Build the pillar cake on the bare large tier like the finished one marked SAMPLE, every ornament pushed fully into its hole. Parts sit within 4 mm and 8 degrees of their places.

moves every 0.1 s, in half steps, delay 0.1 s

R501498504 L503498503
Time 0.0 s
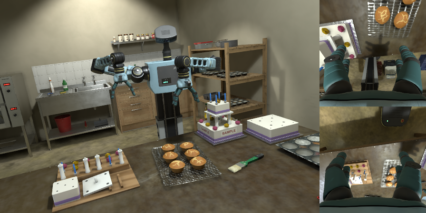C515 R438568597500600500598500522112t519434631i519566631m481566631r481434631e392525657 L530582568500600500402500478112t519566631i519434631m481434631r481566631e583540622

R501494504 L503494503
R501480504e500484498 L501480504e498482499
R503462503e499464496 L501462504e498464499
R503444503e499448496 L501446504e496448499
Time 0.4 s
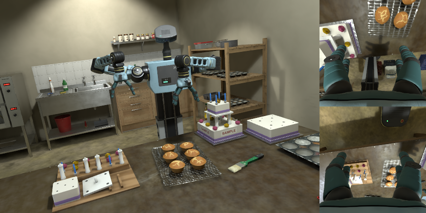C515 R438566597500600500598500522112t519434631i519566631m481566631r481434631e392524657 L530579568500600500402500478112t519566631i519434631m481434631r481566631e583539622

R503436503e501444496 L503436503e496442499
R501436504e501448496 L503436503e496442499
R500442502e499450496 L503442503e496446499
R500450502e500450498 L501450504e498448499
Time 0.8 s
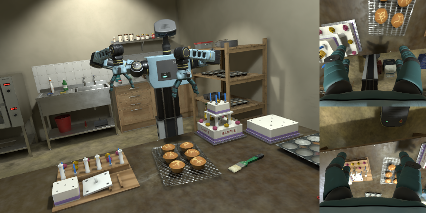C515 R438555597500600500598500522112t519434631i519566631m481566631r481434631e392515657 L530569568500600500402500478112t519566631i519434631m481434631r481566631e583529622

R501460504e500450500 L501460504e500454498
R501476504e500466500
L503490503
hold
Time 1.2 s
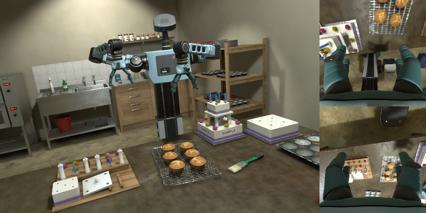C515 R438549597500600500598500522112t519434631i519566631m481566631r481434631e392506657 L530563568500600500402500478112t519566631i519434631m481434631r481566631e583521622

R503498503
hold
hold
hold
B502497494
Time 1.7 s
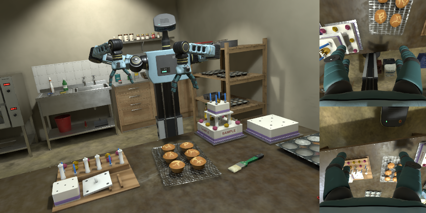C515 R438549597500600500598500522112t519434631i519566631m481566631r481434631e392506657 L530563568500600500402500478112t519566631i519434631m481434631r481566631e583521622

B505490482
B509482468
B512475455
B515469444
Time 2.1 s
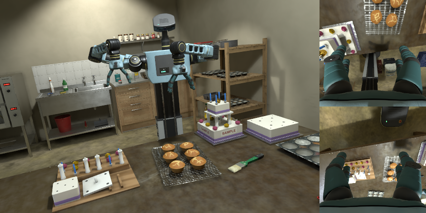C515 R431548599499600500599501517112t519434631i519566631m481566631r481434631e387506660 L522562565500600500401500483112t519566631i519434631m481434631r481566631e576521616

B517464436
B519461429
B519459425
B519458424
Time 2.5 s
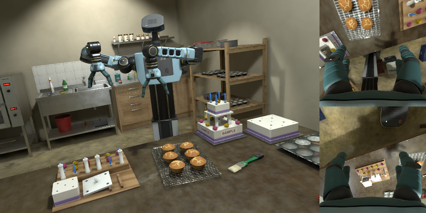C515 R400549604500600500600500498112t519434631i519566631m481566631r481434631e370506674 L483563555500600500400500502112t519566631i519434631m481434631r481566631e547521595

B519458426
B518461430
B517465437
B514470446
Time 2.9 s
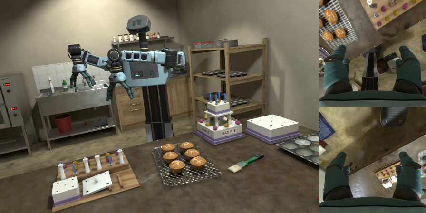C515 R367549620500600500597500476112t519434631i519566631m481566631r481434631e353506695 L437563554501600500403500524112t519566631i519434631m481434631r481566631e509521578

B511477457
B508484470
B505492484
hold
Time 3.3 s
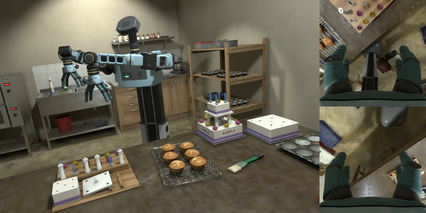C515 R349549633501600500593499463112t519434631i519566631m481566631r481434631e345506709 L409563558501600500407501537112t519566631i519434631m481434631r481566631e485521572

hold
hold
hold
hold
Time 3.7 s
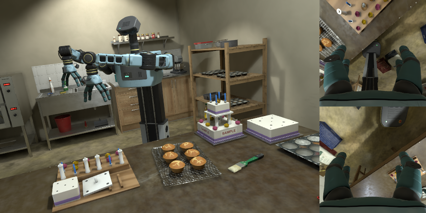C515 R350549634500600500593500463112t519434631i519566631m481566631r481434631e345506709 L409562558500600500407500537112t519566631i519434631m481434631r481566631e483521572

hold
hold
hold
hold
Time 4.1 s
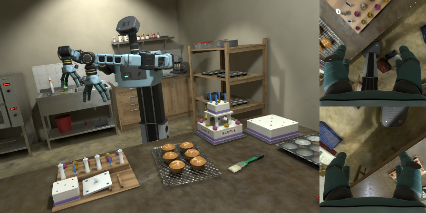C515 R348549634500600500593500463112t519434631i519566631m481566631r481434631e345506709 L408563558501600500407500537112t519566631i519434631m481434631r481566631e483521572

L508516498t500488500i500512500m500512500r500488500
L507538494
L511566485500498500500t500489500i500511500m500511500r500489500
L515590480500496500500t500489499i500510499m500510499r500490499
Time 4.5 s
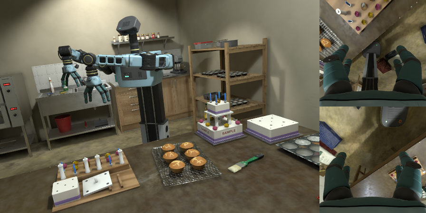C515 R349549634500600500593500463112t519434631i519566631m481566631r481434631e345506709 L409565557500600500407500537099t519557632i519442632m481442632r481558632e483522572

L518608475t500489500i500511500m500511500r500489500
L522618472500496502500t500489500i500511500m500511500r500489500
L522624472499496502500t500488500i500512500m500512500r500488500
L522624472498496500500t500488500i500511500m500511500r500489500
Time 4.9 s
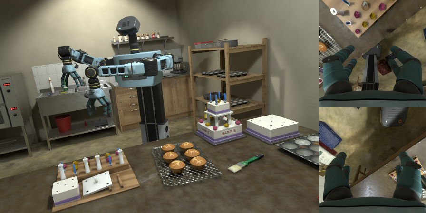C515 R349549634500600500593500463112t519434631i519566631m481566631r481434631e345506709 L411583553501600501406500535075t519544631i519454631m481454631r481546631e486530571

L520624472498496500500t500495500i500511500m500511500r500489500
L520624472500496500500t500495500i500505500m500505500r500495500
L519624470499496502500t500499500i500501500m500501500r500499500
L519622470499496502500t500490498i500512498m500512498r500488498
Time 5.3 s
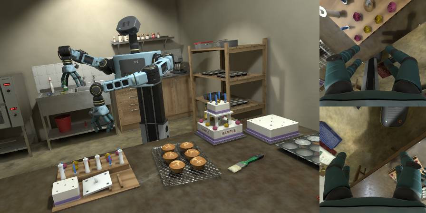C515 R349549634500600500593500463112t519434631i519566631m481566631r481434631e345506709 L414606548501600501406500533054t519535631i519465631m481465631r481535631e486540571

L518616475t500499500i500502500m500502500r500498500
L517604479498496500500t500490498i500516497m500516497r500484497
L513582486t500504501i500497501m500497501r500503501
L508556492
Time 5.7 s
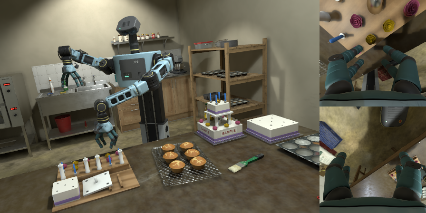C515 R349549634500600500593500463112t519434631i519566631m481566631r481434631e345506709 L417627543500600501405500531042t519529631i519471631m481471631r481529631e483550576

L505530497t500506501
Li500496500m500495500r500504500
Lm500493501
Lm500491501
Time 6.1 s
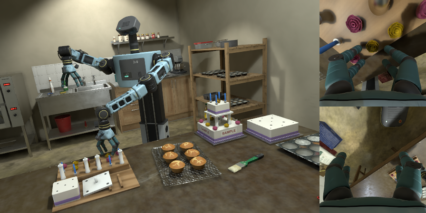C515 R348549634500600500593500463112t519434631i519566631m481566631r481434631e345506709 L417634542500600500405500530048t519532631i519468631m481474630r481532631e479553579

Lm500490501
L506496499m500488501
L504482499m500487501
L506464500m500486501
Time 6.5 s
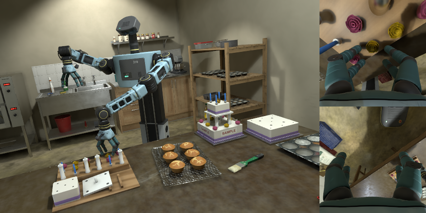C515 R349549634500600500593500463112t519434631i519566631m481566631r481434631e345506709 L417634541500600500405500530049t519533631i519468631m481474630r481532631e479553579

L513446503m500487501
L524438506
L543456514m500501500
L559484522m500506500
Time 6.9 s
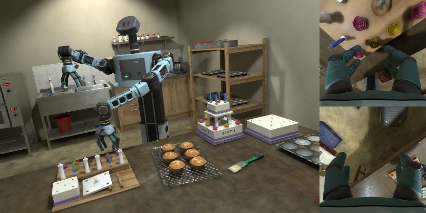C515 R349549634500600500593500463112t519434631i519566631m481566631r481434631e345506709 L419627541500600499405500530049t519533631i519468631m481461631r481532631e485550574

L566520524m500507500
L559546520
L538554513
L518548508
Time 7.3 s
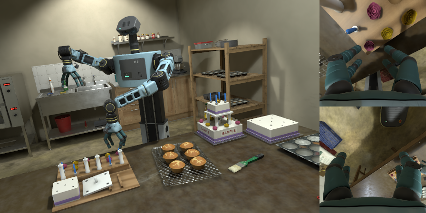C515 R349549634500600500593500463112t519434631i519566631m481566631r481434631e345506709 L429628545500600499405500530049t519533631i519468631m481466631r481532631e498550570

L507528504
hold
hold
hold
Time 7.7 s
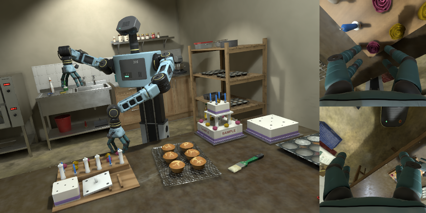C515 R348549634500600500593500463112t519434631i519566631m481566631r481434631e345506709 L431635546500600500405500530049t519533631i519468631m481467631r481532631e498553571

hold
hold
hold
hold
hold
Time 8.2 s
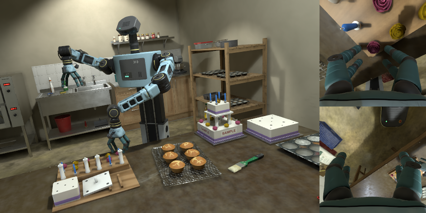C515 R349549634500600500593500463112t519434631i519566631m481566631r481434631e345506709 L431634546500600500405500530049t519533631i519468631m481467631r481532631e498553571

hold
L503502503t500488500i500512500m500512500r500488500
L503506503
Lt500488500i500512500m500513500r500488500
Lt500489500i500512500m500513500r500488500
L502500501t500497499i500504499m500505498r500496499
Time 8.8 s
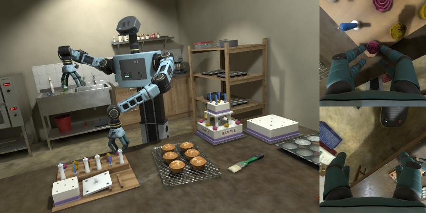C515 R349549634500600500593500463112t519434631i519566631m481566631r481434631e345506709 L431635546500600500405500530027t519522631i519478631m481477632r481522631e498553572

Lt500494498i500509497m500508497r500493497
Lt500491496i500515494m500510495r500490495
hold
L502494501t500489496i500516494m500509497r500491497
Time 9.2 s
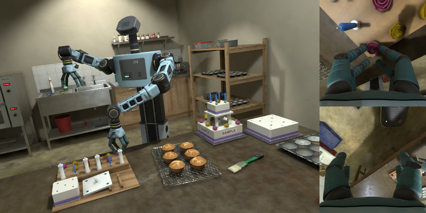C515 R349549634500600500593500463112t519434631i519566631m481566631r481434631e345506709 L431635546500600500405500530023t519520631i519480631m481487629r481513629e498553572

L502486501
L502472501m500503499
L502456501
L504432501
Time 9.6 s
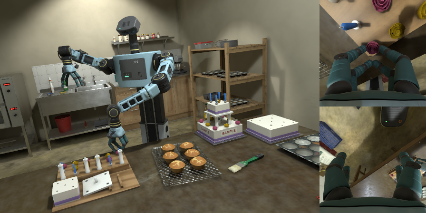C515 R349549634500600500593500463112t519434631i519566631m481566631r481434631e345506709 L431633546500600500405500530023t519519631i519480631m481493627r481507627e499552571

L508416498
L524412488
L544418477
L570434459
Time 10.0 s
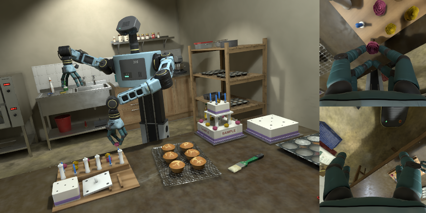C515 R349549634500600500593500463112t519434631i519566631m481566631r481434631e345506709 L432620545500600499405500530023t519519631i519480631m481493627r481507627e503546568

L592450448502498500500
L604466438
L609478435
L611486435
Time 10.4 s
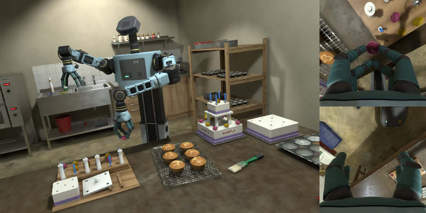C515 R349549634500600500593500463112t519434631i519566631m481566631r481434631e345506709 L446611537500600500404500529023t519519631i519480631m481493627r481507627e515541567

L611490435500498500500
L608492437
L603492441
L586494449
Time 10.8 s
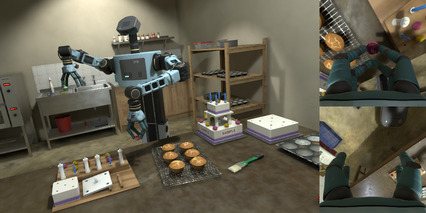C515 R349549634500600500593500463112t519434631i519566631m481566631r481434631e345506709 L465608525499600501404499528023t519519631i519480631m481493627r481507627e527539568

L567496462
L540498479
L518498491
hold
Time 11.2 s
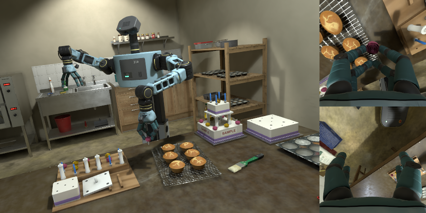C515 R349549634500600500593500463112t519434631i519566631m481566631r481434631e345506709 L478608517499600501404499528023t519519631i519480631m481493627r481507627e532539570

hold
hold
hold
hold
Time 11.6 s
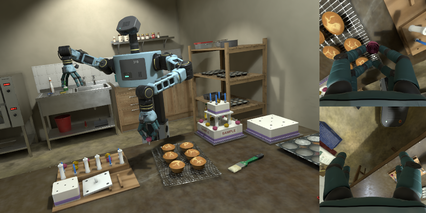C515 R349549634500600500593500463112t519434631i519566631m481566631r481434631e345506709 L478608516500600500404500528023t519519631i519480631m481493627r481507627e532539570

B499502502
B498506510
B496513521
B493521532
B490528542
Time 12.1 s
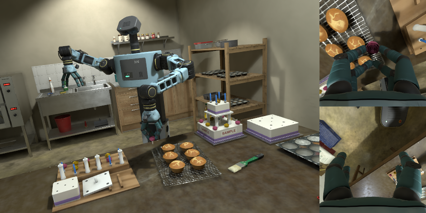C515 R351549630501600500594499465112t519434631i519566631m481566631r481434631e346506706 L484607517500600500403500525023t519519631i519480631m481493627r481507627e538539572

B487533552
B485538560
B484543567
B482546572
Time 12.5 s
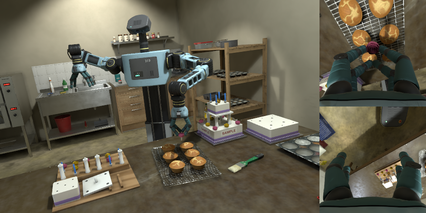C515 R375549614500600500598500480112t519434631i519566631m481566631r481434631e357506688 L523608522500600500401500511023t519519631i519480631m481493627r481507627e567539584

B481548577
B480550579
B480551580
B480550579
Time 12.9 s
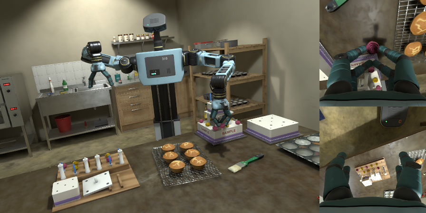C515 R412549596500600500600500502112t519434631i519566631m481566631r481434631e379506665 L577608540500600500401500488023t519519631i519480631m481493627r481507627e606538610

B480549577
B481547573
B483543568
B485538561
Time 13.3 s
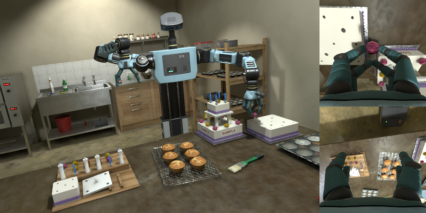C515 R454549588500600500597500525112t519434631i519566631m481566631r481434631e405506647 L628608571499600500406499466023t519519631i519480631m481493627r481507627e639538646

B487533553
B490528544
B493522534
B495515523
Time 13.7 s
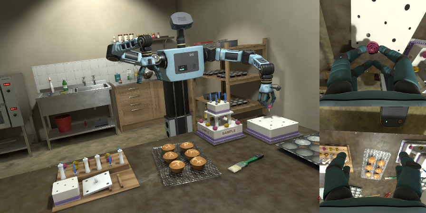C515 R484548588500600500591500540112t519434631i519566631m481566631r481434631e426506638 L658608599499600500413499451023t519519631i519480631m481493627r481507627e657539675

B497507511
hold
hold
hold
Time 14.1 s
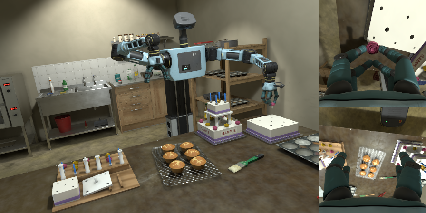C515 R492549589500600500590500544112t519434631i519566631m481566631r481434631e432506636 L665608608499600500415499447023t519519631i519480631m481493627r481507627e661539683

hold
hold
L503504505
L505520503
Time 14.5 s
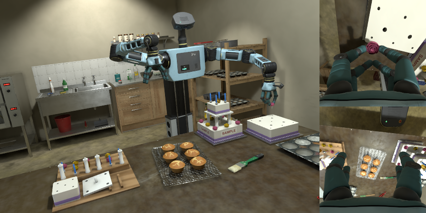C515 R491549588500600500590500544112t519434631i519566631m481566631r481434631e432506636 L664608607500600500415500447023t519519631i519480631m481493627r481507627e661539683

L506540500500498500500
L508550500t500490497i500517493
L506550500
L504532501
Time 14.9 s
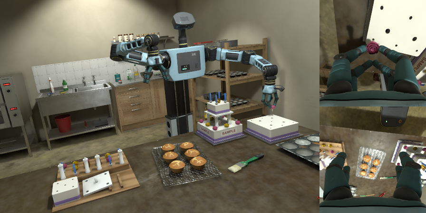C515 R491549589500600500590500544112t519434631i519566631m481566631r481434631e432506636 L666613607499600500415500447023t519519631i519480631m481493627r481507627e660541681

hold
L501502504
hold
hold
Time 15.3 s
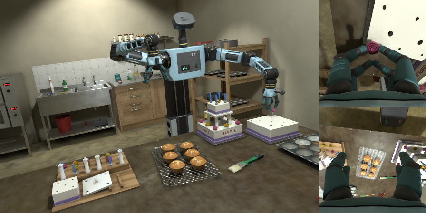C515 R491549589500600500590500544112t519434631i519566631m481566631r481434631e432506636 L666618607499600500415499447023t519519631i519480631m481493627r481507627e659543681

hold
hold
L498500500t500483494i500527488m500512494r500488494
L496502499t500474487i500539476m500524484r500476484
L494506500t500471485i500543472m500527480r500473481
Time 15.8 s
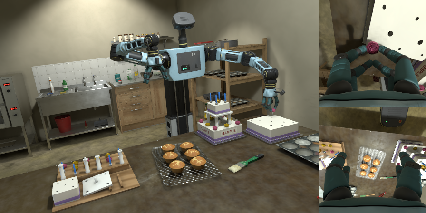C515 R491549589500600500590500544112t519434631i519566631m481566631r481434631e432506636 L666618607499600500415500447022t519519631i519480631m481494627r481506626e659543681

L496510499t500470485i500543471m500527480r500473480
L496512501
L499514502
L499514502i500544471
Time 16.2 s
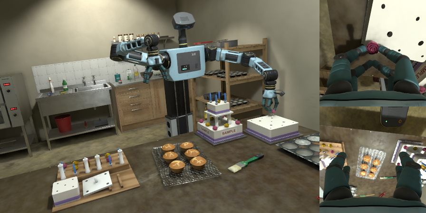C515 R491549589500600500590500544112t519434631i519566631m481566631r481434631e432506636 L665620606499600500415500447021t519518630i519481631m481495626r481505626e658543680

L499514504
L500518502
L500520502
L500522502
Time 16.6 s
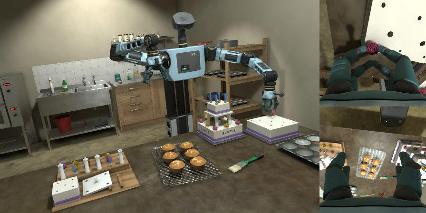C515 R491549589500600500590500544112t519434631i519566631m481566631r481434631e432506636 L665621606500600499415500447021t519518630i519481631m481495626r481505626e658544680

L500524502
L500524502
L500524502
L501524504
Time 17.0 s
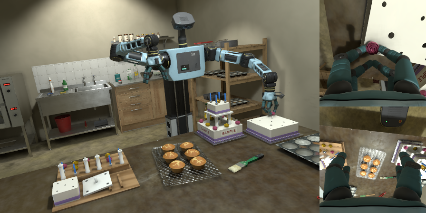C515 R490549589500600500590500544112t519434631i519566631m481566631r481434631e432506636 L665623606500600499416500446021t519518630i519481631m481495626r481505626e658545679

L501524504
L501524504
Lt500471484i500543472
L500516502
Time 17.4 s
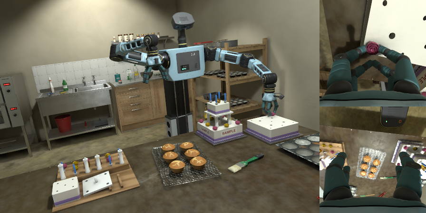C515 R490549589500600500590500544112t519434631i519566631m481566631r481434631e432506636 L665624606500600499416500446021t518518630i519481630m481495626r481505626e657546679

L503510503
L503506505
L504502507
L504500509
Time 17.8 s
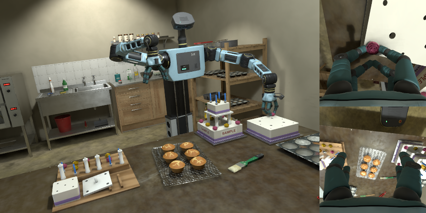C515 R490549588500600500590500544112t519434631i519566631m481566631r481434631e432506636 L665624605500600499415500447021t519518630i519481630m481495626r481505626e657546679

hold
hold
hold
L502500508t500475489i500536480m500522485r500478485
L502498508t500490497i500515495m500509495r500491495
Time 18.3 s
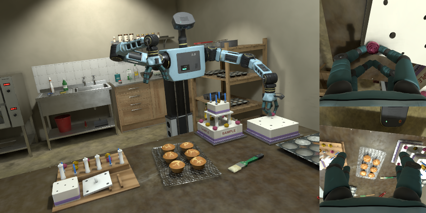C515 R491549589500600500590500544112t519434631i519566631m481566631r481434631e432506636 L665624606500600500415499447021t519518630i519481630m481495626r481505626e657546679

Lt500501500i500499500m500499500r500501500
L501496506t500503500i500497500m500497500r500503500
L501484506t500504499i500495499m500496500r500504500
L497470503t500507500i500492500m500486503r500514503
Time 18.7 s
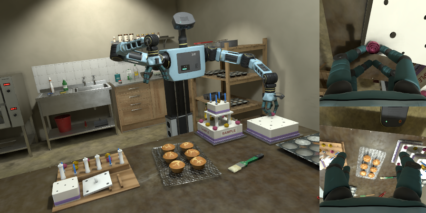C515 R491549589500600500590500544112t519434631i519566631m481566631r481434631e432506636 L665624606500600500415500447027t519522631i519479631m481492627r481507627e658545679

L485454498t500508500i500495500m500485503r500516503
L474446494t500503501m500486504r500515504
L467450492500498500500m500491502
L467460492r500505501
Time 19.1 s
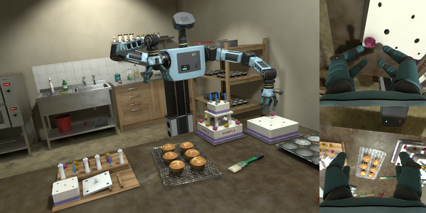C515 R491549589500600500590500544112t519434631i519566631m481566631r481434631e432506636 L662616605500600500416500446039t519528631i519473631m481478630r481522630e659543680

L478474495m500497500
L489488499m500498500r500502500
hold
hold
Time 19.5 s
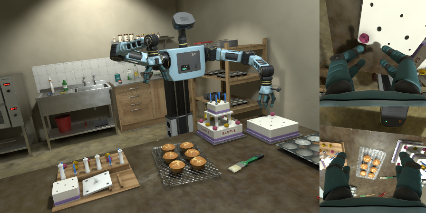C515 R491549589500600500590500544112t519434631i519566631m481566631r481434631e432506636 L659612604500600500416500446037t519527631i519473631m481474631r481526631e659541679

hold
B500498498
B501494491
B502488482
B503482473
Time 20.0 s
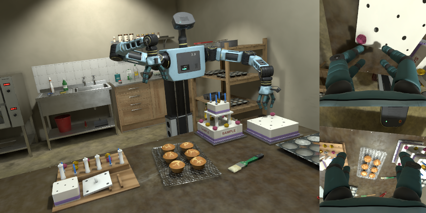C515 R489548589500600500590500543112t519434631i519566631m481566631r481434631e430506637 L657612601499600500415499447037t519527631i519473631m481474631r481526631e658541678

B504476464
B505470454
B506465446
B506461440
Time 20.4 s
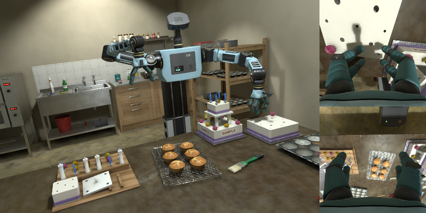C515 R466549589500600500595500532112t519434631i519566631m481566631r481434631e416506643 L635612582499600500409499458037t519527631i519473631m481474631r481526631e647541659

B506456434
B506452428
B506450424
B506448421
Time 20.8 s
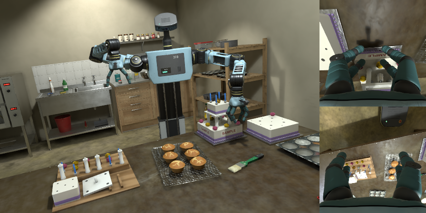C515 R429549595500600500599500512112t519434631i519566631m481566631r481434631e392506658 L592612554499600500403499477037t519527631i519473631m481474631r481526631e621541629

B507446419
B507446417
B506446417
B506447419
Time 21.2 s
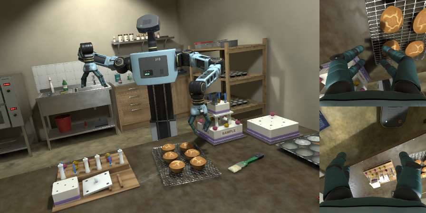C515 R386549613500600500599500488112t519434631i519566631m481566631r481434631e366506682 L535612533500600500400500501037t519527631i519473631m481474631r481526631e582541600

B507448422
B506451425
B506454429
B506457435
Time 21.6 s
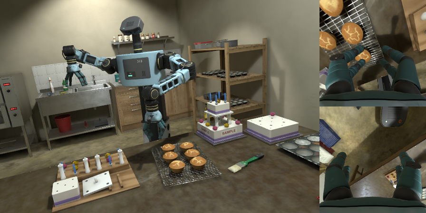C515 R351549639500600500594500465112t519434631i519566631m481566631r481434631e348506712 L478612528500600500403500524037t519527631i519473631m481474631r481526631e538541581

B506461442
B505467449
B504472457
B504478466
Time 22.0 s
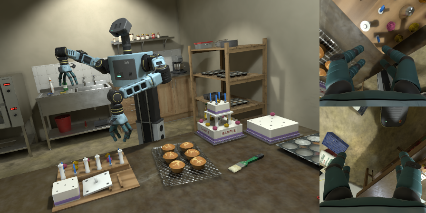C515 R330549663500600500587500450112t519434631i519566631m481566631r481434631e338506736 L436612532500600500408500540037t519527631i519473631m481474631r481526631e503541574

B503484475
B502490484
hold
hold
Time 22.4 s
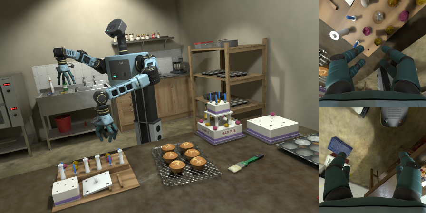C515 R323549673500600500583500444112t519434631i519566631m481566631r481434631e335506748 L420612535500600500411500546037t519527631i519473631m481474631r481526631e486541572

hold
hold
hold
hold
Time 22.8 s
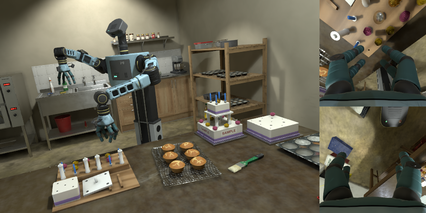C515 R324549673500600500583500444112t519434631i519566631m481566631r481434631e335506748 L421612535500600500411499546037t519527631i519473631m481474631r481526631e486541572

L498512507t500506500i500494500m500494500r500506500
L497530513
L495556520
L492574525
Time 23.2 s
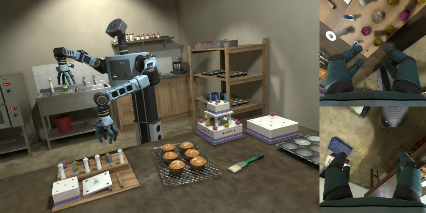C515 R324549673500600500583500444112t519434631i519566631m481566631r481434631e335506748 L420615536500600500411500546046t519532631i519469631m481470631r481530631e485542572

L492584527498500500500
L492582525
L495566520
L497546513
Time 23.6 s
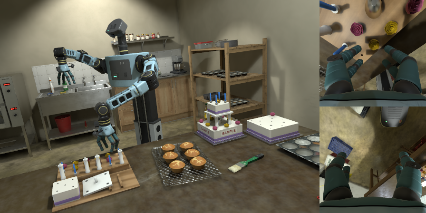C515 R324549673500600500583500444112t519434631i519566631m481566631r481434631e335506748 L418630540500600500411500546049t519533631i519468630m481468631r481532631e483548574

L500526506
hold
hold
hold
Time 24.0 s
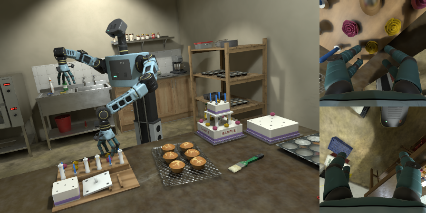C515 R324549673500600500583500444112t519434631i519566631m481566631r481434631e335506748 L418634541500600500411500546049t519533631i519468630m481468631r481532631e481551575

L504502501t500494500i500505500m500506500r500495500
L506506499t500488500i500511500m500512500r500488500
L506506499t500488500i500512500
Lt500488500i500511500m500511500r500489500
L502500501t500490500i500511500m500510500r500490500
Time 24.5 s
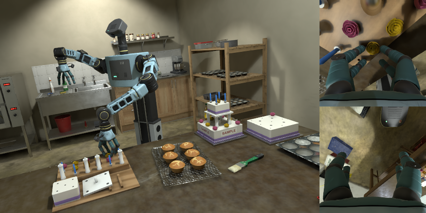C515 R324549673500600500583500444112t519434631i519566631m481566631r481434631e335506748 L418635541500600500411500546028t519522631i519477631m481478631r481522631e481551575

Lt500501500i500500501m500504500r500496500
Lt500501499i500498500m500504500r500496500
Lt500495499i500505499r500499500
L502496501t500490498i500511497m500507498r500493498
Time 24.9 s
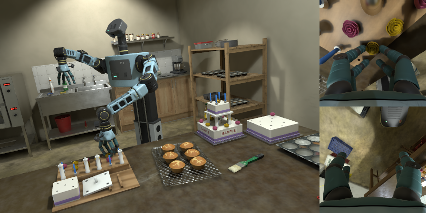C515 R324549673500600500583500444112t519434631i519566631m481566631r481434631e335506748 L418635541500600500411500546027t519520631i519478632m481485631r481516631e481551575

L502486501t500488496i500517494m500511495r500489495
L504470501t500488496i500518494m500512495r500488495
L504450501
L506424499m500504498r500496498
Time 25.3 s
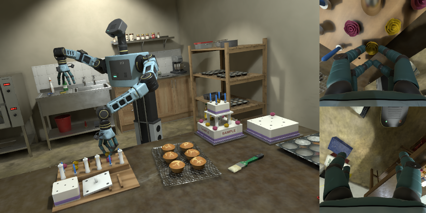C515 R324549673500600500583500444112t519434631i519566631m481566631r481434631e335506748 L418632541500600500411500546023t519517631i519479631m481494627r481507627e482550575

L509402494
L525396477
L545404460
L571424437
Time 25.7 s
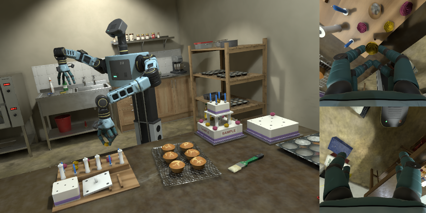C515 R324549673500600500583500444112t519434631i519566631m481566631r481434631e335506748 L421616538500600499411500546023t519517631i519479632m481494627r481507627e487544573

L586444423502498500500
L594464414
L590476417500498498500
L574494434500498498500
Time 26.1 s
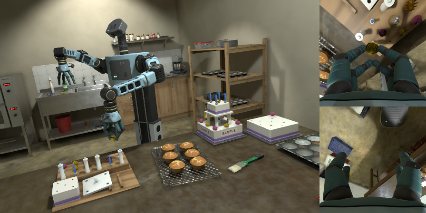C515 R324549673500600500583500444112t519434631i519566631m481566631r481434631e335506748 L435607525499600500411499545023t519517631i519479632m481494627r481507627e493539573

L553506456
L529510476
hold
hold
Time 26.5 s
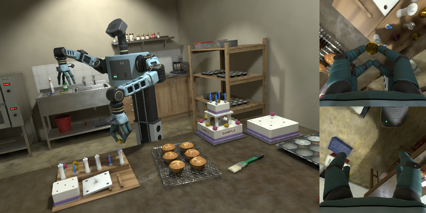C515 R324549673500600500583500444112t519434631i519566631m481566631r481434631e335506748 L444607517500600501410500545023t519517631i519479632m481494627r481507627e494539573

hold
hold
hold
B499502503
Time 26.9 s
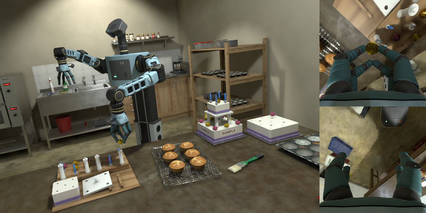C515 R324549673500600500583500444112t519434631i519566631m481566631r481434631e335506748 L444607516500600500410500545023t519517631i519479632m481494627r481507627e494539573

B497507510
B494514521
B491522532
B487529543
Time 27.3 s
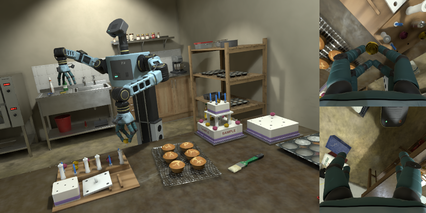C515 R327549667501600500585499448112t519434631i519566631m481566631r481434631e337506744 L454607516501600500409501541023t519517631i519479632m481494627r481507627e501539574

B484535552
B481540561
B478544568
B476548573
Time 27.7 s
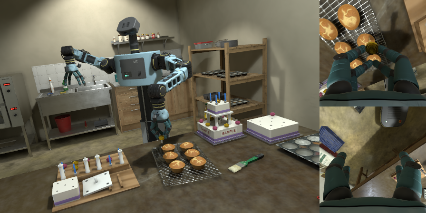C515 R351549646500600500593500463112t519434631i519566631m481566631r481434631e345506725 L500608518500600500403500525023t519517631i519479632m481494627r481507627e533539582

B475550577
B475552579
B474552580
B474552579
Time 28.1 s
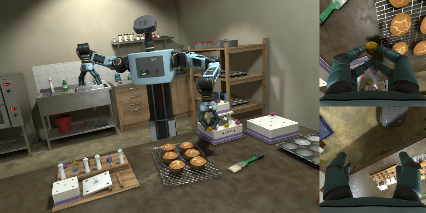C515 R387549624500600500599500485112t519434631i519566631m481566631r481434631e363506700 L562607533500600500400500502023t519517631i519479632m481494627r481507627e578539603

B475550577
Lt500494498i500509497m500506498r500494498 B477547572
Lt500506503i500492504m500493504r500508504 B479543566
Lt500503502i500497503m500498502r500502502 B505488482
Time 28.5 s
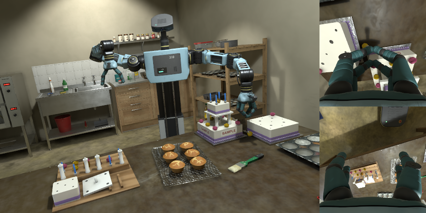C515 R427548611500600500600500507112t519434631i519566631m481566631r481434631e386506679 L617608562500600500402500480000t519507628i519494627m481494627r481507627e618539633

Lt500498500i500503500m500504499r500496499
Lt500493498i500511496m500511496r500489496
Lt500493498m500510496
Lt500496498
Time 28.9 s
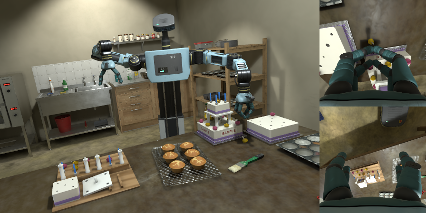C515 R413550610501600501600499502112t519434631i519566631m481566631r481434631e383506679 L601607551501600501401501485000t519507629i519494628m481494629r481506628e613539627

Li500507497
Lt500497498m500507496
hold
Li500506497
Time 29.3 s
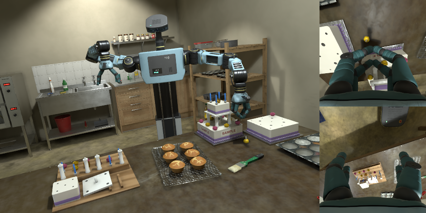C515 R418547617499600499600502502112t519434631i519566631m481566631r481434631e381505683 L605607556499600499401499485000t519507629i519495628m481494628r481506629e613539631

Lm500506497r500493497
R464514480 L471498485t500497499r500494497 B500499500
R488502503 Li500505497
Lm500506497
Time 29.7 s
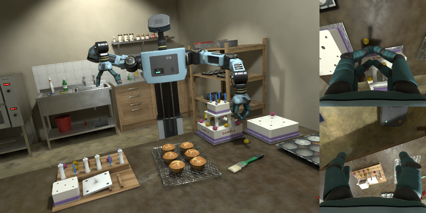C515 R414550611501600501600499501112t519434631i519566631m481566631r481434631e382506682 L601608552501600501401501486000t519507629i519495628m481494628r481506628e612539628

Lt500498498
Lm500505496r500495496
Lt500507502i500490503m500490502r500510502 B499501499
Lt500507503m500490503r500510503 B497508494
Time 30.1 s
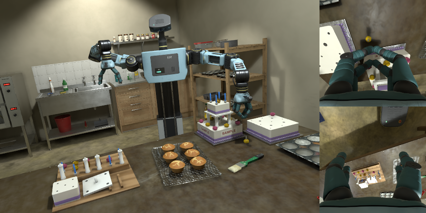C515 R417548615500600500600500502112t519434631i519566631m481566631r481434631e382506682 L605608555500600500401500486000t519508628i519495628m481494628r481506628e613539629

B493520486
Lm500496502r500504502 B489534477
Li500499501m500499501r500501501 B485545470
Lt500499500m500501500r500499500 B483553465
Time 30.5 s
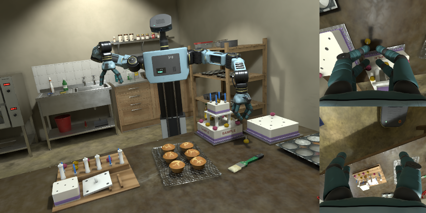C515 R420549622501600500600499497112t519434631i519566631m481566631r481434631e390506690 L605607552501600500400501491013t519515631i519486631m481485631r481515631e618539628

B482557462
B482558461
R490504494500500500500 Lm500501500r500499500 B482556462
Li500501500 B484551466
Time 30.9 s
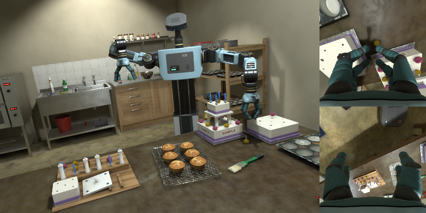C515 R440548640500600500599500485112t519434631i519566631m481566631r481434631e414506710 L616608550500600500400500502011t519514631i519486631m481485631r481515631e634539623

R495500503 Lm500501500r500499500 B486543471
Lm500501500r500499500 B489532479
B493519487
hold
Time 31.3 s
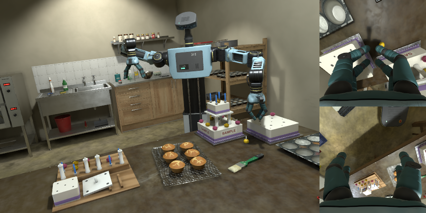C515 R454548651499600500597501478112t519434631i519566631m481566631r481434631e434506724 L621608548500600500400500510011t519514631i519487631m481486631r481514631e646539618

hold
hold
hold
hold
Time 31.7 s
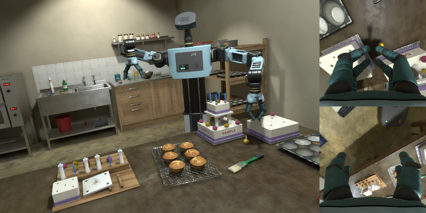C515 R451549651500600500597500477112t519434631i519566631m481566631r481434631e436506725 L619608547501600500401501510011t519514631i519487631m481487631r481513631e647539618

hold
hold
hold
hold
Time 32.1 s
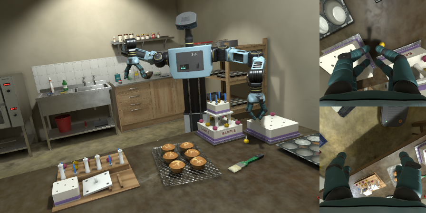C515 R453548651499600500597501477112t519434631i519566631m481566631r481434631e436506725 L621608548500600500401500510011t519514631i519487631m481487631r481513631e647539618

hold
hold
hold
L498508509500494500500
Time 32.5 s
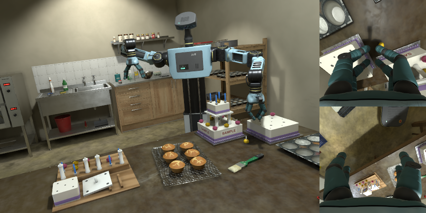C515 R452549651500600500597500477112t519434631i519566631m481566631r481434631e436506725 L620608547500600500401500510011t519514631i519487631m481487631r481513631e647539618

L492518517502488501500
L482534527502480501500
L476544535505474503500
L472554542505468503500
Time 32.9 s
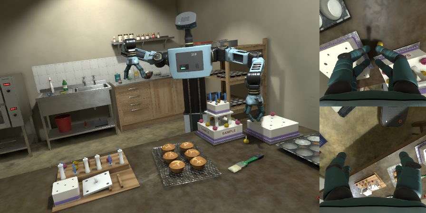C515 R452548651500600500597500477112t519434631i519566631m481566631r481434631e436506725 L618612550500600501400500502011t519514631i519487631m481487631r481513631e647540618

L470556545507466502500
L471560547506464500500
L471560547506464500500
L470560545506466500500
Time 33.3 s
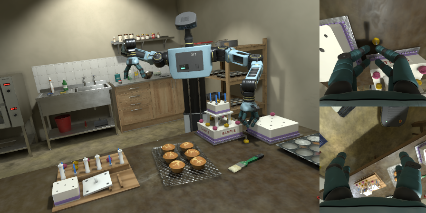C515 R452548651500600500597500477112t519434631i519566631m481566631r481434631e436506725 L613622558498600505402499481011t519514631i519487631m481487631r481513631e648544620

L474558542507468502500
L479552532504476501500
L487542520502484501500
L495526512
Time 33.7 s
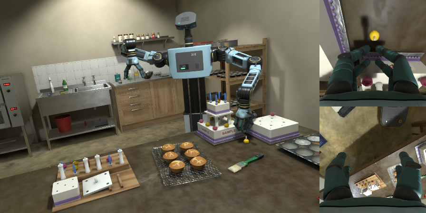C515 R452548651500600500597500477112t519434631i519566631m481566631r481434631e436506725 L608632564497600508407500464011t519514631i519487631m481487631r481513631e647548621

hold
hold
hold
L498504499t500495500i500505500m500505500r500495500
L495510497
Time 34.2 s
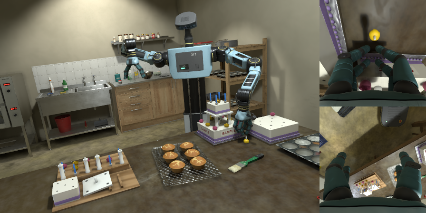C515 R452548651500600500597500477112t519434631i519566631m481566631r481434631e436506725 L608635565496600508408500462011t519514631i519487631m481487631r481513631e647550621

L495516497t500495500i500505500m500505500r500495500
L498518499t500495500i500505500m500505500r500495500
L500516500t500495500i500505500m500505500r500495500
L502512501t500497499i500505498m500505498r500495498
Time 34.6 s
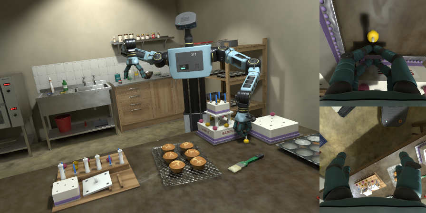C515 R452548651500600500597500477112t519434631i519566631m481566631r481434631e436506725 L607637564496600508408500462000t519508631i519492631m481492631r481508631e645551620

Lt500493497i500511495m500511495r500489495
L500502502t500496498i500507497m500506497r500494497
Lm500506498r500494498
hold
hold
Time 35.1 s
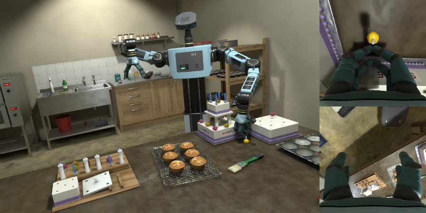C515 R452548651500600500597500477112t519434631i519566631m481566631r481434631e436506725 L607639564496600508408500462000t519506631i519494631m481494631r481506631e644552620

L503498497m500505498r500495498
L506496490i500506498
L509494485
L510494481t500497499i500505498
L512494481
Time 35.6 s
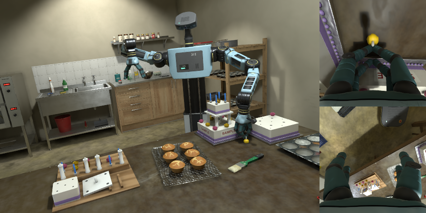C515 R452548651500600500597500477112t519434631i519566631m481566631r481434631e436506725 L607638563496600508408500462000t519506631i519494631m481494631r481506631e643552619

L511494479t500496498i500506496m500507496r500493496
L509494479t500493496i500512493m500513493r500487493
L509494479t500491495i500515492m500515492r500485492
L511496479
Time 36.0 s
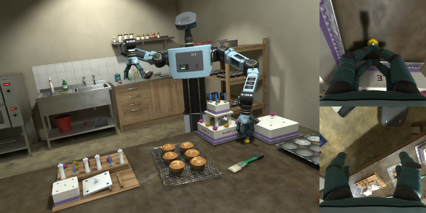C515 R452548651500600500597500477112t519434631i519566631m481566631r481434631e436506725 L609638558496600508408500462000t519505631i519494631m481494631r481506631e640552618

L512496481t500490496m500515493r500485493
L510496483
L505494488
L505488495t500497499i500506498m500505498r500495498
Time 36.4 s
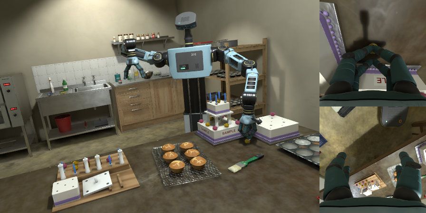C515 R452548651500600500597500477112t519434631i519566631m481566631r481434631e436506725 L611637555496600508408500462000t519505631i519494631m481495631r481505631e637552617

L502482500t500498499i500505498m500504498r500496498
L502484501t500498499i500505498m500504498
Lt500498499
Li500505498m500504498r500496498
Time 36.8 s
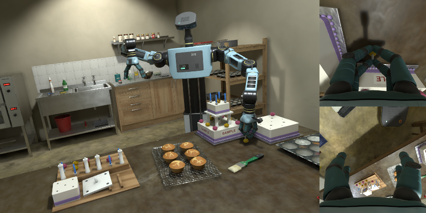C515 R452548651500600500597500477112t519434631i519566631m481566631r481434631e436506725 L611635554496600508408500462000t519506631i519493631m481494631r481506631e637551616

Lm500504498r500496498
hold
Lr500496498
Li500504498m500504498
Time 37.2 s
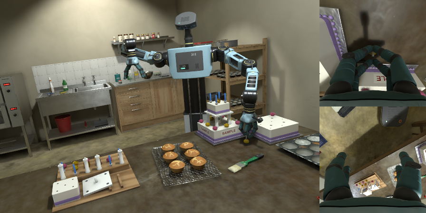C515 R452548651500600500597500477112t519434631i519566631m481566631r481434631e436506725 L611635553496600508408500462000t519506631i519493631m481494631r481506631e637551616

Lt500498499
hold
L501500504498500499500r500497498
L498500507490500494500m500503498
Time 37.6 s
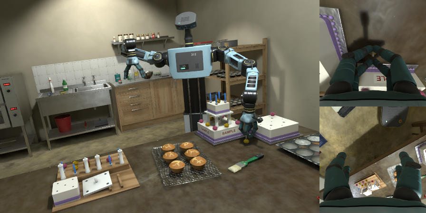C515 R452548651500600500597500477112t519434631i519566631m481566631r481434631e436506725 L611635554496600508408500462000t519506631i519493631m481494631r481506631e637551616

L497504511483500492500i500504498
L495508512480500493500
L497514511480500493500
L498516509482500494500
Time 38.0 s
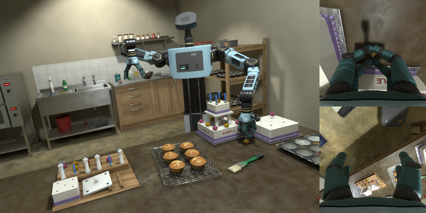C515 R452548651500600500597500477112t519434631i519566631m481566631r481434631e436506725 L611636555501600498408500462000t519506631i519493631m481493630r481507630e641550618

L501514504484500494500t500499499
L503510497489500497500
L506504490493500498500
L508498483495500497500t500498499
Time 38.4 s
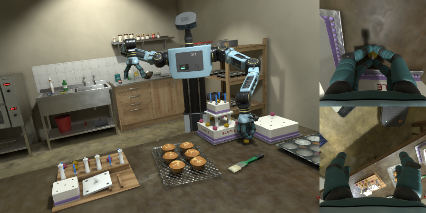C515 R452548651500600500597500477112t519434631i519566631m481566631r481434631e436506725 L611638554504599490408500462000t519507631i519494631m481493630r481507630e644550620

L511496477495500497500
L512496472493500498500
L513498472493500498500m500501499r500499499
L515500471493500498500
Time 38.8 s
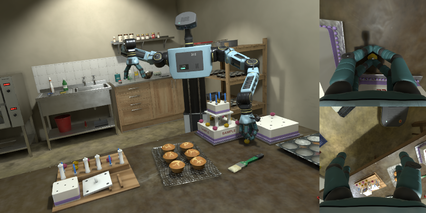C515 R452548651500600500597500477112t519434631i519566631m481566631r481434631e436506725 L612638550506599487408500462000t519507631i519494631m481494630r481506630e642551619

L513504472
L512508474
L511510479
L510512481m500501499r500499499
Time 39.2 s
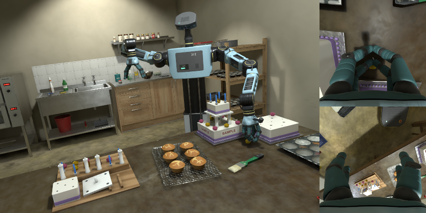C515 R452548651500600500597500477112t519434631i519566631m481566631r481434631e436506725 L615639545506599485408500462000t519507631i519494631m481494630r481506630e639552617

L509512485
L508512490
L504508493
L503502497
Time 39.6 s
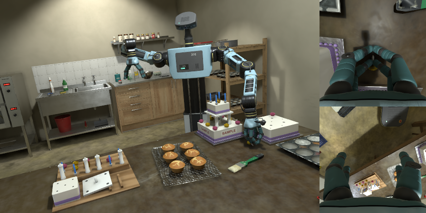C515 R452548651500600500597500477112t519434631i519566631m481566631r481434631e436506725 L616641542507599485408500462000t519507631i519494631m481493629r481507629e634554616

L502494500
L502482501
L501474504
L498468509m500502500
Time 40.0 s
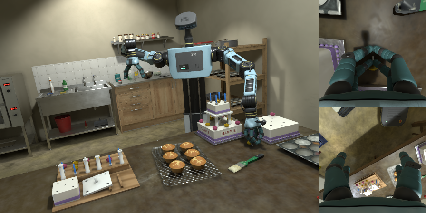C515 R452548651500600500597500477112t519434631i519566631m481566631r481434631e436506725 L616640541507599484408500462000t519507631i519494631m481493629r481507629e634554616

L497472513r500498500
hold
Lm500503499r500497499
Lr500497499
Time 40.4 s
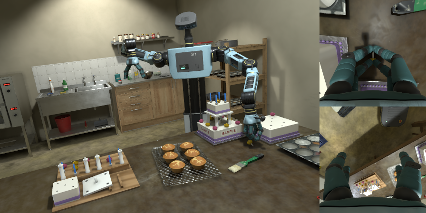C515 R452548651500600500597500477112t519434631i519566631m481566631r481434631e436506725 L616636542507598484408500462000t519507631i519494631m481493630r481507630e638551617

L500498502
hold
L500494506t500500499i500502498m500502499r500498499
L495484520t500509500i500492500m500492501r500508501
L487482536500502500500t500520501i500480501m500480502r500520502
L478492559500504500500t500524501i500475501m500475501r500525501
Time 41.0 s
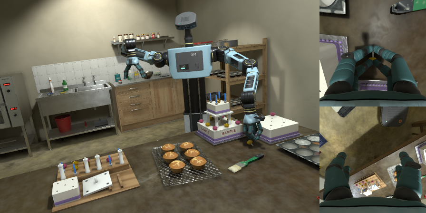C515 R452548651500600500597500477112t519434631i519566631m481566631r481434631e436506725 L615635543507599484408500462000t519509630i519493630m481492630r481508630e639550617

L474510569500504500500t500517500m500481500r500519500
L481526554i500489500
L489532532500502500500t500502500i500496500m500496500r500503500
L497524513i500499500m500499500
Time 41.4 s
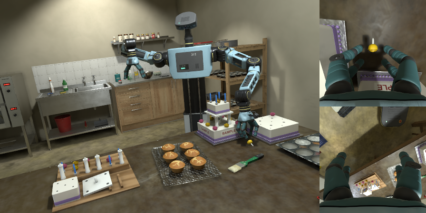C515 R452548651500600500597500477112t519434631i519566631m481566631r481434631e436506725 L611636553507598483407500464045t519531631i519470631m481470631r481530631e646549620

Lt500499500
L500502502i500501500m500501500
hold
Lt500499500r500499500
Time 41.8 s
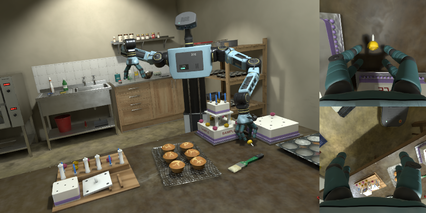C515 R452548651500600500597500477112t519434631i519566631m481566631r481434631e436506725 L611639555507598484407500464046t519531631i519469631m481469631r481531631e646551621

L500502502i500502500m500501500
L501514504t500496500i500507499m500507499r500493499
L499524504500502500500t500499500i500502500m500501500r500498500
L501528504t500495499i500507498m500507498r500493498
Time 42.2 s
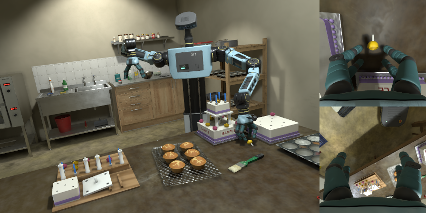C515 R452548651500600500597500477112t519434631i519566631m481566631r481434631e436506725 L611640555507598484407500464042t519530631i519471631m481470631r481530631e645551621

L500524502t500499500i500502500m500501500r500499500
Lt500495499i500508499m500507499r500493499
Lt500499500i500501500m500501500r500499500
Li500498501m500499501r500501501
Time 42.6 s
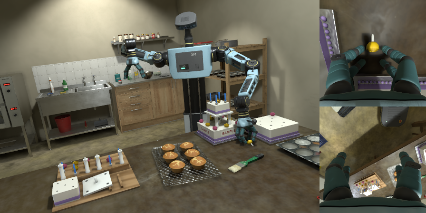C515 R452548651500600500597500477112t519434631i519566631m481566631r481434631e436506725 L610644555506598484406500465034t519526631i519476631m481475630r481525630e644553620

Lt500501501
hold
Lt500491500i500510500m500509500r500491500
Lt500488500i500512500m500512500r500488500
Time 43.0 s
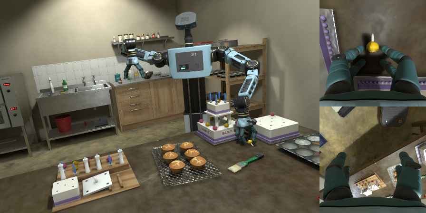C515 R452548651500600500597500477112t519434631i519566631m481566631r481434631e436506725 L610644555506598484406500465035t519526631i519475631m481474631r481525631e644553620

Lt500493500i500506500m500507500r500494500
Lt500497498i500506497m500504498r500495498
Lt500494497i500513494m500507496r500493496
Lt500492496i500517493m500510495r500489495
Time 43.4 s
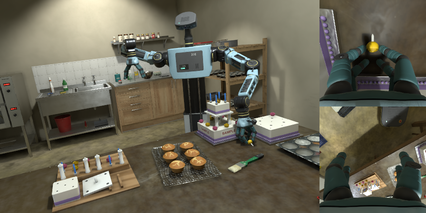C515 R452548651500600500597500477112t519434631i519566631m481566631r481434631e436506725 L610644555507598484406500465024t519520631i519479632m481484630r481516631e644553620

Li500515494
Lt500489497i500516495m500507498r500493498
hold
Lm500502500
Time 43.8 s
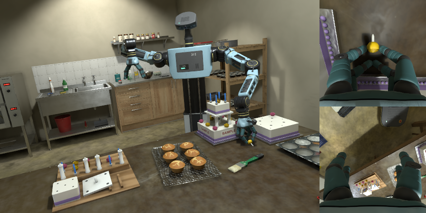C515 R452548651500600500597500477112t519434631i519566631m481566631r481434631e436506725 L610644555506598484406500465023t519520631i519481631m481493627r481507627e644553620

hold
hold
L500486502
L500472502
L502460501
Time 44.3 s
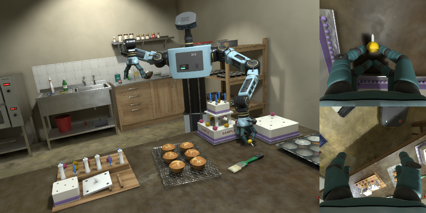C515 R452548651500600500597500477112t519434631i519566631m481566631r481434631e436506725 L610643555507598484406500465023t519519631i519480631m481493627r481506627e644553620

L501458504
L501470504
L500484502
hold
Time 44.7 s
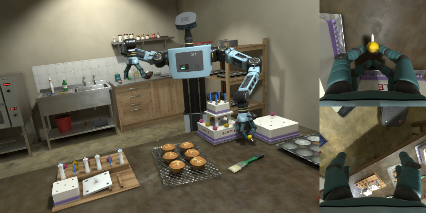C515 R452548651500600500597500477112t519434631i519566631m481566631r481434631e436506725 L610637555506598483406500465023t519519631i519480631m481493627r481506627e647550621

hold
hold
L503480503e506486499
L503462505500498502500e515476502
L508442508500494506500
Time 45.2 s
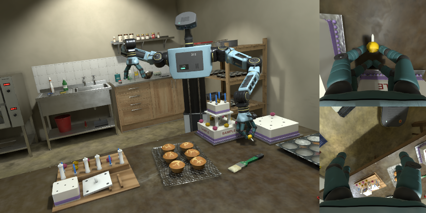C515 R452548651500600500597500477112t519434631i519566631m481566631r481434631e436506725 L611636555506598484406500465023t519519631i519480631m481493627r481506627e647549621

L512436515501490510500
L519440520502486514500
L525450527504482517500
L528462528505478521500
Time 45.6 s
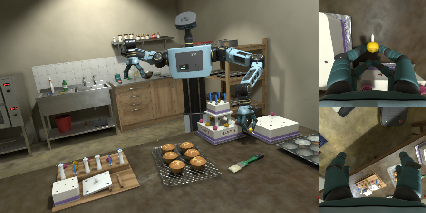C515 R452548651500600500597500477112t519434631i519566631m481566631r481434631e436506725 L612626557502599484408496460023t519519631i519480631m481493627r481506627e654544624

L528470530506478523500
L528478530506478523500
L528484530508478523500
L529486532508476523500
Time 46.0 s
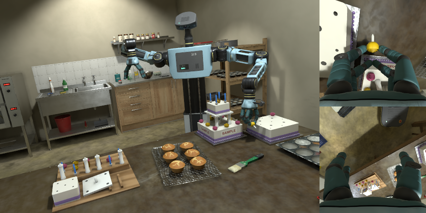C515 R452548651500600500597500477112t519434631i519566631m481566631r481434631e436506725 L617620562491599486416485448023t519519631i519480631m481493627r481506627e662541630

L529488532510476522500
L529488532510478522500
L528488530510480522500
L530488529512480522500
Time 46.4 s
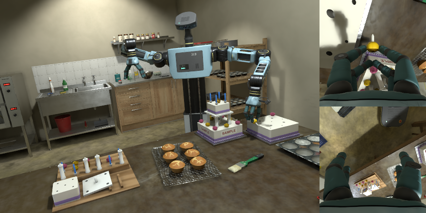C515 R452548651500600500597500477112t519434631i519566631m481566631r481434631e436506725 L622618567479597489427477436023t519519631i519480631m481493627r481506627e667539637

L530488529512478522500
L528488530512478522500
L527488532514480521500
L529488532514480521500
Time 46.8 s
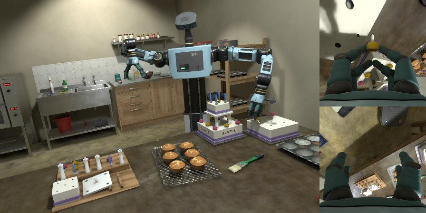C515 R452548651500600500597500477112t519434631i519566631m481566631r481434631e436506725 L626616572468594492439473425023t519519631i519480631m481493627r481506627e672537643

L529488532516482523500
L528490530516482523500
L528488530516482523500
L528490530516482521500
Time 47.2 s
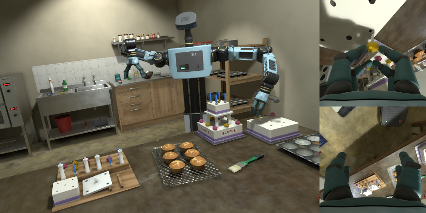C515 R453548651500600500597500477112t519434631i519566631m481566631r481434631e436506725 L631614577456590496452473416023t519519631i519480631m481493627r481506627e674535648

L529488532516482521500
L529488532518482520500
L529488532518482522500
L526488530520484522500
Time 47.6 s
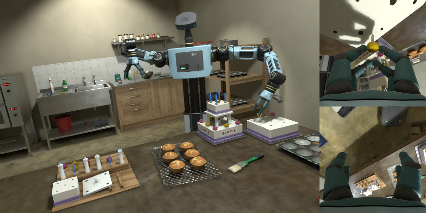C515 R453548651500600500597500477112t519434631i519566631m481566631r481434631e436506725 L636612583445584499466476409023t519519631i519480631m481493627r481506627e676533652

L526490530520486522500
L526490530520486522500
L526490530520486522500
L529490532522486521500
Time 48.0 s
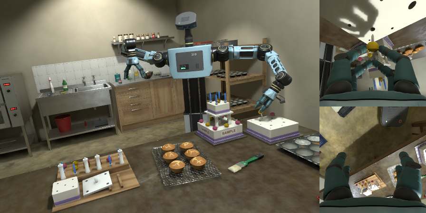C515 R453548651500600500597500477112t519434631i519566631m481566631r481434631e436506725 L641610588434575503477484404023t519519631i519480631m481493627r481506627e677532654

L529494532521488519500
L526504530519490520500
L521514528519490518500
L516526521514494513500
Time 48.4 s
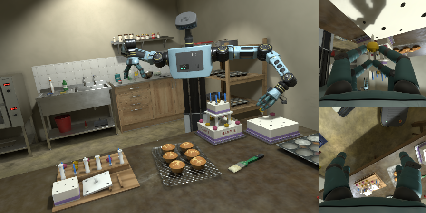C515 R453548651500600500597500477112t519434631i519566631m481566631r481434631e436506725 L645609593425566506487494401023t519519631i519480631m481493627r481506627e677533654

L509532512508496508500
L504524507
L501512504
hold
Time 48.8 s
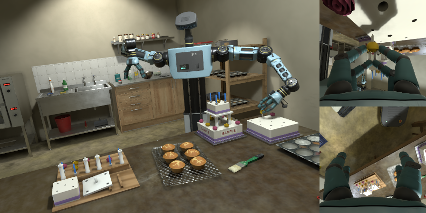C515 R453548651500600500597500477112t519434631i519566631m481566631r481434631e436506725 L648613595420560508490500400023t519519631i519480631m481493627r481506627e676536652

hold
hold
hold
hold
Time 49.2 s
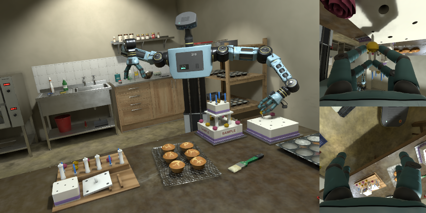C515 R453548651500600500597500477112t519434631i519566631m481566631r481434631e436506725 L648614595421560508490500400023t519519631i519480631m481493627r481506627e676536652

L499498502
L497498503
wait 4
L498504500
L498508500
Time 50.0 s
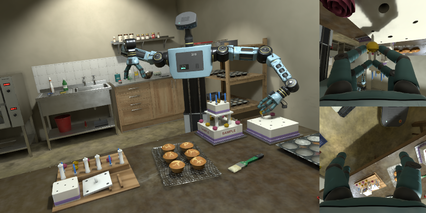C515 R453548651500600500597500477112t519434631i519566631m481566631r481434631e436506725 L647614596421560508490500400023t519519631i519480631m481493627r481506627e676536652

L499512502
L499512502
L499512502
L499508502
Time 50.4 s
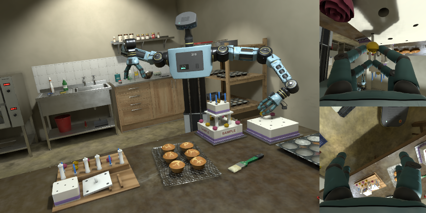C515 R453548651500600500597500477112t519434631i519566631m481566631r481434631e436506725 L647616595421560508490500400023t519519631i519480631m481493627r481506627e675537651

hold
hold
hold
Lt500489496i500520492m500504498r500496498
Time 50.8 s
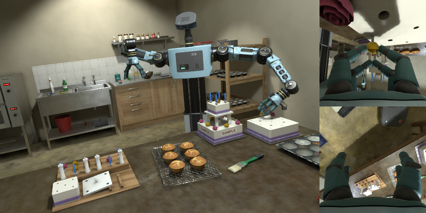C515 R452548651500600500597500477112t519434631i519566631m481566631r481434631e436506725 L647617595421560508490500400023t518519631i519480631m481493627r481506627e675537650

L500506502t500483493i500529486m500513493r500487493
L500510502t500480491i500533483m500517490r500483490
L499514502t500479491i500534482m500518490r500483490
L499516502
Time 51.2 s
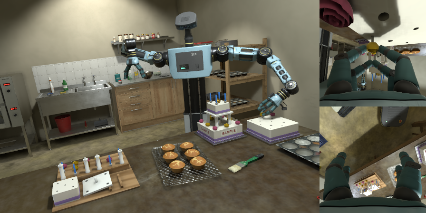C515 R452548651500600500597500477112t519434631i519566631m481566631r481434631e436506725 L647617595421560508490500400022t518518630i519481631m481494626r481505626e675538650

L499518502
L500518502
L500520502
L500520502
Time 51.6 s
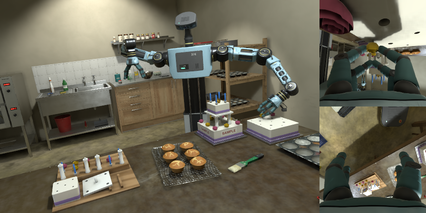C515 R452548652500600500597500477112t519434631i519566631m481566631r481434631e436506725 L647619596421560508490500400021t518518630i519481631m481494626r481505626e674539649

L499520502
L499518502
hold
L499510502
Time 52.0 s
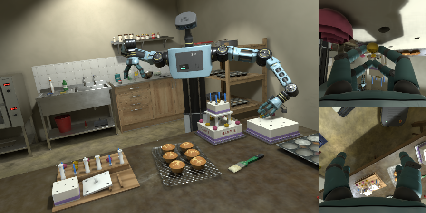C515 R452548652500600500597500477112t519434631i519566631m481566631r481434631e436506725 L647621595421560508490500400021t518518630i519481631m481494626r481505626e674540648

L499506502
L499500502
hold
L499500502
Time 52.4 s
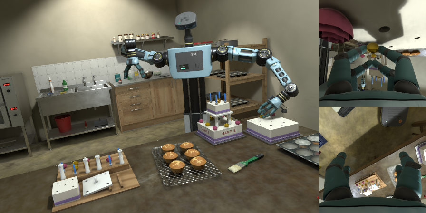C515 R452549652500600500597500477112t519434631i519566631m481566631r481434631e436506725 L647621596421561508490500400021t518518630i519481631m481494626r481505626e674540649

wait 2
Lt500487496i500521492m500510495r500490495
L499500502t500498499i500504499m500502499r500498499
Lt500502500i500498500m500498500r500502500
Lt500504500i500496500m500496500r500504500
Lt500507500i500493499m500489501r500512501
Lt500508501i500493500m500486503r500515503
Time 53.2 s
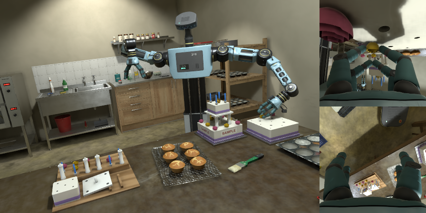C515 R453548651500600500597500477112t519434631i519566631m481566631r481434631e436506725 L647621595421560508490500400027t518521630i519478631m481492627r481507627e674540649

Lt500504500i500497500m500486503r500515503
L500498502m500490503r500510503
Lt500499500m500493502r500507502
hold
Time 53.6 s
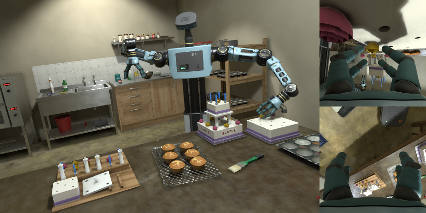C515 R453548651500600500597500477112t519434631i519566631m481566631r481434631e436506725 L647621596421560508490500400038t518527631i519473631m481478630r481522630e674540649

L498490500
L498472500
L493454498499500496500m500499500
L484438487499498490500
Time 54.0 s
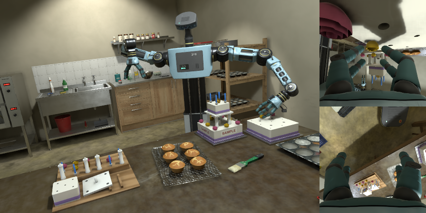C515 R453548651500600500597500477112t519434631i519566631m481566631r481434631e436506725 L647619595421560508490500400037t518527631i519473631m481474631r481526631e675539649

L469436475500498484500
L455446460499496473500
L441464447498496468500
L435482440497494464500
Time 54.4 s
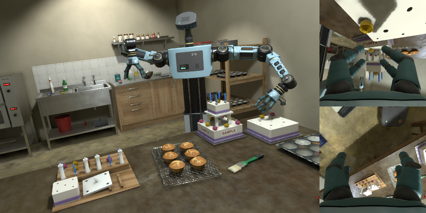C515 R453548651500600500597500477112t519434631i519566631m481566631r481434631e436506725 L643609591427568507491501400037t518527631i519473631m481474631r481526631e677533653

L433494439496494462500
L438500442496494462500
L444506448495494466500
L457514461496496474500
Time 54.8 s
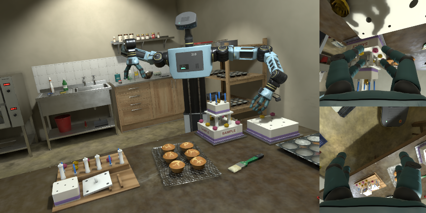C515 R452548651500600500597500477112t519434631i519566631m481566631r481434631e436506725 L632608580444583504495501400037t518527631i519473631m481474631r481526631e675534649

L469520475497498482500e481510466
Le489502480
hold
hold
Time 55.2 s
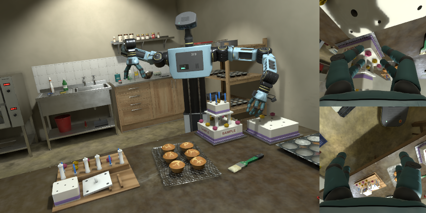C515 R452548651500600500597500477112t519434631i519566631m481566631r481434631e436506725 L626611574455589502496500400037t518527631i519474631m481474631r481526631e672536643

hold
hold
hold
hold
B502498498
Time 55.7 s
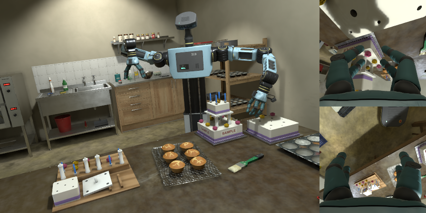C515 R453548651500600500597500477112t519434631i519566631m481566631r481434631e436506725 L626611574455589502496500400037t518527631i519474631m481474631r481526631e672536643

B507494494
B513489489
B518484483
B523478478
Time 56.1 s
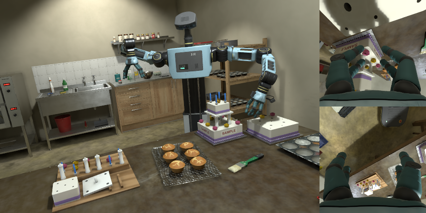C515 R450548652499600500597501476112t519434631i519566631m481566631r481434631e433506725 L622611572455589502495500400037t518527631i519474631m481474631r481526631e667536638

B529473474
B534469470
B537465465
L498500500 B541462461
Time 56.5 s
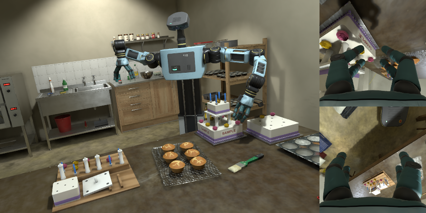C515 R432548651499600500595500468112t519434631i519566631m481566631r481434631e422506726 L597611558456589506487500401037t518527631i519474631m481474631r481526631e649536622

B544458458
B547455456
B549453454
B551452452
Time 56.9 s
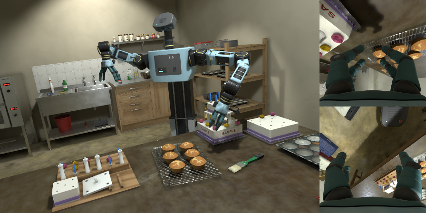C515 R404548653499600500590501457112t519434631i519566631m481566631r481434631e403506729 L557611541457589511475500403037t518527631i519474631m481474631r481526631e615536597

B552450451
B552449451
B552450451
B551451451
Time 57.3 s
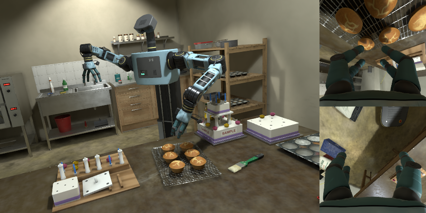C515 R371548660500600500583500444112t519434631i519566631m481566631r481434631e382506735 L506611527459589518461500408037t518527631i519474631m481474631r481526631e573536574

B550452452
B549453454
B547456457
B543459459
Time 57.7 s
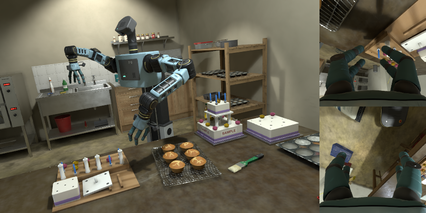C515 R341548672500600500574500433112t519434631i519566631m481566631r481434631e363506745 L455611521462589523448500414037t518527631i519474631m481474631r481526631e528536558

B540463463
B536466466
B532470471
B527475475
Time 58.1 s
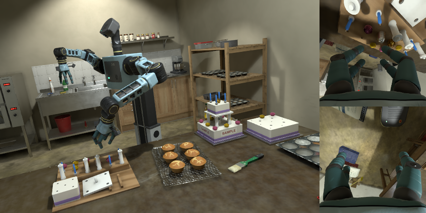C515 R317549684500600500566500425112t519434631i519566631m481566631r481434631e348505754 L414611521465590527439500421037t518527631i519474631m481474631r481526631e492536550

B522480480
B516485484
B511490490
B506495495
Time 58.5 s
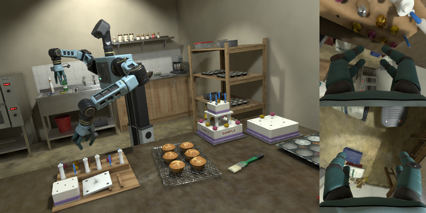C515 R305549692500600500561500421112t519434631i519566631m481566631r481434631e340505760 L391611523467590529434500425037t518527631i519474631m481474631r481526631e471536547

hold
hold
hold
hold
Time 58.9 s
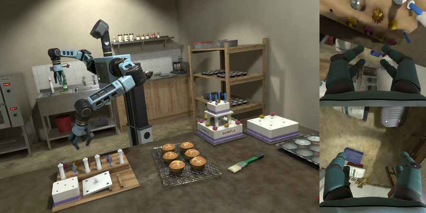C515 R304548693500600500561500420112t519434631i519566631m481566631r481434631e339505761 L388611524467590530433500425037t518527631i519474631m481474631r481526631e467536547

hold
hold
hold
hold
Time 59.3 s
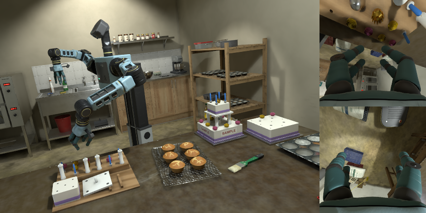C515 R304549693500600500561500420112t519434631i519566631m481566631r481434631e339506760 L388611523467590530433500425037t518527631i519474631m481474631r481526631e467536546

hold
hold
hold
L488504501497500497500t500502500i500498500m500497500r500503500
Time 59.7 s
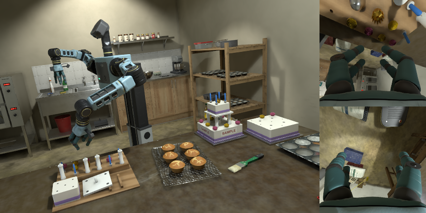C515 R304548693500600500561500420112t519434631i519566631m481566631r481434631e339506760 L388611523467589530433500425037t518527631i519474631m481474631r481526631e467536547

L475510500494498491500t500506500i500494500m500494500r500507500
L454520499487496483500r500506500
L439528497482496478500
L425534496477494475500
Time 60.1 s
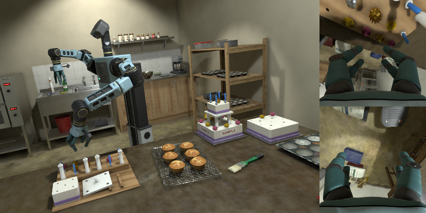C515 R304548693500600500561500420112t519434631i519566631m481566631r481434631e339506760 L385613523471592527434501425045t518531631i519470631m481470631r481531631e463538545

L418538496475494473500
L417540496474494471500
L418546496474494471500
L427554498477496475500
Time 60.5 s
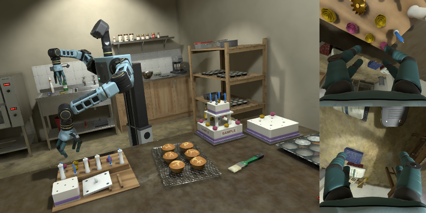C515 R304548693500600500561500420112t519434631i519566631m481566631r481434631e339506760 L371620522486598513437501423048t518532631i519468631m481468631r481532631e446542543

L440560499481496480500
L463558499486498487500
L482550501
L496530501
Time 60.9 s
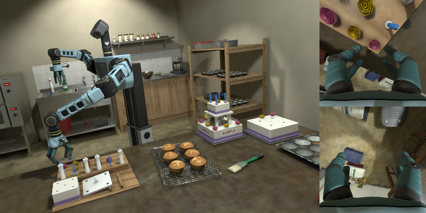C515 R304548693500600500561500420112t519434631i519566631m481566631r481434631e339506760 L360630521499600502439501421048t518532631i519468631m481468631r481532631e427547546

L502514501
L504502501498500500500
hold
hold
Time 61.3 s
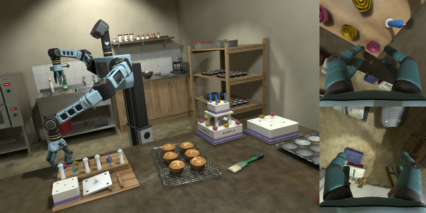C515 R304548693500600500561500420112t519434631i519566631m481566631r481434631e339505760 L359634521500600501439500421048t518532631i519468631m481468631r481532631e425549548

L502504500t500494500i500506500m500506500r500494500
L501508498t500488500i500512500m500512500r500488500
L501508498t500488500i500512500m500512500r500488500
L502504500t500488500i500512500m500512500r500488500
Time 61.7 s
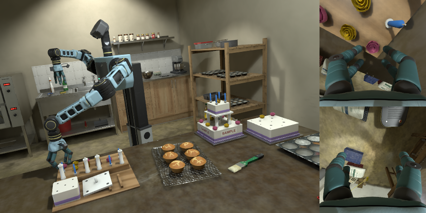C515 R304548693500600500561500420112t519434631i519566631m481566631r481434631e339506760 L359635521500600500439500421039t518527631i519472631m481472631r481528631e424549548

Lt500497500i500503500m500503500r500497500
Lt500497499i500506498m500505498r500495498
Lt500494497i500512495m500509496r500491496
Lt500491496i500515494m500512495r500488495
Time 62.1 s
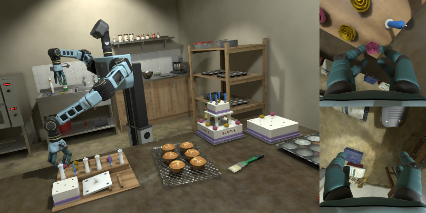C515 R304548693500600500561500420112t519434631i519566631m481566631r481434631e339506760 L359635521500600500439500421026t518520631i519478631m481481631r481519631e424550548

L502494501i500514495
L502486501t500490497i500515495m500507498r500493498
L502466501m500503499
L504446499r500498500
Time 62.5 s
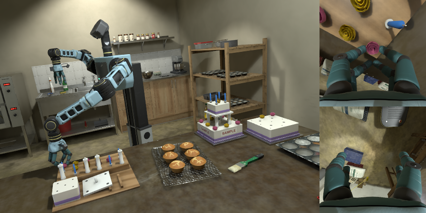C515 R304548693500600500561500420112t519434631i519566631m481566631r481434631e339506760 L359635521500600500439500421023t518520630i519480630m481492626r481508627e424549548

L507418496
L512400491
L532398471500502500500
L552408452500504500500
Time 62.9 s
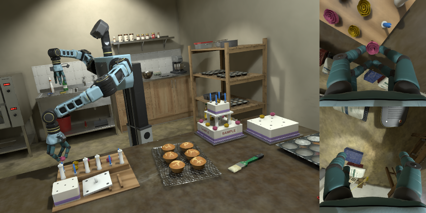C515 R304548693500600500561500420112t519434631i519566631m481566631r481434631e339506760 L360622520500600500439500421023t518519630i519480631m481493627r481507627e429544545

L557430442
L553450447502504500500
L535474466
L517488485
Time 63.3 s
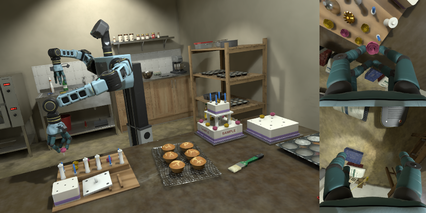C515 R304548693500600500561500420112t519434631i519566631m481566631r481434631e339506760 L368609511499600500437499422023t518519630i519480631m481493627r481507627e437538543

hold
hold
hold
hold
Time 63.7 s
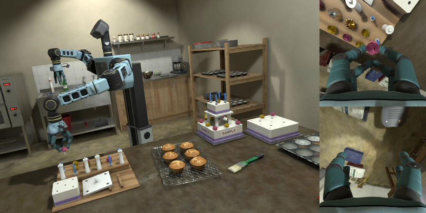C515 R304548693500600500561500420112t519434631i519566631m481566631r481434631e339506760 L370607509500600500437500423023t518519630i519480631m481493627r481507627e438537543

hold
hold
L504500501
hold
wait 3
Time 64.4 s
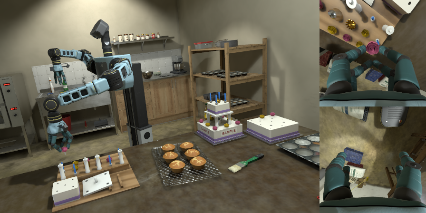C515 R304548693500600500561500420112t519434631i519566631m481566631r481434631e339506760 L371608509500600500437500423023t518519630i519480631m481493627r481507627e438537543

B498503505
B494509514
B489516525
B484523535
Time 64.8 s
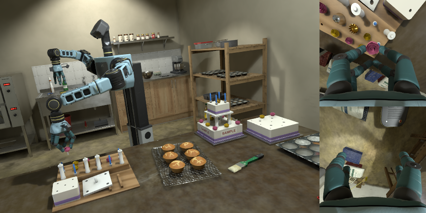C515 R305549690500600500563500422112t519434631i519566631m481566631r481434631e339506758 L376607507500600500439500421023t518519630i519480631m481493627r481507627e442537542

B479529544
B475534553
B471538560
B468542567
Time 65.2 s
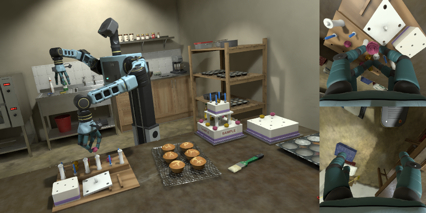C515 R320548668500600500573500432112t519434631i519566631m481566631r481434631e342505744 L416608498500600500450500413023t518519630i519480631m481493627r481507627e472537542

B465545572
B463547577
B462549580
B461550581
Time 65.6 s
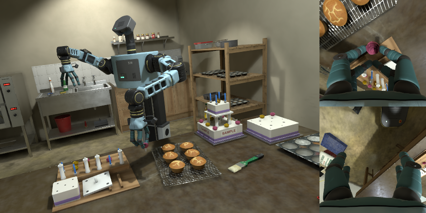C515 R346549641500600500586500449112t519434631i519566631m481566631r481434631e352505720 L477608495500600500470500404023t518519630i519480631m481493627r481507627e521537550

B460550581
B461550580
B463548578
B464546574
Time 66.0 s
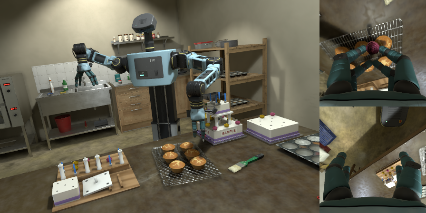C515 R382548618499600500596501471112t519434631i519566631m481566631r481434631e368505696 L544608508499600500494500400023t518519630i519480631m481493627r481507627e573537572

B467543569
L495496503500502498500 B470539562
B474535555
B478530547
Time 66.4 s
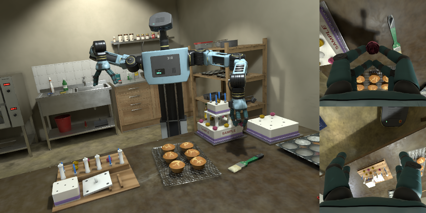C515 R415548606499600500600501491112t519434631i519566631m481566631r481434631e386506679 L596608531500600500514500401023t518519630i519480631m481493627r481507627e612537600

B483524538
B487518528
B492511518
B497505508
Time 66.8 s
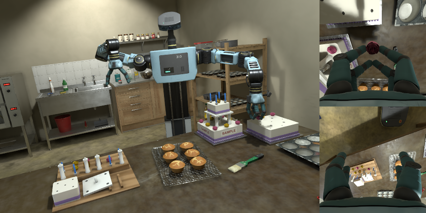C515 R433548603499600500600501501112t519434631i519566631m481566631r481434631e398506671 L620608547500600500524500403023t518519630i519480631m481493627r481507627e632537619

hold
hold
hold
hold
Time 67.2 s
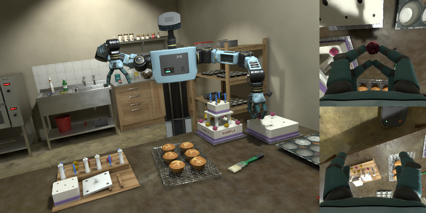C515 R433549602500600500600500502112t519434631i519566631m481566631r481434631e399506670 L621607547500600500524500403023t518519630i519480631m481493627r481507627e634537622

hold
hold
hold
hold
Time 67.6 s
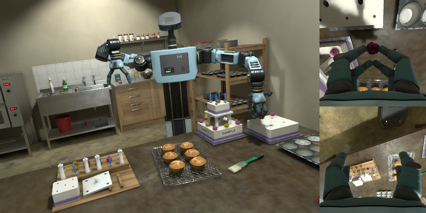C515 R434548602500600500600500502112t519434631i519566631m481566631r481434631e399505670 L622607548500600500524500403023t518519630i519480631m481493627r481507627e634537622

L518508506
L540518510500502500500
L566530516500504500500
L579540517
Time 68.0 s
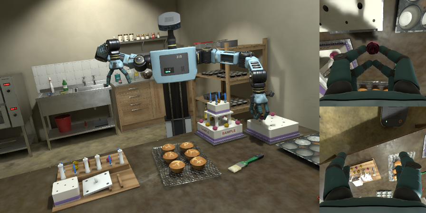C515 R433549602500600500600500502112t519434631i519566631m481566631r481434631e399506670 L625609548500600500524500403023t518519630i519480631m481493627r481507627e635538623

L570542515500504500500
L547538513
L522524507
hold
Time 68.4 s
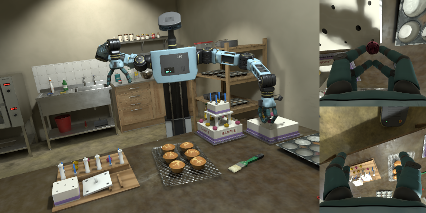C515 R434548602500600500600500502112t519434631i519566631m481566631r481434631e399506670 L637617551500600501521501402023t518519630i519480631m481493627r481507627e635540624

hold
hold
hold
Lt501487496i500519493m500506498r500495497
L501504504t501478491i500532484m500518490r500482489
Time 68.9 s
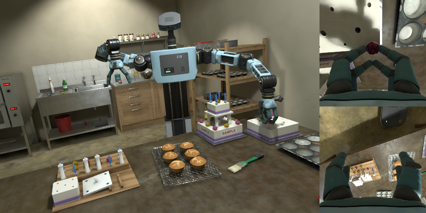C515 R433548602500600500600500502112t519434631i519566631m481566631r481434631e399506670 L637617551500600500521500402023t518519630i519480631m481493627r481507627e635541624

L501508504t500472486i500541474m500527482r500473481
L499510504t500472485i500542473m500526481
L499512504t500471485i500543472m500526481r500473481
L499512504t500472486
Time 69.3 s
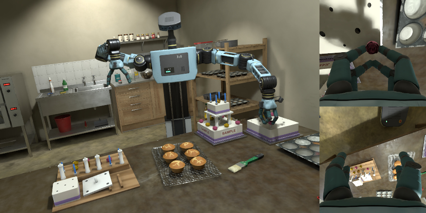C515 R433548602500600500600500502112t519434631i519566631m481566631r481434631e399506670 L637619551500600500521500402021t519518630i519480630m481495626r481505626e635541624

L501512504r500474481
L500512502
L500516502
L500520502
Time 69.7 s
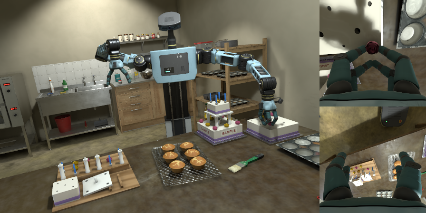C515 R433548602500600500600500502112t519434631i519566631m481566631r481434631e399506670 L637620551500600500521500402021t519517630i519480630m481495626r481505626e635542624

L503524503
L503526503
L503526505
L503526505
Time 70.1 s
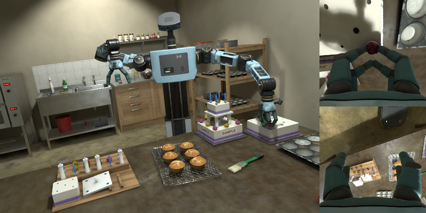C515 R433549602500600500600500502112t519434631i519566631m481566631r481434631e399506670 L637622551501600500521500402021t518517630i519480630m481495626r481505626e634543623

L503526505
L503526505
L503526505
L503522505
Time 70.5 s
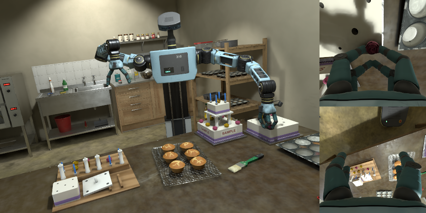C515 R433549602500600500600500502112t519434631i519566631m481566631r481434631e399506670 L637625551501600500521500402021t518518630i519481630m481495626r481505626e633544623

L503518505
L503512503
L503508503
L503504503
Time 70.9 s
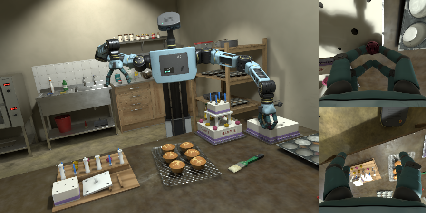C515 R433549602500600500600500502112t519434631i519566631m481566631r481434631e399506670 L637625551501600500521500402021t518518630i519481630m481495626r481505626e633544622

L503500505
hold
hold
hold
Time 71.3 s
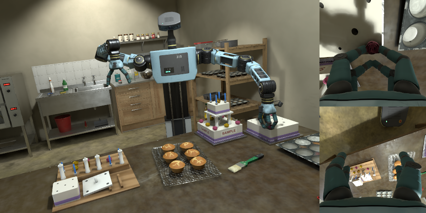C515 R433549602500600500600500502112t519434631i519566631m481566631r481434631e399506670 L637624551501600500521500402021t518518630i519481630m481495626r481505626e633544623

Lt500476489i500536481m500522486r500478486
L503500503t500490497i500515495m500509496r500491496
L503498503t500501500i500499500m500499500r500501500
L501494504t500503500i500497500m500497500r500503500
L499476504t500504500i500496500m500496500r500504500
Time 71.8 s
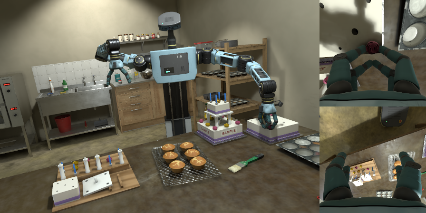C515 R433548602500600500600500502112t519434631i519566631m481566631r481434631e399506670 L637624551500600500521500402025t518520630i519479631m481493627r481507627e633544623

L490454502t500507500i500493500m500487502r500513502
L463444501500504500500t500508500m500485503r500515503
L434446498500506500500t500503500i500498500m500486503r500514503
L419462498500508500500t500500501m500490503r500510503
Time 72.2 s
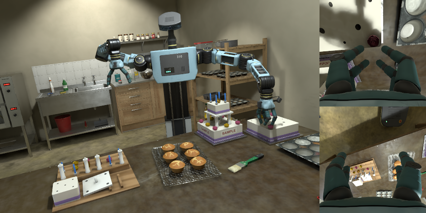C515 R434548602500600500600500502112t519434631i519566631m481566631r481434631e399506670 L634617551500600500520500402038t518528630i519473631m481482629r481518629e635541625

L421478497500508500500
L446492499
Lm500498500r500502500
hold
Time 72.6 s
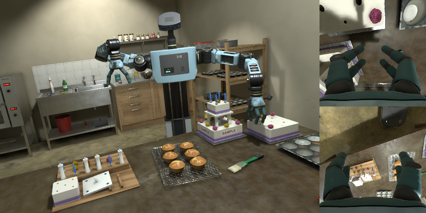C515 R433548602500600500600500502112t519434631i519566631m481566631r481434631e399506670 L621613550501600500516500401037t518526631i519474631m481475631r481525631e635540624

Lm500499500r500501500
hold
hold
B502497495
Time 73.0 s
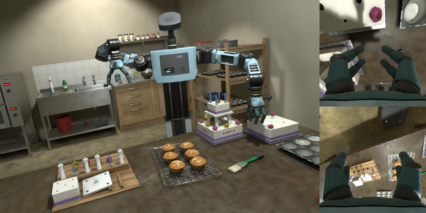C515 R434548602500600500600500502112t519434631i519566631m481566631r481434631e399506670 L621613550500600500516500401037t518526631i519474631m481474631r481526631e635540623

B506491486
B510484475
B513477464
B516471455
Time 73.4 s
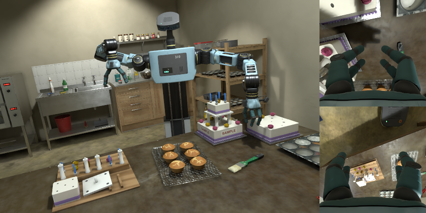C515 R426548604499600500600501497112t519434631i519566631m481566631r481434631e396506672 L611614542500600500511500401037t518526631i519474631m481474631r481526631e629540617

B519466447
B522461439
B524457432
B525453427
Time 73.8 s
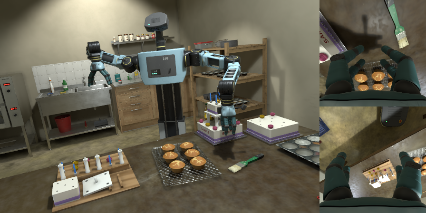C515 R398548613500600500598500480112t519434631i519566631m481566631r481434631e381506684 L570613521500600500494500400037t518526631i519474631m481474631r481527631e603540593

B526451424
B527449421
B528448419
B527447419
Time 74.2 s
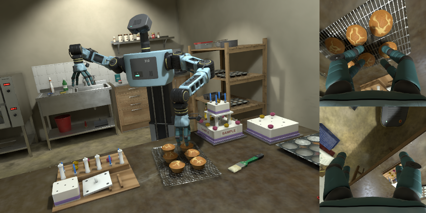C515 R364548632500600500591500458112t519434631i519566631m481566631r481434631e365505705 L510614503500600500472500404037t518526631i519474631m481474631r481527631e560540567

B527449421
B526451424
B525454428
B523457433
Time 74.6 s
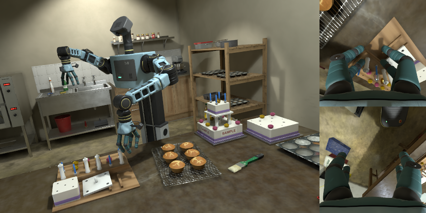C515 R334549660500600500579500438112t519434631i519566631m481566631r481434631e352505731 L447613501501600500450500413037t518526631i519474631m481474631r481527631e510540550

B521462440
B518467448
B515473457
B512479467
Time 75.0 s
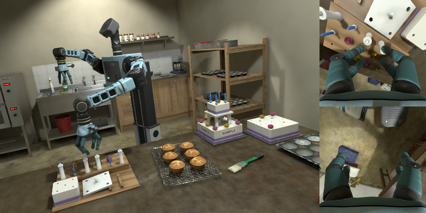C515 R317549684500600500567500426112t519434631i519566631m481566631r481434631e347505752 L401613508501600500436500423037t518526631i519474631m481474631r481527631e469540546

B509485477
B505492487
hold
hold
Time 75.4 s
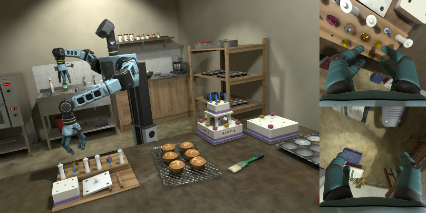C515 R312549694500600500562500422112t519434631i519566631m481566631r481434631e346505761 L385613513501600500432500427037t518526631i519474631m481474631r481527631e452540546

hold
hold
hold
hold
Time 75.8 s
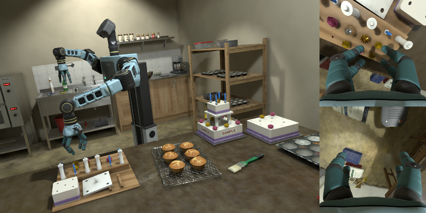C515 R313548693500600500563500422112t519434631i519566631m481566631r481434631e346506761 L386613512500600500432500427037t518526631i519474631m481474631r481527631e452540546

L489510513500502500500t500502500i500498500m500498500r500502500
L480524526500504500500
L462544545500506500500t500502500m500498500r500502500
L451558558500508500500
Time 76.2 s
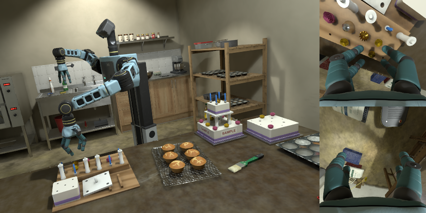C515 R313548693500600500563500422112t519434631i519566631m481566631r481434631e346506761 L383616515501600500431500428039t518528631i519472631m481472631r481528631e451541546

L445572561500510500500
L450578556500510502500
L466570537
L485554520
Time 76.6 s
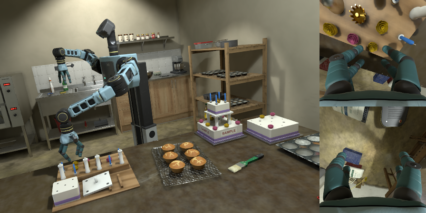C515 R313549693500600500563500422112t519434631i519566631m481566631r481434631e346506761 L374629525501600500427501432040t518528631i519472631m481472631r481528631e443546549

L496532509
hold
hold
hold
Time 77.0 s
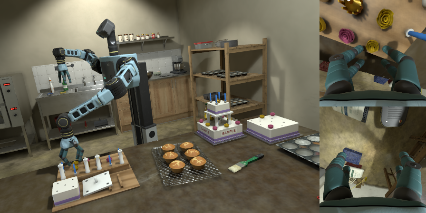C515 R313548693500600500563500422112t519434631i519566631m481566631r481434631e346506761 L373634526500600500426500432040t518528631i519472631m481472631r481528631e439550550

hold
L504502499t500497499i500504499m500504499r500496499
L508506498t500490498i500514497m500514497r500486497
Lt500495499i500506499m500507499r500493499
Lt500501501i500498501m500498501r500502501
Lt500505501i500493502
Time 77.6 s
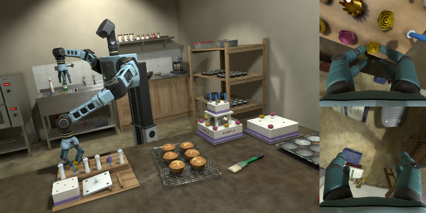C515 R313548693500600500563500422112t519434631i519566631m481566631r481434631e346506761 L373635526500600500426500432026t518522630i519480629m481480629r481520629e439550550

hold
hold
Lt500494500i500506500m500506500r500494500
Lt500488500i500512500m500512500r500488500
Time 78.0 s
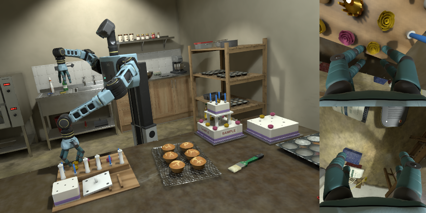C515 R313548693500600500563500422112t519434631i519566631m481566631r481434631e346506761 L373635526500600500426500432037t518527631i519473631m481474631r481526631e440550550

Lt500488500i500512500m500512500r500488500
Lt500498499i500503499m500503499r500497499
Lt500497498i500508497m500504498r500495498
Lt500493496i500514494m500508495r500491495
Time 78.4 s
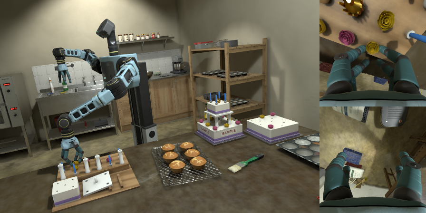C515 R313548693500600500563500422112t519434631i519566631m481566631r481434631e346506761 L373635526500600500426500432025t518520631i519479632m481484631r481516631e440550550

Lt500491497i500515495m500510496r500490496
L502496501t500489497i500516495m500510497r500490497
L500488502t500490497m500506498r500495498
L500472502m500503499
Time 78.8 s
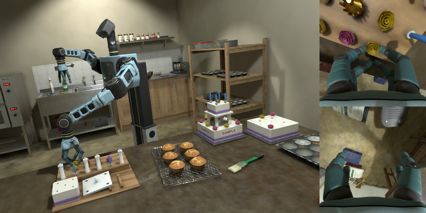C515 R313548693500600500563500422112t519434631i519566631m481566631r481434631e346506761 L373635526500600500426500432023t518519631i519480631m481493627r481507627e440550550

L502454500
L503428497500502500500
L504408491500506500500
L508402475500512500500
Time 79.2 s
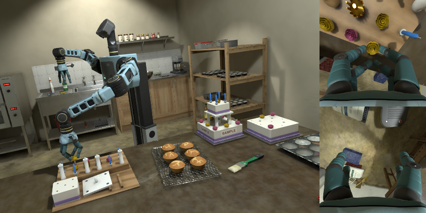C515 R313548693500600500563500422112t519434631i519566631m481566631r481434631e346506761 L373626526500600500426500433023t518519631i519480631m481493627r481507627e442547549

L512408458500522500500
L513428439500530500500
L517450428500534498500
L516468432500532498500
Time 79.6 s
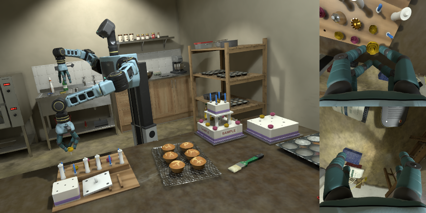C515 R313548693500600500563500422112t519434631i519566631m481566631r481434631e346506761 L375611518500600500417500444023t518519631i519480631m481493627r481507627e444541547

L513478447500526500500
L509486469500516500500
hold
hold
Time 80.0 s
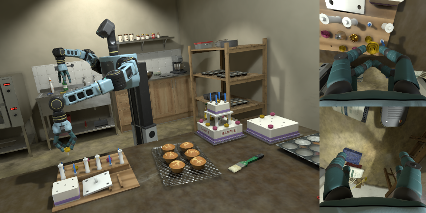C515 R313548693500600500563500422112t519434631i519566631m481566631r481434631e346506761 L376608509500600500410500456023t518519631i519480631m481493627r481507627e442539547

hold
hold
hold
B497503505
B492508514
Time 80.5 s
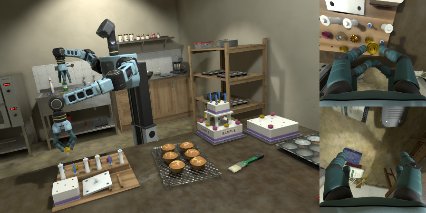C515 R313548693500600500563500422112t519434631i519566631m481566631r481434631e346506761 L377607508500600500410500456023t518519631i519480631m481493627r481507627e442539547

B486514525
B480519536
B474524545
B469529553
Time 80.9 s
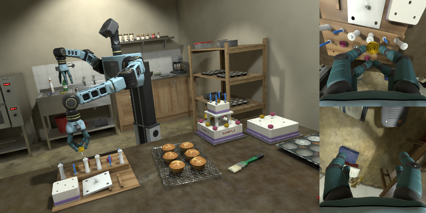C515 R320549682500600500569500428112t519434631i519566631m481566631r481434631e348505755 L399607504501600500414501449023t518519631i519480631m481493627r481507627e458539547

B465533561
B461536568
B458538573
B455540577
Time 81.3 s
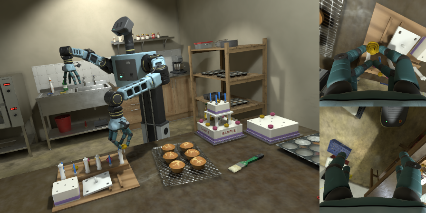C515 R342549660500600500581500442112t519434631i519566631m481566631r481434631e354505738 L453608500501600500425500434023t518519631i519480631m481493627r481507627e499539553

B453541580
B452542581
B452542581
B453541579
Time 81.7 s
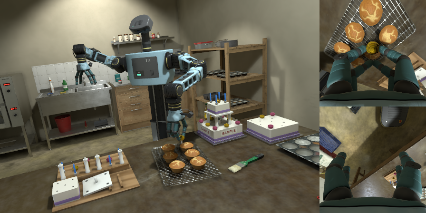C515 R374548639500600500593500463112t519434631i519566631m481566631r481434631e367505718 L520608510500600500443500418023t518519631i519480631m481493627r481507627e552539573

B455539577
B458537573
B462535567
B466532560
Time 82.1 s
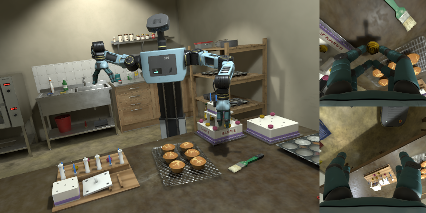C515 R408548628499600500599501484112t519434631i519566631m481566631r481434631e384506702 L579608534500600500463500407023t518519631i519480631m481493627r481507627e596539603

B470528552
B475524544
B480519535
Li500517493 B486513525
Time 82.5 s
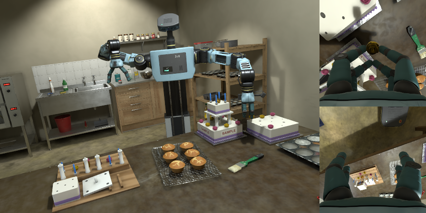C515 R432548624499600500600501499112t519434631i519566631m481566631r481434631e397506693 L615608557500600500477500403023t518519631i519480631m481493627r481507627e623539629

B492507514
hold
hold
hold
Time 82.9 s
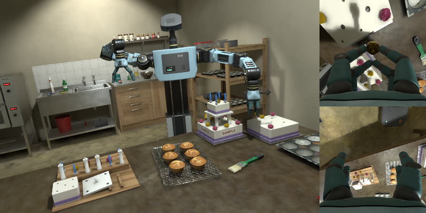C515 R437548624500600500600500503112t519434631i519566631m481566631r481434631e402506691 L622607563500600500481500402023t518519631i519480631m481493627r481507627e630539638

hold
hold
hold
hold
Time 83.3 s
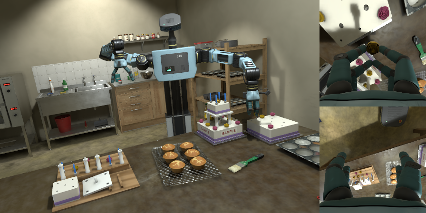C515 R436548623500600500600500503112t519434631i519566631m481566631r481434631e402505691 L622607563500600500481500402023t518519631i519480631m481493627r481507627e630539638

hold
hold
L506504509500506500500
L515510519500514500500
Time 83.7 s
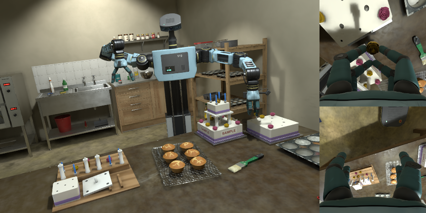C515 R436548623500600500600500503112t519434631i519566631m481566631r481434631e402506691 L622607563500600500480500402023t518519631i519480631m481493627r481507627e630539638

L529518532500522500500
L535524539500530500500
L538530542500532500500
L535534539500530500500
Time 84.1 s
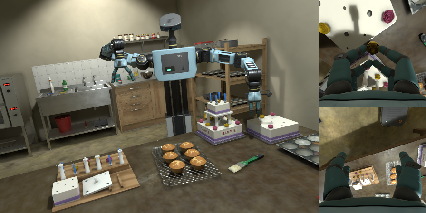C515 R436548624500600500600500503112t519434631i519566631m481566631r481434631e402506691 L627611568500600500467500406023t518519631i519480631m481493627r481507627e634540642

L528532528500524500500
L518530520500516500500
L509520510
hold
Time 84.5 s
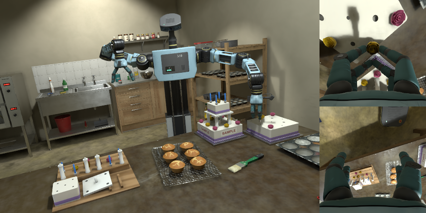C515 R436548623500600500600500503112t519434631i519566631m481566631r481434631e402506691 L631617573500600500454500411023t518519631i519480631m481493627r481507627e637541646

hold
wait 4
L498498500
hold
hold
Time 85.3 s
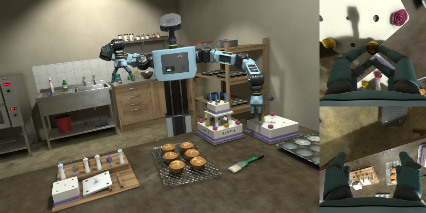C515 R436548623500600500600500503112t519434631i519566631m481566631r481434631e402506691 L631618573500600500454500411023t518519631i519480631m481493627r481507627e637542646

hold
Lt500488496i500521492m500506497r500494497
L501502504t500479491i500533482m500518489r500482489
L501504506t500472486i500542473m500527481r500473481
L501508506t500472486i500542472m500527481r500473481
L501512504t500471486i500543472m500527481r500473481
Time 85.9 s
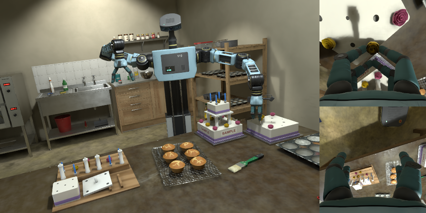C515 R436548623500600500600500503112t519434631i519566631m481566631r481434631e402506691 L631618573500600500454500411021t518518630i519481631m481495626r481505626e637542646

L501512504
L500512502i500543471
L500512502
L500514502
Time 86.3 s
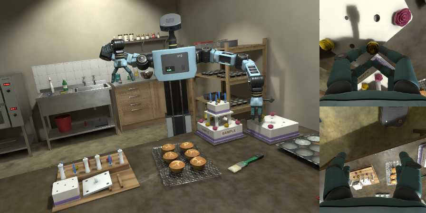C515 R436548623500600500600500503112t519434631i519566631m481566631r481434631e402506691 L632620573501600500454500411021t518518630i519481631m481495626r481505626e637543646

L501518504
L501520504
L500520502
L502520501
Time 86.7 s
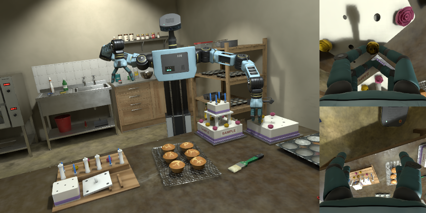C515 R436548624500600500600500503112t519434631i519566631m481566631r481434631e402506691 L631622573501600500454500411021t518518630i519481631m481495626r481505626e636543646

L501520504
L501520504
L501518504
L501520504
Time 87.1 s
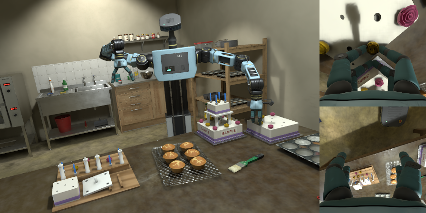C515 R436548624500600500600500503112t519434631i519566631m481566631r481434631e402506691 L631624573501600500454500411021t518518630i519481630m481495626r481505626e635545645

L501522504
L501518504t500471485i500542473
L501512504
L501506504
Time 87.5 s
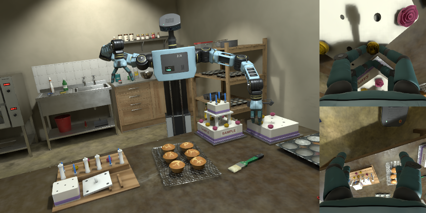C515 R436549624500600500600500503112t519434631i519566631m481566631r481434631e402506691 L631625573502600499454500411021t518518630i519481630m481495626r481505626e635545645

L501502504
L501500504
L501500504
hold
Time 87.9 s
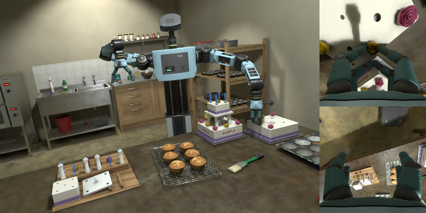C515 R436549623500600500600500503112t519434631i519566631m481566631r481434631e402506691 L631624573501600500454500411021t518518630i519481630m481495626r481505626e636545645

hold
L501500504t500483493i500526488m500516490r500484490
L501498504t500498499i500503499m500502499r500498499
Lt500502500i500498500m500498500r500502500
L500494502t500503500i500496500m500496500r500504500
L500480502t500507500i500493500m500488502r500512502
L499464502t500508500i500492500m500485503r500515503
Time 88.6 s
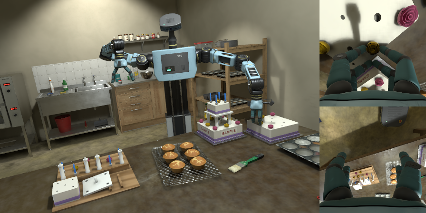C515 R436548623500600500600500503112t519434631i519566631m481566631r481434631e402506691 L632624573501600500454501411027t518521630i519479631m481492627r481507627e636544646

L490448502500504500500t500505500i500496500m500486503r500514503
L480442501500510500500t500501501m500490503r500510503
L463450499500518500500m500493502r500507502
L450466498500524500500i500501500
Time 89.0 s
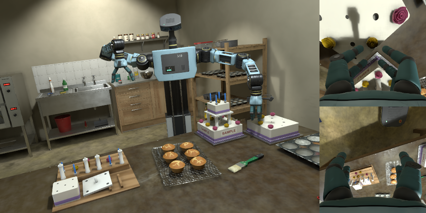C515 R436548623500600500600500503112t519434631i519566631m481566631r481434631e402506691 L630616573501600500452500412039t518528630i519473631m481478630r481522630e638541647

L448482497500524500500
L454490497500522502500
L471496499500514502500
L486498502
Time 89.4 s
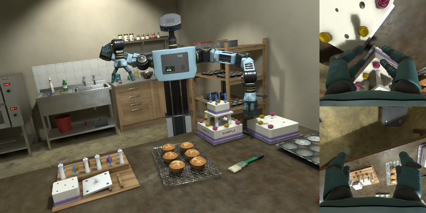C515 R436548623500600500600500503112t519434631i519566631m481566631r481434631e402506691 L622612572501600500440500420038t518527631i519473631m481474631r481526631e637540646

hold
hold
hold
hold
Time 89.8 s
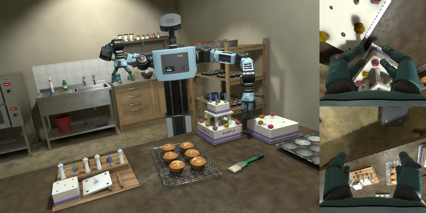C515 R436548623500600500600500503112t519434631i519566631m481566631r481434631e402506691 L620612572500600500438500422038t518527631i519473631m481474631r481526631e637540645

hold
B501499498
B504495490
B508488479
B512481468
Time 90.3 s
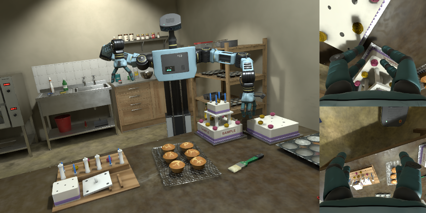C515 R435548624499600500600501502112t519434631i519566631m481566631r481434631e401506692 L618612571500600500437500422038t518527631i519473631m481474631r481526631e635540643

B515476458
B519471448
B521466440
B524461434
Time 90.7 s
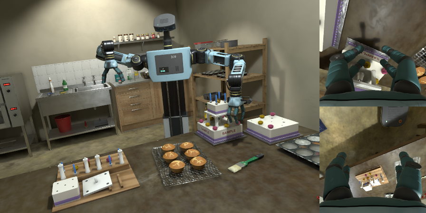C515 R416548629500600500599500490112t519434631i519566631m481566631r481434631e391506700 L591612554500600500428500431038t518527631i519473631m481474631r481526631e617540624

B525458428
B526456423
B527454420
B528453420
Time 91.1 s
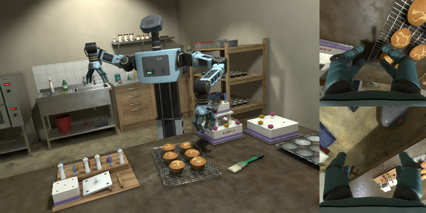C515 R385548643499600500595500469112t519434631i519566631m481566631r481434631e375506719 L541612533500600500415500447038t518527631i519473631m481474631r481526631e581540596

B528453421
B527455422
B525458426
B523461431
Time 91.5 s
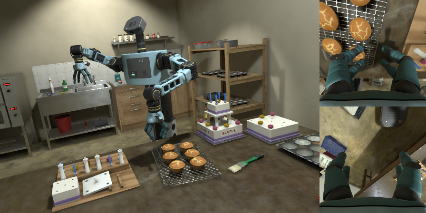C515 R354549666500600500585500447112t519434631i519566631m481566631r481434631e363505742 L479612522500600500405500469038t518527631i519473631m481474631r481526631e534540575

B522464438
B520469446
B516474455
B513480464
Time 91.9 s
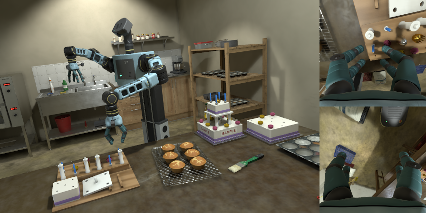C515 R334549690500600500574500432112t519434631i519566631m481566631r481434631e357505763 L430612525500600500401500487038t518527631i519473631m481474631r481526631e494540566

B509486475
B505493486
hold
hold
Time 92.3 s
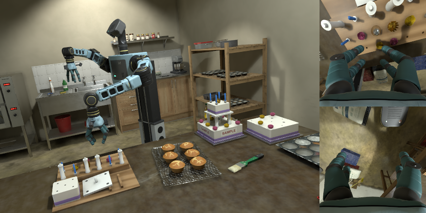C515 R327549702500600500568500427112t519434631i519566631m481566631r481434631e356505772 L409612529501600500400500495038t518527631i519473631m481474631r481526631e476540565

hold
hold
hold
hold
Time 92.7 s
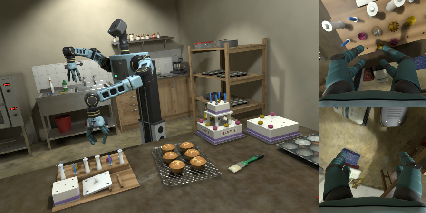C515 R328548701499600500568500427112t519434631i519566631m481566631r481434631e356506772 L410612529500600500400500495038t518527631i519473631m481474631r481526631e476540565

hold
hold
hold
hold
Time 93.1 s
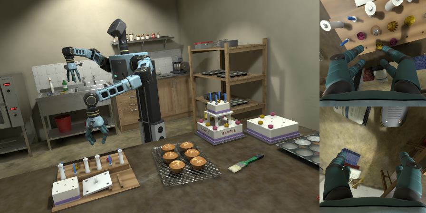C515 R328548701500600500568500427112t519434631i519566631m481566631r481434631e356506772 L410612529500600500400500495038t518527631i519473631m481474631r481526631e476540565

hold
hold
L496512507500504500500t500505500i500494500m500493500r500507500
L491530515500508500500
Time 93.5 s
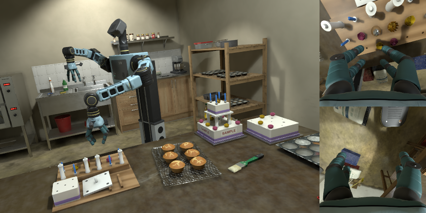C515 R328548701500600500568500427112t519434631i519566631m481566631r481434631e356506772 L410612529500600500400500495038t518527631i519473631m481474631r481526631e476540565

L485554522500514500500
L479572530500518500500
L475582533500522500500m500499500r500501500
L475580531498520500500
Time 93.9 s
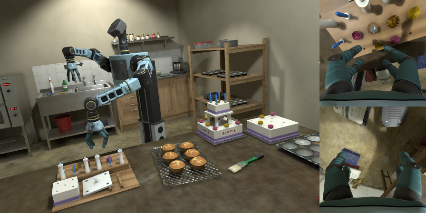C515 R328548701500600500568500427112t519434631i519566631m481566631r481434631e356506772 L407620532500600500400500503048t518532631i519468631m481468631r481532631e473544565

L483568523498514500500
L492550517500508502500
L498528509500504502500
hold
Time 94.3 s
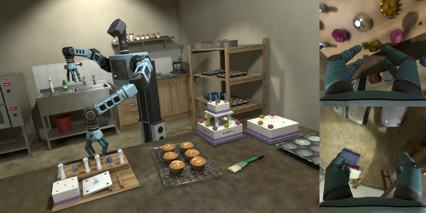C515 R328548701500600500568500427112t519434631i519566631m481566631r481434631e356506772 L404633536501600500401501512048t518532631i519468631m481468631r481532631e468549567

hold
hold
L502502500t500494500i500506500m500506500r500494500
L504506499t500488500i500512500m500512500r500488500
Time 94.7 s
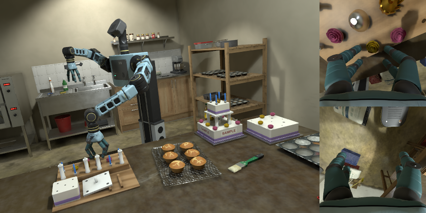C515 R328548701500600500568500427112t519434631i519566631m481566631r481434631e356506772 L403634537500600500401500513048t518532631i519468631m481468631r481532631e467550567

L504506499t500488500m500512500r500488500
Lt500487500i500512500m500512500r500488500
Lt500494500i500511500m500511500r500489500
L502500501t500500499i500499500m500505500r500495500
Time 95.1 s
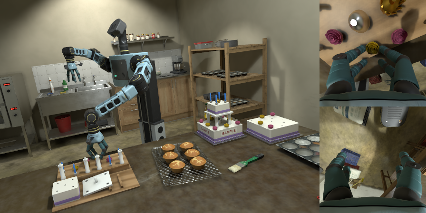C515 R328548701500600500568500427112t519434631i519566631m481566631r481434631e356506772 L403635537500600500401500513025t518520632i519478631m481481631r481519631e467550568

Lt500498499i500502499m500503500
Lt500492497i500508497m500504498r500496498
L502496500t500488497i500514496m500510496r500490496
L502488500t500487496i500518494m500513494r500487494
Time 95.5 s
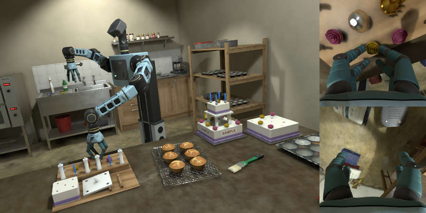C515 R328548701500600500568500427112t519434631i519566631m481566631r481434631e356506772 L403635537500600500401500513025t518519631i519478631m481486630r481514630e467550568

L502474501
L502458501m500505498r500495498
L504434501
L507414496
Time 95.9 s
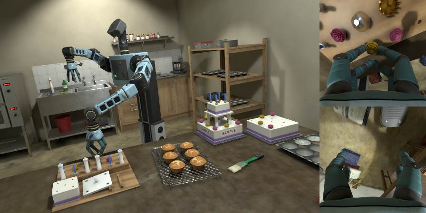C515 R328548701500600500568500427112t519434631i519566631m481566631r481434631e356506772 L403631537500600500401500513023t518518631i519478631m481494627r481507627e468549567

L519404487500502500500
L533408477
L548424463500504500500
L560442454500506500500
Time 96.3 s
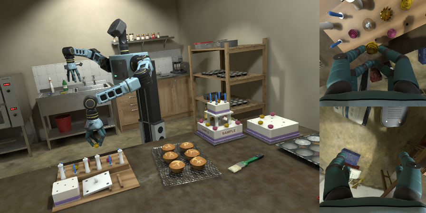C515 R328548701500600500568500427112t519434631i519566631m481566631r481434631e356506772 L407614534500600500401500514023t518518631i519478631m481494628r481507628e474542565

L560462454
L550474462500504500500
L531486478
L516494490500502498500
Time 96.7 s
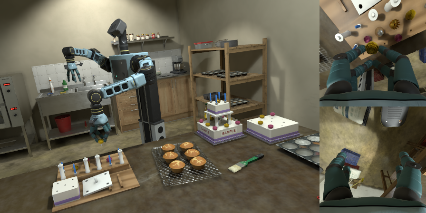C515 R328548701500600500568500427112t519434631i519566631m481566631r481434631e356506772 L416608526499600500401499517023t518518631i519478631m481494628r481507628e481539565

L506498499
hold
hold
hold
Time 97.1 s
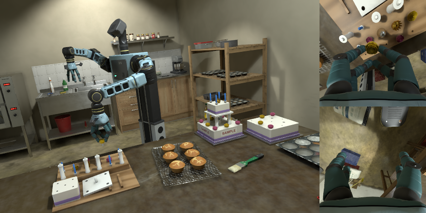C515 R328548701500600500568500427112t519434631i519566631m481566631r481434631e356506772 L417607525500600500402500517023t518518631i519478631m481494628r481507628e482538565

B498503505
B495509514
B492515525
B489521534
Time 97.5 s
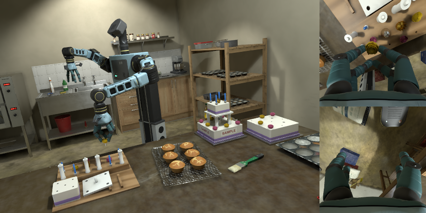C515 R329549698500600500570500428112t519434631i519566631m481566631r481434631e356506769 L423607524501600499401501515023t518518631i519478631m481494628r481507628e486538565

B485527544
B482532552
B479536560
B477540566
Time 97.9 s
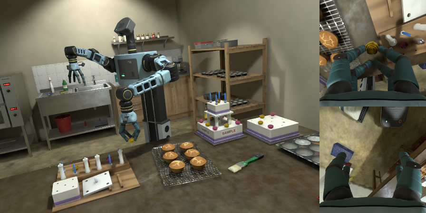C515 R343548677500600500579500439112t519434631i519566631m481566631r481434631e359505754 L460608518500600500400500501023t518518631i519478631m481494628r481507628e513538567

B475543572
B473545576
B471547580
L503498503 B471548582
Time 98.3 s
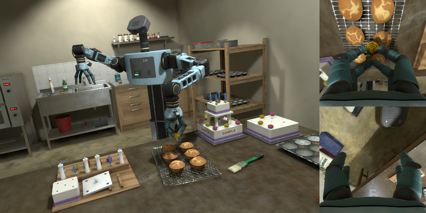C515 R368549649500600500590500457112t519434631i519566631m481566631r481434631e367505729 L518608519500600500402500479023t518518631i519478631m481494628r481507628e557538578

B471549582
B471548580
B472547578
B473544575
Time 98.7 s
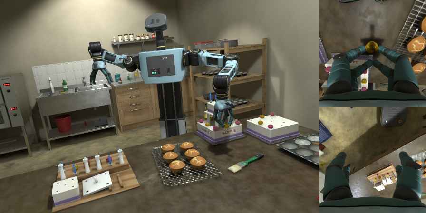C515 R404548626499600500598501480112t519434631i519566631m481566631r481434631e383505702 L580608536500600500410500456023t518518631i519478631m481494628r481507628e604538603

B475542570
B477538564
B480534557
B483529549
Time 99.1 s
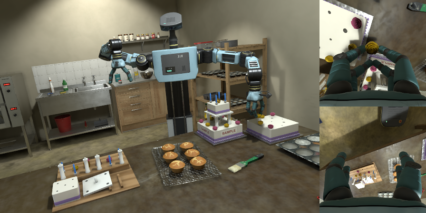C515 R438548614499600500600501501112t519434631i519566631m481566631r481434631e402506683 L628608562500600500421500439023t518518631i519478631m481494628r481507628e639538632

B487525540
B490519531
B493513521
B497506511
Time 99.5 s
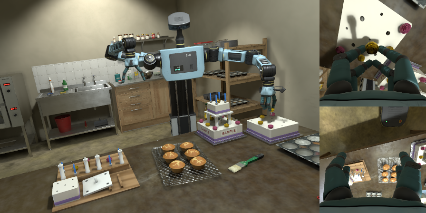C515 R457548610499600500599501512112t519434631i519566631m481566631r481434631e415506674 L652608579500600500428500430023t518518631i519478631m481494628r481507628e656538653

hold
hold
hold
hold
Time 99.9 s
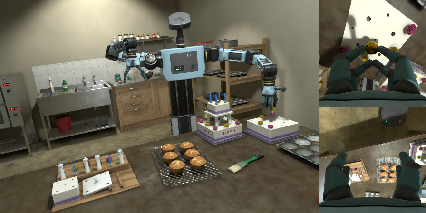C515 R457549609500600500599500513112t519434631i519566631m481566631r481434631e416506673 L653607581500600500429500430023t518518631i519478631m481494628r481507628e658538656

hold
hold
hold
hold
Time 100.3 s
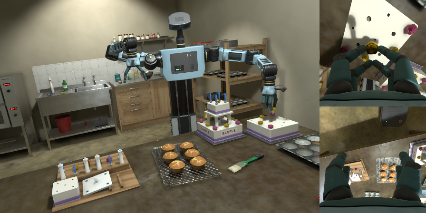C515 R458548609500600500599500513112t519434631i519566631m481566631r481434631e416506673 L653607581500600500429500430023t518518631i519478631m481494628r481507628e658538656

Lt500490497i500518493
hold
hold
L503500505
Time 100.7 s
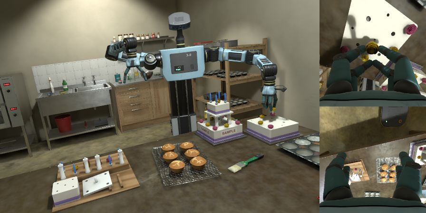C515 R458548609500600500599500513112t519434631i519566631m481566631r481434631e416506673 L653607581500600500429500430023t518518631i519479631m481494628r481507628e658538656

L521508509500502500500
L543518516
L568530524500504500500
L582538529500506500500
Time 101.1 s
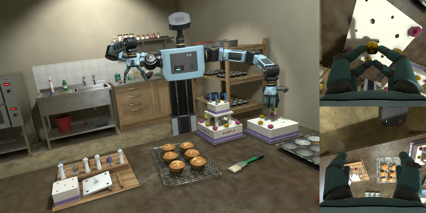C515 R458548609500600500599500513112t519434631i519566631m481566631r481434631e416506673 L658610582500600500428500430023t518518631i519479631m481494628r481507628e658539657

L573542527
L552538520
L525524510
L510512506
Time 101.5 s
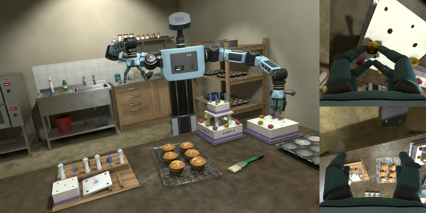C515 R458548609500600500599500513112t519434631i519566631m481566631r481434631e416506673 L670617586500600500427500432023t518518631i519479631m481494628r481507628e659541659

L500502502
hold
hold
Lt501486495i500522491m500508496r500492496
L499502502t501477490i500535482m500520488r500480488
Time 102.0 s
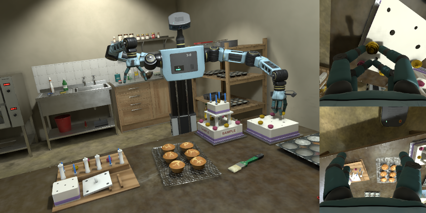C515 R458548609500600500599500513112t519434631i519566631m481566631r481434631e416506673 L670618586500600500427500432023t518518631i519479631m481494628r481507628e659541659

L496504501t500470484i500544472m500529479r500471479
L496508501t500470484i500544471m500528479r500472479
L499510502t500470484r500472479
L499512504t500473487i500542474m500525482r500475482
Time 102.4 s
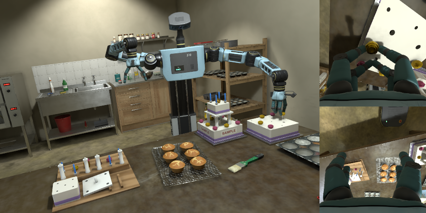C515 R458548609500600500599500513112t519434631i519566631m481566631r481434631e416506673 L670618586500600500427500432021t518517631i519480631m481495627r481505627e659542659

L499514504t500478491i500535482m500518489r500482489
L499514502t500484494i500527488m500511494r500489494
L500516502
L500520502t500481492i500531485m500515491r500485491
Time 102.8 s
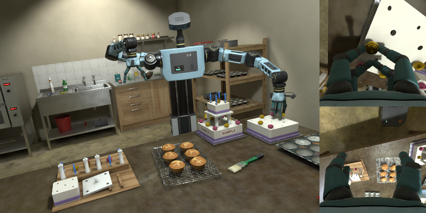C515 R458548609500600500599500513112t519434631i519566631m481566631r481434631e416506673 L670620586501600500427500432022t519517631i519479631m481495627r481505627e659542659

L500522502t500478491i500535482m500519488r500481488
L500526500t500475489i500538478m500522485r500478485
L502526501t500473487i500542475m500525482r500475482
L502526501t500470485i500544471m500528479r500472479
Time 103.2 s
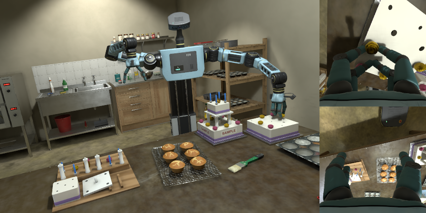C515 R457549609500600500599500513112t519434631i519566631m481566631r481434631e416506672 L670622586501600499427500432021t519517631i519480631m481495627r481505627e658543658

L500526502
L500526502
L500526502
L500524502
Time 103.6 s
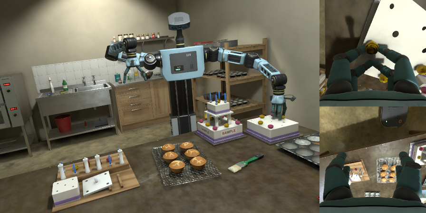C515 R457549609500600500599500513112t519434631i519566631m481566631r481434631e416506672 L670624586501600499427500432021t519517631i519480631m481495627r481505627e657544657

L500516502t500470483i500543473
L500512502
L500506502
L500502502
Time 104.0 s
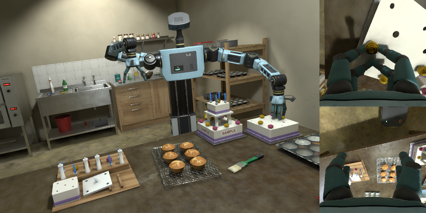C515 R457549610500600500599500513112t519434631i519566631m481566631r481434631e416506672 L670625586502600499427500432021t519517630i519480631m481495627r481505627e657544657

L500500502
hold
L500500502
hold
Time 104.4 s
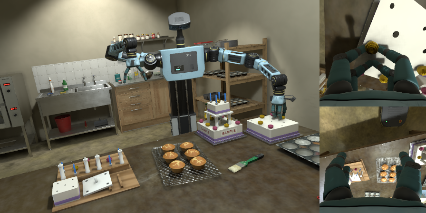C515 R458548609500600500599500513112t519434631i519566631m481566631r481434631e416506672 L670624586501600500427501432021t519517630i519479631m481495627r481505627e658544658

hold
L500500502t500482493i500527489m500517490r500483490
L500498502t500498499i500503499m500502499r500498499
Lt500502500i500498500m500498500r500502500
L500494502t500504500i500496500m500496500r500504500
L500480502t500508500i500492500m500487502r500513502
L499464502t500509500i500491500m500485503r500515503
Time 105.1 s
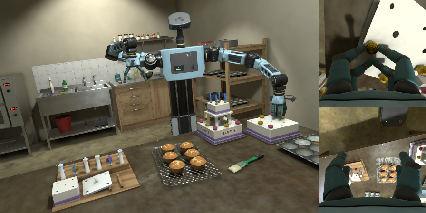C515 R458548609500600500599500513112t519434631i519566631m481566631r481434631e416506673 L670624586500600500427500432027t519520631i519476631m481492627r481507627e658544658

L488446503t500505500i500496500m500486503r500515503
L474436503500502500500i500502500m500490502r500510502
L453444504m500494501r500506501
L438462501500504500500m500496501
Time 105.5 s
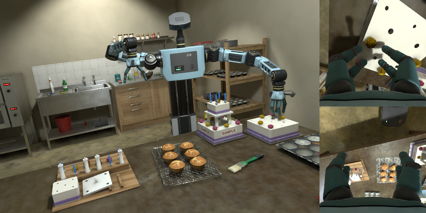C515 R458548609500600500599500513112t519434631i519566631m481566631r481434631e416506673 L668616586501600500427500432040t519527631i519471631m481478630r481523630e659541660

L441488503r500502500
L453506502500502502500
L472510503m500499500
hold
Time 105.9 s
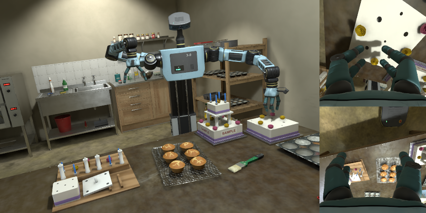C515 R458548609500600500599500513112t519434631i519566631m481566631r481434631e416506673 L658612586501600500425501433037t519527631i519473631m481474631r481526631e660540661

hold
hold
hold
hold
B502496494
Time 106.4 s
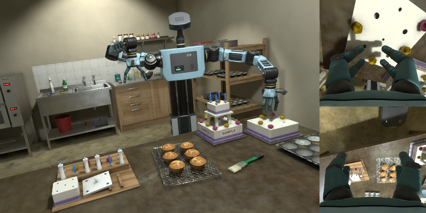C515 R458548609500600500599500513112t519434631i519566631m481566631r481434631e416506673 L657613586500600500425500433037t519527631i519473631m481474631r481526631e660540661

B505489485
B508480473
B511472463
B514465452
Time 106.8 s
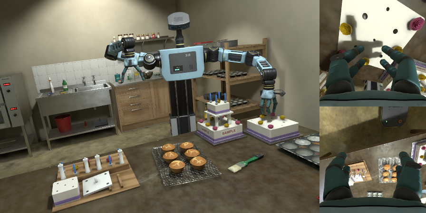C515 R452548611499600500600501509112t519434631i519566631m481566631r481434631e411506675 L650613579499600500423499437037t519527631i519473631m481474631r481526631e654540653

B516458444
B517452436
L499498504 B519448430
B520445425
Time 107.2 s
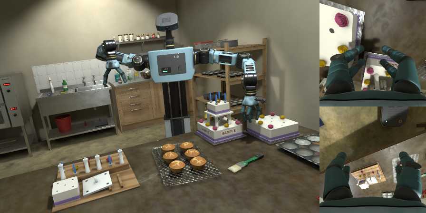C515 R421548617500600500600500493112t519434631i519566631m481566631r481434631e393506688 L611613554500600500413500450037t519527631i519473631m481474631r481526631e629540627

B521442422
B521441420
B521441420
B520442422
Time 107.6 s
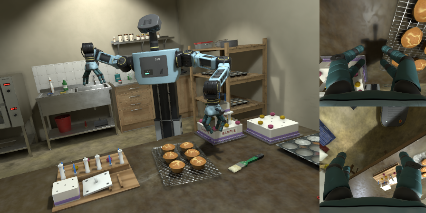C515 R381548635500600500595500470112t519434631i519566631m481566631r481434631e371505711 L552613530500600500404500471037t519527631i519473631m481474631r481526631e586540597

B520444425
B519448429
B517452436
B515458444
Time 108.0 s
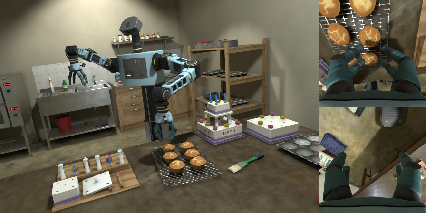C515 R347549662500600500586500449112t519434631i519566631m481566631r481434631e355505737 L490613521500600500400500494037t519527631i519473631m481474631r481526631e539540578

B514465453
B511473462
B508480472
B505488484
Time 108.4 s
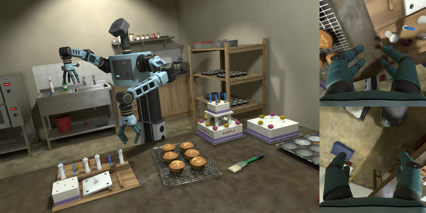C515 R329549683500600500578500437112t519434631i519566631m481566631r481434631e347505756 L450613523500600500400500508037t519527631i519473631m481474631r481526631e507540572

hold
hold
L495504512t500498500i500502500m500503500r500499500 B500500500
L482510527500502500500t500496500i500505500m500505500r500496500
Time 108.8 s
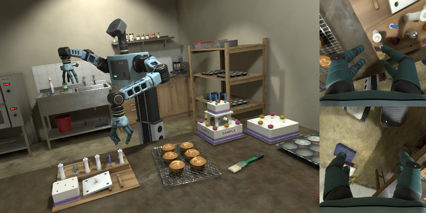C515 R326548687500600500576500435112t519434631i519566631m481566631r481434631e346506760 L442613523500600500401500511037t519527631i519473631m481474631r481526631e500540571

L466520546t500496500i500505500m500505500
L460530554500504500500t500496500i500505500m500505500r500496500
L468550543t500496500i500504500r500496500
L482566527t500497499i500506498m500506498r500495499
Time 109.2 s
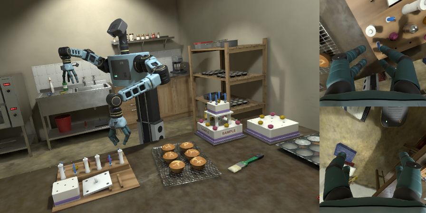C515 R326548687500600500576500435112t519434631i519566631m481566631r481434631e346506760 L438616529500600500401500512028t519523631i519478631m481478631r481523631e499541571

L495564514t500488496i500520493m500520493r500481494
L501550504t500496499i500507498m500508498r500494498
L502528501t500488496i500518493m500518493r500482493
Lt500505503i500490504m500490504r500508504
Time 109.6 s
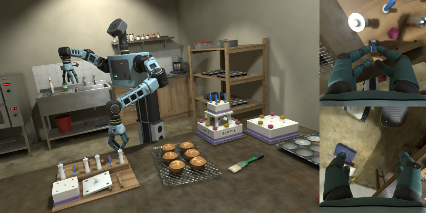C515 R326548687500600500576500435112t519434631i519566631m481566631r481434631e346506760 L435627533500600500401500513007t519514628i519491628m481491628r481511628e496545571

Lt500506503i500488504r500509504
Lt500508503i500485504m500487504r500511504
Lt500503501i500493502
Li500498500
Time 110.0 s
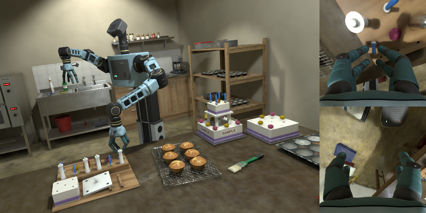C515 R326548687500600500576500435112t519434631i519566631m481566631r481434631e346506760 L435629533500600500401500513020t519519631i519482631m481484631r481516631e496546571

Li500501500
hold
hold
L499502504t500497500i500503500m500502500r500498500
L497506505t500494500i500505500m500505500r500495500
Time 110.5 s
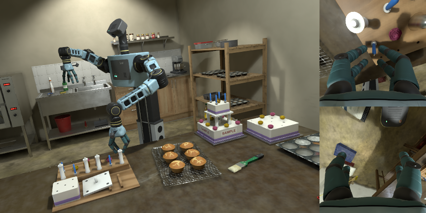C515 R326548687500600500576500435112t519434631i519566631m481566631r481434631e346506760 L435629533500600500401500513023t519519631i519481631m481481631r481519631e496546571

L497506505i500505500
Lt500494500i500505500m500505500r500495500
Lt500494500i500505500m500505500r500495500
Lt500494500i500505500m500505500r500495500
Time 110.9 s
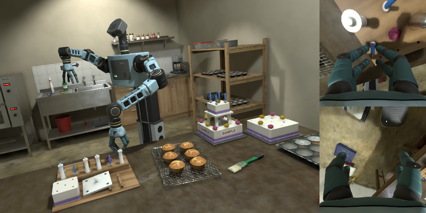C515 R326548687500600500576500435112t519434631i519566631m481566631r481434631e346506760 L434630533500600500401500513012t519513631i519485631m481485631r481514631e495546571

Lt500494500i500505500m500505500r500495500
Lt500499500i500501500m500505500r500495500
Lt500500499m500505500r500495500
Lm500505500r500495500
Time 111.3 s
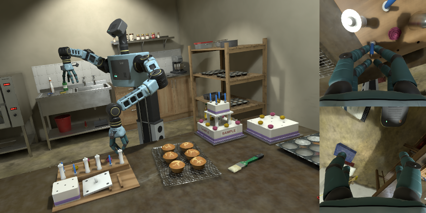C515 R326548687500600500576500435112t519434631i519566631m481566631r481434631e346506760 L434629533500600500401500513005t519509632i519488632m481491631r481509631e495546571

Lt500493498i500508497m500504498r500496498
Lt500489496i500513495m500509495r500491495
Lt500487495i500517492m500513492r500487492
Lt500489495r500488493
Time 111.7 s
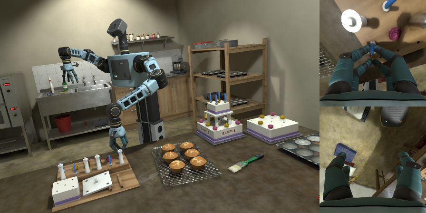C515 R326548687500600500576500435112t519434631i519566631m481566631r481434631e346506760 L434630533500600500401500513003t519508631i519488632m481494631r481506631e495546571

L500494502i500518492m500512494
L500488502i500517492
L502472500
L502456501
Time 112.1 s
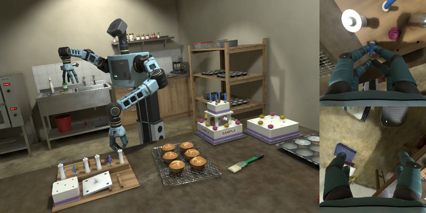C515 R326548687500600500576500435112t519434631i519566631m481566631r481434631e346506760 L434629533500600500401500513002t519507631i519488631m481494630r481505630e495546571

L502430501
L502410500
L505398488
L510402475
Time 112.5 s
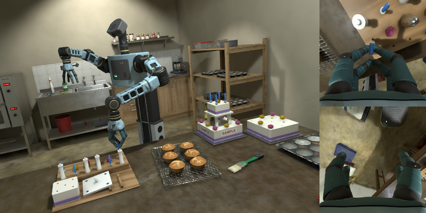C515 R326548687500600500576500435112t519434631i519566631m481566631r481434631e346506760 L434618533500600500401500513002t519507631i519488631m481494630r481505630e498542571

L517418454502498500500
L522438441
L523466443500498500500
L517490454
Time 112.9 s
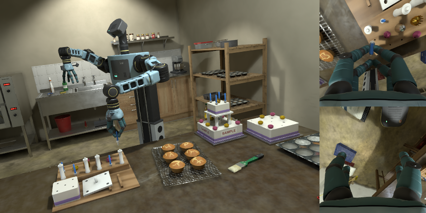C515 R326548687500600500576500435112t519434631i519566631m481566631r481434631e346506760 L437603526500600500401500512002t519507631i519488631m481494630r481505630e499538570

L510502475
hold
hold
hold
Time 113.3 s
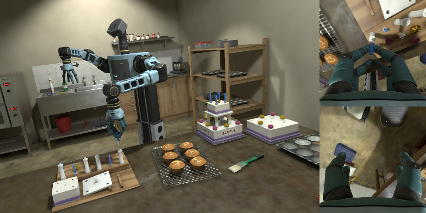C515 R326548687500600500576500435112t519434631i519566631m481566631r481434631e346506760 L439602520500600500401500512002t519507631i519488631m481494630r481505630e497538570

hold
hold
B505502497
B515506492
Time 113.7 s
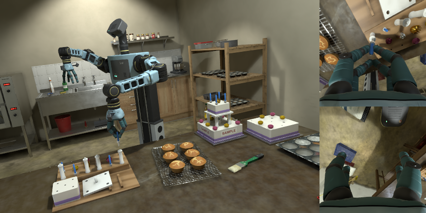C515 R326548687500600500576500435112t519434631i519566631m481566631r481434631e346506760 L439602520500600500401500512002t519507631i519488631m481494630r481505630e497538570

B526510486
B535513481
B542515477
B548517474
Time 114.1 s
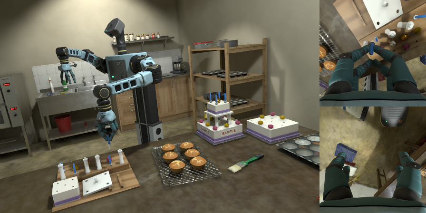C515 R322548681500600500573500432112t519434631i519566631m481566631r481434631e345506754 L427602509500600500401500517002t519507631i519488631m481494630r481505630e489538558

B552518472
B553519471
B551519472
B547517474
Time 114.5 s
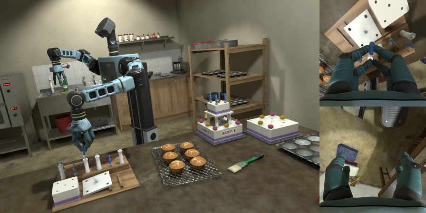C515 R313549669500600500567500426112t519434631i519566631m481566631r481434631e342506741 L403602489500600500403500525002t519507631i519488631m481494630r481505630e469538534

B541515477
B534512481
B525509486
B514505492
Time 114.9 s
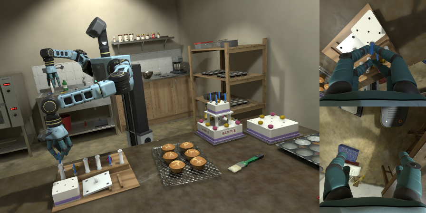C515 R305548660500600500562500422112t519434631i519566631m481566631r481434631e340505730 L384602475500600500405500531002t519507631i519488631m481494630r481505630e452538514

hold
hold
hold
hold
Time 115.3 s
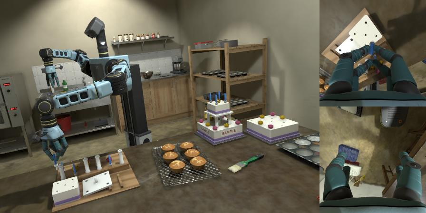C515 R305548660500600500561500421112t519434631i519566631m481566631r481434631e340505728 L382602474500600500405500532002t519507631i519488631m481494630r481505630e449538511

hold
hold
hold
hold
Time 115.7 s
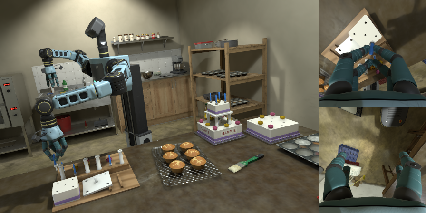C515 R304549660500600500561500421112t519434631i519566631m481566631r481434631e338506728 L381602474500600500405500532002t519507631i519488631m481494630r481505630e448538511

hold
hold
hold
hold
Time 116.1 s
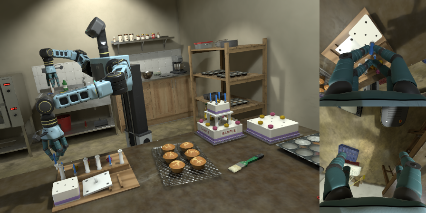C515 R305548660500600500561500421112t519434631i519566631m481566631r481434631e339506728 L382602474500600500405500532002t519507631i519488631m481494630r481505630e448538511

L502514483500500498500
L506530466499498496500
L509552446500498494500
L508564436500498494500
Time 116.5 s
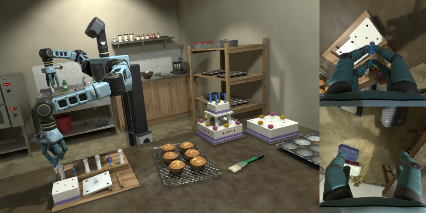C515 R305548660500600500561500421112t519434631i519566631m481566631r481434631e339506728 L382605470501600500405501531002t519507631i519488631m481494630r481505630e446539511

L507564445
L505552462499498496500
L504532483
hold
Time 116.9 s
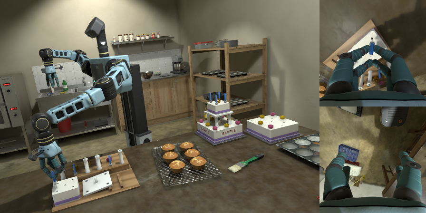C515 R304548660500600500561500421112t519434631i519566631m481566631r481434631e339506728 L382616461504600502405504530002t519507631i519488631m481494630r481505630e435543512

L504502501
hold
hold
Lt500488495i500522489m500515492r500485492
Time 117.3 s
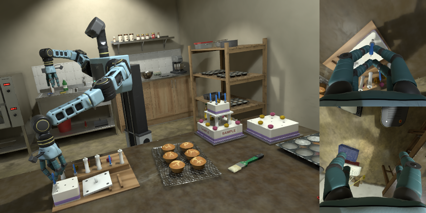C515 R305548660500600500561500421112t519434631i519566631m481566631r481434631e339505728 L383617461505600501405504530002t519507631i519488631m481494630r481505630e433544513

L500502502t500482490i500531481m500524484r500476484
L502506501t500478487i500535477m500529480r500472480
L502510501r500472480
L502512501
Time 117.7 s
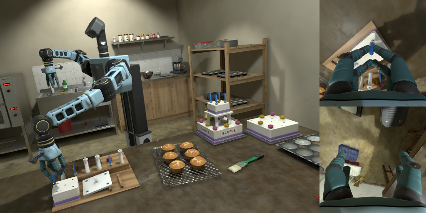C515 R305548660500600500561500421112t519434631i519566631m481566631r481434631e339506728 L383618460505600501405504530001t519507631i519489631m481495630r481505629e433544513

L502512501
L502512501
L502512501
L503514503
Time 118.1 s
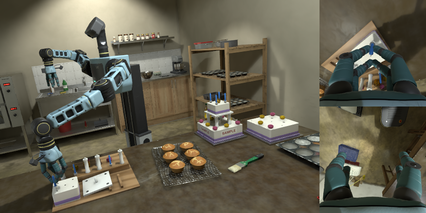C515 R305548660500600500561500421112t519434631i519566631m481566631r481434631e339506728 L383620460505600501405504530001t519506631i519489631m481495630r481505629e432545513

L502514501
L502516501
L502516501
L502516501
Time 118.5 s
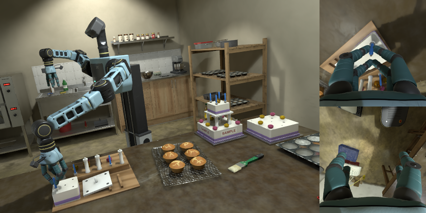C515 R305548660500600500561500421112t519434631i519566631m481566631r481434631e339506728 L383622461504600500405504530001t519506631i519489631m481495630r481505629e431546514

L502516501
L502516501
L502514501
L502508501
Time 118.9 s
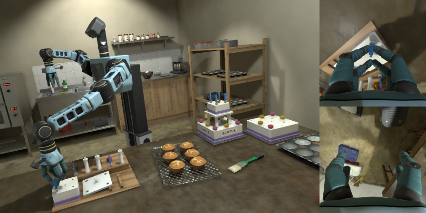C515 R305548661500600500561500421112t519434631i519566631m481566631r481434631e339506728 L383623461504600500405504530001t519506630i519489631m481495630r481505629e430547514

L502504500
L502500500
hold
hold
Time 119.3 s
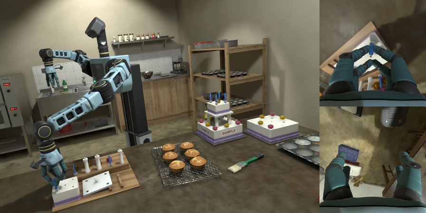C515 R304549660500600500561500421112t519434631i519566631m481566631r481434631e338506728 L383623460505600500405504530001t519506630i519489631m481495630r481505629e430547514

hold
Lt500483491i500530482m500524485r500477485
L502500501t500493497i500512495m500510495r500491495
L502498501t500501500i500499500m500499500r500501500
L503496503t500503500i500497500m500497500r500503500
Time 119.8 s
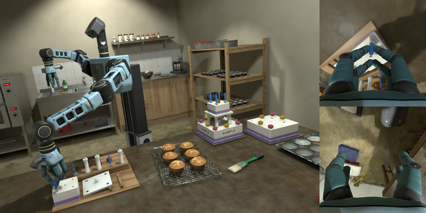C515 R305548660500600500561500421112t519434631i519566631m481566631r481434631e339506728 L383623461505600500405504530002t519507631i519488631m481495630r481506630e430547514

L504482507t500505500i500495500m500495500r500504500
L504468516t500517500i500485500m500485501r500515501
L505454538t500524500i500478499m500477501r500523501
L510450565500500502500t500519500i500484499m500479501r500521501
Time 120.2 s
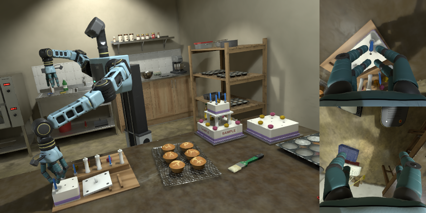C515 R304548660500600500561500421112t519434631i519566631m481566631r481434631e339506728 L383620462505600500405504530022t519518631i519479632m481486631r481514630e433545513

L514456594i500492499
L516468613500500502500r500507500
L517482624
L518492627502500501500
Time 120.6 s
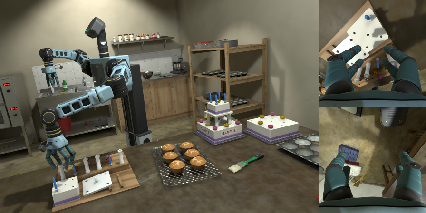C515 R305548660500600500561500421112t519434631i519566631m481566631r481434631e339506728 L385613478503600499405504530049t519532631i519467631m481469631r481531631e448541511

L516500628503500503500m500499500
L516504628
L517510630
L516516628502500501500
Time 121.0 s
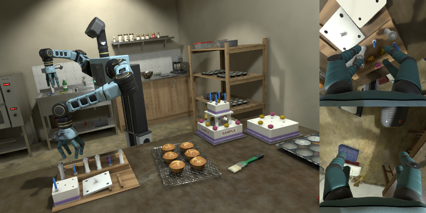C515 R305548660500600500561500421112t519434631i519566631m481566631r481434631e339506728 L387613500502600499405502530049t519532631i519467631m481468631r481532631e459540513

L516524626
L515532622502500501500
L515544608502500501500
L513556590
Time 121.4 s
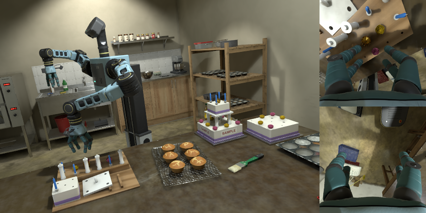C515 R305548660500600500561500421112t519434631i519566631m481566631r481434631e339506728 L390617522501600499405501530049t519532631i519467631m481468631r481532631e462541514

L509570560500500502500
L504574532e480524501
L503566512
L503550503
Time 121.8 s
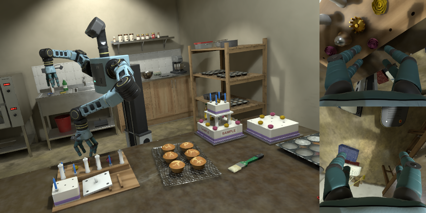C515 R305548660500600500561500421112t519434631i519566631m481566631r481434631e339506728 L391629532501600499405501530049t519532631i519467631m481468631r481532631e460546514

L502530501
hold
hold
hold
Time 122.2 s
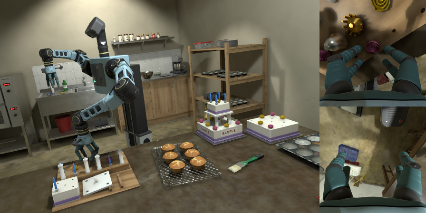C515 R305548660500600500561500421112t519434631i519566631m481566631r481434631e339505728 L391635532500600500405500530049t519532631i519467631m481468631r481532631e458548514

hold
L502502500t500494500i500506500m500506500r500494500
L502506500t500488500i500512500m500512500r500488500
Lt500488500i500512500m500512500r500488500
Lt500488500i500512500m500512500r500488500
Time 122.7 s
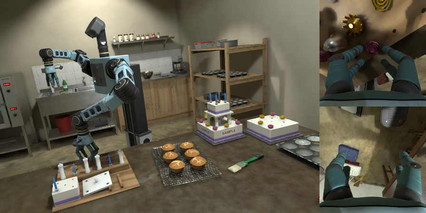C515 R305548660500600500561500421112t519434631i519566631m481566631r481434631e339505728 L391635532500600500405500530034t519525631i519474631m481474631r481526631e458548514

Li500508500m500508500r500492500
Lt500497499i500505499m500504499r500496499
Lt500495497i500511496m500507497r500493497
Lt500492496i500515494m500510495r500490495
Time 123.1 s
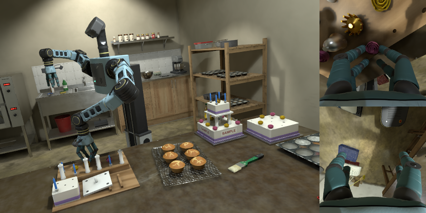C515 R305548660500600500561500421112t519434631i519566631m481566631r481434631e339505728 L391635532500600499405500530025t519519631i519479632m481484631r481516631e458548514

L502496500
L502488500t500489497i500515495m500508497r500492497
L502472501
L502454501
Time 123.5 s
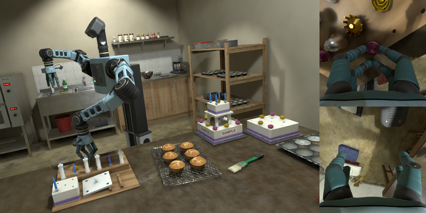C515 R305548660500600500561500421112t519434631i519566631m481566631r481434631e339505728 L391634532500600500405500530023t519519630i519480631m481493627r481507626e458548514

L504432499i500516495
L505416495
L513412476
L522416455502502500500
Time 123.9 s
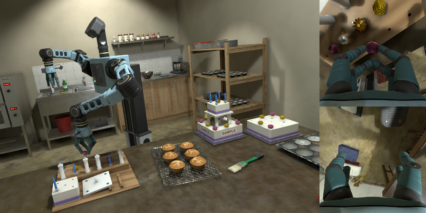C515 R305548660500600500561500421112t519434631i519566631m481566631r481434631e339505728 L391622531500600499405500530023t519519631i519479631m481493627r481507627e461544514

L533428428
L544440406
L551454392500502500500
L554464387
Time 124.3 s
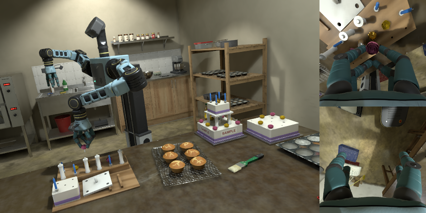C515 R305548660500600500561500421112t519434631i519566631m481566631r481434631e339505728 L397610518500600500405500531023t519519631i519479631m481493627r481507627e470536516

L555472385
L553476383
L553478383498502500500
L553482383
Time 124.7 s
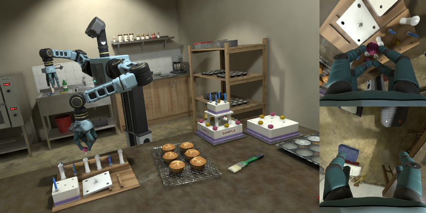C515 R305548660500600500561500421112t519434631i519566631m481566631r481434631e339505728 L406605497500600501405499532023t519518631i519479631m481493627r481507627e477532518

L552490390498502499500
L549502399498502499500
L538518422
L525530450
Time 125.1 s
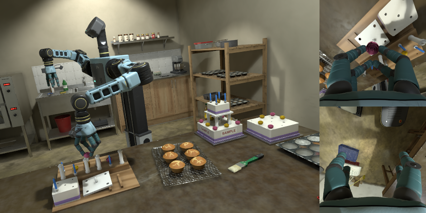C515 R305548660500600500561500421112t519434631i519566631m481566631r481434631e339505728 L415604478500600501406499533023t519518631i519479631m481493627r481507627e478531519

L513526476
L506514492
hold
hold
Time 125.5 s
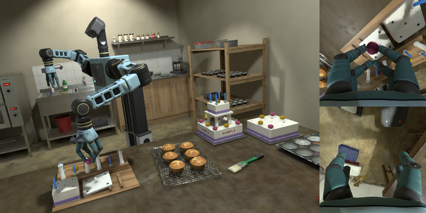C515 R305548660500600500561500421112t519434631i519566631m481566631r481434631e339505728 L417608473500600500406500533023t519518631i519479631m481493627r481507627e476532518

hold
hold
B497502505
B491506514
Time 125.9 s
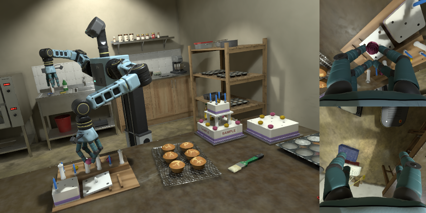C515 R305548660500600500561500421112t519434631i519566631m481566631r481434631e339505728 L417608473500600500406500533023t519518631i519479631m481493627r481507627e476532518

B483511525
B476515535
B469519545
L510500499500500502500 B464522553
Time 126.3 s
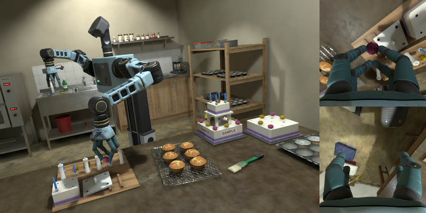C515 R312549651500600500568500426112t519434631i519566631m481566631r481434631e341505723 L440608474500600500403501525023t519518631i519479631m481493627r481507627e492532523

L504500501 B459525560
B454527567
B450529573
Lt500491498i500517494 B447531577
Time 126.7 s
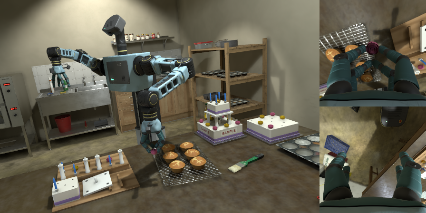C515 R332548633500600500580500440112t519434631i519566631m481566631r481434631e347505710 L491608483500600500400500507023t519518631i519479631m481493627r481507627e530532540

L503496505 B445532579
B444532581
B444532581
B445531580
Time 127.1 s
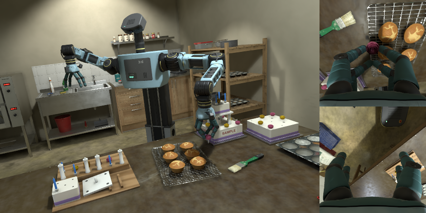C515 R363548617499600500592501461112t519434631i519566631m481566631r481434631e358505695 L553608509500600500401500483023t519519631i519480631m481493627r481507627e577532573

B446530577
B449529573
B454528568
B459525561
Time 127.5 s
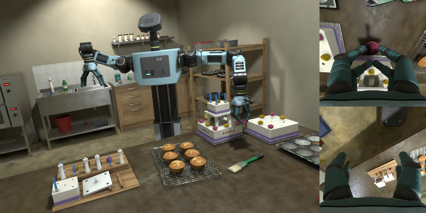C515 R394548610500600500599500483112t519434631i519566631m481566631r481434631e372505684 L603608547500600500408500461023t519519631i519480631m481493627r481507627e613532615

B463522554
B469519545
B476515536
B482511526
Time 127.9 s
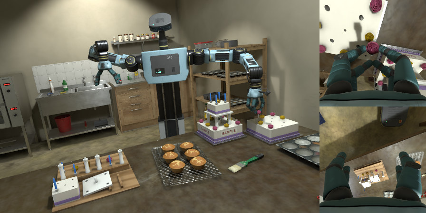C515 R416548608499600500600501498112t519434631i519566631m481566631r481434631e383506677 L632608578500600500415499448023t519519631i519480631m481493627r481507627e633532649

B489507516
B496503507
hold
hold
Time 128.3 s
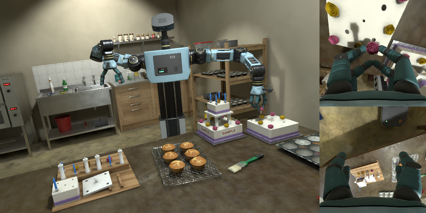C515 R422548609499600500600501502112t519434631i519566631m481566631r481434631e387505676 L639608588500600499417500444023t519519631i519480631m481493627r481507627e638532661

hold
hold
hold
hold
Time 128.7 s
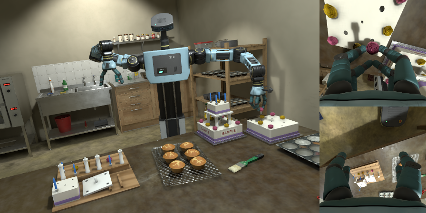C515 R421548608500600500600500502112t519434631i519566631m481566631r481434631e387505676 L639608587500600500417500444023t519519631i519480631m481493627r481507627e638532661

hold
hold
hold
hold
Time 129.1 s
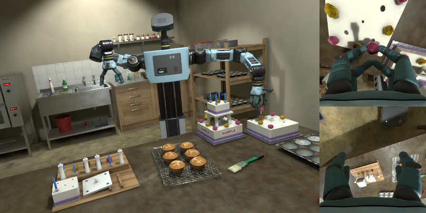C515 R421548608500600500600500502112t519434631i519566631m481566631r481434631e387505676 L639608587500600500417500444023t519519631i519480631m481493627r481507627e638532661

hold
L485506512
L468518521500502500500
L450530531500504500500
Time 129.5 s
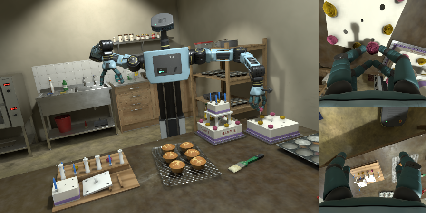C515 R421548608500600500600500502112t519434631i519566631m481566631r481434631e387505676 L637608588500600500417500444023t519519631i519480631m481493627r481507627e638532661

L443538535
L450540531
L467536523500502500500
L483524513
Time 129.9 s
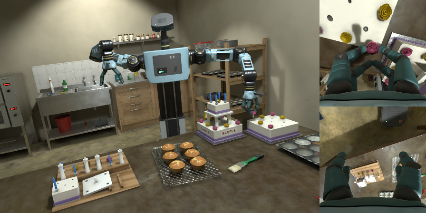C515 R421548608500600500600500502112t519434631i519566631m481566631r481434631e387505676 L629615593500600500416500446023t519519631i519480631m481493627r481507627e638532664

hold
hold
hold
hold
L500500502t500483493i500527488m500512494r500488494
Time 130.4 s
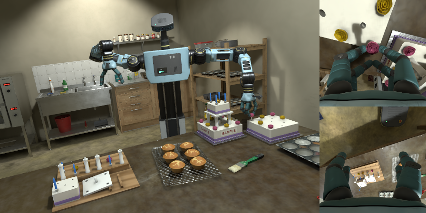C515 R421548608500600500600500502112t519434631i519566631m481566631r481434631e387505676 L627617594500600500416500446023t519519631i519480631m481493627r481507627e638533664

L500504500t500473486i500539476m500524484r500476484
L500508500t500471484i500542472m500527481r500473481
L500512500t500470484i500544471m500528480r500473480
L499512502
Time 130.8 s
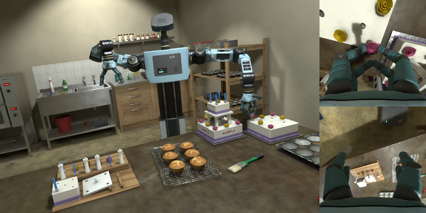C515 R421548608500600500600500502112t519434631i519566631m481566631r481434631e387505676 L627618593500600500416500446021t519517630i519480631m481495626r481505626e638533663

L499512502t500471485m500527480
L500512502
L500514502
L500516502
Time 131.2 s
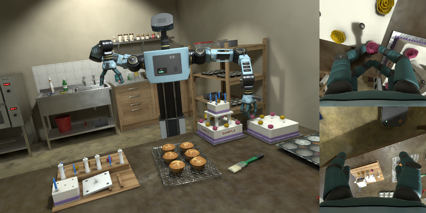C515 R421548608500600500600500502112t519434631i519566631m481566631r481434631e387505676 L627621593500600500416500446021t518517630i519480631m481495626r481505626e638534662

L500516502
L500518502
L500518502
L500518502
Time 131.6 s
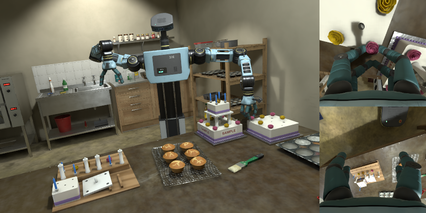C515 R421548608500600500600500502112t519434631i519566631m481566631r481434631e387505676 L627623594501600500416500446021t518517630i519480631m481495626r481505626e638534662

L500518502
L500518502
L500518502
L500520502
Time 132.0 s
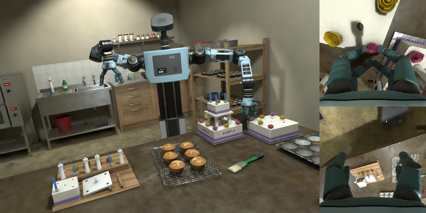C515 R421548608500600500600500502112t519434631i519566631m481566631r481434631e387505676 L627625593501600499416500446021t518517630i519480631m481495626r481505626e637535661

L500518502
L502512501
L502506501
L502502501
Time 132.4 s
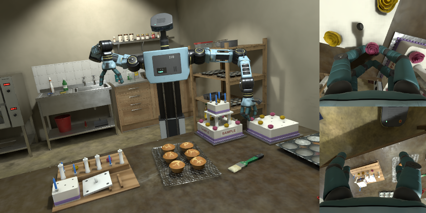C515 R421549609500600500600500502112t519434631i519566631m481566631r481434631e387505676 L627625593502600499416501446021t518517630i519480631m481495626r481505626e637535661

L500498502
L501496504
hold
hold
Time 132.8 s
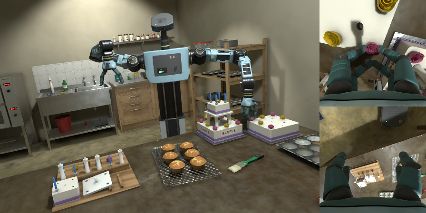C515 R421548608500600500600500502112t519434631i519566631m481566631r481434631e387506676 L627625593501600500416500446021t518517630i519480631m481495626r481505626e637535661

hold
Lt500476488i500537479m500522485r500477485
L500498502t500490496i500516494m500509495r500491495
Lt500501500i500499500m500499500r500501500
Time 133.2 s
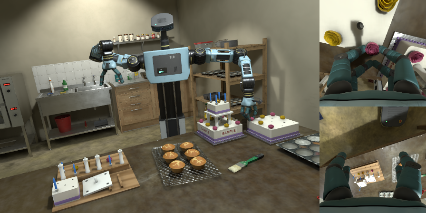C515 R421548608500600500600500502112t519434631i519566631m481566631r481434631e387505676 L627625593500600500416500446021t519517630i519480631m481495626r481505626e637535661

Lt500503500i500497500m500497500r500503500
Lt500504500i500495500m500496500r500504500
Lt500508500i500492499m500486502r500513502
Lt500508501i500494500m500485504r500515504
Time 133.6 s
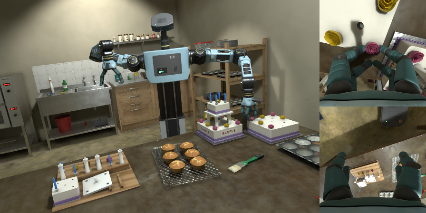C515 R421548608500600500600500502112t519434631i519566631m481566631r481434631e387505676 L627625594500600500416500446029t519522630i519476631m481491627r481509627e637535661

Lt500504501i500498500m500486504r500514504
Lm500491502r500510502
Lt500499500m500494501r500506501
L499494502i500501500
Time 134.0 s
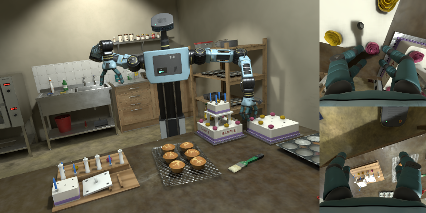C515 R421548608500600500600500502112t519434631i519566631m481566631r481434631e387505676 L627625593500600500416500446038t519527631i519473631m481476630r481524630e637535661

L499480502
L500464500
L497450488
L492442475
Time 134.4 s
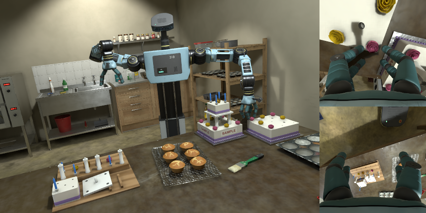C515 R421548608500600500600500502112t519434631i519566631m481566631r481434631e387505676 L627621593500600500416500446037t519527631i519473631m481474631r481526631e638534662

L485450450500502500500
L480464429
L479480425500504500500
L483490434
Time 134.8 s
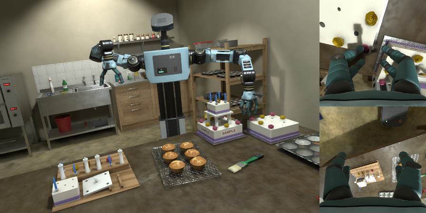C515 R421548608500600500600500502112t519434631i519566631m481566631r481434631e387505676 L625613584500600500415500447037t519527631i519473631m481474631r481526631e637535658

L490494459
L494496483
hold
hold
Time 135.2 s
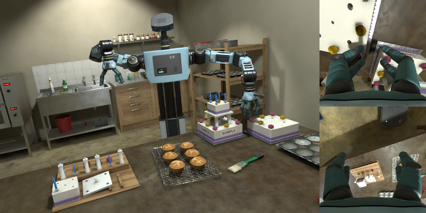C515 R421548608500600500600500502112t519434631i519566631m481566631r481434631e387505676 L623612576500600500415500448037t519527631i519473631m481474631r481526631e634538650

hold
hold
hold
L500500502
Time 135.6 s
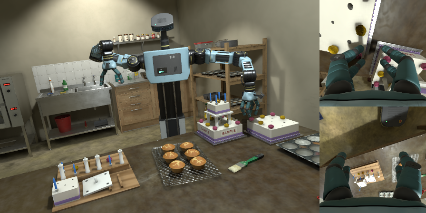C515 R421548608500600500600500502112t519434631i519566631m481566631r481434631e387505676 L623612577500600500415500448037t519527631i519473631m481474631r481526631e634538650

L500500502
L500500502
hold
hold
hold
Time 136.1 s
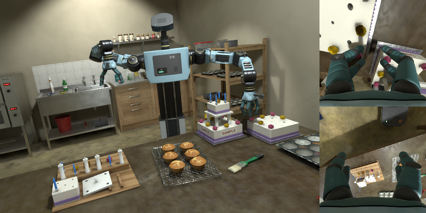C515 R421548608500600500600500502112t519434631i519566631m481566631r481434631e387505676 L623612576500600500415500448037t519527631i519473631m481474631r481526631e634538650

B501497495
B504492486
B507485474
B509478463
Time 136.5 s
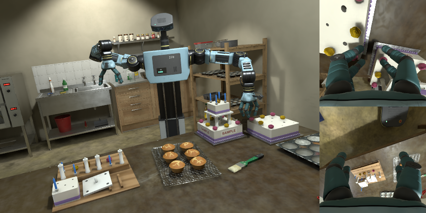C515 R418548610499600500600501499112t519434631i519566631m481566631r481434631e386505677 L619612573500600499413500450037t519527631i519473631m481474631r481526631e632538647

B511472454
B514467445
B516463437
B516459430
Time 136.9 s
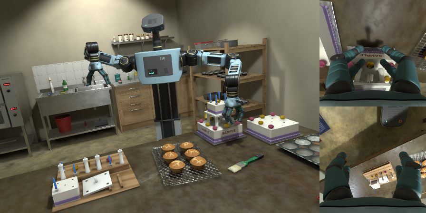C515 R394548619500600500599500485112t519434631i519566631m481566631r481434631e374505689 L587612553500600500407500463037t519527631i519473631m481474631r481526631e614538627

B517456426
B518453422
B518452420
B518452420
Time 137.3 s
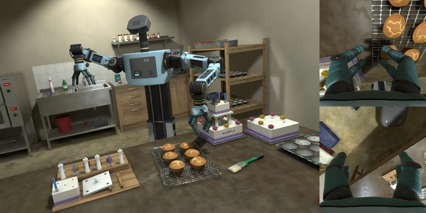C515 R363548639499600500593501463112t519434631i519566631m481566631r481434631e359505712 L536612532500600500401500485037t519527631i519473631m481474631r481526631e580538599

B518454422
B517456425
B516458430
B515462436
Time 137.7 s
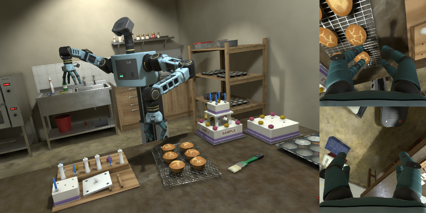C515 R335549668500600500582500443112t519434631i519566631m481566631r481434631e349505740 L479612523500600500400500508037t519527631i519473631m481474631r481526631e537538578

B513467444
B511472453
B510477462
B507484472
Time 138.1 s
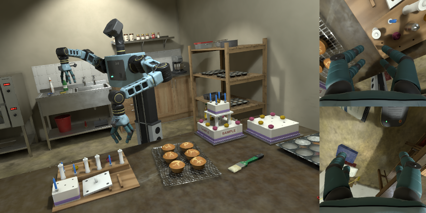C515 R320549691500600500572500430112t519434631i519566631m481566631r481434631e345505761 L439612526500600499403501524037t519527631i519473631m481474631r481526631e503538570

B504491484
hold
hold
hold
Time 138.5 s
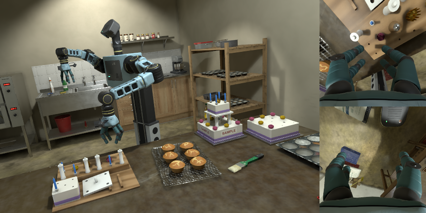C515 R317549697500600500569500428112t519434631i519566631m481566631r481434631e345505768 L429612527500600499404500528037t519527631i519473631m481474631r481526631e492538568

hold
hold
hold
hold
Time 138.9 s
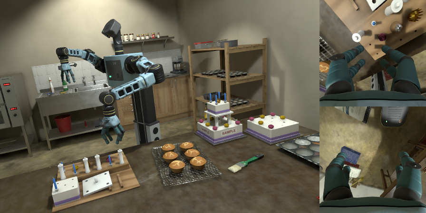C515 R318548697500600500569500428112t519434631i519566631m481566631r481434631e344505768 L430612526500600500404500528037t519527631i519473631m481474631r481526631e492538568

hold
L504500501
hold
hold
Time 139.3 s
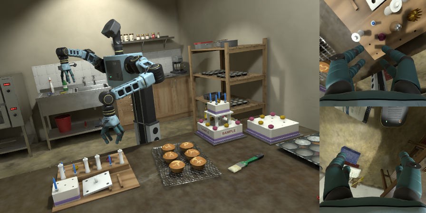C515 R317548697500600500569500428112t519434631i519566631m481566631r481434631e344505768 L430612527500600499404500528037t519527631i519473631m481474631r481526631e492538568

hold
L489510505t500506500i500494500m500493500r500507500
L477524508500502500500
L465548509500504500500
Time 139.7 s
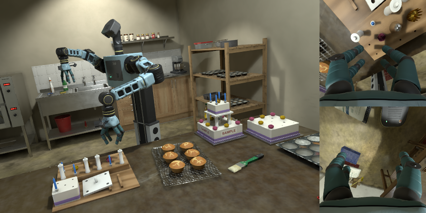C515 R317548697500600500569500428112t519434631i519566631m481566631r481434631e344505768 L429613527500600500404500528042t519529631i519471631m481471631r481528631e492539568

L461568510
L467582508500502500500
L479586507
L491572504
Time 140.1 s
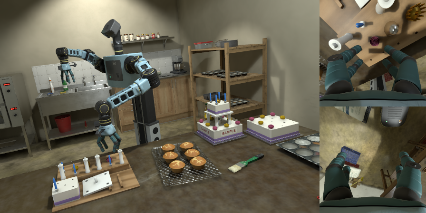C515 R317548697500600500569500428112t519434631i519566631m481566631r481434631e344505768 L423625528500600500405500530049t519533631i519468631m481467631r481532631e485544566

L499552504
L503528503
hold
hold
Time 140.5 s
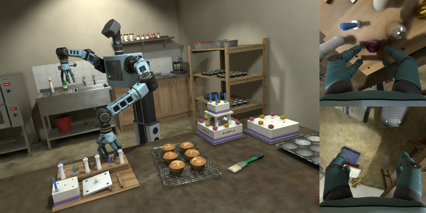C515 R317548697500600500569500428112t519434631i519566631m481566631r481434631e344505768 L422634528500600500405500530049t519533631i519468631m481467631r481532631e481548567

hold
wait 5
L502502500t500488500i500512500m500512500r500488500
L502506500
Lt500488500i500512500m500512500r500488500
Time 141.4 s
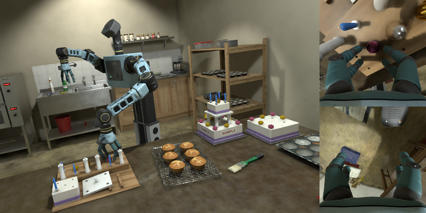C515 R317548697500600500569500428112t519434631i519566631m481566631r481434631e344505768 L422635528500600500405500530039t519527631i519472631m481472631r481528631e481549567

L500504502500502500500t500489500i500512500m500511500r500489500
Lt500494500i500505500m500509500r500494500
Lt500500499i500500499m500504500r500496500
L502500501t500498499i500503499r500498500
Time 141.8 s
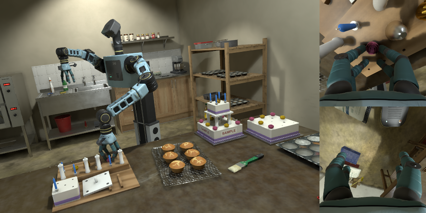C515 R317548697500600500569500428112t519434631i519566631m481566631r481434631e344505768 L422635528500600500405500531025t519519632i519478632m481484631r481517631e481549567

Lt500493497i500510497m500504498r500495498
L502494501t500488496i500516495m500509496r500490496
L502486501t500486496i500519494m500513495r500487495
L502470501t500488496r500490496
L502450501m500506498r500495498
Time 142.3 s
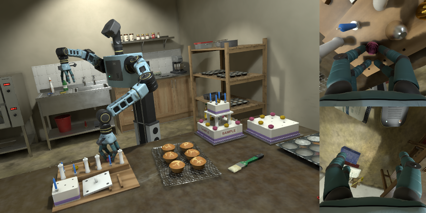C515 R317548697500600500569500428112t519434631i519566631m481566631r481434631e344505768 L422635528500600500405500531023t519518631i519479631m481492628r481508628e481549567

L502424500
L504404493
L514398474502502500500
L524406455502504500500
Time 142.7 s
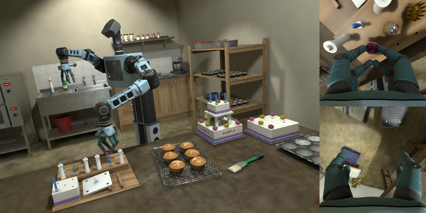C515 R317548697500600500569500428112t519434631i519566631m481566631r481434631e344505768 L422623528500600500405500531023t519518631i519479632m481494627r481507627e484544566

L527426446
L526448448500504500500
L518472466
hold
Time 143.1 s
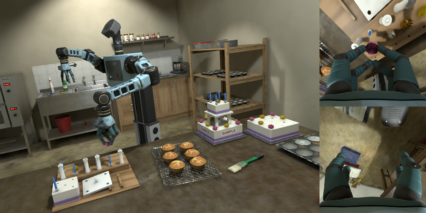C515 R317548697500600500569500428112t519434631i519566631m481566631r481434631e344505768 L426609519500600500405500532023t519518631i519479632m481494627r481507627e486540566

hold
L500498502
hold
hold
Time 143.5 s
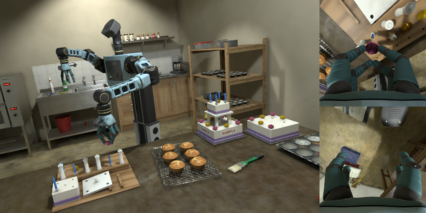C515 R317548697500600500569500428112t519434631i519566631m481566631r481434631e344505768 L427608517500600500406500533023t519518631i519479632m481494627r481507627e485540566

B499504505
B497510514
B495518525
B493525535
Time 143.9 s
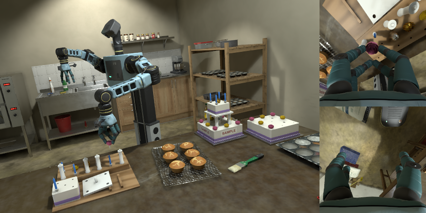C515 R318549694500600500570500429112t519434631i519566631m481566631r481434631e345505765 L431607517500600500405500532023t519518631i519479632m481494627r481507627e489540566

B490532545
B488538553
B486543560
B484548567
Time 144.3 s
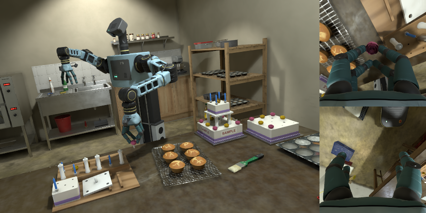C515 R330549672500600500579500438112t519434631i519566631m481566631r481434631e347505746 L465608510500600500402500519023t519518631i519479632m481494627r481507627e516540567

B483551573
B482554577
B481556579
B480557581
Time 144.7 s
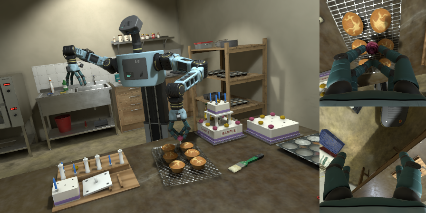C515 R356549640500600500590500456112t519434631i519566631m481566631r481434631e357505716 L522608510500600500400500498023t519518631i519479632m481494627r481507627e560540577

B480557581
B480556580
B481554577
B482551573
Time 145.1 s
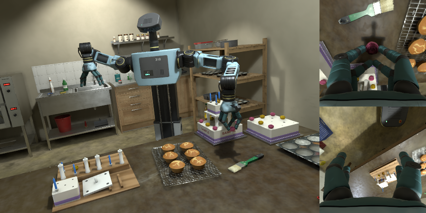C515 R393548611500600500598500479112t519434631i519566631m481566631r481434631e375505686 L585608525500600500403500474023t519518631i519479632m481494627r481507627e606540599

B484548568
B486544562
B488538554
B490532545
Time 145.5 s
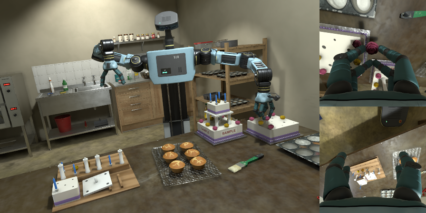C515 R429548595499600500600501500112t519434631i519566631m481566631r481434631e396505663 L635608550500600500411500455023t519518631i519479632m481494627r481507627e640540625

B492526536
B495519527
B497511516
B499504506
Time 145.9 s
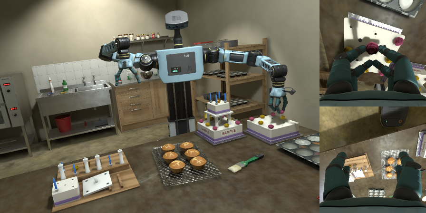C515 R450548589499600500599501511112t519434631i519566631m481566631r481434631e410505653 L660608568500600500417500445023t519518631i519479632m481494627r481507627e656540643

hold
hold
hold
hold
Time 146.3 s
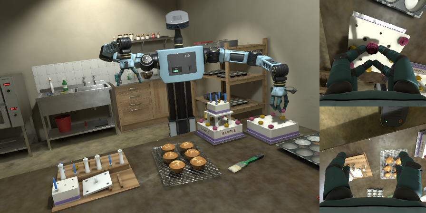C515 R451549588500600500599500512112t519434631i519566631m481566631r481434631e411505652 L661607569500600500417500444023t519518631i519479632m481494627r481507627e657540644

hold
hold
hold
hold
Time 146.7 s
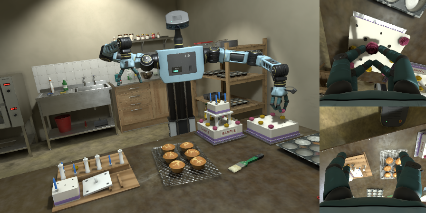C515 R452548588500600500599500512112t519434631i519566631m481566631r481434631e411505652 L662608569500600500417500444023t519518631i519479632m481494627r481507627e657540645

Lt500489497i500520493
hold
hold
L521508501
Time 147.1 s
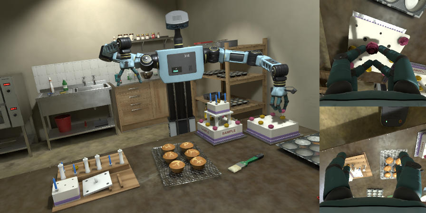C515 R451548588500600500599500512112t519434631i519566631m481566631r481434631e411505652 L661608569500600500417500444023t519518631i519479632m481494627r481507627e657540645

L541518498500502500500
L567530495500504500500
L579538494
L569542497
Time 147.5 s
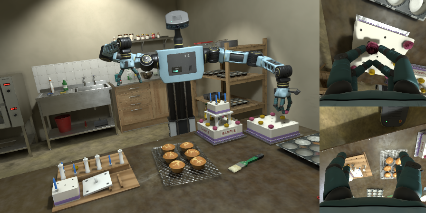C515 R452548588500600500599500512112t519434631i519566631m481566631r481434631e411505652 L667610568500600500417500445023t519518632i519479632m481494627r481507627e656541643

L547538498500502498500
L523524500
L509510502
hold
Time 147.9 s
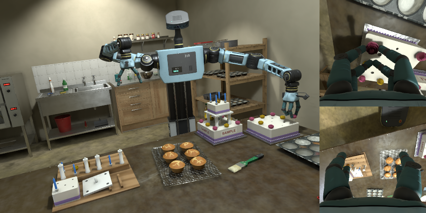C515 R452548588500600500599500512112t519434631i519566631m481566631r481434631e411505652 L677617567499600501416500446023t519518632i519479632m481494627r481507627e653544638

hold
hold
Lt500486495i500524490m500508496r500493496
L497502503t500477489i500536480m500520488r500480488
L495506503t500470484i500545470m500528479r500472479
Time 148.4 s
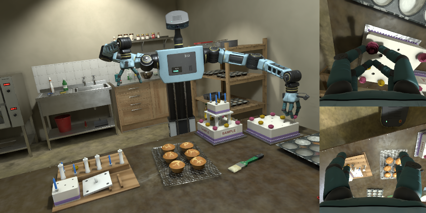C515 R452548588500600500599500512112t519434631i519566631m481566631r481434631e411505652 L678618567500600500416500446022t519518631i519479632m481494627r481506627e653544638

L495510503t500470484m500528479
L497512503t500470484i500545469r500472479
L499512502
L499512502
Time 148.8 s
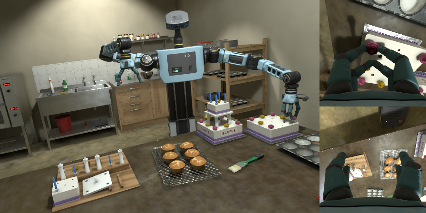C515 R452548588500600500599500512112t519434631i519566631m481566631r481434631e411505652 L677619568500600500416500446021t519517631i519480631m481495627r481505626e653545638

L499514502
L499518502
L500520502
L500524502
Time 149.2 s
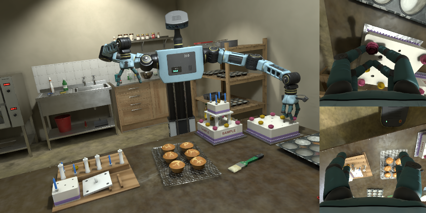C515 R451548588500600500599500512112t519434631i519566631m481566631r481434631e411505652 L677621568501600500416500446021t519517631i519480631m481495627r481505626e653545637

L500524502
L500524502
L499522504
L499522504
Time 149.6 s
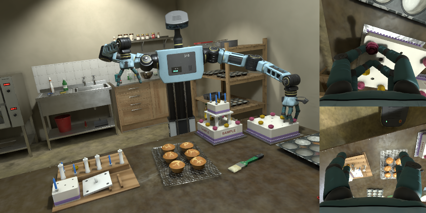C515 R451549588500600500599500512112t519434631i519566631m481566631r481434631e411505652 L677623568501600500416500446021t519517631i519480631m481495627r481505626e652546637

L499522504
L500522502
L500524502
L501520504t500470483i500544471
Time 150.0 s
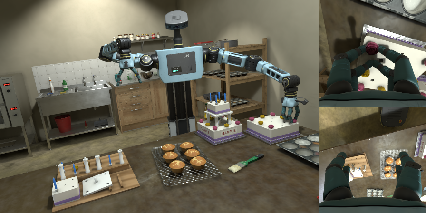C515 R451549589500600500599500512112t519434631i519566631m481566631r481434631e411505652 L677624568501600499416500446021t519517631i519480631m481495627r481505626e652547636

L501514504
L501508504
L501504504
L501502504
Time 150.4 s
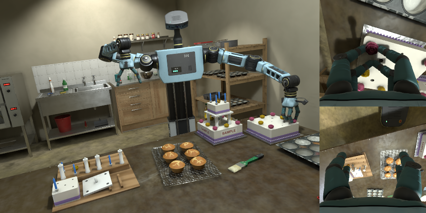C515 R451549588500600500599500512112t519434631i519566631m481566631r481434631e411506652 L677624567501600499416501446021t519516630i519479631m481495627r481505626e652547636

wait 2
L501500504t500475488i500538479m500523484r500477484
Lt500490497i500516495m500509495r500491495
L499498502t500501500i500499500m500499500r500501500
L499494502t500503500i500497500m500497500r500503500
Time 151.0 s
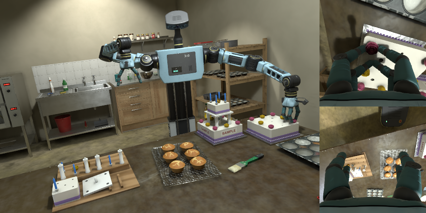C515 R451548588500600500599500512112t519434631i519566631m481566631r481434631e411505652 L677624568501600500416501446022t519517631i519479631m481495627r481506627e652547637

L499480502t500504499i500495499m500496500r500504500
L497462503t500509499i500492499m500486502r500514502
L485448500t500508500i500493500m500484503r500515503
L467444494t500505501i500499500m500485503r500514503
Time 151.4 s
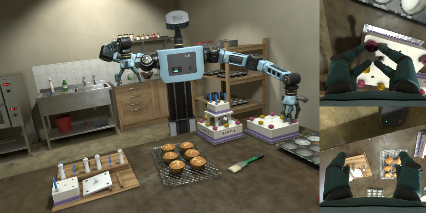C515 R452548588500600500599500512112t519434631i519566631m481566631r481434631e411505652 L677620568500600500416500446035t519524630i519472631m481487628r481514628e653545638

L441452486500498500500t500501501r500509502
L423464480500496500500i500503500m500495501
L425484480m500497501r500503501
L441500486500496502500r500502501
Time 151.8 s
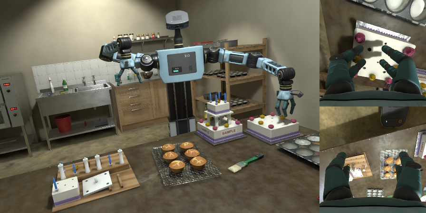C515 R452548588500600500599500512112t519434631i519566631m481566631r481434631e411505652 L667612565501600500416501445038t519527631i519472631m481475630r481525630e654543639

L465508492
hold
hold
hold
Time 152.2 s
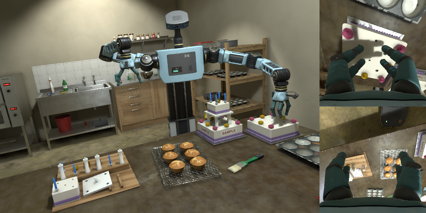C515 R452548588500600500599500512112t519434631i519566631m481566631r481434631e411505652 L661613563500600500417500444037t519527631i519473631m481474631r481526631e654543638

hold
hold
B501496495
B503490486
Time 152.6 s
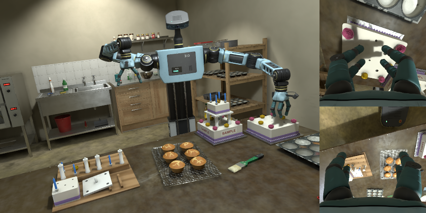C515 R452548588500600500599500512112t519434631i519566631m481566631r481434631e411505652 L661613563500600500417500444037t519527631i519473631m481474631r481526631e654543638

B504483475
B506476465
B507468456
B508462448
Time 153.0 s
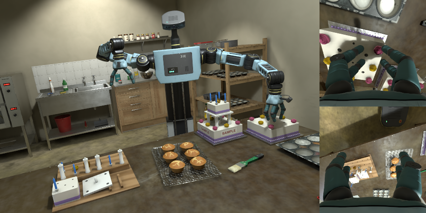C515 R437548592499600500600501504112t519434631i519566631m481566631r481434631e403505658 L643614550499600500413500451037t519527631i519473631m481474631r481526631e644543628

B509457440
B510453434
B510448428
B511445424
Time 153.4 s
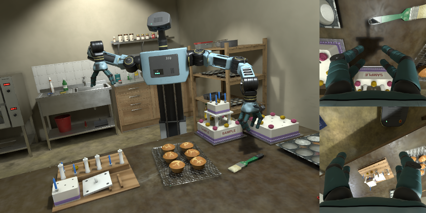C515 R404548605500600500599500485112t519434631i519566631m481566631r481434631e384505675 L599613526500600500405500468037t519527631i519473631m481474631r481526631e617543604

B511443421
B511442419
B511442418
B511443420
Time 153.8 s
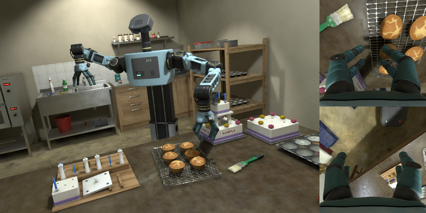C515 R366548631500600500593500462112t519434631i519566631m481566631r481434631e364505703 L537613508500600500400500491037t519527631i519473631m481474631r481526631e573543580

B510445423
B510447426
B510451431
B509455437
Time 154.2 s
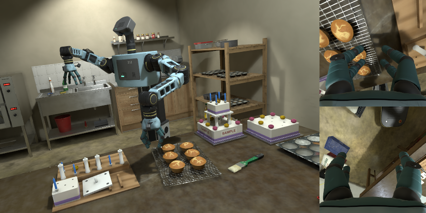C515 R337548664500600500582500442112t519434631i519566631m481566631r481434631e352505735 L475613505500600500401500514037t519527631i519473631m481474631r481526631e527543566

B508460444
B508466452
B507473461
B505480471
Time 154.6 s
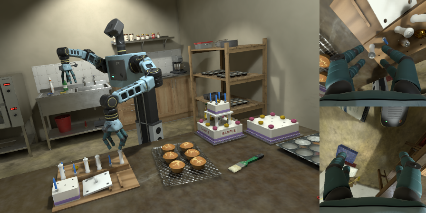C515 R321549691500600500572500430112t519434631i519566631m481566631r481434631e347505760 L433613512500600500404500530037t519527631i519473631m481474631r481526631e491543564

B503487481
B501494492
L506500499
hold
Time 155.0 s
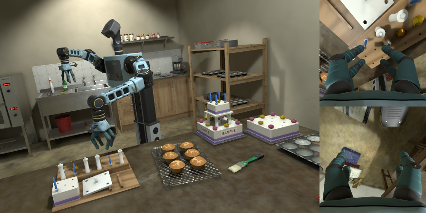C515 R318549699500600500568500427112t519434631i519566631m481566631r481434631e346505769 L420613515500600500406500534037t519527631i519473631m481474631r481526631e477543564

hold
hold
hold
hold
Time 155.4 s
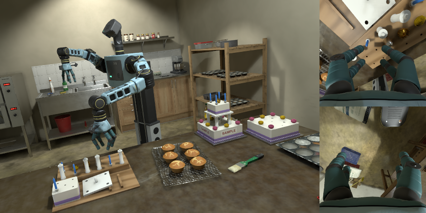C515 R319548698500600500568500427112t519434631i519566631m481566631r481434631e346505769 L421613514500600500406500534037t519527631i519473631m481474631r481526631e478543564

hold
hold
hold
hold
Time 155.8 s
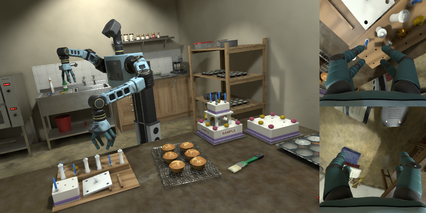C515 R319548698500600500568500427112t519434631i519566631m481566631r481434631e346505769 L421613514500600500406500534037t519527631i519473631m481474631r481526631e478543564

hold
L486506512500498500500t500504500i500497500m500496500r500504500
L471516524t500508500i500492500m500491500r500509500
L450532540500496500500t500508500
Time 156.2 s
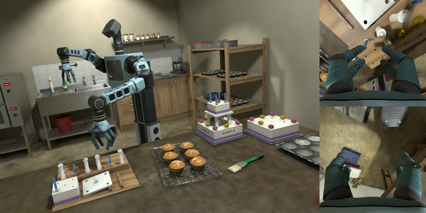C515 R319548698500600500568500427112t519434631i519566631m481566631r481434631e346505769 L420614515500600500406500533040t519528631i519472631m481472631r481528631e477543564

L440546548500494500500
L447566542
L462576530498496500500
L484572517
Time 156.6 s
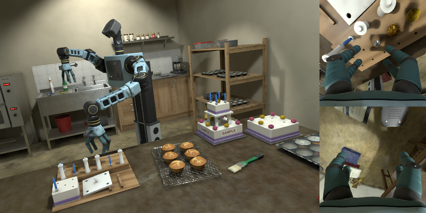C515 R318548698500600500568500427112t519434631i519566631m481566631r481434631e346505769 L410623522501600500405500531053t519535631i519466631m481465631r481535631e472547564

L494556508
L501532504
hold
L502502501
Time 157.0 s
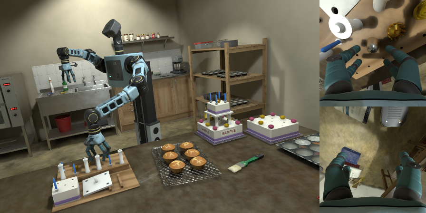C515 R319548698500600500568500427112t519434631i519566631m481566631r481434631e346505769 L409632524500600500405500530053t519535631i519466631m481465631r481535631e468552566

hold
hold
L502504501t500494500i500506500m500506500r500494500
L502508501t500488500i500512500m500512500r500488500
Lt500488500m500512500r500488500
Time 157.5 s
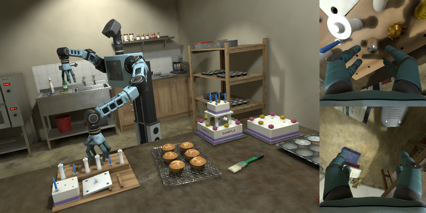C515 R318548698500600500568500427112t519434631i519566631m481566631r481434631e346505769 L409633524500600500405500530048t519532631i519468631m481467631r481533631e468552566

Lt500488500i500512500m500512500r500488500
Lt500488500i500512500m500512500r500488500
Lt500492500i500509500
Lt500497498i500505498m500505498r500495498
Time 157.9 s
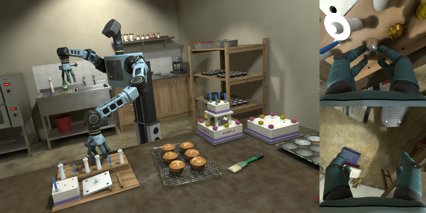C515 R319548698500600500568500427112t519434631i519566631m481566631r481434631e346505769 L409634524500600500405500530023t519519632i519479632m481482631r481519631e467553566

Lt500494496i500511495m500507496r500493496
L502496501t500492496i500515494m500510495r500490495
L500488502
L500474502t500490497i500515495m500507498r500493498
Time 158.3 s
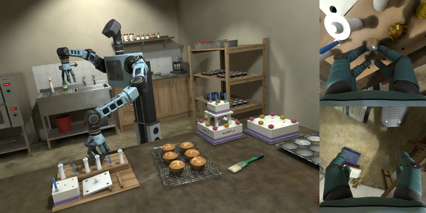C515 R318548698500600500568500427112t519434631i519566631m481566631r481434631e346505769 L409633524500600500405500530022t519518630i519480631m481490628r481510628e468552566

L502458501m500503499r500497499
L504434501
L508416498
L521404493
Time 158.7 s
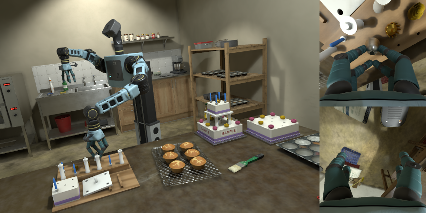C515 R318548698500600500568500427112t519434631i519566631m481566631r481434631e346505769 L409625524500600499405500530022t519518630i519480631m481493627r481507627e470550565

L538408488502500500500
L559422481
L574442475502498500500
L574462475
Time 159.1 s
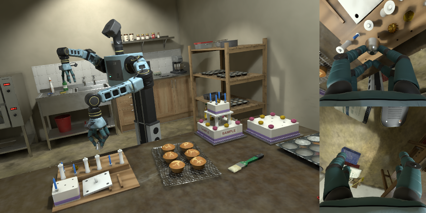C515 R318548698500600500568500427112t519434631i519566631m481566631r481434631e346505769 L416610521500600500405500530022t519518630i519480631m481493627r481507627e477543564

L561474478
L536486489
L517494496
L504498501
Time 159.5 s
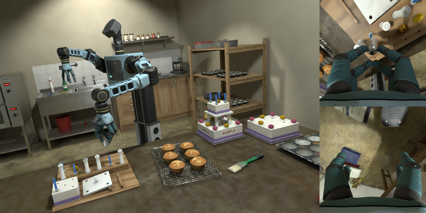C515 R319548698500600500568500427112t519434631i519566631m481566631r481434631e346505769 L425606517500600500404500529022t519518630i519480631m481493627r481507627e484540565

hold
hold
hold
B498503506
B495510515
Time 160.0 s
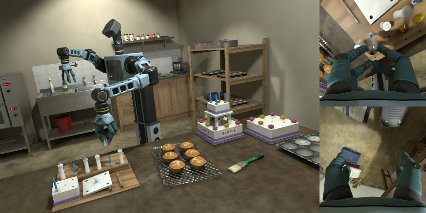C515 R319548698500600500568500427112t519434631i519566631m481566631r481434631e346505769 L426606517500600500404500529022t519518630i519480631m481493627r481507627e484540565

B491517527
B487523537
B484529547
B481535556
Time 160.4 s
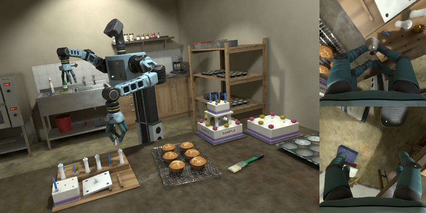C515 R324549688500600500573500432112t519434631i519566631m481566631r481434631e348505760 L444605515501600500402501522022t519518630i519480631m481493627r481507627e500540567

B478539564
B475542570
B473545575
B471547578
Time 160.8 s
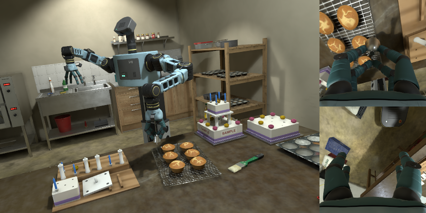C515 R344549661500600500585500447112t519434631i519566631m481566631r481434631e353505737 L494606514500600500400500504022t519518630i519480631m481493627r481507627e539540575

B471548580
B471548580
B472548579
B472546576
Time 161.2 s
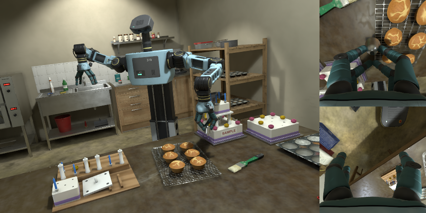C515 R376548635500600500595500468112t519434631i519566631m481566631r481434631e367505710 L556606526500600500402500480022t519518630i519480631m481493627r481507627e585540597

B474543571
B477539565
B480535558
B483530550
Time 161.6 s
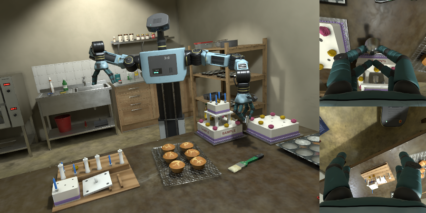C515 R410548618499600500599501489112t519434631i519566631m481566631r481434631e384505689 L609606550500600500408500460022t519518630i519480631m481493627r481507627e622540625

B486524540
Lt500491498i500516494 B490518529
B494511518
hold
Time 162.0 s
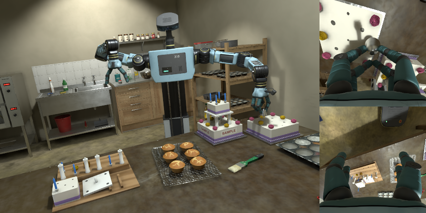C515 R430548611499600500600501502112t519434631i519566631m481566631r481434631e396505679 L636606569500600500414500449022t519518630i519480631m481493627r481507627e640540645

hold
hold
hold
hold
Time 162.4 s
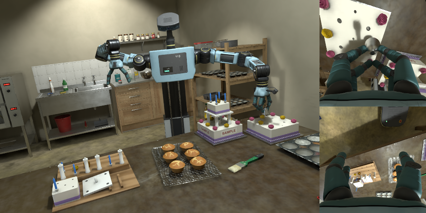C515 R431549610500600500600500503112t519434631i519566631m481566631r481434631e397505678 L638606571500600500415500448022t519518631i519481631m481493627r481507627e641540647

hold
hold
hold
hold
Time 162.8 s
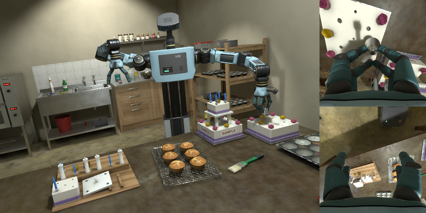C515 R432548611500600500600500503112t519434631i519566631m481566631r481434631e397505678 L638606571500600500415500448022t519518631i519481631m481493627r481507627e641540647

hold
hold
hold
L518508514
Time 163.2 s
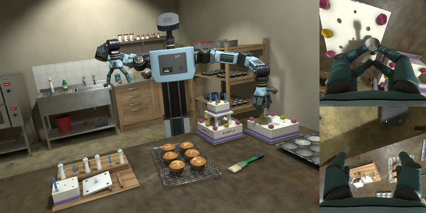C515 R431548610500600500600500503112t519434631i519566631m481566631r481434631e397505678 L638606571500600500415500448022t519518631i519481631m481493627r481507627e641540647

L538518527
L560530542500498500500
L571538550
L561542544
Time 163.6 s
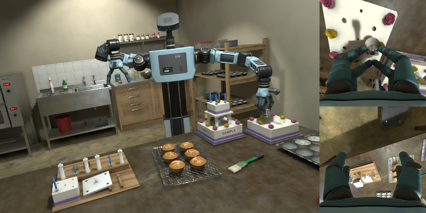C515 R432548610500600500600500503112t519434631i519566631m481566631r481434631e397505678 L643609574500600500415500447022t519518631i519481631m481493627r481507627e642540650

L543538532
L521524517
hold
hold
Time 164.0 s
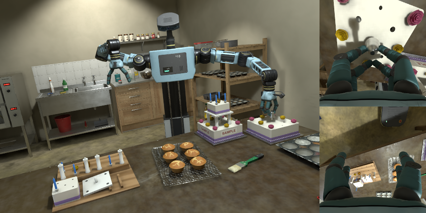C515 R432548611500600500600500503112t519434631i519566631m481566631r481434631e397505678 L652615580500600500415500447022t519518631i519481631m481493627r481507627e644540654

hold
hold
L499500502t500488496i500519493m500506498r500494498
L498502500t500480491i500531485m500516491r500484491
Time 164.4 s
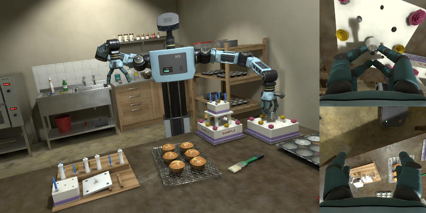C515 R432548610500600500600500503112t519434631i519566631m481566631r481434631e397505678 L652616581500600500415500447022t519518631i519481631m481493627r481507627e644540654

L498506500t500475488i500537478m500523485r500477485
L498510500i500537478
L498512500t500474488i500539477m500523485r500477485
L499512502
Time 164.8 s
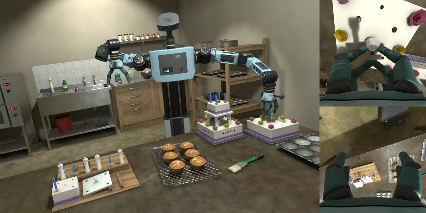C515 R432548610500600500600500503112t519434631i519566631m481566631r481434631e397505678 L652617580500600500415500447020t519517630i519481631m481495626r481505626e644541653

L499512502
L499512502
L499514502
L500514502
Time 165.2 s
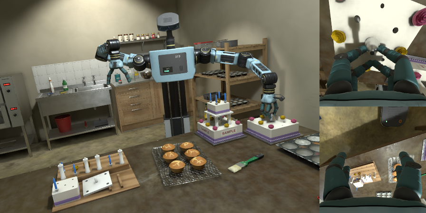C515 R432548610500600500600500503112t519434631i519566631m481566631r481434631e397505678 L652620580500600500415500447020t519517631i519481631m481495626r481505626e643541653

L500512502
L500512502
L499512502
L499512502
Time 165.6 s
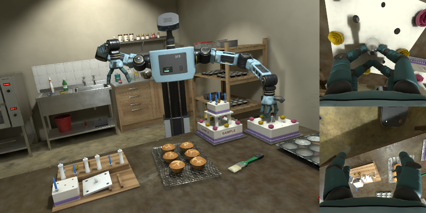C515 R432548610500600500600500503112t519434631i519566631m481566631r481434631e397505678 L652622580500600500415500447020t519517631i519481631m481495626r481505626e643542652

L499512502
L499518502
L499522502
L500520502
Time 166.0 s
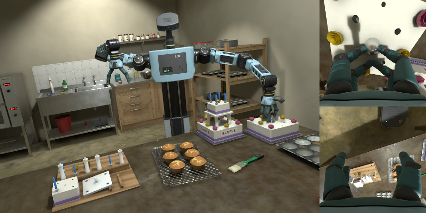C515 R431548611500600500600500503112t519434631i519566631m481566631r481434631e397505678 L652623580501600499415500447020t519517630i519481631m481495626r481505626e643543652

L500514502t500474487
L500510502
L500504502
L500502502
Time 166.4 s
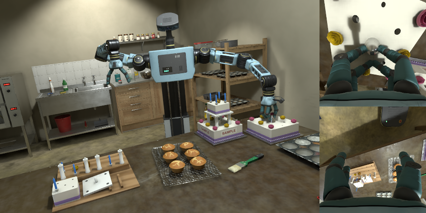C515 R431549611500600500600500503112t519434631i519566631m481566631r481434631e397505678 L652623580501600499415500447020t519517630i519481631m481495626r481505626e643543652

hold
L499502504
hold
hold
L500500502t499476489i500536481m500521487r500479487
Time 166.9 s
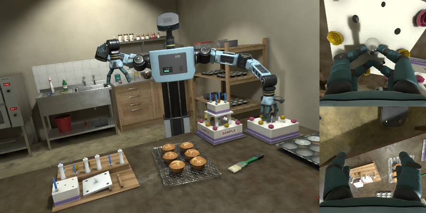C515 R431548610500600500600500503112t519434631i519566631m481566631r481434631e397506678 L652623580500600500415500447020t519517630i519481631m481495626r481505626e643543652

Lt500489496i500517494m500510495r500490495
L499498502t500501500i500499500m500499500r500501500
L499494502t500503500i500498500m500498500r500502500
L499476504t500504500i500496500m500496500r500504500
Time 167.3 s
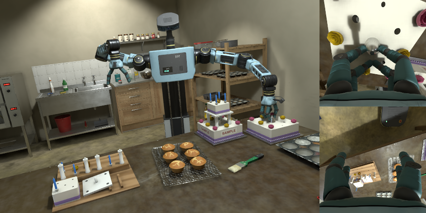C515 R432548610500600500600500503112t519434631i519566631m481566631r481434631e397505678 L652622580500600500415500447023t519518631i519479631m481494627r481507627e643543652

L495454505t500511500i500489500m500484502r500515502
L478436512500498500500m500482503r500518503
L455434520t500506500i500495500m500483503r500516503
L427454531500496500500r500511502
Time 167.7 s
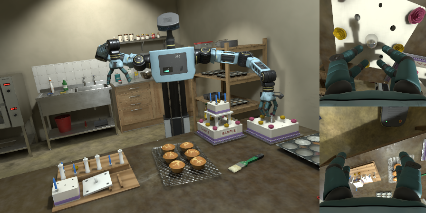C515 R432548610500600500600500503112t519434631i519566631m481566631r481434631e397505678 L650615581500600500416500446042t519529631i519470631m481480629r481520629e644540654

L407482540500496500500m500494501
L405502539500494502500r500504501
L420510535m500498501
L450508521
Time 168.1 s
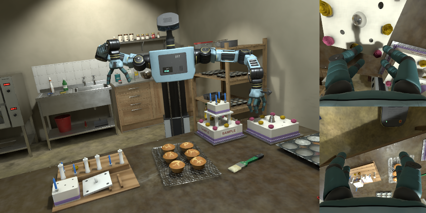C515 R432548611500600500600500503112t519434631i519566631m481566631r481434631e397505678 L635611587501600500417500444042t519529631i519470631m481472630r481528631e646536660

L476504512
hold
hold
hold
hold
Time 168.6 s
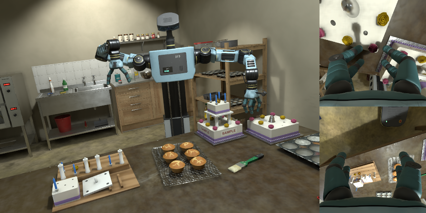C515 R432548610500600500600500503112t519434631i519566631m481566631r481434631e397505678 L631612589500600500417500444042t519529631i519470631m481471631r481529631e647536661

B503497495
B509492486
B516485475
B523479465
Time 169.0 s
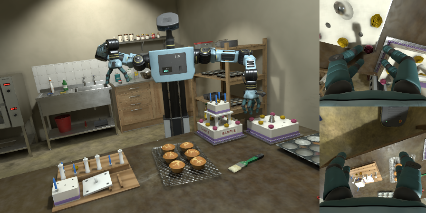C515 R429548612499600500600501500112t519434631i519566631m481566631r481434631e395505678 L627612585499600500416499446042t519529631i519470631m481471631r481529631e645536657

B529473455
B534468447
B537463440
B541459433
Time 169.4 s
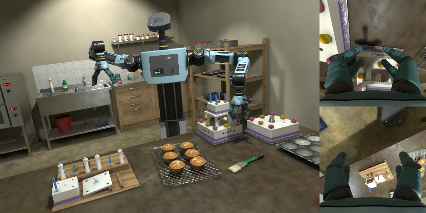C515 R405548611500600500599500486112t519434631i519566631m481566631r481434631e384505683 L598612557500600500409500458042t519529631i519470631m481471631r481529631e628536630

B544456427
B547453423
B549451421
L497498503 B550450419
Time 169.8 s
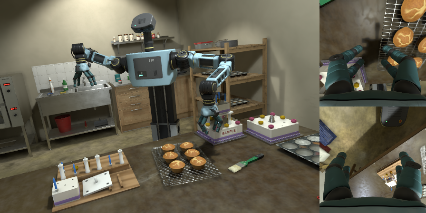C515 R371548619499600500594501465112t519434631i519566631m481566631r481434631e366505693 L547612524500600500402500479042t519529631i519470631m481471631r481529631e594536590

B549449418
B549450420
B547452423
B545455426
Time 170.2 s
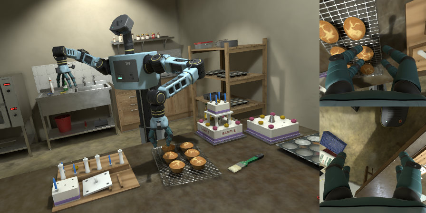C515 R336548636500600500582500443112t519434631i519566631m481566631r481434631e350505710 L484612502500600501400500503042t519529631i519470631m481471631r481529631e546536555

B542458431
B539462438
B534467446
B529473454
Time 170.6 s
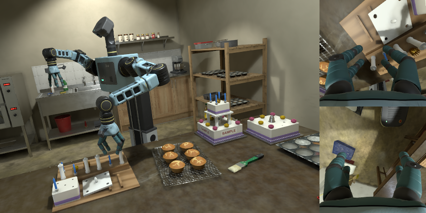C515 R310549657500600500570500428112t519434631i519566631m481566631r481434631e339505727 L429612496500600500403500523042t519529631i519470631m481471631r481529631e499536534

B523478463
B517484472
B511490483
B505496493
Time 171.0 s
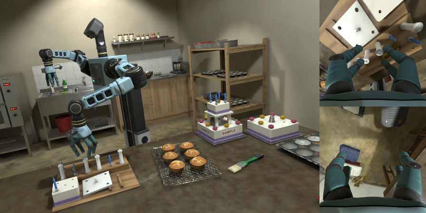C515 R299549670500600500562500421112t519434631i519566631m481566631r481434631e334505737 L401612497500600500406500533042t519529631i519470631m481471631r481529631e471536527

hold
hold
hold
hold
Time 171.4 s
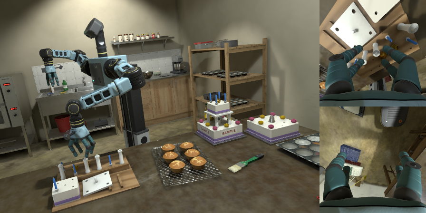C515 R300548670499600500561500421112t519434631i519566631m481566631r481434631e334505738 L400612497500600500406500533042t519529631i519470631m481471631r481529631e468536527

hold
hold
hold
hold
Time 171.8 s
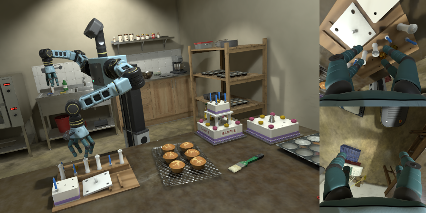C515 R299549670500600500561500421112t519434631i519566631m481566631r481434631e333505738 L400612497500600500406500533042t519529631i519470631m481471631r481529631e467536527

hold
hold
hold
L495496522t500506500i500495500m500494500r500506500
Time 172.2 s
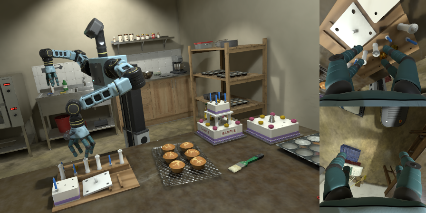C515 R300548670500600500561500421112t519434631i519566631m481566631r481434631e333505738 L400612497500600500406500533042t519529631i519470631m481471631r481529631e467536527

L491494548500498500500
L487494580500496500500
L484500599500496500500
L483522597500496500500
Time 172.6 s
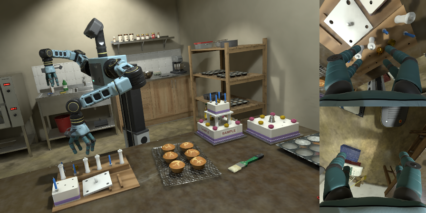C515 R299548670500600500561500421112t519434631i519566631m481566631r481434631e333505738 L398611506500600500405500532052t519534631i519466631m481466631r481534631e469536527

L485550580
L491582552
L494600526
L500590508
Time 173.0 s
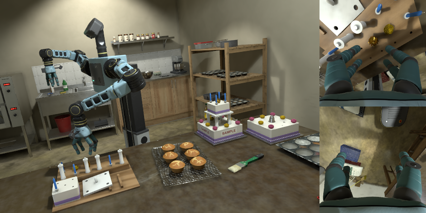C515 R299548670500600500561500421112t519434631i519566631m481566631r481434631e333505738 L396621518500600500405500531053t519535631i519466631m481466631r481534631e467539527

L503568503
L502538501
hold
hold
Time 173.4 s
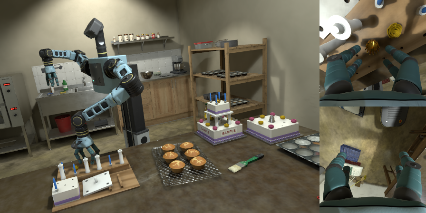C515 R299548670500600500561500421112t519434631i519566631m481566631r481434631e333505738 L396633519500600500405500531053t519535631i519466631m481466631r481534631e464544527

hold
hold
L502504501t500494500i500506500m500506500r500494500
L504506501498498500500t500488500i500512500m500512500r500488500
L504506501t500488500i500512500m500512500r500488500
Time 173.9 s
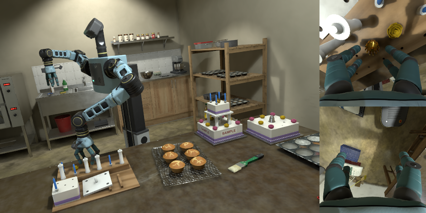C515 R299548670500600500561500421112t519434631i519566631m481566631r481434631e333505738 L395633519500600500405500531051t519534631i519466631m481466631r481534631e464544527

Lt500488500i500512500m500512500r500488500
Lt500489500i500512500m500513500r500488500
L500500500t500498500i500504499m500504499r500496499
Lt500496498i500509496m500506497r500494497
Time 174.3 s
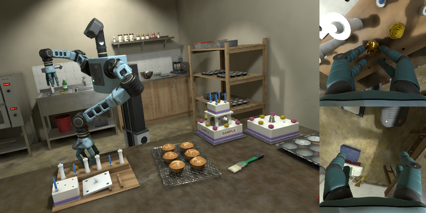C515 R299548670500600500561500421112t519434631i519566631m481566631r481434631e333505738 L396634519500600499405500530026t519520631i519478632m481480631r481520631e464544527

Lt500493496i500515494m500509495r500491495
L502494501t500492497m500510496r500490496
L502486501t500490497i500515495m500509497r500491497
L502470501r500495499
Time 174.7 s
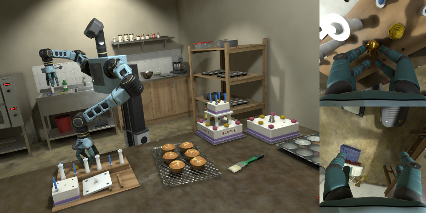C515 R299548670500600500561500421112t519434631i519566631m481566631r481434631e333505738 L396634519500600499405500530024t519520630i519480631m481489628r481511627e464545527

L500452502
L502426501
L500406500
L500402484
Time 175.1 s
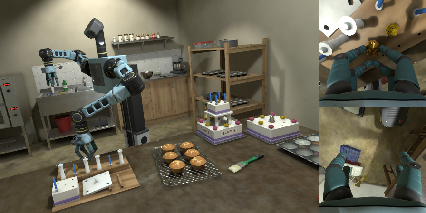C515 R299548670500600500561500421112t519434631i519566631m481566631r481434631e333505738 L396626519500600499405500530024t519520630i519480631m481493627r481507627e466541527

L497414464502500500500
L491440432
L486462405
L481486383
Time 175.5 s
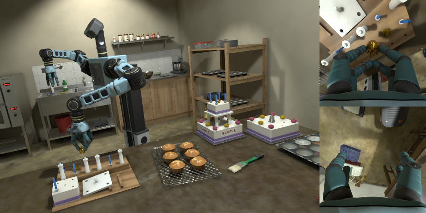C515 R300548670500600500561500421112t519434631i519566631m481566631r481434631e333505738 L395611513500600500405500530024t519520630i519480631m481493627r481507627e468537527

L481502375
L482516373e433522482
L482524374e424524484
L484534382
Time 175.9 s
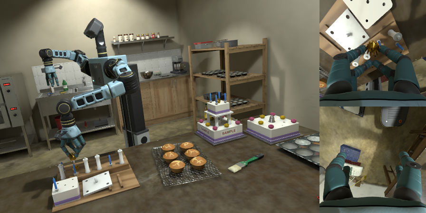C515 R299548670500600500561500421112t519434631i519566631m481566631r481434631e333505738 L391610492500600501405500530024t519520630i519480631m481493627r481507627e459541524

L487542400
L490544430
L495540458
L499528482
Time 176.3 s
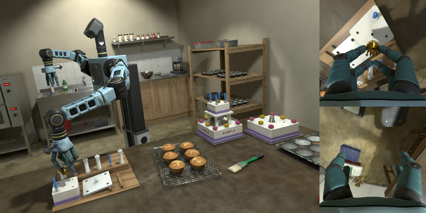C515 R299548670500600500561500421112t519434631i519566631m481566631r481434631e334505738 L388617473500600502404499530024t519520630i519480631m481493627r481507627e444546523

hold
hold
hold
L500498502498500500500
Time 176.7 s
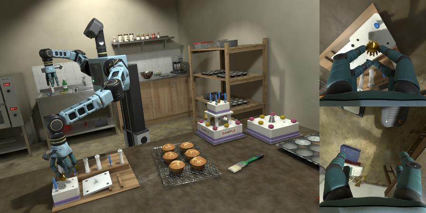C515 R300548670500600500561500421112t519434631i519566631m481566631r481434631e334505738 L388621471500600500405500530024t519520630i519480631m481493627r481507627e441547523

hold
hold
L502500501t500487496i500520493m500506498r500494498
L502504501t500478491i500534483m500519489r500481489
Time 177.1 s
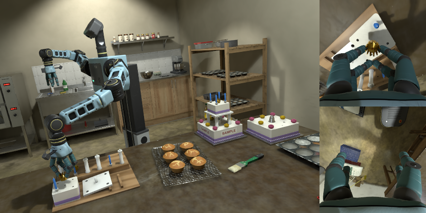C515 R299548670500600500561500421112t519434631i519566631m481566631r481434631e334505738 L388621471500600500405500530024t519520630i519480631m481493627r481507627e442547523

L500508502t500469484i500545470m500529478r500471478
L500512502t500469483i500545469m500529477r500471477
L500512502t499468483i500545469m500529477r500471477
L500512502i500545468
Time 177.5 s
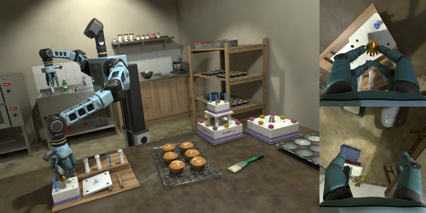C515 R299548670500600500561500421112t519434631i519566631m481566631r481434631e334505738 L388622471500600500405500530021t519518630i519481631m481495626r481505626e441548523

L500512502
L502512501
L503514503
L502518501
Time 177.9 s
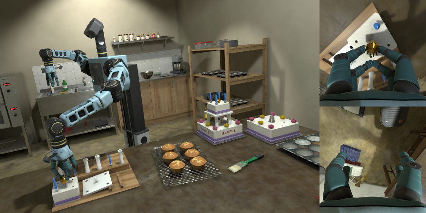C515 R300548670500600500561500421112t519434631i519566631m481566631r481434631e334505738 L388624471500600499405500530021t518518630i519481631m481495626r481505626e440548523

L502520501
L502520500
L502520501
L502522501
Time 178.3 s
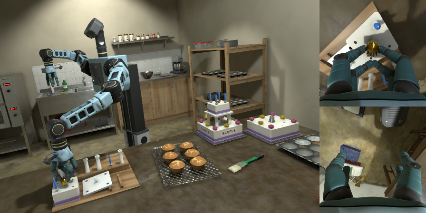C515 R299549670500600500561500421112t519434631i519566631m481566631r481434631e333505738 L388626471500600499404500530021t518518630i519481631m481495626r481505626e439549523

L502522501
L502522501
L502522501
L502522501
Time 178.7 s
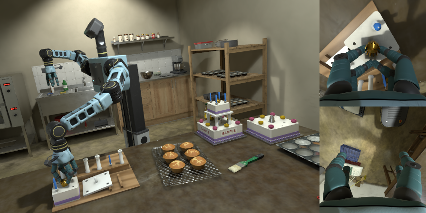C515 R299548670500600500561500421112t519434631i519566631m481566631r481434631e333505738 L388628471500600499404500530021t518518630i519481630m481495626r481505626e439550524

L502516501
L504510501
L504504501
L504500501
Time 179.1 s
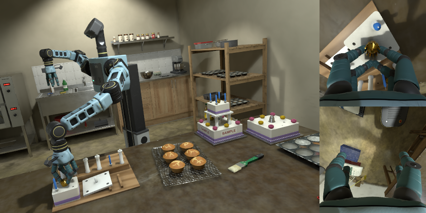C515 R299549670500600500561500421112t519434631i519566631m481566631r481434631e333505738 L388628471499600498405500530021t518518629i519481630m481495626r481505626e438550524

L504498501
hold
hold
Lt501475488i500539477m500524483r500476483
L502498501t500490497i500517494m500510495r500490495
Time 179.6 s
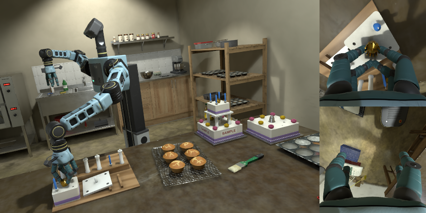C515 R299548670500600500561500421112t519434631i519566631m481566631r481434631e333505738 L388628471500600499405500530021t518518629i519481630m481495626r481505626e439550524

Lt500501500i500499500m500499500r500501500
Lt500503500i500497500m500497500r500503500
Lt500504500i500496500m500496500r500504500
Lt500514501i500487500m500481503r500519503
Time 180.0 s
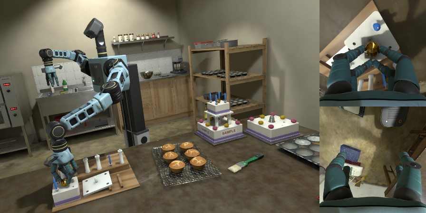C515 R299548670500600500561500421112t519434631i519566631m481566631r481434631e334505738 L388628471500600499405500530026t518520630i519478631m481493627r481507627e439550524

Lt500515501m500479504r500521504
Lt500508501i500492500m500480504r500519504
Li500498500m500488502r500512502
Lm500493501r500507501
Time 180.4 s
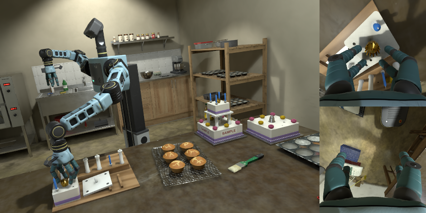C515 R299548670500600500561500421112t519434631i519566631m481566631r481434631e334505738 L388628471500600500405500530050t518534631i519467631m481475630r481525630e439550524

hold
hold
L502494501
L501480504m500499500
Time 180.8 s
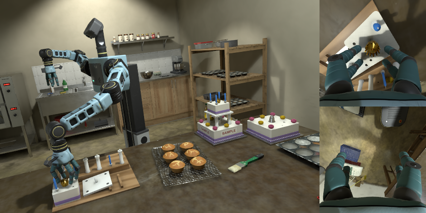C515 R299548670500600500561500421112t519434631i519566631m481566631r481434631e334505738 L388628471500600500405500530049t518532631i519468631m481468631r481532631e439550524

L501462506
L498444523
L497432544
L493436576
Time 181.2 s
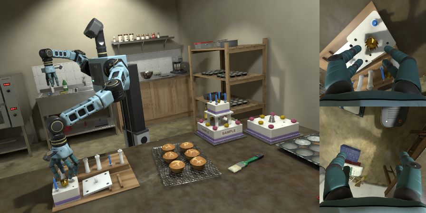C515 R299548670500600500561500421112t519434631i519566631m481566631r481434631e334505738 L387621473500600499405500530049t518532631i519468631m481468631r481532631e442548523

L491448601
L487468619
L485484628
L486502630
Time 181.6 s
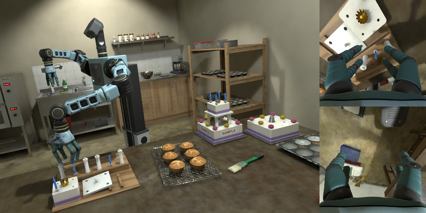C515 R300548670500600500561500421112t519434631i519566631m481566631r481434631e333505738 L385613490500600498405500530049t518532631i519468631m481468631r481532631e453543523

L486518625
L489540604
L493562578
L495580547
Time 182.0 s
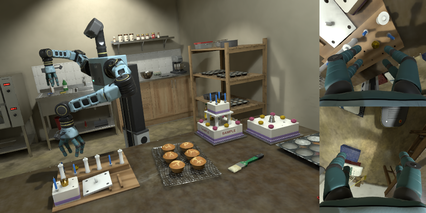C515 R299548670500600500561500421112t519434631i519566631m481566631r481434631e333505738 L383617510500600499405500530049t518532631i519468631m481468631r481532631e457543524

L498588523
L502578508
L503560503
L502534501
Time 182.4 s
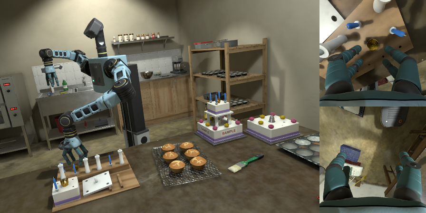C515 R299548670500600500561500421112t519434631i519566631m481566631r481434631e333505738 L382631514500600500405500530049t518532631i519468631m481468631r481532631e454549525

hold
hold
hold
L502502500t500495500i500505500m500505500r500495500
L502506500t500488500i500512500m500512500r500488500
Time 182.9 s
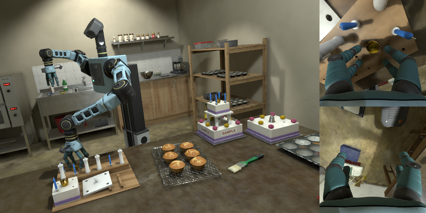C515 R299548670500600500561500421112t519434631i519566631m481566631r481434631e333505738 L382634514500600500405500530049t518532631i519468631m481468631r481532631e453551525

Lt500488500i500512500m500512500r500488500
L500504502t500488500i500512500m500512500r500488500
Lt500494500i500506500m500506500r500494500
Lt500496498i500506498m500505498r500495498
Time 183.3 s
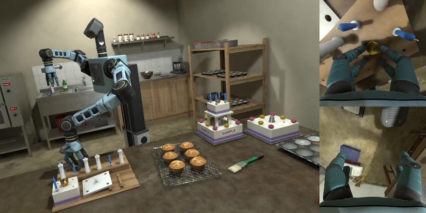C515 R299548670500600500561500421112t519434631i519566631m481566631r481434631e333505738 L382635514500600500405500530026t518520631i519478631m481479631r481521631e453551525

Lt500494497i500512495m500509496r500491496
L502500500t500492496i500516494m500511495r500488495
L502494500
L502486500t500490497i500515495m500507498r500493498
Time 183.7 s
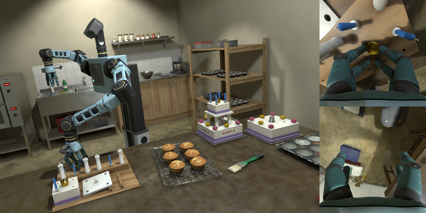C515 R299548670500600500561500421112t519434631i519566631m481566631r481434631e333505738 L382636514500600500405500530023t518519631i519480631m481488628r481512628e452551525

L502468501m500503499r500497499
L502448501m500502500
L504420499
L506398490502500500500
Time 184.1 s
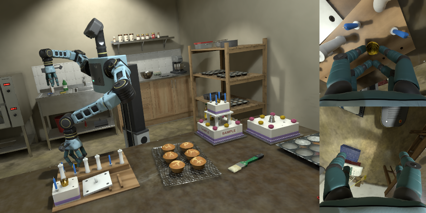C515 R299548670500600500561500421112t519434631i519566631m481566631r481434631e333505738 L382631514500600499405500530023t518519630i519480631m481493627r481507627e454549525

L512396468502498500500
L523408443
L532434414500494500500
L537456396500494500500
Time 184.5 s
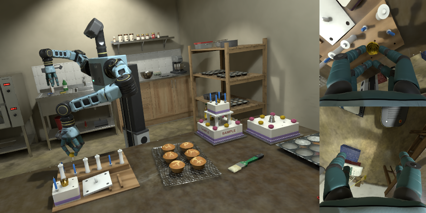C515 R299548670500600500561500421112t519434631i519566631m481566631r481434631e333505738 L384614509500600500404500529023t518519630i519480631m481493627r481507627e458543524

L536476400500494500500
L529486420500496500500
L519494454
L509498479498498499500
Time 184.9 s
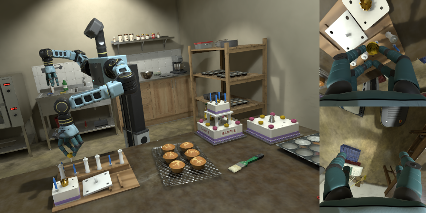C515 R299548670500600500561500421112t519434631i519566631m481566631r481434631e333505738 L390608492499600501403499526023t518519630i519480631m481493627r481507627e459541524

hold
L500498502
hold
hold
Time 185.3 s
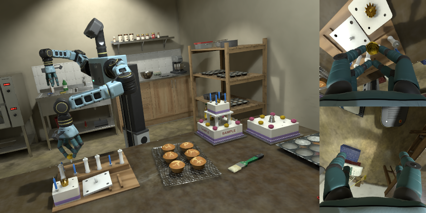C515 R299548670500600500561500421112t519434631i519566631m481566631r481434631e333505738 L391608489500600500403500525023t518519630i519480631m481493627r481507627e458541524

hold
B499501502
B495505509
B488511519
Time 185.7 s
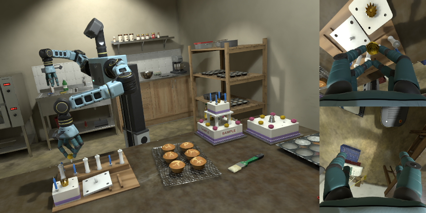C515 R299549669500600500562500421112t519434631i519566631m481566631r481434631e333505738 L392608489500600500403500525023t518519630i519480631m481493627r481507627e459541524

B481518530
B476523539
B470528548
B465532556
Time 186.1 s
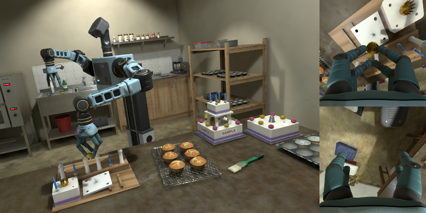C515 R309548657500600500569500428112t519434631i519566631m481566631r481434631e337505730 L419607487500600500401500515023t518519630i519480631m481493627r481507627e479540527

B460536563
B457539569
L503498503 B453542574
B450544578
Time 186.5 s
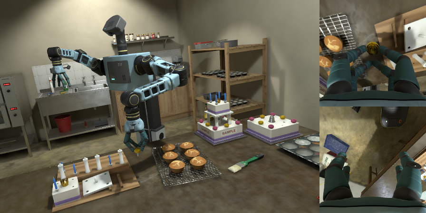C515 R333549635500600500582500442112t519434631i519566631m481566631r481434631e345505713 L473608489500600500400500496023t518519630i519480631m481493627r481507627e522540539

B449545581
B448545582
B448545581
B449545580
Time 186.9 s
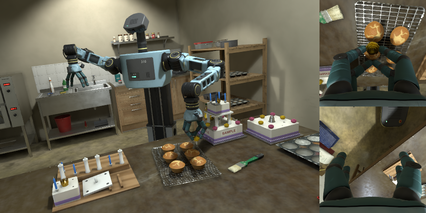C515 R368548615499600500593501464112t519434631i519566631m481566631r481434631e360505693 L539608507500600500404500472023t518519630i519480631m481493627r481507627e573540567

B451543577
B454541573
B457538568
B461534562
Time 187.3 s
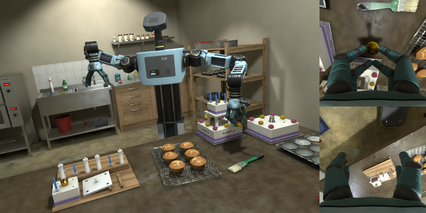C515 R404548604499600500599501486112t519434631i519566631m481566631r481434631e379505678 L595608537500600500413500451023t518519630i519480631m481493627r481507627e615541604

B466530554
B472526545
B478522536
B484516527
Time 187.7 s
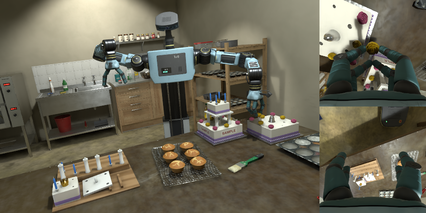C515 R429548602499600500600501501112t519434631i519566631m481566631r481434631e394505670 L628608565500600500421500438023t518519630i519480631m481493627r481507627e639541637

B490510517
hold
hold
hold
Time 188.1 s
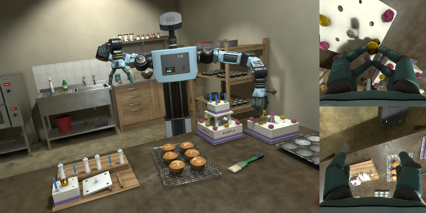C515 R436548602499600500600501505112t519434631i519566631m481566631r481434631e400505668 L636608574500600500424500435023t518519630i519480631m481493627r481507627e646541648

hold
hold
hold
hold
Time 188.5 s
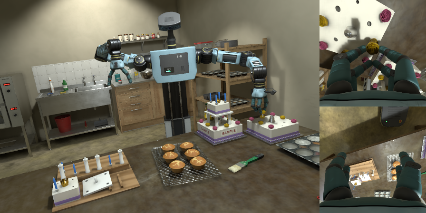C515 R435549601500600500600500505112t519434631i519566631m481566631r481434631e399505668 L635608573500600500424500435023t518519630i519480631m481493627r481507627e646541648

hold
hold
hold
hold
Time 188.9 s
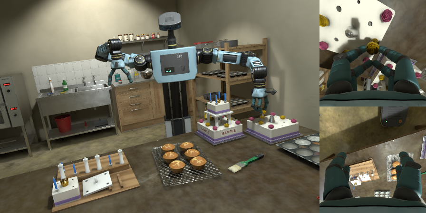C515 R435548602500600500600500505112t519434631i519566631m481566631r481434631e399505668 L636608573500600500424500435023t518519630i519480631m481493627r481507627e646541648

hold
L517504496
L535510485500498500500
L561518470
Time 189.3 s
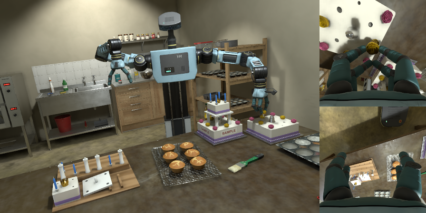C515 R435548602500600500600500505112t519434631i519566631m481566631r481434631e399505669 L637608572500600500424500435023t518519630i519480631m481493627r481507627e646541648

L578524459500496500500
L590528454
L586530457498496499500
L564532469
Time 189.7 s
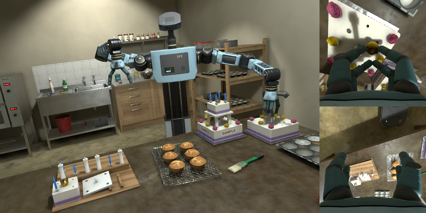C515 R435548602500600500600500505112t519434631i519566631m481566631r481434631e399505668 L651613565499600501425500433023t518519630i519480631m481493627r481507627e643544641

L541530481498498499500i500516494
L519520493
hold
hold
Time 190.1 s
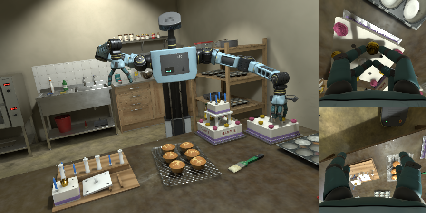C515 R436548602500600500600500505112t519434631i519566631m481566631r481434631e399505669 L658617561499600500426499433023t518519630i519480631m481493627r481507627e638546634

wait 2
L500500502t500484494i500527488m500512494r500489494
L500504502t500474488i500539477m500524484r500476484
L500508502t501472486i500542473m500527481r500474481
L499512502t501471485i500543472m500526481r500473481
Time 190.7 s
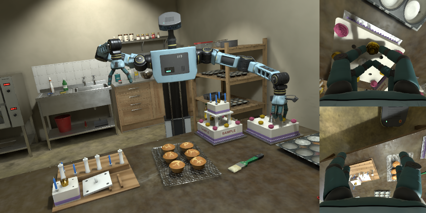C515 R435548602500600500600500505112t519434631i519566631m481566631r481434631e399505669 L658618561500600500426500433022t518519630i519481631m481495626r481505626e637547634

L499512502m500526481r500474481
L499512502
L500512502t499471486
L500516502
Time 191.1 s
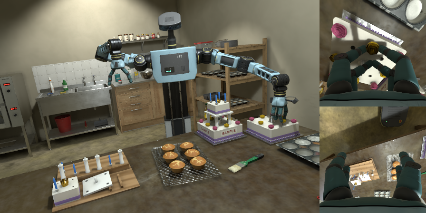C515 R435548602500600500600500505112t519434631i519566631m481566631r481434631e399505669 L658620561500600500426500433021t519518630i519481631m481495626r481505626e637547633

L500520502
L500522502
L502526501
L503528503
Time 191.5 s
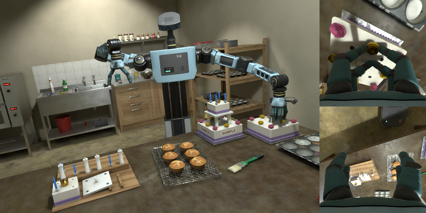C515 R435549602500600500600500505112t519434631i519566631m481566631r481434631e399505668 L658621561500600499426500433021t518518630i519481631m481495626r481505626e636548633

L503528503
L501526504
L501526504
L501526504
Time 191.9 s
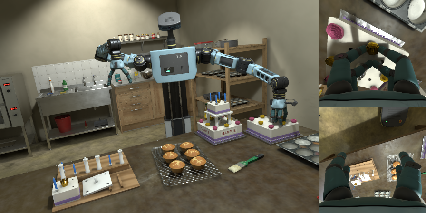C515 R435549602500600500600500505112t519434631i519566631m481566631r481434631e399505668 L658623561500600499426500433021t518518630i519481631m481495626r481505626e635549632

L503526503
hold
L503516503
L503510503
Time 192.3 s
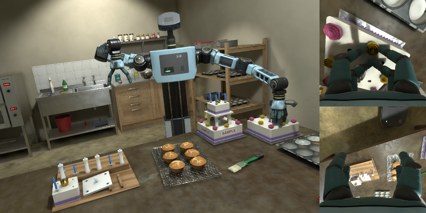C515 R434549602500600500600500505112t519434631i519566631m481566631r481434631e399505668 L658625561501600498426499432021t518518630i519481630m481495626r481505626e635550631

L503506503
L503502503
Lt500471485i500542473
L501502504
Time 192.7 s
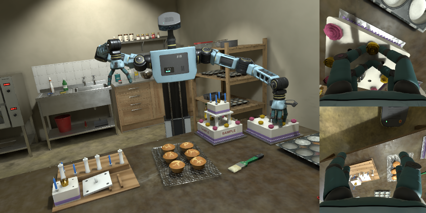C515 R435549602500600500600500505112t519434631i519566631m481566631r481434631e399506668 L658624561501600499426500433021t518518630i519481630m481495626r481505626e635549632

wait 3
L501500504t500483493i500526488m500516491r500485491
Lt500498499i500503499m500502499r500498499
L501498504t500502500i500498500m500498500r500502500
L501494504t500504500i500496500m500496500r500504500
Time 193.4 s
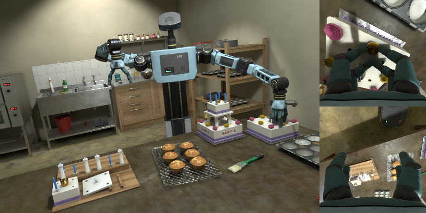C515 R435548602500600500600500505112t519434631i519566631m481566631r481434631e399505668 L658624561500600500426500433024t518519630i519480631m481494627r481506626e635549632

L500482502t500507500i500493500m500488501r500512501
L497464503t500508500i500493500m500486503r500515503
L484446504t500505501i500497501m500486504r500514504
L470436505500498500500t500501501i500499500m500490503r500510503
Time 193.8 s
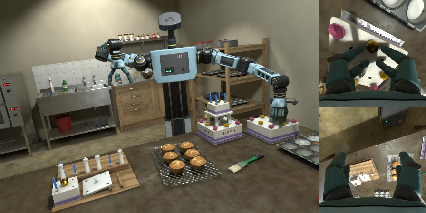C515 R436548602500600500600500505112t519434631i519566631m481566631r481434631e399505669 L658621561500600500426500433038t518527630i519473631m481483628r481517628e636548633

L444444506m500493502r500507502
L421462508500496502500
L405486510500496502500
L399502509500494502500
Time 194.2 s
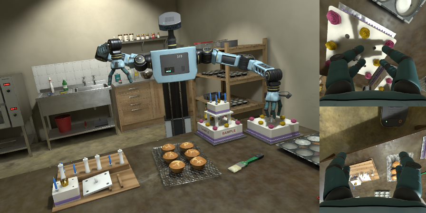C515 R435548602500600500600500505112t519434631i519566631m481566631r481434631e399505669 L648612562500600499427500431038t518527631i519473631m481475631r481525631e640545637

L409510509m500499500
L430508508500496502500
L458506506
hold
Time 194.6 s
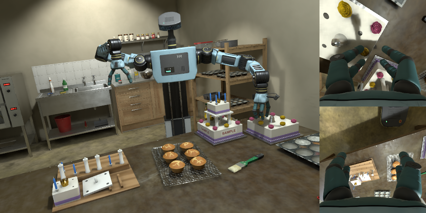C515 R435548602500600500600500505112t519434631i519566631m481566631r481434631e399505668 L633613563500600500429500429038t518527631i519473631m481474631r481526631e641545639

hold
L500500502500500500500
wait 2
L499498502
B503497495
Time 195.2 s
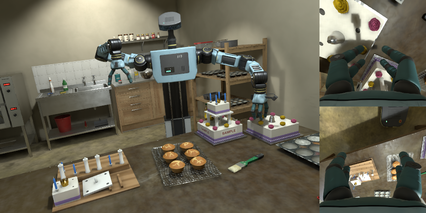C515 R435548602500600500600500505112t519434631i519566631m481566631r481434631e399505669 L632613563500600500429500429038t518527631i519473631m481474631r481526631e641546639

B509491486
B515484475
B521478465
B526472455
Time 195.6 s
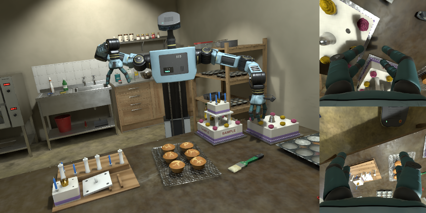C515 R430548603499600500600501501112t519434631i519566631m481566631r481434631e395505669 L625613557499600499427499432038t518527631i519473631m481474631r481526631e636546631

B531467447
B535462439
B538457433
B541453428
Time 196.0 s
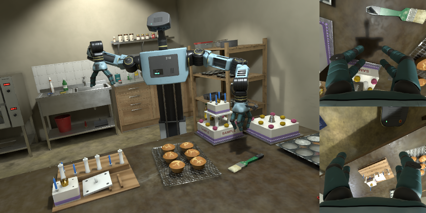C515 R404548604500600500599500486112t519434631i519566631m481566631r481434631e381505676 L590613528500600500417500444038t518527631i519473631m481474631r481526631e612546601

B543451424
B545449420
B546447418
B546447419
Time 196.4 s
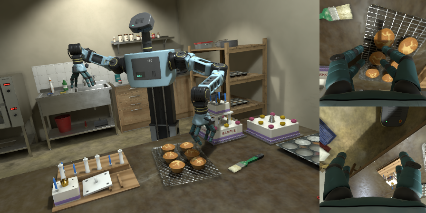C515 R368548614500600500593500464112t519434631i519566631m481566631r481434631e363505690 L532613499500600500407500464038t518527631i519473631m481474631r481526631e571546564

B545449420
B543451423
B541453427
B538456432
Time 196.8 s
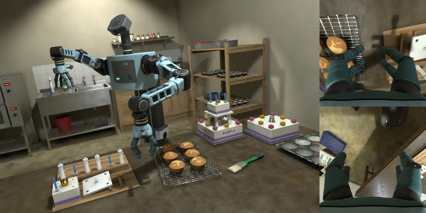C515 R333549633500600500582500443112t519434631i519566631m481566631r481434631e347505708 L465613482500600500401500487038t518527631i519473631m481474631r481526631e519546537

B535461438
B531466446
B527472455
B521477464
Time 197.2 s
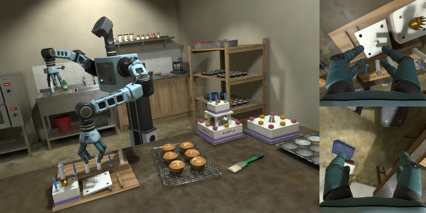C515 R310549654500600500570500428112t519434631i519566631m481566631r481434631e337505725 L411613482500600500400500506038t518527631i519473631m481474631r481526631e475546525

B516484473
B510490484
hold
hold
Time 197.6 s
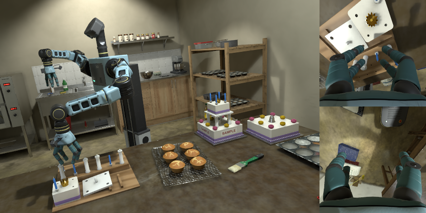C515 R301549665500600500564500423112t519434631i519566631m481566631r481434631e334505733 L387613484500600500401500515038t518527631i519473631m481474631r481526631e454546522

L506500499
hold
hold
hold
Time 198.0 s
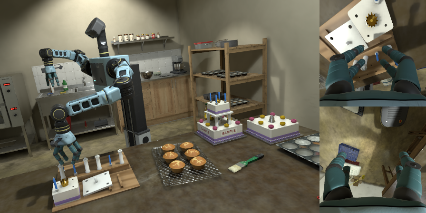C515 R302548664499600500564500423112t519434631i519566631m481566631r481434631e334505733 L388613484499600500401499515038t518527631i519473631m481474631r481526631e454546522

hold
hold
hold
hold
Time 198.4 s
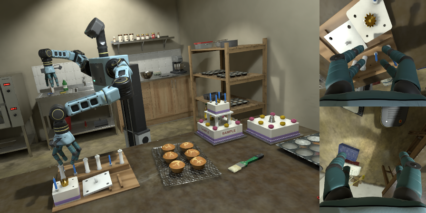C515 R301549665500600500564500423112t519434631i519566631m481566631r481434631e334505733 L387613484500600500401500515038t518527631i519473631m481474631r481526631e454546522

hold
hold
L491498515t501495500i500504500m500505500r500496500
L479496530
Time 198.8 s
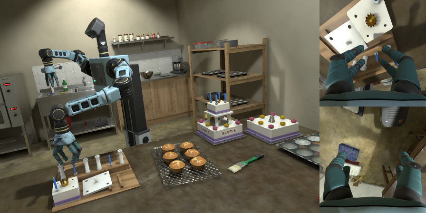C515 R301548664500600500564500423112t519434631i519566631m481566631r481434631e334505733 L388613484500600500401500515038t518527631i519473631m481474631r481526631e454546522

L464494553t500495500i500504500m500505500r500496500
L450492571500498500500t500495500i500504500m500504500r500496500
L439494586i500504500m500503500
L432502591t500493498i500510498m500511497r500490498
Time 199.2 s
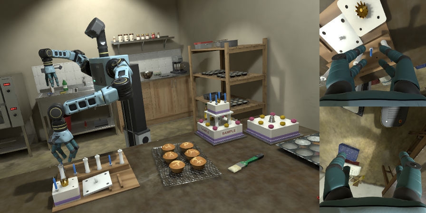C515 R301548664500600500564500423112t519434631i519566631m481566631r481434631e334505733 L382613491500600500401500514028t519521631i519478631m481479631r481522631e452547522

L437520586t500499500i500502500m500501500r500499500
L448538571t500501500
L467560550r500503501
L482570527
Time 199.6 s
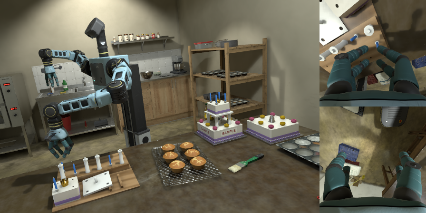C515 R301548665500600500564500423112t519434631i519566631m481566631r481434631e333505733 L371615506500600500401500514019t519518631i519482630m481483630r481518630e445550522

L495566514
L501550504500498500500
L502528501
hold
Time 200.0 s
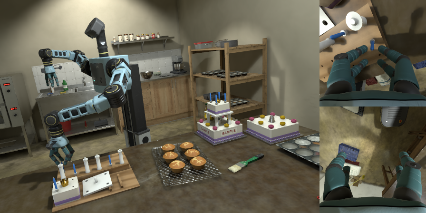C515 R301548665500600500564500423112t519434631i519566631m481566631r481434631e334505733 L368627510500600500401500513022t519519631i519481631m481481631r481519631e442555524

hold
L502500501
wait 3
L502502500t500495500i500504500m500504500r500496500
L504506499
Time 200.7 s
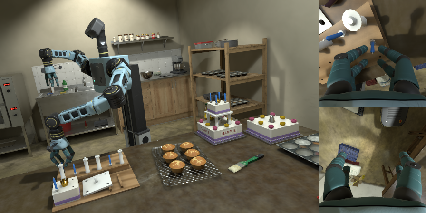C515 R301548665500600500564500423112t519434631i519566631m481566631r481434631e334505733 L368628510500600500401500513022t519519631i519481631m481481631r481519631e441556525

L504506499m500505500r500495500
Lt500495500i500504500m500505500r500495500
Lt500495500i500504500m500504500r500495500
Lt500495500m500505500r500495500
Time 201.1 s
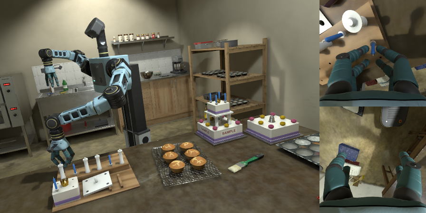C515 R301548665500600500564500423112t519434631i519566631m481566631r481434631e334505733 L369629509500600500401500513012t519514631i519485631m481486631r481514631e441556525

Lt500495500i500504500m500505500r500495500
Lt500495500i500504500r500495500
Lt500501500i500499500m500505500r500495500
Lm500505500r500495500
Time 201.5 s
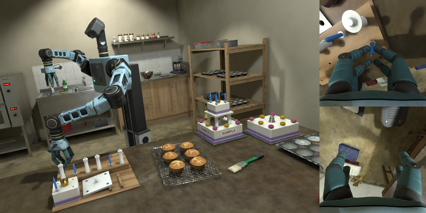C515 R301548665500600500564500423112t519434631i519566631m481566631r481434631e334505733 L369629510500600500401500513005t519509632i519488631m481491631r481509631e441556525

Lt500496499i500505499m500503499r500497499
Lt500491497i500511496m500507496r500493496
Lt500488496i500516494m500512493r500487493
Lt500489495i500516493m500513493
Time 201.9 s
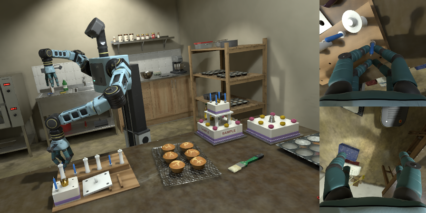C515 R301548665500600500564500423112t519434631i519566631m481566631r481434631e334505733 L369629509500600500401500513004t519508631i519488631m481493631r481506631e441556525

L502494501
L502488501i500516493
L502472500
L502454500
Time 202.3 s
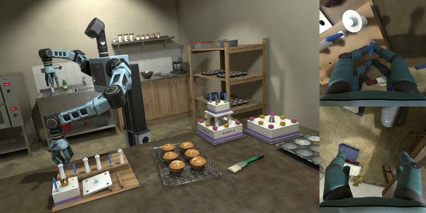C515 R301548665500600500564500423112t519434631i519566631m481566631r481434631e334505733 L369629510500600500401500513003t519507631i519488631m481494630r481505630e442556525

L502426500
L502406501
L503394497
L505396488
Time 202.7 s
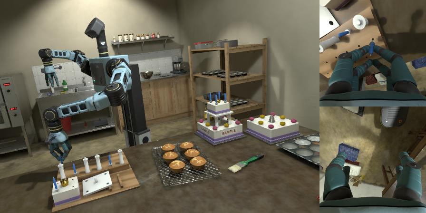C515 R301548665500600500564500423112t519434631i519566631m481566631r481434631e334505733 L368618509500600500401500513003t519507631i519488631m481494630r481505630e443552523

L510414466
L518438440
L523470414
L529496396
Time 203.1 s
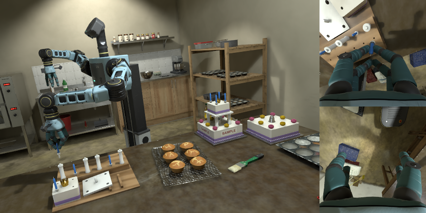C515 R301548665500600500564500423112t519434631i519566631m481566631r481434631e334505733 L370602504500600500401500513003t519507631i519488631m481494630r481505630e445546521

L531520387
L532540389
L528558406
L521568429
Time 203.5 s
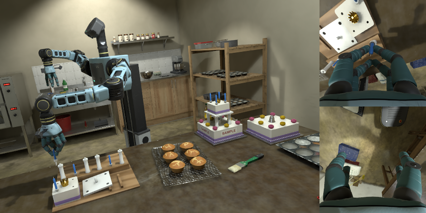C515 R301548664500600500564500423112t519434631i519566631m481566631r481434631e334505733 L374604485500600501401500513003t519507631i519488631m481494630r481505630e442545521

L514564457
L507552480
L504532493
hold
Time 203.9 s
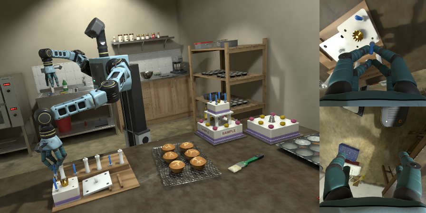C515 R301548664500600500564500423112t519434631i519566631m481566631r481434631e334505733 L377615475500600501401500513003t519507631i519488631m481494630r481505630e436548522

L502504501
hold
hold
Lt500489495i500520491m500515492r500484492
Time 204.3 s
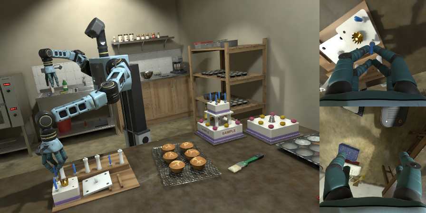C515 R301548665500600500564500423112t519434631i519566631m481566631r481434631e334505733 L377617475500600500401500513003t519507631i519488631m481494630r481505630e436549522

L499502502499500496500t500482490i500530483m500525484r500475484
L495506503496500493500t500479487i500534478m500529480r500471479
L495510503496500493500t500478487m500529479r500471479
L497512505
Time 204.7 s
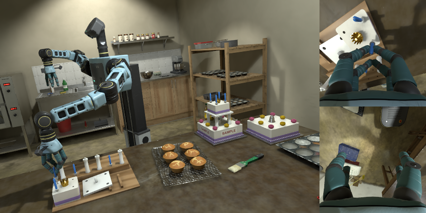C515 R301548665500600500564500423112t519434631i519566631m481566631r481434631e334505733 L376617475503600499401503513001t519506630i519489631m481495630r481504630e435549523

L501512504500500498500t500479488
L502512501t500482490i500530481m500525483r500475483
L504512501t500488494i500522488m500517490r500483490
L502514501t500491496i500517491m500513493r500487493
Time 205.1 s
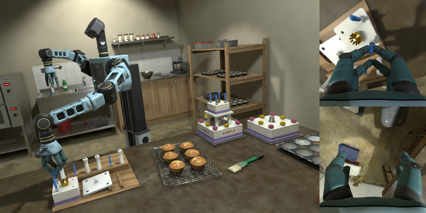C515 R301548665500600500564500423112t519434631i519566631m481566631r481434631e334505733 L376620475505600499401505513001t519506630i519489631m481495630r481505630e433550523

L502516501t500489495i500519490m500515492r500486492
L500516502t500487494i500522489m500518490r500482490
L502516501t500484492i500525486m500521487r500479487
L502516501t500482491i500528484m500524485r500476485
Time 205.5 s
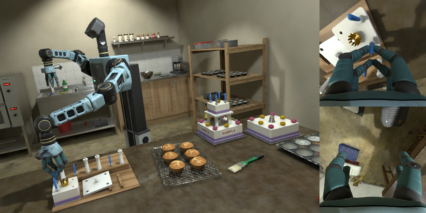C515 R301548665500600500564500423112t519434631i519566631m481566631r481434631e334505733 L376622475504600498401505513002t519507631i519489631m481494630r481505630e432551524

L502518501t500481489i500531481m500527482r500473482
L502518501t500479488i500534479m500529480r500471480
L502516501i500534478
L502510500i500533479
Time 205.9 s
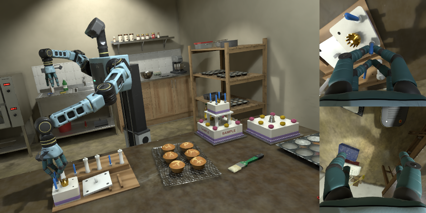C515 R301548665500600500564500423112t519434631i519566631m481566631r481434631e334505733 L376624475504600498401505513001t519506630i519489631m481495630r481504630e431551524

L502504500
L502500500
hold
hold
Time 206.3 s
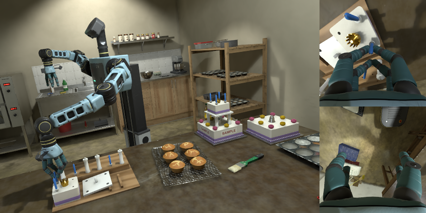C515 R301549665500600500564500423112t519434631i519566631m481566631r481434631e333506733 L376623475505600498401505513001t519506630i519489631m481495630r481504630e431551524

hold
hold
hold
L502500501t500485492i500527485m500523486r500477486
Lt500495498i500510496m500508496r500492496
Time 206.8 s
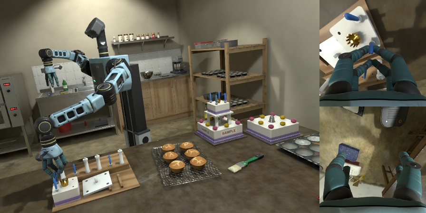C515 R301548665500600500564500423112t519434631i519566631m481566631r481434631e334505733 L376623475505600498401505513001t519506630i519489631m481495630r481505630e431551524

L502498500t500501500i500499500m500499500r500501500
L502494501t500503500i500497500m500497500r500503500
L503478503t500505500i500495500m500495500r500505500
L502458510t500519500i500483499m500484500r500517500
L499438529500500502500t500520501i500482500m500481501r500520501
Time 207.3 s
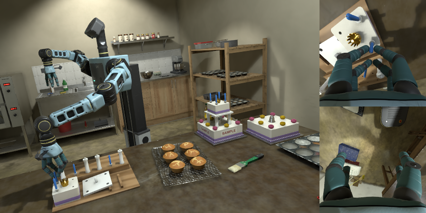C515 R301548664500600500564500423112t519434631i519566631m481566631r481434631e334505733 L376621475504600498401505513010t519510630i519484631m481490630r481509630e432551524

L495432553501500504500t500515501i500489500
L492452581501500506500t500506500i500497500
L490484598503502505500m500496500
L490528589503500505500m500498500r500502500
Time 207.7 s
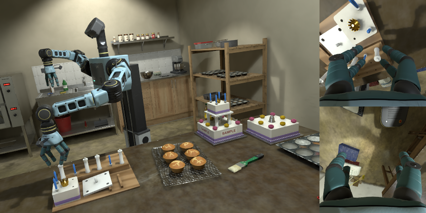C515 R301548665500600500564500423112t519434631i519566631m481566631r481434631e334505733 L375612485502600498401502513041t519528631i519471631m481474631r481527631e440548522

L491558568
L494568541m500499500
L499558519502500501500
L502536508
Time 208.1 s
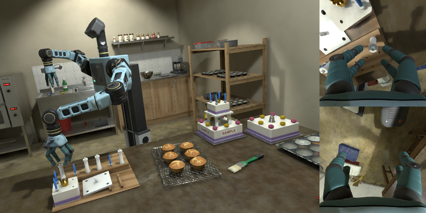C515 R301548665500600500564500423112t519434631i519566631m481566631r481434631e333505733 L373621496500600499401501513041t519528631i519471631m481472631r481528631e444551523

L503516503
hold
hold
hold
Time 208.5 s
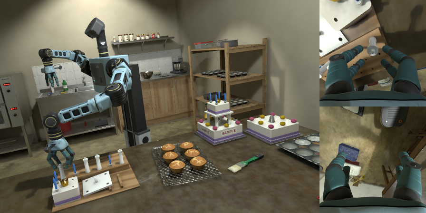C515 R301548665500600500564500423112t519434631i519566631m481566631r481434631e334505733 L373624497500600500401500513041t519528631i519472631m481472631r481528631e443553523

L502504500t500494500i500506500m500506500r500494500
L502508500t500488500i500512500m500512500r500488500
Lt500488500i500512500r500488500
Lt500488500i500512500m500512500r500488500
Lt500498499i500503499m500503499r500496499
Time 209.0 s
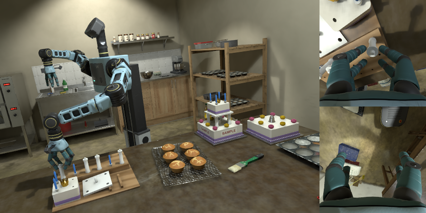C515 R301548665500600500564500423112t519434631i519566631m481566631r481434631e334505733 L373625496500600500401500513022t519519631i519480631m481481631r481519631e443553523

Lt500495498i500508497m500508497r500491497
Lt500492497i500513495m500512495r500488495
L502498501t500491497i500514495m500513495r500487495
L502494501
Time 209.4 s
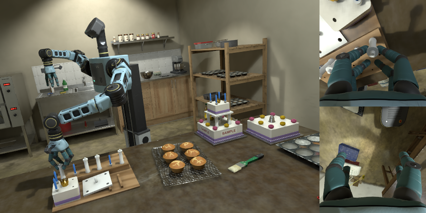C515 R301548665500600500564500423112t519434631i519566631m481566631r481434631e334505733 L373625496500600500401500513013t519514630i519485630m481489629r481509629e443553523

L502486501t500491497i500514495
L502472501
L502454501
L504430499
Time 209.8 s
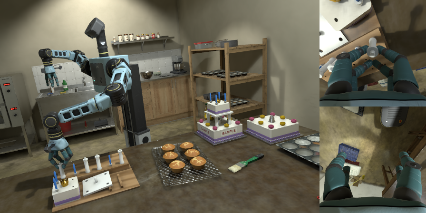C515 R301548665500600500564500423112t519434631i519566631m481566631r481434631e334505733 L373623497500600500401500513012t519513630i519485631m481493628r481506628e444552523

L509412494
L525406477500498500500
L543414458502496500500
L560428437500492500500
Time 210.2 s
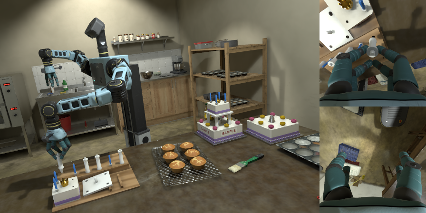C515 R301548665500600500564500423112t519434631i519566631m481566631r481434631e334505733 L374609495500600500401500513012t519513630i519485631m481493628r481506628e447548522

L568442427500492500500
L563456432500492500500
L552468445
L531482467500496500500
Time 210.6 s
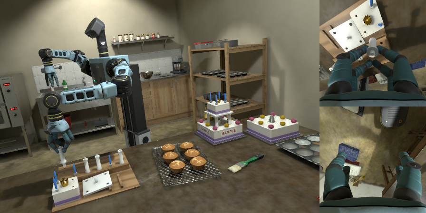C515 R301548665500600500564500423112t519434631i519566631m481566631r481434631e334505733 L385598483499600500400499508012t519513630i519485631m481493628r481506628e452542521

hold
hold
L503498503
hold
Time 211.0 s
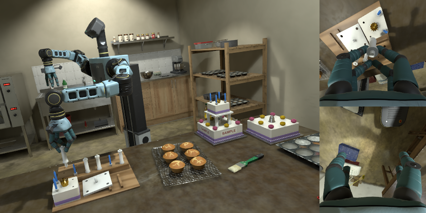C515 R301548664500600500564500423112t519434631i519566631m481566631r481434631e334505733 L389596479499600500400499506012t519513630i519485631m481493628r481506628e454541521

hold
hold
hold
B499501502
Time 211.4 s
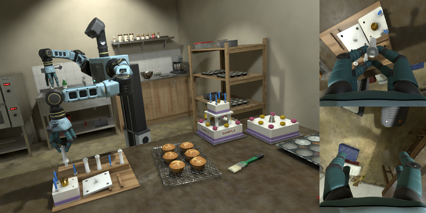C515 R301548665500600500564500423112t519434631i519566631m481566631r481434631e334505733 L389596479499600500400499506012t519513630i519485631m481493628r481506628e454541521

B494505509
B487510520
B481515531
B474519540
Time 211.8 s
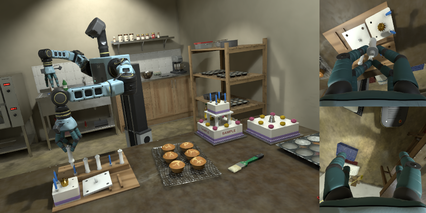C515 R304549660500600500567500425112t519434631i519566631m481566631r481434631e335505731 L399596478500600500400500503012t519513630i519485631m481493628r481506628e461541522

B468524549
B463528557
B459530564
B454532570
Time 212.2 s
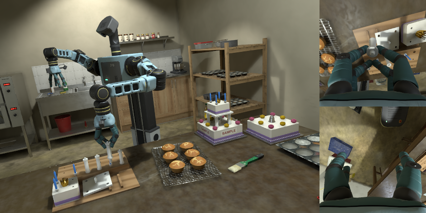C515 R322548643500600500577500436112t519434631i519566631m481566631r481434631e340505719 L443596478500600500401500487012t519513630i519485631m481493628r481506628e494541530

B451535575
B449536579
B447537581
B447537581
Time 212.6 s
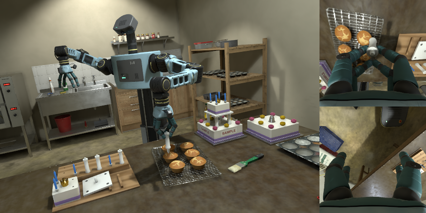C515 R350548624500600500590500456112t519434631i519566631m481566631r481434631e350505703 L506596491499600500406499465012t519513630i519485631m481493628r481506628e542541552

B448537580
B449535577
B451534574
B455532569
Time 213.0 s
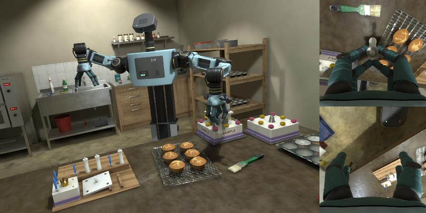C515 R384548612499600500597501478112t519434631i519566631m481566631r481434631e365505688 L567596519499600500417499444012t519513630i519485631m481493628r481506628e588541587

B460529563
B465526555
B470523547
B476518537
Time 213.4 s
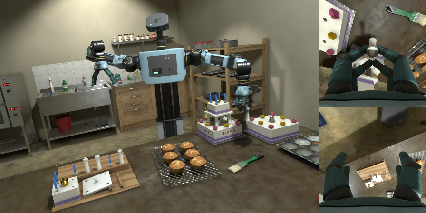C515 R411548608499600500600501496112t519434631i519566631m481566631r481434631e379505678 L608596550499600499429499430012t519513630i519485631m481493628r481506628e617541622

L496498499 B483513527
B489508517
B495504508
hold
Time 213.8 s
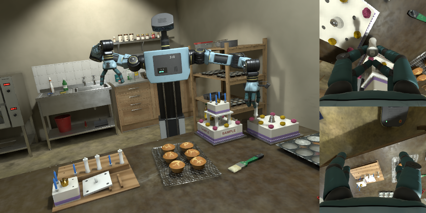C515 R422548609499600500600501503112t519434631i519566631m481566631r481434631e387505675 L622596564499600499434499425012t519513630i519485631m481493628r481506628e628541640

hold
hold
hold
hold
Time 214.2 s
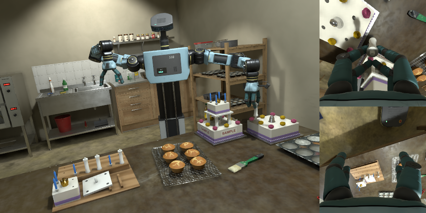C515 R421549607500600500600500503112t519434631i519566631m481566631r481434631e387505675 L622596563500600500434500425012t519513630i519485631m481493628r481506628e628541640

hold
hold
hold
L515504502500498500500
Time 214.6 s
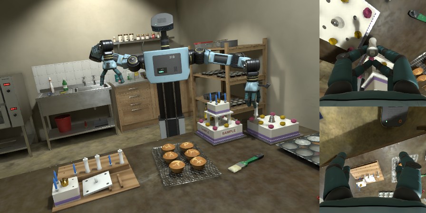C515 R422548608500600500600500503112t519434631i519566631m481566631r481434631e387505675 L622596564500600499434499425012t519513630i519485631m481493628r481506628e629541641

L536510503
L564518507500494500500
L581524508500492500500
L589528508500492498500
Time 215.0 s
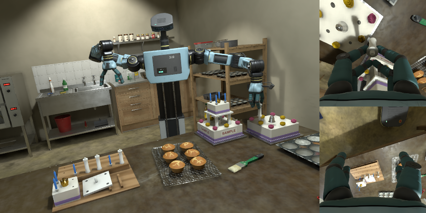C515 R421548608500600500600500503112t519434631i519566631m481566631r481434631e387505675 L629598564499600500436499424012t519513630i519485631m481493628r481506628e629541641

L582530506500494498500
L561530505500494498500
L538528505
L519518503
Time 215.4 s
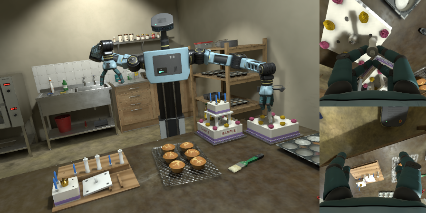C515 R422548608500600500600500503112t519434631i519566631m481566631r481434631e387505675 L642604565499600500439500421012t519513630i519485631m481493628r481506628e628542640

hold
hold
hold
hold
L499502502t500487494i500522489m500513493r500487493
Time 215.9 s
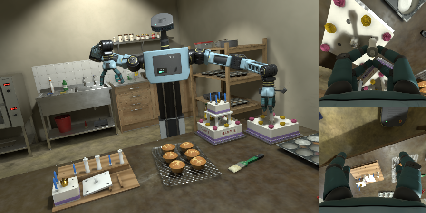C515 R422548608500600500600500503112t519434631i519566631m481566631r481434631e387505675 L644606565500600500439500421012t519513630i519485631m481493628r481506628e628543640

L499506504t500482491i500530483m500520488r500480488
L499510504t500481491m500521488r500480487
L499510504i500530483r500480487
L499512502
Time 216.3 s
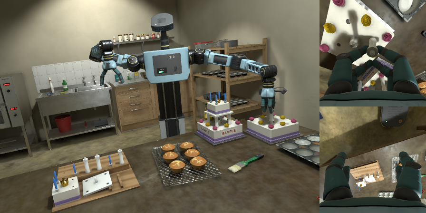C515 R422548608500600500600500503112t519434631i519566631m481566631r481434631e387505675 L644607565500600500439500421011t519513630i519486630m481495627r481505627e628543640

L499512502
L499512502
L499512502
L499512502
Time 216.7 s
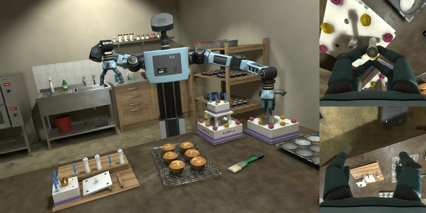C515 R422548608500600500600500503112t519434631i519566631m481566631r481434631e387505675 L644609565500600500439500421011t519513630i519486630m481495627r481505627e627544639

L499512502
L499512502
L500512502
L500512502
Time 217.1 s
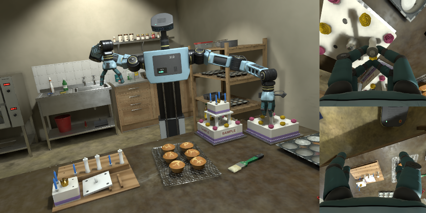C515 R422548608500600500600500503112t519434631i519566631m481566631r481434631e387505675 L644612565500600500439500421011t519513630i519486630m481495627r481505627e627545639

L499512502
L499510502
hold
hold
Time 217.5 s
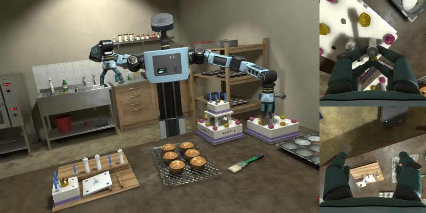C515 R422548608500600500600500503112t519434631i519566631m481566631r481434631e387505675 L644614565500600500439500421010t519513630i519486630m481495627r481505627e626546639

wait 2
Lt500486494i500524488m500516491r500484491
L499500502t500495498i500508497m500505497r500494497
L499498504t500501500i500499500m500499500r500501500
L501494504t500503500i500497500m500497500r500503500
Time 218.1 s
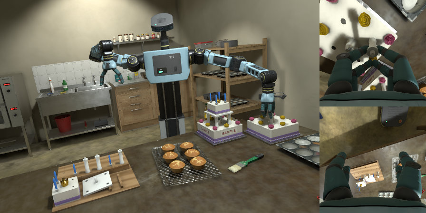C515 R422548608500600500600500503112t519434631i519566631m481566631r481434631e387505675 L644614565500600500439500421012t519513630i519485630m481494628r481505628e626546639

L500478502t500505500i500495500m500496500r500505500
L499458502t500510500i500490500m500488502r500513502
L492440510500502500500t500509501i500492501m500487503r500514503
L487434524500506500500t500505501i500496501m500488503r500512503
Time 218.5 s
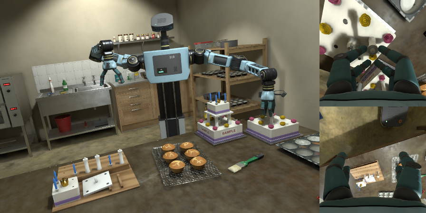C515 R422548608500600500600500503112t519434631i519566631m481566631r481434631e387505675 L644610565500600500439500421026t519521630i519478631m481487629r481513629e627545639

L474452546500516500500i500499500r500508501
L463482565500524500500m500495501r500504501
L452520587502530500500
L444546597502534501500r500501500
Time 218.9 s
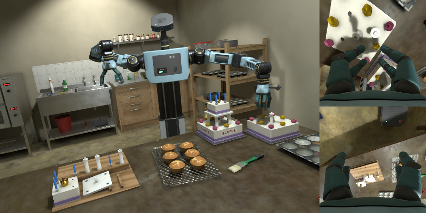C515 R422548608500600500600500503112t519434631i519566631m481566631r481434631e387505675 L639603573501600499431500427032t519524631i519476631m481477631r481523631e632540648

L443560599502534501500r500501500
L445562592501532504500
L458558571500524502500
L473548546500516502500
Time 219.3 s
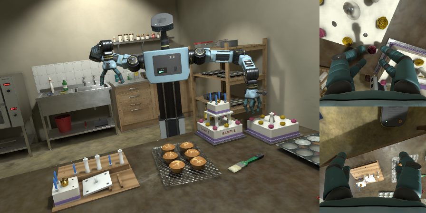C515 R422548608500600500600500503112t519434631i519566631m481566631r481434631e387505675 L630613589501600499418500442032t519524631i519476631m481476631r481524631e637536661

L486532524
hold
hold
hold
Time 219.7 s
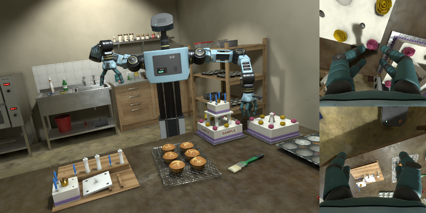C515 R422548608500600500600500503112t519434631i519566631m481566631r481434631e387505675 L627618593501600500416500446032t519524631i519476631m481476631r481524631e637535664

hold
Lt500495500i500505500m500505500r500495500
hold
Lt500495500m500505500r500495500
Lt500495500i500504500m500505500r500495500
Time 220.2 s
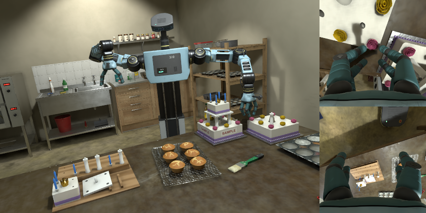C515 R422548608500600500600500503112t519434631i519566631m481566631r481434631e387505675 L627618593500600500416500446024t519520631i519480631m481480631r481520631e637535664

Lt500495500i500504500m500505500r500495500
Lt500495500i500504500m500505500r500495500
Lt500495500i500504500m500505500r500495500
Lt500495500i500504500m500505500r500495500
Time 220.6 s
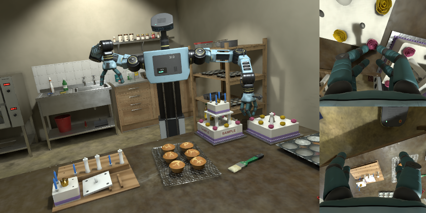C515 R422548608500600500600500503112t519434631i519566631m481566631r481434631e387505675 L627618593500600500416500446014t519514631i519484631m481485631r481515631e637535664

Li500504500m500504500r500496500
Li500504500r500497500
Lt500495498i500507498m500508497r500492497
Lt499500500i500502500m500501500r500499500
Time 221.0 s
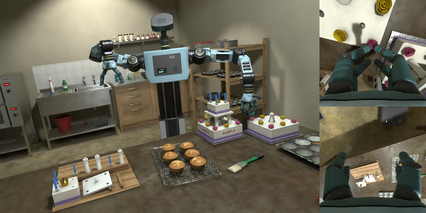C515 R422548608500600500600500503112t519434631i519566631m481566631r481434631e387505675 L627618593500600500416500446005t519510631i519488631m481489631r481511631e637535664

L500500502t500501500
L500504502
L500508502
L500510502
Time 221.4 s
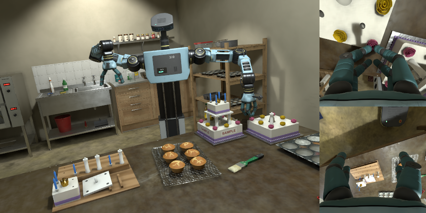C515 R422548608500600500600500503112t519434631i519566631m481566631r481434631e387505675 L628618593500600500416500446004t519510631i519490631m481491631r481509631e637535664

L501512504
L501512504
L499512504
L499516502
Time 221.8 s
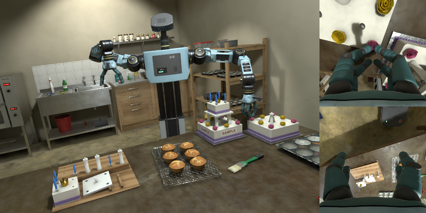C515 R422548608500600500600500503112t519434631i519566631m481566631r481434631e387505675 L628620593500600499416500446004t519510631i519490630m481490631r481510631e637536664

L499520502i500500501
L500524502
L501526504
L501526504i500501501
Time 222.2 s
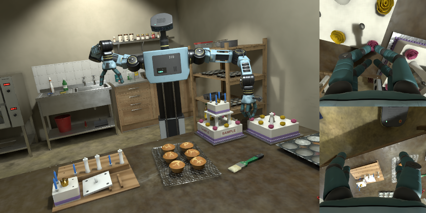C515 R421549608500600500600500503112t519434631i519566631m481566631r481434631e387505675 L627621593501600498416500446006t519511631i519489631m481490631r481510631e637536663

Lt500497499i500505499m500505498r500495498
Lt500495498i500507497m500508496r500492496
Lm500508497r500492497
hold
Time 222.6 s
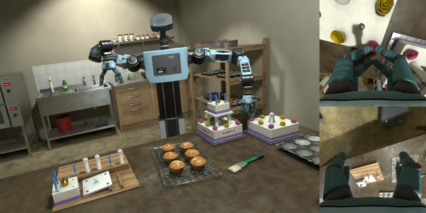C515 R421549609500600500600500503112t519434631i519566631m481566631r481434631e387505675 L627621593502600498416500446006t519510630i519488630m481494629r481506629e637536663

L501520504505502505500i500508498m500505498r500495498
L503506503508502506500t500498500i500505499m500501499r500499499
L503492503510502506500t500502501i500500501m500495501r500505501
L503488503t499505501i500496501m500491501r500509501
L501490504505500503500t499506500i500495501m500491501r500509501
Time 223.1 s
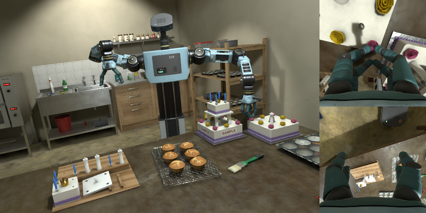C515 R421549608500600500600500503112t519434631i519566631m481566631r481434631e387506675 L628621593500600500415500447006t519511630i519489630m481493630r481507630e637536663

Lt500504501r500506501
Lt500502500
hold
L500496500t500506500i500494500m500494500r500507500
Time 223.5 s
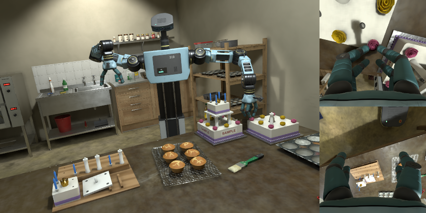C515 R422548608500600500600500503112t519434631i519566631m481566631r481434631e387505675 L628619593499600502415500447016t519516631i519484631m481484631r481515631e637536663

L499486490500496500500t500509500i500490500m500491500r500510500
L499474480500490500500
L495466458500480500500
L493468442500474500500t500502500m500497500
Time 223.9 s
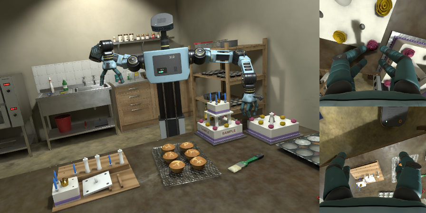C515 R422548608500600500600500503112t519434631i519566631m481566631r481434631e387505675 L628617592498600502417500445031t519524631i519477631m481477631r481523631e637537662

L492474438500472500500
L494482446500476498500
L498490468
L498494486
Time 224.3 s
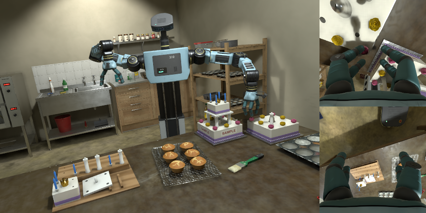C515 R422548608500600500600500503112t519434631i519566631m481566631r481434631e387505675 L627613581498600503426500432035t519525631i519474631m481475631r481525631e635541655

L500496498498498500500
L499498504
hold
L499500502
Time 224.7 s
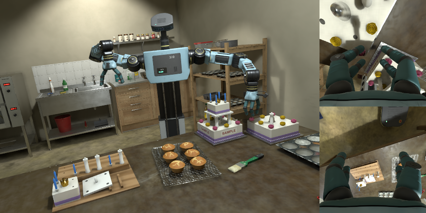C515 R422548608500600500600500503112t519434631i519566631m481566631r481434631e387505675 L627612579498600502428500430035t519526631i519474631m481474631r481525631e634541653

B502497495
B505493486
B509488475
B513483465
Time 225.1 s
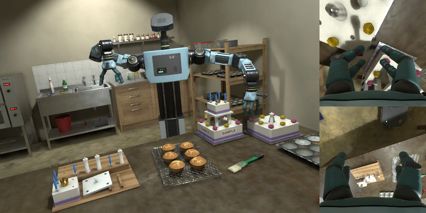C515 R420548609499600500600501501112t519434631i519566631m481566631r481434631e385505676 L624612577498600502427500431035t519526631i519474631m481474631r481525631e632542650

B516478456
B519473448
B521469440
B523466433
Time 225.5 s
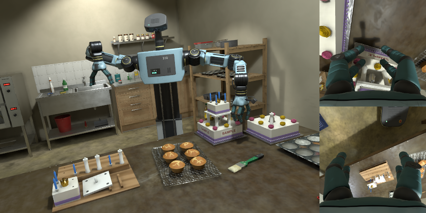C515 R401548614500600500599500489112t519434631i519566631m481566631r481434631e376505686 L600612556498600502419500441035t519526631i519474631m481474631r481525631e617542628

B524463428
B526461424
B527459420
B527458418
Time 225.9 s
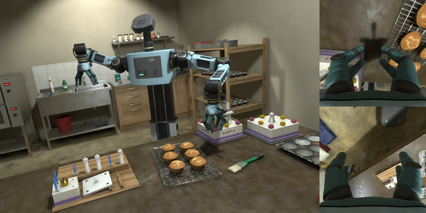C515 R372548628499600500595500468112t519434631i519566631m481566631r481434631e363505704 L554612530499600502409500459035t519526631i519474631m481474631r481525631e587541597

B527458419
B527459420
B526460422
B525462425
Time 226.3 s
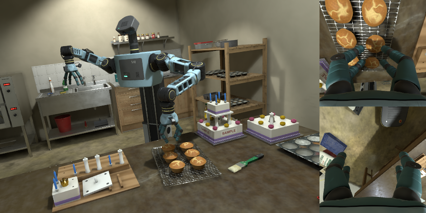C515 R343548652500600500584500446112t519434631i519566631m481566631r481434631e353505728 L496612513500600503401500483035t519526631i519474631m481474631r481525631e544541570

B524465431
B522468437
B519472444
L504500501500500500500 B517476452
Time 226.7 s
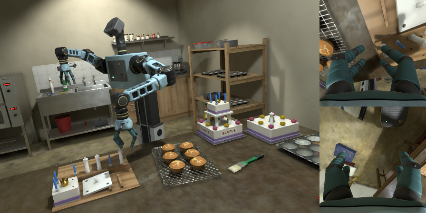C515 R323549678500600500571500430112t519434631i519566631m481566631r481434631e349505750 L444612510500600503400500504035t519526631i519474631m481474631r481525631e503541555

B514481462
B510485471
B507491481
B503496491
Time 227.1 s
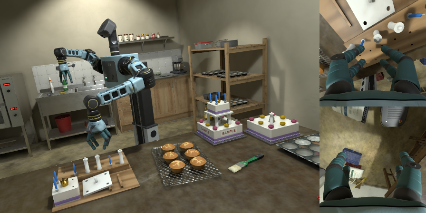C515 R314549695500600500562500422112t519434631i519566631m481566631r481434631e349505763 L414612513501600503401501516035t519526631i519474631m481474631r481525631e478541551

hold
hold
hold
hold
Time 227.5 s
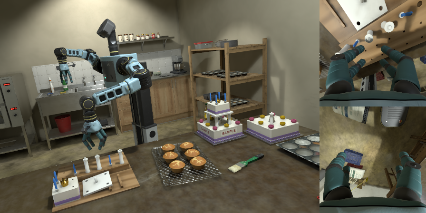C515 R315548697500600500561500421112t519434631i519566631m481566631r481434631e349505764 L411612514501600503402500517035t519526631i519474631m481474631r481525631e475541551

hold
L499498502
hold
hold
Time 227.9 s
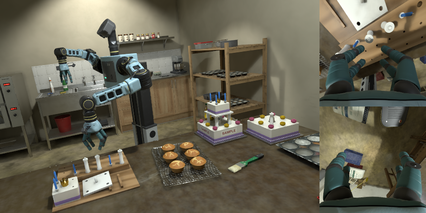C515 R314549697500600500561500421112t519434631i519566631m481566631r481434631e349505764 L411612514501600503402500517035t519526631i519474631m481474631r481525631e475542551

L495496495500496500500
L481492488498490500500
L464488480498482500500
L454488473496476501500
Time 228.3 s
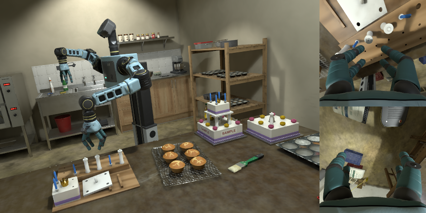C515 R315548697500600500561500421112t519434631i519566631m481566631r481434631e349505764 L410612513501600503401500515035t519526631i519474631m481474631r481525631e474542550

L451502471496474501500
L459520475496476501500
L471546483496484501500
L483562490498490500500
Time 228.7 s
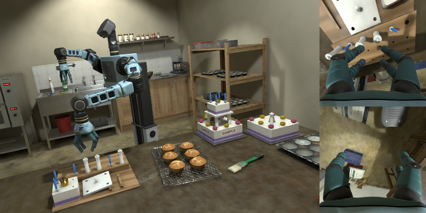C515 R314548696500600500561500421112t519434631i519566631m481566631r481434631e349505764 L401612508500600501400500500035t519526631i519474631m481474631r481525631e465546549

L493562498
L498548500498498500500
L500528502
L502512501
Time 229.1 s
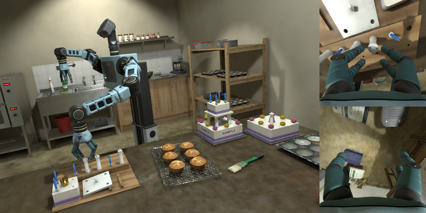C515 R314548696500600500561500421112t519434631i519566631m481566631r481434631e349505764 L399622506500600501400500496035t519526631i519474631m481474631r481525631e459550550

hold
hold
hold
L500502502t500488500i500511500m500512500r500488500
L500506502
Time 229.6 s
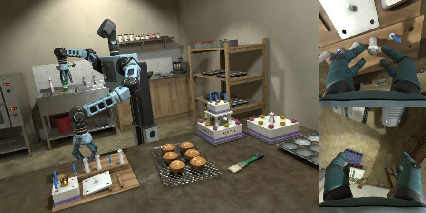C515 R314548697500600500561500421112t519434631i519566631m481566631r481434631e349505764 L399624506500600500400500496035t519525631i519474631m481475631r481525631e459551550

L500506502t500488500i500512500m500512500r500488500
Li500505500m500505500r500494500
Lt500499500i500499500m500505500r500495500
L502500501t500496498i500505498m500504498r500495498
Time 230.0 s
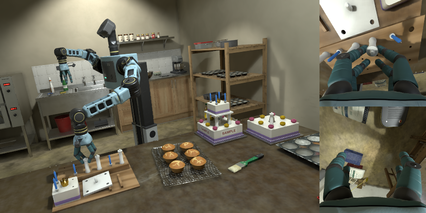C515 R314548697500600500561500421112t519434631i519566631m481566631r481434631e349505764 L399625506500600500400500496014t518514632i519484631m481486631r481513631e459551550

Lt500493497i500512496m500509496r500491496
Lt500491496i500516494m500512494r500488494
L502496501
L502488501t500490497i500516494
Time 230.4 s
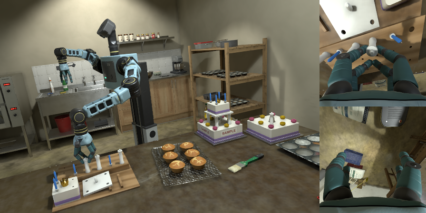C515 R314548697500600500561500421112t519434631i519566631m481566631r481434631e349505764 L399625506500600500400500496012t518513631i519485631m481493628r481506628e459551550

L500472502t500490496r500493497
L500454502
L502428500
L505404497
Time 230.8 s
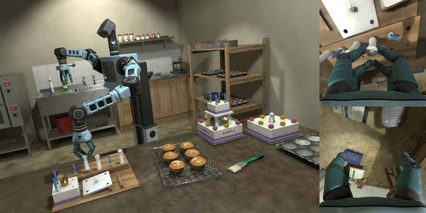C515 R314548696500600500561500421112t519434631i519566631m481566631r481434631e349505764 L399620506500600500400500496012t518512631i519485631m481494628r481506628e460549550

L512388489500502500500
L520382481
L528384470502504500500
L530392465502504500500
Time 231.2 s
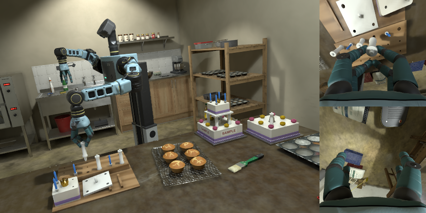C515 R314548697500600500561500421112t519434631i519566631m481566631r481434631e349505764 L401600504500600499400500497012t518512631i519485631m481494628r481506628e463543548

L528410466
L522432474500504500500
L513460486
hold
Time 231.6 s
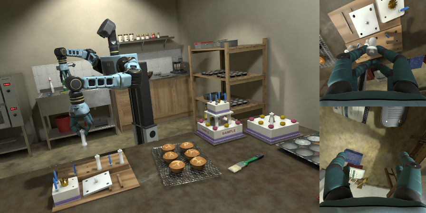C515 R314548696500600500561500421112t519434631i519566631m481566631r481434631e349505764 L405585498500600500400500499012t518512631i519485631m481494628r481506628e463538547

L504494501
L502498501
hold
hold
B497503505
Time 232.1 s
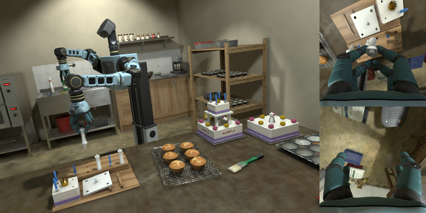C515 R314548696500600500561500421112t519434631i519566631m481566631r481434631e349505764 L406584497500600500400500500012t518512631i519485631m481494628r481506628e463538547

B493508514
B488514525
B483520535
B477526544
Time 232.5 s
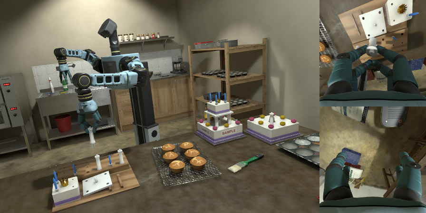C515 R317549690500600500565500424112t519434631i519566631m481566631r481434631e350505760 L419584496500600500400500494012t518512631i519485631m481494628r481506628e472538548

B473530552
B469534560
B465537566
B462540572
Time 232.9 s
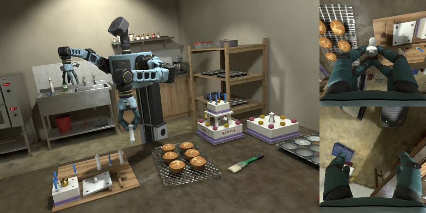C515 R335548668500600500576500436112t519434631i519566631m481566631r481434631e354505744 L467584493500600500402500478012t518512631i519485631m481494628r481506628e507537553

B460542576
Lt500491497i500516493 B458543580
B457544581
B457545581
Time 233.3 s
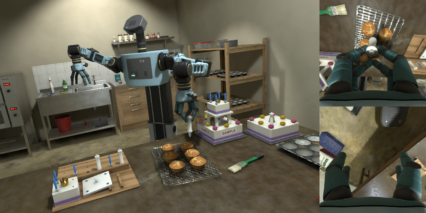C515 R364548643500600500589500455112t519434631i519566631m481566631r481434631e364505722 L532584503500600500410500456012t518513631i519485631m481494628r481506628e557537570

B457544580
B458543578
B461541575
B464539570
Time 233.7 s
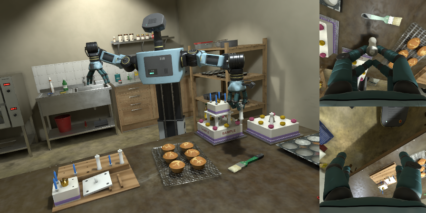C515 R399548625499600500597501477112t519434631i519566631m481566631r481434631e380505702 L596584529499600500423500436012t518513631i519485631m481494628r481506628e603538600

B467535564
B471531556
B475527548
B480523540
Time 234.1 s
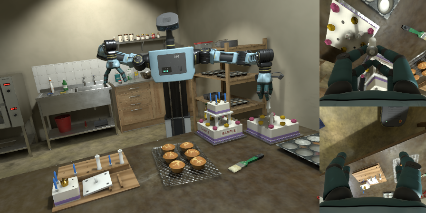C515 R428548618499600500600501495112t519434631i519566631m481566631r481434631e396505688 L639584559499600500436499423012t518513631i519485631m481494628r481506628e635538632

B485517530
B490511520
B495505510
hold
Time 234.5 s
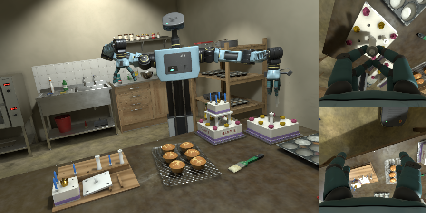C515 R441548616499600500600501503112t519434631i519566631m481566631r481434631e405505683 L656584574499600500442499418012t518513631i519485631m481494628r481506628e648538649

hold
hold
hold
hold
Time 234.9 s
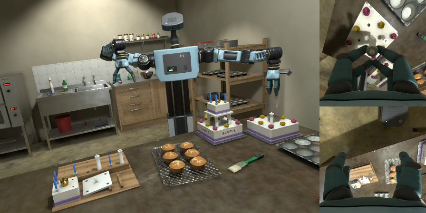C515 R440549615500600500600500503112t519434631i519566631m481566631r481434631e405505683 L655584574500600500442500418012t518513631i519485631m481494628r481506628e648538650

hold
hold
hold
L504512499
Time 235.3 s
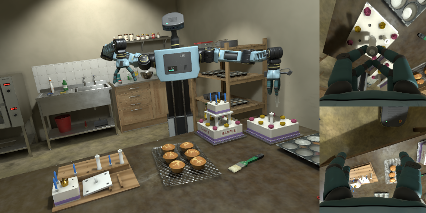C515 R441548616500600500600500503112t519434631i519566631m481566631r481434631e405505683 L656584574500600500442500418012t518513631i519485631m481494628r481506628e649538650

L514530498500502500500
L528554497500504500500
L538570495
L540578494500504498500
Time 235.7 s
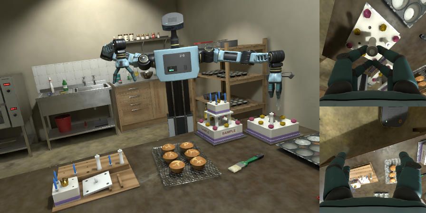C515 R440548616500600500600500503112t519434631i519566631m481566631r481434631e405505683 L659590573499600500441500419012t518513631i519485631m481494628r481506628e648539649

L534578495500504498500
L524562496
L514546498
L506524500
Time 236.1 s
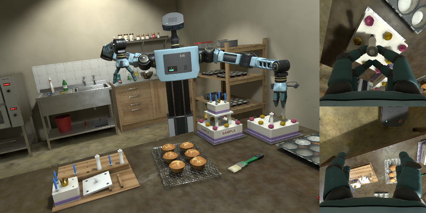C515 R441548616500600500600500503112t519434631i519566631m481566631r481434631e405505683 L665603572500600500440500420012t518513631i519485631m481494628r481506628e645543646

hold
L501502504
hold
hold
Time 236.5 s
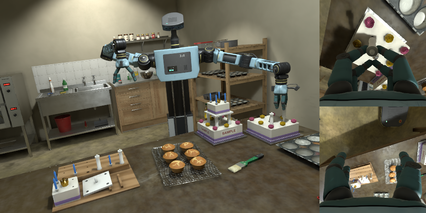C515 R440548616500600500600500503112t519434631i519566631m481566631r481434631e405505683 L665606572500600500439500420012t518513631i519485631m481494628r481506628e644544646

Lt500488495i500519491m500510495r500490495
L499502502t500482491i500528485m500519489r500481489
L499506502t500480490i500531483m500522487r500478487
L499510502t500480490i500531482r500478486
L499510504i500532482m500522487
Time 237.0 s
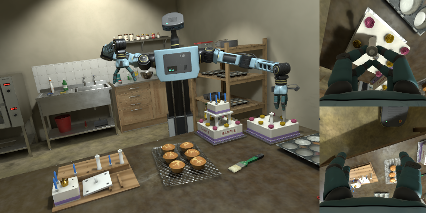C515 R440548616500600500600500503112t519434631i519566631m481566631r481434631e405505683 L665607572500600500440500420011t518512631i519485631m481494628r481505628e644544646

L499512502
L499512502
L499512502
L499512502
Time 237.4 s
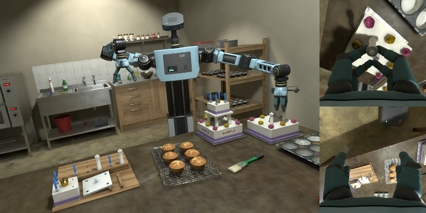C515 R440548616500600500600500503112t519434631i519566631m481566631r481434631e405505683 L665609572500600500440500420010t518512631i519486631m481495628r481505628e644545645

L499512502
L499512502
L500512502
L500512502
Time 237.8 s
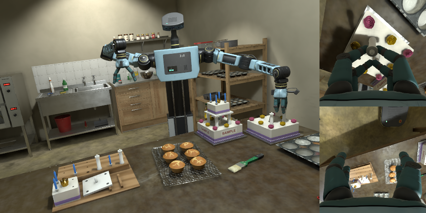C515 R440548616500600500600500503112t519434631i519566631m481566631r481434631e405505683 L665611572500600500439500420010t518512631i519486631m481495628r481505628e644546645

L499512502
L499512502
hold
hold
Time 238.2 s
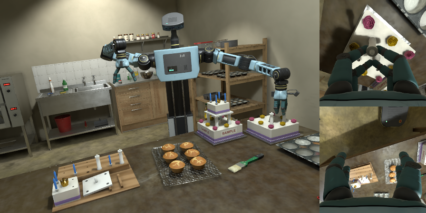C515 R440548616500600500600500503112t519434631i519566631m481566631r481434631e405505683 L665614572500600500439500420010t518512631i519486631m481495628r481505628e643546645

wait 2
L500500502t500485493i500525487m500517490r500483490
Lt500495498i500509497m500506497r500494497
L501498504t500501500i500499500m500499500r500501500
L499494504t500503500i500497500m500497500r500503500
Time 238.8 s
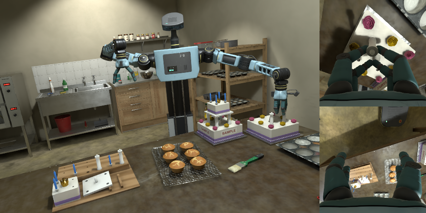C515 R440548616500600500600500503112t519434631i519566631m481566631r481434631e405505683 L665614572500600500439500420012t518513631i519485631m481494628r481506628e643546644

L499476504t500505500i500495500m500495500r500505500
L497456503t500511500i500489500m500487502r500514502
L485440508500502500500t500509500i500491500m500486502r500514502
L472440513t500505500i500494500m500488502r500512502
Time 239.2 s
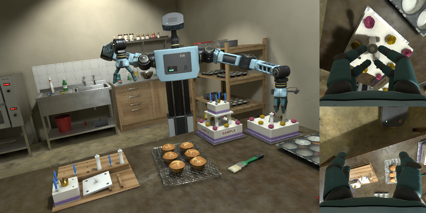C515 R441548616500600500600500503112t519434631i519566631m481566631r481434631e405505683 L665609572500600500440500420027t518521631i519478631m481486629r481514629e644545645

L458454521500502500500i500499500r500507501
L453474524i500502500m500496501
L462490520500502502500i500502500
Lr500502500
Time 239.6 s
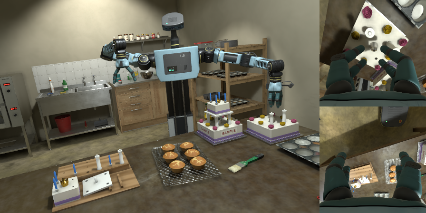C515 R440548616500600500600500503112t519434631i519566631m481566631r481434631e405505683 L658602575501600500438500421033t519524631i519475631m481477631r481523631e648542651

hold
hold
hold
hold
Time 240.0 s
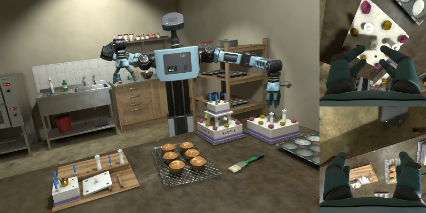C515 R440548616500600500600500503112t519434631i519566631m481566631r481434631e405505683 L657602576500600500438500421032t518524631i519476631m481476631r481524631e649542652

B501498497
B504493489
B507486478
B511479467
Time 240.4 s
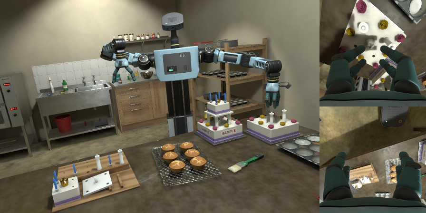C515 R438548617499600500600501501112t519434631i519566631m481566631r481434631e404505684 L653602573500600500436500423032t518524631i519476631m481476631r481524631e647542650

B514472457
B517466447
B518461439
B520457432
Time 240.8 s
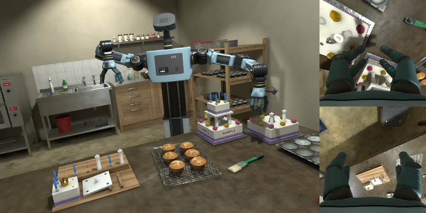C515 R414548623500600500599500488112t519434631i519566631m481566631r481434631e392505693 L621602550500600500426500432032t518524631i519476631m481476631r481524631e629542630

B522453427
B523451423
B523449421
B523448420
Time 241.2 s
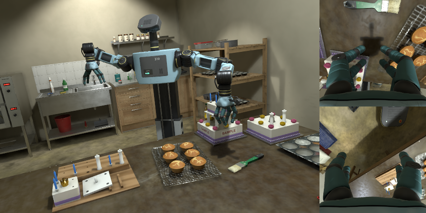C515 R381548641500600500594500466112t519434631i519566631m481566631r481434631e375505714 L567602524500600500413500450032t518524631i519476631m481476631r481524631e593542601

B523449421
B522451423
B521453427
B520457433
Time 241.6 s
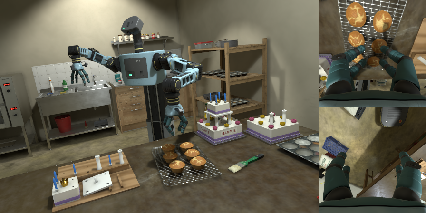C515 R349549667500600500584500445112t519434631i519566631m481566631r481434631e361505740 L503602510500600500404500472032t518524631i519476631m481476631r481524631e547542579

B519462440
B516467448
B513473457
B510480468
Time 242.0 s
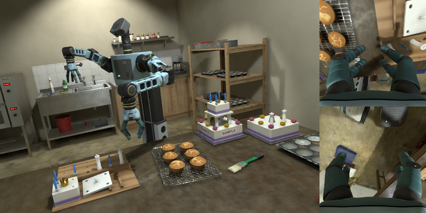C515 R331549691500600500573500432112t519434631i519566631m481566631r481434631e355505762 L455602510500600500401501489032t518524631i519476631m481476631r481524631e508542570

B507487479
B504493490
hold
hold
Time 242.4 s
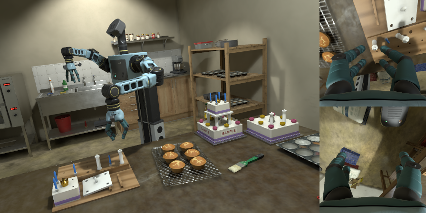C515 R326549700500600500569500428112t519434631i519566631m481566631r481434631e354505770 L440602512500600500400500494032t519524631i519476631m481476631r481524631e493542568

hold
hold
hold
L497512511t500503500i500497500m500497500r500502500
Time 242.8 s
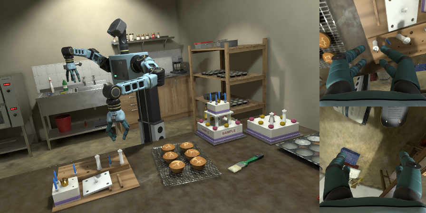C515 R327548699500600500569500428112t519434631i519566631m481566631r481434631e354505770 L441602511500600500400500494032t518524631i519476631m481476631r481524631e493542568

L494528518t500506500i500494500m500494500r500506500
L493554529500502500500m500494500
L490572535
L489582538
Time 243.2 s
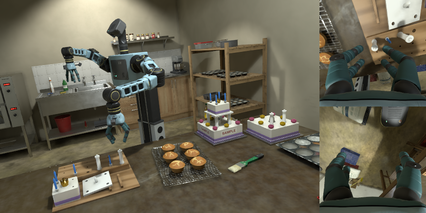C515 R327548699500600500569500428112t519434631i519566631m481566631r481434631e354505770 L440608514500600500400500494042t519529631i519471631m481471631r481529631e493544569

L489580536500502500500
L490564527
L496546517
L500526508
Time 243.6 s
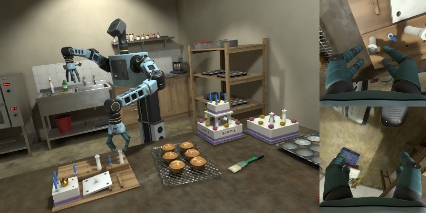C515 R327548699500600500569500428112t519434631i519566631m481566631r481434631e353505770 L438621520501600500400501496043t519530631i519470631m481470631r481530631e493548570

hold
hold
hold
L502502501t500494500i500506500m500506500r500494500
L502506501t500488500i500512500m500512500r500488500
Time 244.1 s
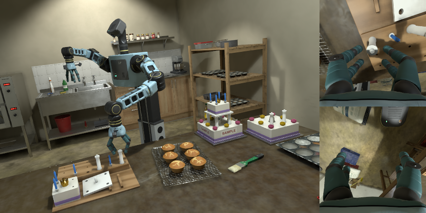C515 R327548699500600500569500428112t519434631i519566631m481566631r481434631e353505770 L438624520501600500400501496043t519530631i519470631m481470631r481530631e493549570

L502506501t500488500i500512500m500512500
L502504501t500488500i500512500m500512500r500488500
Lt500495500i500508500m500508500r500491500
Lt500497499i500506499m500506499r500495499
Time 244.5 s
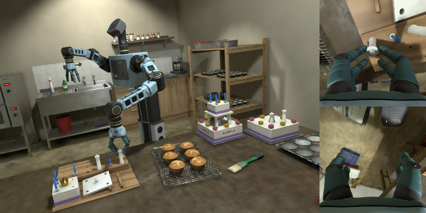C515 R327548699500600500569500428112t519434631i519566631m481566631r481434631e353505770 L438625520500600500400500496019t518517631i519482631m481482631r481519631e492549570

Lt500494497i500510496m500510496r500491496
Lt500490496i500514494m500513494r500488494
hold
Lr500493498
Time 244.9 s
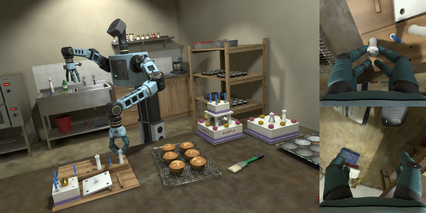C515 R327548699500600500569500428112t519434631i519566631m481566631r481434631e353505770 L438625520500600500400500496012t518514630i519486631m481492628r481509628e492549570

L500494502t500491497
L500486502
L502470501
L502452501
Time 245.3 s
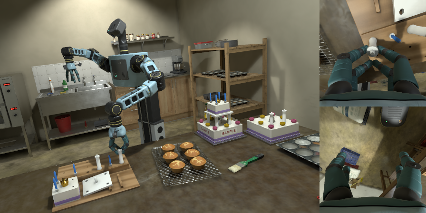C515 R327548699500600500569500428112t519434631i519566631m481566631r481434631e353505770 L438624520501600500400501496012t518514630i519486631m481494627r481507628e493549570

L505426503
L509402502t500495498i500509496m500501500r500500499
L523386500t500496499i500508497m500499501r500501500
L539380498t500495499i500509497m500501500r500499500
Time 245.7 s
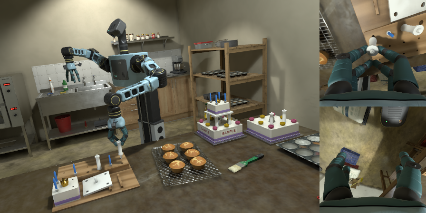C515 R327548699500600500569500428112t519434631i519566631m481566631r481434631e353505770 L439610520500600500400500496012t518514630i519485631m481494628r481507628e496545570

L555386498500498500500t500493498i500511496m500503499r500497499
L562394499t500492497i500512495m500504498r500496498
L557412498500498500500t500491496i500514494m500506497r500495497
L545432499502498500500r500495498
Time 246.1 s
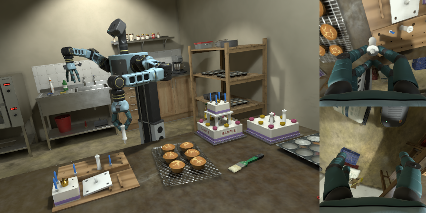C515 R327548699500600500569500428112t519434631i519566631m481566631r481434631e353505770 L448591520500600499400500495012t518513631i519486631m481494628r481507628e504537571

L529460499t500492497m500505498
hold
Lt500495499i500510497m500501500r500499500
Lt500498499i500506498m500497501r500503501
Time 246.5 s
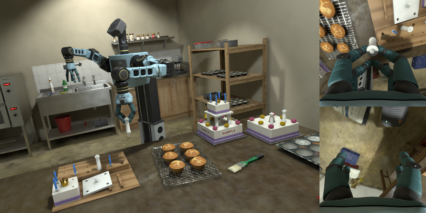C515 R327548699500600500569500428112t519434631i519566631m481566631r481434631e353505770 L452584519500600500400500494011t518513630i519486631m481494628r481507628e507534573

Lt500497499
hold
B498503506
B495509516
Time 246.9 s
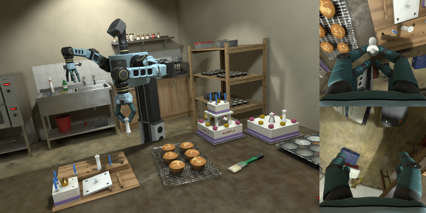C515 R327548699500600500569500428112t519434631i519566631m481566631r481434631e353505770 L453584519500600500400500494013t518514631i519485631m481492629r481509629e507534573

B492516527
B489522537
B486527548
B482532557
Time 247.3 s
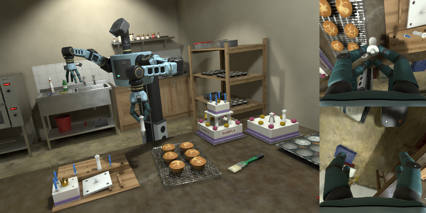C515 R333549686500600500575500434112t519434631i519566631m481566631r481434631e354505761 L475584518501600500401501485013t518514631i519485631m481491629r481509629e522534575

B480536564
B478539570
B476541575
B474543579
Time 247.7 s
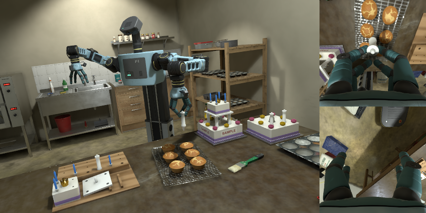C515 R354548659500600500587500450112t519434631i519566631m481566631r481434631e359505738 L526584522500600500406500466013t518514631i519485631m481491629r481509629e558534587

B474544580
B474544580
B475543578
B476541575
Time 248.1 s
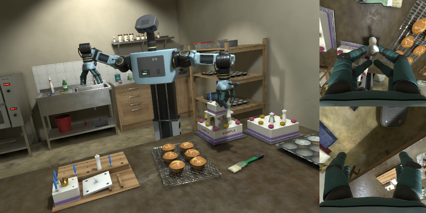C515 R385548633500600500596500473112t519434631i519566631m481566631r481434631e370505711 L584584541500600500417500444013t518514631i519485631m481491629r481509629e600534611

B478539569
B481535563
B483530555
B486525546
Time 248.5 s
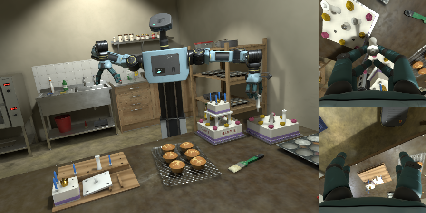C515 R416548617499600500600501492112t519434631i519566631m481566631r481434631e386505690 L629584567500600500430500429013t518514631i519485631m481491629r481509629e631534640

B489521536
B493515525
B496508514
hold
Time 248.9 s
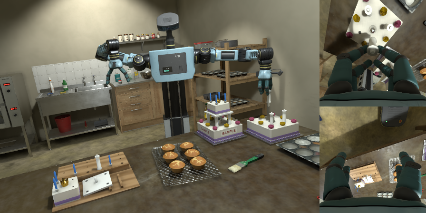C515 R431548612499600500600501502112t519434631i519566631m481566631r481434631e396505680 L649584583500600500437500422013t518514631i519485631m481491629r481509629e645534658

hold
hold
hold
hold
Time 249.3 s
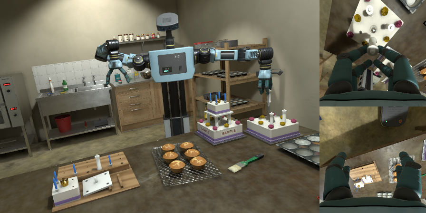C515 R430549612500600500600500502112t519434631i519566631m481566631r481434631e396505679 L648584583500600500437500422013t518514631i519485631m481491629r481509629e646534660

hold
hold
hold
hold
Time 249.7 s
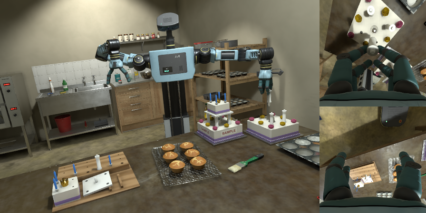C515 R431548612500600500600500502112t519434631i519566631m481566631r481434631e396505679 L649584584500600500437500422013t518514631i519485631m481491629r481509629e646534660

L504512509
L516528521
L529552534500498500500
L538568542
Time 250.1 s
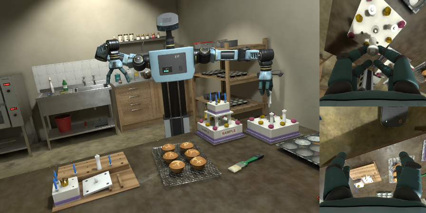C515 R431548612500600500600500502112t519434631i519566631m481566631r481434631e396505679 L650587585500600500437500422013t518514631i519485631m481491629r481509629e646534661

L538576544498496500500
L535576541t500495499i500507498m500501500r500499500
L526562529t500494498i500509497m500503499r500497499
L515546519i500510496m500504498r500496498
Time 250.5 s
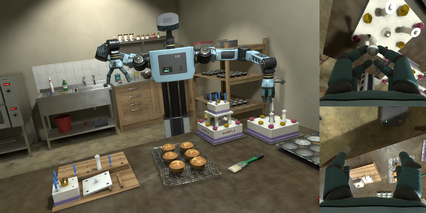C515 R431548612500600500600500502112t519434631i519566631m481566631r481434631e396505679 L657601592500600500439500421013t518514631i519485631m481492629r481509629e647532667

L506524509t500493497i500512495m500505498r500495498
L501510506t500496498i500508497m500499500r500501500
Lt500497499i500506498m500497501r500503501
hold
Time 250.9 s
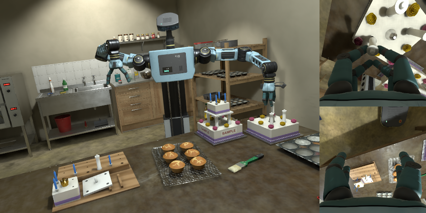C515 R431548612500600500600500502112t519434631i519566631m481566631r481434631e396505679 L658606593500600500439500421012t518514630i519486631m481493628r481508628e647533667

hold
L499500502t500493498i500510496m500504499r500496499
L499506502t500491497i500513495m500507497r500493497
L499510502i500514494m500507497r500493497
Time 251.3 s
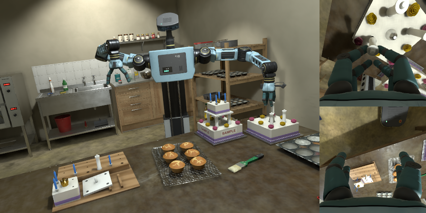C515 R431548612500600500600500502112t519434631i519566631m481566631r481434631e396505679 L658606594500600500439500421012t518514631i519486631m481493628r481508628e647533667

L500512502t500491496i500515494m500507497r500494497
L500512502t500491497r500494498
L499512504m500506498
L499512504
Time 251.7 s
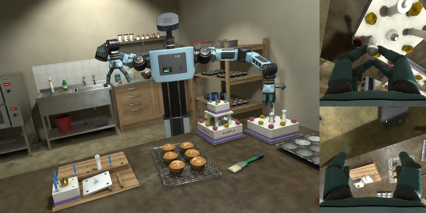C515 R431548612500600500600500502112t519434631i519566631m481566631r481434631e396505679 L658608593500600500439500421011t518513630i519486631m481494628r481507628e647533667

L499512502
L499512502
L499512502
L499512502
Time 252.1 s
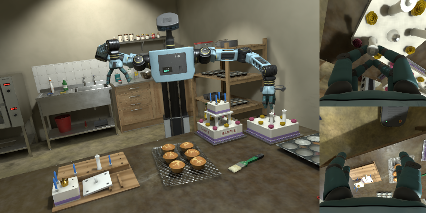C515 R431548612500600500600500502112t519434631i519566631m481566631r481434631e396505679 L658611594500600500439500421011t518513631i519486631m481494628r481507628e647534667

L499512502
L499512502
L499512502
L499510502
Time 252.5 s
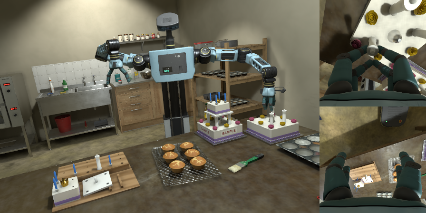C515 R431548612500600500600500502112t519434631i519566631m481566631r481434631e396505679 L658613594500600500439500421011t518513631i519486631m481494628r481507628e647535666

hold
Lt500490496i500516493m500507496r500493496
Lt500488495i500520492m500510495r500490495
Lt500486494i500522489m500513493r500487493
Lt500484492i500525487m500516491r500484491
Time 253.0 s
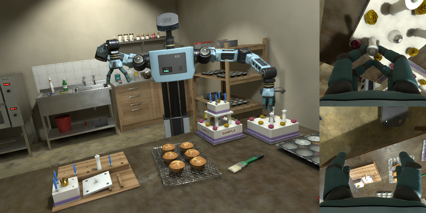C515 R431548612500600500600500502112t519434631i519566631m481566631r481434631e396505679 L658614594500600499439500421010t519513630i519486630m481495628r481506628e647535666

Lt500492497i500513495m500508496r500492496
L500500502t500501500i500499500m500499500r500501500
L500498502t500503500i500498500m500497500r500503500
Lt500504500i500496500m500496500r500504500
L499484502t500510500i500491500m500488501r500511501
L497462505i500490500m500486502r500512502
L490446511i500494500m500487502r500512502
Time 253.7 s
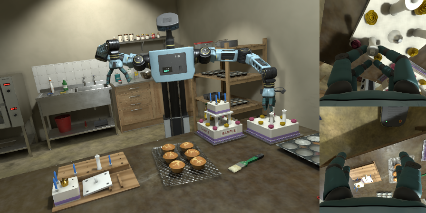C515 R431548612500600500600500502112t519434631i519566631m481566631r481434631e396505679 L658613594500600500439500421020t519518630i519482631m481490628r481511628e647535666

L477446522500502500500m500492502r500508502
L460468539500504500500m500495501
L442504554500506500500r500503501
L435532560500506502500
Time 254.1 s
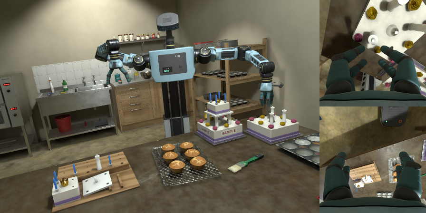C515 R431548612500600500600500502112t519434631i519566631m481566631r481434631e396505679 L655605597500600499438500422033t519524631i519476631m481478630r481522630e648530671

L438542557500506502500
L455534542
L475520525
hold
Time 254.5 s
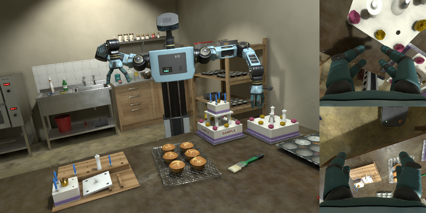C515 R431548612500600500600500502112t519434631i519566631m481566631r481434631e396505679 L645611606501600499435500424033t519524631i519476631m481476631r481524631e648525676

hold
hold
hold
B501499498
B506495491
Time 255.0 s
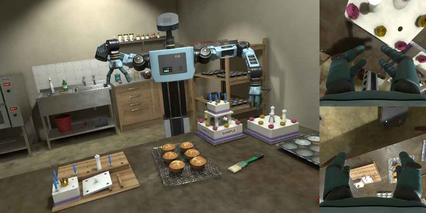C515 R431548612500600500600500502112t519434631i519566631m481566631r481434631e396505679 L644612607500600500435500424033t519524631i519476631m481476631r481524631e648524677

B513489481
B519483470
B525477460
B531471452
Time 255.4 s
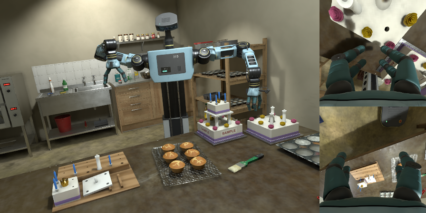C515 R424548613499600499600501497112t519434631i519566631m481566631r481434631e392505681 L636612597499600499431499427033t519524631i519476631m481476631r481524631e643524665

B536466444
B539462436
B542458430
B545455426
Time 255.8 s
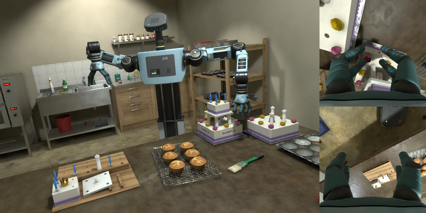C515 R397548614499600500598500481112t519434631i519566631m481566631r481434631e378505687 L604612564500600500420499440033t519524631i519476631m481476631r481524631e623524631

L497498505 B548453422
B549452419
B549451418
B549451419
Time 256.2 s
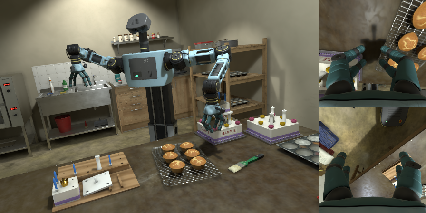C515 R362548624500600500591500459112t519434631i519566631m481566631r481434631e360505700 L552612528500600500409500460033t519524631i519476631m481476631r481524631e586524589

B549452421
B547454424
B544457428
B540460434
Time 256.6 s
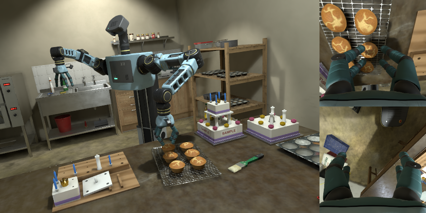C515 R329548643500600500579500439112t519434631i519566631m481566631r481434631e346505718 L491612505500600500402500482033t519524631i519476631m481476631r481524631e538524556

B536465441
B532470448
B527475456
B522480466
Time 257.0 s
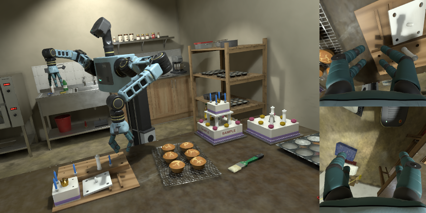C515 R307549663500600500566500425112t519434631i519566631m481566631r481434631e338505733 L442612498500600500400500500033t519524631i519476631m481476631r481524631e498524539

B516486476
B509492486
hold
hold
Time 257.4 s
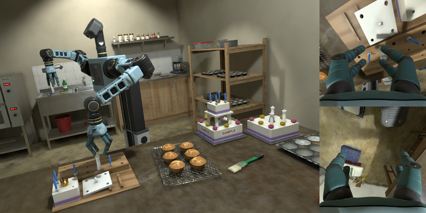C515 R299549673500600500560500420112t519434631i519566631m481566631r481434631e335505740 L420612497500600500400500508033t519524631i519476631m481476631r481524631e480524534

hold
hold
hold
hold
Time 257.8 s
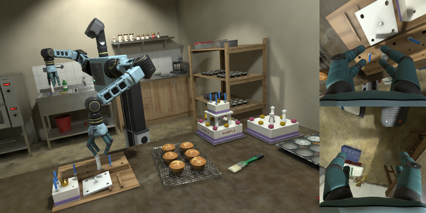C515 R301548673499600500560501420112t519434631i519566631m481566631r481434631e335505740 L421612497499600500400499508033t519524631i519476631m481476631r481524631e479524534

hold
hold
hold
hold
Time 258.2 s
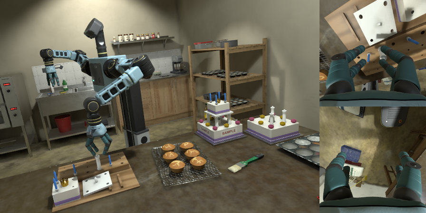C515 R300549673500600500560500420112t519434631i519566631m481566631r481434631e335505740 L420612497500600500400500508033t519524631i519476631m481476631r481524631e479524534

hold
hold
L504500517t500496500i500504500m500504500r500496500
L511500536500502500500
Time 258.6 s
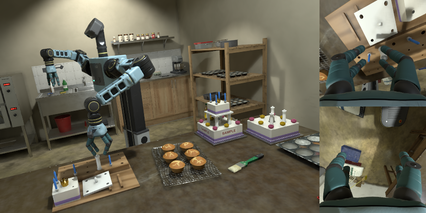C515 R300548673500600500560500420112t519434631i519566631m481566631r481434631e334505740 L421612497500600500400500508033t519524631i519476631m481476631r481524631e479524534

L520504563500506500500i500504500r500496500
L524508578500506500500t500499500m500502500r500497500
L523522581500506500500t500492498i500513496m500512496r500487496
L520538569502506500500t500497500i500505499m500505499r500495499
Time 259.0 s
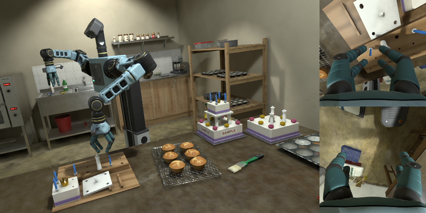C515 R300548673500600500560500420112t519434631i519566631m481566631r481434631e335505740 L423613506500600499401500511025t519521630i519480631m481480631r481520631e482520537

L512556547t500490497i500516494m500516494r500484494
L506568523t500503501i500495502m500495502r500506502
L504564507
L502550501
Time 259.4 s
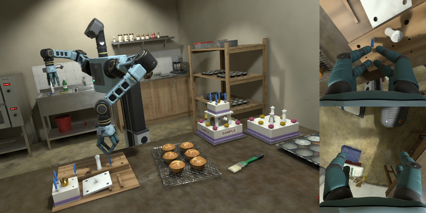C515 R300548673500600500560500420112t519434631i519566631m481566631r481434631e334505740 L426622515500600500401500513007t519513629i519491628m481491627r481509628e482520537

L503528503t500502501
hold
hold
hold
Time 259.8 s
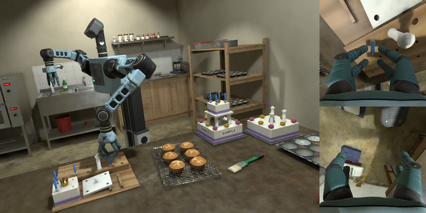C515 R300548672500600500560500420112t519434631i519566631m481566631r481434631e335505740 L426628515500600501401500513021t519519631i519482631m481482631r481518631e480523535

hold
L501504498t500496500i500505500m500504500r500495500
L501508498
L502508500t500495500
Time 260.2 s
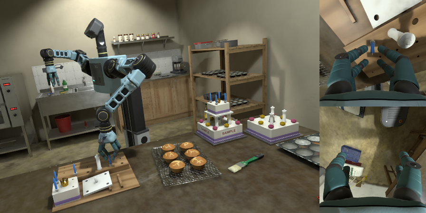C515 R300548673500600500560500420112t519434631i519566631m481566631r481434631e335505740 L426629515500600500401500513018t519517631i519483631m481483631r481517631e480524535

Lt500495500i500505500m500504500r500495500
Lt500495500i500505500m500504500r500495500
Lt500495500m500504500r500495500
Lt500495500i500505500m500504500r500495500
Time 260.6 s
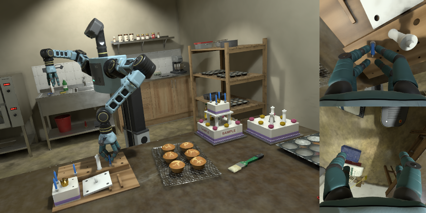C515 R300548673500600500560500420112t519434631i519566631m481566631r481434631e335505740 L426630515500600500401500513007t519511631i519489631m481487631r481511631e480524535

Lt500501500i500500499m500504500r500495500
Lt500501500i500500499m500504501r500495500
Lm500504500
Lm500505500
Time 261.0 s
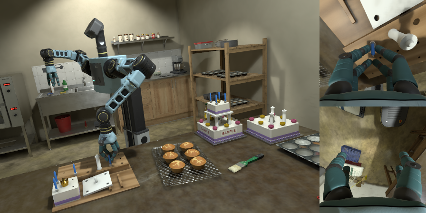C515 R300548673500600500560500420112t519434631i519566631m481566631r481434631e335505740 L426630515500600500401500513007t519511631i519488631m481491631r481506631e480524535

Lt500496499i500504499m500504498r500496498
Lt500492497i500510496m500509495r500490495
L500498502t500489496i500515494m500514493r500485492
L500494502t500491496
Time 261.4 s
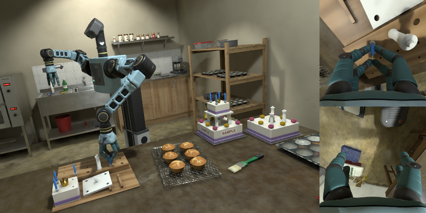C515 R300548673500600500560500420112t519434631i519566631m481566631r481434631e334505740 L426630515500600500401500513004t519509631i519489631m481493631r481505631e480524535

L500486502i500515494r500486493
L502470501
L502452501m500513493
L500434500
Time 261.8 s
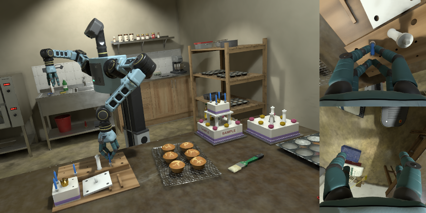C515 R300548672500600500560500420112t519434631i519566631m481566631r481434631e334505740 L426626515500600500401500513003t519509631i519490631m481494631r481505631e481523535

L497424495500498500500
L485430475500496500500
L471446450500494500500
L453468419500492500500
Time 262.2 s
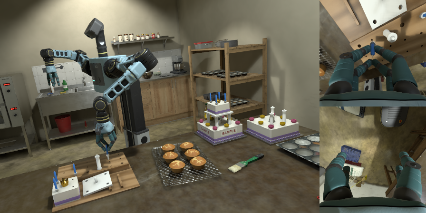C515 R300548673500600500560500420112t519434631i519566631m481566631r481434631e334505740 L424614513500600500401500512003t519509631i519490631m481494630r481505631e483517538

L439484398500490500500
L434498387500488500500
L431504383500488500500
L432508385498488500500
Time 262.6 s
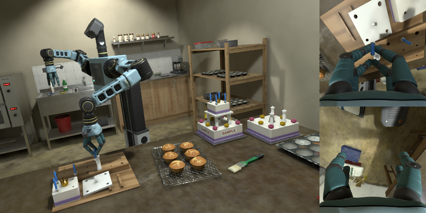C515 R300548672500600500560500420112t519434631i519566631m481566631r481434631e335505740 L414611495500600501400500506003t519509631i519490631m481494630r481505631e477528532

L432510387498488500500e398582466
L436512395496488501500e389566470
L440512404496490499500e383548476
L455518429496492499500
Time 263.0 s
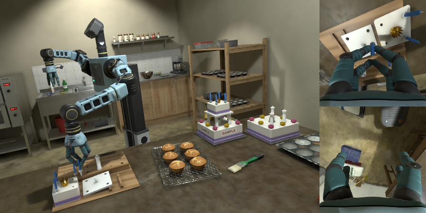C515 R300548672500600500560500420112t519434631i519566631m481566631r481434631e335505740 L402613475500600502400500499003t519509631i519490631m481494630r481505631e460543526

L472522454
L488518476
hold
hold
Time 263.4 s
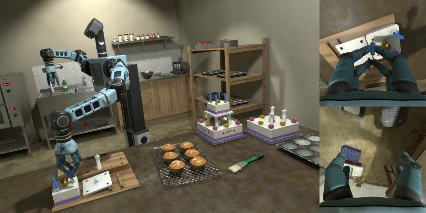C515 R300548672500600500560500420112t519434631i519566631m481566631r481434631e335505740 L396617466500600501400500496003t519509631i519490631m481494630r481505631e445547524

hold
L500500502
hold
hold
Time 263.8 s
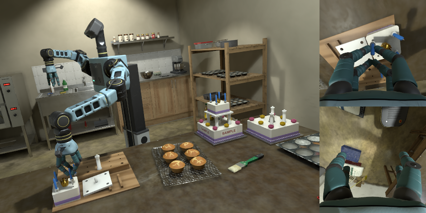C515 R300548673500600500560500420112t519434631i519566631m481566631r481434631e335505740 L396617466500600500400500496003t519509631i519490631m481494630r481505631e445547524

hold
L500500502
hold
hold
L500498502
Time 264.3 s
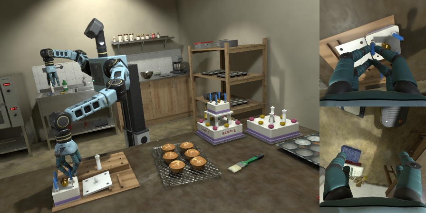C515 R300548673500600500560500420112t519434631i519566631m481566631r481434631e335505740 L396617466500600500400500496003t519509631i519490631m481494630r481505631e445548524

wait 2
L502500501t500486493i500523487m500521488r500478487
L503502503t500480489i500531479m500530480r500470479
L503506503t500479488i500532478m500530479r500469478
L503510503
L502512501m500530479
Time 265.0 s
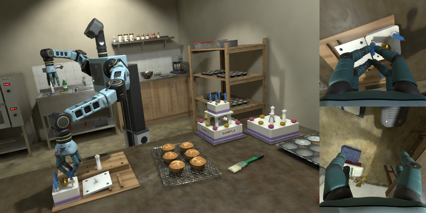C515 R300548673500600500560500420112t519434631i519566631m481566631r481434631e335505740 L396617466500600500400500496001t519508630i519491630m481494630r481504630e445548524

L500512502
L500512502
L503512503
L503514503
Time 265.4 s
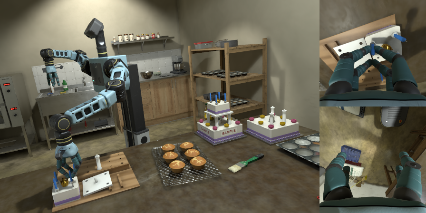C515 R300548672500600500560500420112t519434631i519566631m481566631r481434631e335505740 L396620466500600500400500496001t519508630i519491630m481494630r481504630e444549524

L502516501
L502516500
L502516500
L500516502
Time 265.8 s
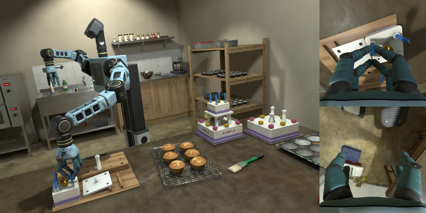C515 R300548673500600500560500420112t519434631i519566631m481566631r481434631e335506740 L396622466500600500400500496001t519508630i519491630m481494630r481504630e443549525

L500516502
L502514501
L502508501
L502502501
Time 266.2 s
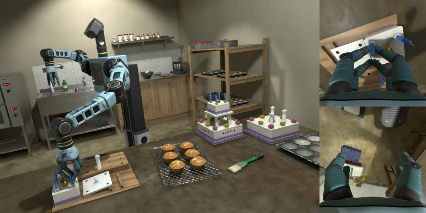C515 R300548673500600500560500420112t519434631i519566631m481566631r481434631e335505740 L396624466500600499400500496001t519508630i519491630m481494630r481504630e443550525

L502498500
hold
L502498501
hold
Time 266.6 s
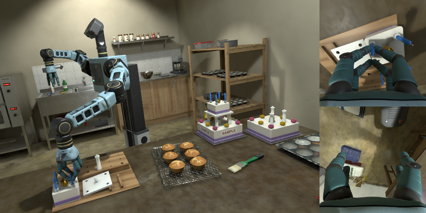C515 R300549673500600500560500420112t519434631i519566631m481566631r481434631e335506740 L396623466500600499400500496001t518508630i519491630m481494630r481504630e443550525

hold
hold
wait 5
L503498503t500489495i500519490m500518490r500482490
Lt500499499i500502499m500502499r500498499
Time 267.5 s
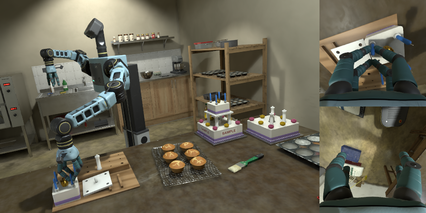C515 R300548673500600500560500420112t519434631i519566631m481566631r481434631e335505740 L396623466500600500400500496001t518508630i519491630m481494630r481504630e443550525

Lt500502500i500498500m500498500r500502500
Lt500503500i500496500m500496500r500504500
Lt500509500i500491500m500490500r500512500
Lt500510500i500490500m500490500r500512500
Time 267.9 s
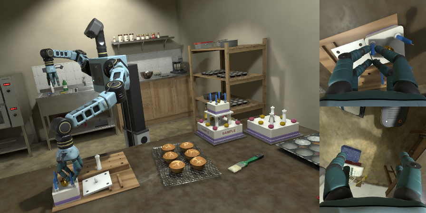C515 R300548673500600500560500420112t519434631i519566631m481566631r481434631e335505740 L396623466500600500400500496008t518512630i519488630m481491631r481507631e443550525

Lt500506500i500494500
hold
hold
L500496502
L500488502r500501500
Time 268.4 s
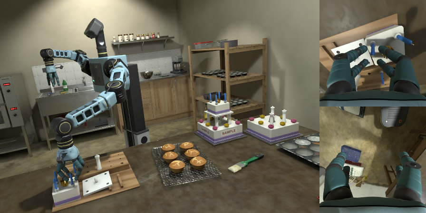C515 R300548673500600500560500420112t519434631i519566631m481566631r481434631e335505740 L397623466500600500400500496023t518519630i519481630m481482631r481518631e443550525

L500474502i500500501
L500456506
L498438517
L491436539
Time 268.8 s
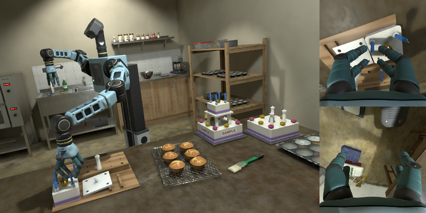C515 R300548672500600500560500420112t519434631i519566631m481566631r481434631e335505740 L396619467500600500400500496023t518519630i519481631m481482631r481519631e445548524

L483450564t500500501
L475472589
L469496607
L466518616
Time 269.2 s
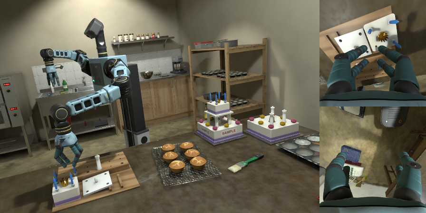C515 R300548673500600500560500420112t519434631i519566631m481566631r481434631e335505740 L393611476500600499400500496023t518519631i519481631m481482631r481519631e452545524

L467538614
L472556600
L478570576
L486572549
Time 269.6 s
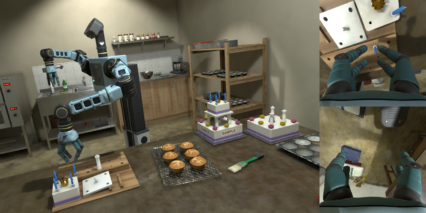C515 R300548673500600500560500420112t519434631i519566631m481566631r481434631e335506740 L388616495500600499400500496023t518519631i519481631m481482631r481519631e456545526

L492562527
L501542512
L501522504
hold
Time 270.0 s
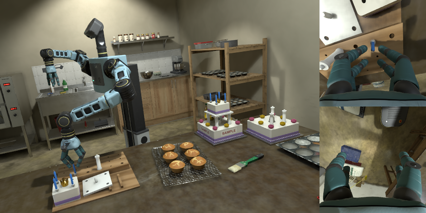C515 R300548673500600500560500420112t519434631i519566631m481566631r481434631e335506740 L385627501500600500400500496023t518519631i519481631m481482631r481519631e455550526

hold
L502498501
hold
L502500501t500494500i500506500m500504500r500495500
L500506500
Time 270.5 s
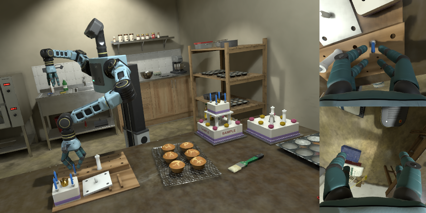C515 R300548673500600500560500420112t519434631i519566631m481566631r481434631e335506740 L386628501500600500400500496022t518519631i519481631m481482631r481519631e454550527

L500508500t500494499m500504500
Lt500494499i500506499m500504500r500495500
L502502501t500495500i500506500m500504500r500495500
Lt500496500m500504500r500495500
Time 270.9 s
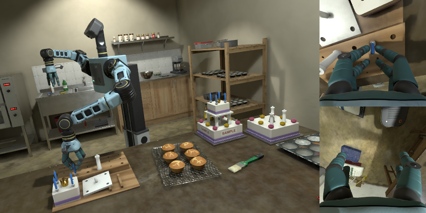C515 R300548673500600500560500420112t519434631i519566631m481566631r481434631e335506740 L385629501500600500400500496008t518511631i519488631m481486631r481513631e454551527

Lt500501500i500499500m500504500r500495500
Li500499499m500504500r500495500
Lm500504500r500495500
Lm500504500r500496500
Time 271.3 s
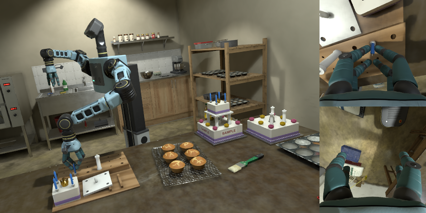C515 R300548673500600500560500420112t519434631i519566631m481566631r481434631e335506740 L386629501500600500400500496007t518511631i519488631m481491631r481508631e454551527

Lm500504500
Lt500498499i500503499m500502499r500497498
Lt500494498i500509497m500508496r500491496
Lt500496501i500504501m500503500r500498500
L502496501t500499500i500501500m500503499r500497499
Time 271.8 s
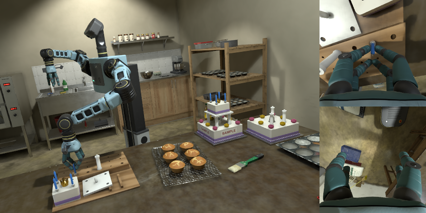C515 R300548673500600500560500420112t519434631i519566631m481566631r481434631e335506740 L386629501500600500400500496005t518510630i519489630m481493631r481506631e454551527

L500492502t500496498i500507497m500509496r500491496
L500480502t500493495i500513493m500514492r500486492
L500462502t500492496i500514493m500515493r500485492
L502440500m500515493r500485492
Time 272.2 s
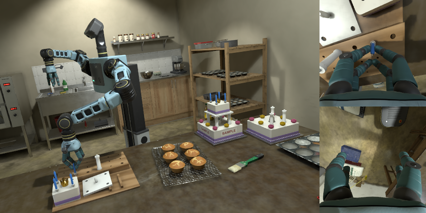C515 R300548673500600500560500420112t519434631i519566631m481566631r481434631e335506740 L385628501500600500400500496003t518510630i519490631m481494631r481505631e454550527

L503422497t500492497
L506420484
L512436460
L520464431
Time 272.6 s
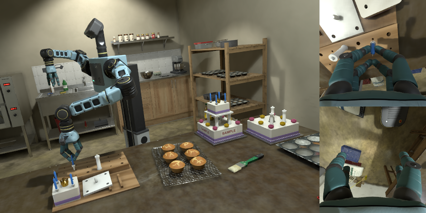C515 R300548673500600500560500420112t519434631i519566631m481566631r481434631e335506740 L386616501500600499400500496003t518510630i519491630m481494631r481505631e457546526

L524494409
L524516409
L519528429
L514526457
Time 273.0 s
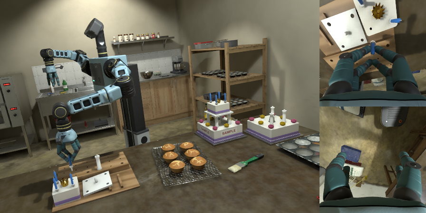C515 R300548673500600500560500420112t519434631i519566631m481566631r481434631e335506740 L389613487500600501400500496003t518510630i519491630m481494631r481505631e454546525

L508516482
hold
hold
hold
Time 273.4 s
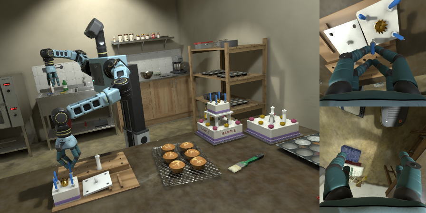C515 R300548672500600500560500420112t519434631i519566631m481566631r481434631e335505740 L391617481500600500400500496003t518510630i519491630m481494631r481505631e452547525

hold
L500502502t500487494i500520490m500522488r500478487
L499506502t500480489i500529481m500531478r500469478
L499510504i500530480m500532478r500468477
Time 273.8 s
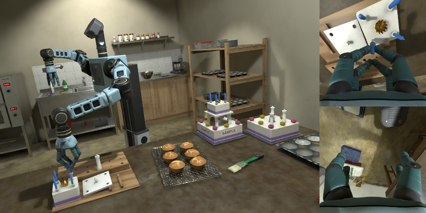C515 R300548673500600500560500420112t519434631i519566631m481566631r481434631e335506740 L391617481500600500400500496002t518509630i519491630m481494631r481505631e452547525

L501512504
L503512503t500483491i500528483m500529481r500470480
L502512501t500488495i500520490m500521488r500478487
L502512501t500493497i500513494m500515492r500484492
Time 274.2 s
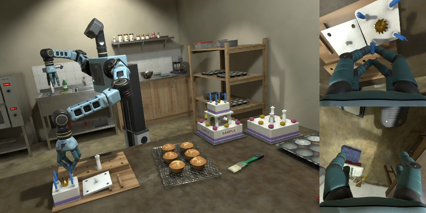C515 R300548673500600500560500420112t519434631i519566631m481566631r481434631e335505740 L390619481500600500400500496001t518508630i519491630m481495631r481504631e451548525

L500512502
L500514502t500492497
L500514502
L502514501
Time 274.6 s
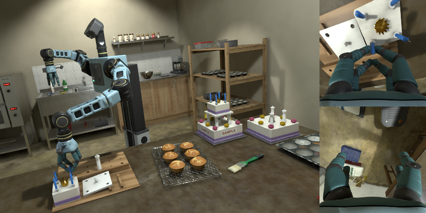C515 R300548673500600500560500420112t519434631i519566631m481566631r481434631e335505740 L390621481500600500400500496002t518509630i519491630m481494631r481505631e451549525

L502514500
L502514500
L500514502
L500516502t500489495i500517492m500519490r500480489
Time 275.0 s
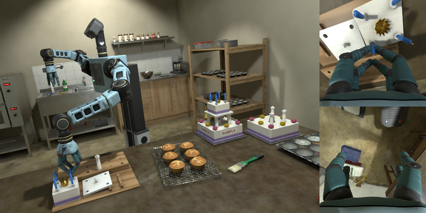C515 R300548673500600500560500420112t519434631i519566631m481566631r481434631e335505740 L390623481500600500400500496002t518509630i519491630m481494631r481505631e450550525

L502512501t500487494i500520489m500522487r500477486
L502504500t500485492i500523487m500525484r500474483
L502496500t500483491i500527483m500529480r500470479
Lt500481490i500530481m500532478r500468477
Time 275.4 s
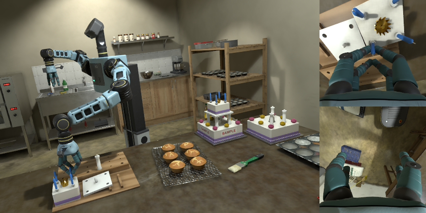C515 R300549673500600500560500420112t519434631i519566631m481566631r481434631e334506740 L390624481500600499400500496001t518508629i519491630m481495631r481505631e450550526

L502496500
Lt500486492i500522485m500530479r500469478
hold
Lt500501503i500498503m500501500r500499500
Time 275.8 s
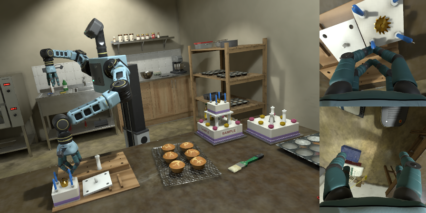C515 R300548672500600500560500420112t519434631i519566631m481566631r481434631e335506740 L390624481500600500400500496000t518505628i519496628m481495631r481504631e450550525

Lt500501503
Lt500500502r500499500
Lt500498499i500502499m500505498r500494498
Lt500499499i500502499m500504498r500495498
Lt500504500i500496500m500498499r500502499
Lt500509500i500491500m500491499r500510499
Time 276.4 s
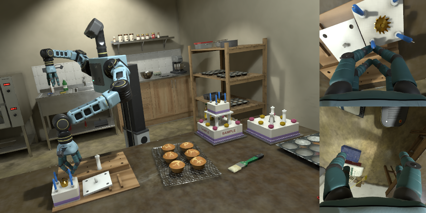C515 R300548672500600500560500420112t519434631i519566631m481566631r481434631e335506740 L390624481500600500400500496000t518507631i519493631m481493632r481506632e450550525

Lt500510500i500489500m500489499r500512499
Lm500491500r500510500
hold
hold
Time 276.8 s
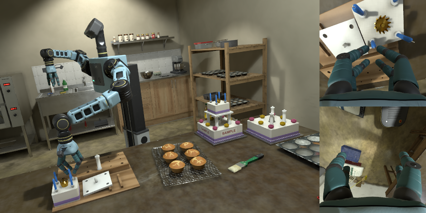C515 R300548673500600500560500420112t519434631i519566631m481566631r481434631e335505740 L390623481500600500400500496016t518516631i519484631m481484631r481516631e450550525

hold
L501498496
L502494485
L501494481
hold
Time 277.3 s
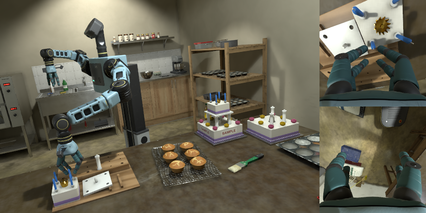C515 R300548673500600500560500420112t519434631i519566631m481566631r481434631e335506740 L390623480500600500400500496020t518518631i519482631m481482631r481518631e450550525

hold
hold
hold
Lt500496500i500504500m500504500r500495500
hold
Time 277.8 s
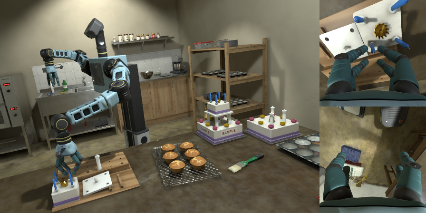C515 R300548673500600500560500420112t519434631i519566631m481566631r481434631e335505740 L390623478500600500400500496020t518518631i519482631m481482631r481518631e448550525

Lt500496500i500504500m500504500r500495500
Lt500496500i500504500m500504500r500495500
Lt500496500i500504500m500504500r500495500
Lt500496500i500504500m500504500r500495500
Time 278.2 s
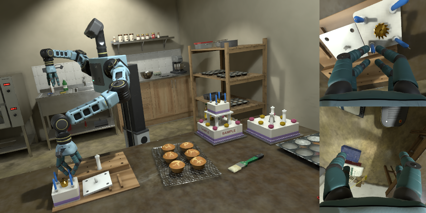C515 R300548673500600500560500420112t519434631i519566631m481566631r481434631e335505740 L390623478500600500400500496010t518512631i519487631m481487631r481512631e448550525

Lt500496500i500504500m500504500r500495500
Li500499500m500504500r500495500
Lt500501500i500499500m500504500r500496500
Lm500504500
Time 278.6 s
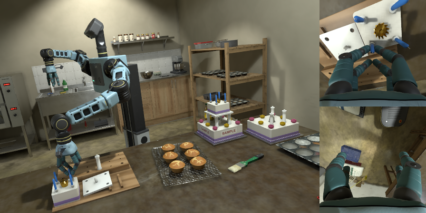C515 R300548673500600500560500420112t519434631i519566631m481566631r481434631e335505740 L390623478500600500400500496006t518509631i519487631m481491631r481506631e448550525

Lt500497499i500505499m500503499r500496498
Lt500490496i500514494m500511494r500487493
Lt500485493i500521490m500519489r500480488
Lt500485493i500522488m500521488r500478487
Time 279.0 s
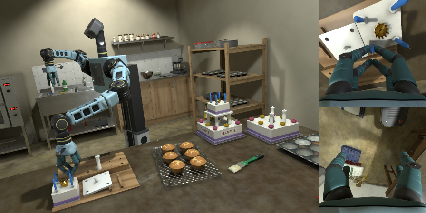C515 R300548673500600500560500420112t519434631i519566631m481566631r481434631e335505740 L390623478500600500400500496003t518508631i519489631m481493631r481505631e448550525

Lm500520489
Lt500487494
Lr500480488
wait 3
L502502501
L501506504
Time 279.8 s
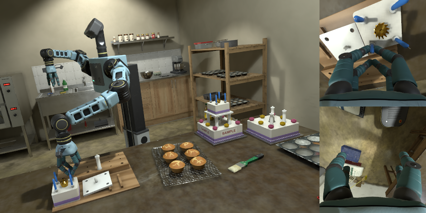C515 R300548673500600500560500420112t519434631i519566631m481566631r481434631e335505740 L390623478500600500400500496002t518507630i519489631m481494630r481504630e448550525

L502506510
L503506514
L505506513
L504506507
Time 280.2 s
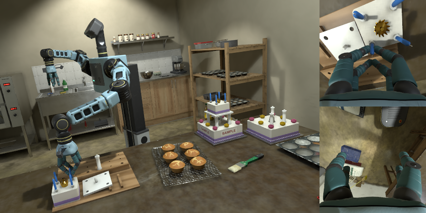C515 R300548673500600500560500420112t519434631i519566631m481566631r481434631e335505740 L390623480500600499400500496002t518507630i519489630m481494630r481504630e449550525

L502506501
L502502500
L502498500
L502496501
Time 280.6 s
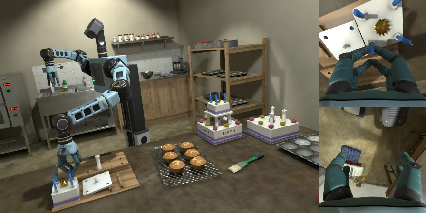C515 R300548673500600500560500420112t519434631i519566631m481566631r481434631e335506740 L390623480500600499400500496002t518507630i519490630m481494630r481504630e450550525

hold
L502498501
hold
hold
Lt500491496i500515493m500514493r500485492
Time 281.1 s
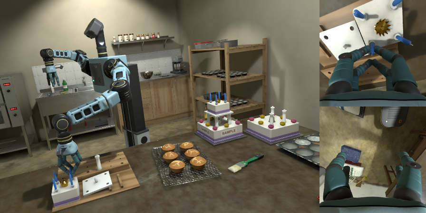C515 R300548673500600500560500420112t519434631i519566631m481566631r481434631e335506740 L391623480500600500400500496002t518507630i519490630m481494630r481504630e450550525

L502498501t500497499i500505498m500504498r500496498
Lt500501500i500499500m500499500r500501500
Lt500503500i500497500m500497500r500503500
Lt500505500i500495500m500494500r500506500
Lt500519500i500481500m500482500r500520500
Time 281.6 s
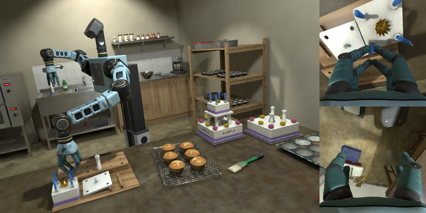C515 R300548673500600500560500420112t519434631i519566631m481566631r481434631e335505740 L391623480500600500400500496006t518509631i519487631m481492631r481506631e450550525

Lt500520500i500481500m500480500r500522500
L500498502t500515500i500488500m500484500r500518500
Lm500491500r500510500
hold
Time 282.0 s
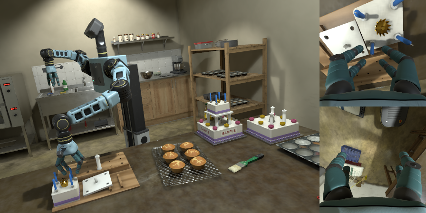C515 R300548673500600500560500420112t519434631i519566631m481566631r481434631e335505740 L391623480500600500400500496042t518528631i519471631m481474631r481525631e450550525

hold
L502498501
L502494501
L503480503
L506462509
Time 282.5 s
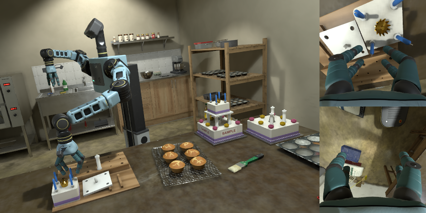C515 R300548673500600500560500420112t519434631i519566631m481566631r481434631e335506740 L391623480500600500400500496043t518530631i519470631m481470631r481529631e450549525

L517446525
L529438542
L546444567
L559458584
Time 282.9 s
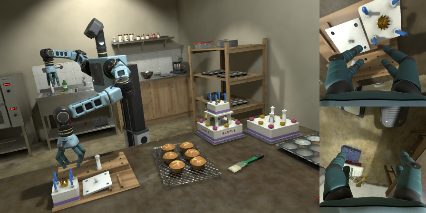C515 R300548672500600500560500420112t519434631i519566631m481566631r481434631e335505740 L393615483500600499400500496043t518530631i519470631m481470631r481530631e456545525

L566478597
L569494600
L565514595
L556534583
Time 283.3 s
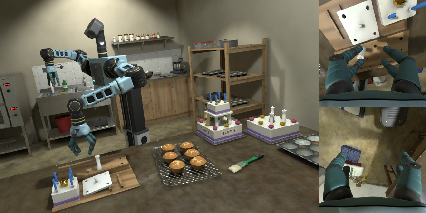C515 R300548673500600500560500420112t519434631i519566631m481566631r481434631e335506740 L403610498500600498400500496043t518530631i519470631m481470631r481530631e471534529

L540554560
L526566539
L513560519
L506544509
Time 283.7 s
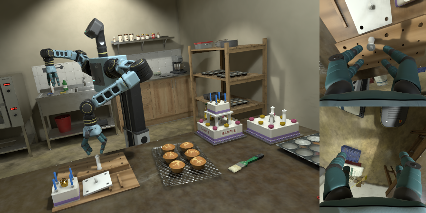C515 R300548673500600500560500420112t519434631i519566631m481566631r481434631e334506740 L411618510500600499400500496043t518530631i519470631m481470631r481530631e476529532

L503524503
L502510501
hold
hold
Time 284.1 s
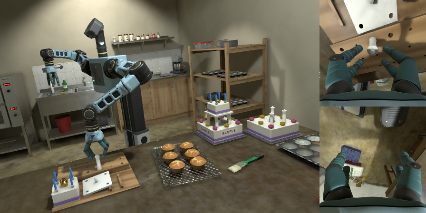C515 R300548672500600500560500420112t519434631i519566631m481566631r481434631e335506740 L412624511500600500400500496043t518530631i519470631m481470631r481530631e475531532

hold
L500504502t500493500i500507500m500507500r500493500
L500508502t500488500i500512500m500512500r500488500
Lt500488500i500512500m500512500r500488500
Lt500488500i500512500m500512500r500488500
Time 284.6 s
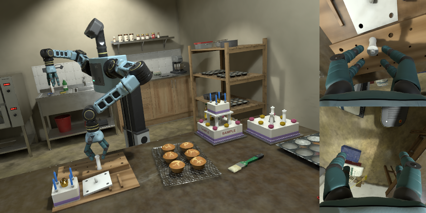C515 R300548673500600500560500420112t519434631i519566631m481566631r481434631e335506740 L412624511500600500400500496033t518524631i519475631m481475631r481525631e475532531

Lt500497500i500503500m500503500r500497500
Lt500496499i500507498m500506498r500493498
Lt500493498i500512496m500511496r500488496
Lt500490496i500516494m500515494r500485494
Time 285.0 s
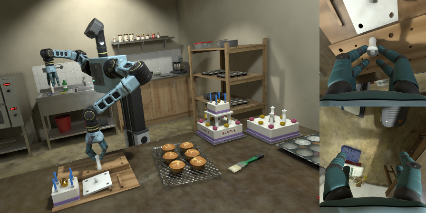C515 R300548673500600500560500420112t519434631i519566631m481566631r481434631e335506740 L412625511500600500400500496016t518516631i519484631m481484631r481516631e475532531

hold
Lt500490497r500493497
L500494502t500491497m500506498
L500488502
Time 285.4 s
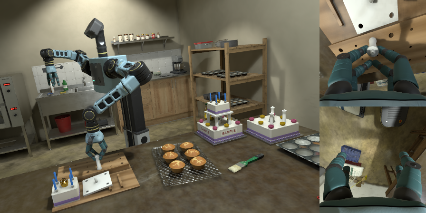C515 R300548673500600500560500420112t519434631i519566631m481566631r481434631e335506740 L412625511500600500400500496012t518514630i519486630m481494627r481506628e475532531

L502474501
L502458501
L502434501
L503416497
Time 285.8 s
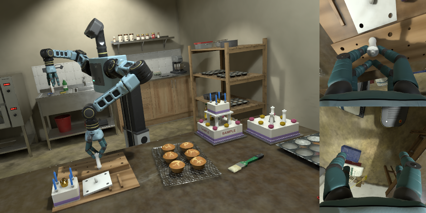C515 R300548673500600500560500420112t519434631i519566631m481566631r481434631e335506740 L412621511500600500400500496012t518514631i519486631m481494628r481506628e476530532

L508408482
L513414464
L523428436
L529444412500498500500
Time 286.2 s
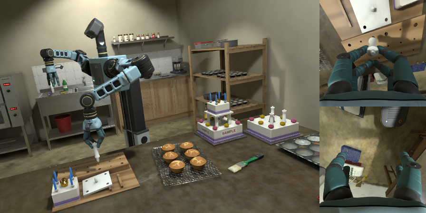C515 R300548673500600500560500420112t519434631i519566631m481566631r481434631e335506740 L413606508500600499400500496012t518514631i519486631m481494628r481506628e479523534

L537460396
L540474391500498500500
L540482391
L536488398
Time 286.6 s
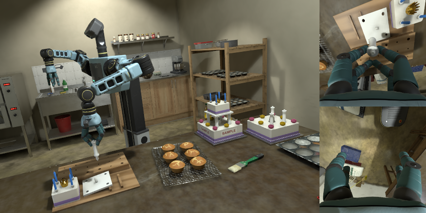C515 R300548673500600500560500420112t519434631i519566631m481566631r481434631e334506740 L418598491500600500400500495012t518514631i519486631m481494628r481506628e479523534

L530490416
L525492436
L515494463
hold
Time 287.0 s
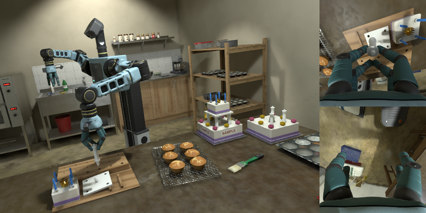C515 R300548672500600500560500420112t519434631i519566631m481566631r481434631e335506740 L424596475499600501400499495012t518514631i519486631m481494628r481506628e474529531

hold
L500500502
hold
hold
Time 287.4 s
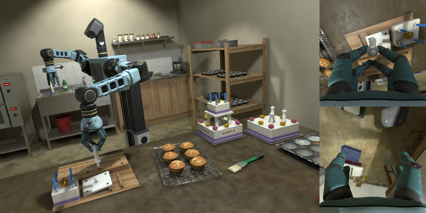C515 R300548673500600500560500420112t519434631i519566631m481566631r481434631e335506740 L425596472500600500400500495012t518514631i519486631m481494628r481506628e474530530

B496502506
B489506515
B481511527
B473515538
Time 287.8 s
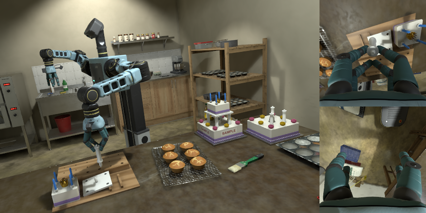C515 R300549670500600500562500421112t519434631i519566631m481566631r481434631e335505739 L429596473500600500400500493012t518514631i519486631m481494628r481506628e478530532

B466519548
B460522556
B454524564
B449525570
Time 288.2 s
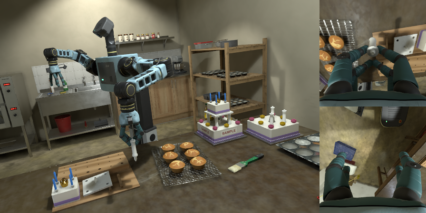C515 R315548657500600500572500431112t519434631i519566631m481566631r481434631e340505730 L469596479500600500402500479012t518514631i519486631m481494628r481506628e509529544

B446527575
B444528578
B443529580
B443529580
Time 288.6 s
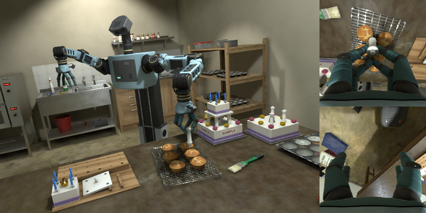C515 R340548640500600500585500448112t519434631i519566631m481566631r481434631e348505716 L530596500500600500409500458012t518514631i519486631m481494628r481506628e554529572

B444528578
B446527574
B450525569
B455523562
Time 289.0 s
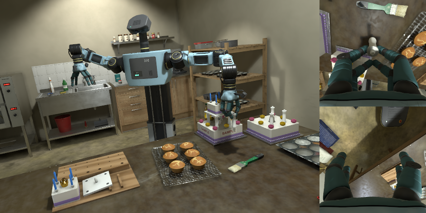C515 R371548629499600500595501469112t519434631i519566631m481566631r481434631e360506704 L588596536500600500421500438012t518514631i519486631m481494628r481506628e594530612

B461521555
B468518546
B475514536
B482510525
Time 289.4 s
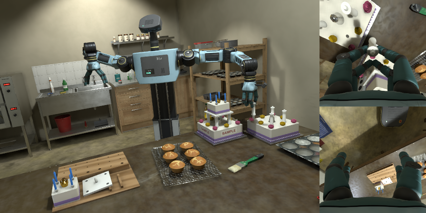C515 R394548626499600500599501486112t519434631i519566631m481566631r481434631e370506697 L623596571500600499433499426012t518514631i519486631m481494628r481506628e617530646

B490505514
hold
hold
hold
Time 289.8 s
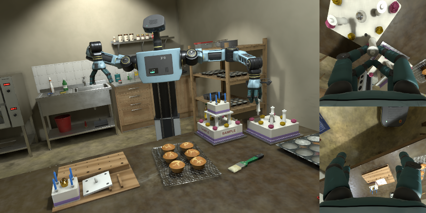C515 R400548626499600500600501491112t519434631i519566631m481566631r481434631e374506696 L632596582500600499436499423012t518514631i519486631m481494628r481506628e622530657

hold
hold
hold
hold
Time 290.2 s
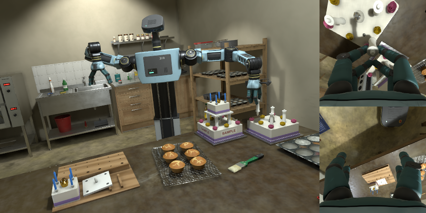C515 R399549624500600500600500490112t519434631i519566631m481566631r481434631e373506696 L631596580500600500436500423012t518514631i519486631m481494628r481506628e622530656

hold
hold
hold
hold
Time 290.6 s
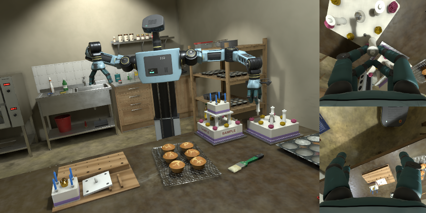C515 R400548625500600500600500490112t519434631i519566631m481566631r481434631e373506696 L631596581500600500436500423012t518514631i519486631m481494628r481506628e622530656

hold
L509508512500498500500
L517518518
L525532527500496500500
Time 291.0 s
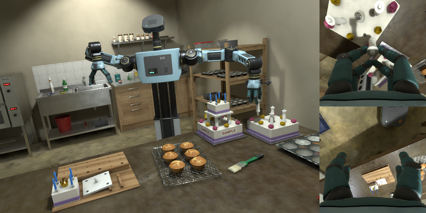C515 R400548625500600500600500490112t519434631i519566631m481566631r481434631e374506696 L632596581500600500436500423012t518514631i519486631m481494628r481506628e622530657

L528540530500494500500
L523540527
L515534519
L507520511
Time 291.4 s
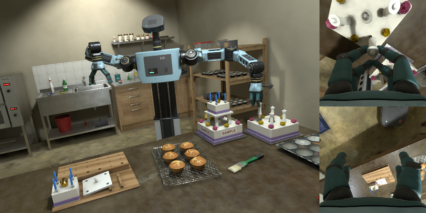C515 R400548625500600500600500490112t519434631i519566631m481566631r481434631e374506696 L636603585500600500439500421012t518514631i519486631m481494628r481506628e622528658

hold
L499500502500500498500
hold
hold
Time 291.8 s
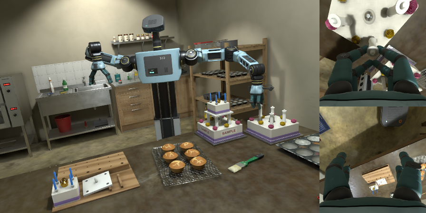C515 R400548625500600500600500490112t519434631i519566631m481566631r481434631e373506696 L637606586500600500439500421012t518514631i519486631m481494628r481506628e622529658

Lt500488495i500517493m500509496r500491496
L499502502t500482491i500526487m500518490r500482490
L498508500t500480490i500529484m500520487r500479487
L498512500t500480490i500530483m500521487r500479487
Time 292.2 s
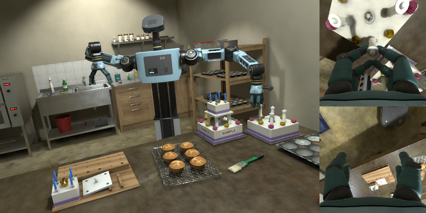C515 R400548625500600500600500490112t519434631i519566631m481566631r481434631e373506696 L637606586500600500439500421011t518513630i519486631m481494628r481506628e622529659

L498512500
L499512502
L499512502
L499512502
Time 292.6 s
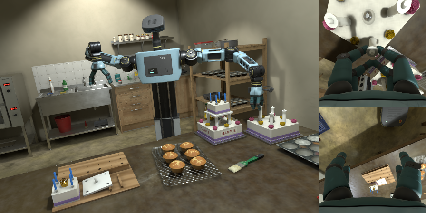C515 R400548625500600500600500490112t519434631i519566631m481566631r481434631e373506696 L637608586500600500439500421010t518513630i519486630m481495627r481505628e622530658

L499512502
L499512502
L499512502
L499512502
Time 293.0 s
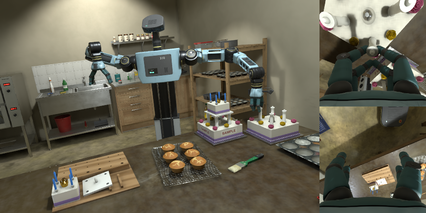C515 R400548625500600500600500490112t519434631i519566631m481566631r481434631e374506696 L637611586500600500439500421010t518513630i519486630m481495627r481505628e622531657

L499512502
L499512502
L499512502
hold
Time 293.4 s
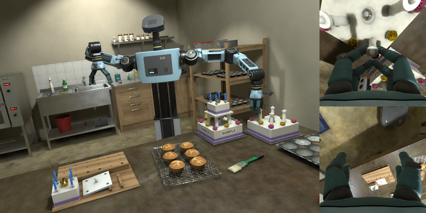C515 R400548625500600500600500490112t519434631i519566631m481566631r481434631e373506696 L637613586500600500439500421010t518513630i519486630m481495627r481505628e622532657

hold
hold
hold
L500500502t500485494i500524489m500516491r500484491
Lt500495498i500508497m500505497r500494497
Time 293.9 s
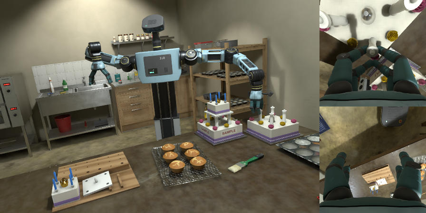C515 R400548625500600500600500490112t519434631i519566631m481566631r481434631e373506696 L637614586501600500439500421010t518513630i519486630m481495627r481505628e622532657

L500498502t500501500i500499500m500499500r500501500
L499494502t500503500i500497500m500497500r500503500
L499474502t500505500i500495500m500496500r500505500
L499452502t500510500i500490500m500487502r500513502
L493428498m500486502r500514502
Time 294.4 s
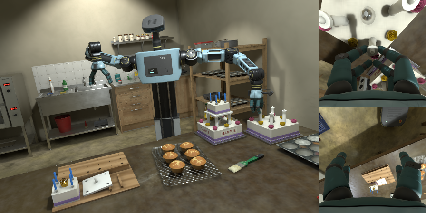C515 R400548625500600500600500490112t519434631i519566631m481566631r481434631e373506696 L637612586500600500439500421019t518517630i519482631m481491628r481509628e622531657

L485422489502502500500i500495500m500488502r500512502
L469446477504502499500t500501500i500499500
L456482464506502499500t500500501i500501500m500496501r500504501
L448516458508502498500
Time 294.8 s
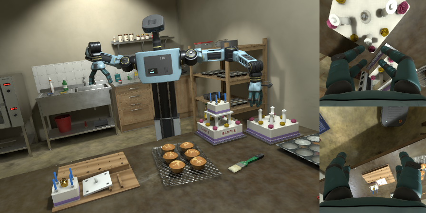C515 R400548625500600500600500490112t519434631i519566631m481566631r481434631e374506696 L634600584501600501438501421033t518524630i519475631m481478630r481522630e622529658

L450530459508504498500m500498501
L466526473
hold
hold
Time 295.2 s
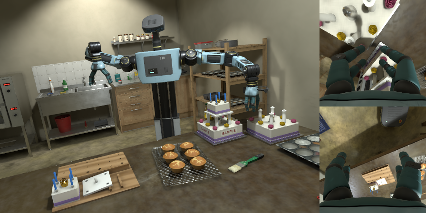C515 R400548624500600500600500490112t519434631i519566631m481566631r481434631e373506696 L626605577502600505437505423032t518524631i519476631m481476631r481523631e620537650

L499498504
hold
hold
B503498494
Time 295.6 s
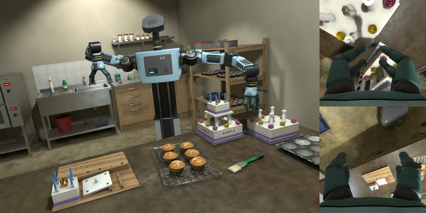C515 R400548625500600500600500490112t519434631i519566631m481566631r481434631e374505696 L626605577502600505437505423032t518524631i519476631m481476631r481523631e619538650

B509493484
B515488473
B521484463
B526479452
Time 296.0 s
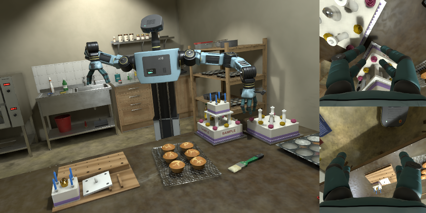C515 R393548627499600500599501485112t519434631i519566631m481566631r481434631e371506698 L616605566502600505433505426032t518524631i519476631m481476631r481523631e614538641

B531475443
B535472436
B538469430
B540466425
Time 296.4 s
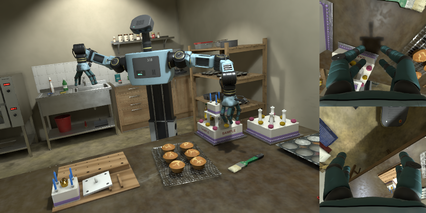C515 R369548633500600500595500468112t519434631i519566631m481566631r481434631e361506707 L579605535503600504421505439032t518524631i519476631m481476631r481523631e593538612

B542465422
B543464420
B542464420
B541465422
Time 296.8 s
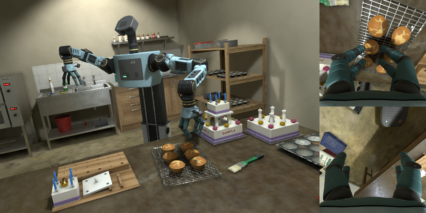C515 R341548649500600500585500447112t519434631i519566631m481566631r481434631e351506723 L521605504504600504409505459032t518524631i519476631m481476631r481523631e554538577

B539467426
B537469431
B534472438
B530476446
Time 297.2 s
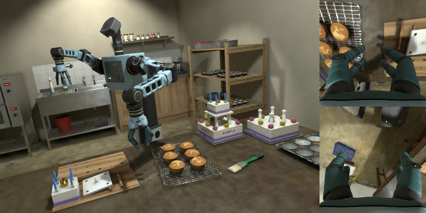C515 R319548670500600500571500430112t519434631i519566631m481566631r481434631e345505740 L464605490505600503402505480032t518524631i519476631m481476631r481523631e510537552

B524481455
B519485465
B513490476
B507495487
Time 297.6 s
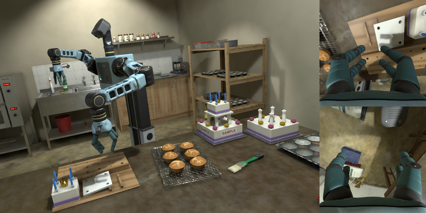C515 R308549684500600500562500421112t519434631i519566631m481566631r481434631e343505751 L429605487505600502400506492032t518524631i519476631m481476631r481523631e480537542

hold
hold
hold
hold
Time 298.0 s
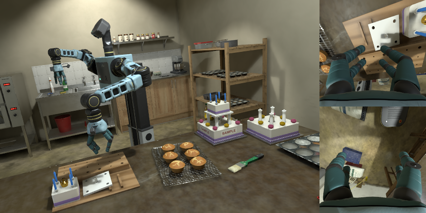C515 R308548685500600500561500420112t519434631i519566631m481566631r481434631e343505753 L427605487505600502400505494032t518524631i519476631m481476631r481523631e475537541

hold
hold
hold
hold
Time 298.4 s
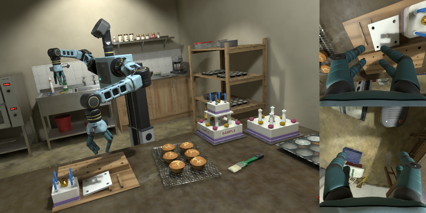C515 R307549685500600500561500420112t519434631i519566631m481566631r481434631e342506752 L426605486505600502400505494032t518524631i519476631m481476631r481523631e475538541

hold
hold
hold
hold
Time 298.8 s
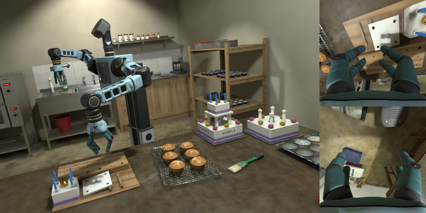C515 R308548685500600500561500420112t519434631i519566631m481566631r481434631e342506752 L426605486505600502400505494032t518524631i519476631m481476631r481523631e475538541

L490514502t500512500i500488500m500488500r500513500
L480534503501500498500t500515500i500485500m500485500r500516500
L464564503501502496500
L451584500500502494500
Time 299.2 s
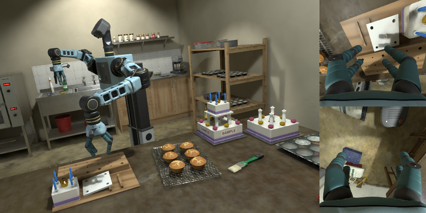C515 R308548685500600500561500420112t519434631i519566631m481566631r481434631e342506752 L424609487506600502400506494053t518535631i519466631m481466631r481534631e474539540

L442596500500504494500
L445596502500502494500
L459578502501502496500
L476558504
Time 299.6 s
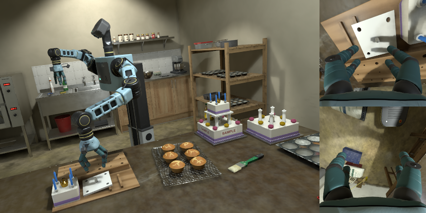C515 R308548685500600500561500420112t519434631i519566631m481566631r481434631e342506752 L415625486510599504401510495061t518539631i519461631m481461631r481539631e461550539

L490530502
L499512502
hold
hold
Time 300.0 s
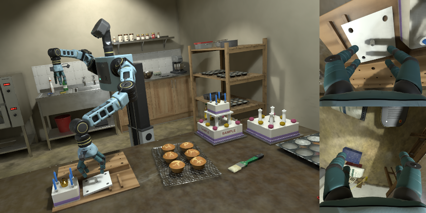C515 R308548685500600500561500420112t519434631i519566631m481566631r481434631e342505753 L413631487510599504401511496061t518539631i519461631m481461631r481539631e455554539

hold
L504514501t500494500i500506500m500506500r500494500
L507530502t500488500i500512500m500512500r500488500
L507540502t500488500i500512500m500512500r500488500
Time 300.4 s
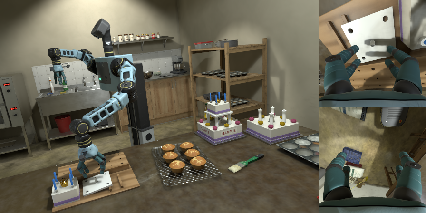C515 R308548685500600500561500420112t519434631i519566631m481566631r481434631e342506753 L413632486510599504401511496057t518536631i519463631m481463631r481537631e455554540

L505538503t500488500i500512500m500512500r500488500
L503524503t500487500i500512500m500512500r500488500
L503510503t500487500i500512500m500512500r500488500
Lt500488500i500512500m500512500r500488500
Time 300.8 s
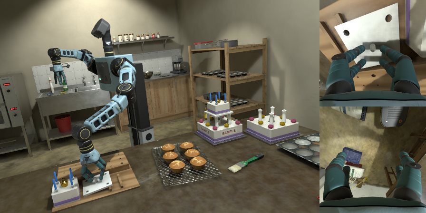C515 R308548685500600500561500420112t519434631i519566631m481566631r481434631e342505753 L413638487510599504401511496026t518520631i519478631m481478631r481522631e453557540

Lt500494500i500507500m500506500r500490500
Lt500496500i500505500m500506500r500495500
Lt500498499i500501499m500502499r500499499
Lt500490496i500513495m500513495r500490495
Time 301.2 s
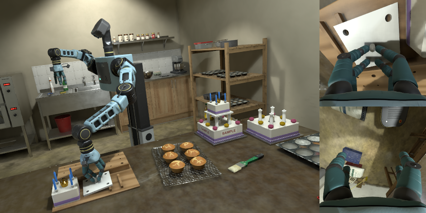C515 R308548685500600500561500420112t519434631i519566631m481566631r481434631e342505753 L414638487510599504401511496010t518512632i519486631m481487631r481512631e453557540

Lt500484492i500523488m500522488r500479489
L500494502t500481490i500528484m500526485r500475486
L500486502m500519488r500481488
L500470502m500519489r500481489
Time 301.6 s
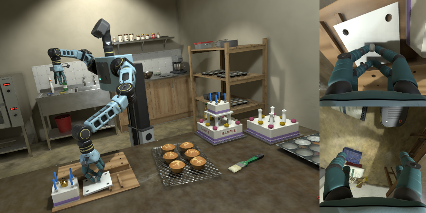C515 R308548685500600500561500420112t519434631i519566631m481566631r481434631e342506753 L413638487510599504401511496006t518510630i519487630m481495628r481506628e453557540

L502454501i500528485
L502428501t500482491i500529484m500520488r500480489
L504408499500496500500
L507394496498490500500
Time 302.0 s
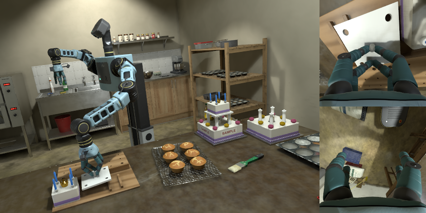C515 R308548685500600500561500420112t519434631i519566631m481566631r481434631e342505753 L413629487510599504401510496006t518510630i519488630m481495628r481505628e456554540

L512392491499484502500i500528484r500481488
L515400488499480504500t500483491i500527485m500519489r500482489
L518410483499474504500
L518422481499472504500
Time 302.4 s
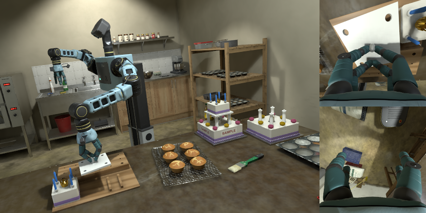C515 R308548685500600500561500420112t519434631i519566631m481566631r481434631e342505753 L415611485508600503401509486006t518510630i519488630m481495628r481505628e462546538

L520432481497472505500t501484492i500526486m500518490r500483490
L517444485499476504500
L514456490499482502500
L509474496
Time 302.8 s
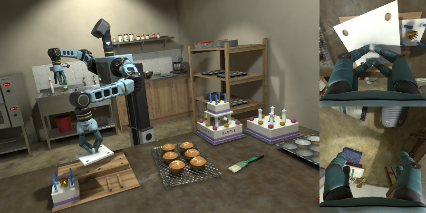C515 R308548685500600500561500420112t519434631i519566631m481566631r481434631e342506753 L418600481505600503405506470006t519510630i519488630m481495628r481505628e465542538

L504488499498494500500
L502496501500498500500
hold
hold
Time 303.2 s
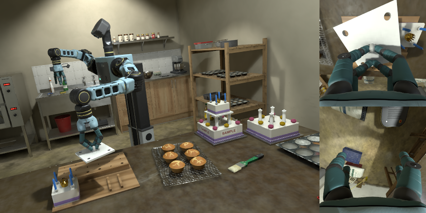C515 R308548685500600500561500420112t519434631i519566631m481566631r481434631e342506753 L419598480505600503406505467006t519510630i519488630m481495628r481505628e465541538

hold
B498502505
B494506514
B489510525
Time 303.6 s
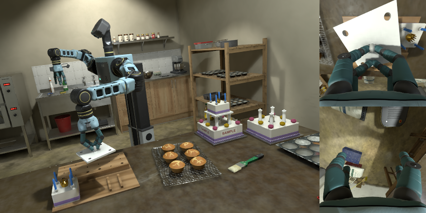C515 R308549684500600500561500421112t519434631i519566631m481566631r481434631e342505752 L421598480505600504406506466006t519510630i519488630m481495628r481505628e466541538

L508498500 B485514534
B481518543
B477522552
Lt499485493i501525486m500517490r500484491 B474525560
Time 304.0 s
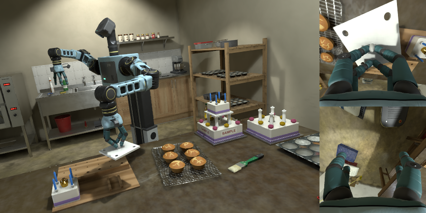C515 R315548670500600500570500428112t519434631i519566631m481566631r481434631e342505743 L450597480504600504410506456006t519510630i519488630m481495628r481505628e486541542

B471527566
B469529571
B466530576
B464531579
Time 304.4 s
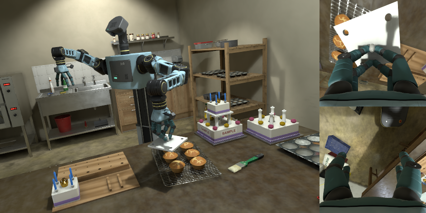C515 R333548646500600500583500444112t519434631i519566631m481566631r481434631e344505725 L504598488503600505421506439006t518510630i519488630m481495628r481505628e524541555

B464532581
B464533581
Li501525486 B464532581
Li501525486 B465531578
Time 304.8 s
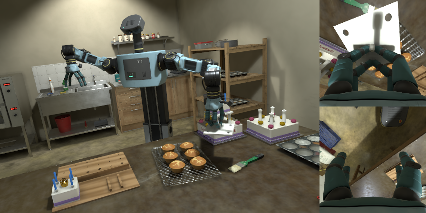C515 R361548624500600500594500465112t519434631i519566631m481566631r481434631e352505703 L564598511502600506438505422006t518510630i519488630m481495628r481505628e567541581

Li501525486 B467530575
Li501525486 B469528570
B471526565
B474523558
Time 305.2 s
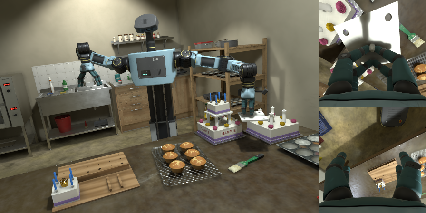C515 R389548610499600500599501487112t519434631i519566631m481566631r481434631e364505685 L612598544500600506457505410006t518510630i519488630m481495628r481505628e601541614

B478520550
B483517540
B487514531
B491509522
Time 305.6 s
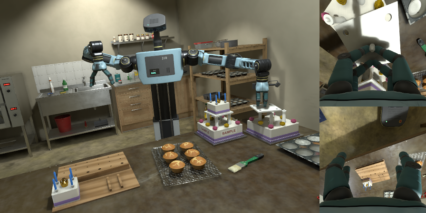C515 R408548605499600500600501501112t519434631i519566631m481566631r481434631e374506674 L638598571500600506470505405006t518510630i519488630m481495628r481505628e619541640

B495505512
hold
hold
hold
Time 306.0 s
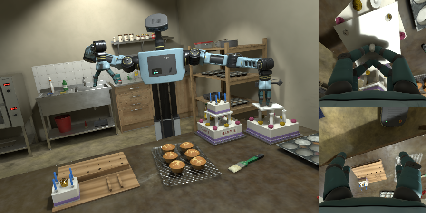C515 R412548604500600500600500504112t519434631i519566631m481566631r481434631e377506671 L643598577500600506473505404006t518510630i519488630m481495628r481505628e623541648

hold
hold
hold
L505496503500494500500
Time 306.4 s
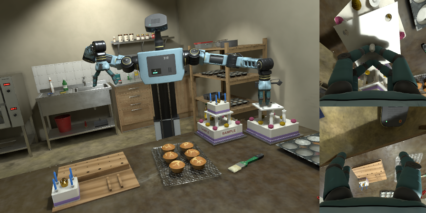C515 R412548604500600500600500504112t519434631i519566631m481566631r481434631e377505671 L643598577500600506473506404006t518510630i519488630m481495628r481505628e623541648

L509492502498488499500
L516488500495478497500
L523484500495472497500
L527486501495468497500
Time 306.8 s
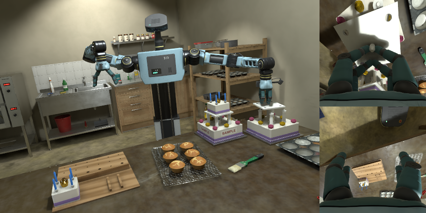C515 R412548604500600500600500504112t519434631i519566631m481566631r481434631e377506671 L645597577500600504481504402006t518510630i519488630m481495628r481505628e623541648

L525490502495470497500
L519502503495476497500
L513510503498484499500
hold
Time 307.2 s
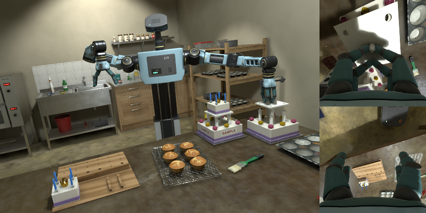C515 R412548604500600500600500504112t519434631i519566631m481566631r481434631e377505671 L650596577501600502498502400006t518510630i519488630m481495628r481505628e623541648

L500504502
hold
hold
hold
hold
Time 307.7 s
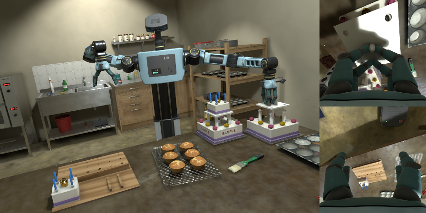C515 R412548604500600500600500504112t519434631i519566631m481566631r481434631e377506671 L650597577501600502500502400006t518510630i519488630m481495628r481505628e623541648

hold
L499500502
L499504502
L499508502
L496510501
L496512501
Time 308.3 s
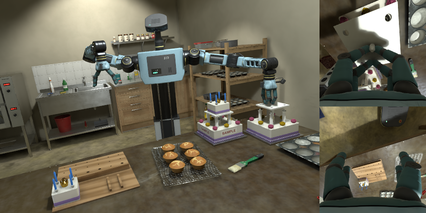C515 R412548604500600500600500504112t519434631i519566631m481566631r481434631e377506671 L650598577501600502500502400006t518510630i519488630m481495628r481505628e623541648

L496512501t501486494i500526486
L499512502
L499512502
L499512502i500525486m500516491r500485491
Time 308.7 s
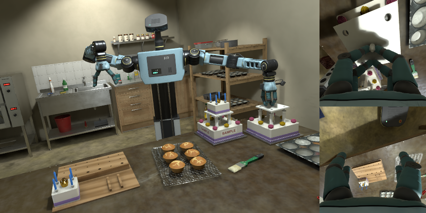C515 R412548604500600500600500504112t519434631i519566631m481566631r481434631e377506671 L650601576501600502500502400006t519510631i519488630m481495628r481505628e623542647

L499512502i500523487m500515492r500486492
L499510502t500486494i500523488m500514492r500487493
L499510502t500487494i500522488
L499510502m500513493
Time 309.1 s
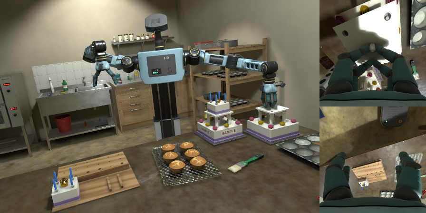C515 R412548604500600500600500504112t519434631i519566631m481566631r481434631e377506671 L650603576501600502500502400006t519510631i519488630m481495628r481505628e622543647

Li500521489r500488494
hold
hold
L499502502
hold
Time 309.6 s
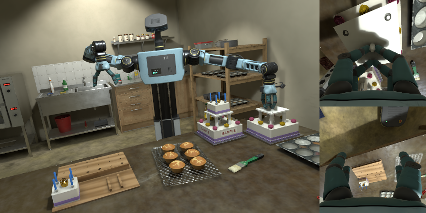C515 R412548604500600500600500504112t519434631i519566631m481566631r481434631e377505671 L650604576501600502500502400006t519510631i519488630m481495628r481506628e622543647

Lt500490496i500517492m500510495r500490495
L499500502t500497499i500506498m500503499r500497499
L499498502t500501500i500499500m500499500r500501500
Lt500503500i500497500m500497500r500503500
L499494502t500505500i500495500m500495500r500505500
L499478502t500510500i500491500m500490501r500510501
L496458501t500508500i500493500m500489502r500511502
L488444495498504500500i500497500m500491502r500509502
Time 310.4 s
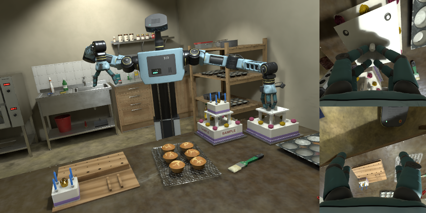C515 R412548604500600500600500504112t519434631i519566631m481566631r481434631e377506671 L650603576501600502500502400018t519516631i519482631m481489629r481511629e622543647

L476446487498508500500m500494501
L459470477498516500500r500503501
L449498470500520500500
L456528474500516500500
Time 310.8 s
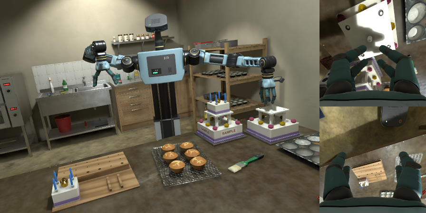C515 R412548604500600500600500504112t519434631i519566631m481566631r481434631e377505671 L646595574501600501496501400026t519521631i519479631m481480631r481519631e623541647

L471542483500510500500r500501500
L486536495
hold
hold
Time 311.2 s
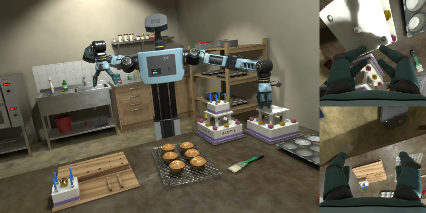C515 R412548604500600500600500504112t519434631i519566631m481566631r481434631e377506671 L640601570501600501488501401026t519521631i519479631m481480631r481520631e621544644

hold
hold
hold
hold
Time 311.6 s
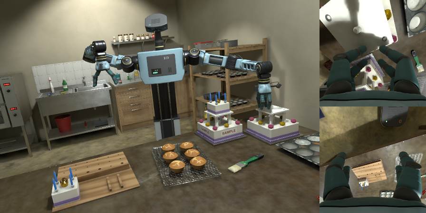C515 R412548604500600500600500504112t519434631i519566631m481566631r481434631e377505671 L640602570501600501488501401026t519521631i519479631m481480631r481521631e621544644

B501499498
B505495491
B511490481
B517485470
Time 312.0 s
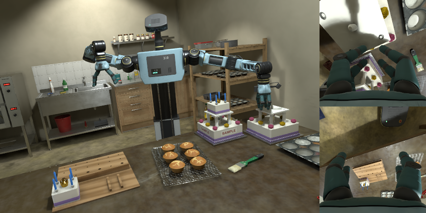C515 R410548605499600500600501502112t519434631i519566631m481566631r481434631e376506672 L638602567501600500486500401026t519521631i519479631m481479631r481521631e620544642

L490498494 B523480461
B527475452
B531471444
B535467437
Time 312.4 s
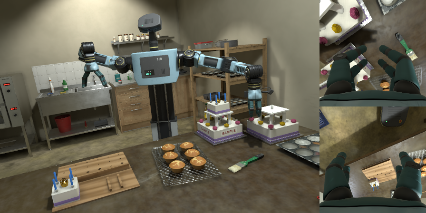C515 R391548606500600500599500489112t519434631i519566631m481566631r481434631e367506676 L612602540501600501474501403026t519521631i519479631m481479631r481521631e606544620

B539464431
B541461426
B542459422
B543457420
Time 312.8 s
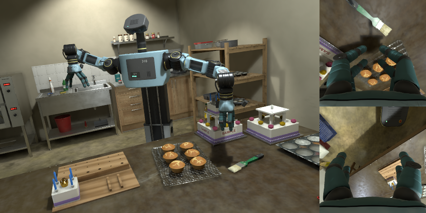C515 R361548613499600500595501469112t519434631i519566631m481566631r481434631e353506687 L564602503501600501454501411026t519521631i519479631m481479631r481521631e575544583

B544456419
B545457419
B544458420
B542459423
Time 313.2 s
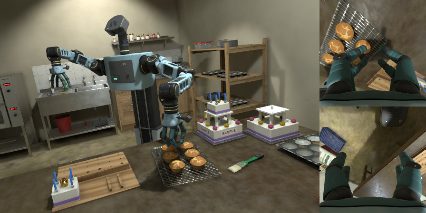C515 R329548630500600500585500447112t519434631i519566631m481566631r481434631e339505704 L498602474501600500434501425026t519521631i519479631m481479631r481521631e530544550

B540461427
B537464433
B534468439
B530472446
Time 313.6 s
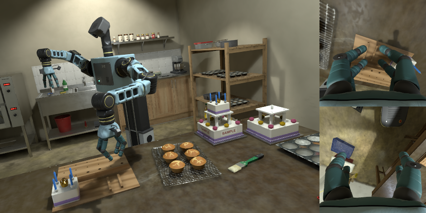C515 R304549651500600500572500430112t519434631i519566631m481566631r481434631e330505722 L437602462501600500420501440026t519521631i519479631m481479631r481521631e483544529

B525477454
B520482464
B515487473
B510491483
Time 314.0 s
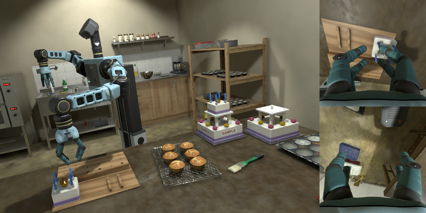C515 R292549667500600500562500422112t519434631i519566631m481566631r481434631e327505734 L400601462502600500413501451026t519521631i519479631m481479631r481521631e451544522

hold
hold
hold
hold
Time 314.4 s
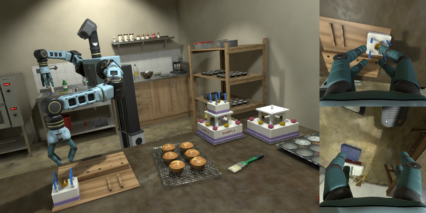C515 R291548669500600500561500420112t519434631i519566631m481566631r481434631e326505736 L394601463501600500412501453026t519521631i519479631m481479631r481521631e444544521

hold
hold
L499498502
hold
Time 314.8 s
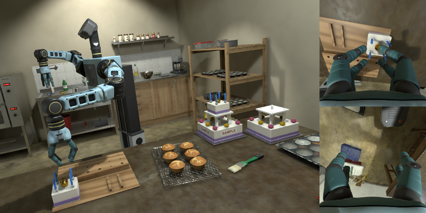C515 R291548669500600500561500420112t519434631i519566631m481566631r481434631e325506736 L394602462501600500412501453026t519521631i519479631m481479631r481521631e444544521

hold
hold
hold
hold
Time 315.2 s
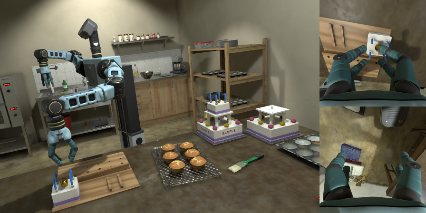C515 R291548669500600500561500420112t519434631i519566631m481566631r481434631e326505736 L395602462501600500412501453026t519521631i519479631m481479631r481521631e444544521

L489508507500504500500t500506500i500493500m500493500r500507500
L480518509500510500500t500518500i500481500m500481500r500519500
L467534515500516502500t500529500i500470500m500470500r500530500
L461542516500518502500t500536500i500463500m500463500r500537500
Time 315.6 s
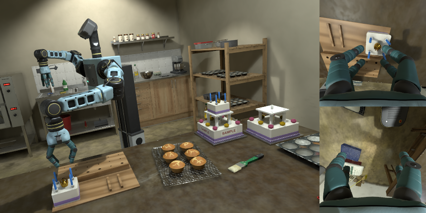C515 R291548669500600500561500420112t519434631i519566631m481566631r481434631e326506736 L392604463501600500410501456047t519532631i519469631m481470631r481531631e443545521

L467544515500516502500t500524501i500470500m500470500r500530500
L478538510500512502500t500516499
L491524504i500492499r500508499
L497510503498502500500
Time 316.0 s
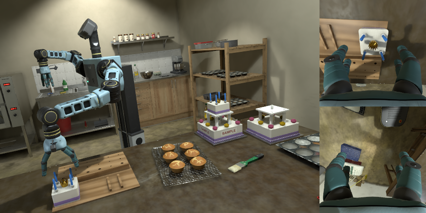C515 R291548669500600500561500420112t519434631i519566631m481566631r481434631e326505736 L387611465500600501407500464111t519563632i519436632m481436631r481564632e439548521

hold
hold
hold
L502512501
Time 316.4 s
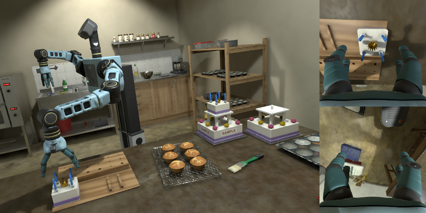C515 R291548669500600500561500420112t519434631i519566631m481566631r481434631e326505736 L386612465500600500407500464112t519565631i519435631m481435631r481565631e438548521

L503530503
L503556503
L503574503
L500584502
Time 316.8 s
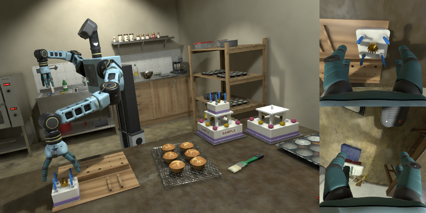C515 R291548669500600500561500420112t519434631i519566631m481566631r481434631e326505736 L387618465500600500407500464112t519565631i519435631m481435631r481565631e437550521

L500582502
L500564502
L502544501
L503522503
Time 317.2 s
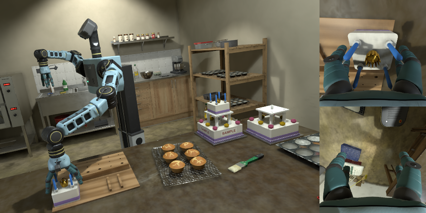C515 R291548669500600500561500420112t519434631i519566631m481566631r481434631e326505736 L386632465500600500407500465112t519565631i519435631m481435631r481565631e432555523

L503508503
hold
hold
hold
Lt500488500i500512500m500512500r500489500
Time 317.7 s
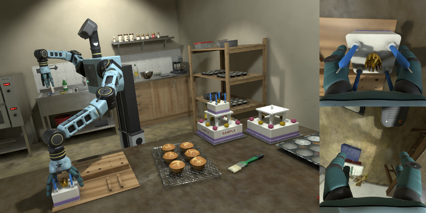C515 R291548669500600500561500420112t519434631i519566631m481566631r481434631e326505736 L387634465500600500407500464112t519565631i519435631m481435631r481565631e431556524

hold
Lt500489500i500511500m500511500r500489500
Lt500499501i500504501m500503501r500497501
Lt500490503i500519504m500518504r500483504
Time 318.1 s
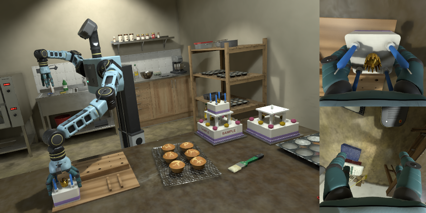C515 R291548669500600500561500420112t519434631i519566631m481566631r481434631e326506736 L387634465500600500407500464097t519556631i519443631m481443631r481557631e431556524

Lt500480503i500533503m500533503r500469503
L500496502t500477502i500536502m500535502r500465502
L500494500i500534501
L500482500
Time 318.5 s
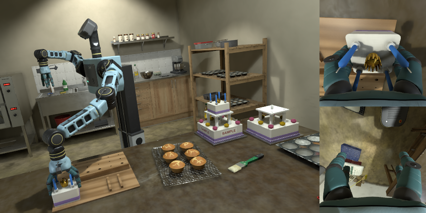C515 R291548669500600500561500420112t519434631i519566631m481566631r481434631e326505736 L387634465500600500407500464094t519555632i519445632m481445633r481556633e431556524

L504464499500498500500
L510442498500494500500
L517420496500490500500
L523404494500484502500
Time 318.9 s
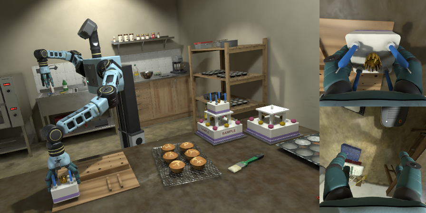C515 R291548669500600500561500420112t519434631i519566631m481566631r481434631e326505736 L387627464500600500407500463094t519555632i519445632m481445633r481556633e433554523

L529392491500480502500
L530388488500478500500
L532386488500478500500
L530386488502478500500
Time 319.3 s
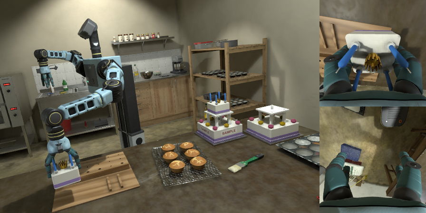C515 R291548669500600500561500420112t519434631i519566631m481566631r481434631e326505736 L392609462500600500412500452094t519555632i519445632m481445633r481556633e441547521

L531390490502480500500
L527402491500482500500
L523420492500486500500
L517444496500490500500
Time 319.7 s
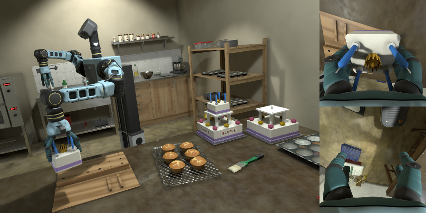C515 R291548669500600500561500420112t519434631i519566631m481566631r481434631e326505736 L397591460500600500419500442094t519555632i519445632m481445633r481556633e445541520

hold
hold
L500496502500498500500
hold
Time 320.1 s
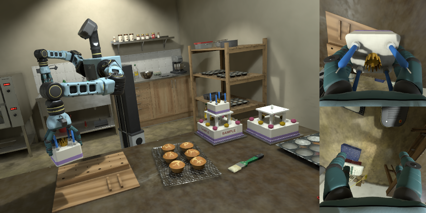C515 R291548669500600500561500420112t519434631i519566631m481566631r481434631e326506736 L398586459500600500421500439094t519555632i519445632m481445633r481556633e445539520

hold
L501496504
hold
hold
L501496504
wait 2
L501496504 B499501502
B494505509
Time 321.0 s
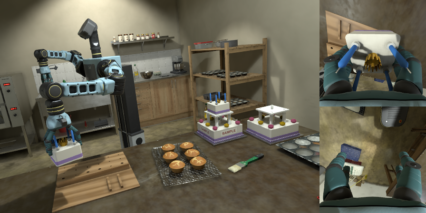C515 R291548669500600500561500420112t519434631i519566631m481566631r481434631e326505736 L398586459500600500421500439094t519555632i519445632m481445633r481556633e445539520

B488510520
B481515530
B475519540
B469523549
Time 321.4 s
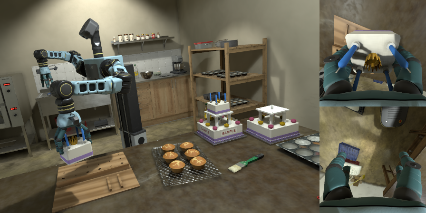C515 R294549663500600500565500424112t519434631i519566631m481566631r481434631e327505732 L412586459501600500424500435094t519555632i519445632m481445633r481556633e458539522

B464527557
L503498503 B459530564
B455533570
B452535574
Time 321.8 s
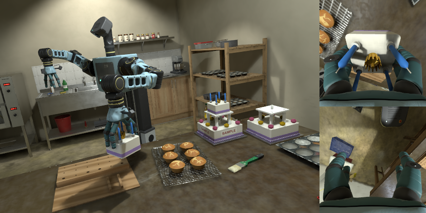C515 R313548644500600500576500435112t519434631i519566631m481566631r481434631e333505718 L463586463500600500436500423094t519555632i519445632m481445633r481556633e496539533

B450536578
B448537580
B448537581
B448537580
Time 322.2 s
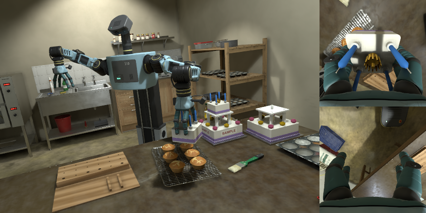C515 R342548624500600500589500455112t519434631i519566631m481566631r481434631e344505701 L529586482500600500455500410094t519555632i519445632m481445633r481556633e545539558

B449536579
B452534575
B455532570
B459530564
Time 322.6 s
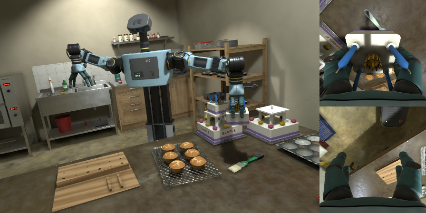C515 R375548611499600500597501477112t519434631i519566631m481566631r481434631e359505686 L590586517500600500478500403094t519555632i519445632m481445633r481556633e588539594

B464527557
B469523549
B475519540
B481515530
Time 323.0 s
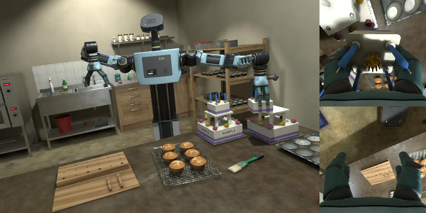C515 R401548607499600500600501494112t519434631i519566631m481566631r481434631e372506677 L629586552500600500495500400094t519555632i519445632m481445633r481556633e613539626

B488510520
B494505510
hold
hold
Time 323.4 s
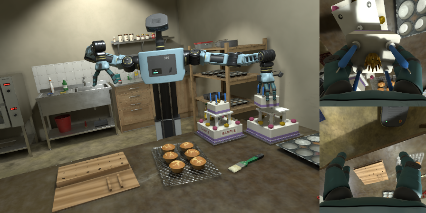C515 R411548607499600500600501501112t519434631i519566631m481566631r481434631e377506675 L642586567500600500502500400094t519555632i519445632m481445633r481556633e622539640

hold
hold
hold
hold
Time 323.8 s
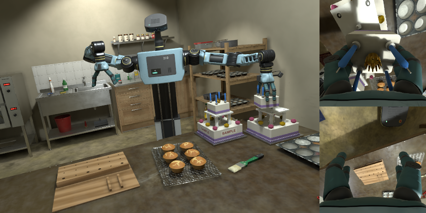C515 R410549606500600500600500500112t519434631i519566631m481566631r481434631e377506675 L641586566500600500501500400094t519555632i519445632m481445633r481556633e622539640

hold
hold
hold
hold
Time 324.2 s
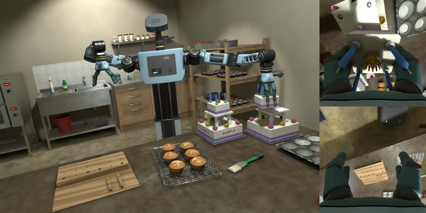C515 R411548607500600500600500500112t519434631i519566631m481566631r481434631e377506675 L642586566500600500501500400094t519555632i519445632m481445633r481556633e622539640

hold
L509496512500494500500
L519494520500486500500
L533492531500476500500
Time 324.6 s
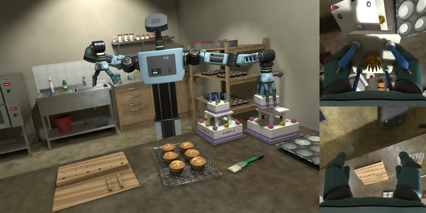C515 R410548606500600500600500500112t519434631i519566631m481566631r481434631e377505675 L642586566500600500502500400094t519555632i519445632m481445633r481556633e622539640

L543492541500468500500
L549494545500464500500
L548496543500464498500
L536506534500472498500
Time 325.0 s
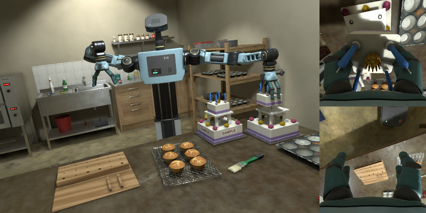C515 R410548606500600500600500500112t519434631i519566631m481566631r481434631e377505675 L649585572500600500520500402094t519555632i519445632m481445633r481556633e624537645

L524512523500482498500
L512510514
hold
hold
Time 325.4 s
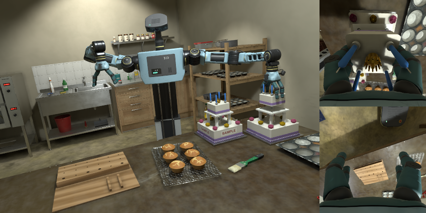C515 R410548606500600500600500500112t519434631i519566631m481566631r481434631e377506675 L655587577500600500533500405094t519555632i519445632m481445633r481556633e625537648

hold
L497498503
L497502503
L496506501
L496510501499500502500
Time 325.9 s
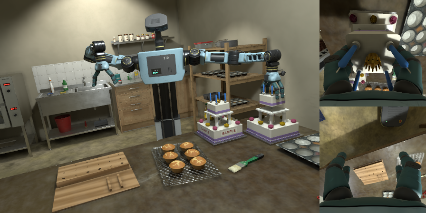C515 R410548606500600500600500500112t519434631i519566631m481566631r481434631e377506675 L655588577501600500533500405094t519555632i519445632m481445633r481556633e625537648

L496510501
L497510503
L497510503
L499510502
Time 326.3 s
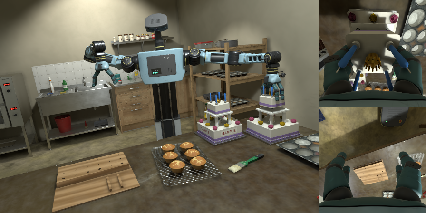C515 R410548606500600500600500500112t519434631i519566631m481566631r481434631e377506675 L655590577499600499533500406094t519555632i519445632m481445633r481556633e625537648

L499510502
L499510502
L497512503
L497512503
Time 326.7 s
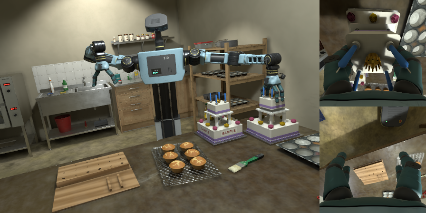C515 R410548606500600500600500500112t519434631i519566631m481566631r481434631e377506675 L655593577499600499533499406094t519555632i519445632m481445633r481556633e625538648

L497510503
L499510502
L499510502
L499508502
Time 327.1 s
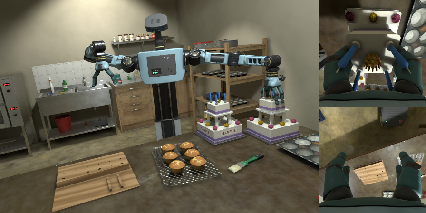C515 R410548606500600500600500500112t519434631i519566631m481566631r481434631e377506675 L655595577499600499533499405094t519555632i519445632m481445633r481556633e625538648

L499504502
hold
hold
L499502502t499480502i500531501m500529501r500470501
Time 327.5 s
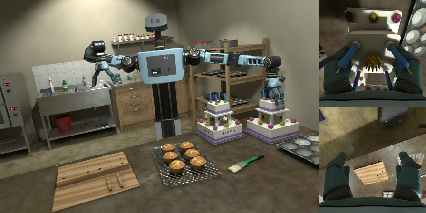C515 R410548607500600500600500500112t519434631i519566631m481566631r481434631e377505675 L654596577500600500533500405094t519555632i519445632m481445633r481556633e624539647

L499500502t500491502i500514502m500513502r500487502
Lt500501500i500499500m500499500r500501500
Lt500503500i500497500m500497500r500503500
L499498502t500504500i500496500m500496500r500504500
L499494502t500507500i500494500m500494500r500506500
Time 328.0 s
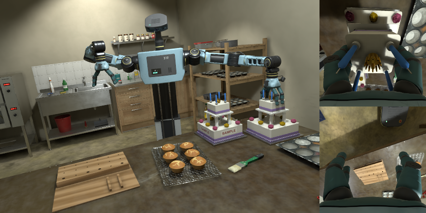C515 R410548606500600500600500500112t519434631i519566631m481566631r481434631e377506675 L654596577499600500533500405100t519558632i519442632m481442632r481559632e624539647

L500480502i500494499m500494499r500506499
L500460502m500496499r500504499
L499432502
L497410505
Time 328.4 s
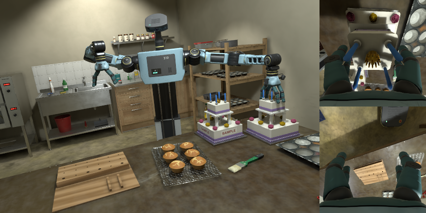C515 R410548606500600500600500500112t519434631i519566631m481566631r481434631e377506675 L655592576500600499533499406112t519565632i519436631m481436632r481564632e625538648

L490392509
L480388518m500499500
L456398532
L438416547
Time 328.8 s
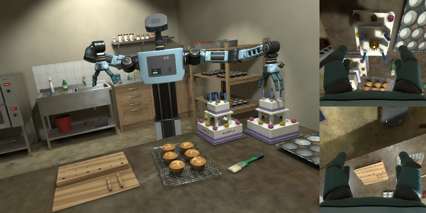C515 R410548606500600500600500500112t519434631i519566631m481566631r481434631e377506675 L653574578500600499533499406112t519565632i519436631m481435631r481565631e625534648

L426440556
L424462557
L436486547
L455504532
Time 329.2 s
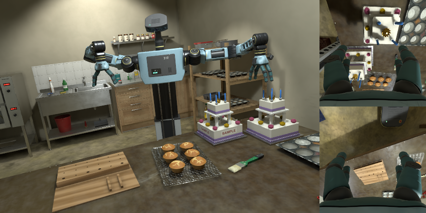C515 R410548607500600500600500500112t519434631i519566631m481566631r481434631e377506675 L640563587501600499533498406112t519565632i519436631m481435631r481565631e628527660

L475510517
L489508507
hold
hold
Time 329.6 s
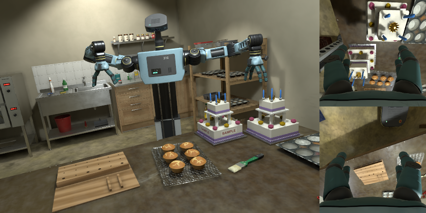C515 R410548606500600500600500500112t519434631i519566631m481566631r481434631e377506674 L636565589500600499533499406112t519565632i519436631m481435631r481565631e628524665

L499498504
hold
hold
hold
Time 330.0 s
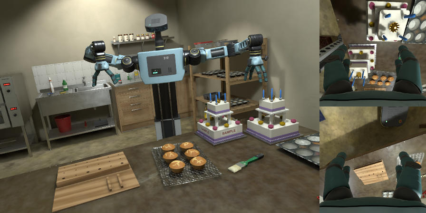C515 R410548607500600500600500500112t519434631i519566631m481566631r481434631e377506675 L636565590500600499533499406112t519565632i519436631m481435631r481565631e628524665

hold
hold
hold
hold
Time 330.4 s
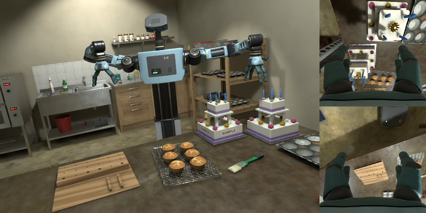C515 R410548606500600500600500500112t519434631i519566631m481566631r481434631e377506675 L636565590500600499533499406112t519565632i519436631m481435631r481565631e628524665

hold
hold
hold
hold
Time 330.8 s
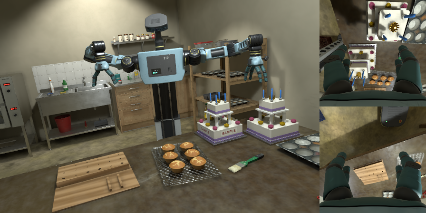C515 R410548606500600500600500500112t519434631i519566631m481566631r481434631e377506675 L636565590500600499533499405112t519565632i519436631m481435631r481565631e628524665

done
